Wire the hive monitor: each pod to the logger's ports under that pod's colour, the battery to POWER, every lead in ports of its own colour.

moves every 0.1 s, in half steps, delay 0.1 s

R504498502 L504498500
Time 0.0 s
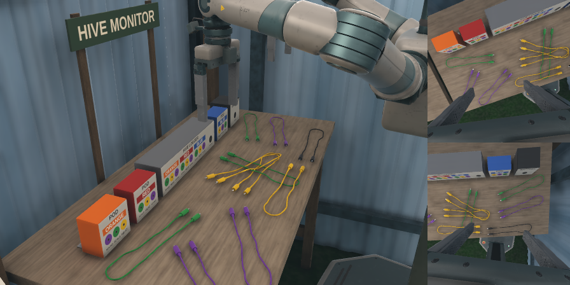C525 R560582608501600500557500582128e620529667 L502589486500600500557500582128e564534429

B500503501
B500511505
R502498498 B499522511
B498533516
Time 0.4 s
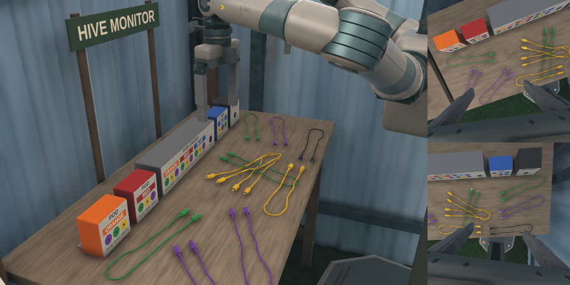C525 R557582604500600499555500583128e615529662 L501588481500600499556500583128e563534423

B498543520
L499502492 B498550524
B497555527
B496557528
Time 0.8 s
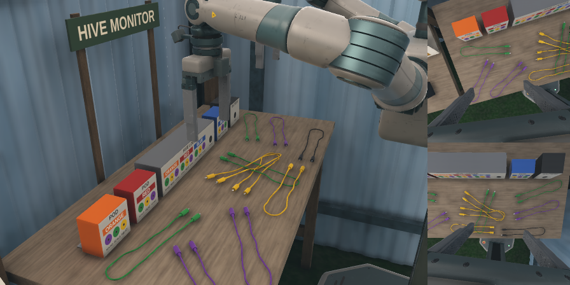C525 R541582576501600500549500587128e596528640 L494589449500600500550500587128e561534398

B497557527
B497556527
B497552526
B497546523
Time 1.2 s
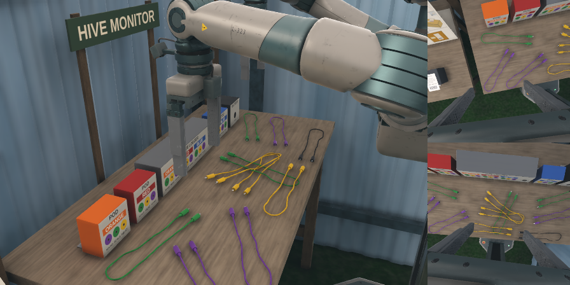C525 R527582544501600500542499591128e577528612 L490589414500600500542500591128e562534368

B498538518
B499529514
B500518509
hold
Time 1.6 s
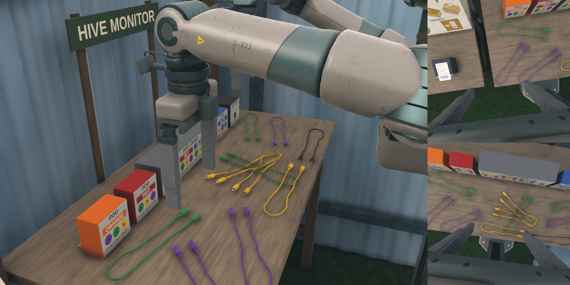C525 R520582526501600501538499593128e567529597 L490589394500600501538499592128e563533352

hold
hold
hold
hold
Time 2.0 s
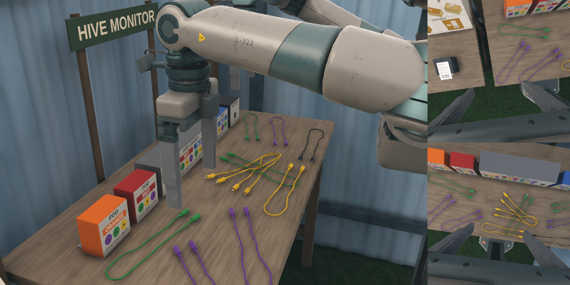C525 R521582528501600500538500592128e567529597 L490588396500600500538500592128e562533352

hold
hold
hold
hold
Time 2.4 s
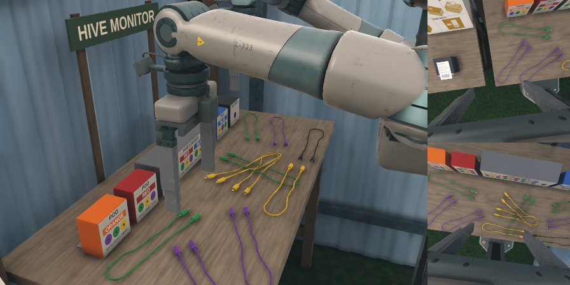C525 R520582526501600500538499593128e567529597 L490589394500600500538500592128e563534352

hold
hold
hold
hold
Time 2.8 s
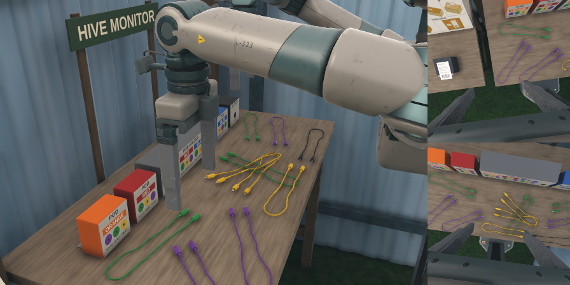C525 R520582527501600500538500592128e567529597 L490589395500600500538500592128e562534352

R504490502e498494498 L504490502e496490504
R504478502e498482498 L504476502e496478504
R504460502e498466498 L504460502e496462504
R504446502e496454496 L504444500e496450504
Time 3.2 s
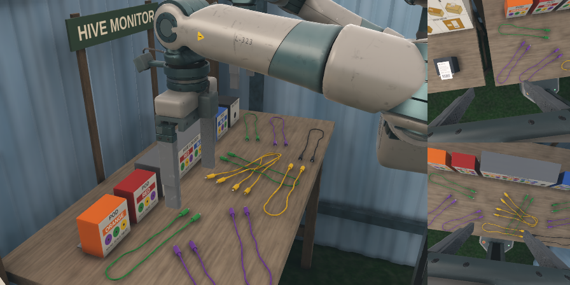C525 R520580527501600500538500592128e567527597 L490587395500600500538500592128e562532352

R504434500e499444494 L504432500e497438506
R504436500e499444494 L504434500e497438506
R504440500e496448496 L504440502e496442504
R504446502e496450498 L504446502e496446502
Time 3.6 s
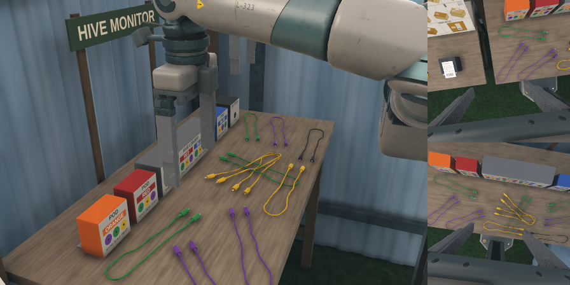C525 R520570527501600500538500592128e567518596 L490577395500600500538500592128e563523353

R504444502e496448498 L504444502e496444502
R504446502e496448498 L504444500e496444502
R504442502e496446496 L504440500e496442504
R504444500e496448496 L504442500e496444504
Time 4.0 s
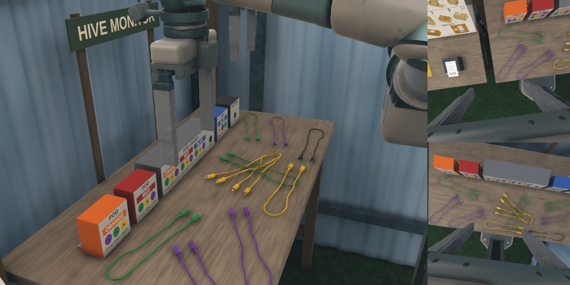C525 R520559527501600500538500592128e567507597 L490566395500600500538500592128e563511352

R504446500e496448496 L504444502e496446504
R504450500e496450498 L504448502e496448502
R504456502e496454500 L504456502e494452499
R504468502e494466499 L504470500e494464499
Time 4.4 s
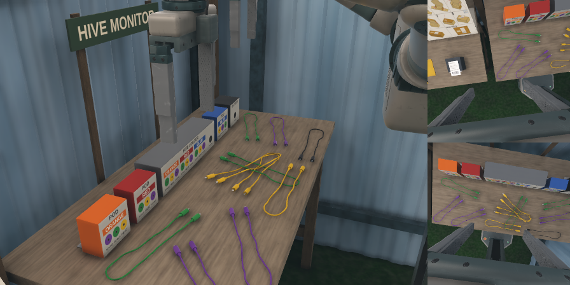C525 R520552527501600500538500592128e567500596 L490558395500600500538500592128e563505353

L504484500
hold
hold
hold
E493501
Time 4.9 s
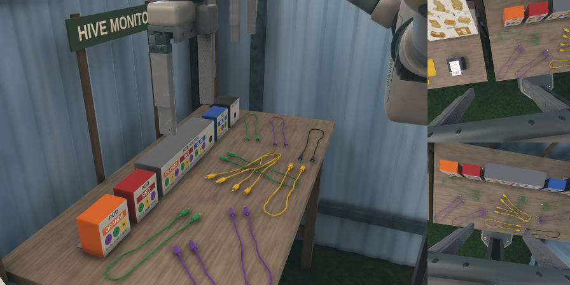C525 R520549527501600500538500592128e567496597 L490556395500600500538500592128e562500352

E470503
E439506
E412509
E404510
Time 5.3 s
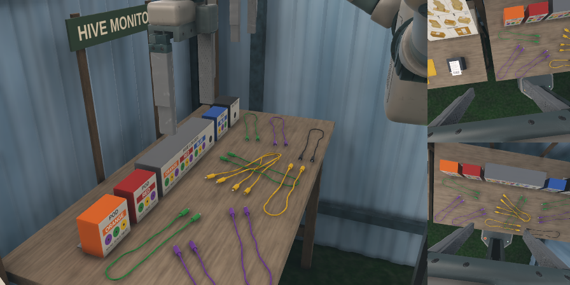C525 R520549527501600500538500592128e567495597 L490556395500600500538500592128e563500352

E417508
E447505
hold
hold
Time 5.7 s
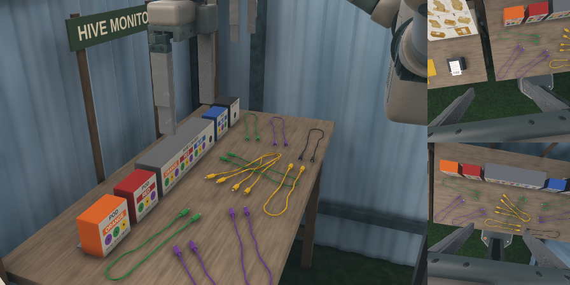C525 R520549527501600500538500592128e567495597 L490556395500600500538500592128e563500352

hold
R503498501
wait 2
R511512515501500502460 L508516503501500502460
R518528534500500504460 L511542506501500502460
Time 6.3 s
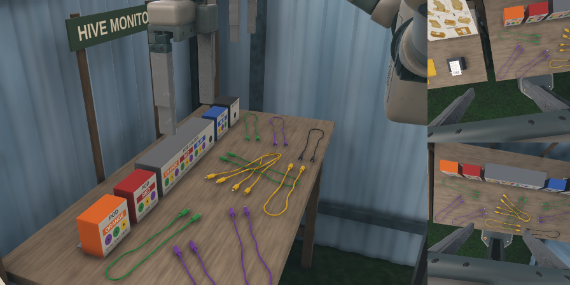C525 R520549527501600500538500592128e567495597 L490556395500600500538500592128e563500352

R528554562501500508460 L520580511502500506460
R536572582505500511460 L523608514503500507460
R539580594505500513460 L526622520505500511460e512600462
R540580592505500513479e548540588 L526622520505500511476e521564472
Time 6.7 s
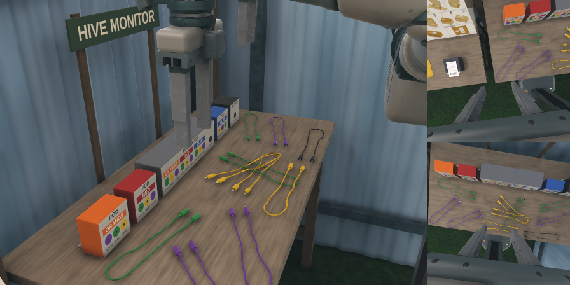C525 R523557535497600501538500592049e570500607 L492567396498600501538500592052e563510347

R541580593506500515500 L526624520505500513500e529526481
R544586601507500517500 L529634518504500514500e531502487
R547594608507500517500 L533646521506500515500
R547598613507500517500 L533652523506502515500
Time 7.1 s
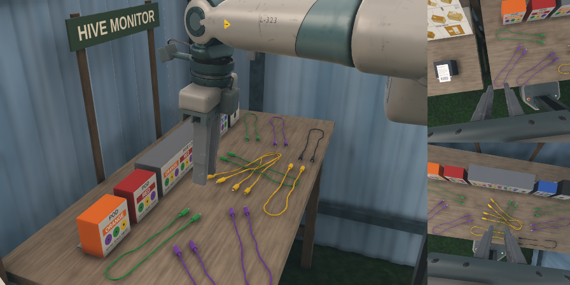C525 R530571551488599505538500592028e580507622 L495589399491599504538500592028e568517343

R547598613508502518500 L531644539506502515500
R547598613508502518500e589568584 L526628567506500515500
R547598613508500518500e599572580 L521598602506500515500
R547598613510500518500e606572577 L514558633508500514500
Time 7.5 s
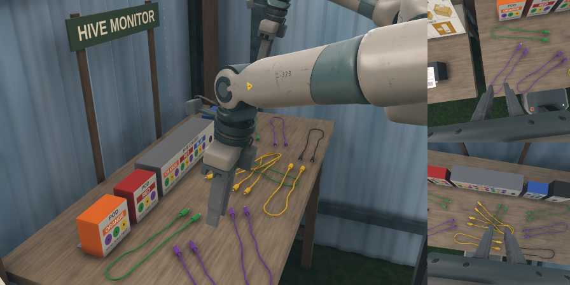C525 R537588570477597509539501592028e594518638 L500614405482598507539501592028e568521343

R549598612510500518500e611578569 L505524652507500517500
R549598612508500518500e621578562 L500504660507500517500e408702549
R547594608507500517500 L499496663507500517500e399710579
R544586601506500515500 L498492666507500517500e391696608
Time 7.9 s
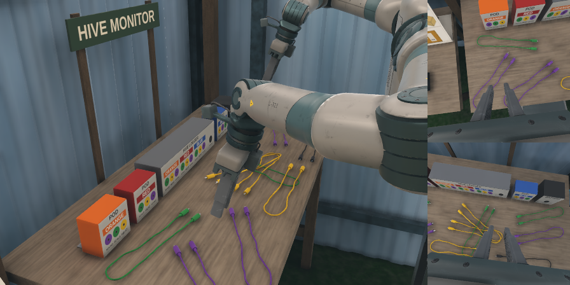C525 R544605589467593513538500592028e613531651 L501622429474596511539500592028e556548346

R540572585505502511500 L498492666506500515500
R530556566505502507500 L498492666506500515500
R523538545504500505500 L499492659506500515500
R512520523 L500494645505500513500
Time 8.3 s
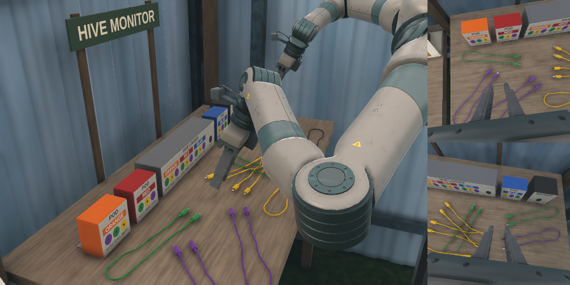C525 R551618604461590516539500592028e632541657 L500621456466593514538500592028e538579366

L501494621504500509500e428550628
R503500501500500500500 L502496592e440512594
L501496560502500504500e457490557
L502496532
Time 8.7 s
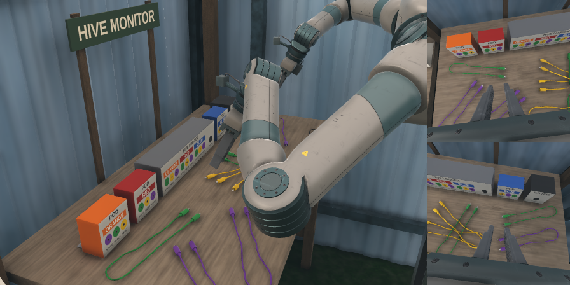C525 R552621608460590517539500592028e635543657 L500621480460590516538501592028e523590391

hold
L503498501
hold
hold
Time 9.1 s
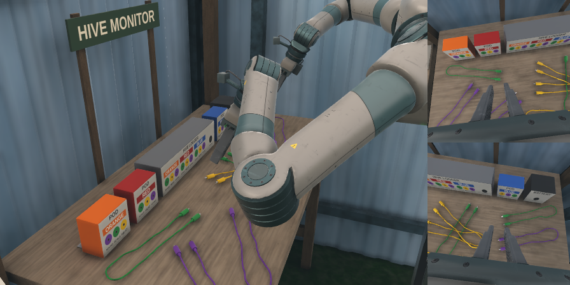C525 R552621607460590517539500592028e635543657 L500620483459590516538500592028e522589392

hold
hold
R503496497
L503498497
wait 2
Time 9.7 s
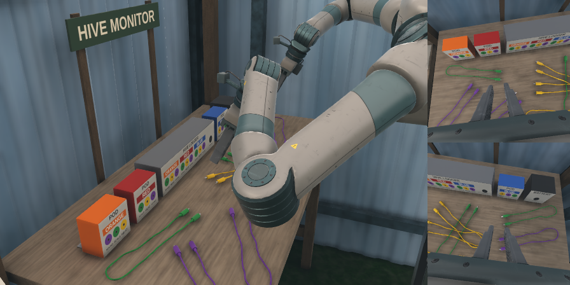C525 R552621607460590517539500592028e635543657 L500620483459590517538500592028e522589392

hold
L493516505498518496500
L486534512494538492500
L475554517490566487500
L472564520487588484500
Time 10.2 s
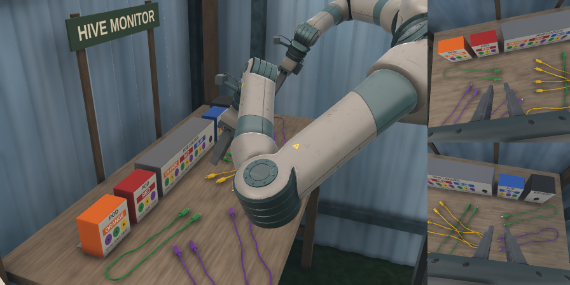C525 R552621607460590517539500592028e635543657 L499623484463591519546501589028e523588390

L467570520484602483500
L467572520480606484500
L466572518478608488500
L466572516475608491500
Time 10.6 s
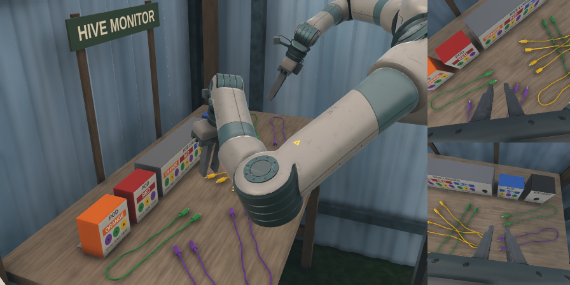C525 R552621607460590517539500592028e635543657 L493635487485596524586501552028e522586389

L463570515472608496500
L458568513472608501500
L452566514474608506500
L446562516476602510500
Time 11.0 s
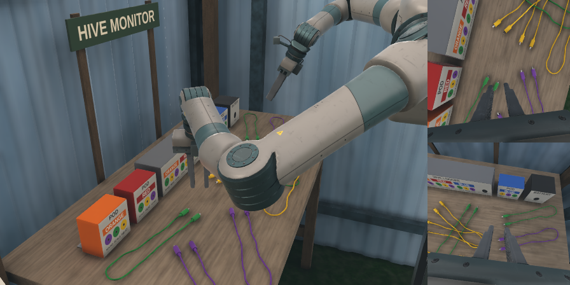C525 R552621607460590517539500592028e635543657 L486649490502599511599500483028e514586405

L448552515482578510500
L453540517488550507500
L470524510495526504500
hold
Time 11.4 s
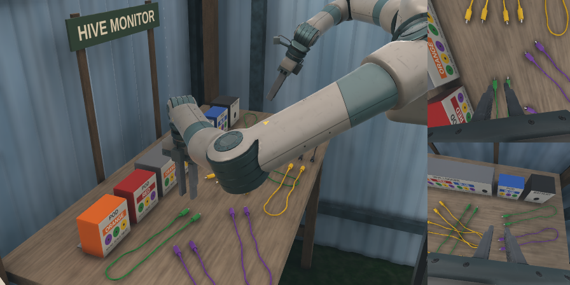C525 R552621607460590517539500592028e635543657 L478657493501600501584499445028e511586414

hold
hold
hold
hold
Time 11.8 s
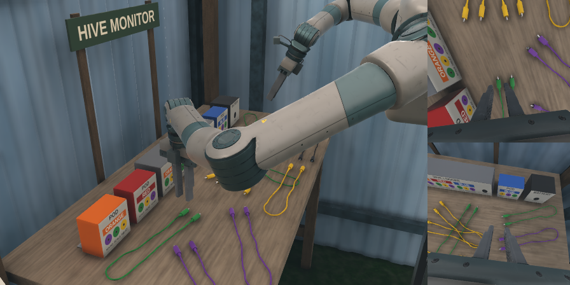C525 R552621607460590517539500592028e635543657 L476658494500600500581500441028e511586416

L495522493500502500500
L493544488500504500500
L493562488
L494564490501504502500
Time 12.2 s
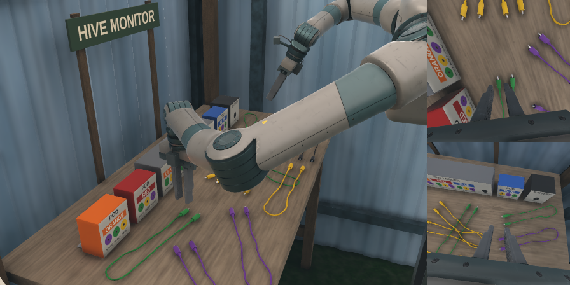C525 R552621607460590517539500592028e635543657 L475663493501600500580500440028e512588416

L498556494
L500542496
L501524497
hold
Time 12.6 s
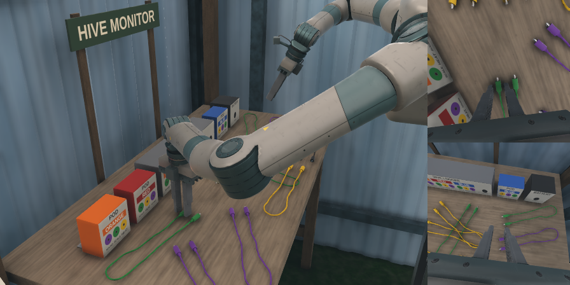C525 R552621607460590517539500592028e635543657 L474672492500600500579500439028e513592417

hold
hold
L502498499500500500472
hold
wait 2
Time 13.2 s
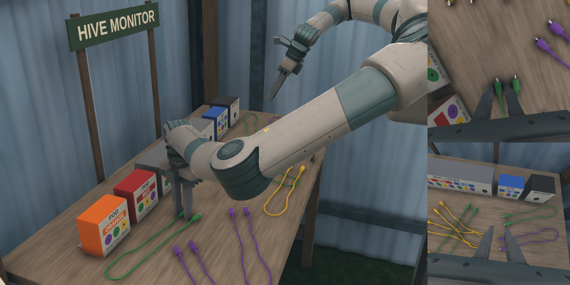C525 R552621607460590517539500592028e635543657 L474673492500600500579500439028e513592417

hold
hold
L501494497
L498476496
L494452492500494500500
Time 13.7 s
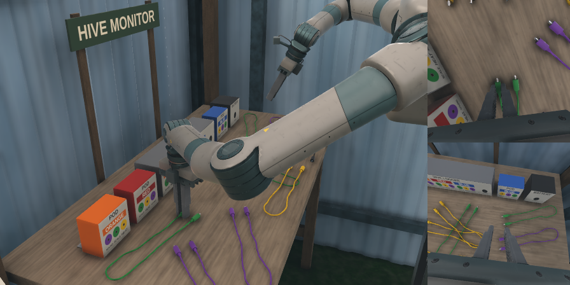C525 R552621607460590517539500592028e635543657 L475673492500600500579500439012e513592417

L479426476500468500500
L465414458500436500500e487462475
L453416439500406500500e492464466
L450430428500388500500e498472464
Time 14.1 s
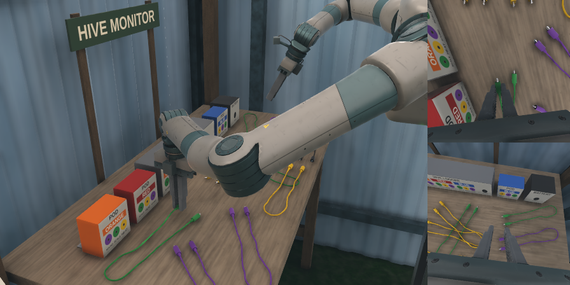C525 R552621607460590517539500592028e635543657 L470661488500600500591501458012e512586412

L447452414500380500500e505482461
L446472406500378500500
L446486401500376500500
L445496399500376500500
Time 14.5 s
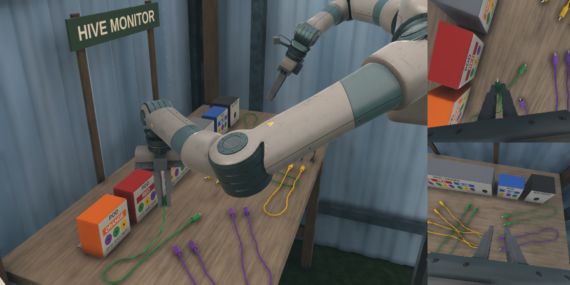C525 R552621607460590517539500592028e635543657 L461653474500600500597500526012e513583404

L443502400500376500500
L437510407500382500500
L433530437500408500500
L431550470498438501500
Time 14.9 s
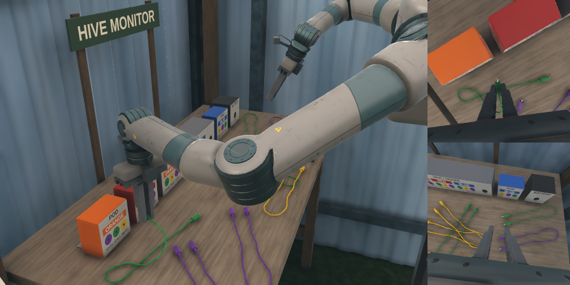C525 R552621607460590517539500592028e635543657 L451654457500600501556499583012e515584402

L444556495
L459548506
L479530507499498503500
hold
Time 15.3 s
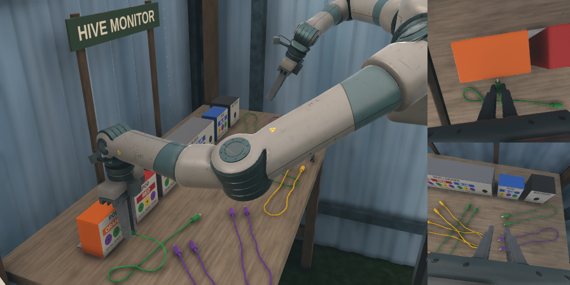C525 R552621607460590517539500592028e635543657 L441663456501600500539500592012e513587410

L501502502501500502500
hold
hold
hold
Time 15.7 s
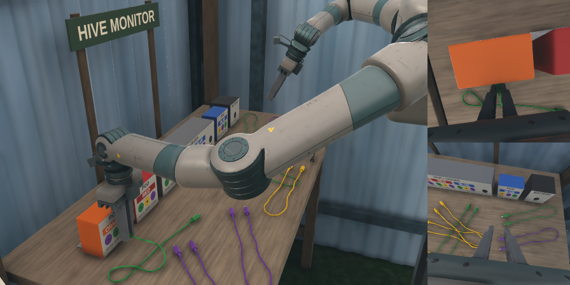C525 R552621607460590517539500592028e635543657 L441664456500600500539500592012e513587411

hold
hold
L503496501
hold
hold
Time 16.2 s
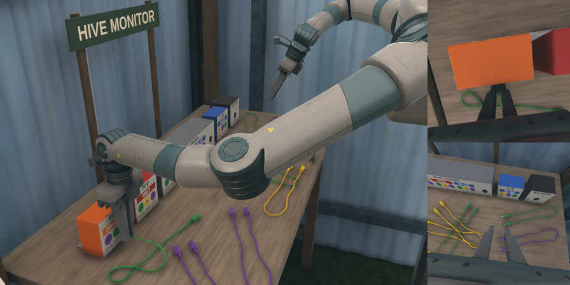C525 R552621607460590517539500592028e635543657 L441664456500600500539500592012e513587411

hold
L496498502
L491498504
L485498506
L482498508
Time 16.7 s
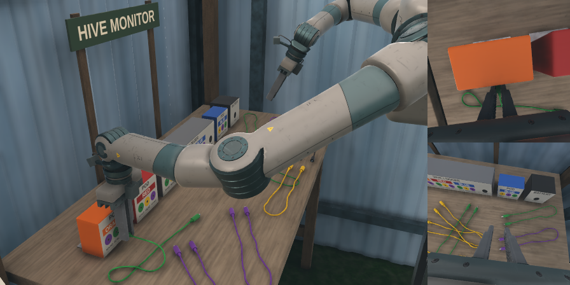C525 R552621607460590517539500592028e635543657 L440664457500600500539500592012e512587413

L480496508
L479496511
L482498510
L483498507
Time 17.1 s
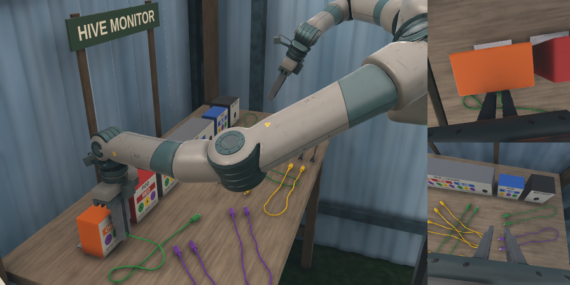C525 R553620607460590517539500592028e635543657 L438664458502600499539500592012e510586417

hold
hold
hold
L490498506
L488498507
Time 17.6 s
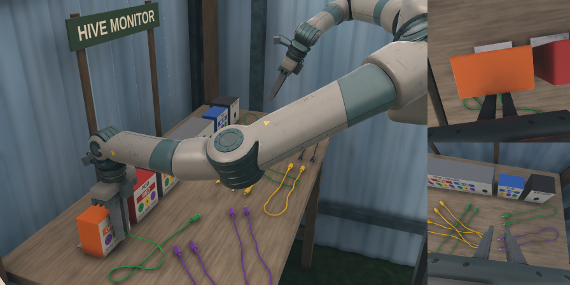C525 R553620607460590517539500592028e635543657 L437664458502600499539500592012e510586418

hold
hold
hold
L496498502
L504498498
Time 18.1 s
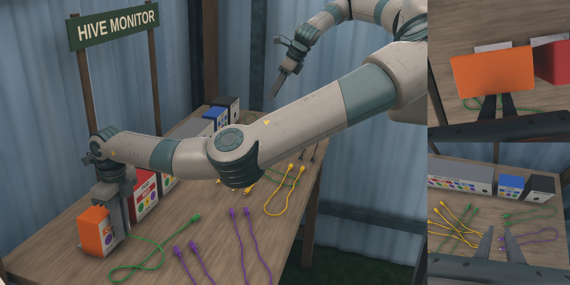C525 R553621607460590517539500592028e635543657 L437664458502600499539500592012e510586418

L506498498
hold
hold
L504498500
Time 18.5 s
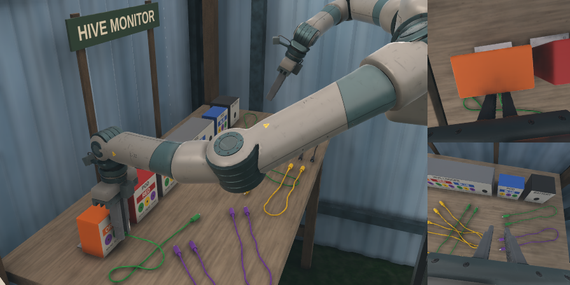C525 R552621607460590517539500592028e635543657 L437664458500600500539500592012e511586415

hold
hold
L504498500500500500516
hold
hold
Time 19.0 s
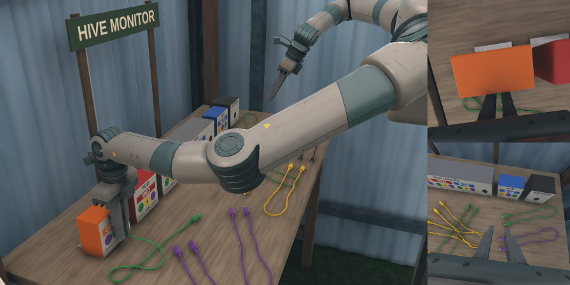C525 R552621607460590517539500592028e635543657 L437664458500600500539500592015e511586415

hold
L506486498
L513464499e496484486
L534444508500516500500
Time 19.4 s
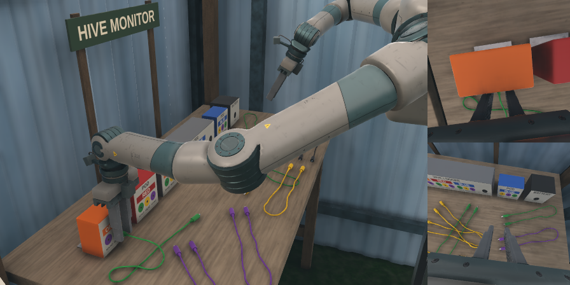C525 R552621607460590517539500592028e636543657 L438664458500600500539500592028e511586414

L565438521500544500500
L589448537500574500500
L599466550500600500500
L601482560499618498500
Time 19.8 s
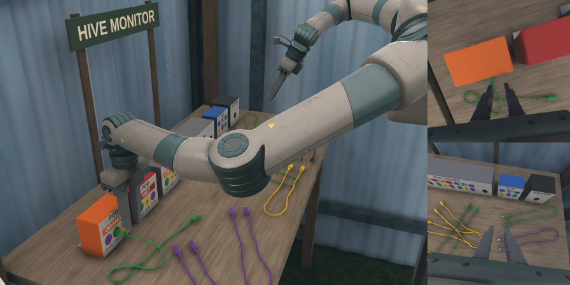C525 R552621607460590517539500592028e636543657 L448654462499600500562501578028e513584405

L599492565499626498500
L598496568499628498500e498496501
L596500568501626497500e496496506
L595506567501626497500
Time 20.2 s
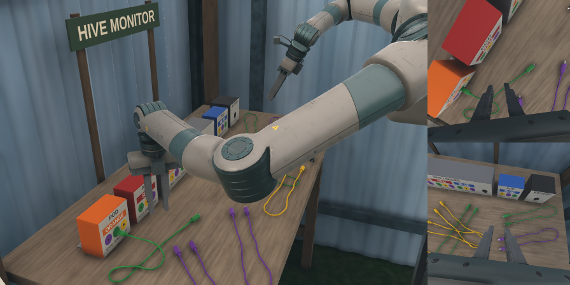C525 R552621607460590517539500592028e635543657 L464653473499600500598501517028e514583403

L596516564501624497500
L587524559499606498500
L575528549499576498500
L555524533502544499500
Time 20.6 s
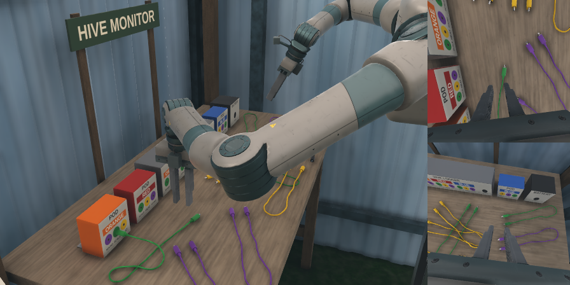C525 R552621607460590517539500592028e635543657 L479656484500600500587500452028e513585406

L531514517
L513506505
L504500500500500500500
hold
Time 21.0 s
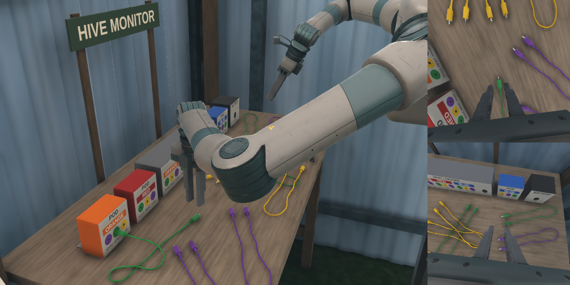C525 R552621607460590517539500592028e635543657 L484659487500600500580500440028e514586407

hold
L497520493500500500500
L492542486
L491562484
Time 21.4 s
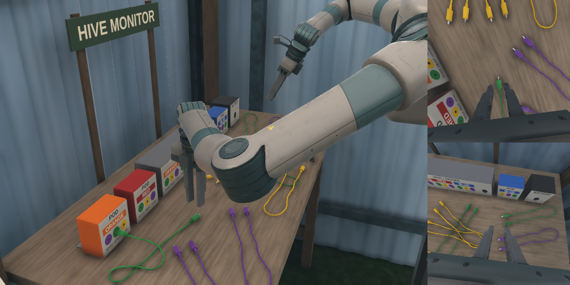C525 R552621607460590517539500592028e635543657 L484659487500600500580500440028e514587407

L493566488
L497556493
L500540496
L502524499
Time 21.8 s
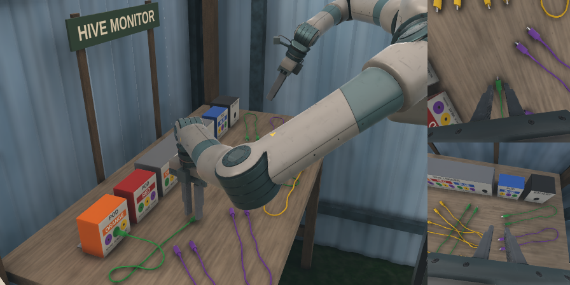C525 R552621607460590517539500592028e635543657 L483671485500600500580500440028e516591407

hold
hold
hold
hold
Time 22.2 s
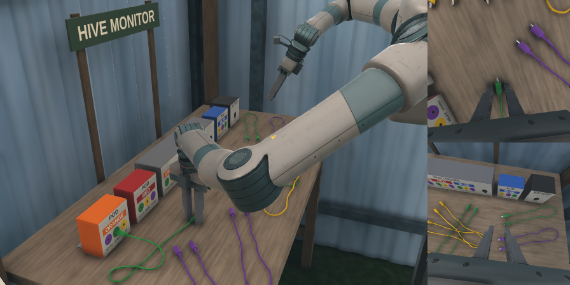C525 R552621607460590517539500592028e635543657 L483673485500600500580500440028e516592407

hold
hold
L501498497
hold
hold
L501498497500502500472
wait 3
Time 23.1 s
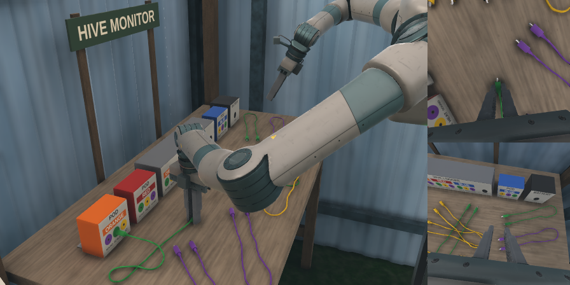C525 R552621607460590517539500592028e635543657 L483673485500600500580500440012e516592407

L500486500
L500464504
L495442515500482500500
L489428531500450500500
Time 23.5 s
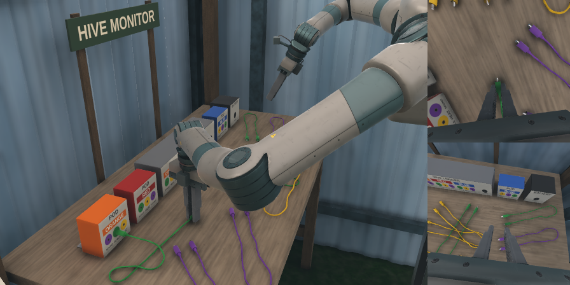C525 R552621607460590517539500592028e635543657 L482669485500600500581500441012e516590407

L485428543500418500500
L481432553500396500500e480494556
L482444560500386500500e481500564
L485456567500382500500
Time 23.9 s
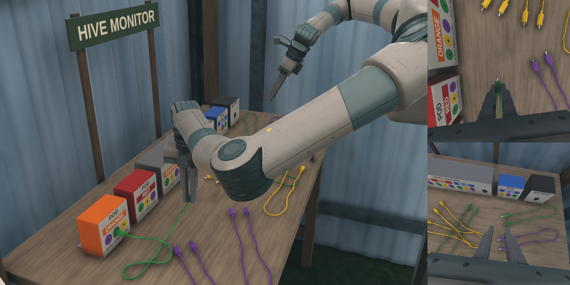C525 R552621607460590517539500592028e635543657 L480658493500600500599500483012e513589413

L487470573500380500500
L488482576500378500500
L489494578500378500500
L485504578501378502500
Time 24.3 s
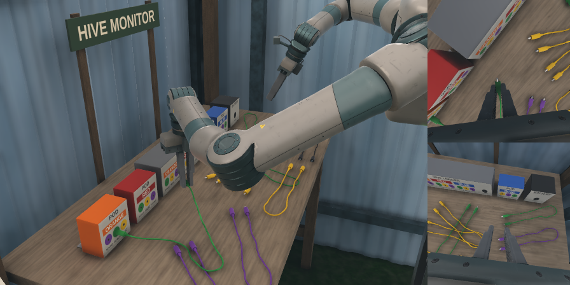C525 R552621607460590517539500592028e635543657 L477654507501600500581500558012e511593429

L475520571501394502500
L460538560501422502500
L455550543500452500500
L459550526
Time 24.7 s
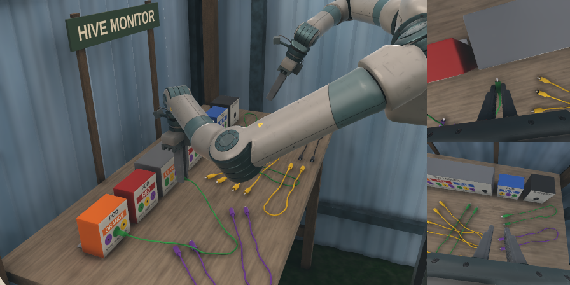C525 R552621607460590517539500592028e635543657 L472658517501600500545500589012e512596441

L472538512
hold
L497508499
L501500497501500502500
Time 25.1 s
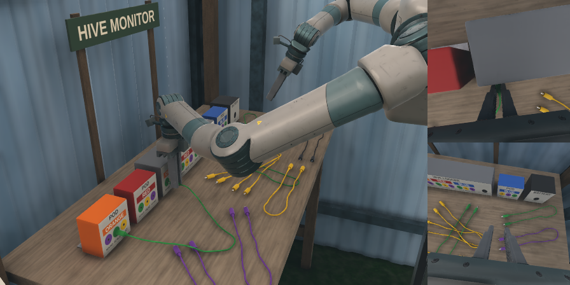C525 R552621607460590517539500592028e635543657 L467664520500600500539500592012e513597448

hold
hold
L496500500
L491500504
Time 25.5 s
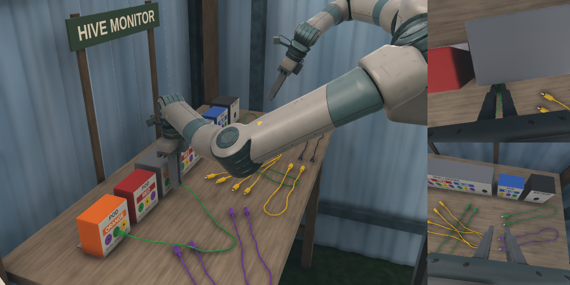C525 R552621607460590517539500592028e636543657 L467664520500600500539500592012e513597448

L485498506
L482496508
L480496508
L475498508
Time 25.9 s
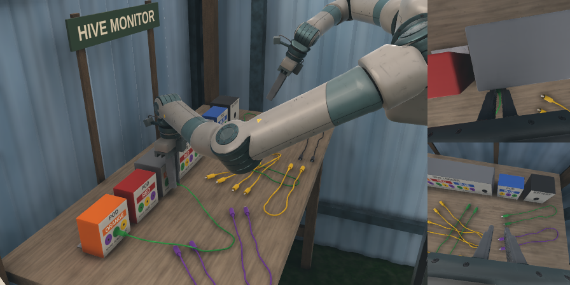C525 R553621607460590517539500592028e635543657 L465664521501600499539500592012e513596451

hold
L486498504
hold
hold
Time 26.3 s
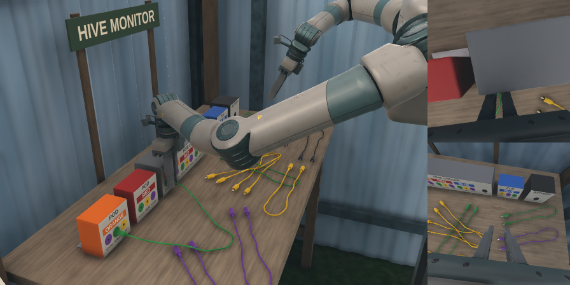C525 R553620607460590517539500592028e635543657 L464664521501600499539500592012e513595453

L496498500
L503498497
L505498496
hold
hold
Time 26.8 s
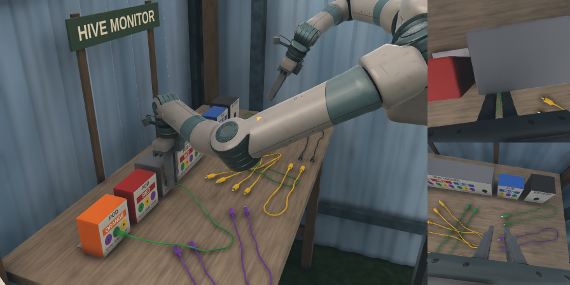C525 R552621607460590517539500592028e635543657 L464664521500600499539500592012e513596451

hold
hold
hold
L503498497500500500516
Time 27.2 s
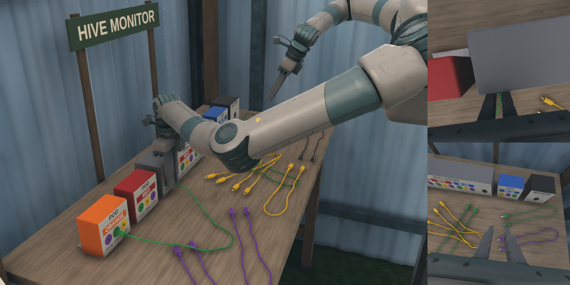C525 R552621607460590517539500592028e636543657 L464664521500600500539500592012e513596451

hold
L503498497
hold
R501498497 L506486498
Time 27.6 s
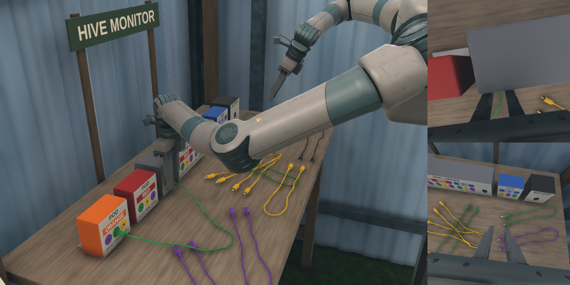C525 R552621607460590517539500592028e636543657 L465664521500600500539500592028e513596451

L511464500e491484495
L535446507500484500500
L572440522500458500500
L607452538500428500500
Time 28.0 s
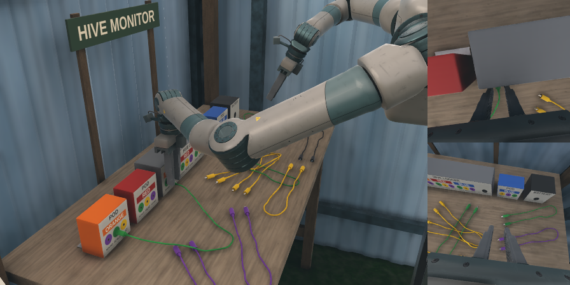C525 R552621607460590517539500592028e636543657 L466660522500600500537500593028e512595449

L624468552500406500500
L627488560502392499500
L623508561501388497500
L609520554501400497500e554560551
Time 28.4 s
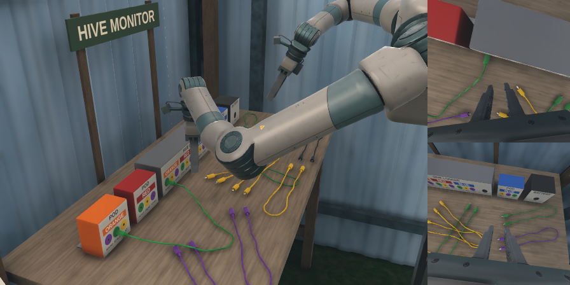C525 R553621607460590517539500592028e636543657 L488654531499600500482500598028e520605454

L589526543499430498500e537536537
L564522528500458500500e517516519
L536516513e506504508
hold
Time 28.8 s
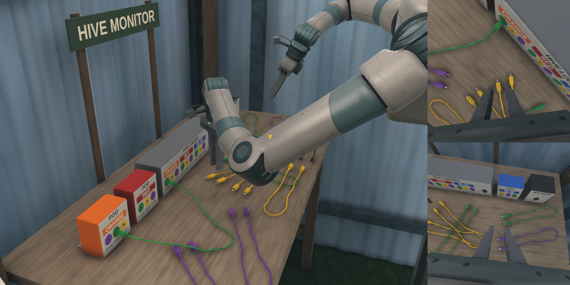C525 R552621607460590517539500592028e635543657 L501658538500600500446500584028e524610458

hold
hold
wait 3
L500498496
hold
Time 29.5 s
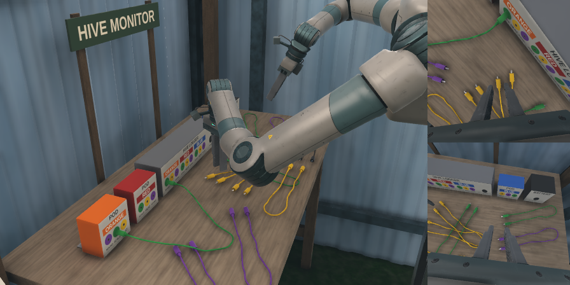C525 R552621607460590517539500592028e635543657 L503659539500600500443500582028e524610459

hold
hold
L509520501500502500500e497496499
L514542503500504500500e496496495
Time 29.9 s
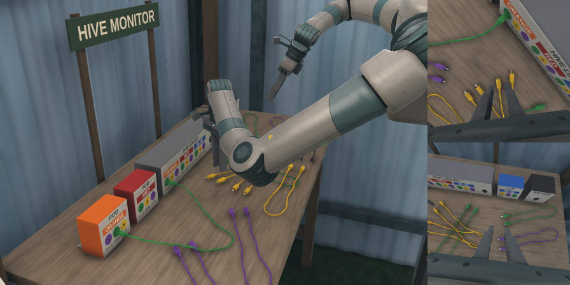C525 R552621607460590517539500592028e635543657 L503659539500600500444500583028e524610458

L514560503e500504496
L510564502e508512499
L506556500
L504540498
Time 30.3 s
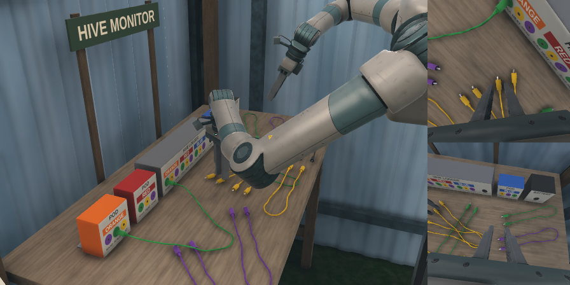C525 R552621607460590517539500592028e635543657 L505670540500600499445501583028e525612458

L503522497
L503510497
hold
hold
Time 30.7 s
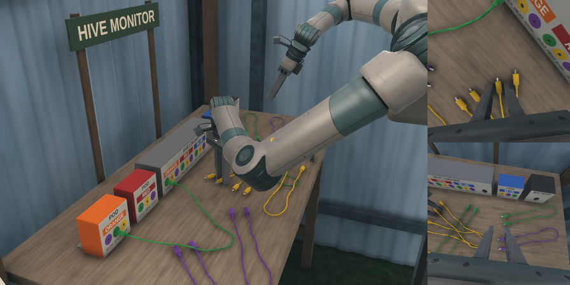C525 R552621607460590517539500592028e635543657 L505673539500600500445500583028e526613457

hold
L501498497500500500472
hold
hold
hold
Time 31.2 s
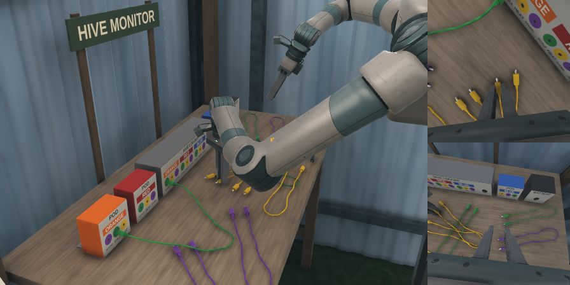C525 R552621607460590517539500592028e635543657 L505673539500600500445500583013e526613457

L499494498
L498474496
L492448490500504500500
L475418471500516500500
L453400450500532500500e441432457
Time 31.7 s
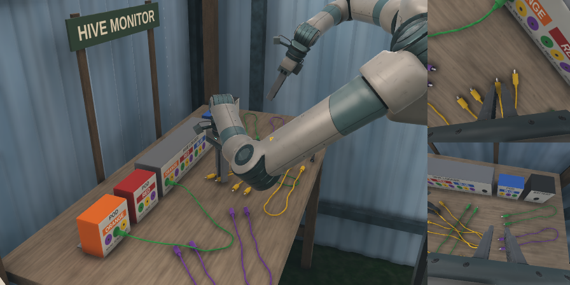C525 R552621607460590517539500592028e635543657 L505670539500600500445500584013e525612457

L432406420500548500500e429412428
L418426396500560500500e435414406
L410456377499566498500e454430394
L406476368499570498500
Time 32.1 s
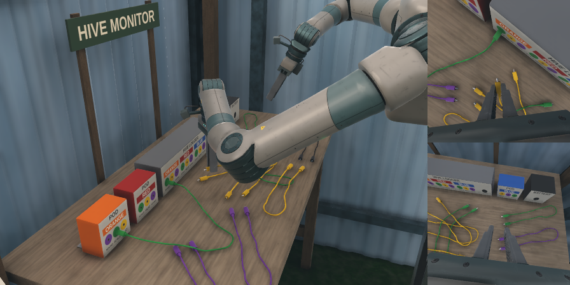C525 R552621607460590517539500592028e635543657 L493654526499600500472500596013e513597441

L404490364499570498500
L404498364500570500500
L400504368500568500500
L398512380501564502500
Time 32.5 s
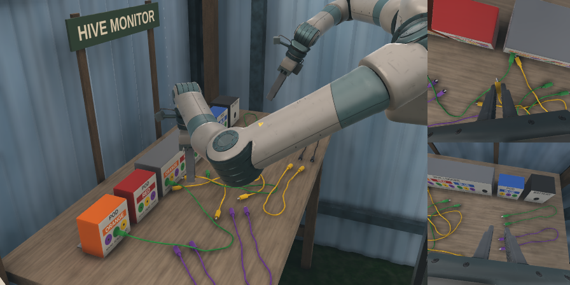C525 R552621607460590517539500592028e636543657 L476652504500600500512500599013e511590424

L405532418499548503500
L415552462499530503500
L437558494
L459550506
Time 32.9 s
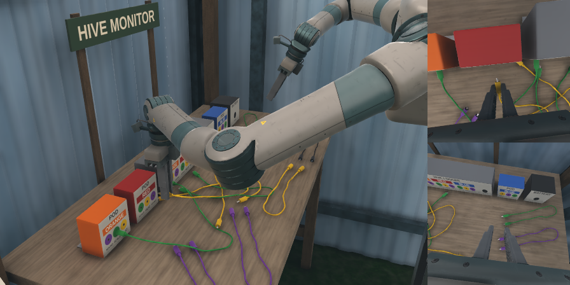C525 R552620607460590517539500592028e636543657 L462657491501600500536500593013e510587421

L482532508
L494514502
hold
hold
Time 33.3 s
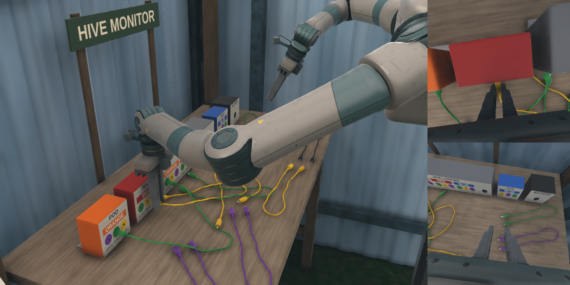C525 R552621607460590517539500592028e636543657 L456664492500600500538501592013e510589425

hold
hold
hold
L502498499
hold
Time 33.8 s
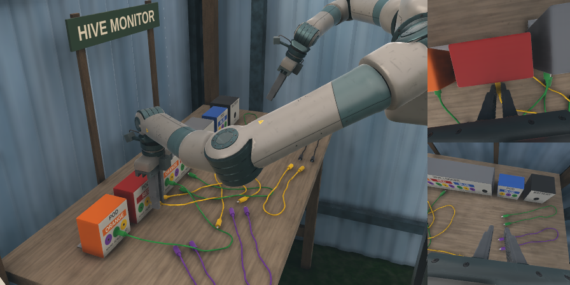C525 R552621607460590517539500592028e636543657 L456664492500600500538500592013e510589426

L503498501
hold
L502498499
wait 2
L496498500
L487498501
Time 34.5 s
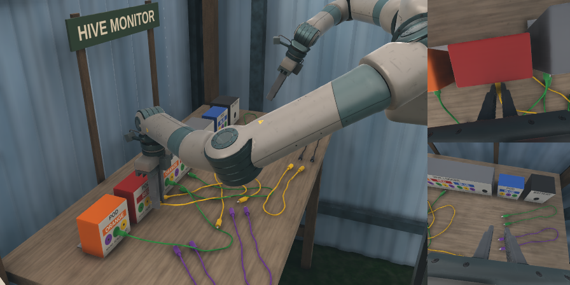C525 R552621607460590517539500592028e636543657 L456664492500600500538501592013e510589426

L481498506
L479498507
L480498508
L478498509
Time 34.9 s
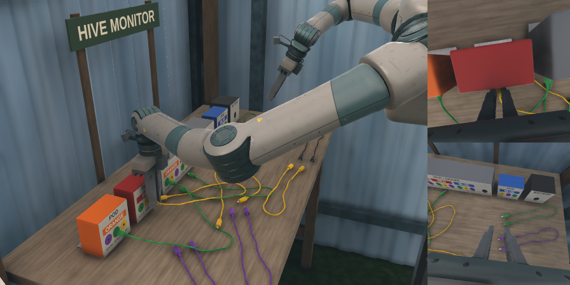C525 R552621607460590517539500592028e635543657 L454664493501600499538500592013e509589429

hold
hold
hold
L484500502
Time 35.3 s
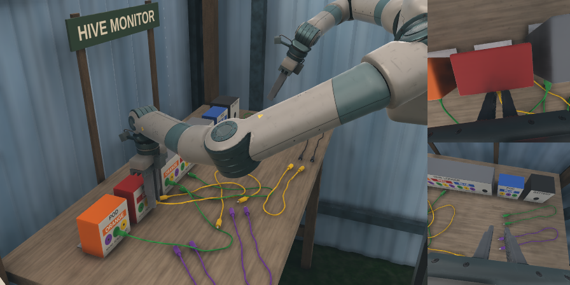C525 R553620607460590517539500592028e635543657 L453664493502600499539501592013e509588432

hold
hold
L492500501
L499500498
L501500497
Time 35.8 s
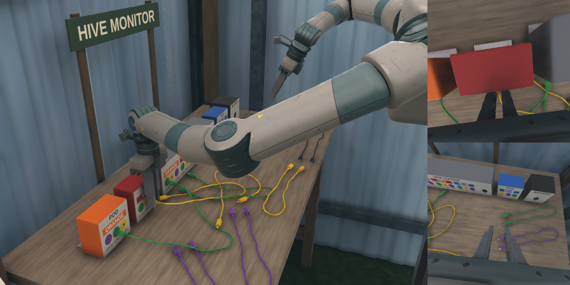C525 R553621607460590517539500592028e635543657 L453664493501600499539501592013e509588431

hold
L501498497
hold
hold
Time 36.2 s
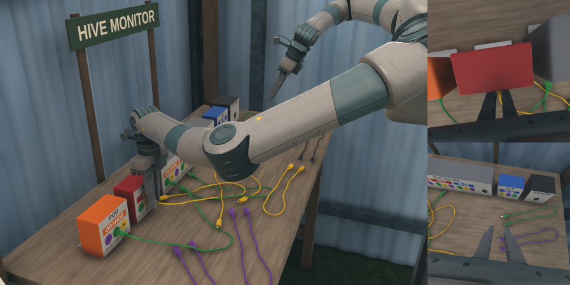C525 R552621607460590517539500592028e635543657 L453664493500600499538500592013e509589429

hold
L503498497
hold
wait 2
L497498499
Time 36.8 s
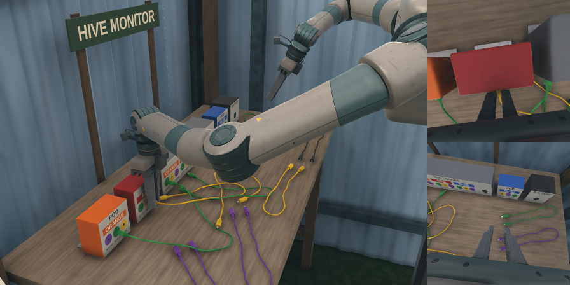C525 R552621607460590517539500592028e636543657 L453664493499600500539500592013e509589429

L490498502
L483498505
L477498507
hold
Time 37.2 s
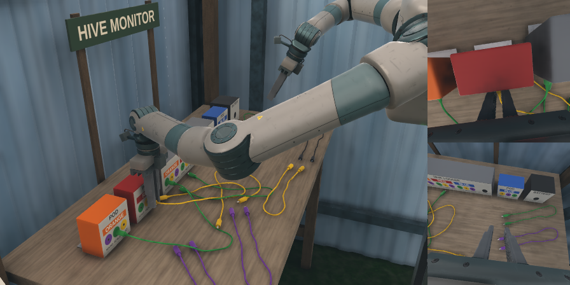C525 R553620607459590517539500592028e635543657 L453664493501600499539500592013e509588431

L476500506502500504500
hold
hold
hold
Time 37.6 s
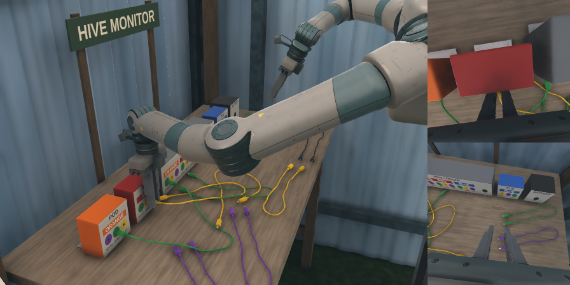C525 R553620607459590517538500592028e635543657 L453664493503600498539500592013e509588433

hold
L477498507
L479496507
hold
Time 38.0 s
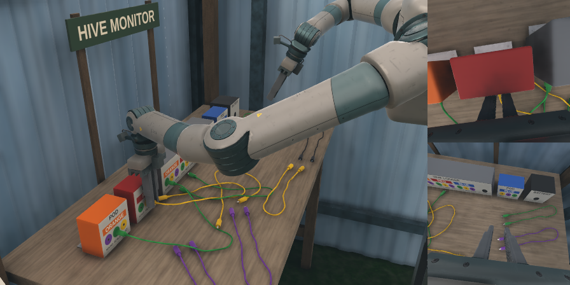C525 R553621607460590517539500592028e635543657 L452664494503600498539500592013e509588433

hold
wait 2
L479496507
L477496507
hold
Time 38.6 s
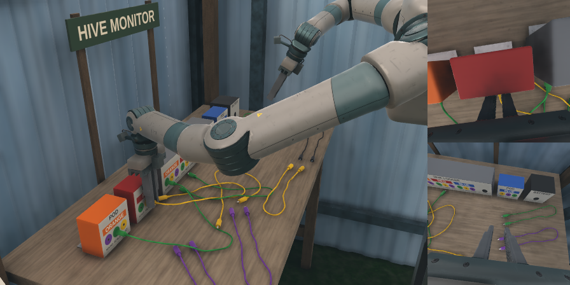C525 R553620607460590517539500592028e635543657 L452664494503600498539500592013e509588434

hold
hold
L490498502
L503498497
L505498496
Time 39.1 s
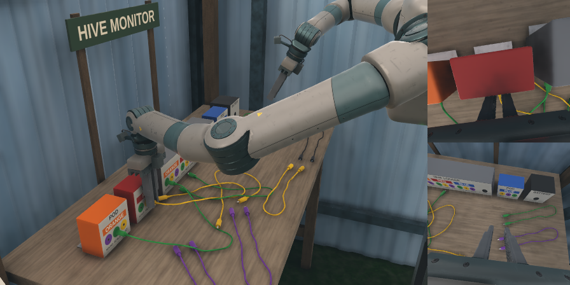C525 R553620607460590517539500592028e635543657 L452664494503600498539501592013e509588434

hold
hold
hold
hold
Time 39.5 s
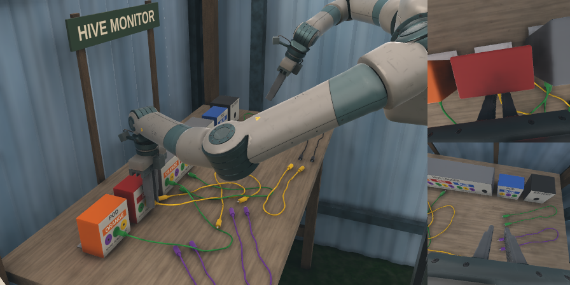C525 R552621607460590517539500592028e635543657 L452665494500600499539500592013e509589430

hold
L505496496500500500516
hold
L503498497
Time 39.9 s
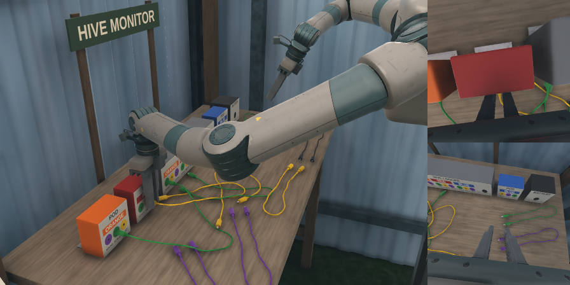C525 R552621607460590517539500592028e636543657 L452664493500600500539500592028e509589430

hold
L504488500
L511466500
L531444511500492500500
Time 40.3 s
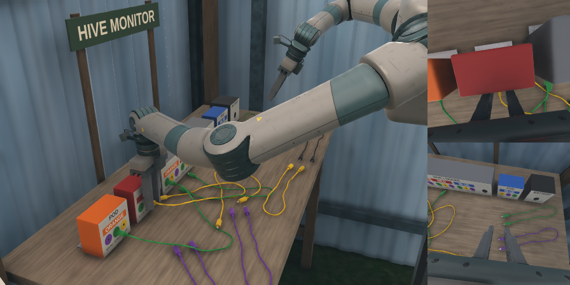C525 R552621607460590517539500592028e636543657 L453664493500600500539500592029e509588429

L562434530500480500500
L588442561500464500500
L597462592500448500500
L594480617502436499500
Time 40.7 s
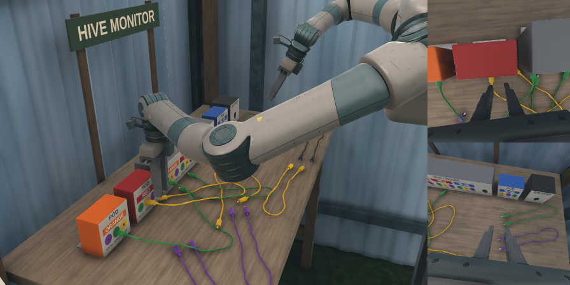C525 R552621607460590517539500592028e636543657 L463654499499600500526501597029e510589429

L590492632501430497500e510530598
L586496633501428497500
L587498635500428500500
L584506628500432500500
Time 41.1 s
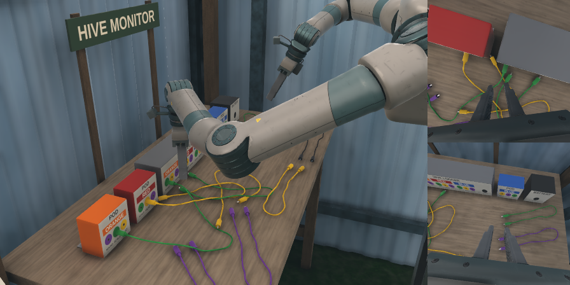C525 R552621607460590517539500592028e635543657 L477652522500600500486500599029e512594446

L580516618500436500500
L569526597502450499500
L555532575502468499500
L539528547501484502500
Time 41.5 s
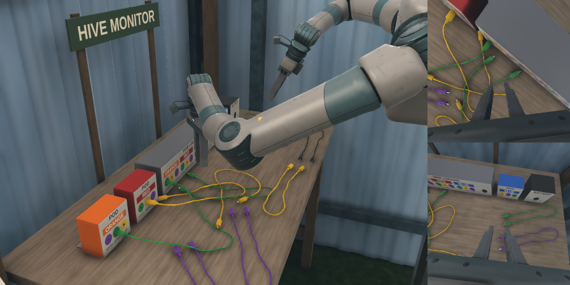C525 R552621608460590517539500592028e635543657 L490656541500600499453501588029e518600462

hold
hold
L502500499502498499500
hold
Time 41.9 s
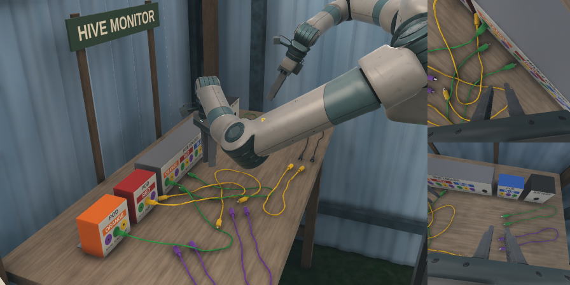C525 R552621607460590517539500592028e635543657 L494659546500600499449500586029e519601465

hold
L486498502500536500500e485476506
L472498505500572500500e479460511
L458496509500604500500e474448515
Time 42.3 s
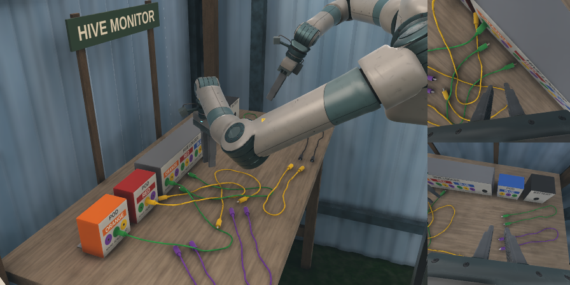C525 R552621607460590517539500592028e635543657 L493659546500600500457500591029e518599466

L456496508500616500500e475448519
L456496508500622500500
L456496508500624500500
L456498510502620499500
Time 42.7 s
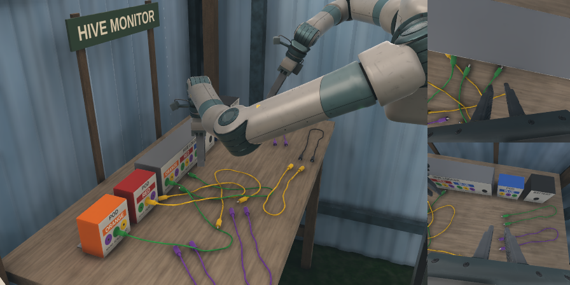C525 R552621607460590517539500592028e635543657 L486659548500600499514501599029e515592468

L458498509503608501500
L470496506501574502500
L483498501501540502500
hold
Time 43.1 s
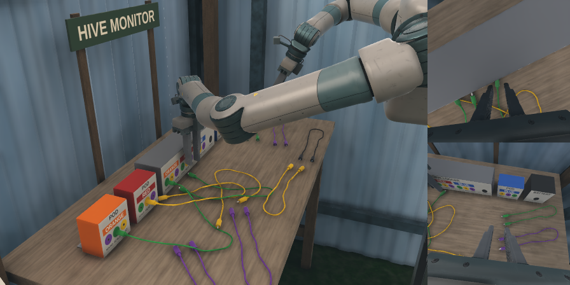C525 R552621607460590517539500592028e635543657 L479659550500600500571500570029e513586472

hold
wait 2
L503498497
L505500496
L510520487500498500500
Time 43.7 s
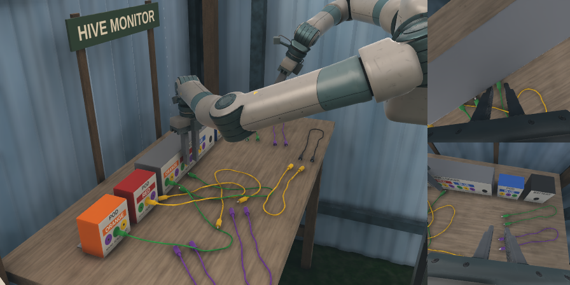C525 R552621607460590517539500592028e635543657 L478659550500600500574500567029e513586471

L517542478500496500500
L518560475
L514564481500496500500
L509554490
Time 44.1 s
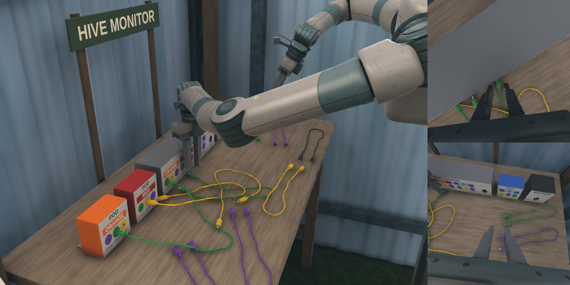C525 R552621607460590517539500592028e635543657 L480666547500600500573500569029e514591469

L505540496
L504522498
L501510497
hold
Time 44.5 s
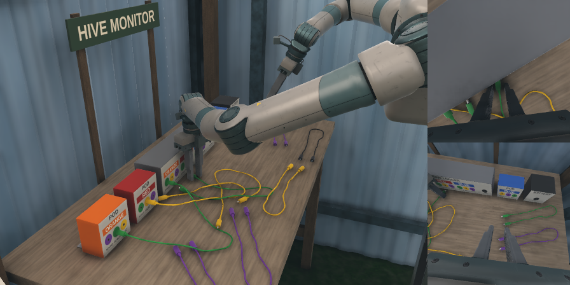C525 R552621607460590517539500592028e635543657 L481672547500600500572500569029e516594469

hold
hold
hold
hold
L503498497500500500472
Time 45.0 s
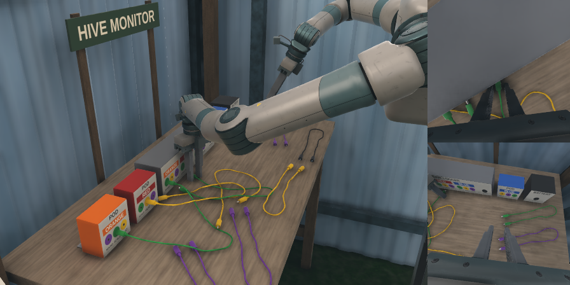C525 R552621607460590517539500592028e635543657 L481673546500600500572500569029e516594469

hold
hold
L501498497
L503496497
L507496491
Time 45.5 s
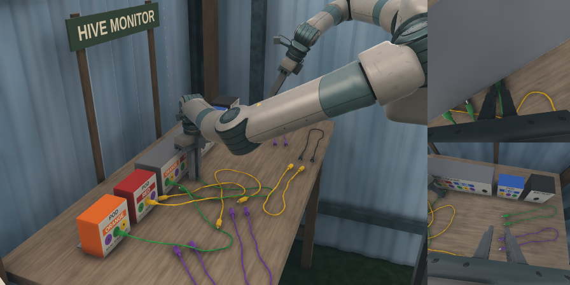C525 R552621607460590517539500592028e635543657 L481673546500600500572500569012e516594469

L515496483e495498483
L522496476
L526490474
L519472479
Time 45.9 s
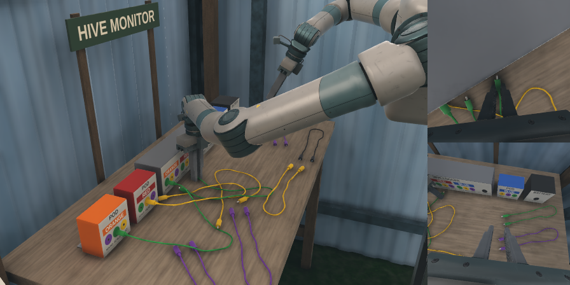C525 R552621607460590517539500592028e635543657 L484672543500600500572501569012e515594464

L512446488500494500500
L507412495500466500500
L506398500500438500500
L493436505500432500500
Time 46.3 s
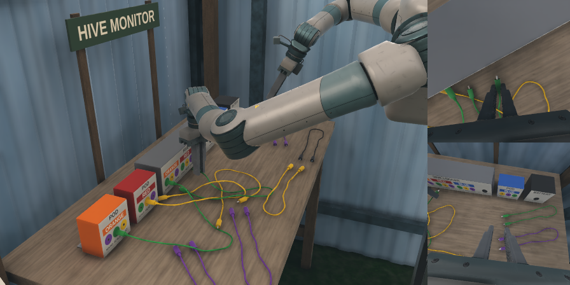C525 R552621607460590517539500592028e635543657 L485661542499600500560501580012e512592461

L479492511499446498500
L472534512499468498500
L474544511
L483530505
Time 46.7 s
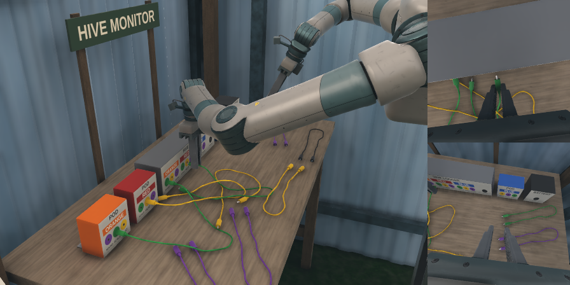C525 R552621607460590517539500592028e635543657 L482661544501600499539501592012e513591465

L492514501
hold
hold
hold
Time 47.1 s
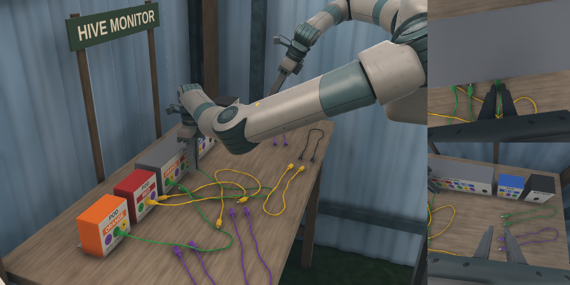C525 R552621607460590517539500592028e635543657 L480664545500600499539501592012e514592467

hold
hold
hold
L496498500
L491498504
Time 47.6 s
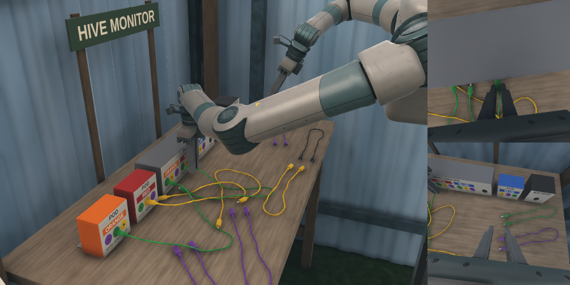C525 R552621607460590517539500592028e635543657 L480664545500600499539501592012e514592467

L483498507
L480498508
L478498509
L475498508
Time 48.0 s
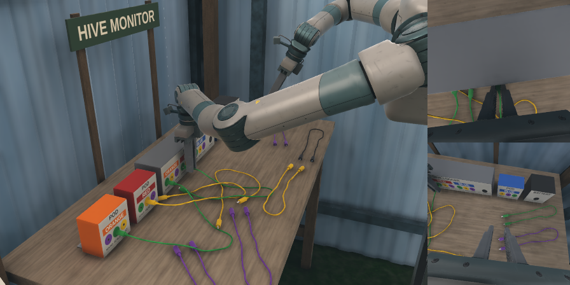C525 R552621607460590517539500592028e635543657 L478664546501600499539501592012e515591470

L479498507503500503500
hold
L486498504
hold
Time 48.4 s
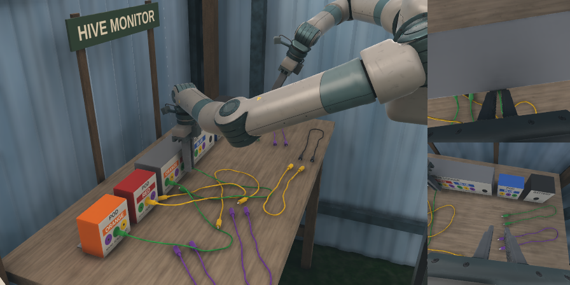C525 R553620607460590517539500592028e635543657 L477664547501600499539500592012e515590472

hold
L496498500
L505498496
L507498495
hold
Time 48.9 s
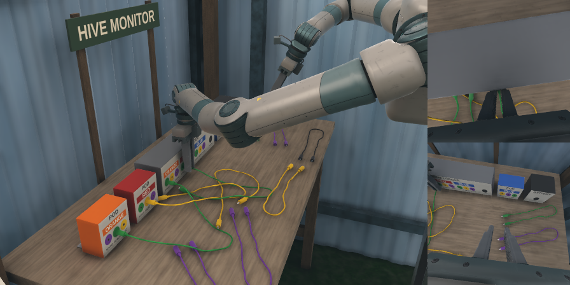C525 R552621607460590517539500592028e635543657 L477664547501600499539500592012e515591471

hold
hold
hold
hold
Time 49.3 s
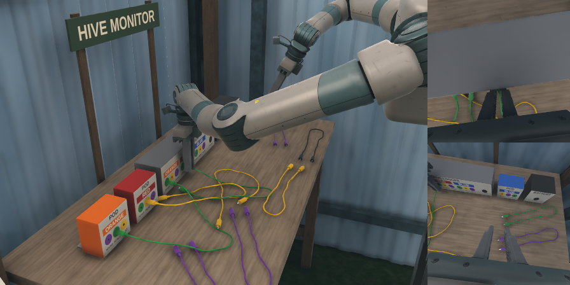C525 R552621607460590517539500592028e635543657 L477664547500600500539500592012e514591470

L505498496500500500516
hold
hold
hold
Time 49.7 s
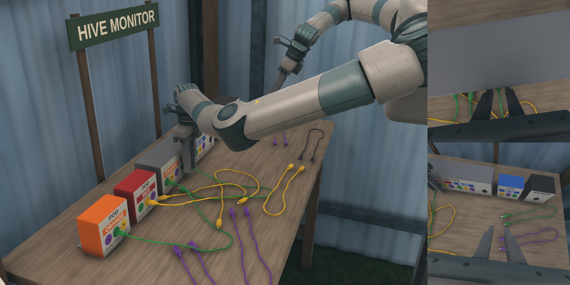C525 R552621607460590517539500592028e635543657 L477664546500600500539500592028e515591469

L503488497e493488505
L506468493
L512448471500506500500
L520442440500518500500
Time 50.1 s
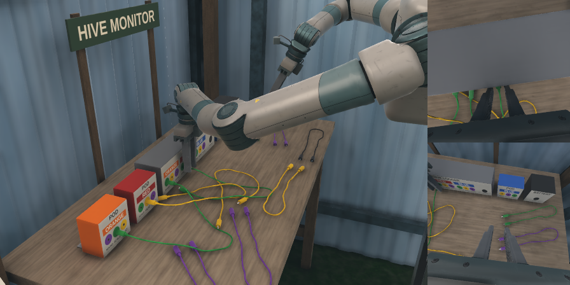C525 R552621607460590517539500592028e635543657 L477662546500600500539500592028e513590467

L511452411500528500500
L486476398499538498500
L469498405499536498500
L466514423499528498500
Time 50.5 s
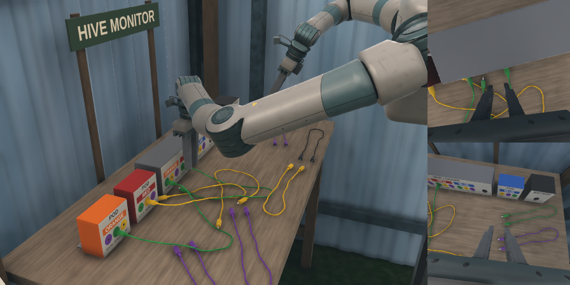C525 R552621607460590517539500592028e635543657 L478655534499600500551500586028e510589455

L478516446
L490512470
L498504486500502500500
hold
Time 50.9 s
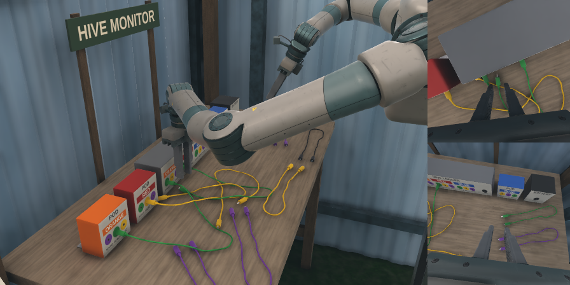C525 R552621607460590517539500592028e636543657 L473658524500600500561500579028e509589446

hold
hold
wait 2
L505520496500502500492
L507542495
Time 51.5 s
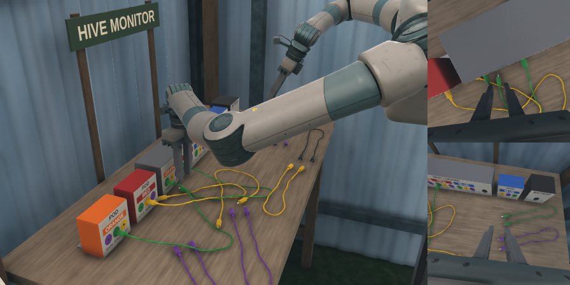C525 R552621607460590517539500592028e636543657 L474658524500600500561500579028e509589446

L507562495
L505564496
L503556497
L503542497
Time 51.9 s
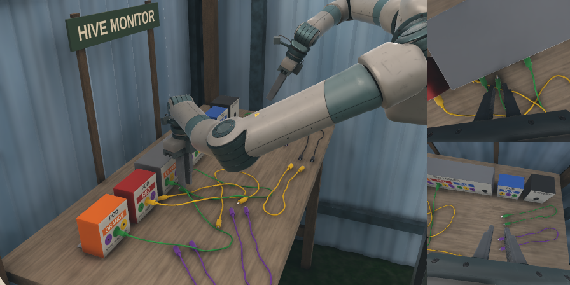C525 R552621607460590517539500592028e636543657 L474668523500600500562500579020e511593447

L501524497
hold
hold
hold
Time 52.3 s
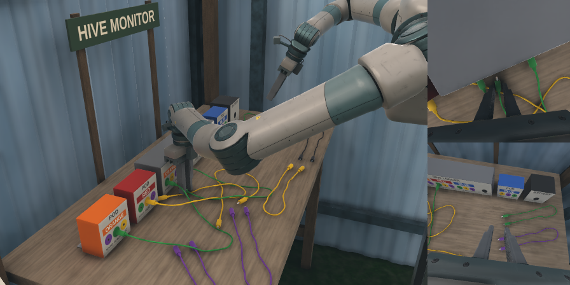C525 R552621607460590517539500592028e636543657 L474672523500600500562500579020e512595447

L501500497500500500480
hold
hold
hold
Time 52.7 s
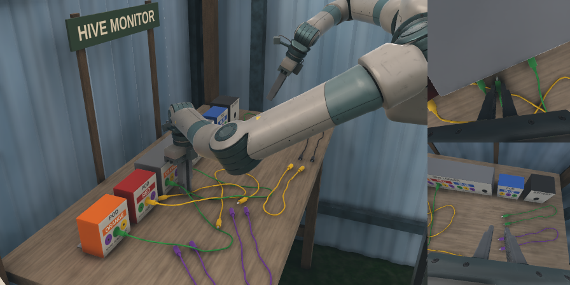C525 R552621607460590517539500592028e635543657 L474672523500600500562500579012e513595447

hold
hold
L503476497e492486497
L504448494e485476491
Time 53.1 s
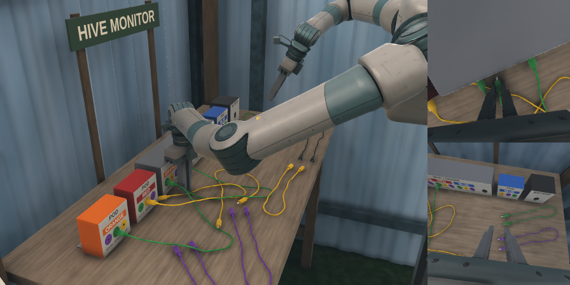C525 R552621607460590517539500592028e635543657 L475672523500600500562500579012e513595447

L505410487500496500500e479462481
L503388471502490499500e477458466
L487404432500482500500e482460436
L472436390499478498500
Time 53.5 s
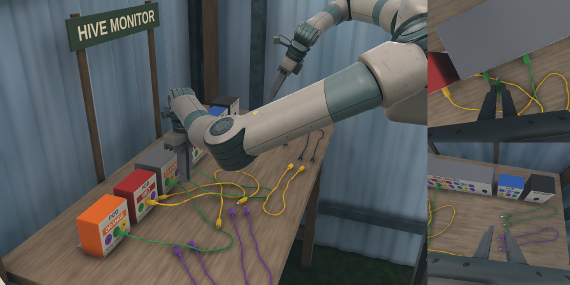C525 R552621607460590517539500592028e636543657 L475658521499600500559500581012e510590443

L459470361499476498500
L454490348501476497500
L450502348500476500500
L443510359500478500500
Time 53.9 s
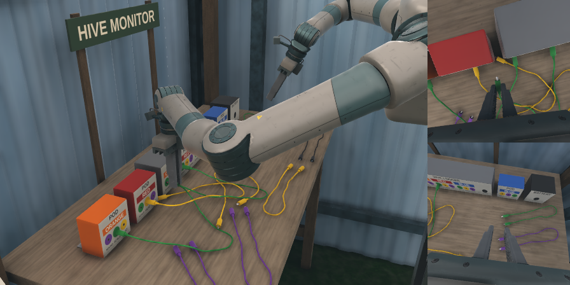C525 R552621607460590517539500592028e636543657 L468652498500600500547500588012e509587426

L437530401498484501500
L433546448498490501500
L444552486
L462548503
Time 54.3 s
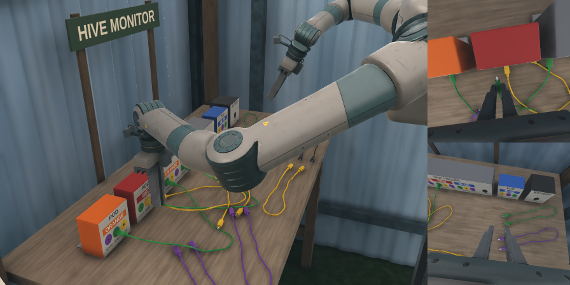C525 R552620607460590517539500592028e636543657 L457658483501600500539500592012e511586416

L481530506
hold
hold
hold
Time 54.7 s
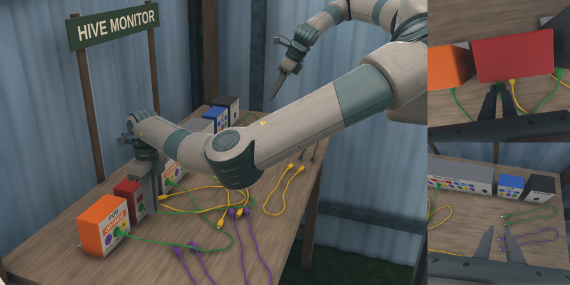C525 R552621607460590517539500592028e636543657 L453663484500600499539501592012e511588421

hold
hold
L493498505
L488498507
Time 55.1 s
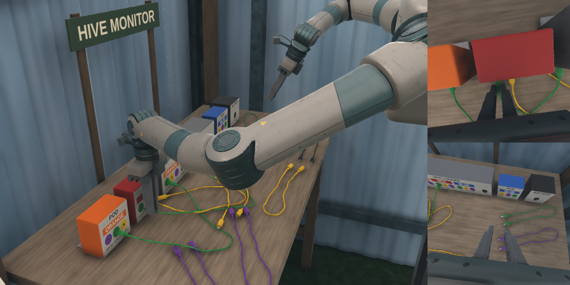C525 R552621607460590517539500592028e635543657 L453663484500600499539501592012e511588421

L482498510
L480498508
L478498509
L472498510
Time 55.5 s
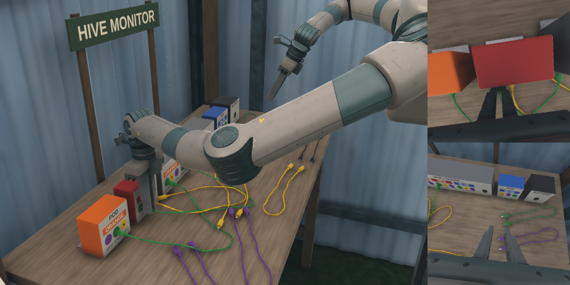C525 R553620607460590517539500592028e635543657 L451663485501600499539501592012e510588424

L476500510
hold
hold
hold
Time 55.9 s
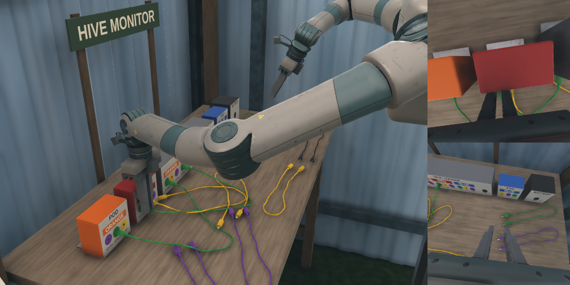C525 R553620607460590517539500592028e635543657 L450663485502600498539501592012e509587428

L494500500
L504500498e502498480
L506500498
L506500498503500503500
hold
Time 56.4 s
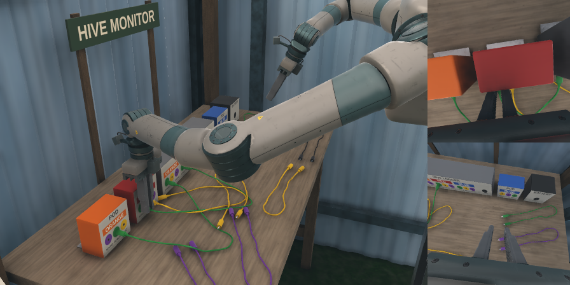C525 R552621607460590517539500592028e635543657 L450663485500600499539501592012e509587426

hold
hold
hold
L504498498500500500516
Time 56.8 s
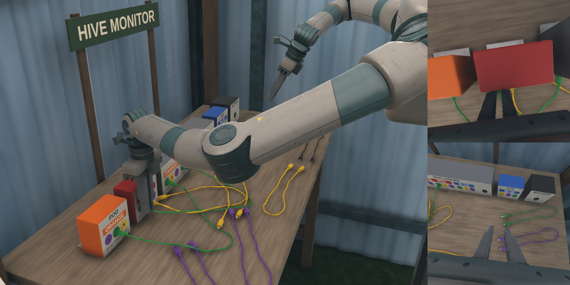C525 R552621607460590517539500592028e636543657 L450663485500600500539500592012e509587424

hold
hold
hold
L504488498
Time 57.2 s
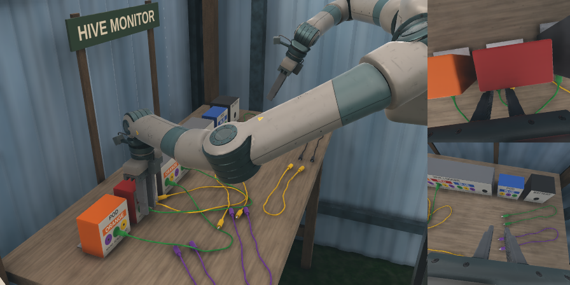C525 R552621607460590517539500592028e636543657 L450663485500600500539500592028e509587424

L508470499
L527452508500492500500
L556446526500478500500
L576452557500458500500
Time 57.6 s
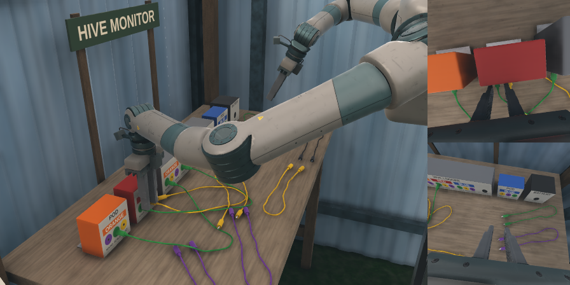C525 R552621607460590517539500592028e636543657 L452658486500600500537500593028e509586423

L578468589500438500500
L571484613502424499500
L564496627501416497500
L559504625501418497500e505528606
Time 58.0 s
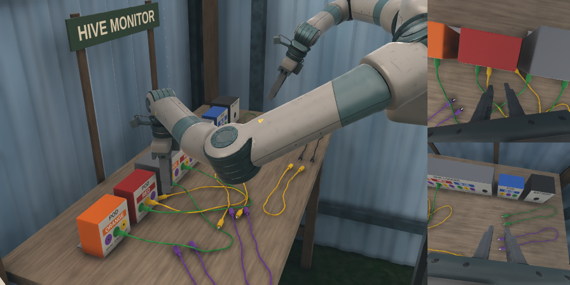C525 R552621607460590517539500592028e636543657 L466654504500600500495500600028e510590431

L555512616500424500500e509526600
L550518594500440500500
L543520571500460500500
L530516546
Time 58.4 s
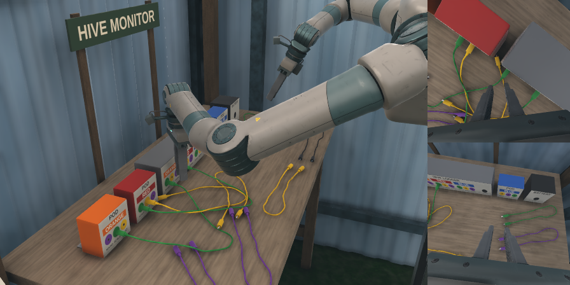C525 R552621607460590517539500592028e635543657 L473656520500600499461501592028e511593443

L516510524
hold
hold
hold
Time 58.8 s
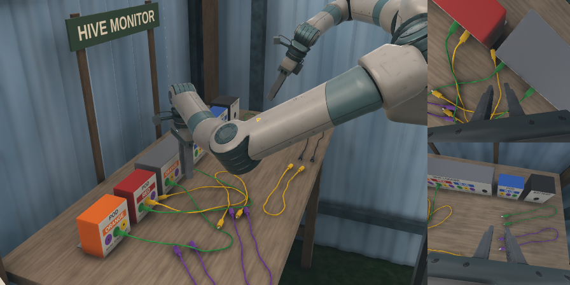C525 R552621607460590517539500592028e635543657 L476658525500600499456501590028e512595448

hold
hold
hold
L502498495501498502500
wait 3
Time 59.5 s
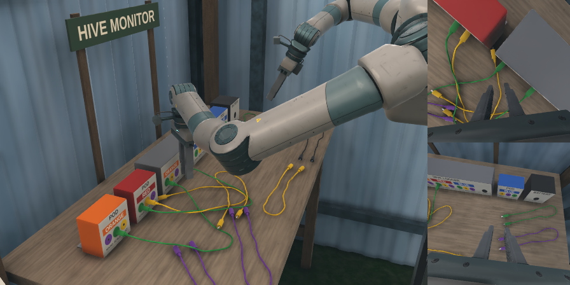C525 R552621607460590517539500592028e636543657 L476658525500600500455500590028e513596447

hold
L504516500500500500492
L507534501
L510554502
L509562501
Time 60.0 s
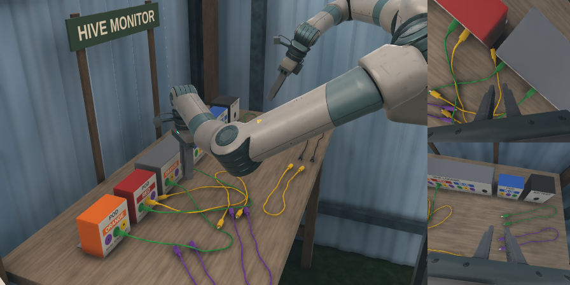C525 R552621607460590517539500592028e636543657 L477660525500600500455500589020e513597448

L506560500
L503548497
L501534497
L501522497
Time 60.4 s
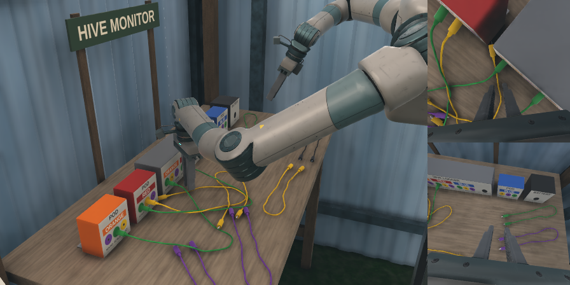C525 R552621607460590517539500592028e636543657 L477671525500600499455500589020e516602449

hold
hold
hold
L501498497500500500480
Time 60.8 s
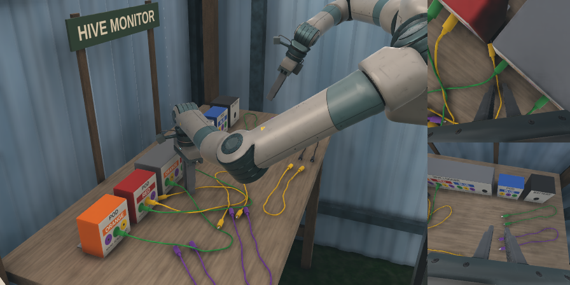C525 R552621607460590517539500592028e636543657 L477673525500600500455500589020e517602450

hold
hold
hold
L506498498502502499500
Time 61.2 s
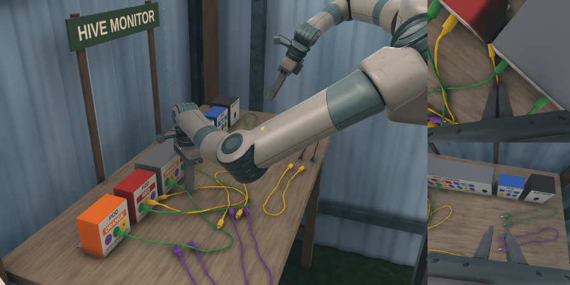C525 R552621607460590517539500592028e636543657 L477673525500600499455500589003e517602450

L522492502502506499500
L544486506500512500500
L565486510500518500500
L579492513500522500500e508510492
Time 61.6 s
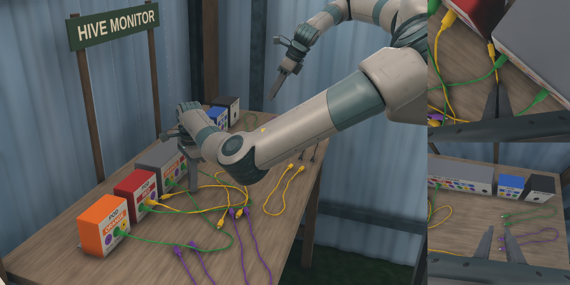C525 R552621607460590517539500592028e636543657 L481672526500600500459500591003e517603448

L585498512499524498500
L588500513499524498500
L582500514499522498500
L572498511500518500500
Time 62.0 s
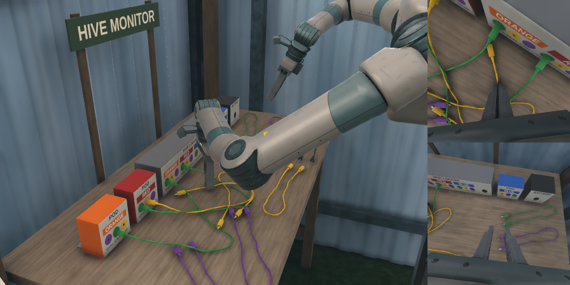C525 R552621607460590517539500592028e635543657 L497672529500600500474500596003e519606447

L548498506500512500500
hold
hold
hold
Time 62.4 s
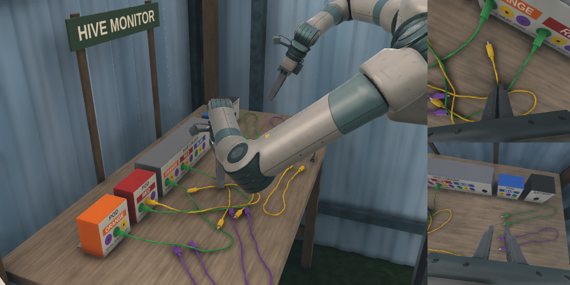C525 R552621607460590517539500592028e635543657 L503671530500600500479500598003e520607447

hold
L501498497502500499525
hold
L501498497
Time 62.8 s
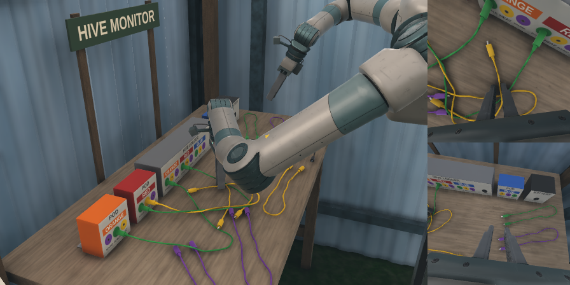C525 R552621607460590517539500592028e635543657 L503672530500600500479500598028e520607447

L501498497500500500500
L501484497
L499460498500498500500
L484436494500494500500
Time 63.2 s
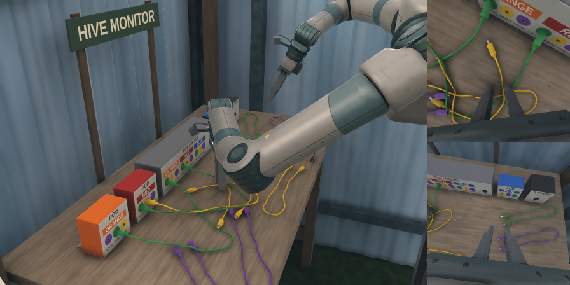C525 R552621607460590517539500592028e635543657 L503669530500600500479500598028e520607447

L454420484500492500500
L424430473500490500500
L398458464500490500500e468452490
L397486465500492500500
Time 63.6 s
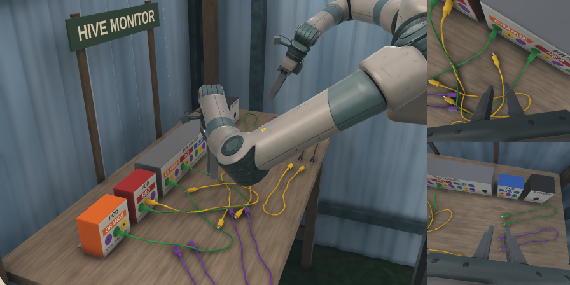C525 R552621607460590517539500592028e635543657 L492658527500600500474500596028e515600445

L409498469500492500500
L438500476
L468498485
hold
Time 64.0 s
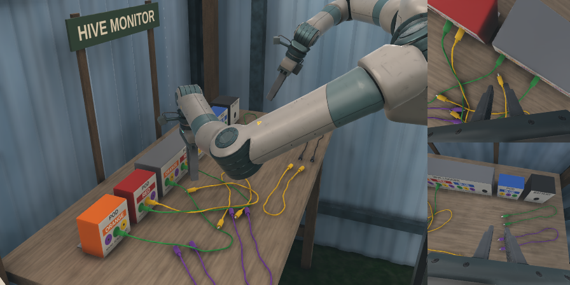C525 R552621607460590517539500592028e635543657 L480659523501600500470501596028e513596445

hold
hold
hold
L502508504500490500500
L505516507500482500500
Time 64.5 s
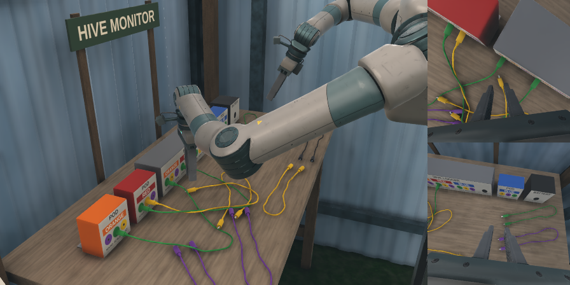C525 R552621607460590517539500592028e636543657 L480658523500600500470500595028e513596444

L506532508500476500500
L508542508501476502500
L507554506501480502500
L503556503
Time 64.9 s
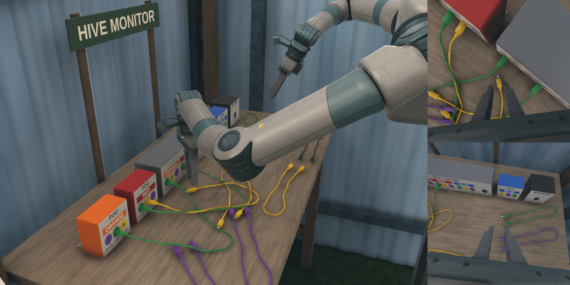C525 R552621607460590517539500592028e636543657 L480665525500600500457500590028e515600447

L502550499500494500500
L501538497
hold
hold
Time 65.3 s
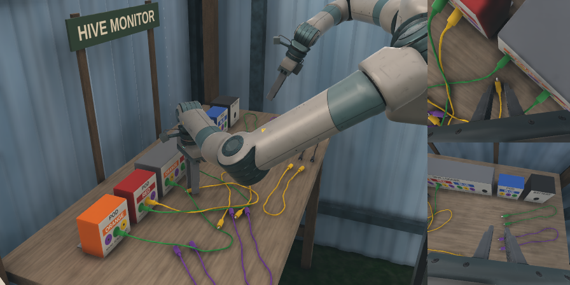C525 R552621607460590517539500592028e636543657 L480672525500600499454501589028e517603448

L501500497
hold
hold
L501500497500500500472
hold
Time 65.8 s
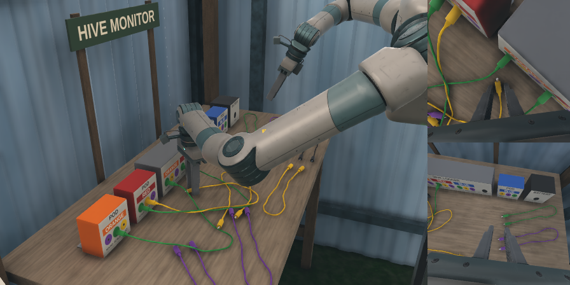C525 R552621607460590517539500592028e636543657 L480673525500600500454500589026e517603448

hold
hold
R500504500499520498500 L502488499
R497514508496556495500 L502470499
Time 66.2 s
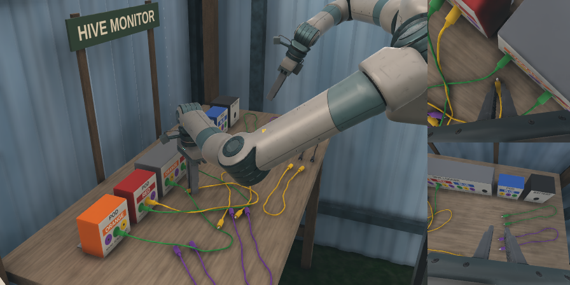C525 R552621607460590517539500592028e635543657 L480673525500600499454501589012e517603448

R495522513495590493500 L501442513500514500500
R496526512492612492500e386518470 L502418532500536500500e474454526
R498524510491622493500e390518466 L511410558502564499500e470442547
R501524508489626494500e406520468 L525418581500586500500e475440569
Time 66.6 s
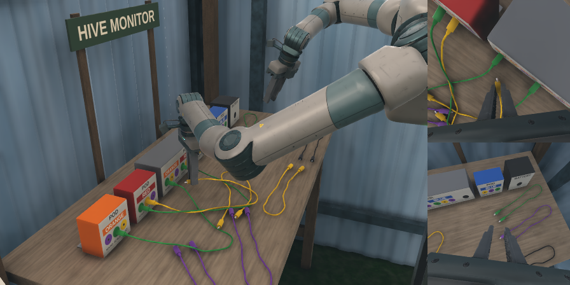C525 R551625610476592530579501561028e623545655 L481664528500600500465500594012e515600449

R502522506488628496500e425524471 L539444599500600500500e487450588
R503522503488628498500 L545474609500604500500e499460602
R501522502487626501500 L528506599500588500500
R499522498488626503500 L494534574500556500500
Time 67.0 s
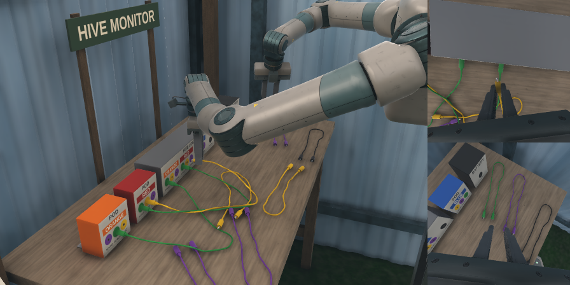C525 R551629611503595532600500491028e609549650 L486655545500600499521500598012e512591462

R497522497487626505500 L473546544502528499500
R493520494490626508500 L468546522503510501500
R491520495491626510500 L478534509
R490522496494626511500e518520506
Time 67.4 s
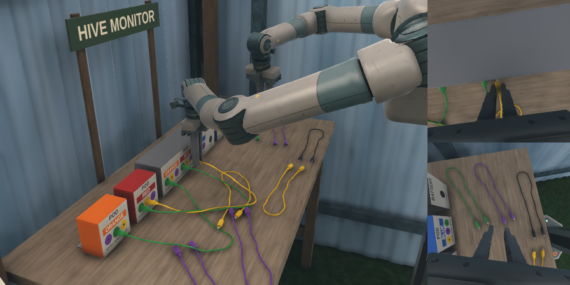C525 R550633611519597514560500420028e607555648 L482664553501600500539500592012e515590475

R488522496495626513500 L497506499
R486522497497626514500
R485520500502626514500
R483522501504626514500
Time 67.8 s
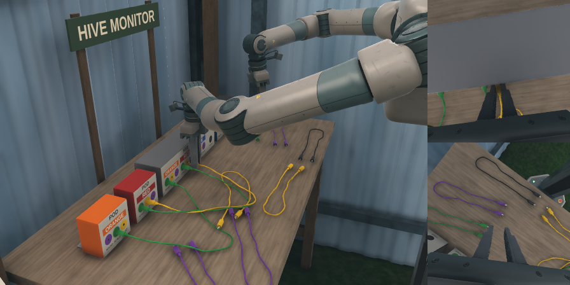C525 R548637611517599500500500400028e611557649 L482665554500600500539500592012e516590475

R482520503505626513500
R482522503507626512500
R483520505509626511500e519518503
R483522505510628509500e511518500
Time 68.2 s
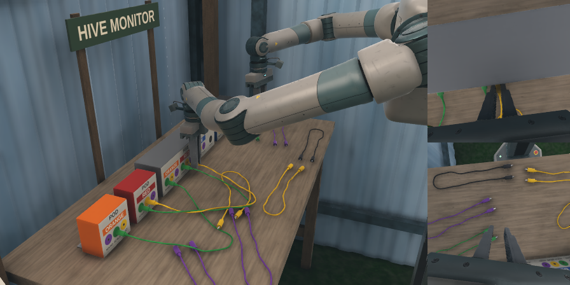C525 R545641612508600494433501426028e616561651 L482665554500600500538500592012e516590475

R483522507511624506500e501516497
R482526508510620504500e491518493
R484524509510594502500
R491514504507558501500
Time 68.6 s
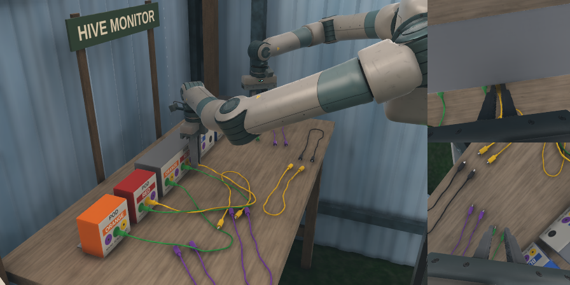C525 R541646614501600498400500495028e617565651 L482665554500600500538500592012e516590475

L501496497
hold
hold
hold
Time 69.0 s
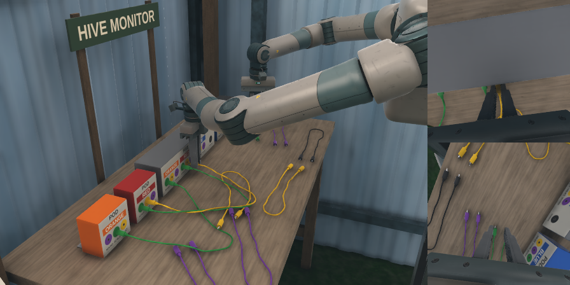C525 R541647614500600500400500506028e617565650 L482664554500600500538500592012e516590475

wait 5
L497498499
L492496501
L484496504
L481496506
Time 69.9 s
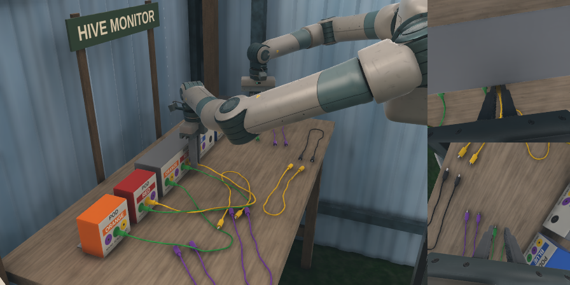C525 R541647614500600500400500506028e617565650 L481664554500600500538500592012e516589477

L478498505
L474498506
L477498507
hold
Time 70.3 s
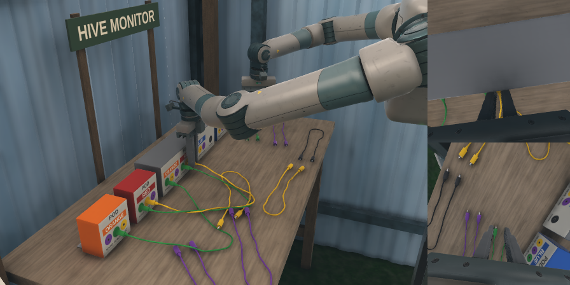C525 R541647614500600500400500506028e617565650 L479664555502600499538500592012e517588480

hold
hold
L496498500
L505498496
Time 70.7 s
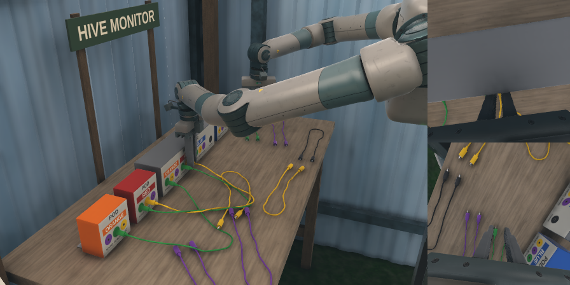C525 R541647614500600500400500506028e617565650 L478664555502600499538500592012e517587481

hold
L507498495
L505498496
L505498496
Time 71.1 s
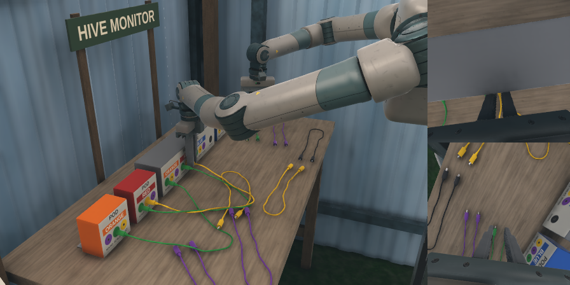C525 R541647614500600500400500506028e617565650 L478664555500600500538500592012e516588479

R503496497
hold
L505498496500500500516
hold
hold
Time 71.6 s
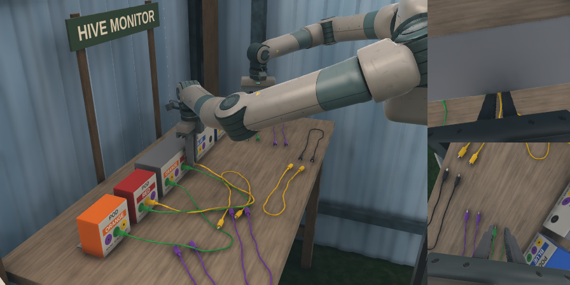C525 R541647614500600500400500506028e617565650 L478664555500600500538500592021e516589478

hold
R495504504 L505486496
R486518514 L510466494
R477532527500498500500 L525442492
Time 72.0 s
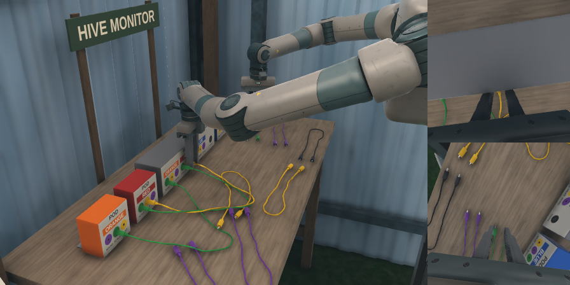C525 R541647614500600500400500506028e617565650 L479664555500600500538500592028e516589478

R467546540 L547428489
R465548545 L557424491e484484476
R468546542501498502500 L551428498
R476532532 L533444501
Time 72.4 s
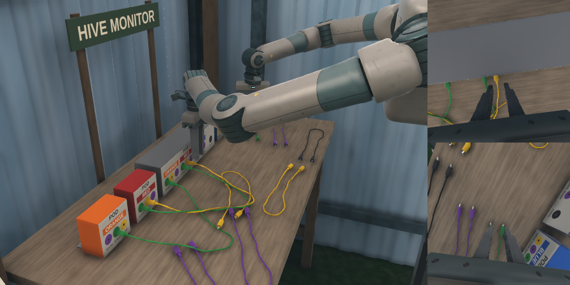C525 R536654620501600499400501505028e614568649 L485654554499600500538500592028e514587473

R487518516 L519466503
L506486500499502498500
hold
hold
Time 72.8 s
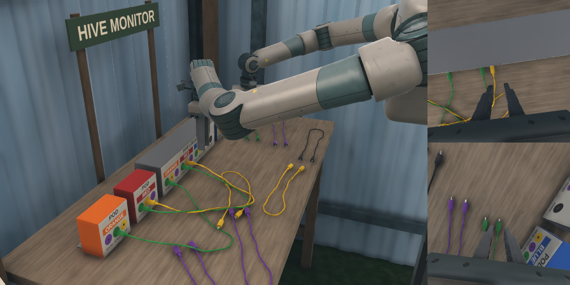C525 R533659624500600499400500504028e613570647 L489647555500600500539500592028e512585472

L503498497
R502500499
R502520510
R503542518500498500500
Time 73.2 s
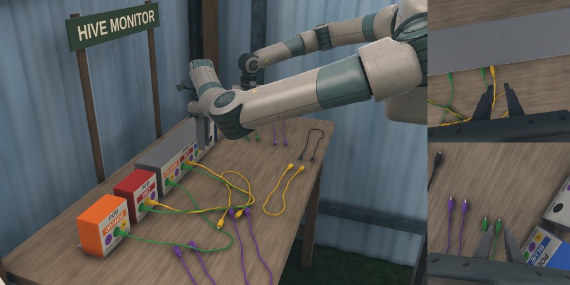C525 R533659625500600500400500504028e613570647 L489647554500600500539500592028e512585472

R504560520
R504564516
R503554507
R503540501
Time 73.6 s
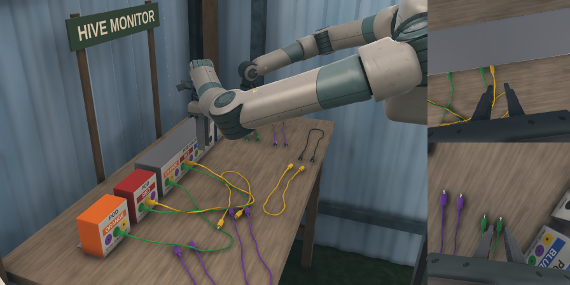C525 R533670628500600499400500503028e613575646 L489647555500600500539500592028e512585472

R501522497
hold
hold
hold
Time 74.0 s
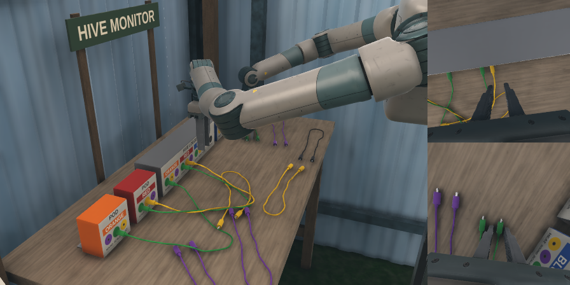C525 R533673628500600499400500503028e612577645 L489647554500600500539500592028e512585472

hold
R501496497502500499472
hold
hold
hold
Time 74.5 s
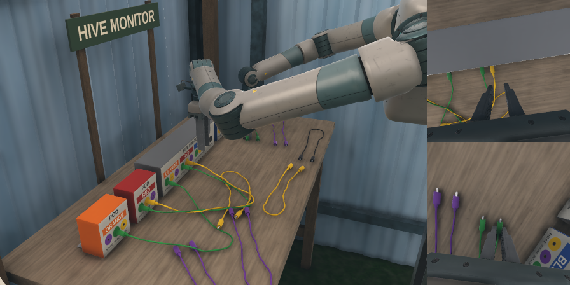C525 R533673628500600500400500503012e612577645 L489647554500600500539500592028e512585472

R500486500
R500466500
R498452501500486500500
R496450502500460500500
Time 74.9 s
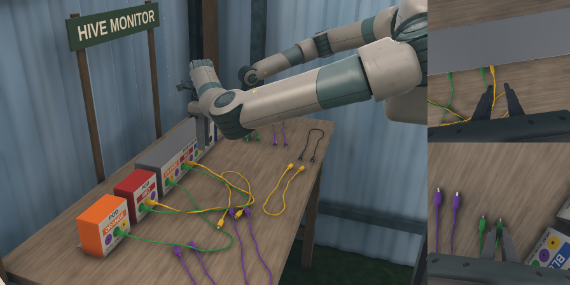C525 R533670628500600500400500503012e612575646 L489647554500600500539500592028e512585472

R494458502500428500500
R494468502500402500500
R494476502500386500500e486476502
R494480502500378500500
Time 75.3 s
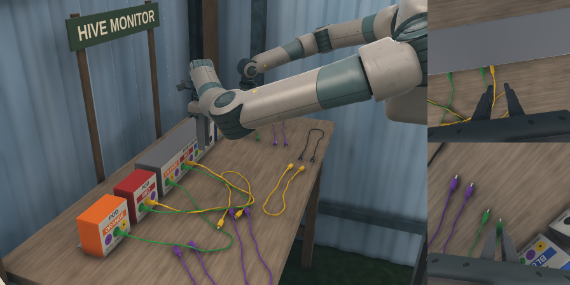C525 R532664629500600500405500469012e612572647 L489647554500600500539500592028e512585472

R496482502500376500500
R497480503500376500500
R499480503500376500500
R496480502500376500500
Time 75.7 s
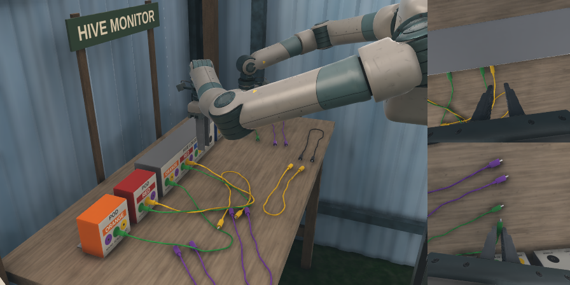C525 R531661630500600500448500414012e611568647 L489647554500600500539500592028e512585472

R496480502500376500500
R497482503500376500500
R497482503500376500500e487480499
R497482503500374500500e491482499
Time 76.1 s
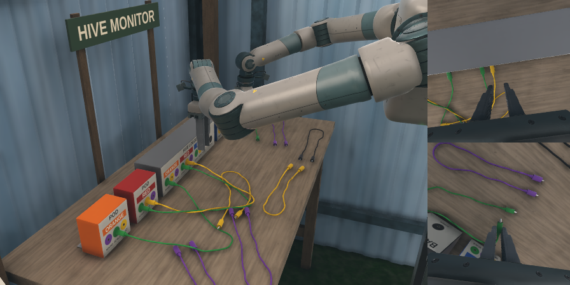C525 R530659631500600500518500402012e611566648 L489647554500600500539500592028e512585472

R496480506500374500500e488484498
R496482506500374500500e490488498
R497484508500376500500
R498488510503376501500
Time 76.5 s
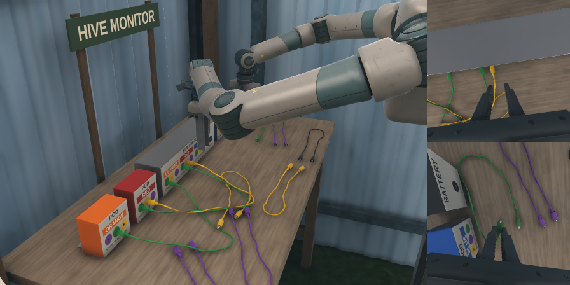C525 R530656632500600500579500439012e610563648 L489647554500600500539500592028e512585472

R498490512503376501500
R497494514502376499500
R495498513500376500500
R494504511500374500500
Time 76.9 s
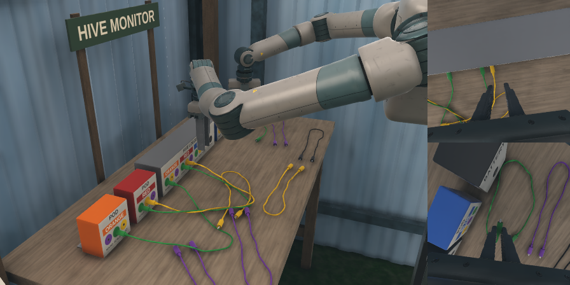C525 R529655634500600500600500507012e610561648 L489647554500600500539500592028e512585472

R490506508500374500500
R490508506500374500500
R482514508502392499500e472502486
R470524512503422501500
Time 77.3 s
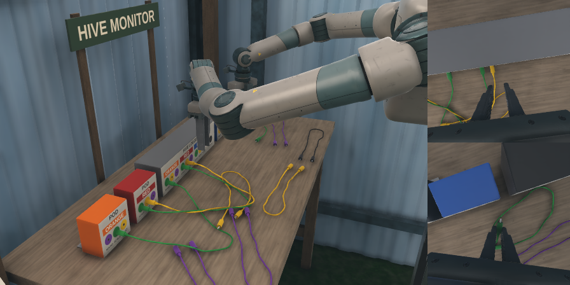C525 R527656637500600499563500578012e607561647 L489647554500600500539500592028e512585472

R463534515503454501500
R464542513
R475536508
R486520504
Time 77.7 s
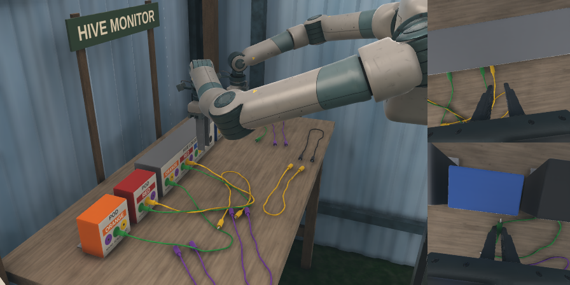C525 R522661639500600500540500592012e602564644 L489647554500600500539500592028e512585472

hold
R501498497500498500500
hold
hold
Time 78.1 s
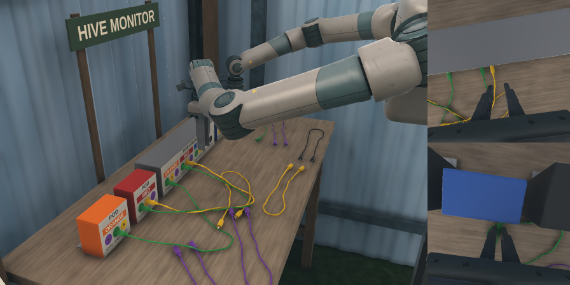C525 R520664640500600500539500592012e600565643 L489647554500600500539500592028e512585472

R501498497
R499498498
R495498498
R487498501
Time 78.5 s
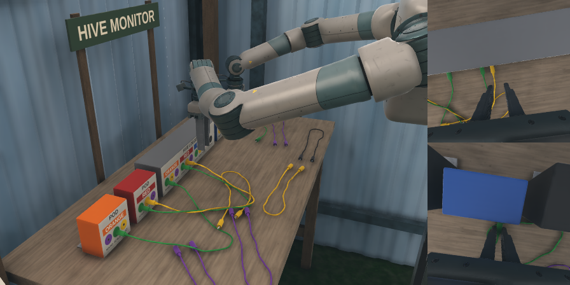C525 R520664640500600500538500592012e600566643 L489647554500600500539500592028e512585472

R482498503
R479496507
R479496507
R477496507
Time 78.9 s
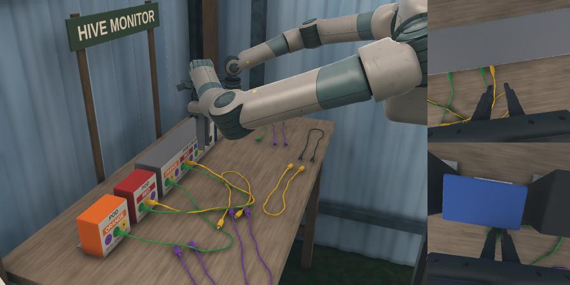C525 R518664640501600499539500592012e597566640 L489647554500600500539500592028e512585472

R479498507
hold
hold
hold
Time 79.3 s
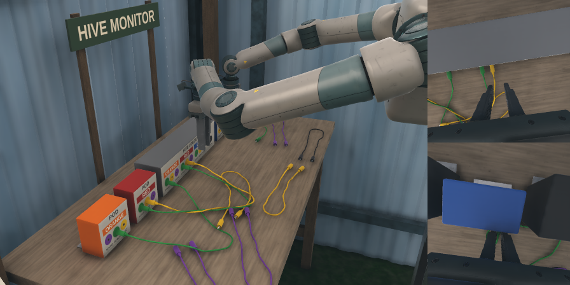C525 R516664641502600499539500592012e595567639 L489647554500600500539500592028e512585473

hold
R489498500
R487498501
R486498502
R484498502
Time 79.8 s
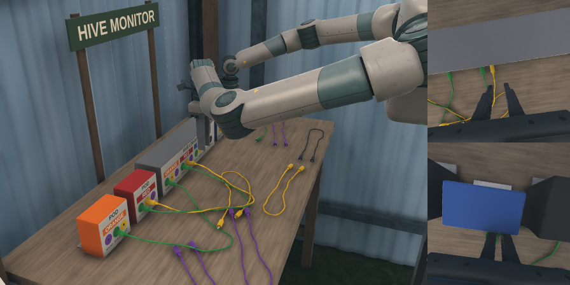C525 R516664641502600499539500592012e595567639 L489647554500600500539500592028e512585473

hold
hold
hold
R496498500
R503498497
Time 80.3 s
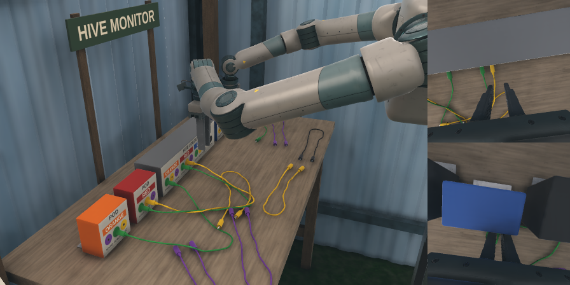C525 R516664641502600499539500592012e594567639 L489647554500600500539500592028e512585473

R505498496
hold
hold
hold
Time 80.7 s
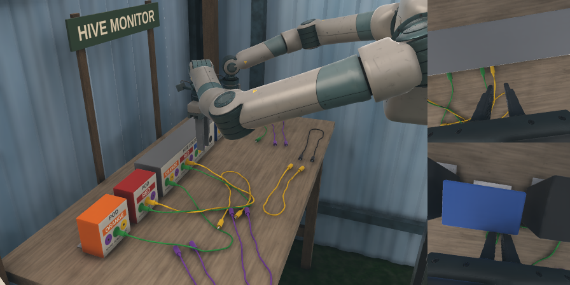C525 R516664641501600500539500592012e596566640 L489647554500600500539500592028e512585472

hold
hold
R504498494498500501516
hold
hold
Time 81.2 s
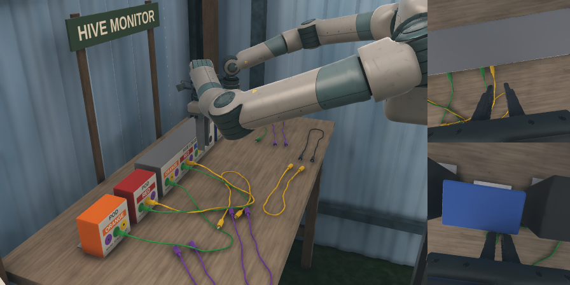C525 R516664641500600500539500592024e596566640 L489647554500600500539500592028e512585472

hold
R504484498 L509494505500484500500
R507458495 L521486519500458500500
R516422491 L535480531500428500500
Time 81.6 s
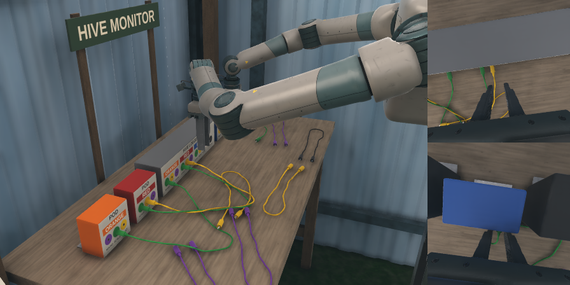C525 R517664641500600499539501592028e598565641 L490647555500600500535500594028e513585473

R528386484 L545476540500406500500
R523366488 L548474543500390500500e527512549
R500362494 L549472545500384500500e530512552
R471380503 L549472545500380500500e532512556
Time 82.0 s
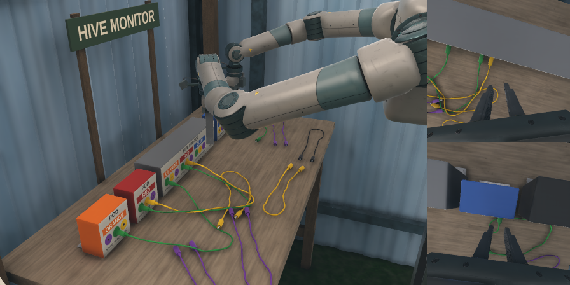C525 R520646640499600500539501592028e603555646 L497643562500600500481500598028e517588481

R453410511 L546474544500380500500e536514556
R456444510 L546476542500386500500e536512556
R474472504502500499500 L546476542501400502500
L538480534501426502500
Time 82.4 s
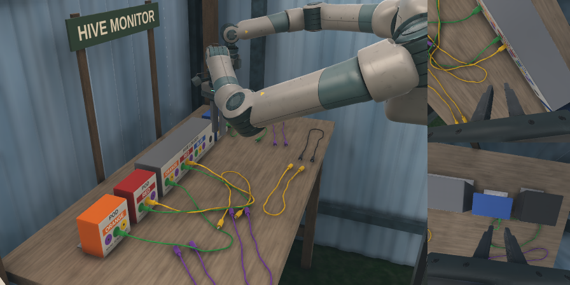C525 R513631641500600499539501592028e597550644 L504639570501600500423501564028e523590490

L526486520500458500500
R501496497 L511492506500482500500
hold
hold
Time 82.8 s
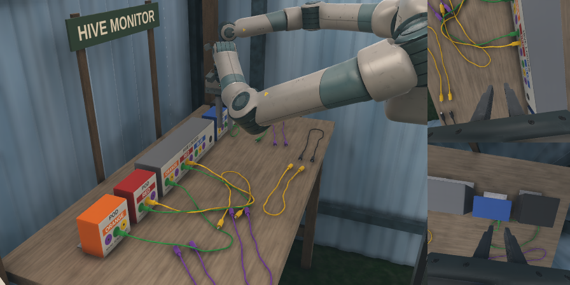C525 R513631642500600500539500592028e597550643 L508637574500600500410500543028e525591493

hold
B500499500
B498493500
B496482500
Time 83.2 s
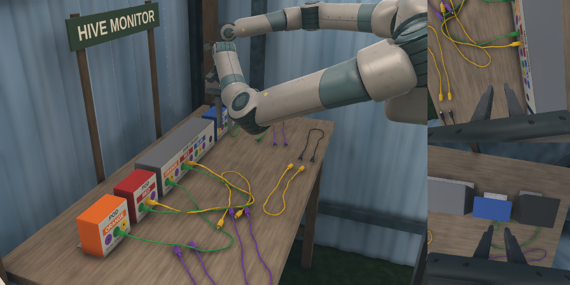C525 R512631642500600500539500592028e598550644 L508637574500600500410500543028e526591494

L504496500 B493469500
B490458499
B488450499
B487445499
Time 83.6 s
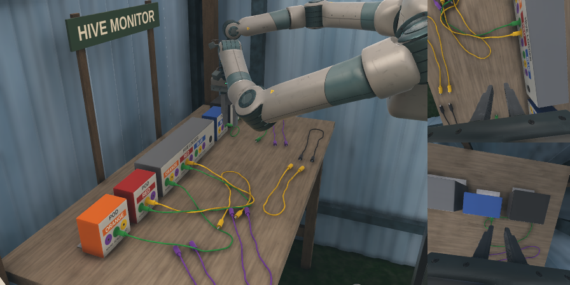C525 R521631654500600500539500592028e608550658 L517637586501600500410500543028e536591508

B486443500
B487445500
B488451500
B490459499
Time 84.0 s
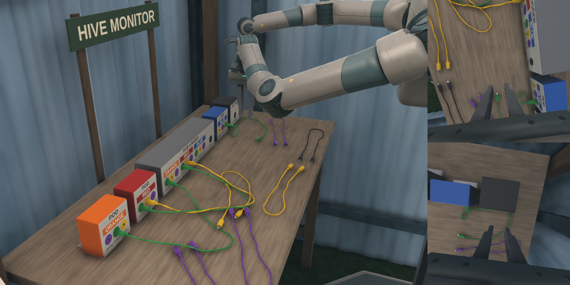C525 R537631675500600500539500592028e622550678 L532637607500600499410500543028e550591528

B493469499
B496482500
R500496494
hold
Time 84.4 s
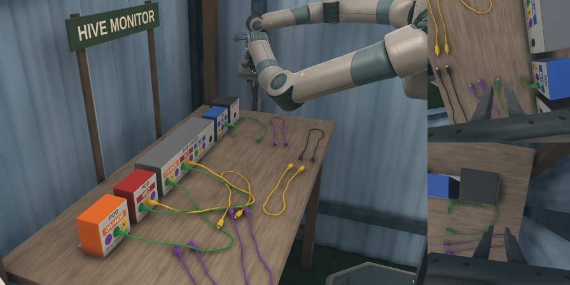C525 R544631685500600500539500592028e628550685 L539637617500600499410500543028e556591535

hold
hold
hold
hold
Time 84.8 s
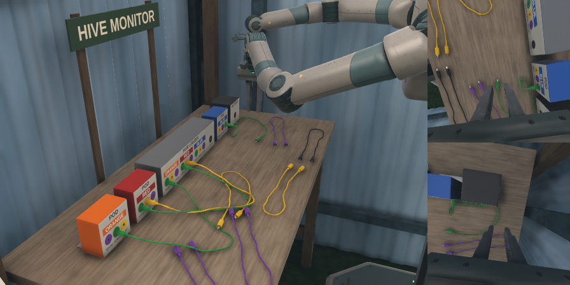C525 R543630683500600500539500592028e628550685 L538637615501600500410501543028e556591535

hold
hold
hold
hold
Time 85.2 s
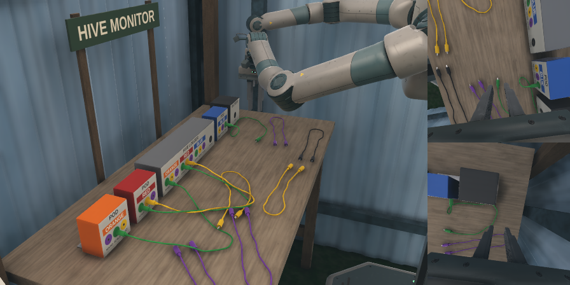C525 R543631684500600500539500592028e628550685 L539637616500600500410500543028e556591535

hold
hold
hold
L507522501500504500500
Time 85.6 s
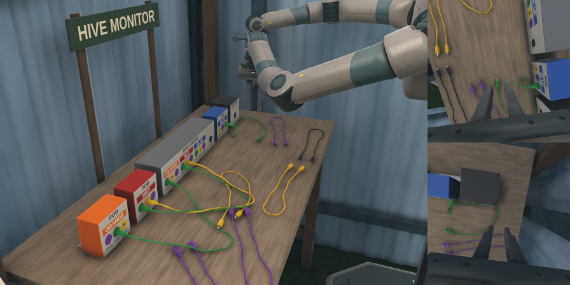C525 R543631684500600500539500592028e628550685 L539637616500600500410500543028e556591535

L511548506501508502500
L519580514501512502500
L524596520500516500500
L525594518502516499500
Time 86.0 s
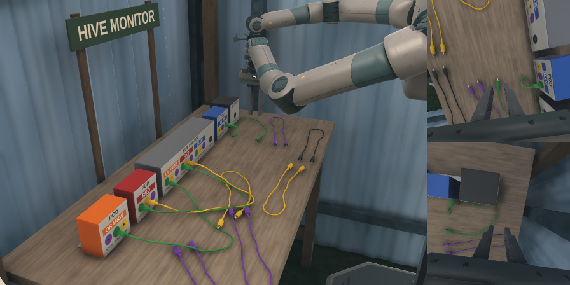C525 R543631684500600500539500592028e628550685 L540644617500600500411500546028e558594536

L521578515502512499500
L514548507503508501500
hold
hold
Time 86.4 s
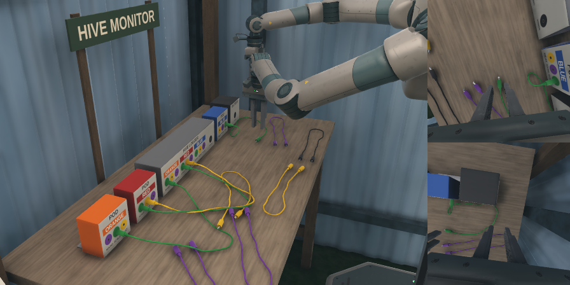C525 R543631684500600500539500592028e628550685 L544658621500600500415500553028e563599537

hold
L501498497500500500500
hold
hold
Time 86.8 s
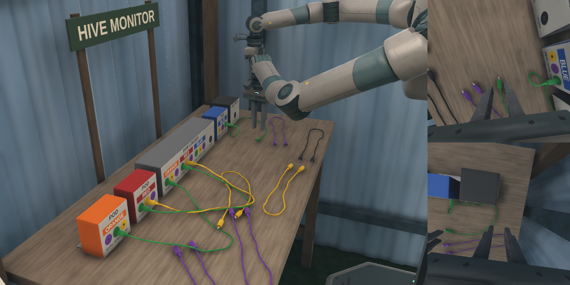C525 R543631684500600500539500592028e628550685 L544659621500600500416500554028e563599537

L504518505
L507538512
L510556513e520502522
L508560510
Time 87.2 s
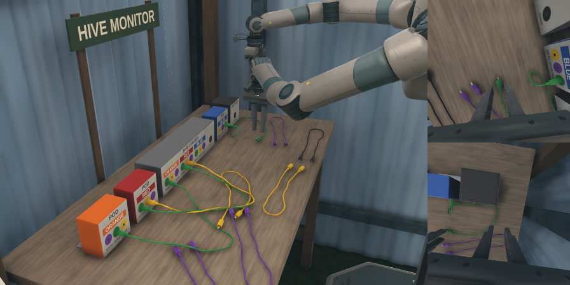C525 R543631684500600500539500592028e628550685 L544664622500600500416500554028e565600539

L504552505
L502538499
L501520497
L503508497
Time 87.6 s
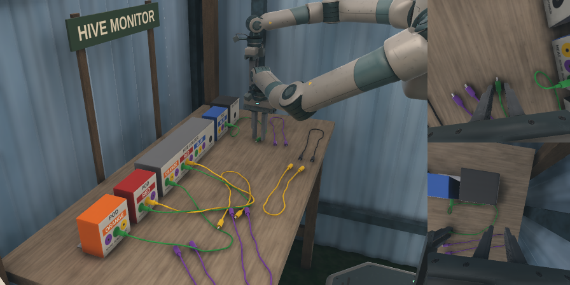C525 R543631684500600500539500592028e628549685 L545671623500600500416500554028e567601540

hold
hold
hold
L501496497500502500472
hold
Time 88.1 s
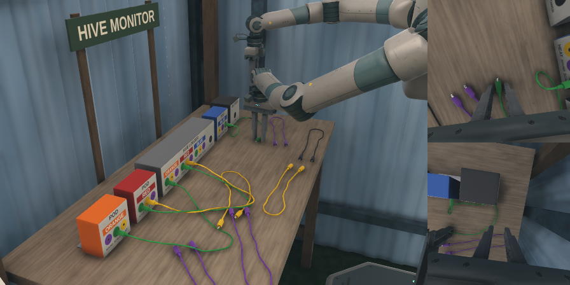C525 R543631684500600500539500592028e628549685 L545672623500600500416500554028e567601540

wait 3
L501498497
hold
hold
L500476496
L494452492500502500500
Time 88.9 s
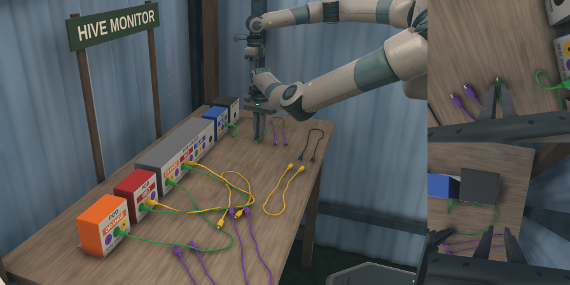C525 R543631684500600500539500592028e628549685 L545672623500600500416500554012e567601541

L477422475500516500500
L457406455500534500500
L437410427500556500500
L419424406500572500500e422460422
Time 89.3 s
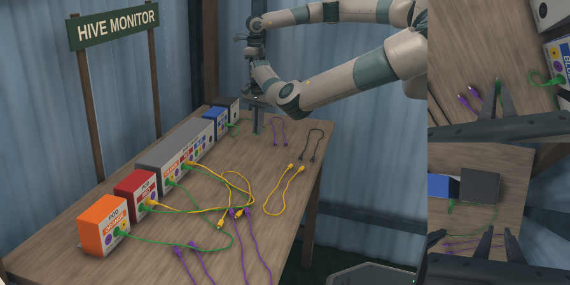C525 R543631684500600500539500592028e628549685 L542662620500600500421500561012e562599537

L410452390499580498500e424464406
L407474381499584498500e430466401
L407490376499584498500e442472398
L407496376500586500500e449472400
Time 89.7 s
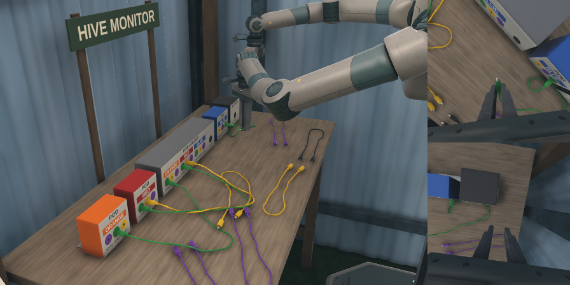C525 R543631684500600500539500592028e628550685 L527652604500600500454499589012e549593521

L404498375500586500500
L404500375498586501500
L401506383498582501500
L400514397498574501500
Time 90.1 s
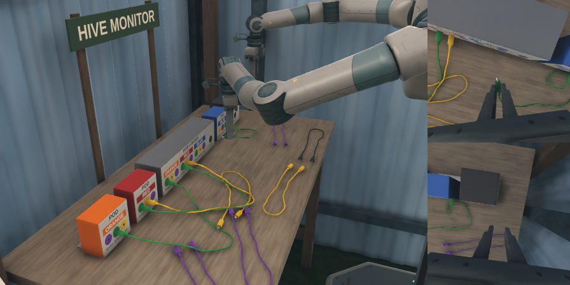C525 R543631684500600500539500592028e628549685 L511652583500600500503500600012e541589503

L407532433500554500500
L421550472500532500500
L443552498
L464544508
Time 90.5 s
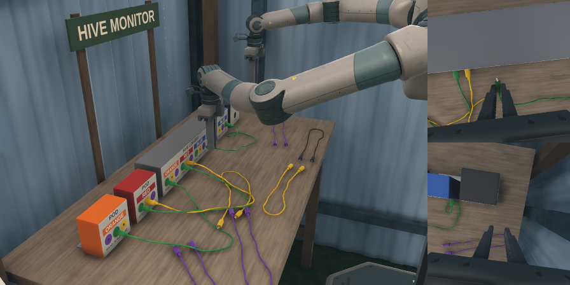C525 R543631684500600500539500592028e628549686 L494657570501600500537499593012e539585498

L483526507
hold
L501502497
hold
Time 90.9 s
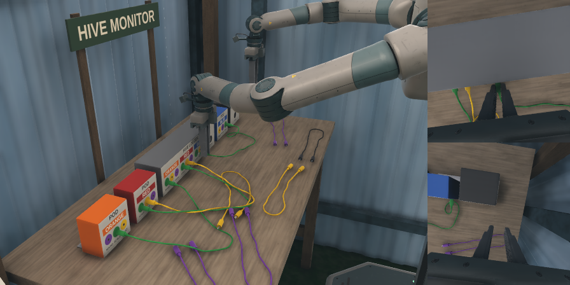C525 R543631684500600500539500592028e628549686 L490663572500600500539500592012e540586503

hold
hold
L496498502
L490498502
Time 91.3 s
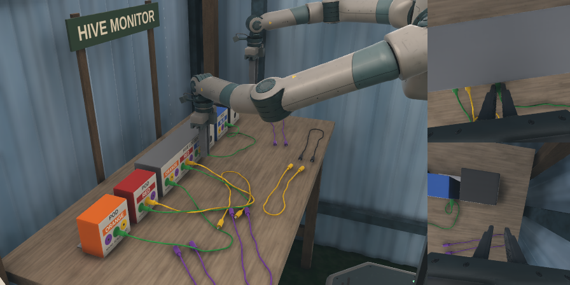C525 R543631684500600500539500592028e628549685 L490663571500600500539500592012e540586503

L483498505
L481498506
L480498509
L475496508
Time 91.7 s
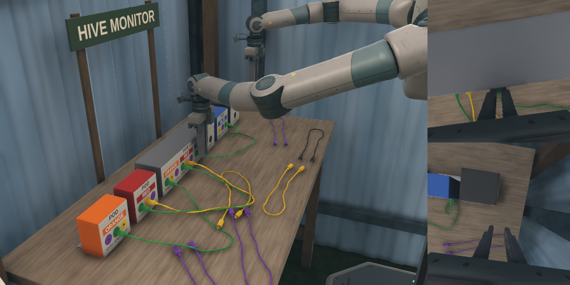C525 R543631684500600500539500592028e628549685 L488663572501600499539500592012e540585507

L477498507
L479498507
L483498505
hold
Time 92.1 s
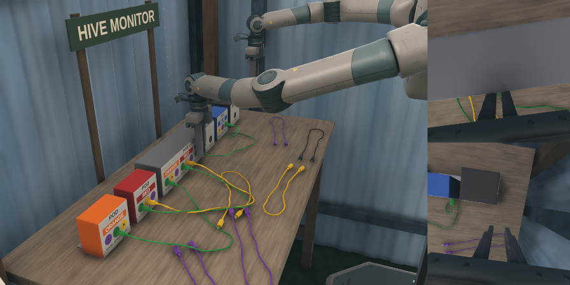C525 R544630684500600500539500592028e628550685 L486663573503600499538500592012e541583512

hold
L496498500
L503500497
L506500498
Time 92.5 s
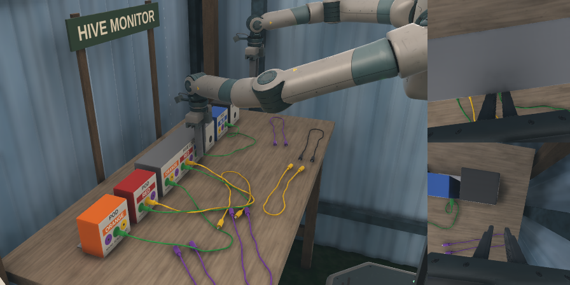C525 R543631684500600500539500592028e628550685 L486663573501600499538500592012e541584510

hold
L506498498
hold
hold
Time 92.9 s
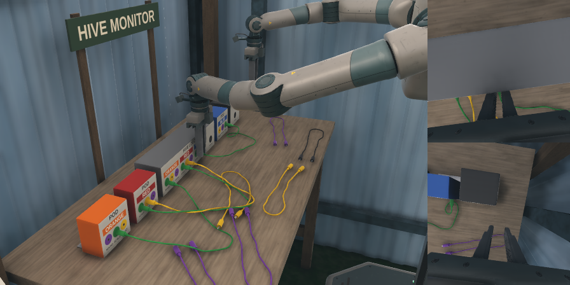C525 R543631684500600500539500592028e628549686 L486663573500600500538500592012e540584508

hold
L506498498500500500516
hold
hold
hold
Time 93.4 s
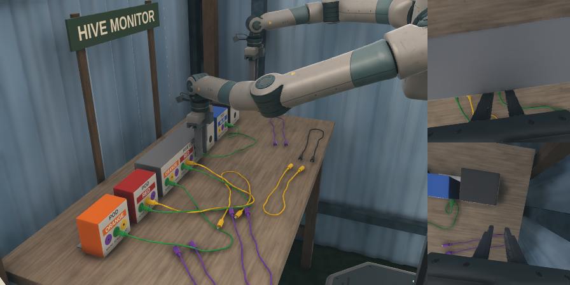C525 R543631684500600500539500592028e628549686 L486663573500600500538500592028e541585508

L505486496
L509466496
L532446499502510499500e487486473
L572436502502528499500e485492450
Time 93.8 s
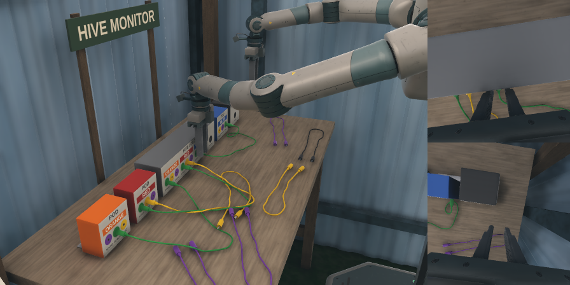C525 R543631684500600500539500592028e628549686 L487662573500600499538501592028e540584507

L613444500500556500500e488502436
L641462489500582500500e494512429
L656480480499602498500e498516429
L661494471499610498500e501516435
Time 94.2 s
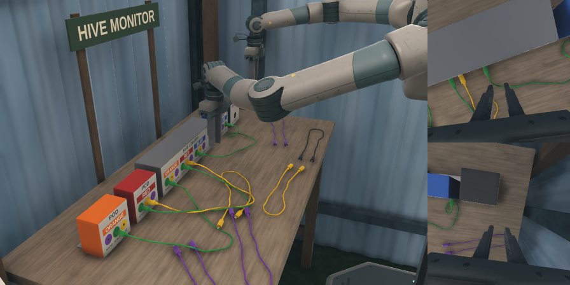C525 R543631684500600500539500592028e628550686 L502652573499600500561501579028e538584495

L663498469498614496500
L663500469498614496500
L664500468498614496500
L665502470499616498500
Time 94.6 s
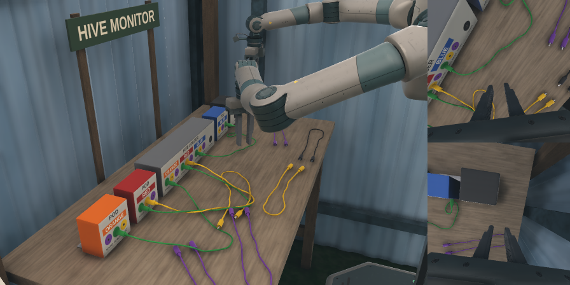C525 R543631684500600500539500592028e628550685 L532652569499600500598501518028e538587483

L659510470499610498500
L647522473499600498500
L623530479498578496500
L595534484498550496500
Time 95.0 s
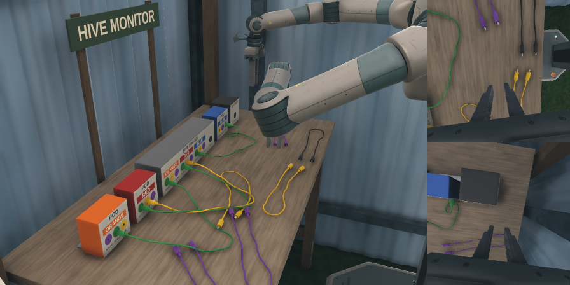C525 R543631684500600500539500592028e628550685 L557654564499600500591501458028e540590481

L563528489499526498500
L536518492
hold
hold
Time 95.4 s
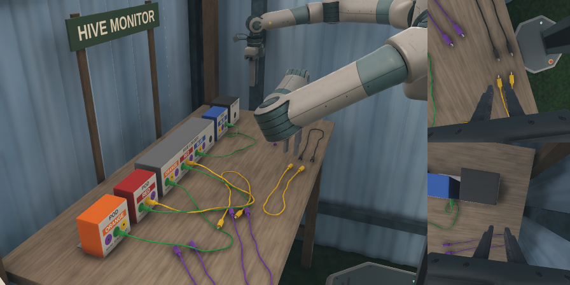C525 R543631684500600500539500592028e628550685 L567658563499600500582500443028e541593482

hold
hold
L496522495
L492544490500498500500
L491564489
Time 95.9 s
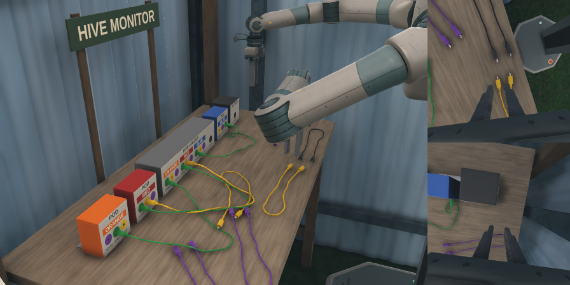C525 R543631684500600500539500592028e628550685 L567660562500600500582500443028e542594481

L492566492
L496556495500498500500
L500542496
L501522497
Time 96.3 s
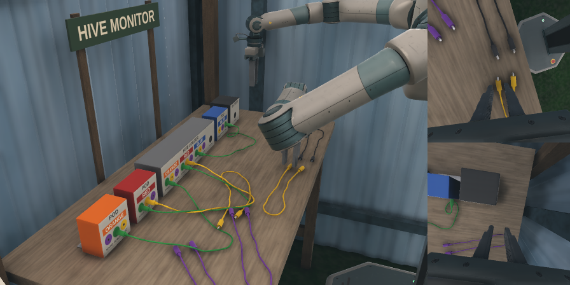C525 R543631684500600500539500592028e628550685 L566671561500600499583499444028e544598480

L502510499
hold
hold
hold
hold
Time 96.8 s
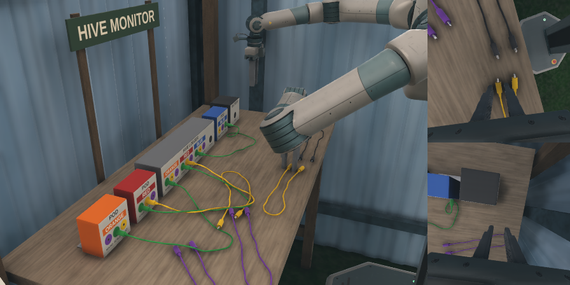C525 R543631684500600500539500592028e628550685 L566673561500600499583500445028e545599480

L501500497502500499472
hold
hold
hold
R505498487500502500500 L501488497
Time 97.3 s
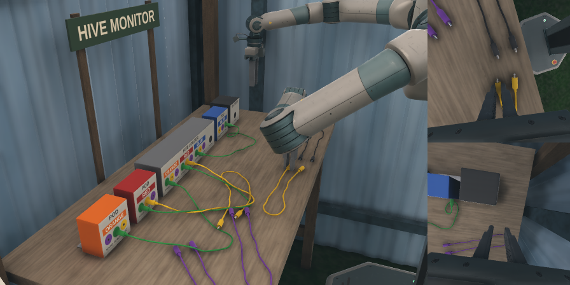C525 R543631684500600500539500592028e628550685 L566673561500600500583500445012e545599479

R513502469500508500500 L499470498e488480507
R522506439500520500500 L484440503500490500500
R534512405500538500500 L460414508500470500500
R545516379500556500500 L433404515500444500500
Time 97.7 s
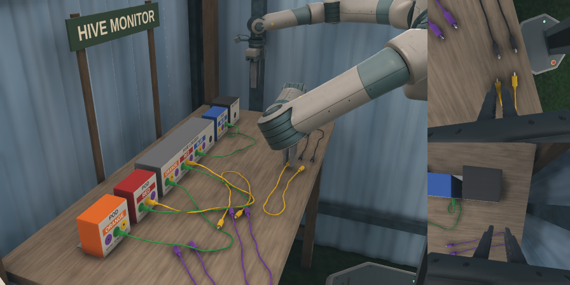C525 R546632676500600500548500588028e630550686 L563665562500600500586500450012e542595479

R550518362500568500500 L405410521500420500500
R552518355500574500500 L383432525500402500500
R553520352498578501500 L366458528500394500500
R555522351497580499500 L358480529500392500500
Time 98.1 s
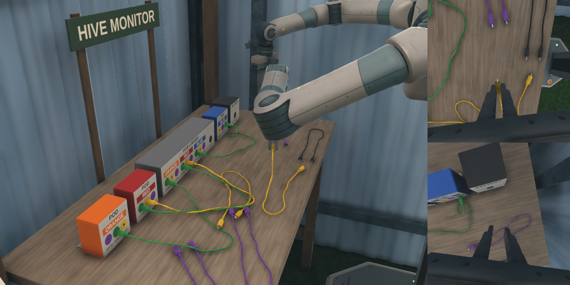C525 R554635652500600501579500561028e631552687 L545653566501600500600499499012e539589481

R555522351497580499500e470522480 L355492531501390502500
R555520351497580499500 L355498531499390503500
R555520351497580499500 L353500532499390503500
R555520351497580499500 L355506531499394503500
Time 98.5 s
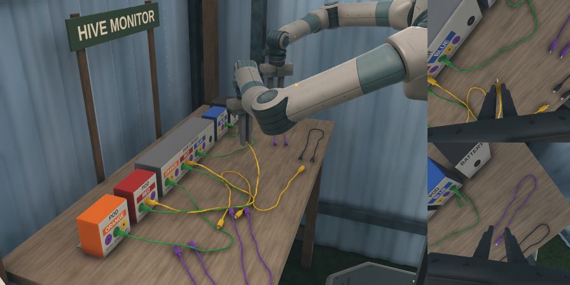C525 R563639628500600501598500519028e626556683 L520652572502600499580499560012e539588489

R555520351498580501500 L358516534502398504500e503482584
R555520351500580500500 L374532531500420504500
R555520351500580500500 L401550527500450504500
R553520358497576499500 L431556521500476504500
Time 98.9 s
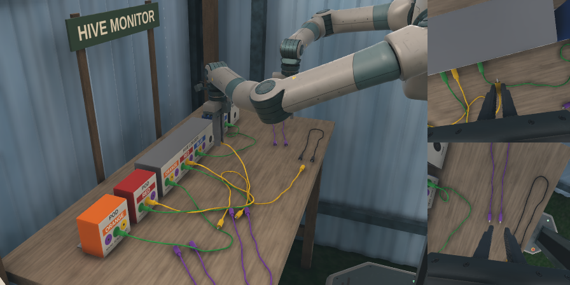C525 R571643606500600501598500479028e618562677 L500656577502600500545499590012e539586500

R549518369498568501500 L456552514
R541516387498552501500 L476536510
R536512409500534500500 L491520504
R524508438500520500500e470520459
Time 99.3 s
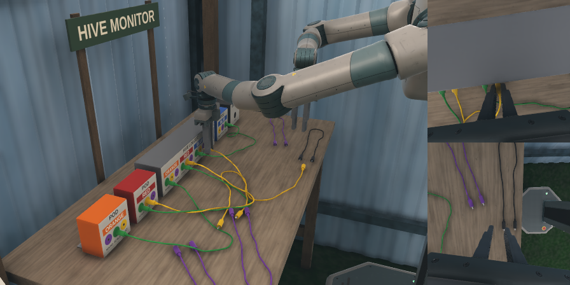C525 R578646585500600500583500445028e608571665 L493664579501600500538500592012e542586510

R514502466
hold
hold
hold
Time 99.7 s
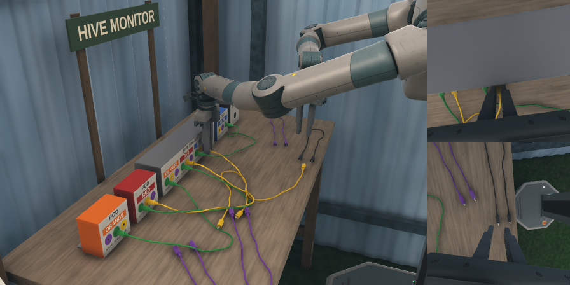C525 R581647579500600501580500440028e604574659 L492664579500600500539500592012e542586511

hold
hold
R502500499
R503500501
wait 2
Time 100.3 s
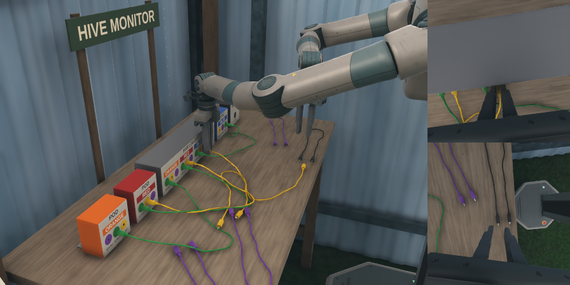C525 R581647579500600500580500440028e604574660 L492665579500600500539500592012e542586511

hold
hold
L498496501
L491496504
L485496506
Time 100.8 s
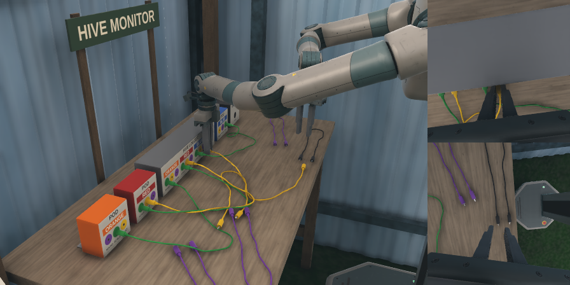C525 R581647579500600500580500440028e604574660 L492665579500600500539500592012e542586511

L482496510
L480496509501500502500
L478498509
L478498509
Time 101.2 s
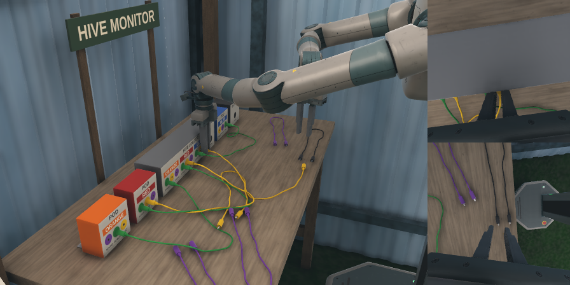C525 R581647579500600500580500440028e604574660 L490664581502600499539500592012e543583517

hold
hold
L486498504
hold
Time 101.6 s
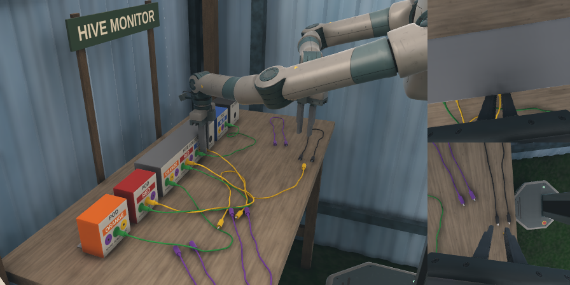C525 R581647579500600500580500440028e604574660 L489664581502600499539500592012e544583519

hold
L496498502
L504498498
L506498498
hold
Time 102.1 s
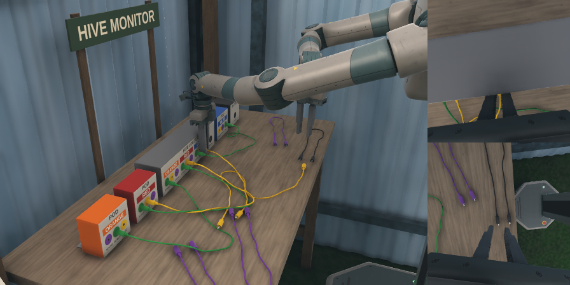C525 R581647579500600500580500440028e604574660 L489664581501600499539500592012e543584517

L506498498
hold
hold
hold
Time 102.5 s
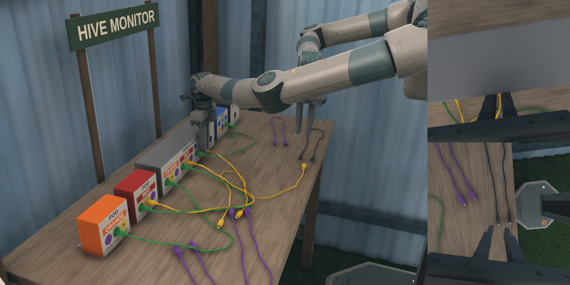C525 R581647579500600500580500440028e604574660 L489664581500600500539500592012e543585515

L506498498500500500516
hold
hold
hold
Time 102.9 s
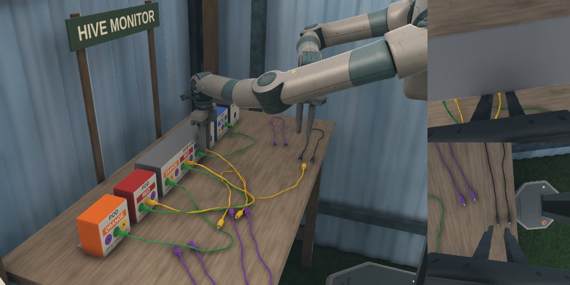C525 R581647579500600500580500440028e604574660 L489664581500600500539500592028e543585515

R500506489500494500500 L507484495
R499518472500484500500 L513460490
R498534449500470500500 L523436471
R496546428500456500500 L532422441e473490409
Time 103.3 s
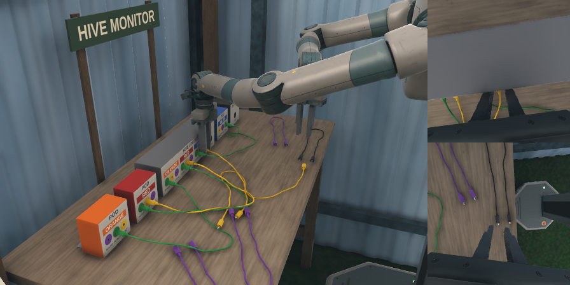C525 R581649577500600500583500444028e602575656 L490661580500600500539500592028e541584510

R497552421500452500500 L531424424e473488399
R498546427500458500500 L519434422
R497534447500470500500 L508452442
R499518472 L502470469
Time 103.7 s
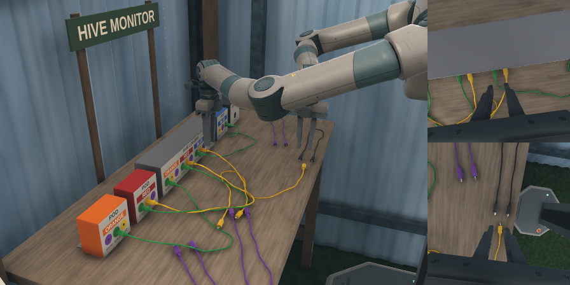C525 R580656566500600500594500465028e597579648 L494650570499600500539500592028e538583496

hold
hold
hold
hold
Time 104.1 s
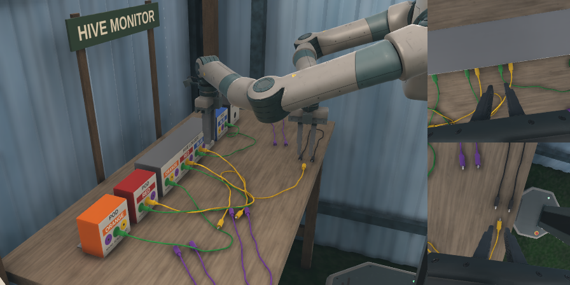C525 R579659562501600500596500471028e596580644 L494647566500600500539500592028e537582492

hold
hold
L503498501
L503498503
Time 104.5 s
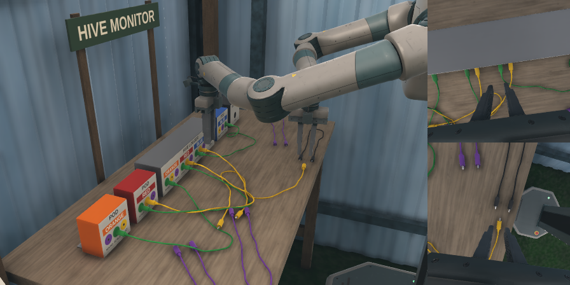C525 R579659562500600500596500471028e596580644 L494647566500600500539500592028e537582492

hold
hold
hold
R501520493500496500500
R502544488500494500500
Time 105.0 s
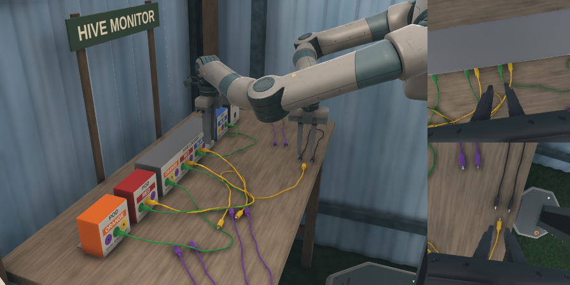C525 R579659562500600500596500471028e596580644 L494647567500600500539500592028e537582493

R503562486500492500500
R502564488
R501556493
R501542497
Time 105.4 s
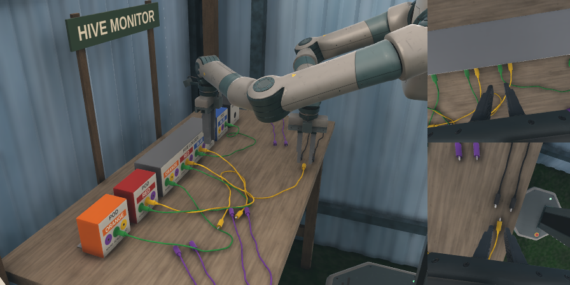C525 R579669560501600501597499475028e597587641 L494647567500600500539500592028e537582493

R503524501
R503510501
hold
hold
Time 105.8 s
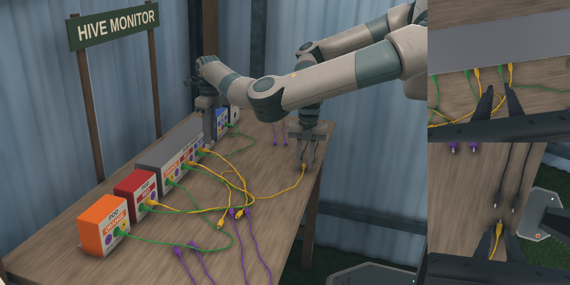C525 R579673560501600500597499475028e598589640 L494647567500600500539500592028e537582493

hold
R503498501500500500472
hold
hold
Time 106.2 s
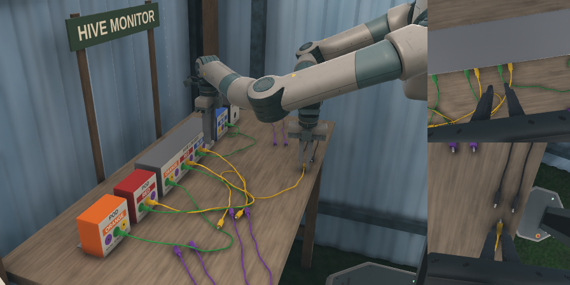C525 R579673560501600500597499475012e598589640 L494647567500600500539500592028e537582493

hold
R500486500
R499466503
R488438514498492501500
R471410529500480500500
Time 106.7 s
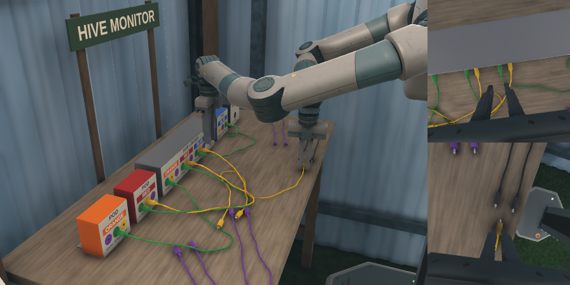C525 R579670560501600500597500475012e597586642 L494647567500600500539500592028e537582493

R448400552500462500500
R429406573500444500500
R413432593500434500500
R403460606500428500500
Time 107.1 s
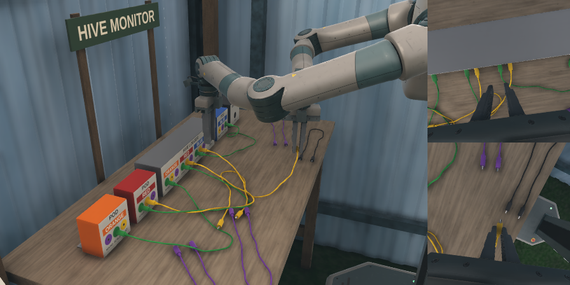C525 R570655569500600500600500498012e596571650 L494647567500600500539500592028e537582493

R398480612501426502500
R395492616501424502500
R393496617501424502500
R393498617501424502500
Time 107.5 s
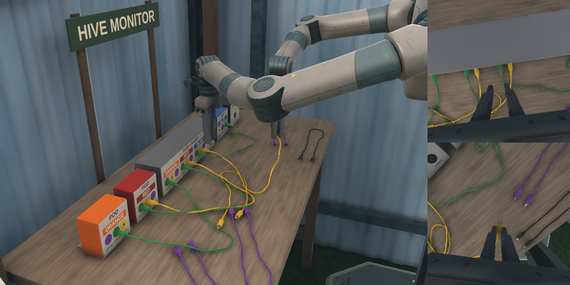C525 R554651586501600500594499535012e598564656 L494647567500600500539500592028e537582492

R393498617501424502500
R393498617501424502500
R394502614501426502500
R394514610501430502500
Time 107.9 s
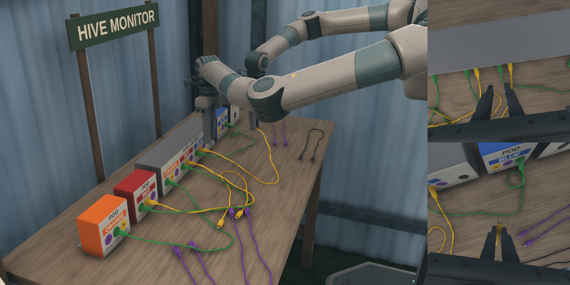C525 R533652608501600499566500575012e598561657 L494647567500600500539500592028e537582492

R402532591502444504500
R417554565503464503500
R438560539503482503500
R460556519
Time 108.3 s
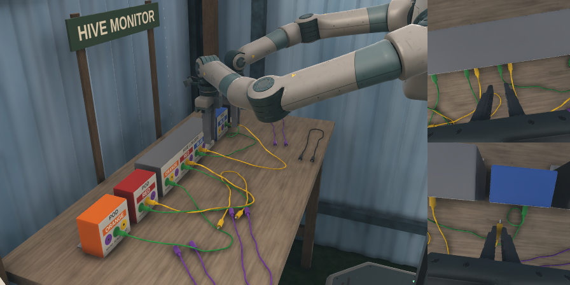C525 R518656622501600499542500591012e595564652 L494647567500600500539500592028e537582492

R477538507
R492522501
hold
hold
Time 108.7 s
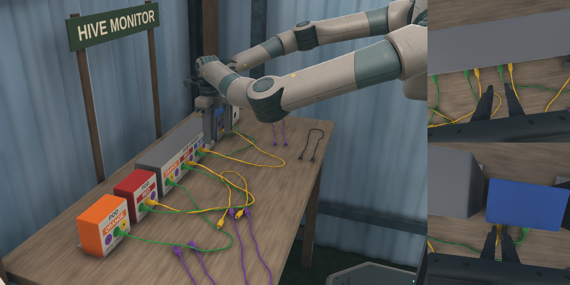C525 R513664625500600500539500592012e592569644 L494647567500600500539500592028e537582492

hold
hold
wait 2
R506496498
hold
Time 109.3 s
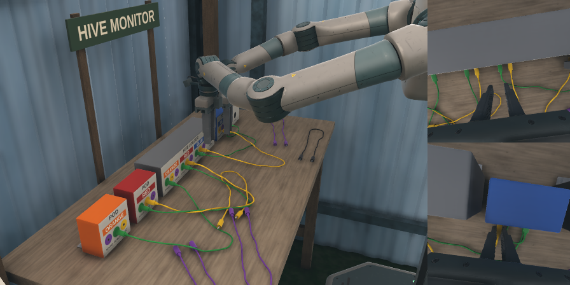C525 R513664624500600500539500592012e592569644 L494647567500600500539500592028e537582492

hold
hold
R496496502
R490496502
R484498504
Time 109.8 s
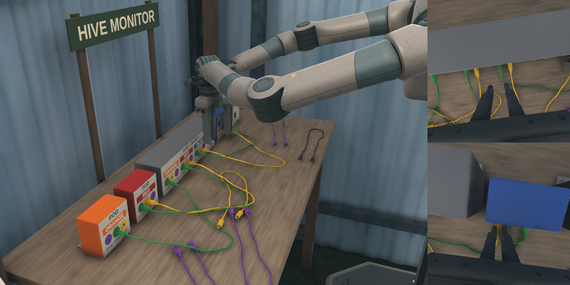C525 R513664624500600500539500592012e592569644 L494647567500600500539500592028e537582492

R483498507
R482498510
R479496511
R480498509
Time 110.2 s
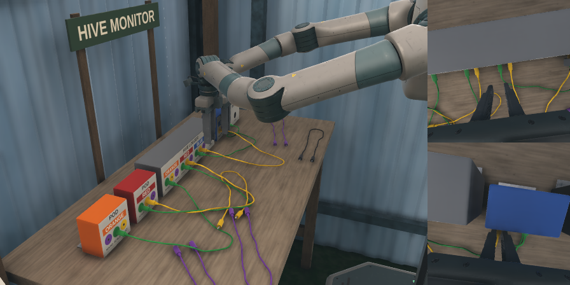C525 R510664625501600500539500592012e589570639 L494647567500600500539500592028e537582492

hold
L500500500
hold
hold
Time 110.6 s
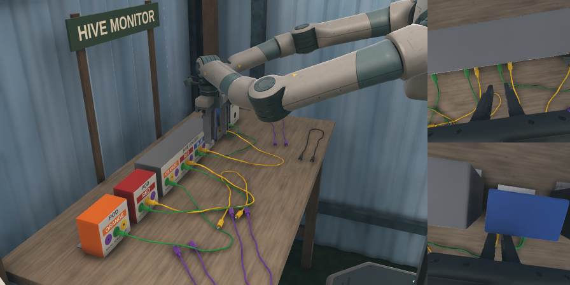C525 R509664626502600500539499592012e588570637 L495647567500600500539500592028e537582493

R498498501
R504498498
R506498498
hold
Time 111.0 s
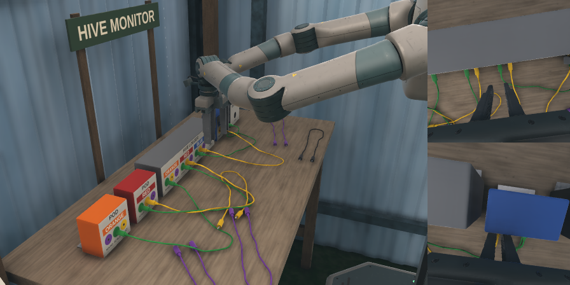C525 R509664626501600501539499592012e589570639 L494647567500600500539500592028e537582493

hold
hold
R506496498500498500516
hold
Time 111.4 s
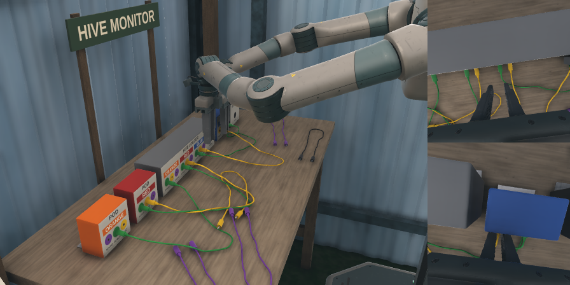C525 R509664626500600501539500592018e590570640 L494647567500600500539500592028e537582492

hold
hold
R504494500 L505496496
R508478499 L515492479
R514456492 L531484455
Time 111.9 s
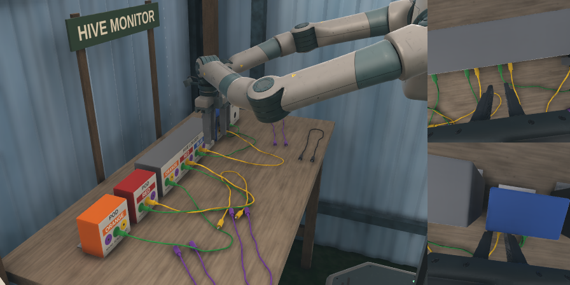C525 R510664625500600500538499592028e590569641 L494647566500600500539500592028e537582491

R537434476 L550476423
R564422456498496501500 L567468396
R597432442498490501500 L578462376
R622446434500480500500 L584458365
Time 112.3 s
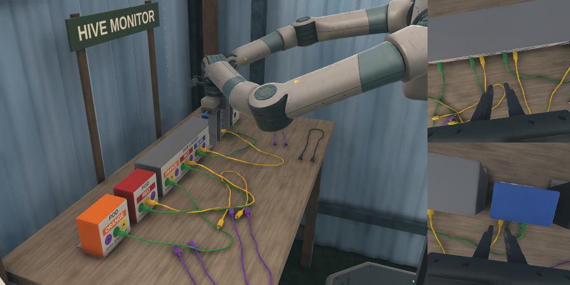C525 R516654621500600501537500593028e595561652 L502643553499600500539500592028e538584472

R637462429499468498500e543466566 L587458361e524490355
R644470429499456498500 L587458361e531482357
R645474428498442496500 L585460367e535474366
R645476428498432496500 L580462375
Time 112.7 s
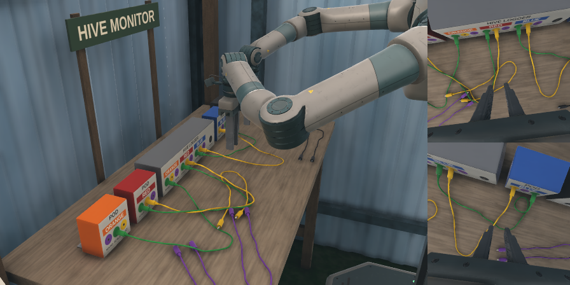C525 R538647609499600501519499598028e602555663 L516636530499600501539500592028e543582447

R645476428498420496500 L567468396
R645476428499412498500 L553474419
R646476430499402498500 L534484451
R646478430499394498500 L518492475
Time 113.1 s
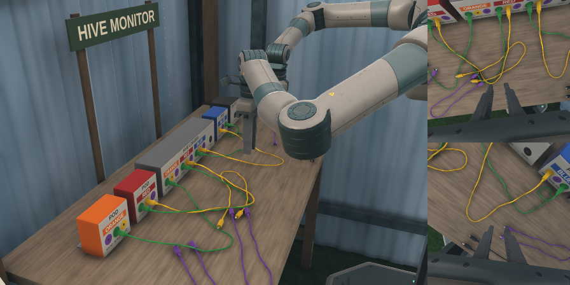C525 R558644599499600501480499598028e605553667 L526631515499600501539500592028e548579433

R643478431499386498500 L508496492
R639478433501380497500e478480479
R631480436501380497500e469476467
R622480440501386497500
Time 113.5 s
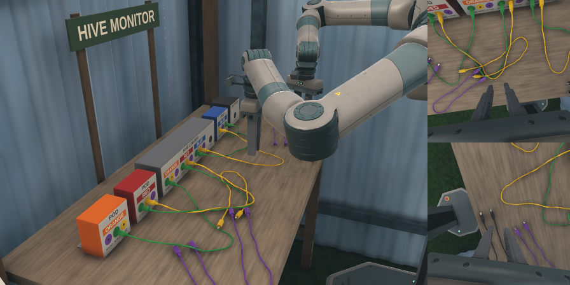C525 R585640586499600500420499560028e603549665 L528631511500600500539500592028e549578430

R601482451499410498500
R580486462499438498500
R552492478499466498500
hold
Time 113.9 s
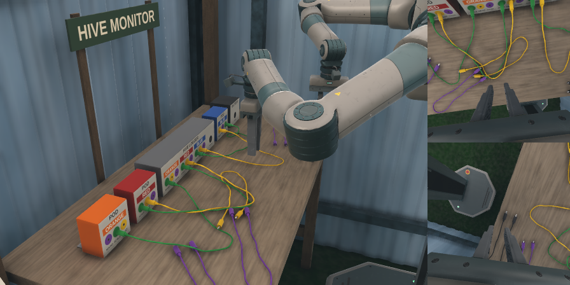C525 R601637578499600500401499514028e598547659 L528631511500600500539500592028e549578430

hold
hold
hold
hold
hold
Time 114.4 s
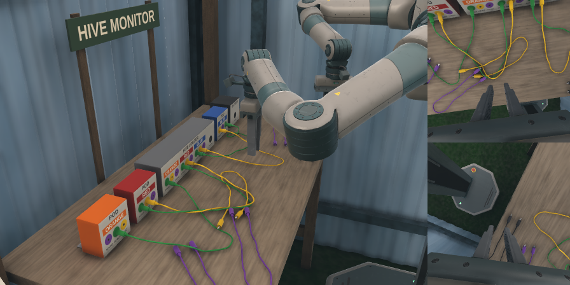C525 R603637577500600500401500510028e598548659 L528631511500600500539500592028e549578430

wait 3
R503500501 B502499500
B508498500
R502500504 B518495500
B529492500
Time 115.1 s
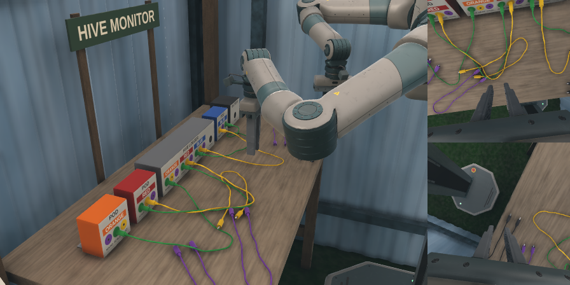C525 R601636578500600500401500510028e597548660 L527630512500600500539500592028e548578431

B538489500
B544487500
B548486499
B550485499
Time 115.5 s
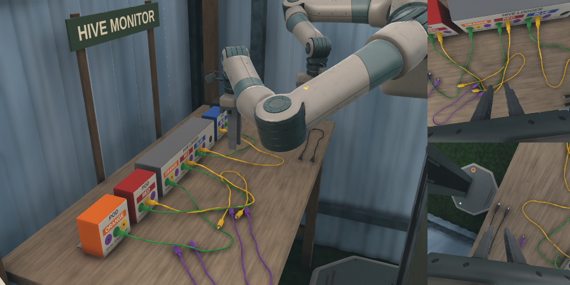C525 R584637592500600500401500510028e580548674 L510631526500600500539500592028e531578445

B550485500
B548486500
B543488500
B537490499
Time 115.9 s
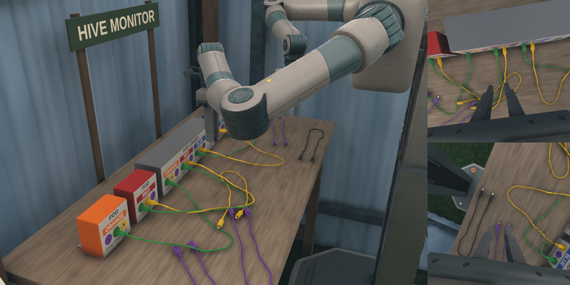C525 R570637604500600500401500510028e567548684 L495631538500600500539500592028e518578456

B529491499
B520494500
B509497500
hold
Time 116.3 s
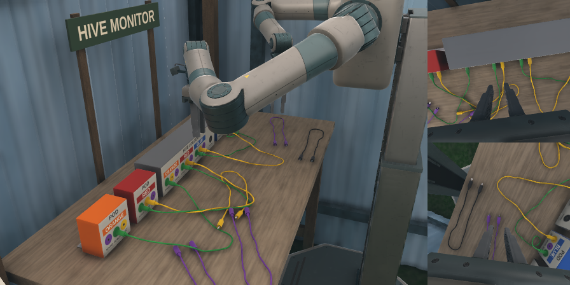C525 R560637612500600499401500510028e556548693 L485631546500600500539500592028e507578464

hold
hold
hold
hold
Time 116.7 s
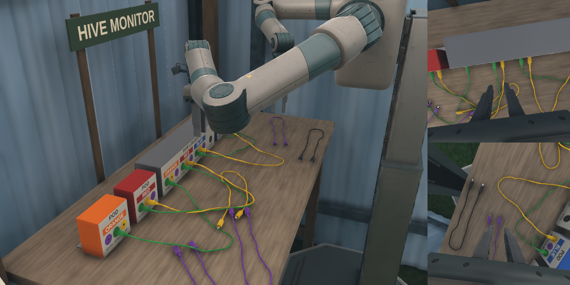C525 R561637611500600500401500510028e556548693 L486630545500600500539500592028e507578465

hold
hold
hold
hold
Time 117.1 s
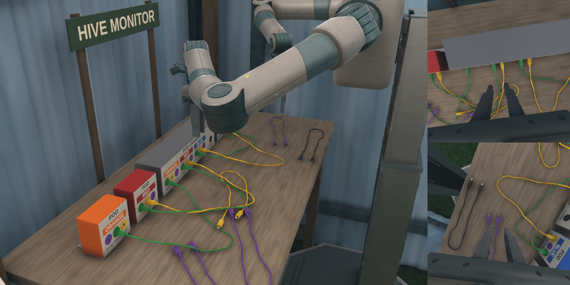C525 R561637612500600500401500511028e556548693 L486631546500600500539500592028e507578465

hold
hold
R501522502500504500500
R503548501500508500500
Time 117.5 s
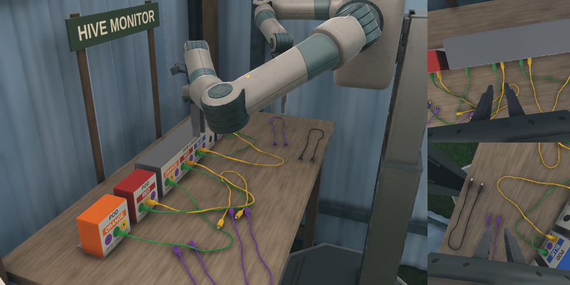C525 R561637612500600500401500511028e556548693 L486631546500600500539500592028e507578465

R503580501500514500500
R501598502500516500500
R501596502500516500500
R502580504500512500500
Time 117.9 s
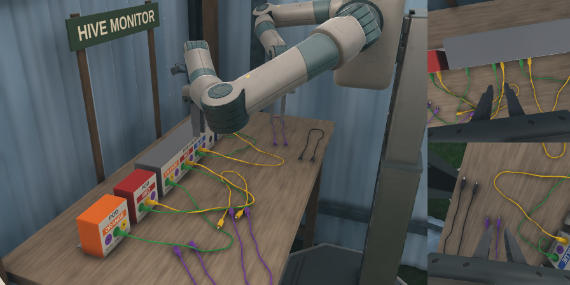C525 R560650612500600500402500518028e557557693 L486631546500600500539500592028e507578465

R503548501
R503524501
hold
R503500501
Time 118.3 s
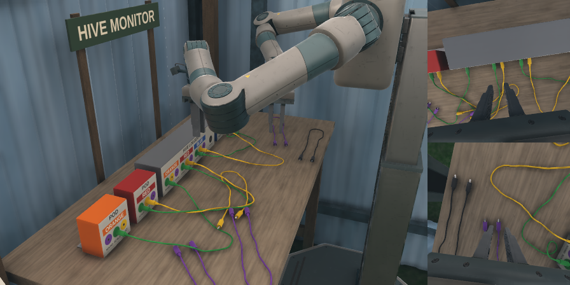C525 R560659612500600500402500522028e559566692 L486631546500600500539500592028e507578465

hold
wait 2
R505520511
R505544522500502500500
R506562525
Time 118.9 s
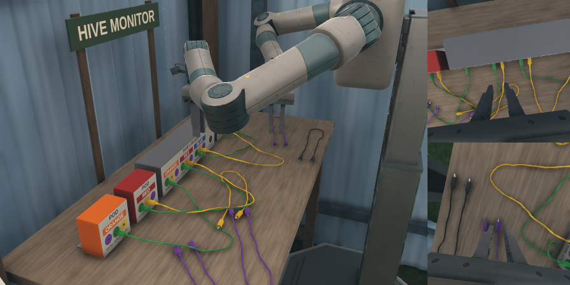C525 R560662613500600500403500522028e560568694 L486631546500600500539500592028e507578465

R507566521
R505556511
R504542505
R503522501
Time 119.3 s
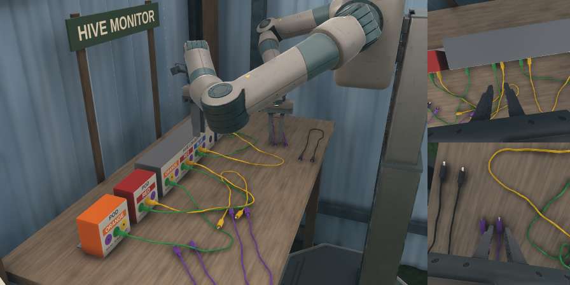C525 R561672616501600500403501523028e563574695 L486631546500600500539500592028e507578465

R503510501
R503502501
hold
hold
R503498501501500502472
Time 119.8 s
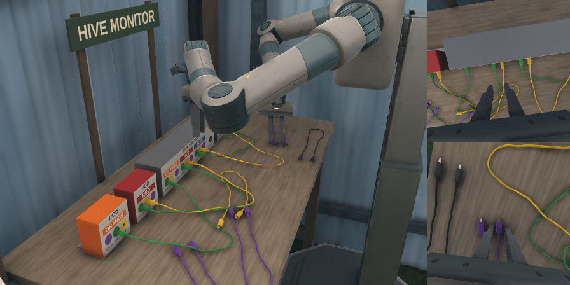C525 R561673616500600500403500523028e564575695 L486631546500600500539500592028e507578465

hold
hold
hold
R503496501
R500478500
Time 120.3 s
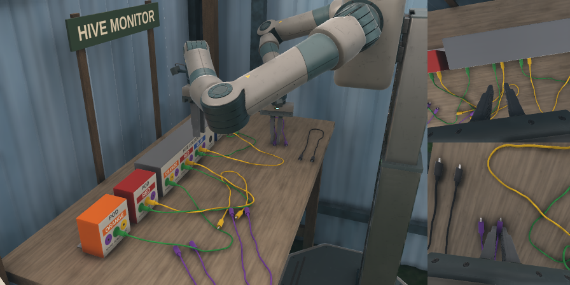C525 R561673616500600500403500523012e564575694 L486631546500600500539500592028e507578465

R493454503498504501500
R476432510498530501500
R458420518500560500500
R445422523499590498500
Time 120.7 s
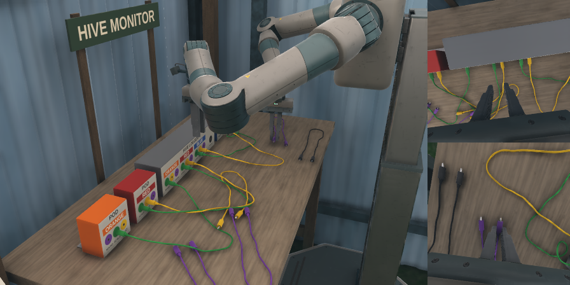C525 R558665616499600500405500532012e564569697 L486631546500600500539500592028e507578465

R433432526500606500500
R424450530500614500500
R416466533500618500500
R412482533500618500500e510506509
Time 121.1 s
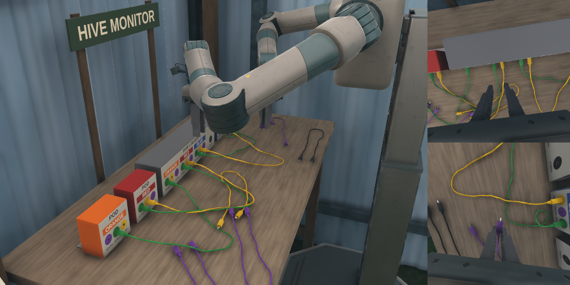C525 R547655621500600500440500580012e566567701 L486631546500600500539500592028e507578465

R410492534500618500500e505510502
R408504535501618502500e504518498
R411514536501614502500e501524493
R415532536501588502500e500530489
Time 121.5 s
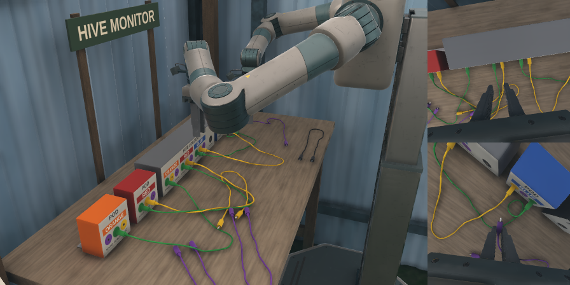C525 R533654626501600500497500600012e567568701 L486631546500600500539500592028e507578465

R425548532501556502500e496530484
R443552524499528503500
R463546516
R482530510
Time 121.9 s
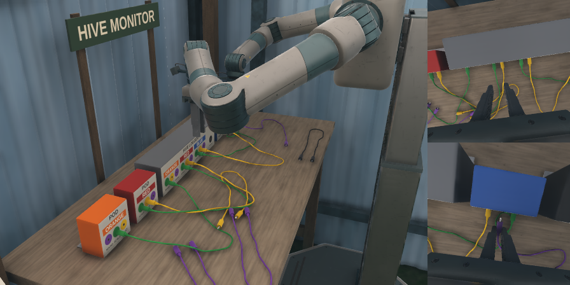C525 R519660631501600500538500593012e566573699 L486631546500600500539500592028e507578465

R493512505501500502500
hold
hold
R496498502
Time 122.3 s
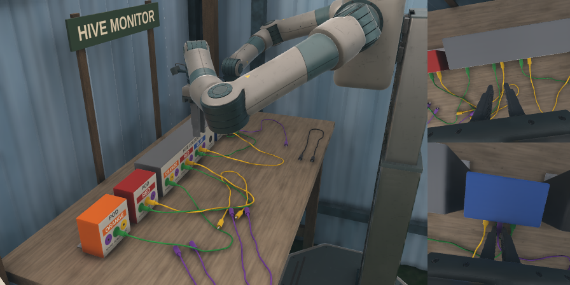C525 R517664632500600500539500592012e566575698 L486631546500600500539500592028e507578465

R491498504
R483498505
R482498508
R480498509
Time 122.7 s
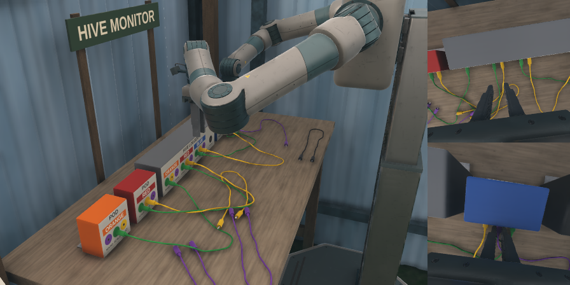C525 R515664633501600500539500592012e566575697 L486631546500600500539500592028e507578465

R478498509
R480498509
hold
hold
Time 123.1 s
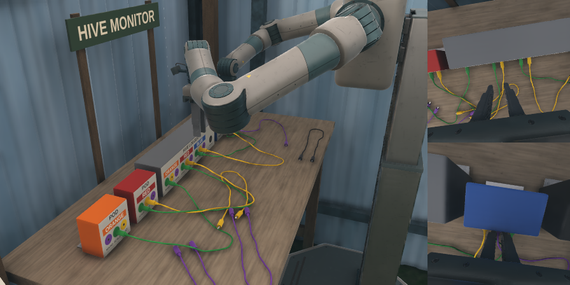C525 R513664633502600500539500592012e565574696 L486630546500600500539500592028e507578465

hold
R497500503
R504500500
R506500499
hold
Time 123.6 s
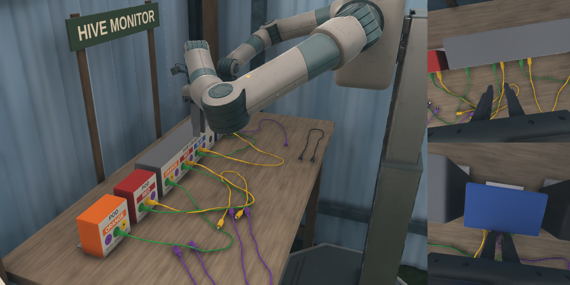C525 R513664633500600500539500592012e565574697 L486631546500600500539500592028e507578465

hold
hold
hold
hold
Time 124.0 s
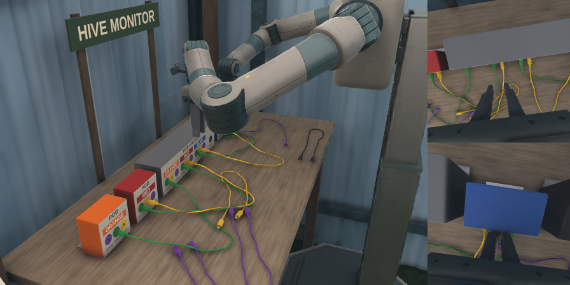C525 R513664633500600500539500592012e565574697 L486631546500600500539500592028e507578465

R506498499500500500516
hold
hold
hold
R504488500
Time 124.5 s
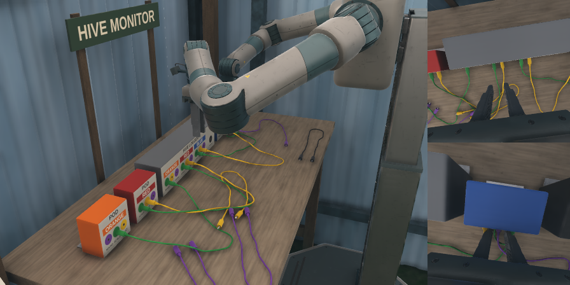C525 R514664633500600500539500592028e566574697 L486631546500600500539500592028e507578465

R507468497
R525450492500490500500
R555438481500470500500
R581444470500444500500
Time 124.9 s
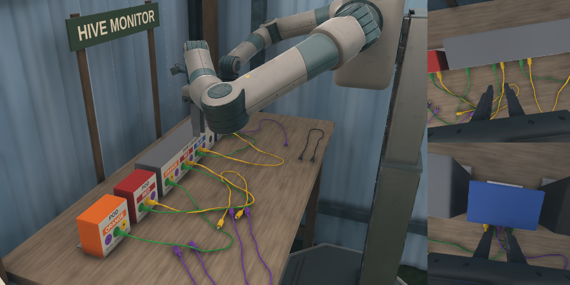C525 R516659632500600500536500593028e566571699 L486631546500600500539500592028e507578465

R600460464500416500500
R607478459500398500500
R610490458500388500500
R610496458499386498500
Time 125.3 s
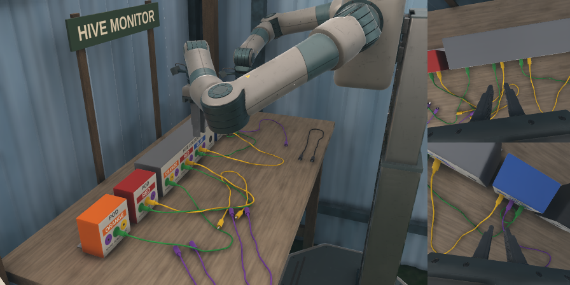C525 R530653627499600500497500600028e567567701 L486631546500600500539500592028e507578465

R611498459501386497500
R610500458501386497500
R610502458500386500500
R608510458499388498500e472496470
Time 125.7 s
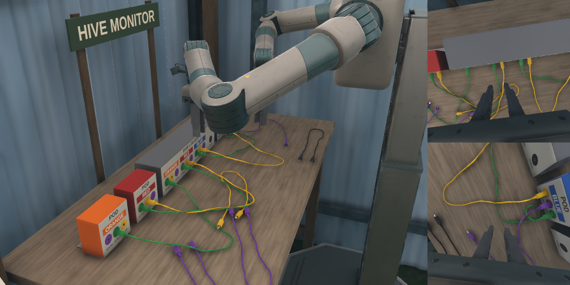C525 R550653619499600500429499570028e564565699 L486631546500600500539500592028e507578465

R605518462499394498500e470502465
R592526465499412498500
R577528472500442500500
R554524479500470500500
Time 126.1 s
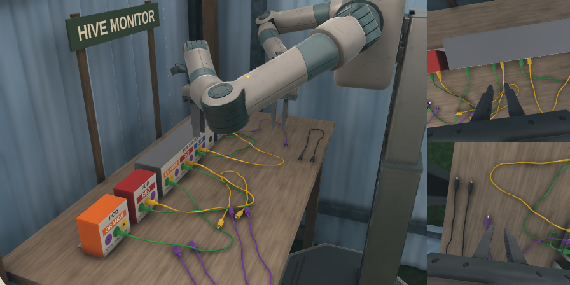C525 R566656612500600500402500519028e560567693 L486631546500600500539500592028e507578465

R530514489
hold
hold
hold
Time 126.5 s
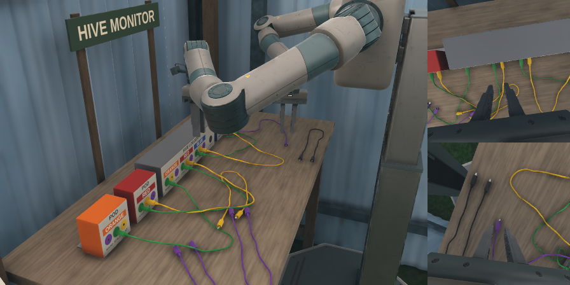C525 R571659610500600500401500511028e559570691 L486631546500600500539500592028e507578465

R506520508500508500500
R508542514500514500500
R509558516500514500500
R507562512500512500500
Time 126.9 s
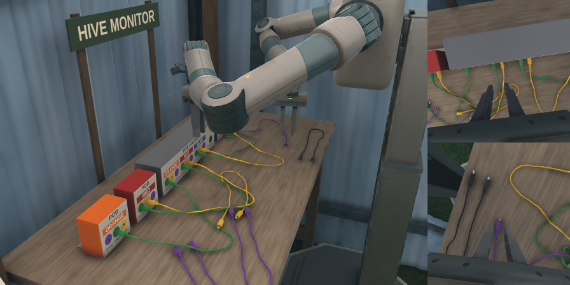C525 R572664612500600500401500517028e562575693 L486631546500600500539500592028e507578465

R502552506
R503540503
R503522501
R503510501
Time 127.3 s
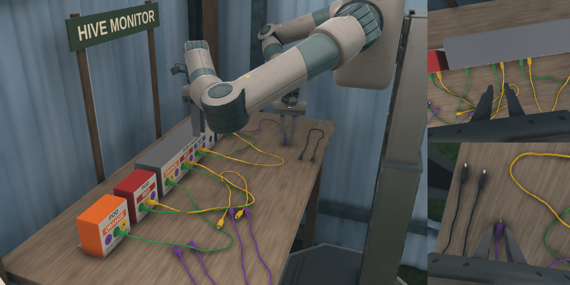C525 R572672613500600500402500520028e564580693 L486631546500600500539500592028e507578465

hold
hold
hold
R503498501500500500472
hold
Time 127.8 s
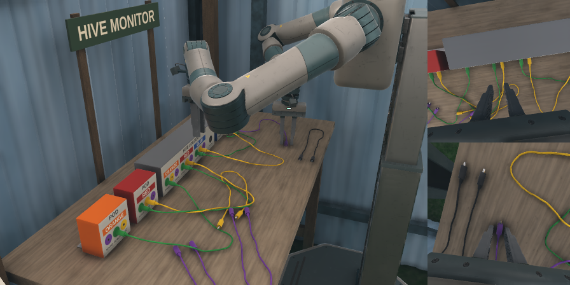C525 R572672613500600500402500520023e564580693 L486631546500600500539500592028e507578465

hold
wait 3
R500478500
R492454497500504500500
R469424489500520500500
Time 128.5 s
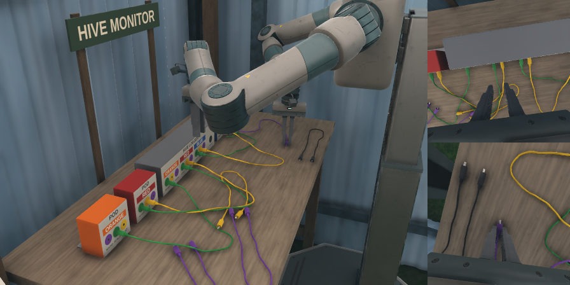C525 R572670613500600500402500520012e564578693 L486631546500600500539500592028e507578465

R444406480500544500500
R413408465500570500500
R390426455500590500500
R374454445500602500500
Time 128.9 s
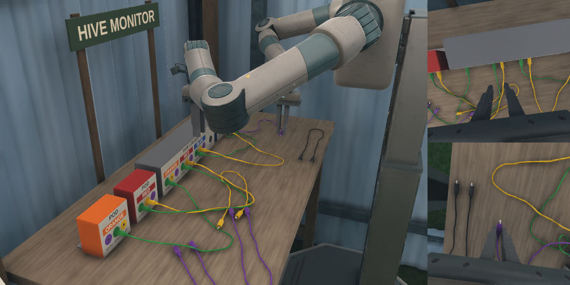C525 R564658610500600500408500540012e560571692 L486631546500600500539500592028e507578465

R364476440498608501500
R361490438499608503500
R360496436499608503500
R360498436499608503500
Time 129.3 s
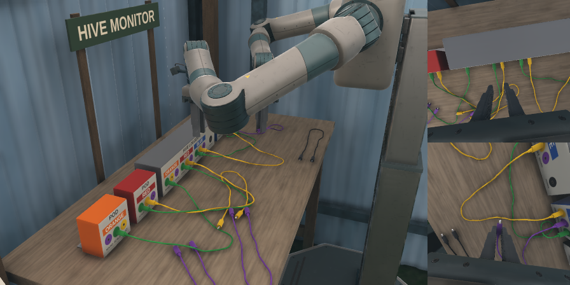C525 R538652598501600500455500589012e552573679 L486631546500600500539500592028e507578465

R358500436499608503500
R358508443501604502500
R362518452502596504500
R381536476502568504500
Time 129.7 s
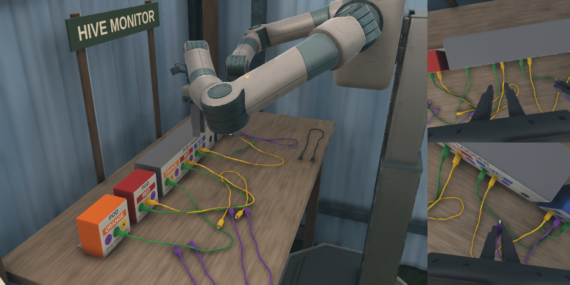C525 R514653588502600500515500599012e545576664 L486631546500600500539500592028e507578465

R408552498500540504500
R438556513
R463548516
R483532511
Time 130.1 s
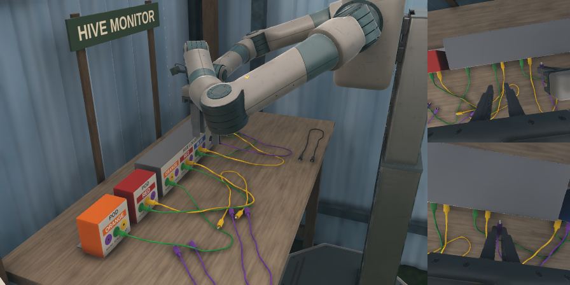C525 R500659586501600500539499592012e544579657 L486631546500600500539500592028e507578465

R494514507
hold
hold
hold
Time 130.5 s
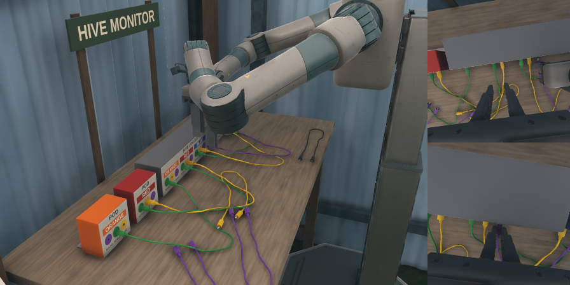C525 R497663587500600500539500592012e545581657 L486631546500600500539500592028e507578465

hold
R503498501
hold
R501498497
R498498496
R493498499
R487498505
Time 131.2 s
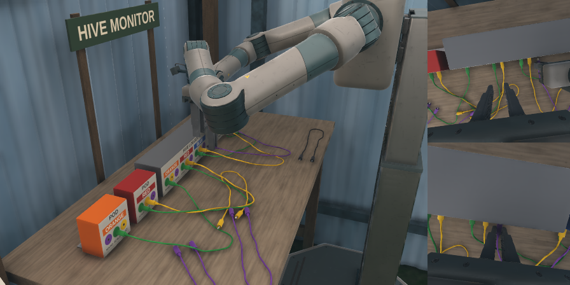C525 R497664587500600500539500592012e545581656 L486631546500600500539500592028e507578465

R482496508
R481496510
R481496510
R477498512
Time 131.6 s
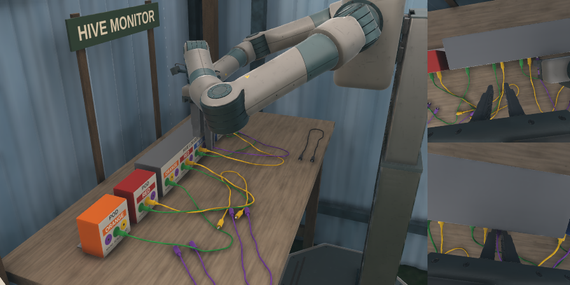C525 R494663588501600500539500592012e544580655 L486630546500600500539500592028e507578465

R480498509
hold
hold
hold
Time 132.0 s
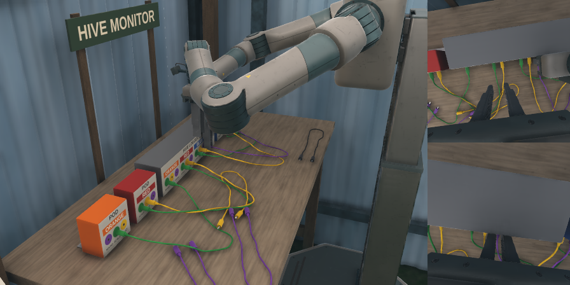C525 R493663589501600500539499592012e544580654 L486630546500600500539500592028e507578465

R496498502
R504498500
R506498499
hold
hold
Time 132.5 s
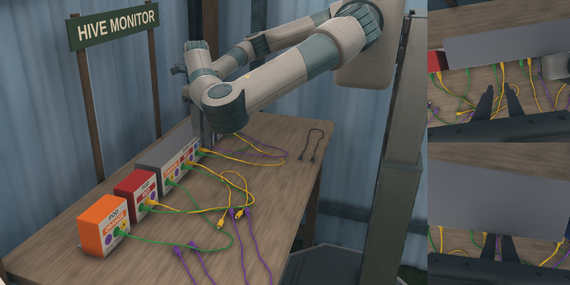C525 R493663589500600500539500592012e544580655 L486631546500600500539500592028e507578465

hold
hold
R506498499500500500516
hold
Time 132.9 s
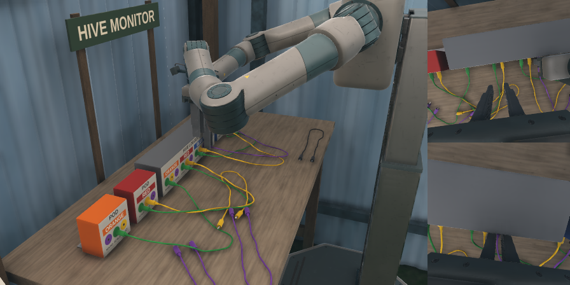C525 R493663589500600500539500592012e544580655 L486631546500600500539500592028e507578465

R504498500
hold
R503494501
R507478501
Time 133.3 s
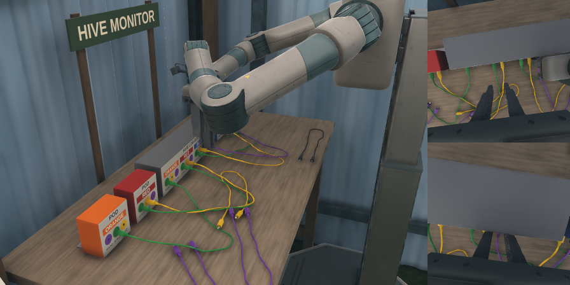C525 R493663588500600500539500592028e544580655 L486631546500600500539500592028e507578465

R519456503
R546438515
R574426532
R588412549
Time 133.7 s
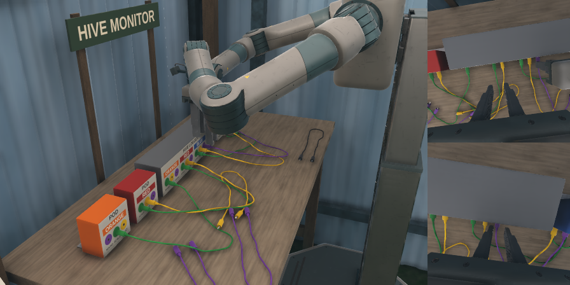C525 R497657589500600500539500592028e544578658 L486631546500600500539500592028e507578465

R589402560
R579400562e528458586
R566404559e523456570
R553420549
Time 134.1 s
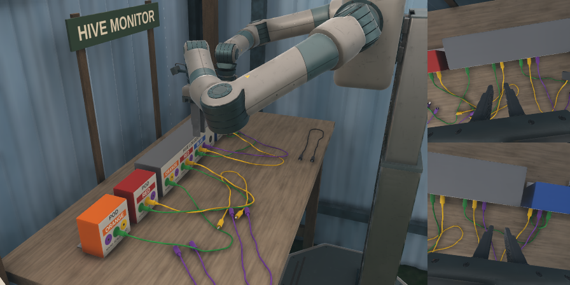C525 R511641599499600500539500592028e548570674 L486630546500600500539500592028e507578465

R542436537
R527460523
hold
hold
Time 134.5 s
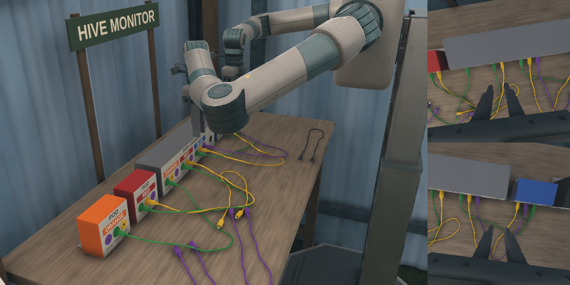C525 R517631605499600500539500592028e551564683 L486631546500600500539500592028e507578465

hold
hold
hold
hold
B494506500
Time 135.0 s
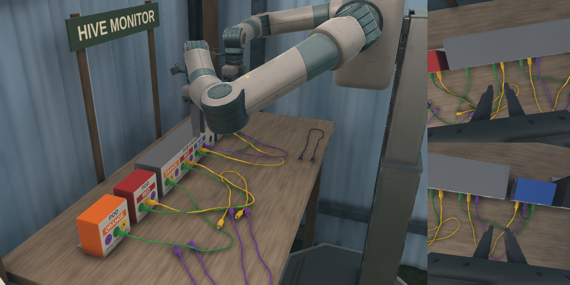C525 R517631605500600500539500592028e551564683 L486631546500600500539500592028e507578465

B484515500
B473526500
B465534500
B460539500
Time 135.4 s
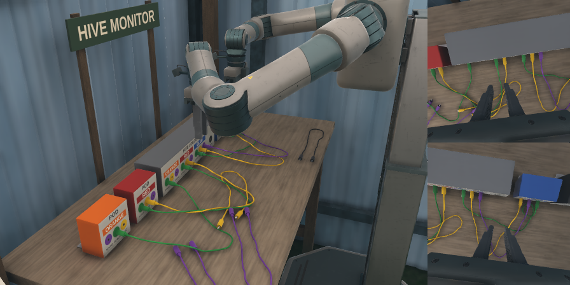C525 R521631596500600500539500592028e557564670 L490631537500600499539501592028e512578452

B458539501
B461536501
B468531500
B477523500
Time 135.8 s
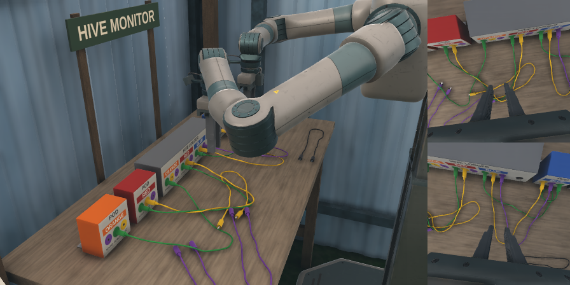C525 R532630571500600501538499592028e566564648 L500630512500600500539500592028e522578431

B487512500
hold
hold
hold
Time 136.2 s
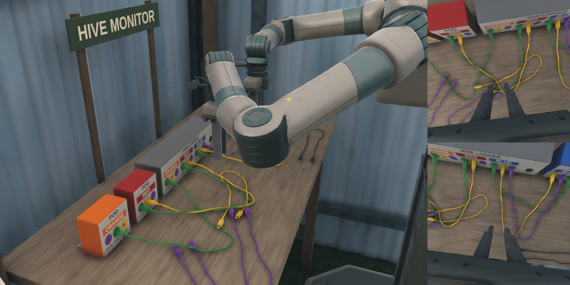C525 R534630566500600501539499592028e568564644 L503631507500600500539500592028e523578427

hold
hold
hold
hold
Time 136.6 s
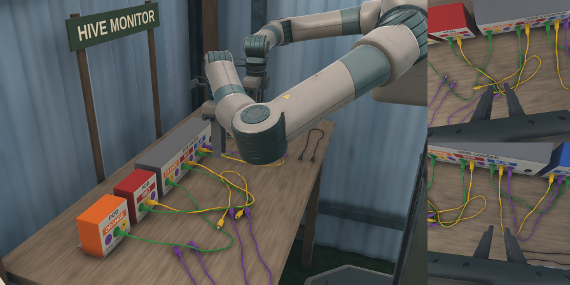C525 R534631567500600500539500592028e568564644 L502631508500600500539500592028e523578427

hold
hold
R503498501 L511518489500474500500
L520538476500446500500
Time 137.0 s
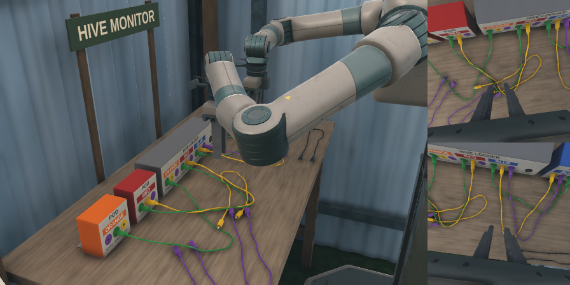C525 R534631566500600500539500592028e568564644 L503631507500600500539500592028e523578427

L530558463500414500500
L531566461500394500500
L534572457500382500500
L534572457500376500500
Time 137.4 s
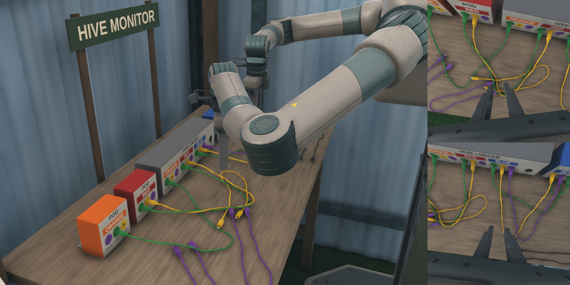C525 R534630566500600500539500592028e568564644 L506639502500600500498500600028e529582421

L536572457500374500500
L537568454500378500500
L537562454500402500500
L534552457500430500500
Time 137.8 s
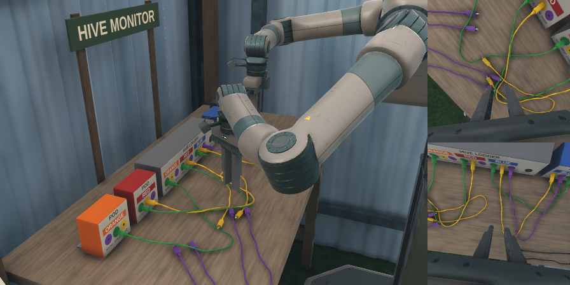C525 R534630566500600500539500592028e568564644 L512651495500600500433500574028e537587414

L522532471500462500500
L513514486
hold
hold
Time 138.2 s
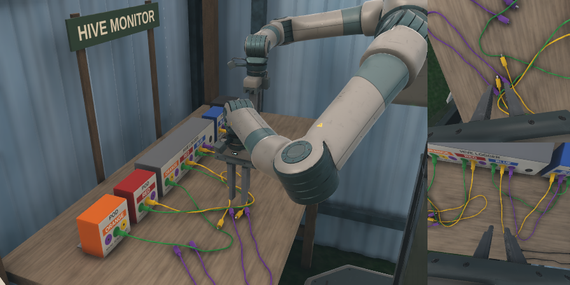C525 R534630566500600500539500592028e568564644 L516658489501600500413500550028e543589409

L503498501498500501500
hold
hold
hold
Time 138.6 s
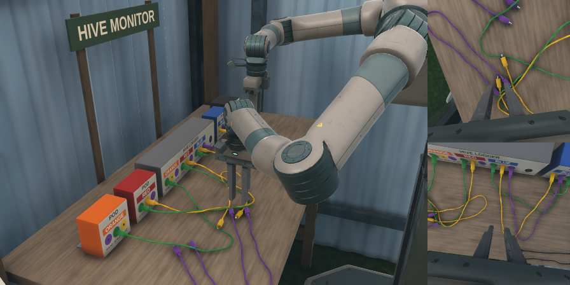C525 R534631566500600500539500592028e568564644 L516659489500600500413500549028e543589409

L493506479500500500490
L484516457e512474473
L478530442
L477542445500502500500
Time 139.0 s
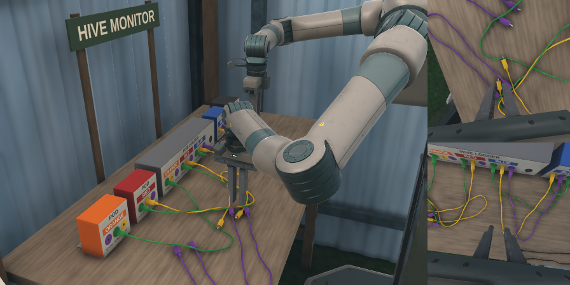C525 R534631566500600500539500592028e568564644 L514660486500600500413501549018e544587407

L483552459
L489556474
L497548488
L500536496501500502500
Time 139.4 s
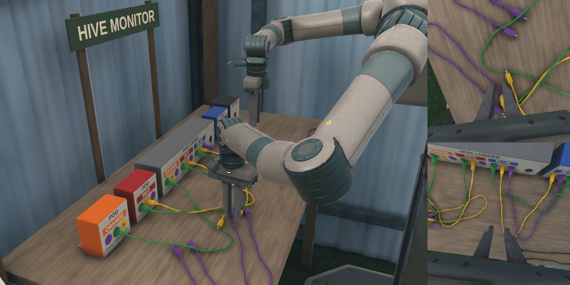C525 R534630566500600500539500592028e568564644 L511668478501600500413501550018e547585403

L502520499
hold
hold
hold
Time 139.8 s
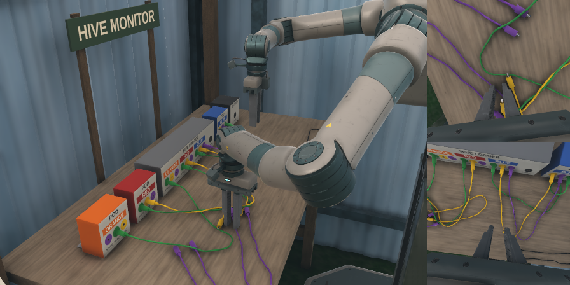C525 R534630566500600500539500592028e568564644 L511672478500600500413500550018e548587404

L503504501500500500512
hold
hold
hold
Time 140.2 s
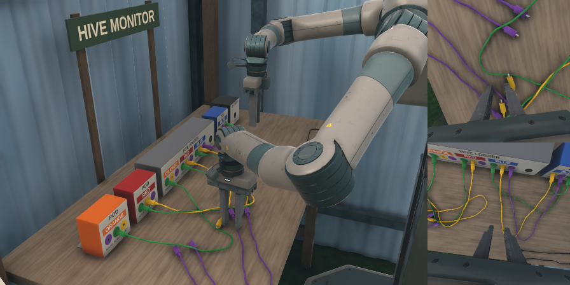C525 R534631566500600500539500592028e568564644 L510672478500600500413500550030e548587404

L507504501
L513504516
L520504533
L530504550
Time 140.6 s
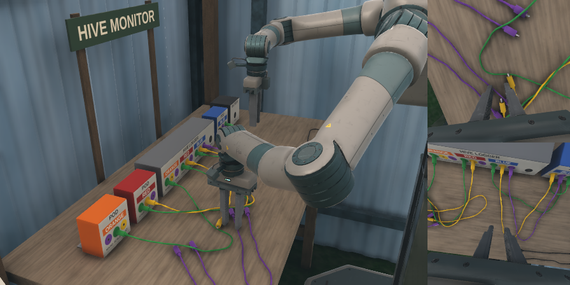C525 R534630566500600500539500592028e568564644 L511672479500600499413500550030e548587404

L531504558
L532504560
L530504557
L523504540
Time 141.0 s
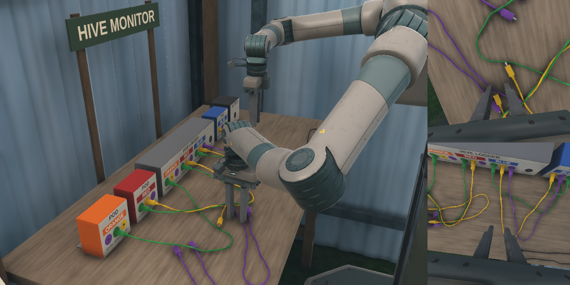C525 R534630566500600500539500592028e568564644 L515672487500600499413501550030e546592409

hold
hold
hold
hold
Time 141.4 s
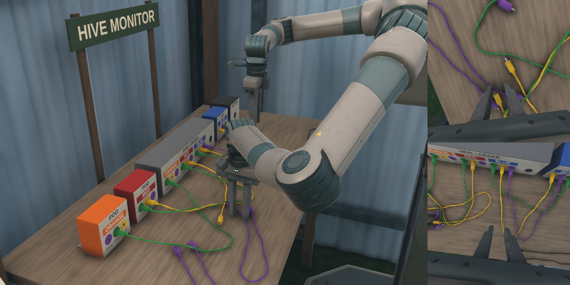C525 R534630566500600500539500592028e568564644 L517672490500600499413501550030e545595411

L504504505502500499497
L503498503
L503474501
L501444502
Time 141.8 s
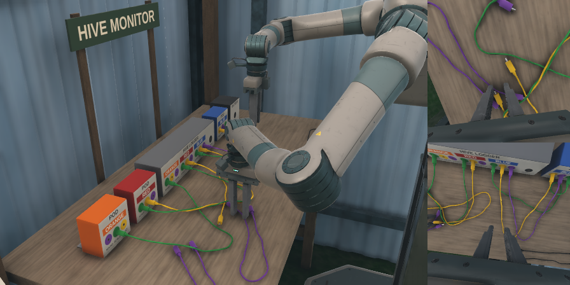C525 R534631566500600500539500592028e568564644 L517672490501600499413501550027e545595411

L501422502
L503420501
L504444500
hold
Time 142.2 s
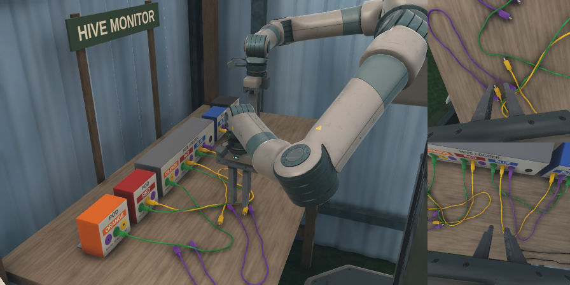C525 R534630566500600500539500592028e568564644 L517660490500600500413500550027e543590410

hold
hold
hold
hold
L511506500500484500493e501500497
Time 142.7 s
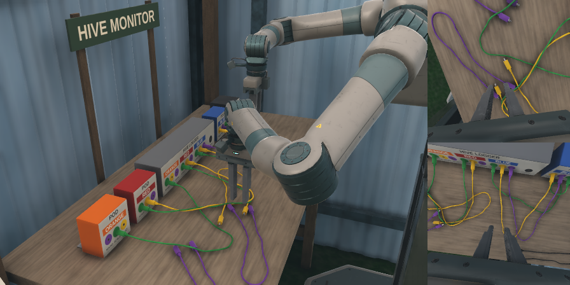C525 R534630566500600500539500592028e568564644 L517659490501600500413501550027e543590410

L517518499501470502500
L521530498500462500500
L520540496500464500500
L514544498500474500500
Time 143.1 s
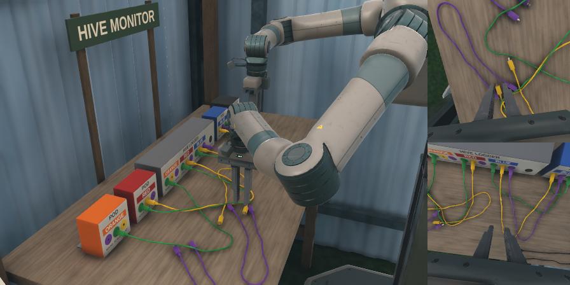C525 R534630566500600500539500592028e568564644 L519662490500600500407500536020e545591409

L511544500500484500500
L504534500
L503524501
L503516507
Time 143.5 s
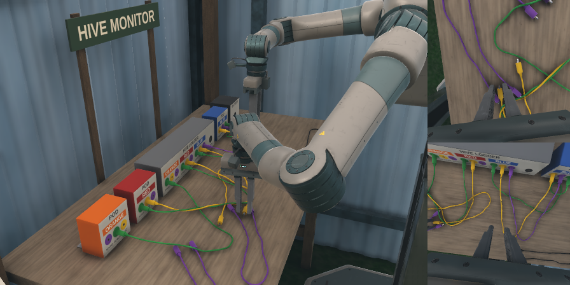C525 R534630566500600500539500592028e568564644 L520669489501600500404501527020e547594409

L506512515
L509510520
L509512527501500502500
L511514532
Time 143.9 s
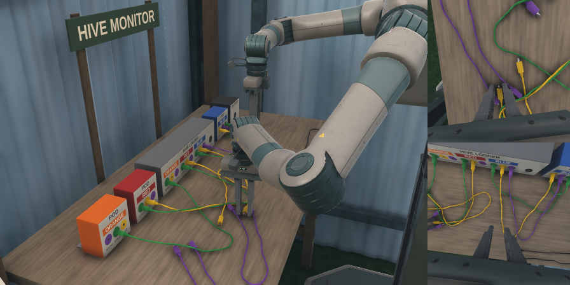C525 R534630566500600500539500592028e568564644 L520671490501600500404501527020e546596411

L510514535
L508516529
L506516519
hold
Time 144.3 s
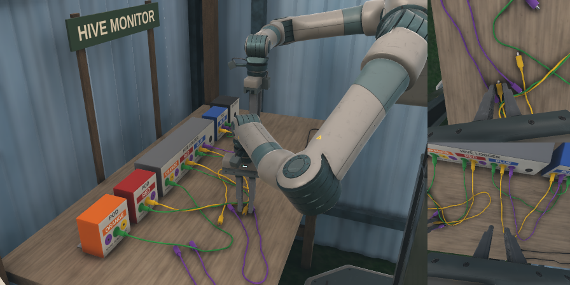C525 R534630566500600500539500592028e568564644 L521670494501600499404501527021e545598414

hold
L504506505503498503497
L502496499
L500494494
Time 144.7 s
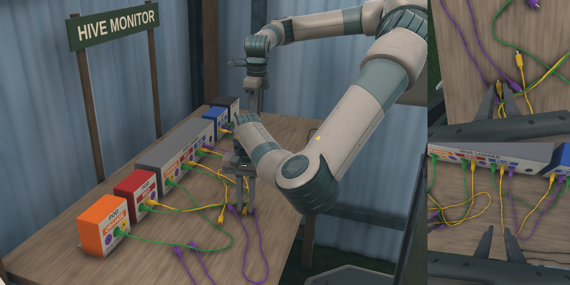C525 R534631566500600500539500592028e568564644 L522670494501600499404502527018e545598414

L499496492501498502500
L501500491
L500504496
L501510497
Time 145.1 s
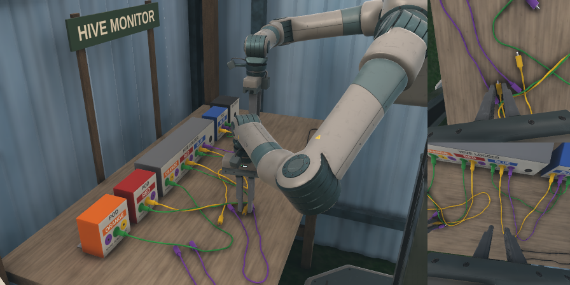C525 R534630566500600500539500592028e568564644 L521671493501600500404501526018e546597412

L503512501
L505512507
L505508511
L506500515
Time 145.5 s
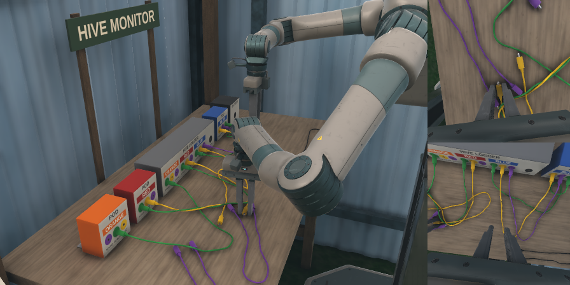C525 R534630566500600500539500592028e568564644 L521673493501600500404501526018e546598413

L506498515
hold
hold
L503498503
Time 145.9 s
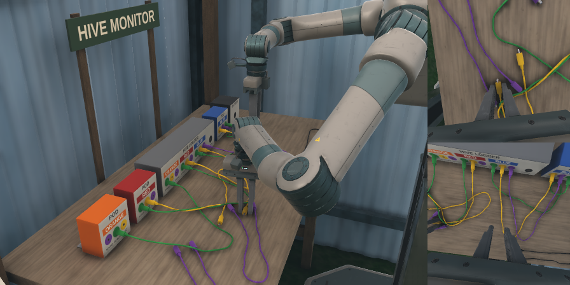C525 R534630566500600500539500592028e568564644 L522673495501600500403501526018e546600414

hold
hold
hold
hold
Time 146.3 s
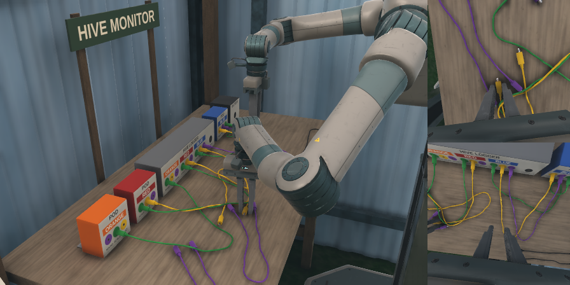C525 R534630566500600500539500592028e568564644 L522673495501600500403501526018e546600415

hold
hold
L503498501500500500482
hold
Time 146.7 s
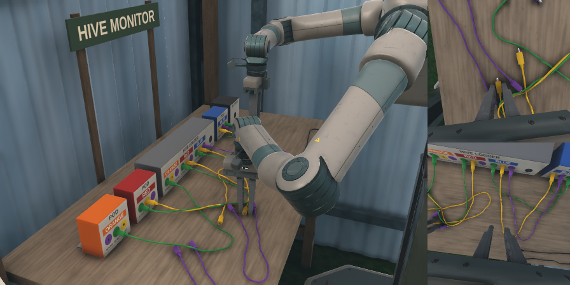C525 R534630566500600500539500592028e568564644 L522673496501600500404501526013e546600415

hold
hold
hold
hold
L499476503
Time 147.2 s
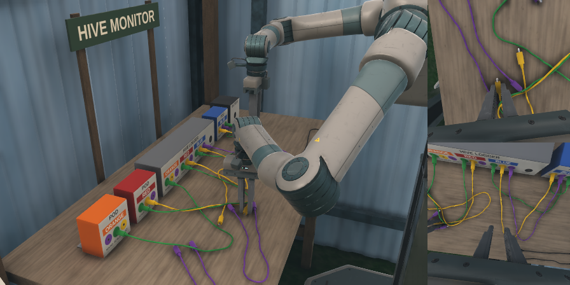C525 R534630566500600500539500592028e568564644 L522673496501600500404501526013e546600415

L493452505501504502500
L475424517501528502500
L455408532500556500500e442462531
L431412549499586498500
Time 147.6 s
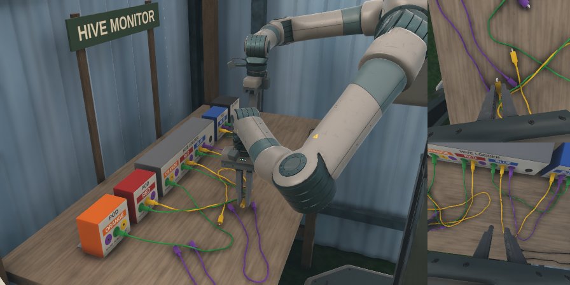C525 R534630566500600500539500592028e568564644 L518663498500600500408500539013e541596416

L415426560499604498500
L404450567500616500500
L399470573501620502500
L395486575501620502500
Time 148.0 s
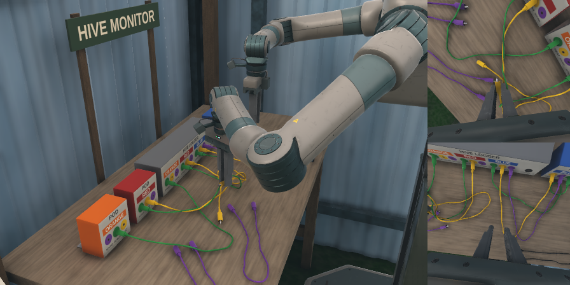C525 R534631566500600500539500592028e568564644 L505654507501600500442501581013e532592425

L393494576501620502500
L393504576501620502500
L394514573502614504500
L405532562502586504500e462488590
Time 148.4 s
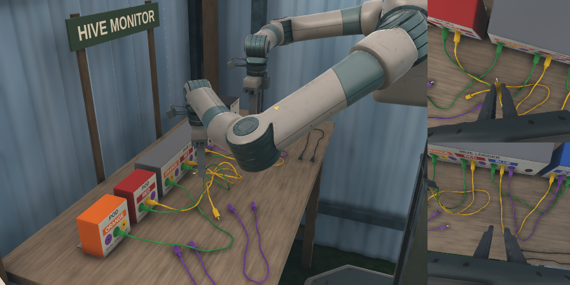C525 R534630566500600500539500592028e568564644 L486653519502600500508500600013e522589440

L417548546500552504500
L441552529500524504500
L462546518
L483530507
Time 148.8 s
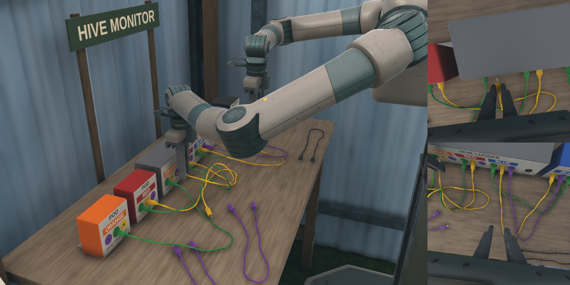C525 R534631566500600500539500592028e567564644 L473661527501600499538500592013e516588454

L494516502
hold
L503500501500500500500
hold
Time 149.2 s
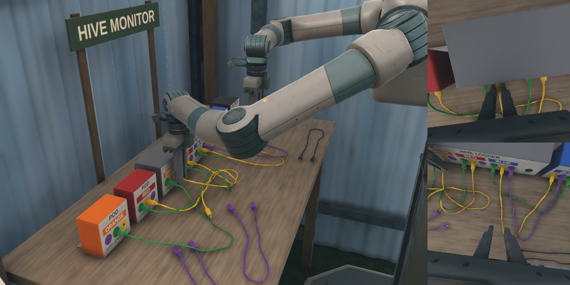C525 R534630566500600500539500592028e568564644 L471664528500600500539500592013e517589456

hold
L498496505
L491496508
L485496511
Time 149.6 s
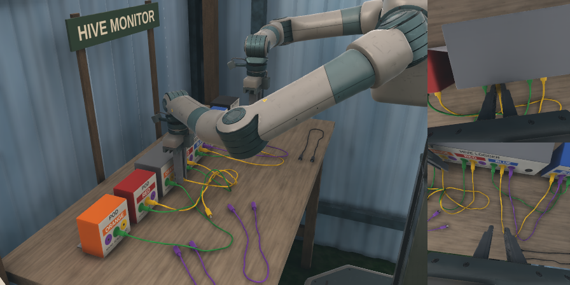C525 R534630566500600500539500592028e568564644 L470664528500600500539500592013e516589457

L481496510
L479498511
L477496512
L479496511
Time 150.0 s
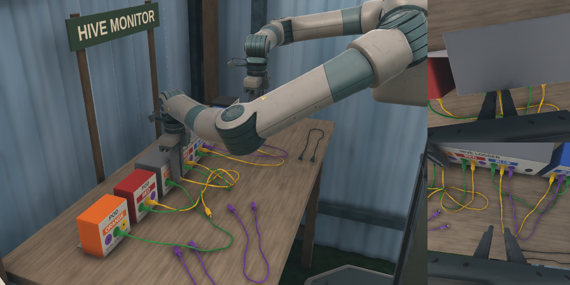C525 R534630566500600500539500592028e567564644 L468664529502600499539500592013e515589460

hold
hold
hold
hold
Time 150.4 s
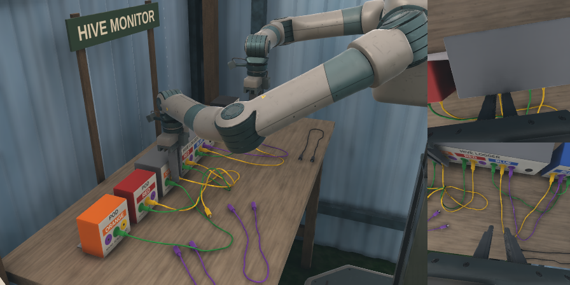C525 R534630566500600500539500592028e568564644 L467664529502600499539501592013e515589461

L497498503
L504498500
L506498500
hold
hold
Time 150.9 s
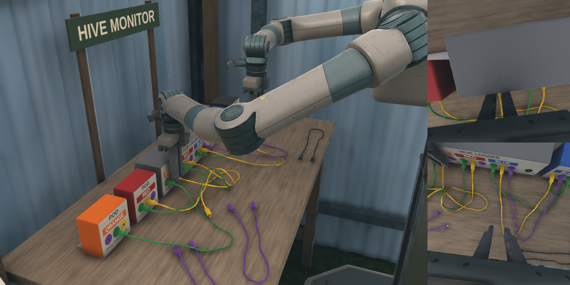C525 R533631566500600500539500592028e568564644 L467664529500600499539501592013e515589460

hold
hold
hold
L507496501500500500516
hold
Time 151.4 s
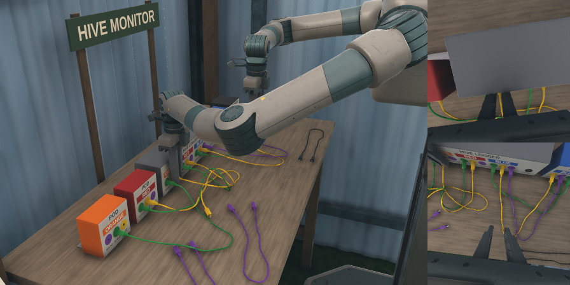C525 R534631566500600500539500592028e567564644 L467664529500600500539500592013e516589459

hold
hold
L504488498
L508466494
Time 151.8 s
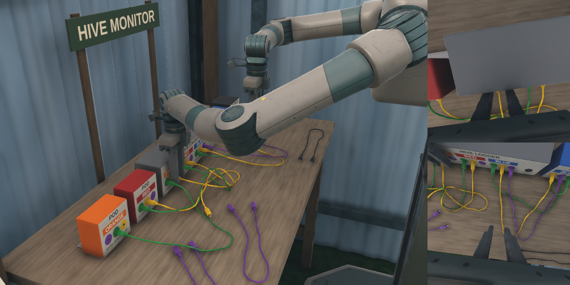C525 R534630566500600500539500592028e568564644 L468664529500600500539500592029e516589459

L517448480500488500500
L527444456500464500500
L537454439500434500500e513490434
L543468432500408500500
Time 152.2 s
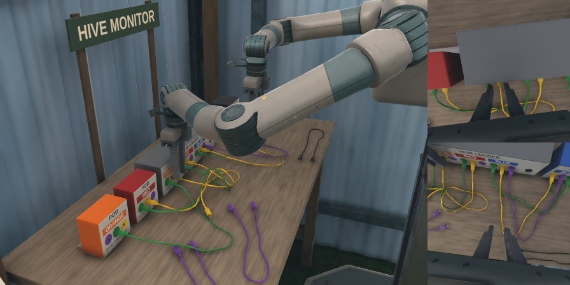C525 R534631566500600500539500592028e568564644 L471656525500600500528500596029e517587451

L544480436500390500500
L545488437499382498500
L546494439501380497500
L548496439500380500500
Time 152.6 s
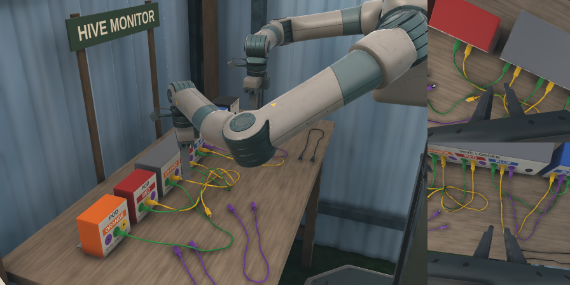C525 R534630566500600500539500592028e568564644 L478653514500600500466500594029e522589439

L548498439500380500500e538514441
L548500439500380500500
L546504439499380498500
L546510439499380498500
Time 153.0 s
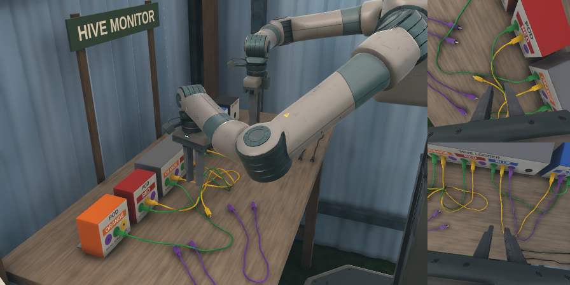C525 R534630566500600500539500592028e568564644 L485653503500600500413500550029e529591428

L545514442500396500500
L544516445500422500500
L533514456500452500500
L521508474
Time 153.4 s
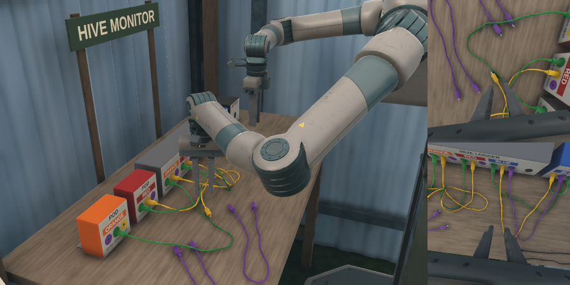C525 R534631566500600500539500592028e568564644 L492656494500600500400500499029e535593421

hold
hold
hold
hold
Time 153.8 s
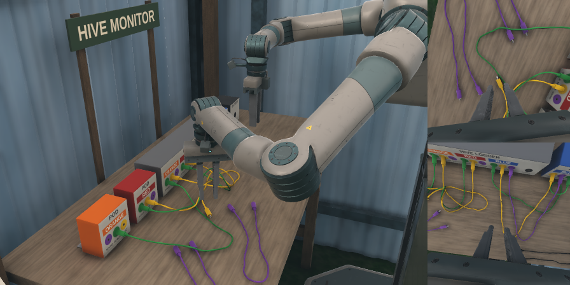C525 R534631566500600500539500592028e568564644 L494657491500600500401500489029e538593418

L500508506507492501500
L498522510516486502500
L497538512521482504500
L497548512521484504500e526514480
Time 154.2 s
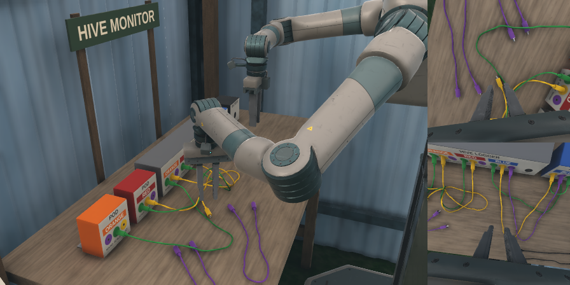C525 R534631566500600500539500592028e568564644 L494659492500600504401500485029e539594417

L499552509515488505500
L500552506
L502542504
L502530504
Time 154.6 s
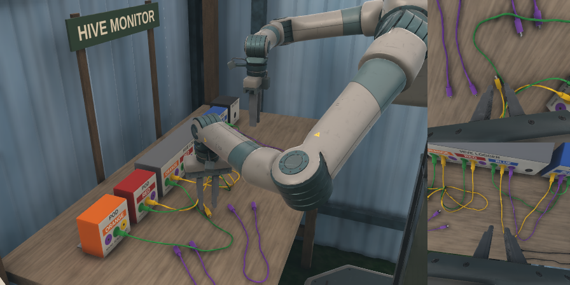C525 R534630566500600500539500592028e568564644 L493667493497599513402500478029e543596414

L503516501
hold
hold
hold
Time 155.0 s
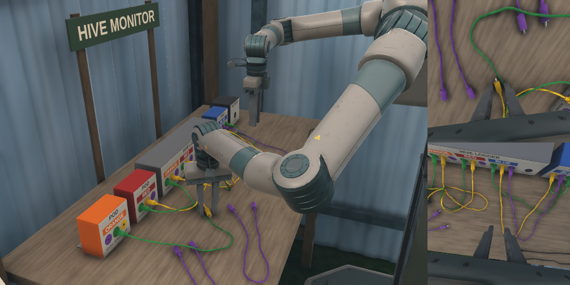C525 R534630566500600500539500592028e568564644 L493672493497599513403500478029e544598415

hold
L503496501500500500472
hold
hold
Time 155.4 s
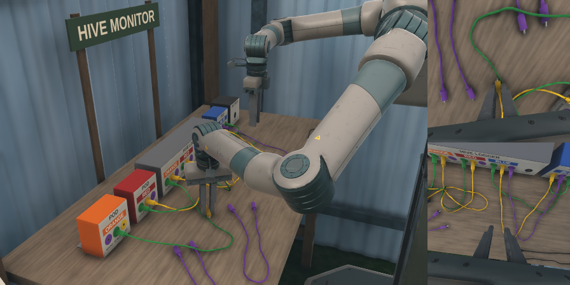C525 R534630566500600500539500592028e568564644 L493672493497599513403500478013e544598415

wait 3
L499474498
L492450497500504500500
L476428484498532501500
L460418473496564500500
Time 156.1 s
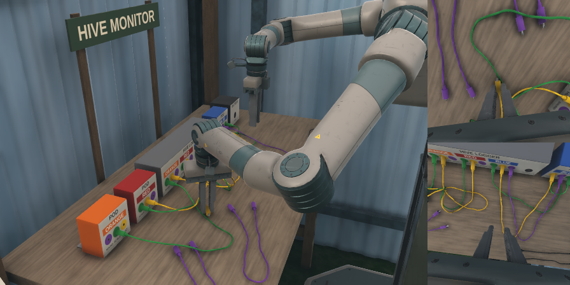C525 R534630566500600500539500592028e568564644 L492667493497599513402500479013e542595414

L447424462494592500500
L439436454494608500500
L436456447492616501500
L434472441493618503500
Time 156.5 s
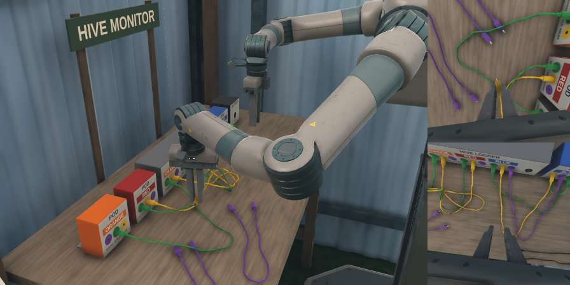C525 R534631566500600500539500592028e568564644 L484656487502599511403500523013e537589415

L430484438493618505500
L429492435494618507500
L429496435495618509500
L429496435495620509500e476472515
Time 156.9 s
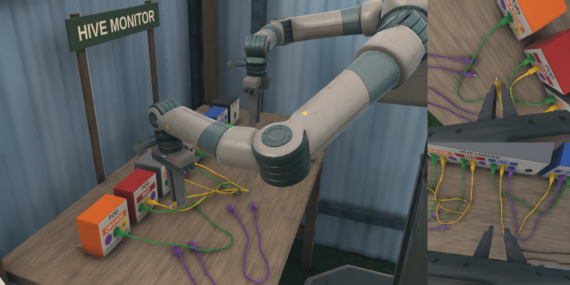C525 R534630566500600500539500592028e568564644 L470653476506600504446500584013e531582418

L425498436498618510500e474468515
L423502441499616509500e474472520
L420514455499602509500e471488534
L419534478499576507500e464506559
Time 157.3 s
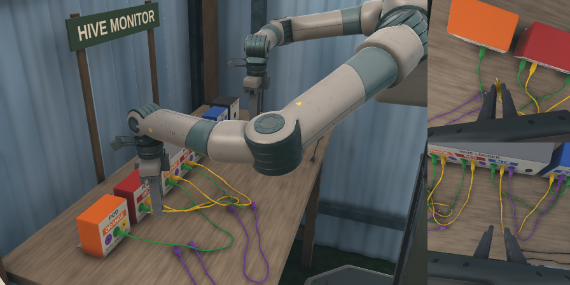C525 R534630566500600500539500592028e568564644 L457654465503600500511499599013e527578420

L427548496498548505500e463518572
L445550508e469522570
L468540511e479518552
hold
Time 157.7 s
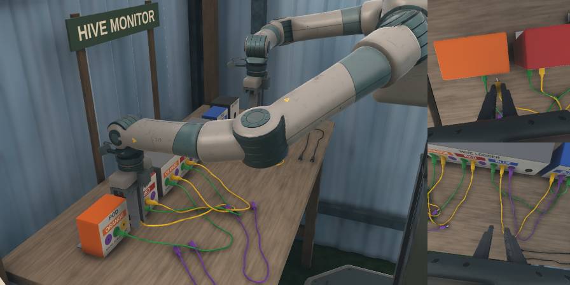C525 R534631566500600500539500592028e568564644 L446660463501600500538500593013e523580429

hold
L503500501
hold
hold
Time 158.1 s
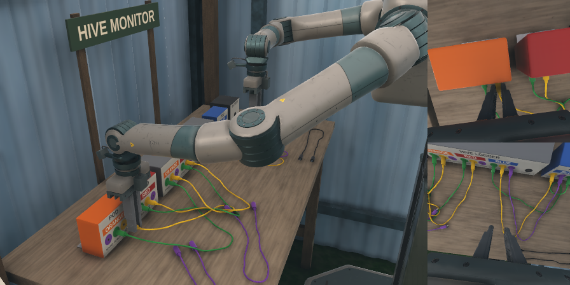C525 R534630566500600500539500592028e568564644 L444663464500600499539501592013e522581431

hold
hold
hold
L504494500
hold
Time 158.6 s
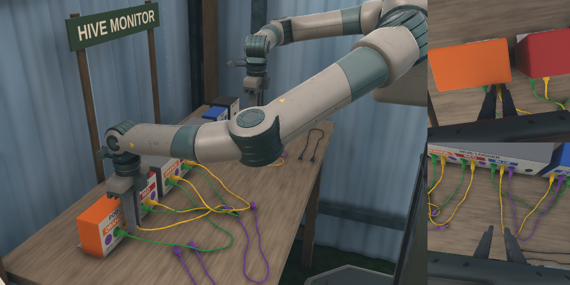C525 R534631566500600500539500592028e568564644 L444664464500600499539501592013e522581432

hold
hold
L497498503
L492498506
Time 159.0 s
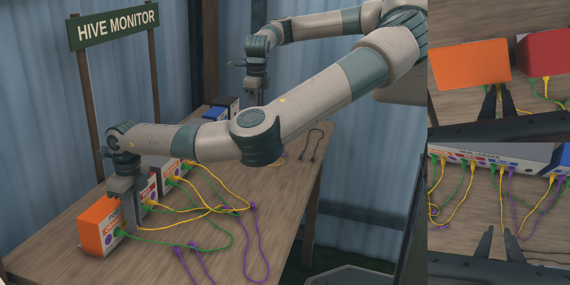C525 R534630566500600500539500592028e568564644 L444663464500600499538501592013e522581432

L484498509
L482496510
L479496511
L475496513
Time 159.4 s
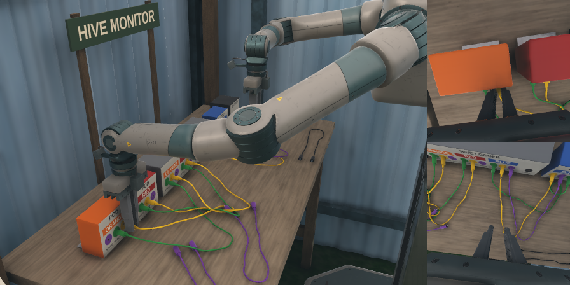C525 R534630566500600500539500592028e568564644 L442663465501600499538500592013e520581436

hold
L481496510
hold
hold
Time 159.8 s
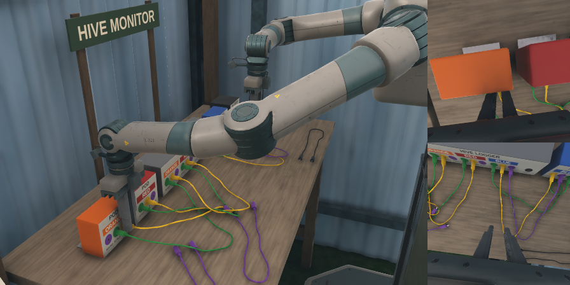C525 R534630566500600500539500592028e568564644 L441663466502600499539500592013e518581439

hold
hold
L497498503
L504498500
L506498500
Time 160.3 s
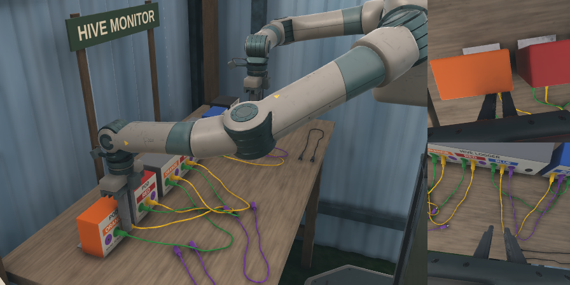C525 R534630566500600500539500592028e568564644 L441664466501600499539501592013e519581438

hold
hold
hold
hold
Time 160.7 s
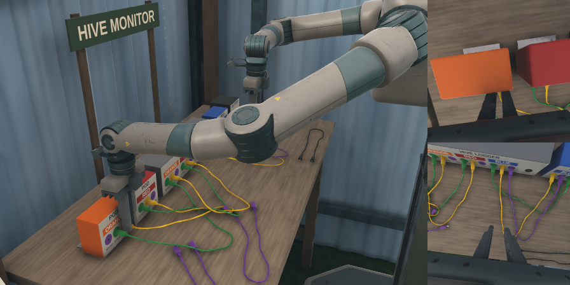C525 R534631566500600500539500592028e568564644 L441664466500600499538501592013e520581436

hold
L504498500502502499516
hold
L504496500
hold
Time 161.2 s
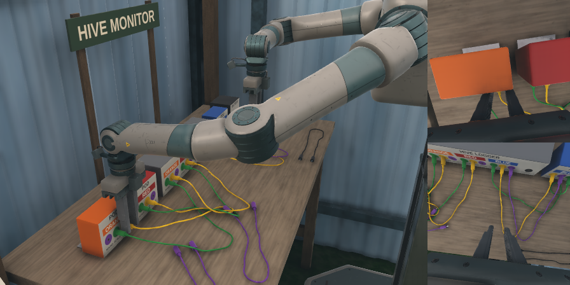C525 R534630566500600500539500592028e568564644 L441664465500600500539500592029e520581436

L507486501
L509466501
L531448506498504501500
L562436519500510500500
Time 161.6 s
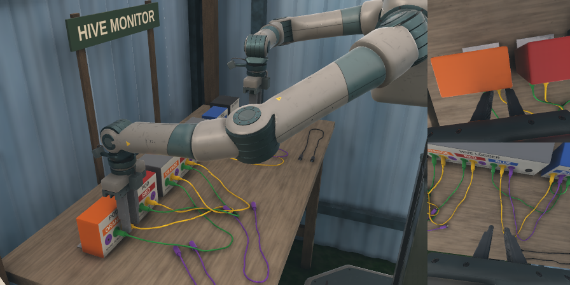C525 R534631566500600500539500592028e568564644 L442661465500600500539500592029e521580433

L599444534500522500500
L622458548500534500500
L637478557500544500500
L642490564501548497500e532494452
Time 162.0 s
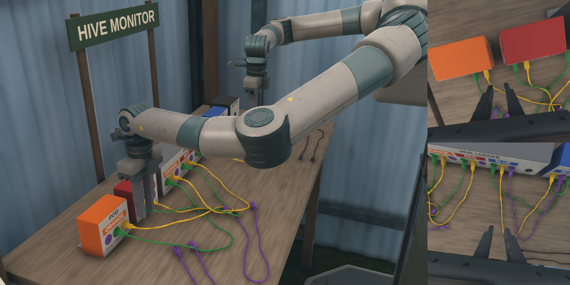C525 R534630566500600500539500592028e568564644 L457652471499600499551501586029e528578420

L643496566501550497500
L644498567501552497500
L645500567501552497500
L645500565501552497500
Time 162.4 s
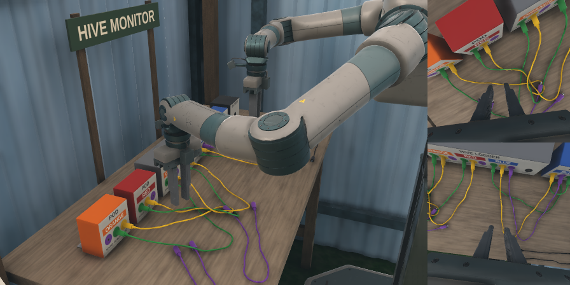C525 R534631566500600500539500592028e568564644 L480652482498600499574501567029e532577414

L639504561501548497500
L628510557501544497500
L610516549501534497500
L586518540501522497500
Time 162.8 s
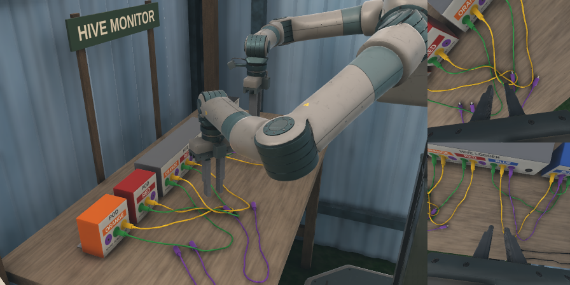C525 R534630566500600500539500592028e568564644 L502653492499600500589501545029e534580413

L559514527
L532508515499504498500
L516502506
hold
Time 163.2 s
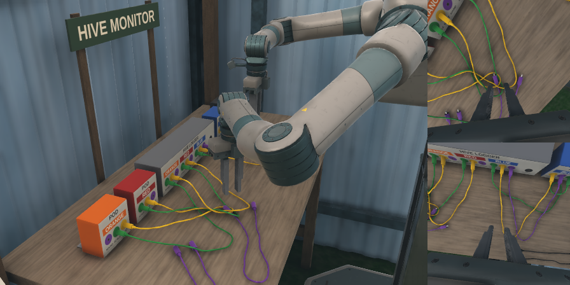C525 R534631566500600500539500592028e568564644 L511655496500600500592500539029e534582414

hold
hold
L507504482500500500492
L516514461500502500500
L525530431500504500500
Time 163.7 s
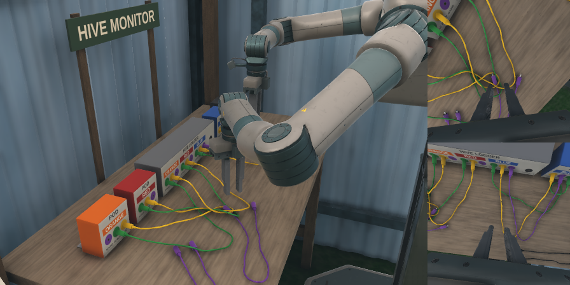C525 R534631566500600500539500592028e568564644 L512656495500600500592500538029e535582414

L531544413500506500500
L530558418500506500500
L523566436500506500500
L515564463
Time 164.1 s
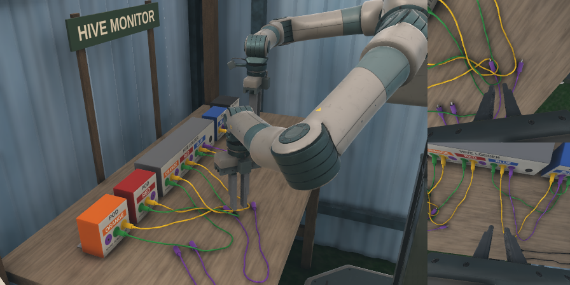C525 R534630566500600500539500592028e568564644 L516663483500600500593500536021e542578404

L506554484501504502500
L503536497
hold
hold
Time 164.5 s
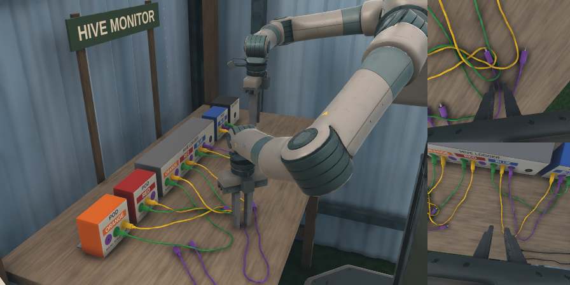C525 R534631566500600500539500592028e568564644 L518673478500600500594500533021e545580402

hold
hold
hold
L502500499500500500480
hold
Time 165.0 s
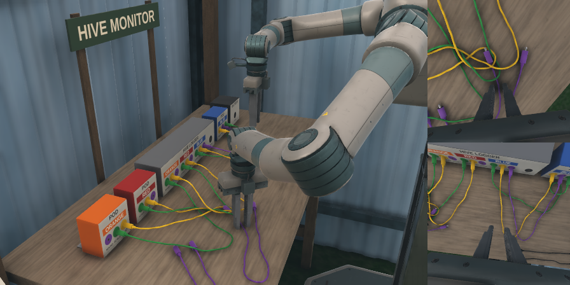C525 R534631566500600500539500592028e568564644 L518673478500600500594500533020e545580402

L502500499
hold
L506498489
L515496470498502501500
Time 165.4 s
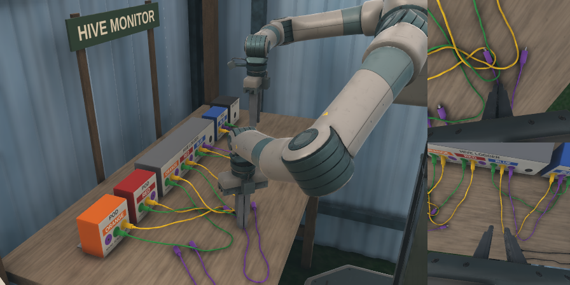C525 R534631566500600500539500592028e568564644 L518673478500600501594500533002e546580401

L525494446
L528492434498504501500
L528490427500506500500
L522490423500506500500
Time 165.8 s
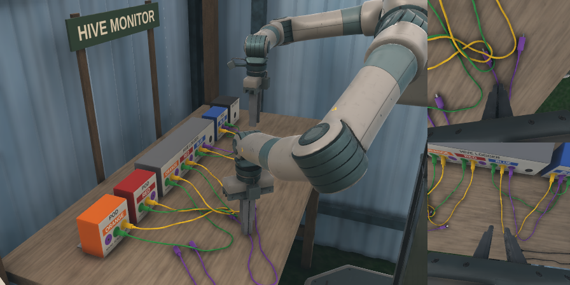C525 R534630566500600500539500592028e568564644 L521672468499600500595501531002e551573395

L515492422499506498500
L506494422499506498500
L500494424500506500500
L500494428500506500500
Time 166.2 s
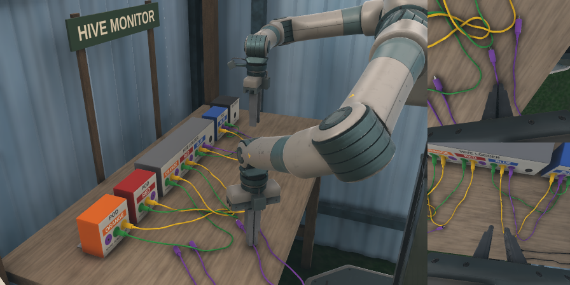C525 R534630566500600500539500592028e568564644 L523672456500600500596500528002e555565389

L497494442
L499496466
hold
hold
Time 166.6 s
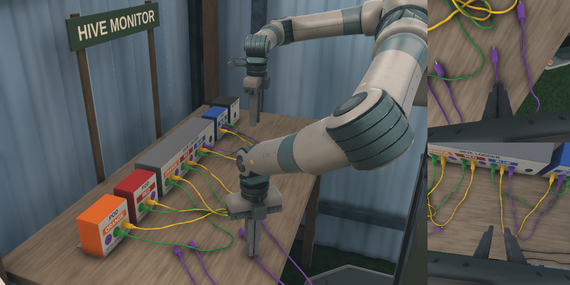C525 R534630566500600500539500592028e568564644 L522671447500600500597500526002e559558386

hold
hold
hold
L504504500500500500510
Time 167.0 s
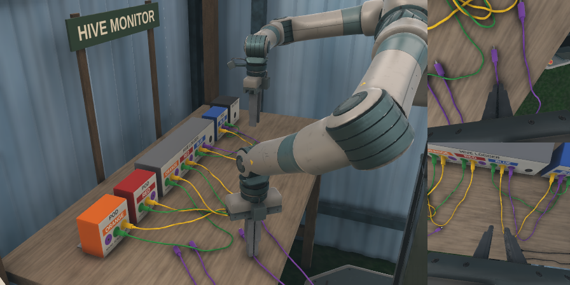C525 R534631566500600500539500592028e568564644 L522671447500600500597500526002e559558386

L502510504500502500509
L496510521500506500500
L487506542500512500500
L483500557501514502500
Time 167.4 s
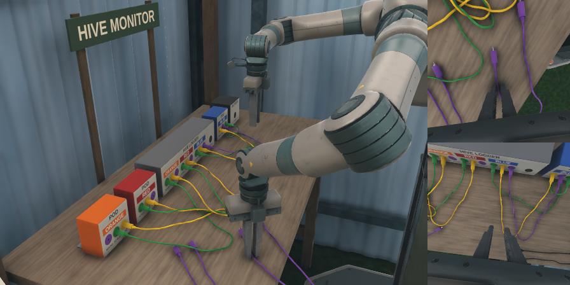C525 R534630566500600500539500592028e568564644 L521673450500600500597500523011e558561387

L481498558500516500500
L487498542
L494498522
hold
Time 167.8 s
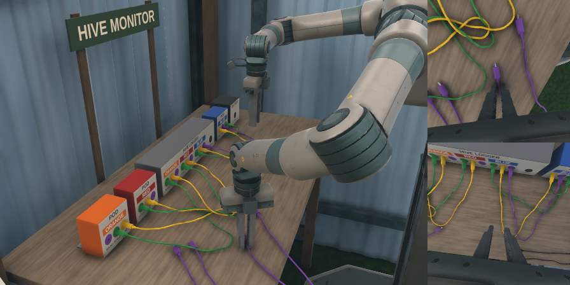C525 R534631566500600500539500592028e568564644 L519673457501600500599500517011e554566390

hold
hold
hold
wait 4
L503500503501500502514
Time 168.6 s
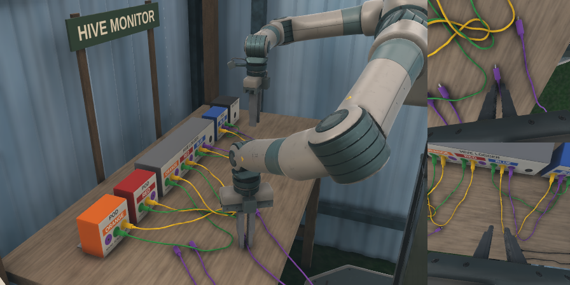C525 R534630566500600500539500592028e568564644 L519673457500600500599500516011e554567390

hold
hold
hold
L499500509
L499498524
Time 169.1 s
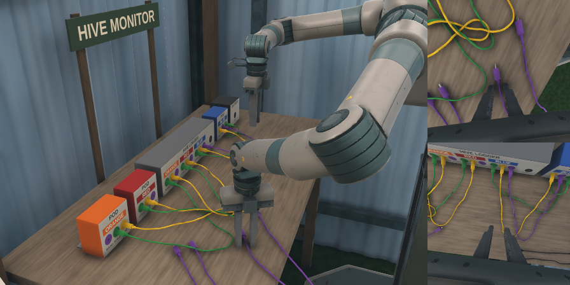C525 R534630566500600500539500592028e568564644 L519673457500600500599500516025e554567390

L497498538e477522523
L495498545
L496498541
hold
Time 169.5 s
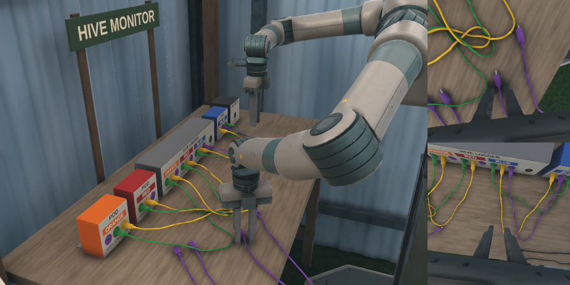C525 R534631566500600500539500592028e568564644 L518673463500600500599500516025e551570394

hold
hold
L503498501500500500500
hold
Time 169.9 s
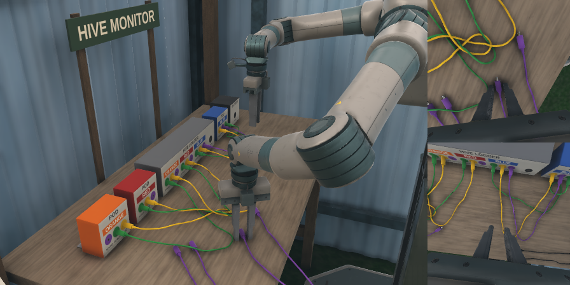C525 R534630566500600500539500592028e568564644 L518673465500600500599500516025e550571394

hold
L501498502500500500475
hold
hold
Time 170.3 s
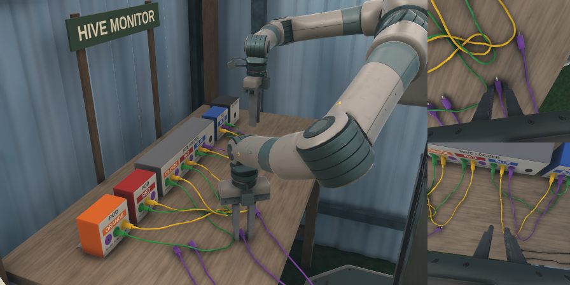C525 R534630566500600500539500592028e568564644 L517673465500600500599500516013e550571394

hold
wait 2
L501478502
L496454506500498500500
L475422517498486501500
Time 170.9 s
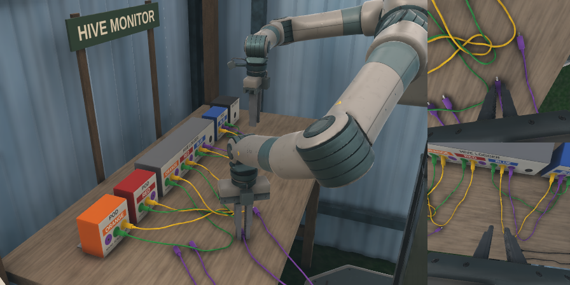C525 R534631566500600500539500592028e568564644 L517670465500600500599500516012e550570394

L450404532498468501500
L421406551500450500500
L402422565500438500500
L385450577500430500500
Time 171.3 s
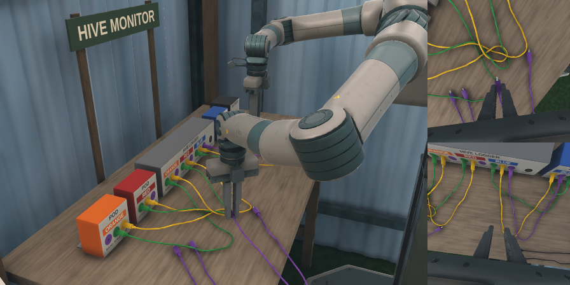C525 R534630566500600500539500592028e568564644 L508657471500600500594500535012e547569396

L376474583500428500500
L373490584500426500500
L373496584499426503500
L374506582499428503500e428538622
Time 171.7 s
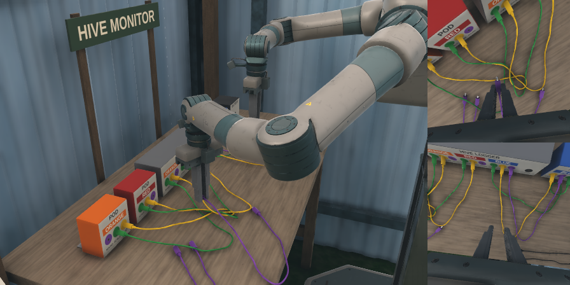C525 R534631566500600500539500592028e568564644 L484653486501600500567499575012e531579416

L379518577499434503500
L394538562499452503500
L415552547499472503500
L441556529500488504500
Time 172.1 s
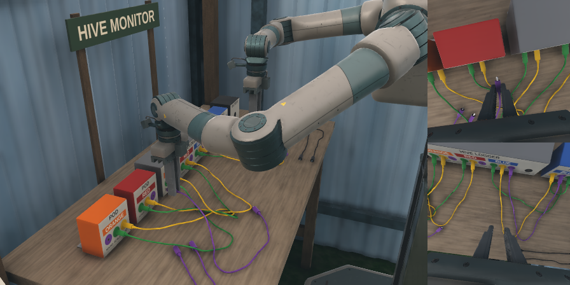C525 R534631566500600500539500592028e568564644 L465658498502600500540499591012e522585435

L463548516
L483530507
hold
hold
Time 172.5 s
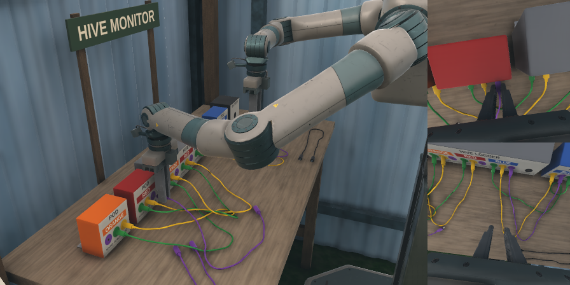C525 R534630566500600500539500592028e568564644 L460664500500600500539500592012e521587440

L503500501
hold
hold
L496496502
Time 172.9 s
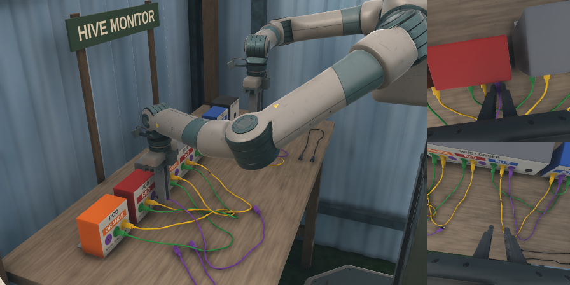C525 R534630566500600500539500592028e568564644 L460665500500600500539500592012e521588440

L491496504
L485494506
L482496510
L481496510
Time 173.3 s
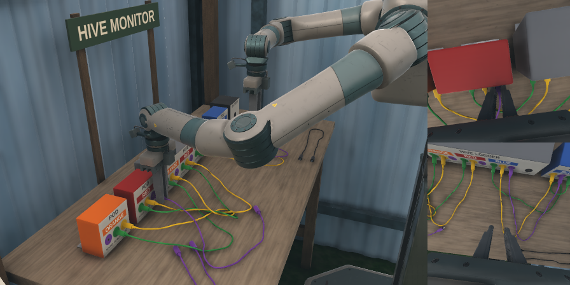C525 R534630566500600500539500592028e568564644 L458665500500600500539500592012e520587442

L475496513
hold
hold
hold
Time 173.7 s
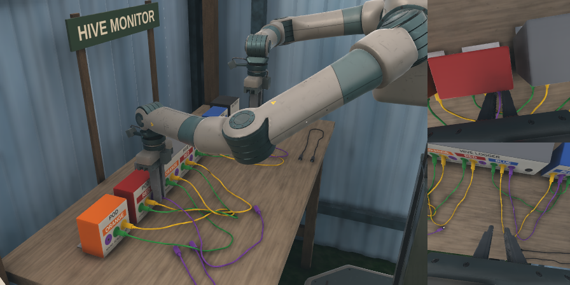C525 R534630566500600500539500592028e568564644 L456664501502600499539500592012e519587446

hold
L497498503
L504498500
L506498500
L506498500
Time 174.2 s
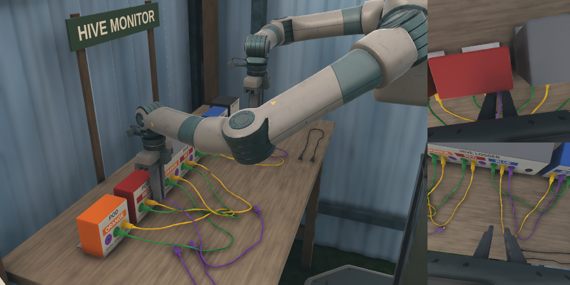C525 R534631566500600500539500592028e568564644 L456664501500600500539500592012e519587444

hold
hold
L506498500500500500516
hold
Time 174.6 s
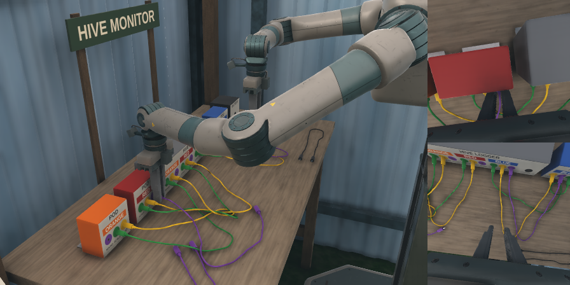C525 R534631566500600500539500592028e568564644 L456664501500600500539500592012e519587444

L504498500
hold
L503494501
L507478501
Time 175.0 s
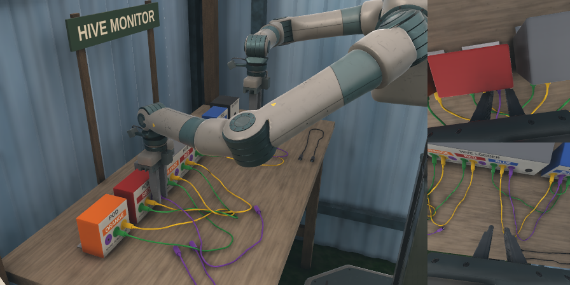C525 R534630566500600500539500592028e568564644 L457665501500600500539500592028e520587443

L516458502
L544440507500508500500
L576434511500518500500
L612446507500534500500e518482440
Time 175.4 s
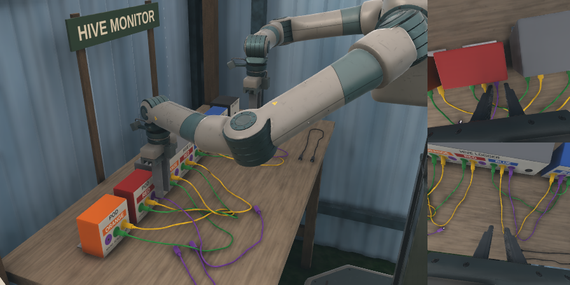C525 R534631566500600500539500592028e568564644 L463657502500600500542500591028e521585439

L634464500500546500500
L648482490499554498500
L652492484499558498500
L653498481499560498500
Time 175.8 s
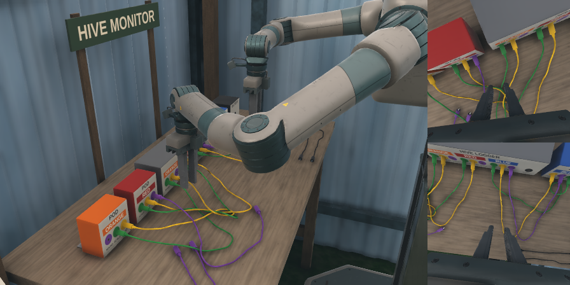C525 R534630566500600500539500592028e568564644 L482652501499600500563501578028e524583429

L653500481499560498500
L653502483498560496500
L650506484498558496500
L639516485498552496500
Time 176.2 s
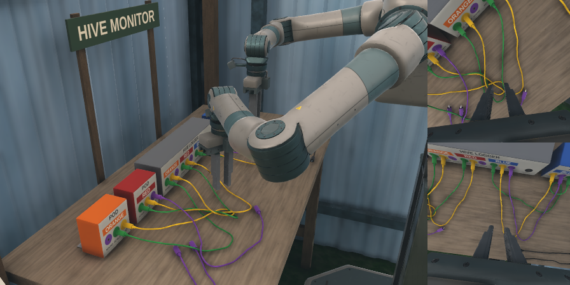C525 R534630566500600500539500592028e568564644 L510652498499600500588501548028e533582416

L623526487501544497500
L598532491501532497500
L574530495
L545520498499508498500
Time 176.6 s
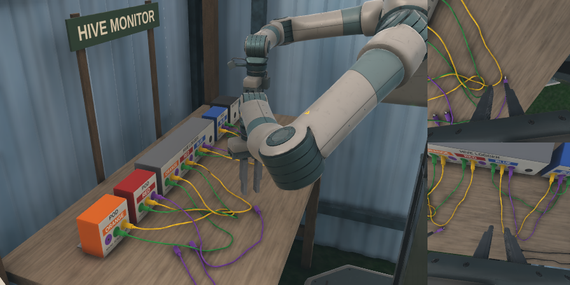C525 R534630566500600500539500592028e568564644 L527657496499600500596501529028e537584412

hold
hold
hold
hold
L507520491500506500500
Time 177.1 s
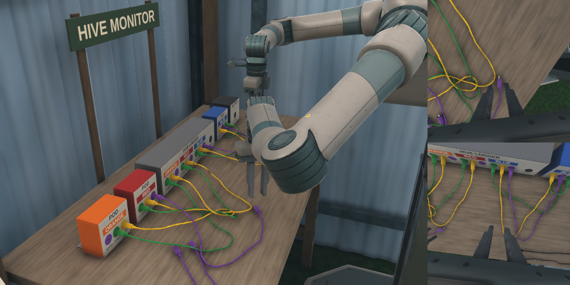C525 R534631566500600500539500592028e568564644 L530659496500600500596500528028e538585412

L508542483500510500500
L509562481500512500500e515508489
L507564486501510502500
L505556491
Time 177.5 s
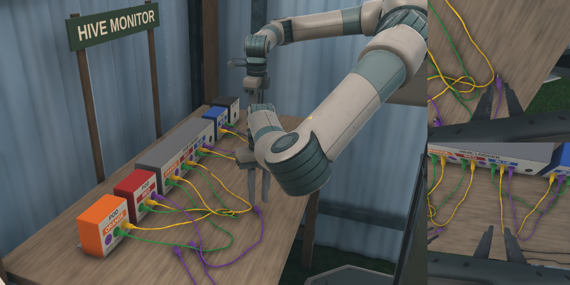C525 R534630566500600500539500592028e568564644 L531666493500600500597500522028e540586410

L506540498
L504522500
hold
hold
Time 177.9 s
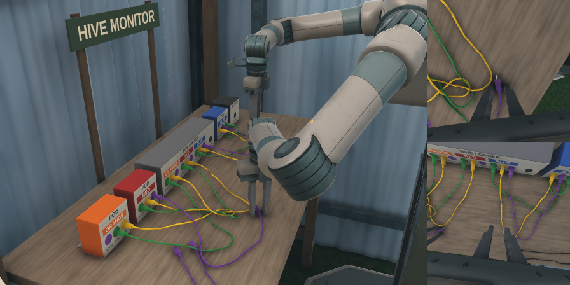C525 R534631566500600500539500592028e568564644 L531673492500600500598500521028e541588410

hold
L501498502500500500472
R506498500 L501494502
R528498495 L500476504
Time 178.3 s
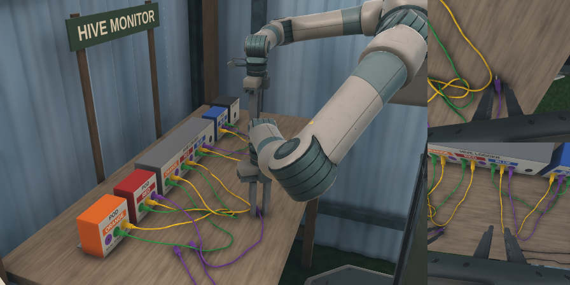C525 R534630566500600500539500592028e568564644 L531673492500600500598500521013e541588410

R552500489 L498452510500498500500
R570500486 L484422529500488500500
R573500487 L470402552500476500500
R553498491 L453402583500462500500
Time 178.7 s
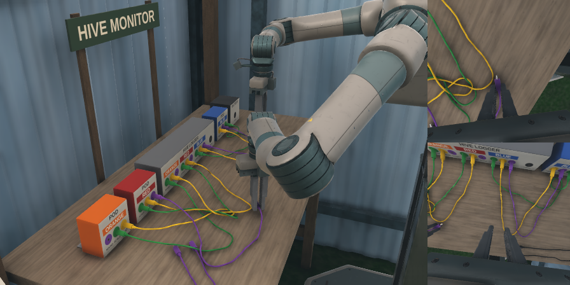C525 R540631565500600500539500592028e568565645 L530667494500600500597500523013e540586411

R529500496 L441420607497450499500
L432450627497444499500
L428474637500442500500
L427488641501442502500e446534644
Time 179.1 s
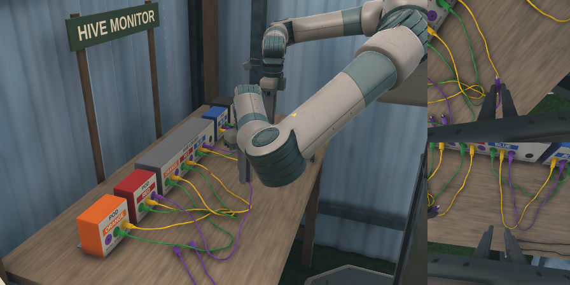C525 R546631563500600500539500592028e569566645 L519653513501600499586500551013e526591432

L427494641501442502500e454528648
L427496641501442502500e460522652
L427500641501442502500e469518652
L424508639501444502500
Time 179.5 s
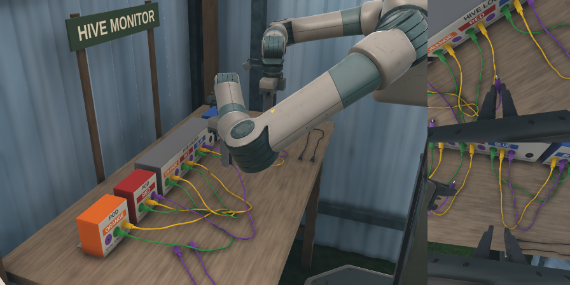C525 R546631563500600500539500592028e568566645 L506652537501600500564500577013e519595457

L422518629502448504500
L423540600502464504500
L431556568502478504500
L448560535
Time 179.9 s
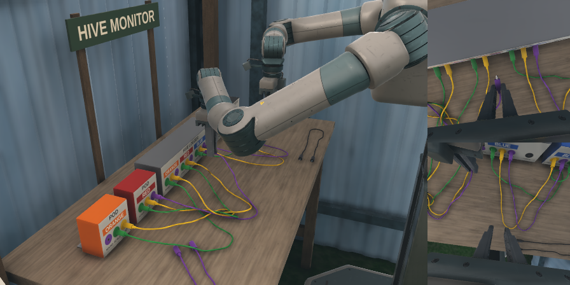C525 R546631563500600500539500592028e568566645 L495655556501600500542500591013e518596475

L464550517
L481532506
L492516501
hold
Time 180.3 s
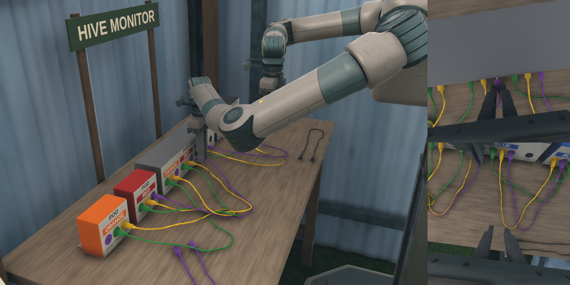C525 R546631563500600500539500592028e568566645 L487664561501600500538500592013e519598482

hold
hold
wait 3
L501496497
hold
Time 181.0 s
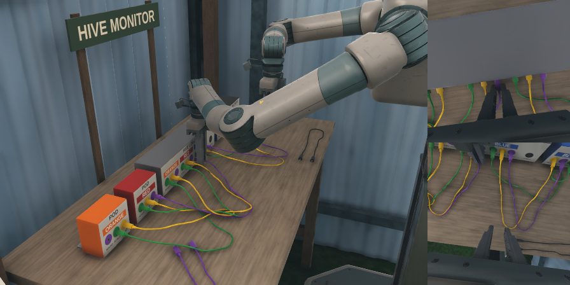C525 R546631563500600500539500592028e568566645 L487664561500600500539500592013e519598482

hold
hold
L497498503
L492498506
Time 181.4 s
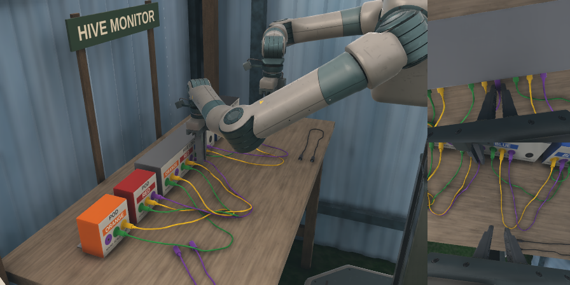C525 R546631563500600500539500592028e568566645 L487664560500600500539500592013e519598481

L487498510
L482498510
L481498510
L476498510
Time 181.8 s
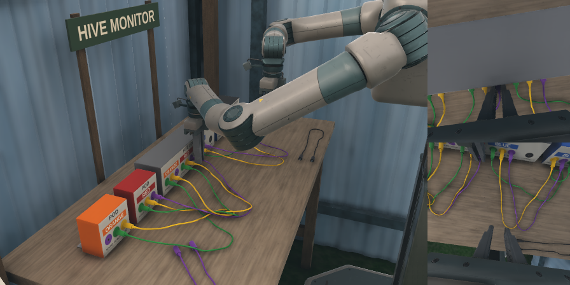C525 R547631563500600500539500592028e568566645 L484664562501600500539500592013e518597483

L478498509
hold
hold
hold
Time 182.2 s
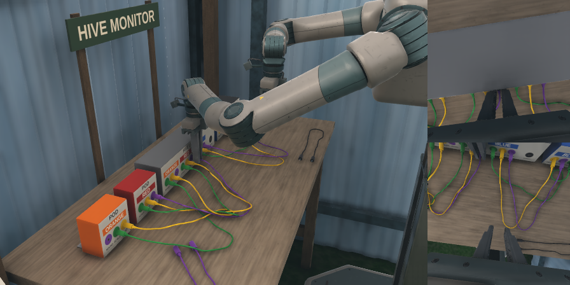C525 R547631563500600500539500592028e569566645 L483664562502600499539500592013e518596486

L496498502
L504498498
L506498498
hold
L506498500
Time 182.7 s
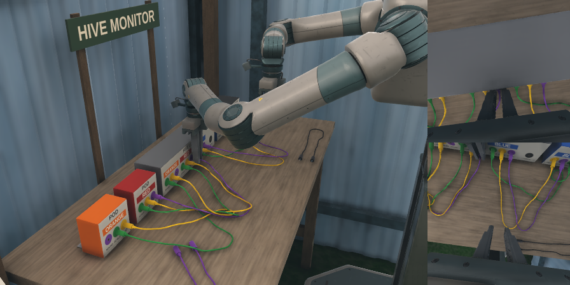C525 R546631564500600500539500592028e568566645 L483664562500600500539500592013e518597484

hold
hold
hold
L506498500500500500516
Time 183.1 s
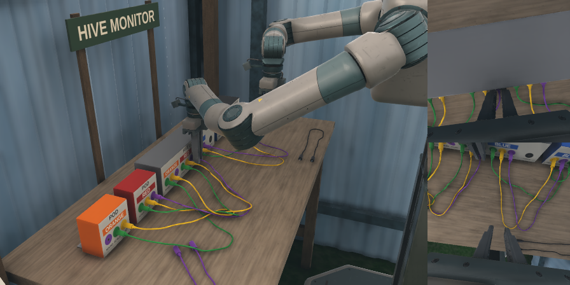C525 R546631563500600500539500592028e568566645 L483664562500600500539500592013e518597484

hold
hold
hold
L504488498
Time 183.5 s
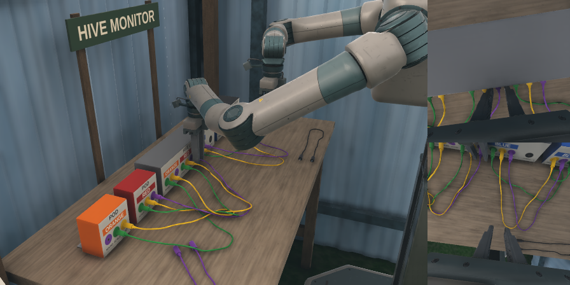C525 R547631563500600500539500592028e568566645 L484664562500600500539500592029e518597484

L505470496
L514446477500502500500
L524430444500506500500e485474439
L525434409500512500500
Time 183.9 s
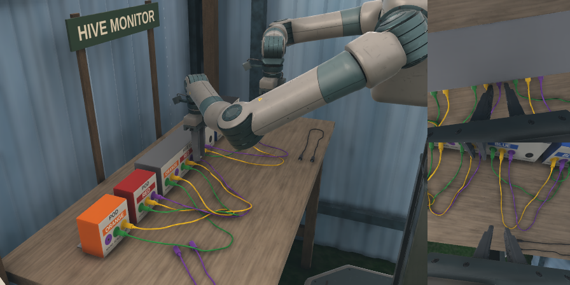C525 R546631564500600500539500592028e568566645 L485657559500600500540500592029e517595479

L515450376500520500500
L502472356499528498500
L491486345497532499500
L486494343497534499500
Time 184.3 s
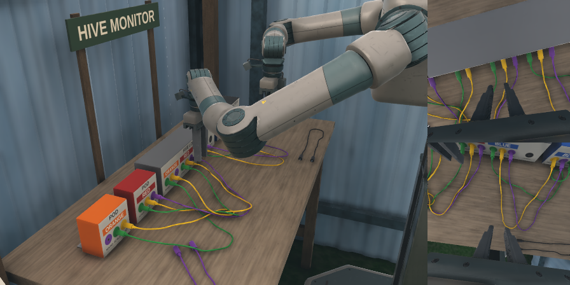C525 R547631563500600500539500592028e569566645 L487651540499600501550500587029e517592463

L482498345497532499500
L483498347499532498500
L483498347499532498500
L483498347500534500500
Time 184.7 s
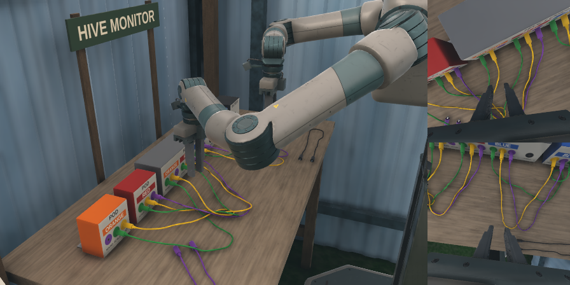C525 R546631563500600500539500592028e569566645 L483651513500600500566500575029e521588440

L483496347500532500500
L483498347500532500500e545450396
L483496347498532501500
L483498347498532501500
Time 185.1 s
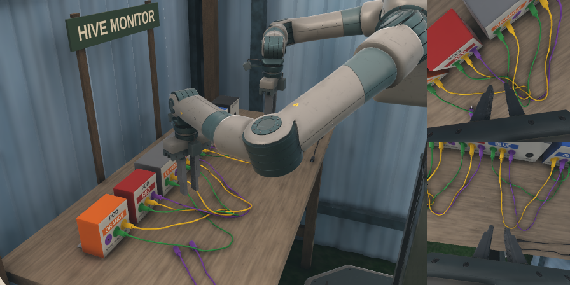C525 R546631563500600500539500592028e569566645 L479651484500600500580500559029e531578416

L483500347498532501500
L484510355500530500500
L486522369500526500500
L491532391500520500500
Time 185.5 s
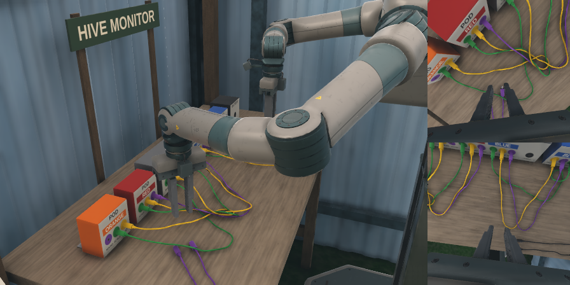C525 R546631563500600500539500592028e569566645 L476653459500600500590500544029e539571403

L494534418
L497528447498506501500
L500516474
hold
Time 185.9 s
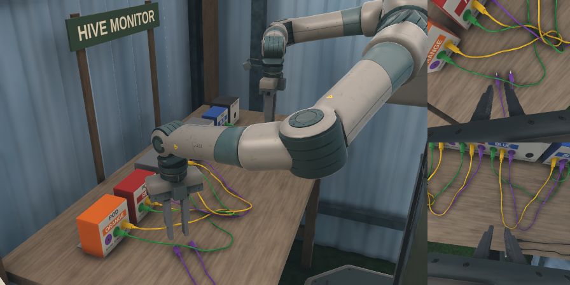C525 R546631563500600500539500592028e569566645 L475658448500600500592499539029e543570400

hold
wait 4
L503496503
hold
hold
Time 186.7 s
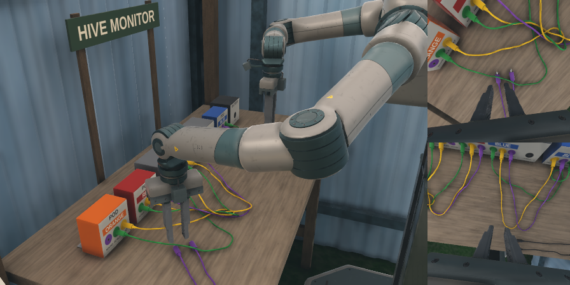C525 R546631563500600500539500592028e569566645 L475659448500600500592500539029e543570400

hold
L504518498500496500500
L505540496500492500500
L507558495500492500500
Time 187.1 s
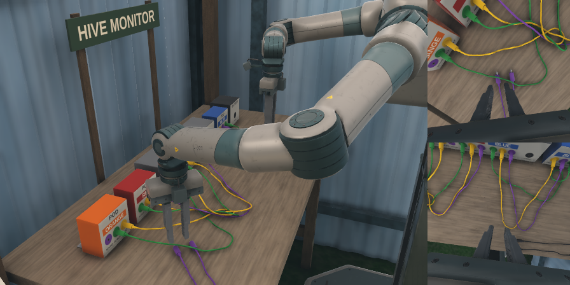C525 R546631563500600500539500592028e569566645 L475661448500600500591500541029e543571400

R503498501 L505560496501494502500
L504550498
L504536498
L504520500
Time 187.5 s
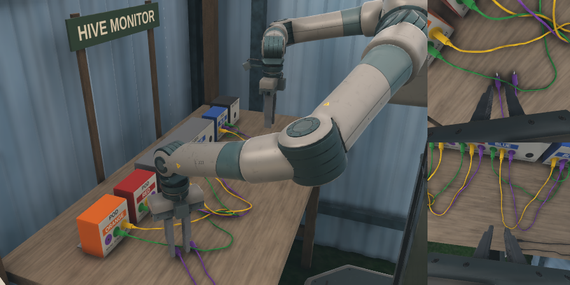C525 R546631563500600500539500592028e569566645 L475671447500600500590500543028e543575402

hold
hold
hold
hold
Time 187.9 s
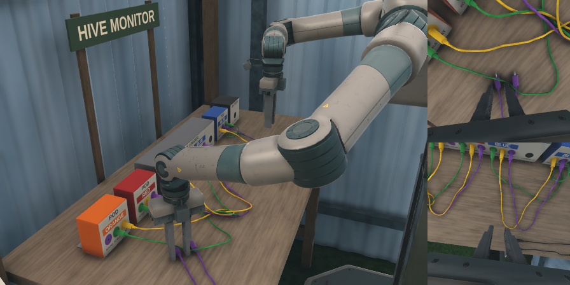C525 R546631563500600500539500592028e569566645 L476672447499600500590500543028e543575402

L503498501499500498472
hold
hold
hold
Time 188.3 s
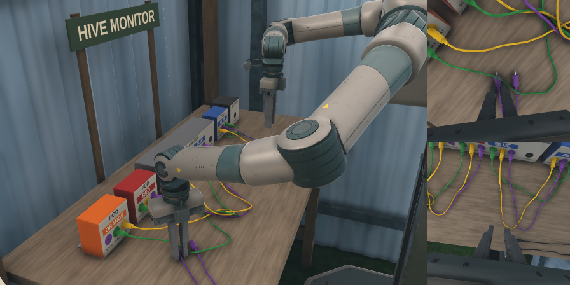C525 R546631563500600500539500592028e569566645 L476672447500600500590500544013e543576402

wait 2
L506496493
L511496485
L517494473
L518492471
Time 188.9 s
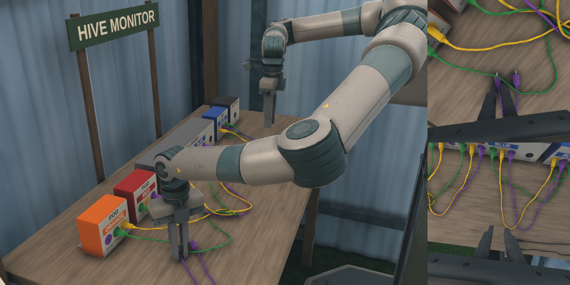C525 R546631563500600500539500592028e569566645 L476672445500600500590500543013e544575401

L513474475
L499454487498496501500
L472428501498480501500
L443414509500460500500e468484522
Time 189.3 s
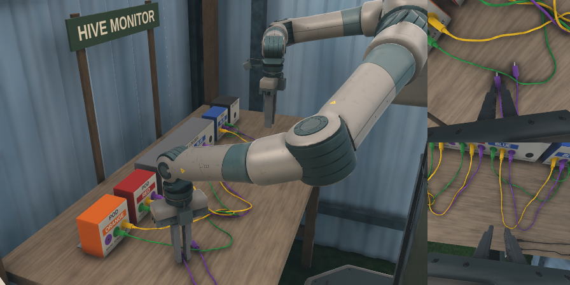C525 R547631563500600500539500592028e569566645 L477667442500600500589500545013e545571398

L412418513500438500500e447502549
L389434514500422500500e429516573
L374464514500414500500e418532598
L369492514498418501500e415536616
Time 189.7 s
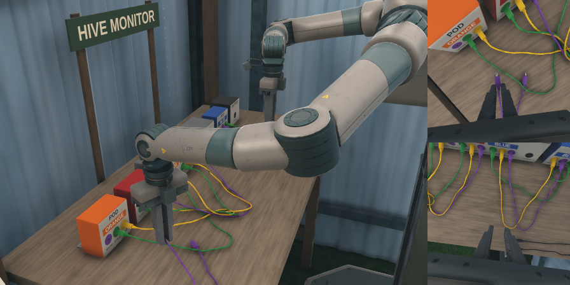C525 R546631563500600500539500592028e569566645 L465656443501600500572499569013e539571404

L387520520498440501500e421532620
L411538525497464503500
L441544520
L465540515
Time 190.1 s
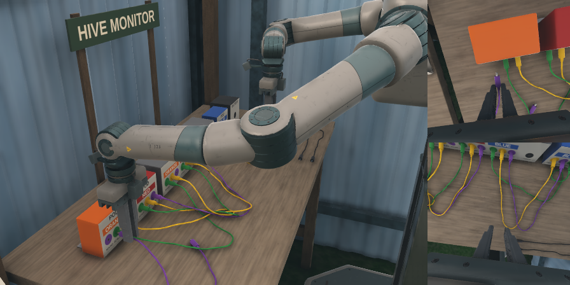C525 R546631563500600500539500592028e569566645 L443658447501600501540499592013e524577426

L483526507
hold
L500502500
hold
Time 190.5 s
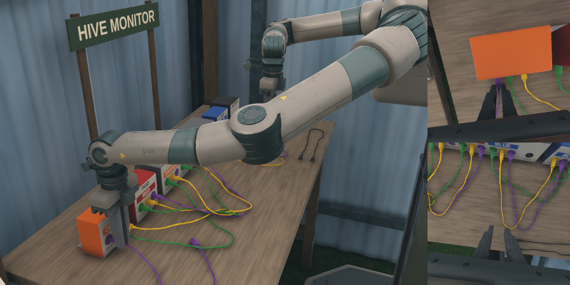C525 R546631563500600500539500592028e569566645 L439663448500600500539500592013e522579430

hold
hold
L497496503
L490496507
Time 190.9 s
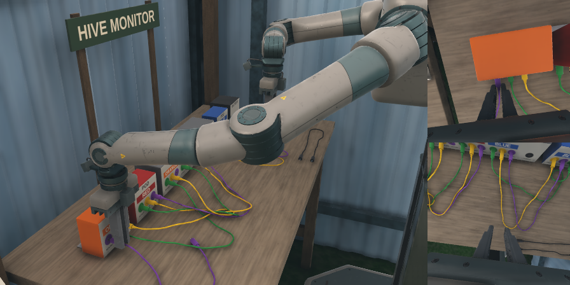C525 R546631563500600500539500592028e569566645 L439663448500600500539500592013e522579430

L483496511
L478496514
L472496516
L468496518
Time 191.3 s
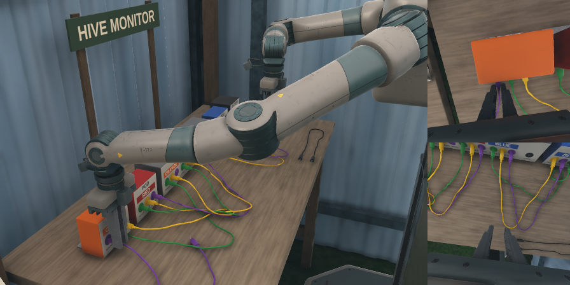C525 R547630563500600500538500592028e569566645 L438663448502600499539500592013e519579436

L470496517
hold
hold
L477496512
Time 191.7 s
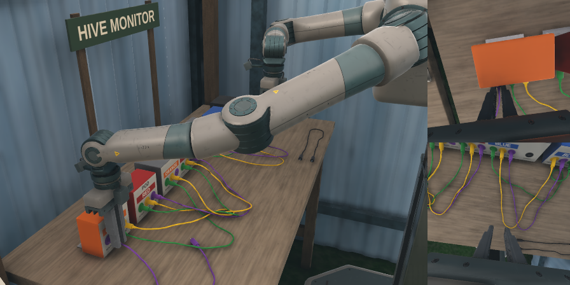C525 R547630563500600500538500592028e569566645 L437663449504600498539500592013e517578441

hold
hold
hold
L491496508
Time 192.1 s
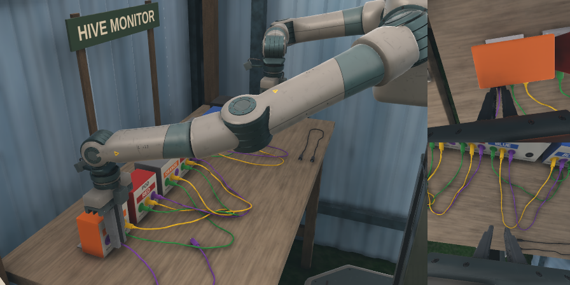C525 R547631563500600500539500592028e569566645 L437663449504600498539500592013e516578441

L503496503
L505496502
hold
hold
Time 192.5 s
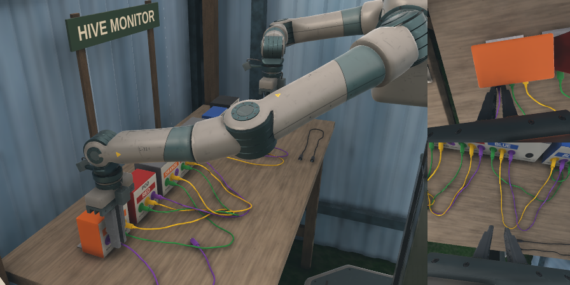C525 R546631563500600500539500592028e569566645 L437663449501600499539501592013e519579435

hold
hold
hold
L505496502
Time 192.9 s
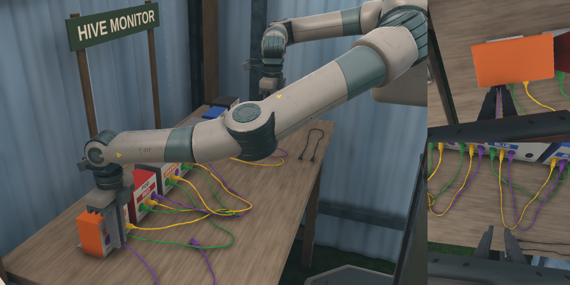C525 R546631563500600500539500592028e569566645 L437663449500600499539501592013e520579434

hold
hold
hold
L501500502503500507500
L497502503507500517500
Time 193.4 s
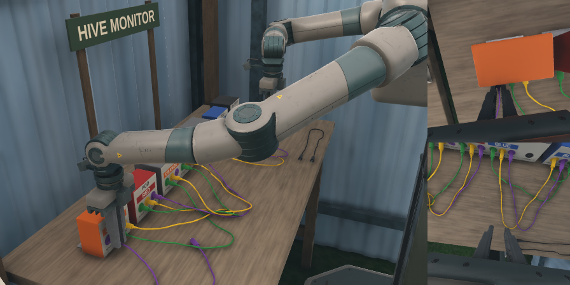C525 R546631563500600500539500592028e569566645 L437663449500600499539501592013e520579434

L495504504509500522500
L495506504510500524500
L492504506508500518500
L488504507
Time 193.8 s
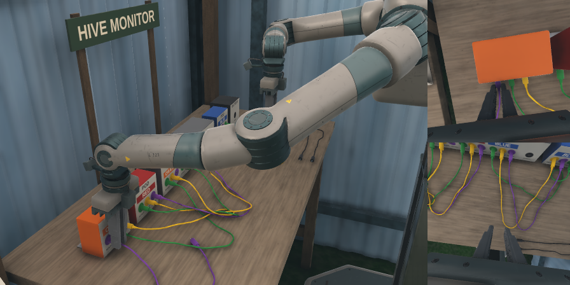C525 R547630563500600500538500592028e569566645 L437664449488599504539501592013e526581424

L482502510
L479502511
hold
hold
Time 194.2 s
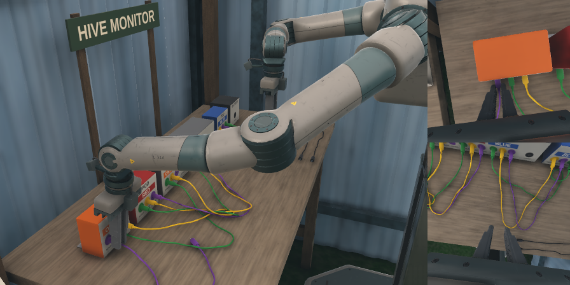C525 R547630563500600500538500592028e569566645 L437664449488599505539500592013e525581426

hold
L487504505505500513500
L494506502509500520500
L496508502511500526500
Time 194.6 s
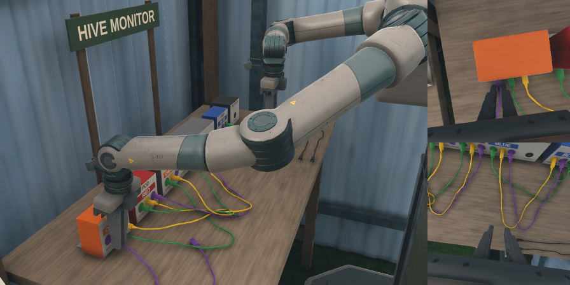C525 R547631563500600500539500592028e569566645 L437664449486599506539500592013e527581423

L495508504511500526500
L492508506
L487506510
L481506512
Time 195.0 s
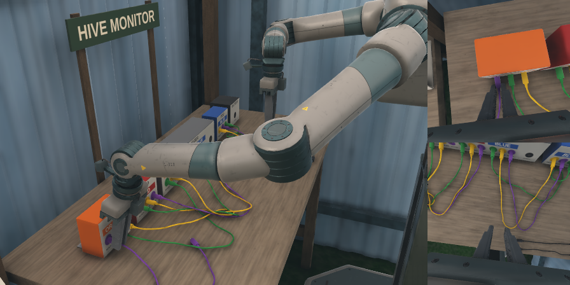C525 R547631563500600500539500592028e569566645 L436665449475596511539500592013e532582416

L478506514500500504500
L477506512
hold
hold
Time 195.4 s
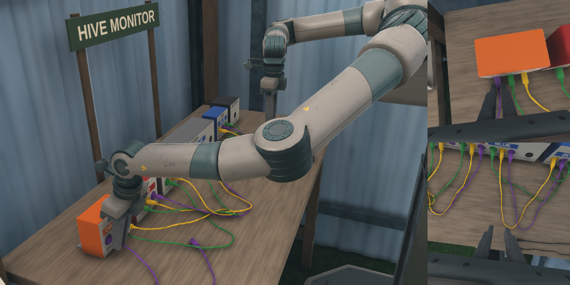C525 R547630563500600500539500592028e569566645 L436665449476596510539500592013e532582417

hold
hold
hold
L490498507497498493500
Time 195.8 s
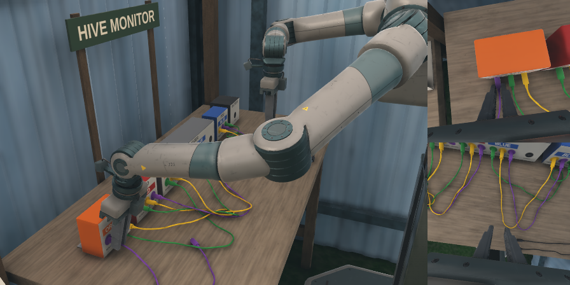C525 R547631563500600500539500592028e569566645 L436665449476596510539500592013e531582418

L499492503491498480500
L501488502487498469500
L499486503483500466500
L498484505483500466500
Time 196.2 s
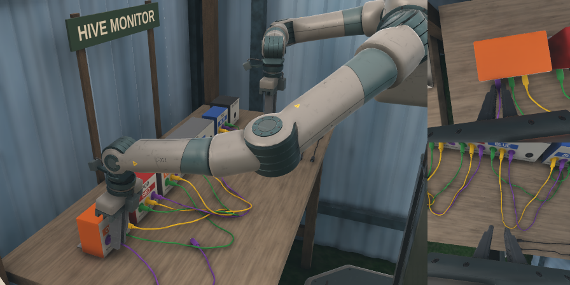C525 R546631563500600500539500592028e569566645 L436664449489599505539500592013e524580428

L498484505484500468500
L494482507490500476500
L491484508
L484486509
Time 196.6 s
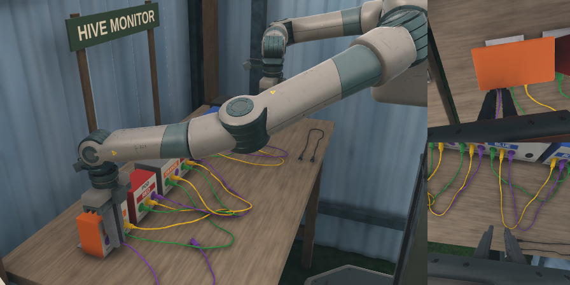C525 R546631563500600500539500592028e569566645 L436663449507600497539500592013e515578444

L481486510
hold
hold
hold
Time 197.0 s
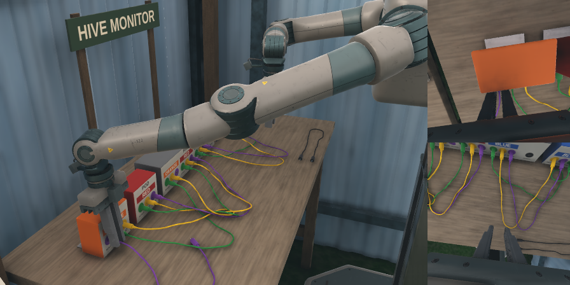C525 R547630563500600500538500592028e569566645 L436663449511599496539499592013e511575455

hold
hold
L479486511
hold
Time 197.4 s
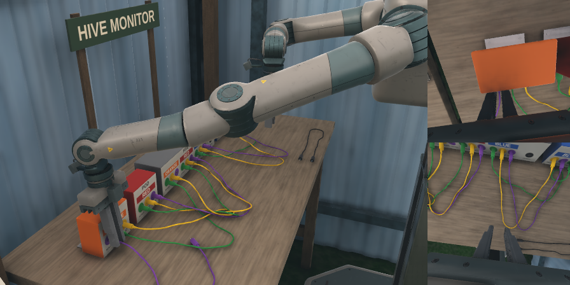C525 R547631563500600500539500592028e569566645 L436663449512599496539499592013e511575456

hold
hold
hold
L475486513
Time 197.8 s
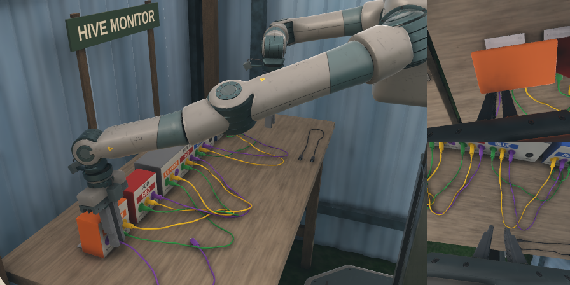C525 R547631563500600500539500592028e569566645 L436663449512599496539499592013e510574457

hold
hold
hold
hold
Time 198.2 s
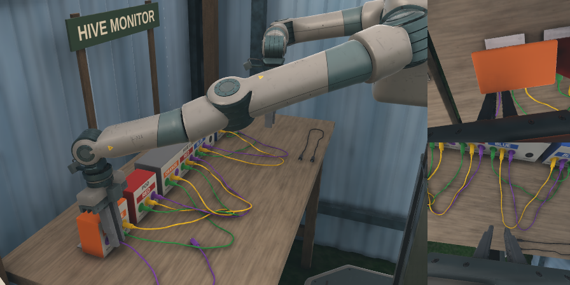C525 R547631563500600500539500592028e569566645 L436663449512599496539499592013e509573460

L486492508
L499494503
L506496500
hold
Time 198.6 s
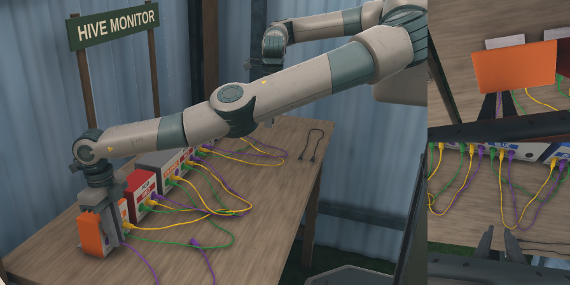C525 R546631563500600500539500592028e569566645 L436663449511599495539500592013e511575454

hold
hold
hold
L505494502
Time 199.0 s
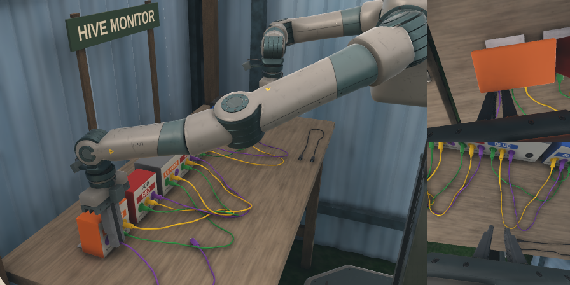C525 R546631563500600500539500592028e569566645 L436663449509600496539500592013e514577446

hold
hold
L506494500500500500510
L506494500500500500508
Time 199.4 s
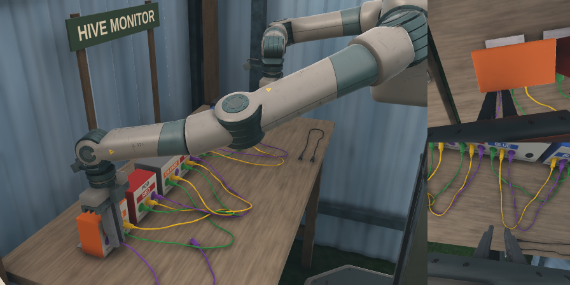C525 R546631563500600500539500592028e569566645 L436663449508600497539500592013e515577445

hold
L505496502
L505498502499500503500
L511504500502500510500
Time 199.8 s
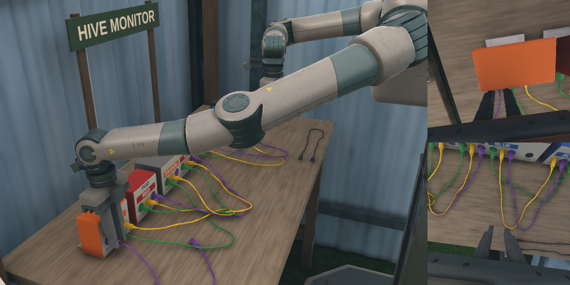C525 R547631563500600500539500592028e569566645 L436663449508600497539500592021e515577446

L519508494507500517500e538514416
L528506490506500515500e544512414
L534502488
L526498495503500503500
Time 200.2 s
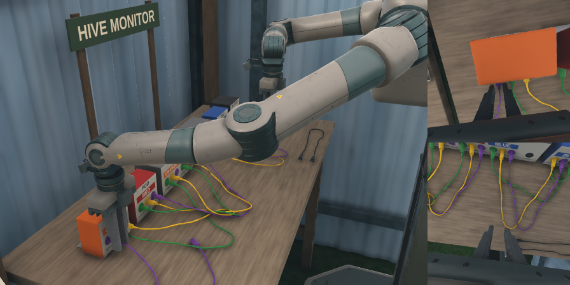C525 R547631563500600500539500592028e569566645 L439664448501600499539501592021e520579434

hold
hold
L504498500
hold
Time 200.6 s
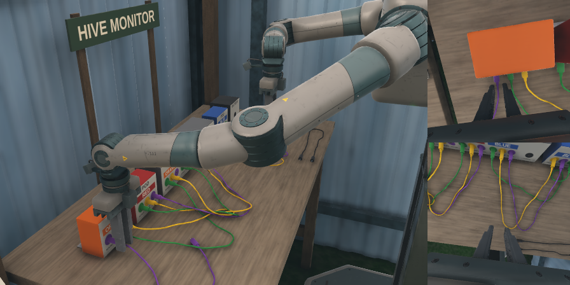C525 R546631563500600500539500592028e569566645 L441665447500600500539500592021e523580429

hold
hold
hold
L504496500
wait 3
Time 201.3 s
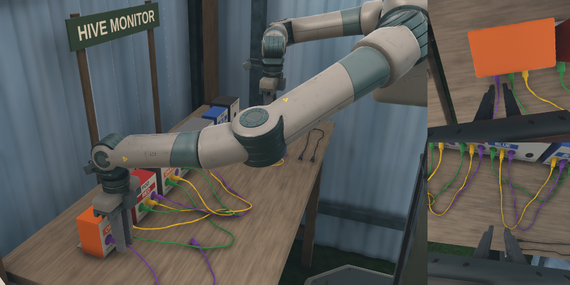C525 R546631563500600500539500592028e569566645 L441665447500600500539500592021e523580429

L504496500500500500489
hold
L503496503
hold
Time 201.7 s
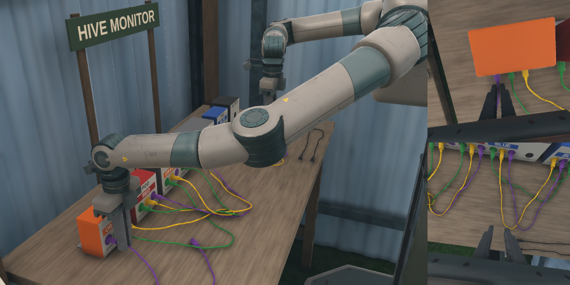C525 R546631563500600500539500592028e569566645 L441664447501600500539500592009e523580428

hold
hold
L497496503
L490496507
L484492509
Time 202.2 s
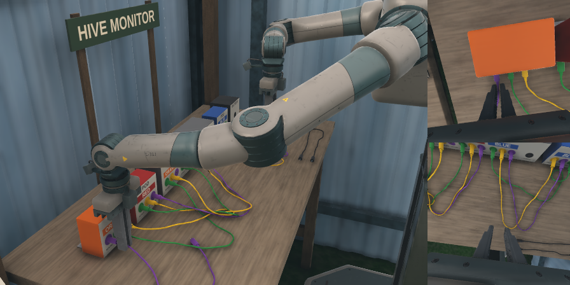C525 R546631563500600500539500592028e569566645 L441664447501600500539500592009e523580429

L484490509
L484490509
L484492509
hold
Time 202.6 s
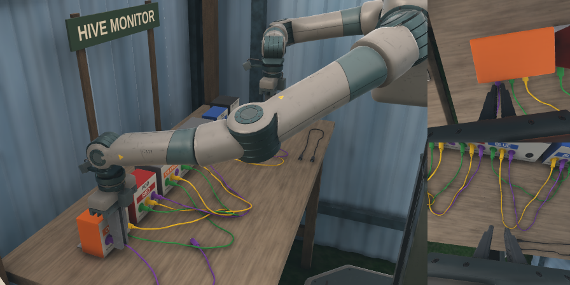C525 R546631563500600500539500592028e569566645 L439664448502600500539500592009e520579433

hold
hold
hold
hold
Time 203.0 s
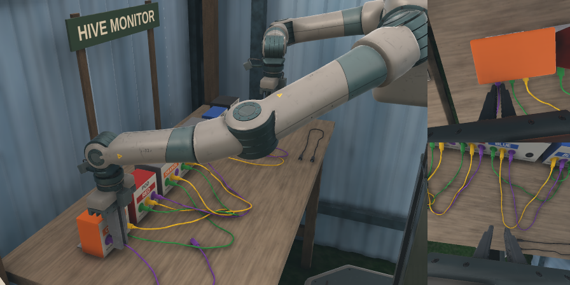C525 R547631563500600500538500592028e569566645 L439664448503600499539500592009e519579436

hold
L496492506
L505492502
L507492501
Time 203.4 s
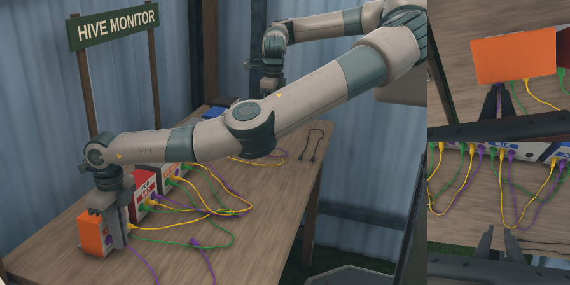C525 R547631563500600500539500592028e569566645 L439664448503600499539500592009e520579435

hold
hold
hold
hold
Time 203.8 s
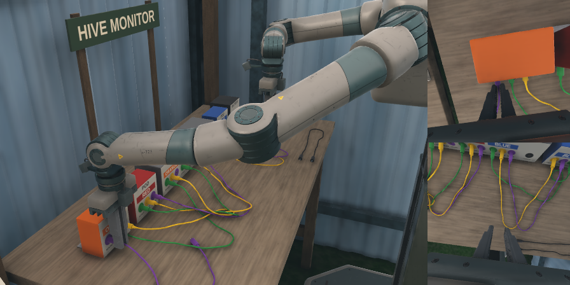C525 R546631563500600500539500592028e569566645 L439664448501600500539500592009e521579432

hold
hold
L503498501501500502519
hold
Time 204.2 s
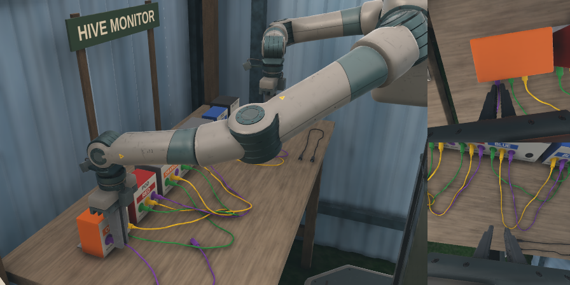C525 R546631563500600500539500592028e569566645 L439663448501600500539500592009e521579432

hold
hold
L504492500
L509476501
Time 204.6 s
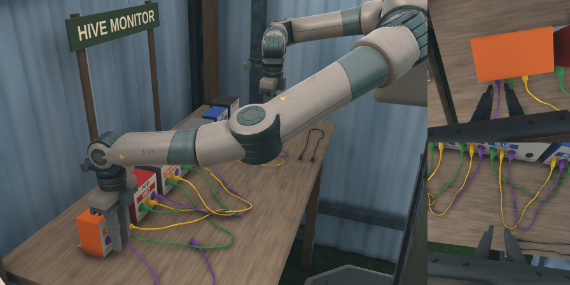C525 R546631563500600500539500592028e569566645 L439663448500600500539500592028e522579431

L518458501
L546446511500508500500
L579444519500520500500
L613458526500536500500
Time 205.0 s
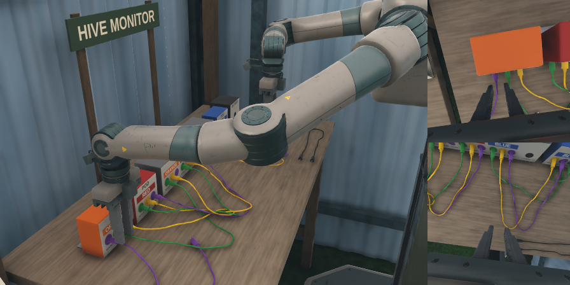C525 R546631563500600500539500592028e569566645 L443657449500600500541500591028e524577426

L633472526500548500500
L644488528499556498500e563474413
L644498526501558497500
L635512526501556497500
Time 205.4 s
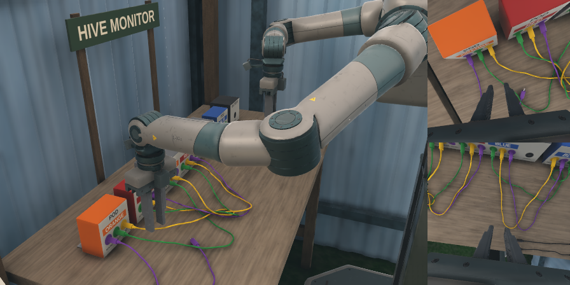C525 R547631563500600500539500592028e569566645 L467653453498600499567502574028e537572406

L620520523501550497500
L597526518501536497500
L573524513501520497500
L545518509
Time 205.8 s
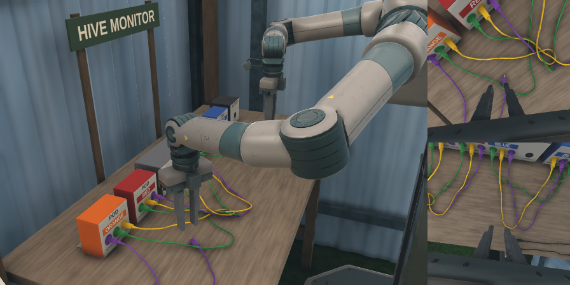C525 R547631563500600500539500592028e569566645 L482656456499600499582501557028e543570400

hold
hold
hold
hold
hold
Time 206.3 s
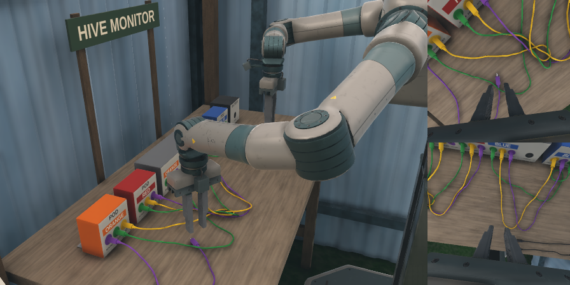C525 R546631563500600500539500592028e569566645 L486658457500600500583500556028e545570398

hold
L501498502
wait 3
L495506509500500500496
L488514518
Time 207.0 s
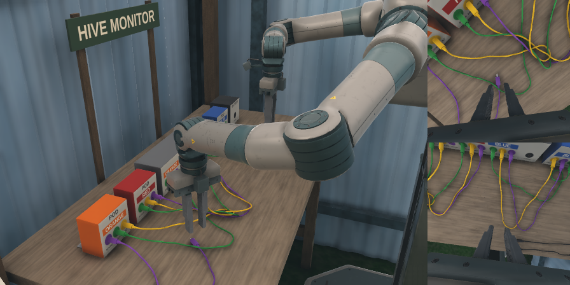C525 R546631563500600500539500592028e569566645 L486659457500600500583500556028e544570399

L484530524
L484540524
L488552518
L494556511
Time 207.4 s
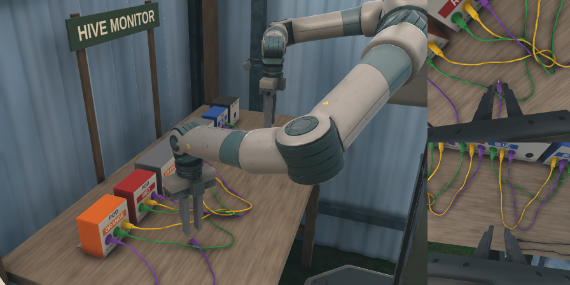C525 R546631563500600500539500592028e569566645 L483665461500600500583500556024e541575403

L498548505
L503536503
L503520501
hold
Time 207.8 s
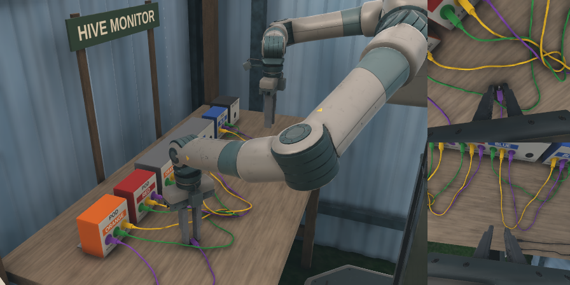C525 R546631563500600500539500592028e569566645 L482673462500600500583500556024e541579405

hold
L503498501
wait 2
L503498501500500500506
hold
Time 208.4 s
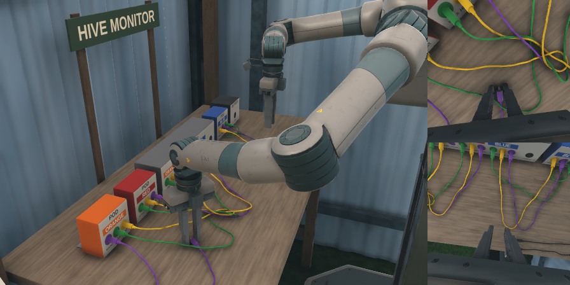C525 R546631563500600500539500592028e569566645 L482673462500600500583500556028e541579405

hold
hold
L509496492
L520496474
L525496468
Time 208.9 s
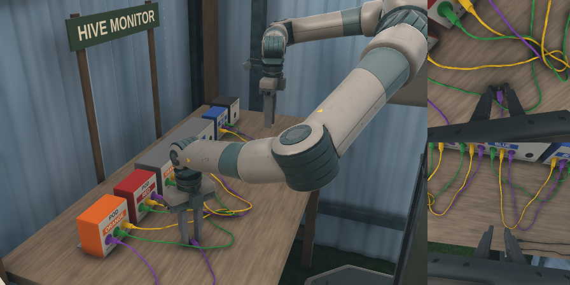C525 R546631563500600500539500592028e569566645 L483673461500600500583500556030e541579405

L520496476
hold
hold
hold
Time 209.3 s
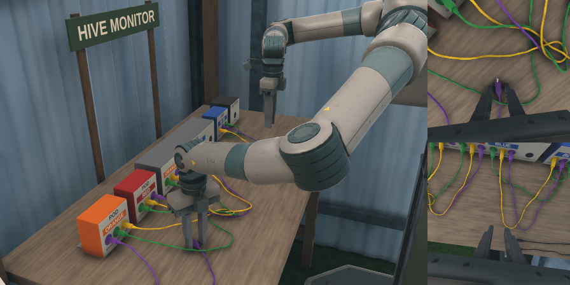C525 R547631563500600500539500592028e569566645 L486673457500600500583500556030e544577402

L503498501500500500470
hold
hold
hold
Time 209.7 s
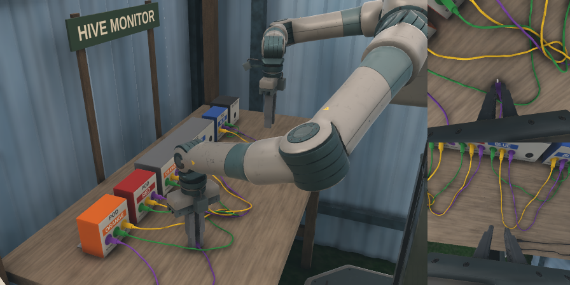C525 R546631563500600500539500592028e569566645 L486673457500600500583500556013e544577402

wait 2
R522510506498484501500 L502476504
R544524512498464501500 L500450511500498500500
R572542522500432500500 L497418534500492500500
R592552526500406500500 L495398565500486500500
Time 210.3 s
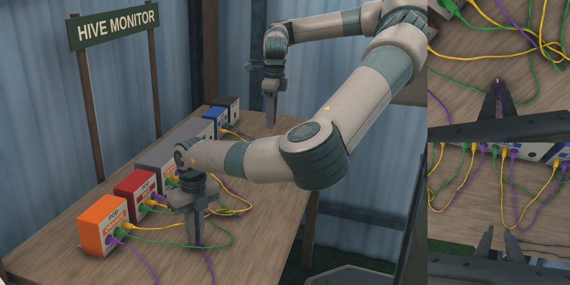C525 R550633564500600500527500596028e571568648 L485669458500600500583500556013e543575401

R601560529500388500500 L494402598498476501500e455500543
R604562530500382500500 L495420626498470501500
R604564530500380500500 L496450645500466500500
R604564530502378499500 L498476655500466500500
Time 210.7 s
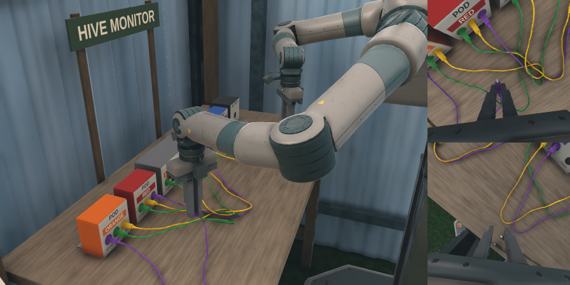C525 R567643569499600500464500593028e577571654 L484654475500600500574501567013e535577410

R604562530502380499500 L500492659500466500500
R603558528502388499500 L499496661500466500500
R591550525499416498500 L501496662500466500500
R573540519499448498500 L499498663500466500500
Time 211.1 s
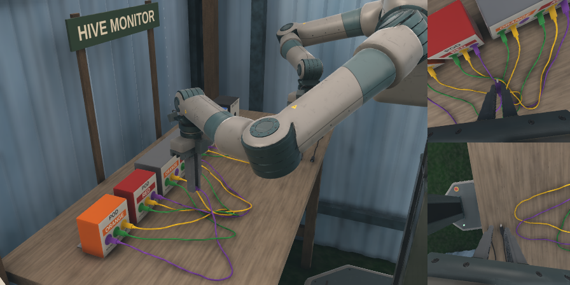C525 R581653573499600500417499556028e580573657 L483652498500600500561500579013e527584425

R547524513499476498500 L494506661501466502500e455534645
L486516651501468502500
L469536617501478502500
L457554579501486502500
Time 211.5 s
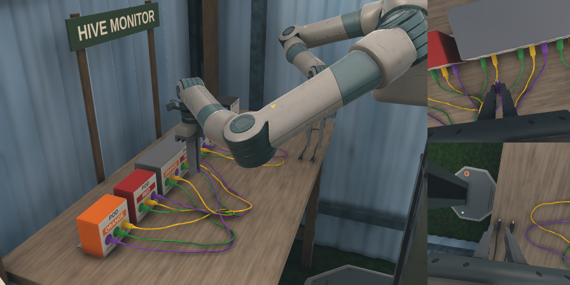C525 R591658576500600500406500535028e583576659 L481654528500600499542501591013e518591454

L459558541
L469548520
L483530505
hold
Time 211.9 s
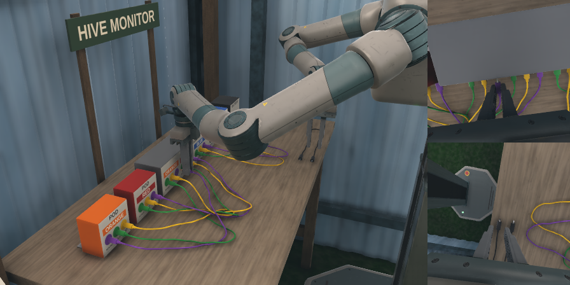C525 R591658576501600500407501536028e583576659 L475663536500600499538501592013e518594463

hold
hold
hold
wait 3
L502498499
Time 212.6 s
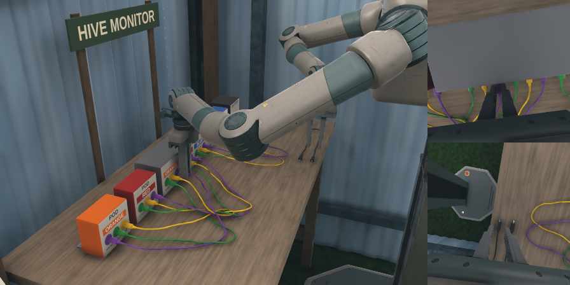C525 R591658576501600500407501536028e583576659 L474664536500600500539500592013e518594463

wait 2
L496498502
L491498504
L483496507
L480496509
L478496509
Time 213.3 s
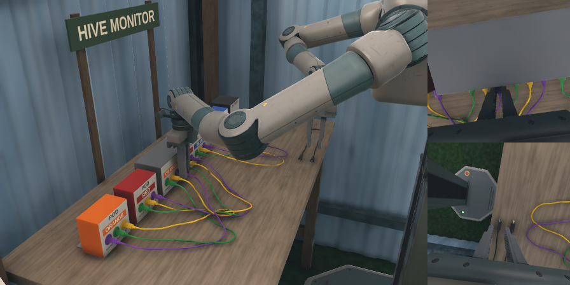C525 R591658576501600500407501536028e583576659 L472664536500600500539500592013e517594465

L476496510501500502500
R500500500 L477498508
hold
hold
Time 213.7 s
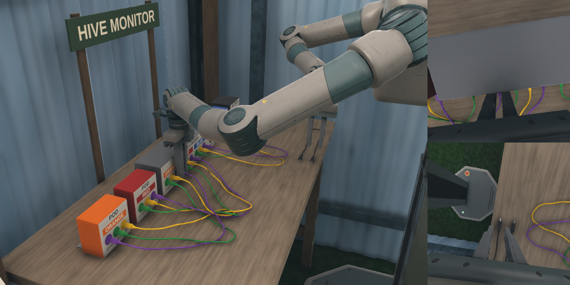C525 R591658576500600500407500536028e583576659 L471664537502600499539500592013e517593468

hold
hold
L497498499
L505498496
hold
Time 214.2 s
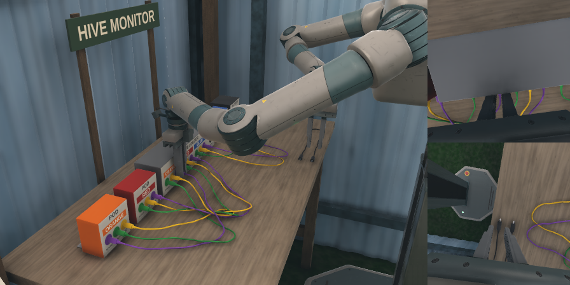C525 R591658576501600500407501536028e583576659 L470664537501600499539500592013e517593467

L506498498
L506498498
hold
hold
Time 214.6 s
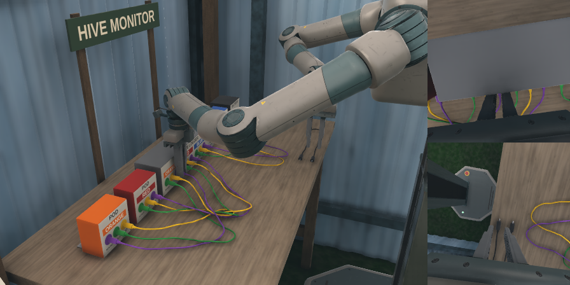C525 R591658576501600500407501536028e583576659 L470664537500600500539500592013e517594465

hold
L506498498500500500516
hold
hold
hold
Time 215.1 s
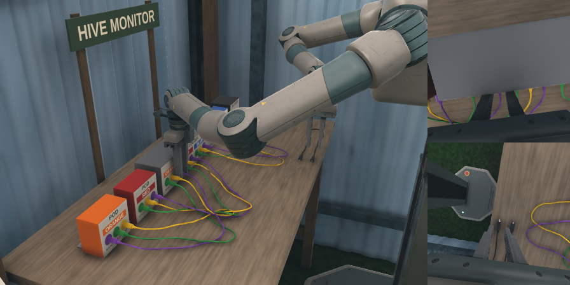C525 R591658576501600500407501536028e583576659 L471664537500600500539500592029e517594465

R503512503 L503488501
R507534510 L504472500
R508554514 L511452495
R507566512 L524438490
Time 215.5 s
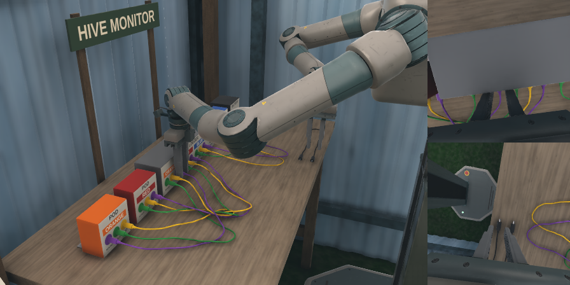C525 R591660576501600500407501536028e584577659 L471663537500600500539500592029e517593465

R506562508 L535438485
R506550504 L541450483
R503532501 L537466484
R503518501 L524482490499500498500
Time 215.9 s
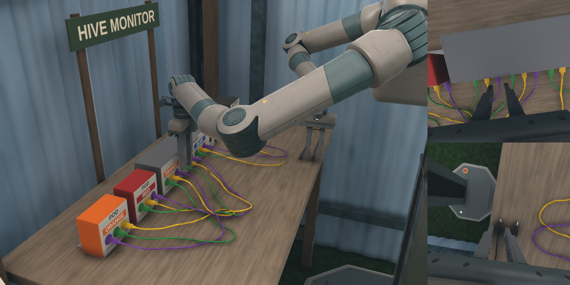C525 R592672578501600500407501536028e588584660 L476653535499600500539500592029e517591459

hold
hold
hold
hold
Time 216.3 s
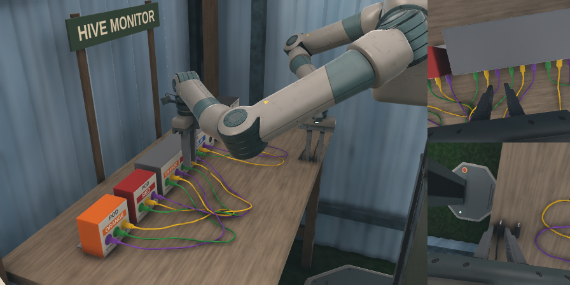C525 R592673578501600500407501536028e588584660 L478651534500600500539500592029e517591458

hold
R502500499500500500472
hold
hold
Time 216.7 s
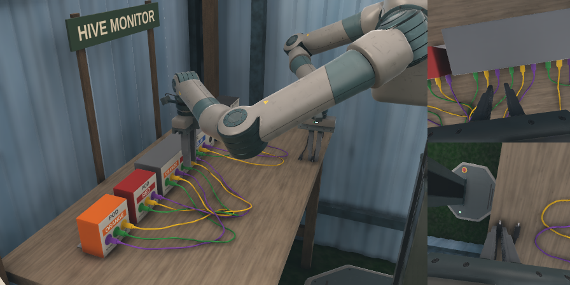C525 R592673578500600500407500536012e588584660 L478651534500600500539500592029e517591458

hold
R502488499
R500468500
R484438504500510500500
R461412510500524500500
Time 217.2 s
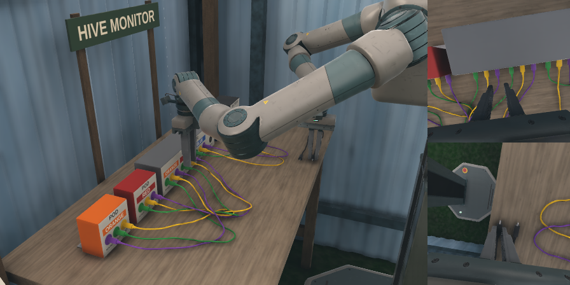C525 R591669578500600500407501537012e587582660 L478651534500600500539500592029e517591458

R431402521500542500500
R401408527500562500500
R380430534500574500500
R363458536500582500500
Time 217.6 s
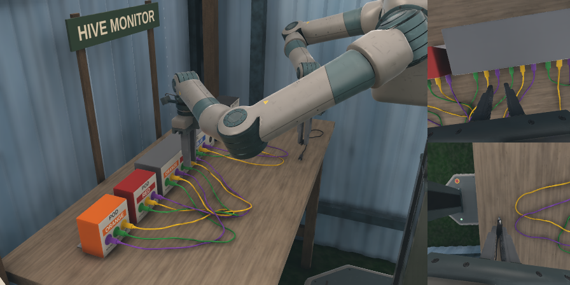C525 R576654582501600500423501564012e586570665 L478651534500600500539500592029e517591458

R353480538501584502500
R350492540501584502500
R348496540501584502500
R348498540501584502500
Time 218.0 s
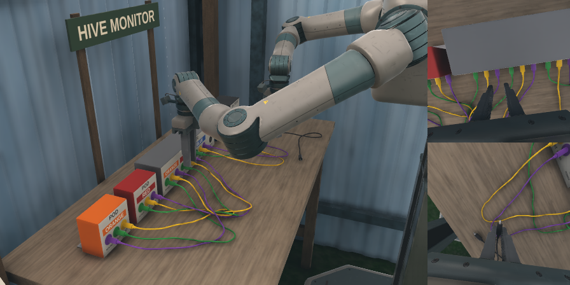C525 R554652588501600500457501590012e586567665 L478651534500600500539500592029e517591458

R350498540501584502500
R350498540502584504500
R351506539502582504500
R354516540502578504500
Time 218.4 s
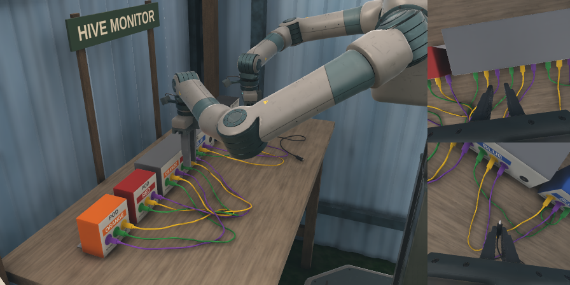C525 R528651595501600500505500600012e581567660 L478651534500600500539500592029e517591458

R373534539501562502500
R399554534501538502500
R431564527502518504500
R456558519
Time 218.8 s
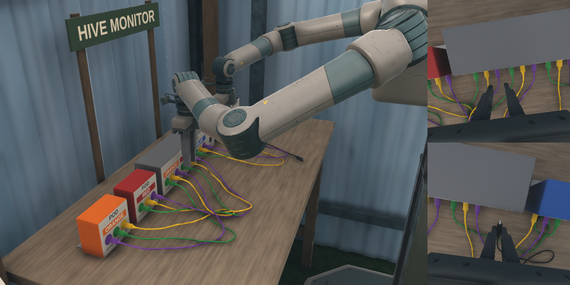C525 R506659601501600499538500592012e573572649 L478651534500600500539500592029e517591458

R479542511
R492522506
hold
hold
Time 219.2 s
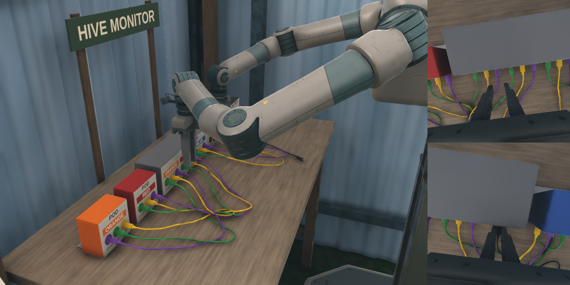C525 R502664603500600500539500592012e573575647 L478651534500600500539500592029e517591458

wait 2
R498498501
R494498502
R489496505
R483496507
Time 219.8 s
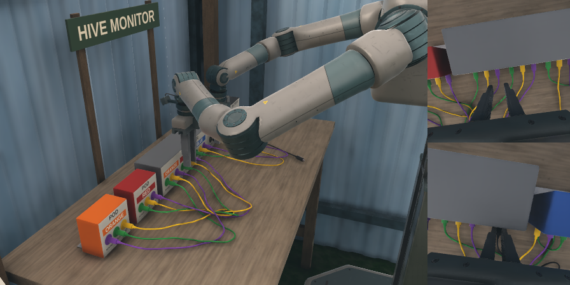C525 R502665603500600500539500592012e572575646 L478651534500600500539500592029e517591458

R480496509
R478498509
R482498508
hold
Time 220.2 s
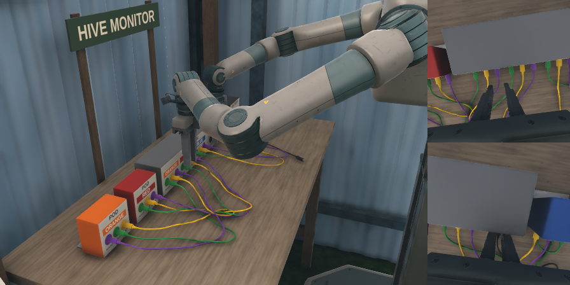C525 R500664604501600500539500592012e571575644 L478651534500600500539500592029e517591458

hold
hold
R498498501
R506498498
hold
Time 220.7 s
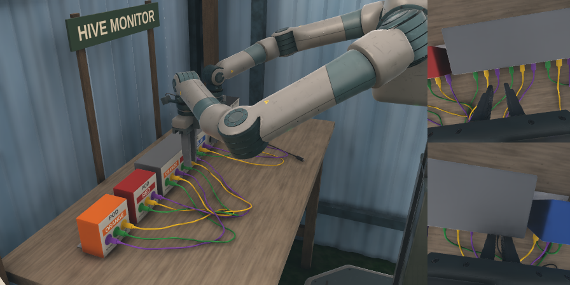C525 R499664604501600500539500592012e571575644 L478651534500600500539500592029e517591458

R507498497
hold
R506498498
hold
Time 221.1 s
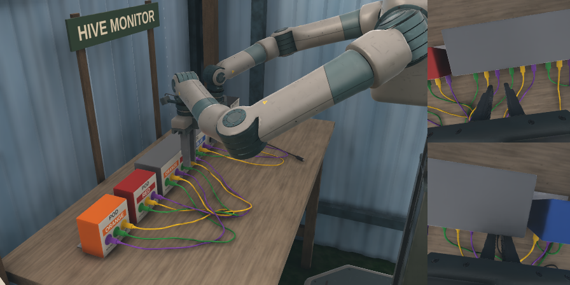C525 R499664604500600500539500592012e571574645 L478651534500600500539500592029e517591458

hold
R506498498499500498516
hold
hold
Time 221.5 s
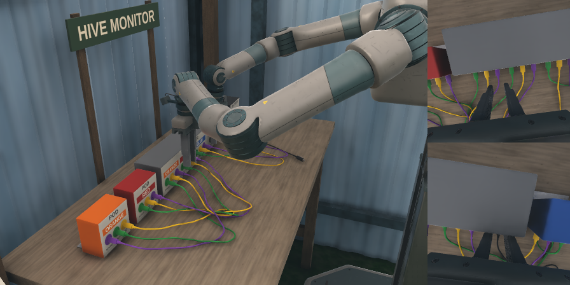C525 R500665604500600500539500592028e571575645 L478651534500600500539500592029e517591458

hold
R504486500
R510464498
R534442494501490502500
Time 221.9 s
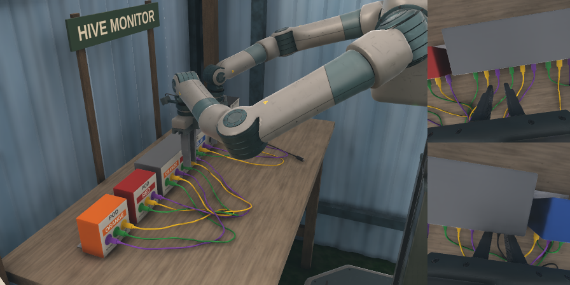C525 R500664603500600500539500592028e571574645 L478651534500600500539500592029e517591458

R573430487500472500500
R614438478500450500500
R640458467500426500500
R656480458499410498500
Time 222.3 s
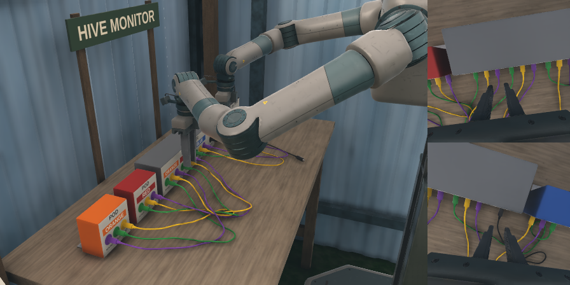C525 R512653601499600500522500598028e575569653 L478651534500600500539500592029e517591458

R662492451499402498500
R663498449499398498500
R663498449499398498500
R663500449501396497500
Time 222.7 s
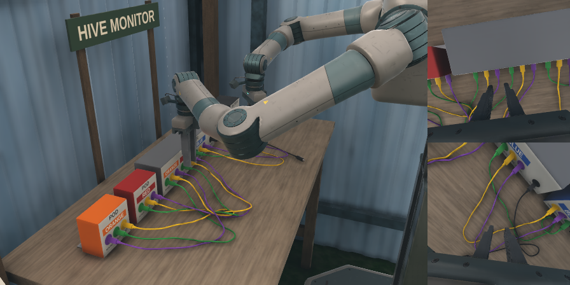C525 R538652593499600500466500594028e583567663 L478651534500600500539500592029e517591458

R664500450501398497500e508496509
R657510451501402497500e500502500 Le495494504
R648522455500410496500
R626532460498428496500
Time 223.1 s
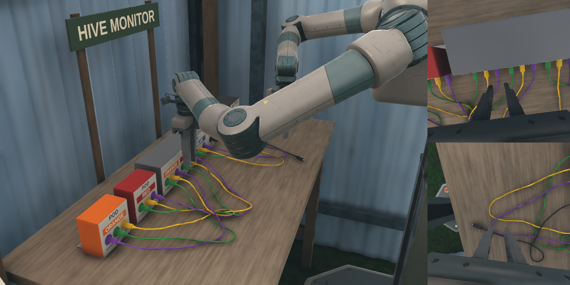C525 R567653584499600500416499555028e585567664 L478651534500600500539500592029e516590458

R598536469499454498500
R566528481499476498500
R537518491
hold
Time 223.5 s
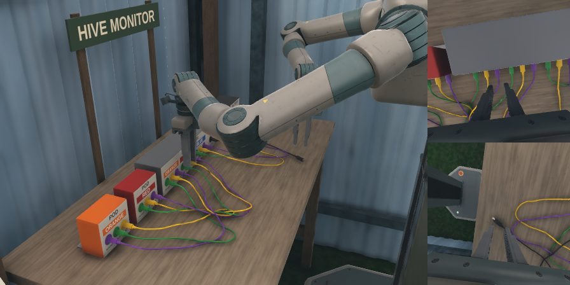C525 R580658580500600500407500536028e585573662 L478651534500600500539500592029e516590458

hold
hold
R502498499500540500500
R501498497500580500500
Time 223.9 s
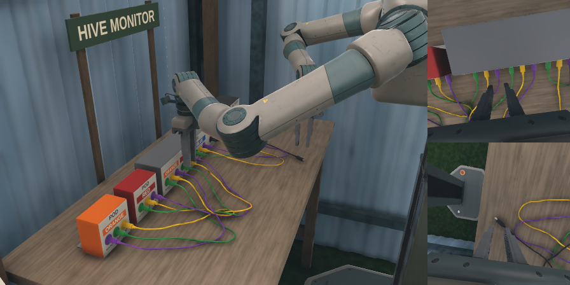C525 R581659580500600500407500536028e585573662 L478651534500600500539500592029e516590458

R501500497500608500500
R499500498500618500500
R502500499500620500500
R502498499500622500500
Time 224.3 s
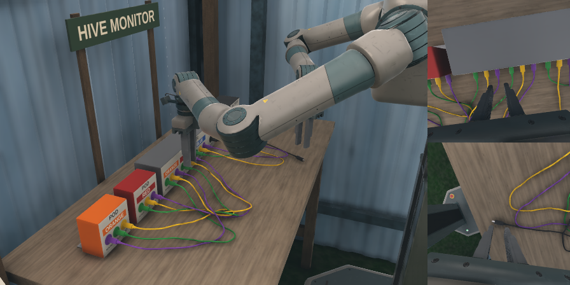C525 R580659579501600500444501583028e589580663 L478651534500600500539500592029e516590458

R502498499500620500500
R502498499501620502500
R502500499501620502500
R501500497500622500500
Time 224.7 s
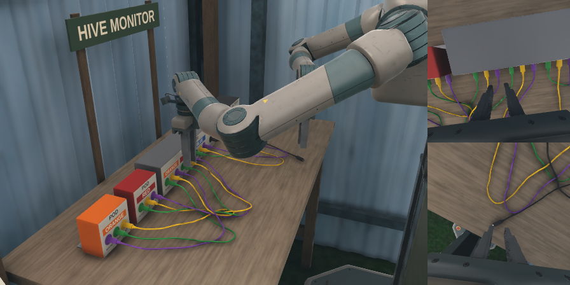C525 R580658579500600500511500599028e594589663 L478651534500600500539500592029e516590458

R501500497500622500500
R501500497500622500500
R504500498500620500500e528544488
R504498498500620500500e517526493
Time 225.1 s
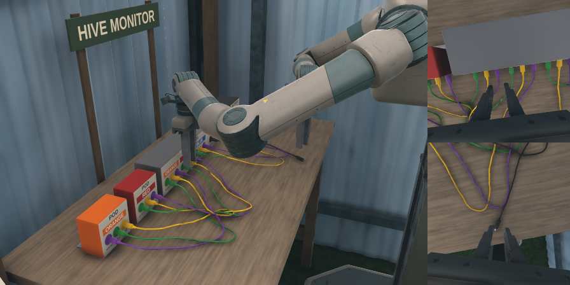C525 R580659579500600500574500568028e600598661 L478651534500600500539500592029e516590458

R502498499501620502500e504508498
R499498498501622502500e501504497
R501500497501622502500e496496500
R501500497500622500500e500500500
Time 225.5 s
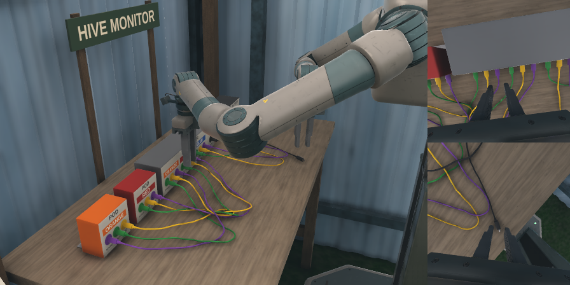C525 R580659579500600500600500494028e602602659 L478651534500600500539500592029e516590458

R502498499500620500500e498496501
R502498499500620500500e496496502
R502498499500620500500e500500500
R501498497500622500500e496496502
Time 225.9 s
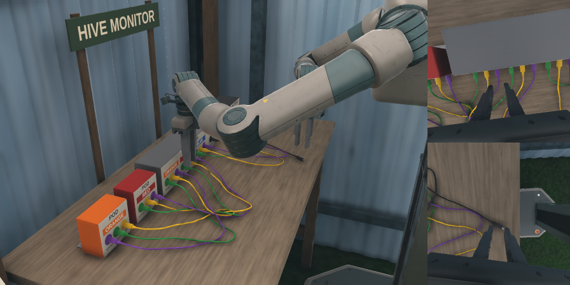C525 R580659578500600500572500431028e601602659 L478651534500600500539500592029e516590458

R501498497498622501500e500500500
R501500497501622502500e496498502
R504500498500622500500e496496502
R502498499500620500500e499500498
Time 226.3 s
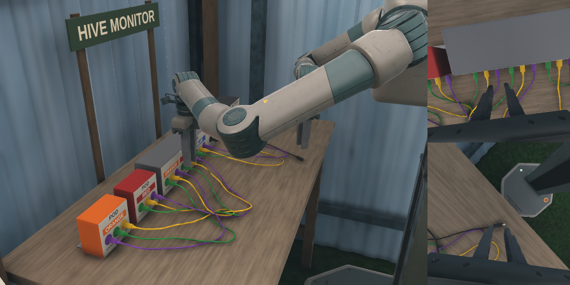C525 R580659578500600500510500400028e601602659 L478651534500600500539500592029e516590458

R502498499500620500500e496496502
R501498497500620500500e502502499
R501498497500620500500e497498499
R501498497500614500500e505510496
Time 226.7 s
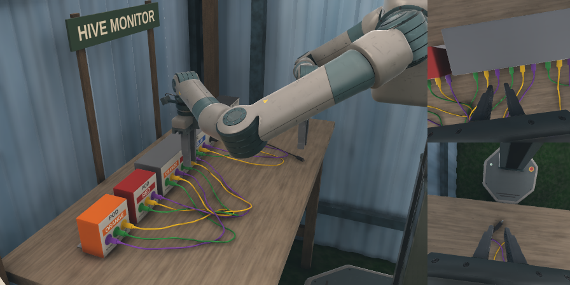C525 R580659578500600500443500418028e601602659 L478651534500600500539500592029e516590458

R502500499500580500500
R504500498500544500500
hold
hold
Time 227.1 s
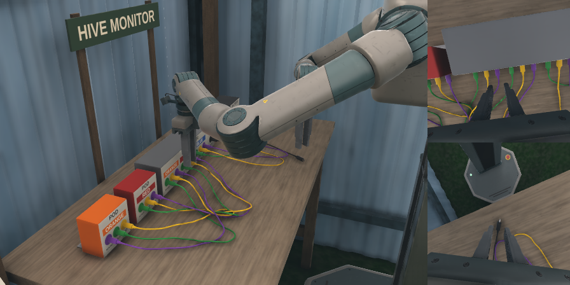C525 R580659577501600500418500443028e602604658 L478651534500600500539500592029e516590458

hold
hold
R497520508
R495542513500498500500
R493562514
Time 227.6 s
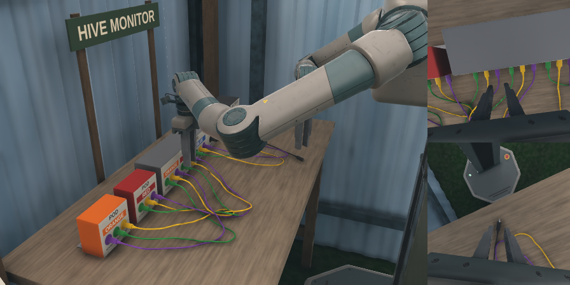C525 R580660578501600500418500443028e602604658 L478651534500600500539500592029e516590458

R496566510
R498556505501498502500e520512502
R501542502e513508501
R502522499
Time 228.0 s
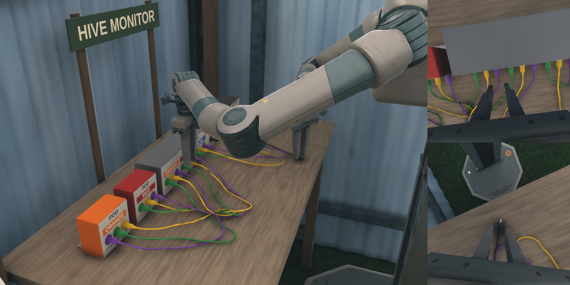C525 R579671580501600500418501442028e607607659 L478651534500600500539500592029e516590458

hold
R503502501
hold
hold
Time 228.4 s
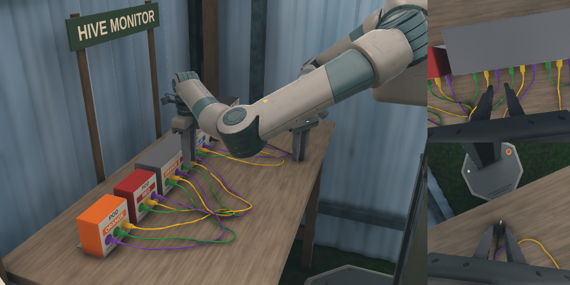C525 R579673580500600500418500442028e608608659 L478651534500600500539500592029e516590458

hold
R502498499500500500472
hold
hold
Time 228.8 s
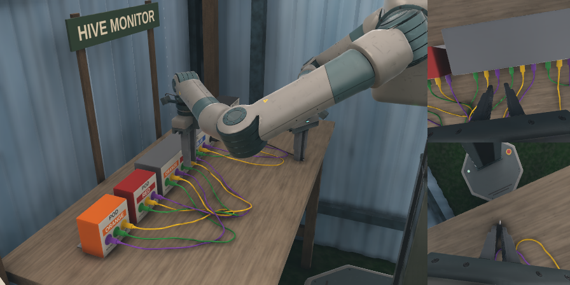C525 R579673580500600500418500442012e608608659 L478651534500600500539500592029e516590458

hold
R500488500
R501468502
R495442513500488500500
R485418532500464500500
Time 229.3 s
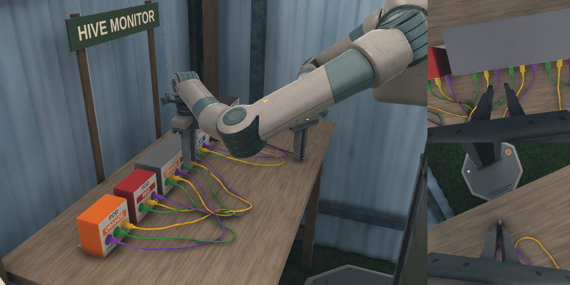C525 R578670580500600500419500442012e607607659 L478651534500600500539500592029e516590458

R474408552500434500500
R467412566500410500500e476388562
R466430573500394500500e490386565
R463452581500388500500
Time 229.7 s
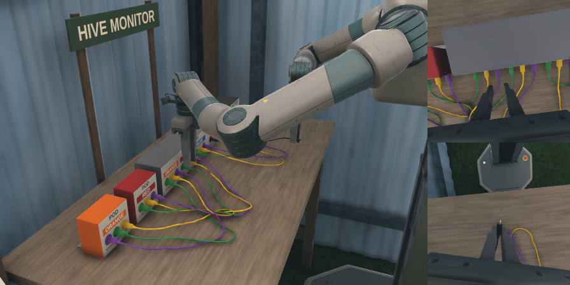C525 R573655590500600500454500411012e603589669 L478651534500600500539500592029e516590458

R462470585500386500500
R460484591502386499500
R461492593500386500500
R459498593500386500500e529432538
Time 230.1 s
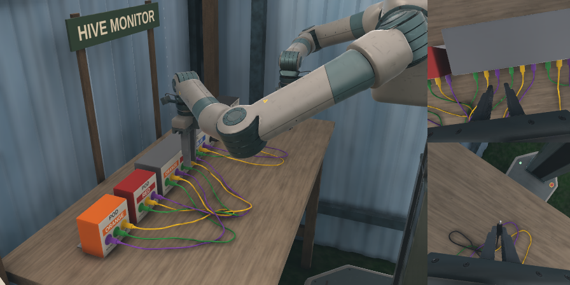C525 R566651605500600500518500402012e608575678 L478651534500600500539500592029e516590458

R459498593501386502500e526426535
R458498591501388502500
R460498591501390502500
R461498588500390500500
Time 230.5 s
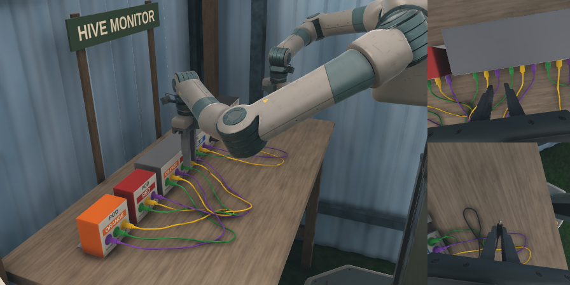C525 R559651621500600500574500433012e612564684 L478651534500600500539500592029e516590458

R461498588503390501500
R461498588503390501500
R461496588501392502500
R461498588500392500500e508472508
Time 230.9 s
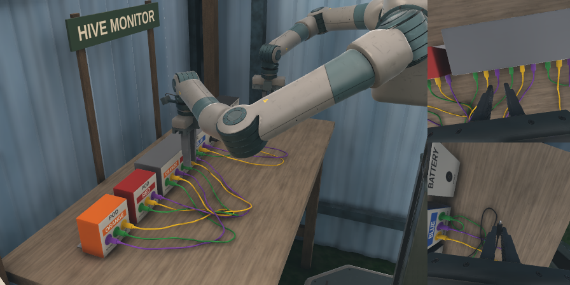C525 R552651635500600500600500491012e616559687 L478651534500600500539500592029e516590458

R461498588500390500500e502472506
R460498586503390501500
R460498586503390501500
R459502587503392501500
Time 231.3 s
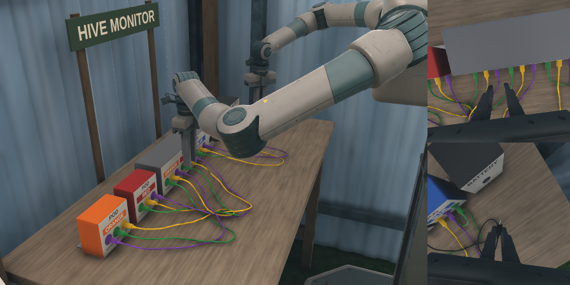C525 R546651649500600499589500545012e617556687 L478651534500600500539500592029e516590458

R451512590501394502500
R444528584501402502500
R444546567503430501500
R447558544503460501500
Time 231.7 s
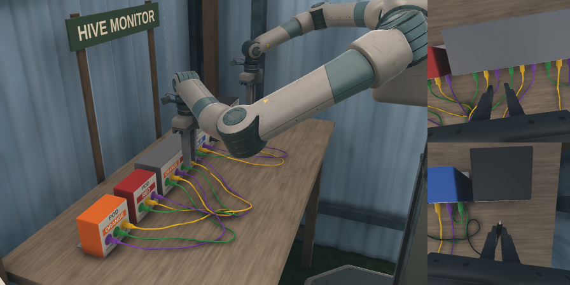C525 R537654664500600499549501587012e615556687 L478651534500600500539500592029e516590458

R458556524
R472544512
R486524504
R496510500
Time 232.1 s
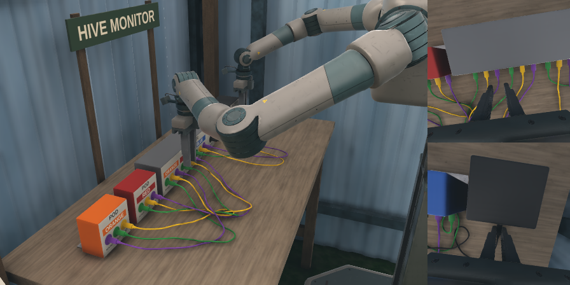C525 R530664668500600500539500592012e608561683 L478651534500600500539500592029e516590458

hold
hold
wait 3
R502496495
hold
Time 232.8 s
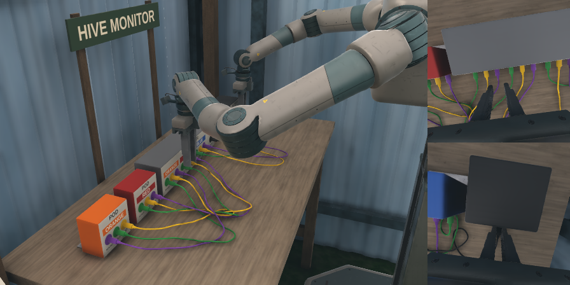C525 R530664668500600500539500592012e608562682 L478651534500600500539500592029e516590458

hold
hold
R500498500
R496498502
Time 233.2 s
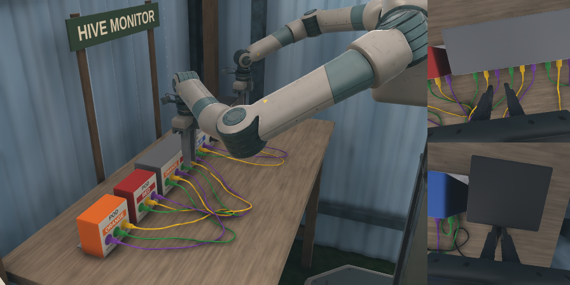C525 R530664668500600500539500592012e608562682 L478651534500600500539500592029e516590458

R490498502
R486498504
R483498505
R480498509
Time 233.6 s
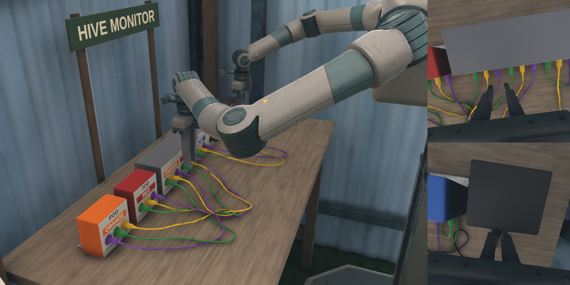C525 R528664669501600500539500592012e606563681 L478651534500600500539500592029e516590458

R475498508
R477498508
hold
hold
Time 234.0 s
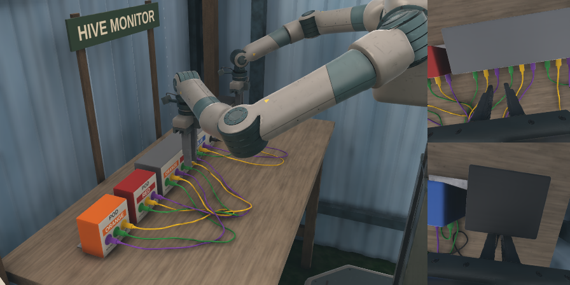C525 R527664670501600499539500592012e604563680 L479651534500600500539500592029e516590458

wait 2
R496498500
R503498497
R505498496
hold
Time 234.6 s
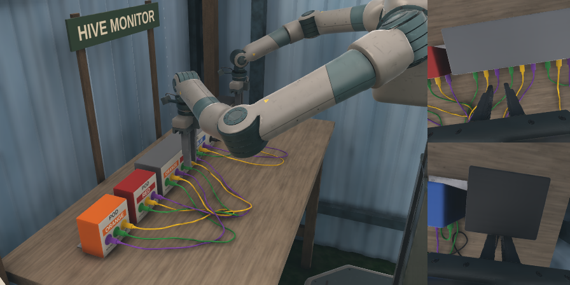C525 R527664670501600500539500592012e604563680 L478651534500600500539500592029e516590458

hold
hold
R503498497500500500516
hold
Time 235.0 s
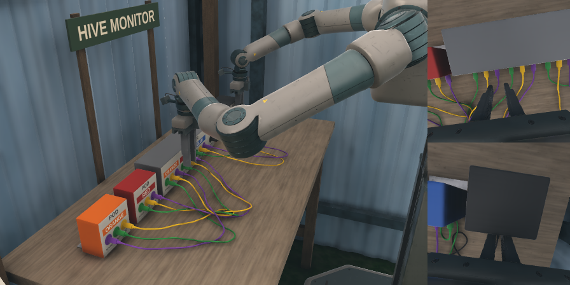C525 R527664670500600500539500592012e605563681 L478651534500600500539500592029e516590458

hold
hold
R502494499 L502496495
R505478496 L500482478502500504500
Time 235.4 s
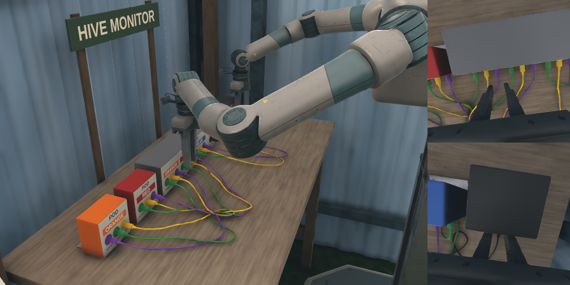C525 R527664669500600500539500592028e605563681 L478651534500600500539500592029e516590458

R510456487e500474506 L494466455504500509500
R517438458502500504500 L488442420508500518500
R523426425503500507500 L485424393510500524500
R514424394505500511500 L484414379512500528500
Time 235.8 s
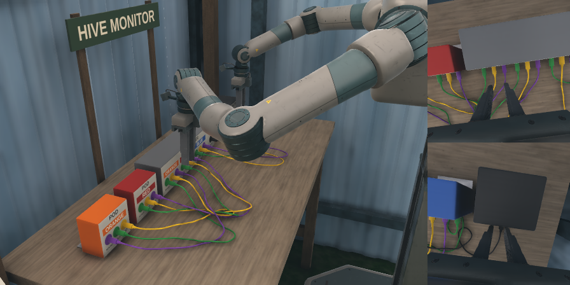C525 R528658666499600500539500592028e607559682 L477645526493600502539500592029e517588450

R498426377506500515500 L482416381512500528500
R482430371507500517500 L484430400509500522500
R471434369505500517500 L488446425506500515500
R466434369505498517500 L494466455503500507500
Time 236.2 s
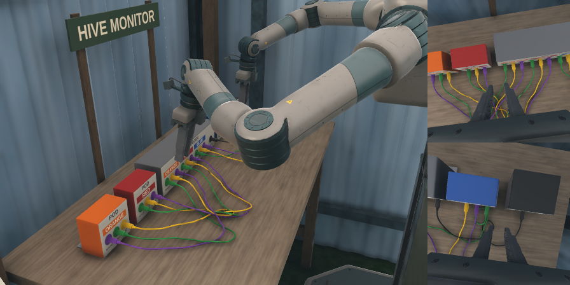C525 R528645646490599505539500592028e607553683 L474632507478597509539500592029e524581427

R467434371505500517500e433476459
R470436378507500517500e432470457
R475444389506500515500
R482454410505500511500
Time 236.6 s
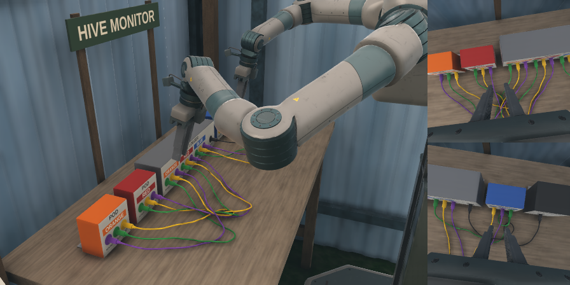C525 R522635624480598508539500592028e596549677 L473629503476597510539500592029e527577421

R486464432
R492478460500500504500
hold
R500494496
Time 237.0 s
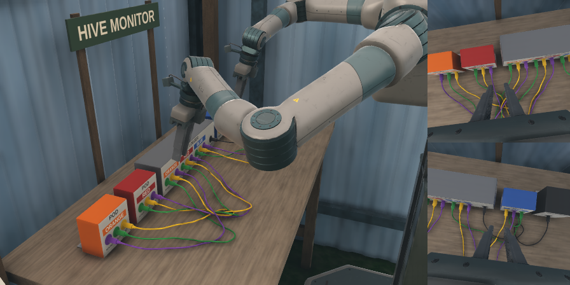C525 R519629613476597510539500592028e588546671 L473629502476597510539500592029e527577421

hold
hold
hold
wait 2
R503500503
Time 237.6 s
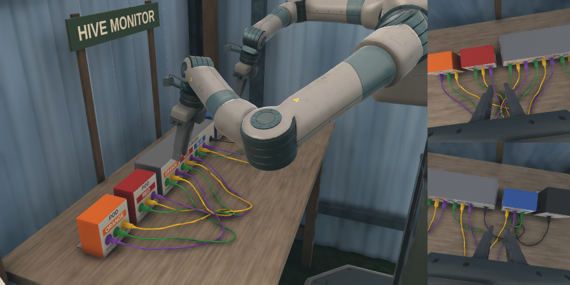C525 R519629613476597510539500592028e588546671 L473629503476597510539500592029e527577421

R504500505
hold
hold
hold
hold
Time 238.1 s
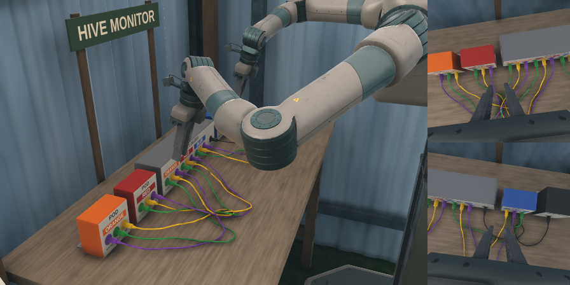C525 R519629613476597510539500592028e588546671 L473629503476597510539500592029e527577421

hold
hold
hold
hold
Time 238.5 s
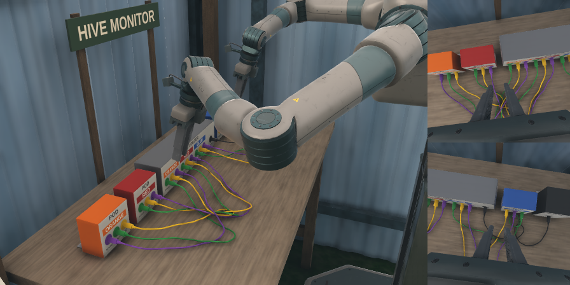C525 R519629613476597510539500592028e588546671 L473629503476597510539500592029e527577421

hold
hold
hold
hold
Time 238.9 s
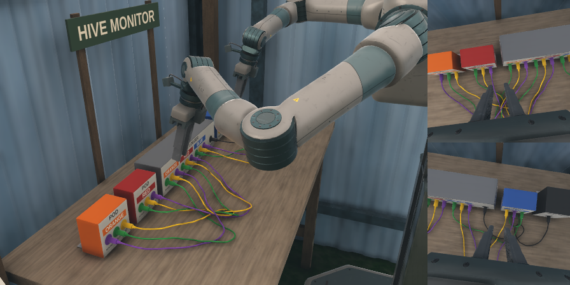C525 R519629613476597510539500592028e588546671 L473629503476597510539500592029e527577421

done
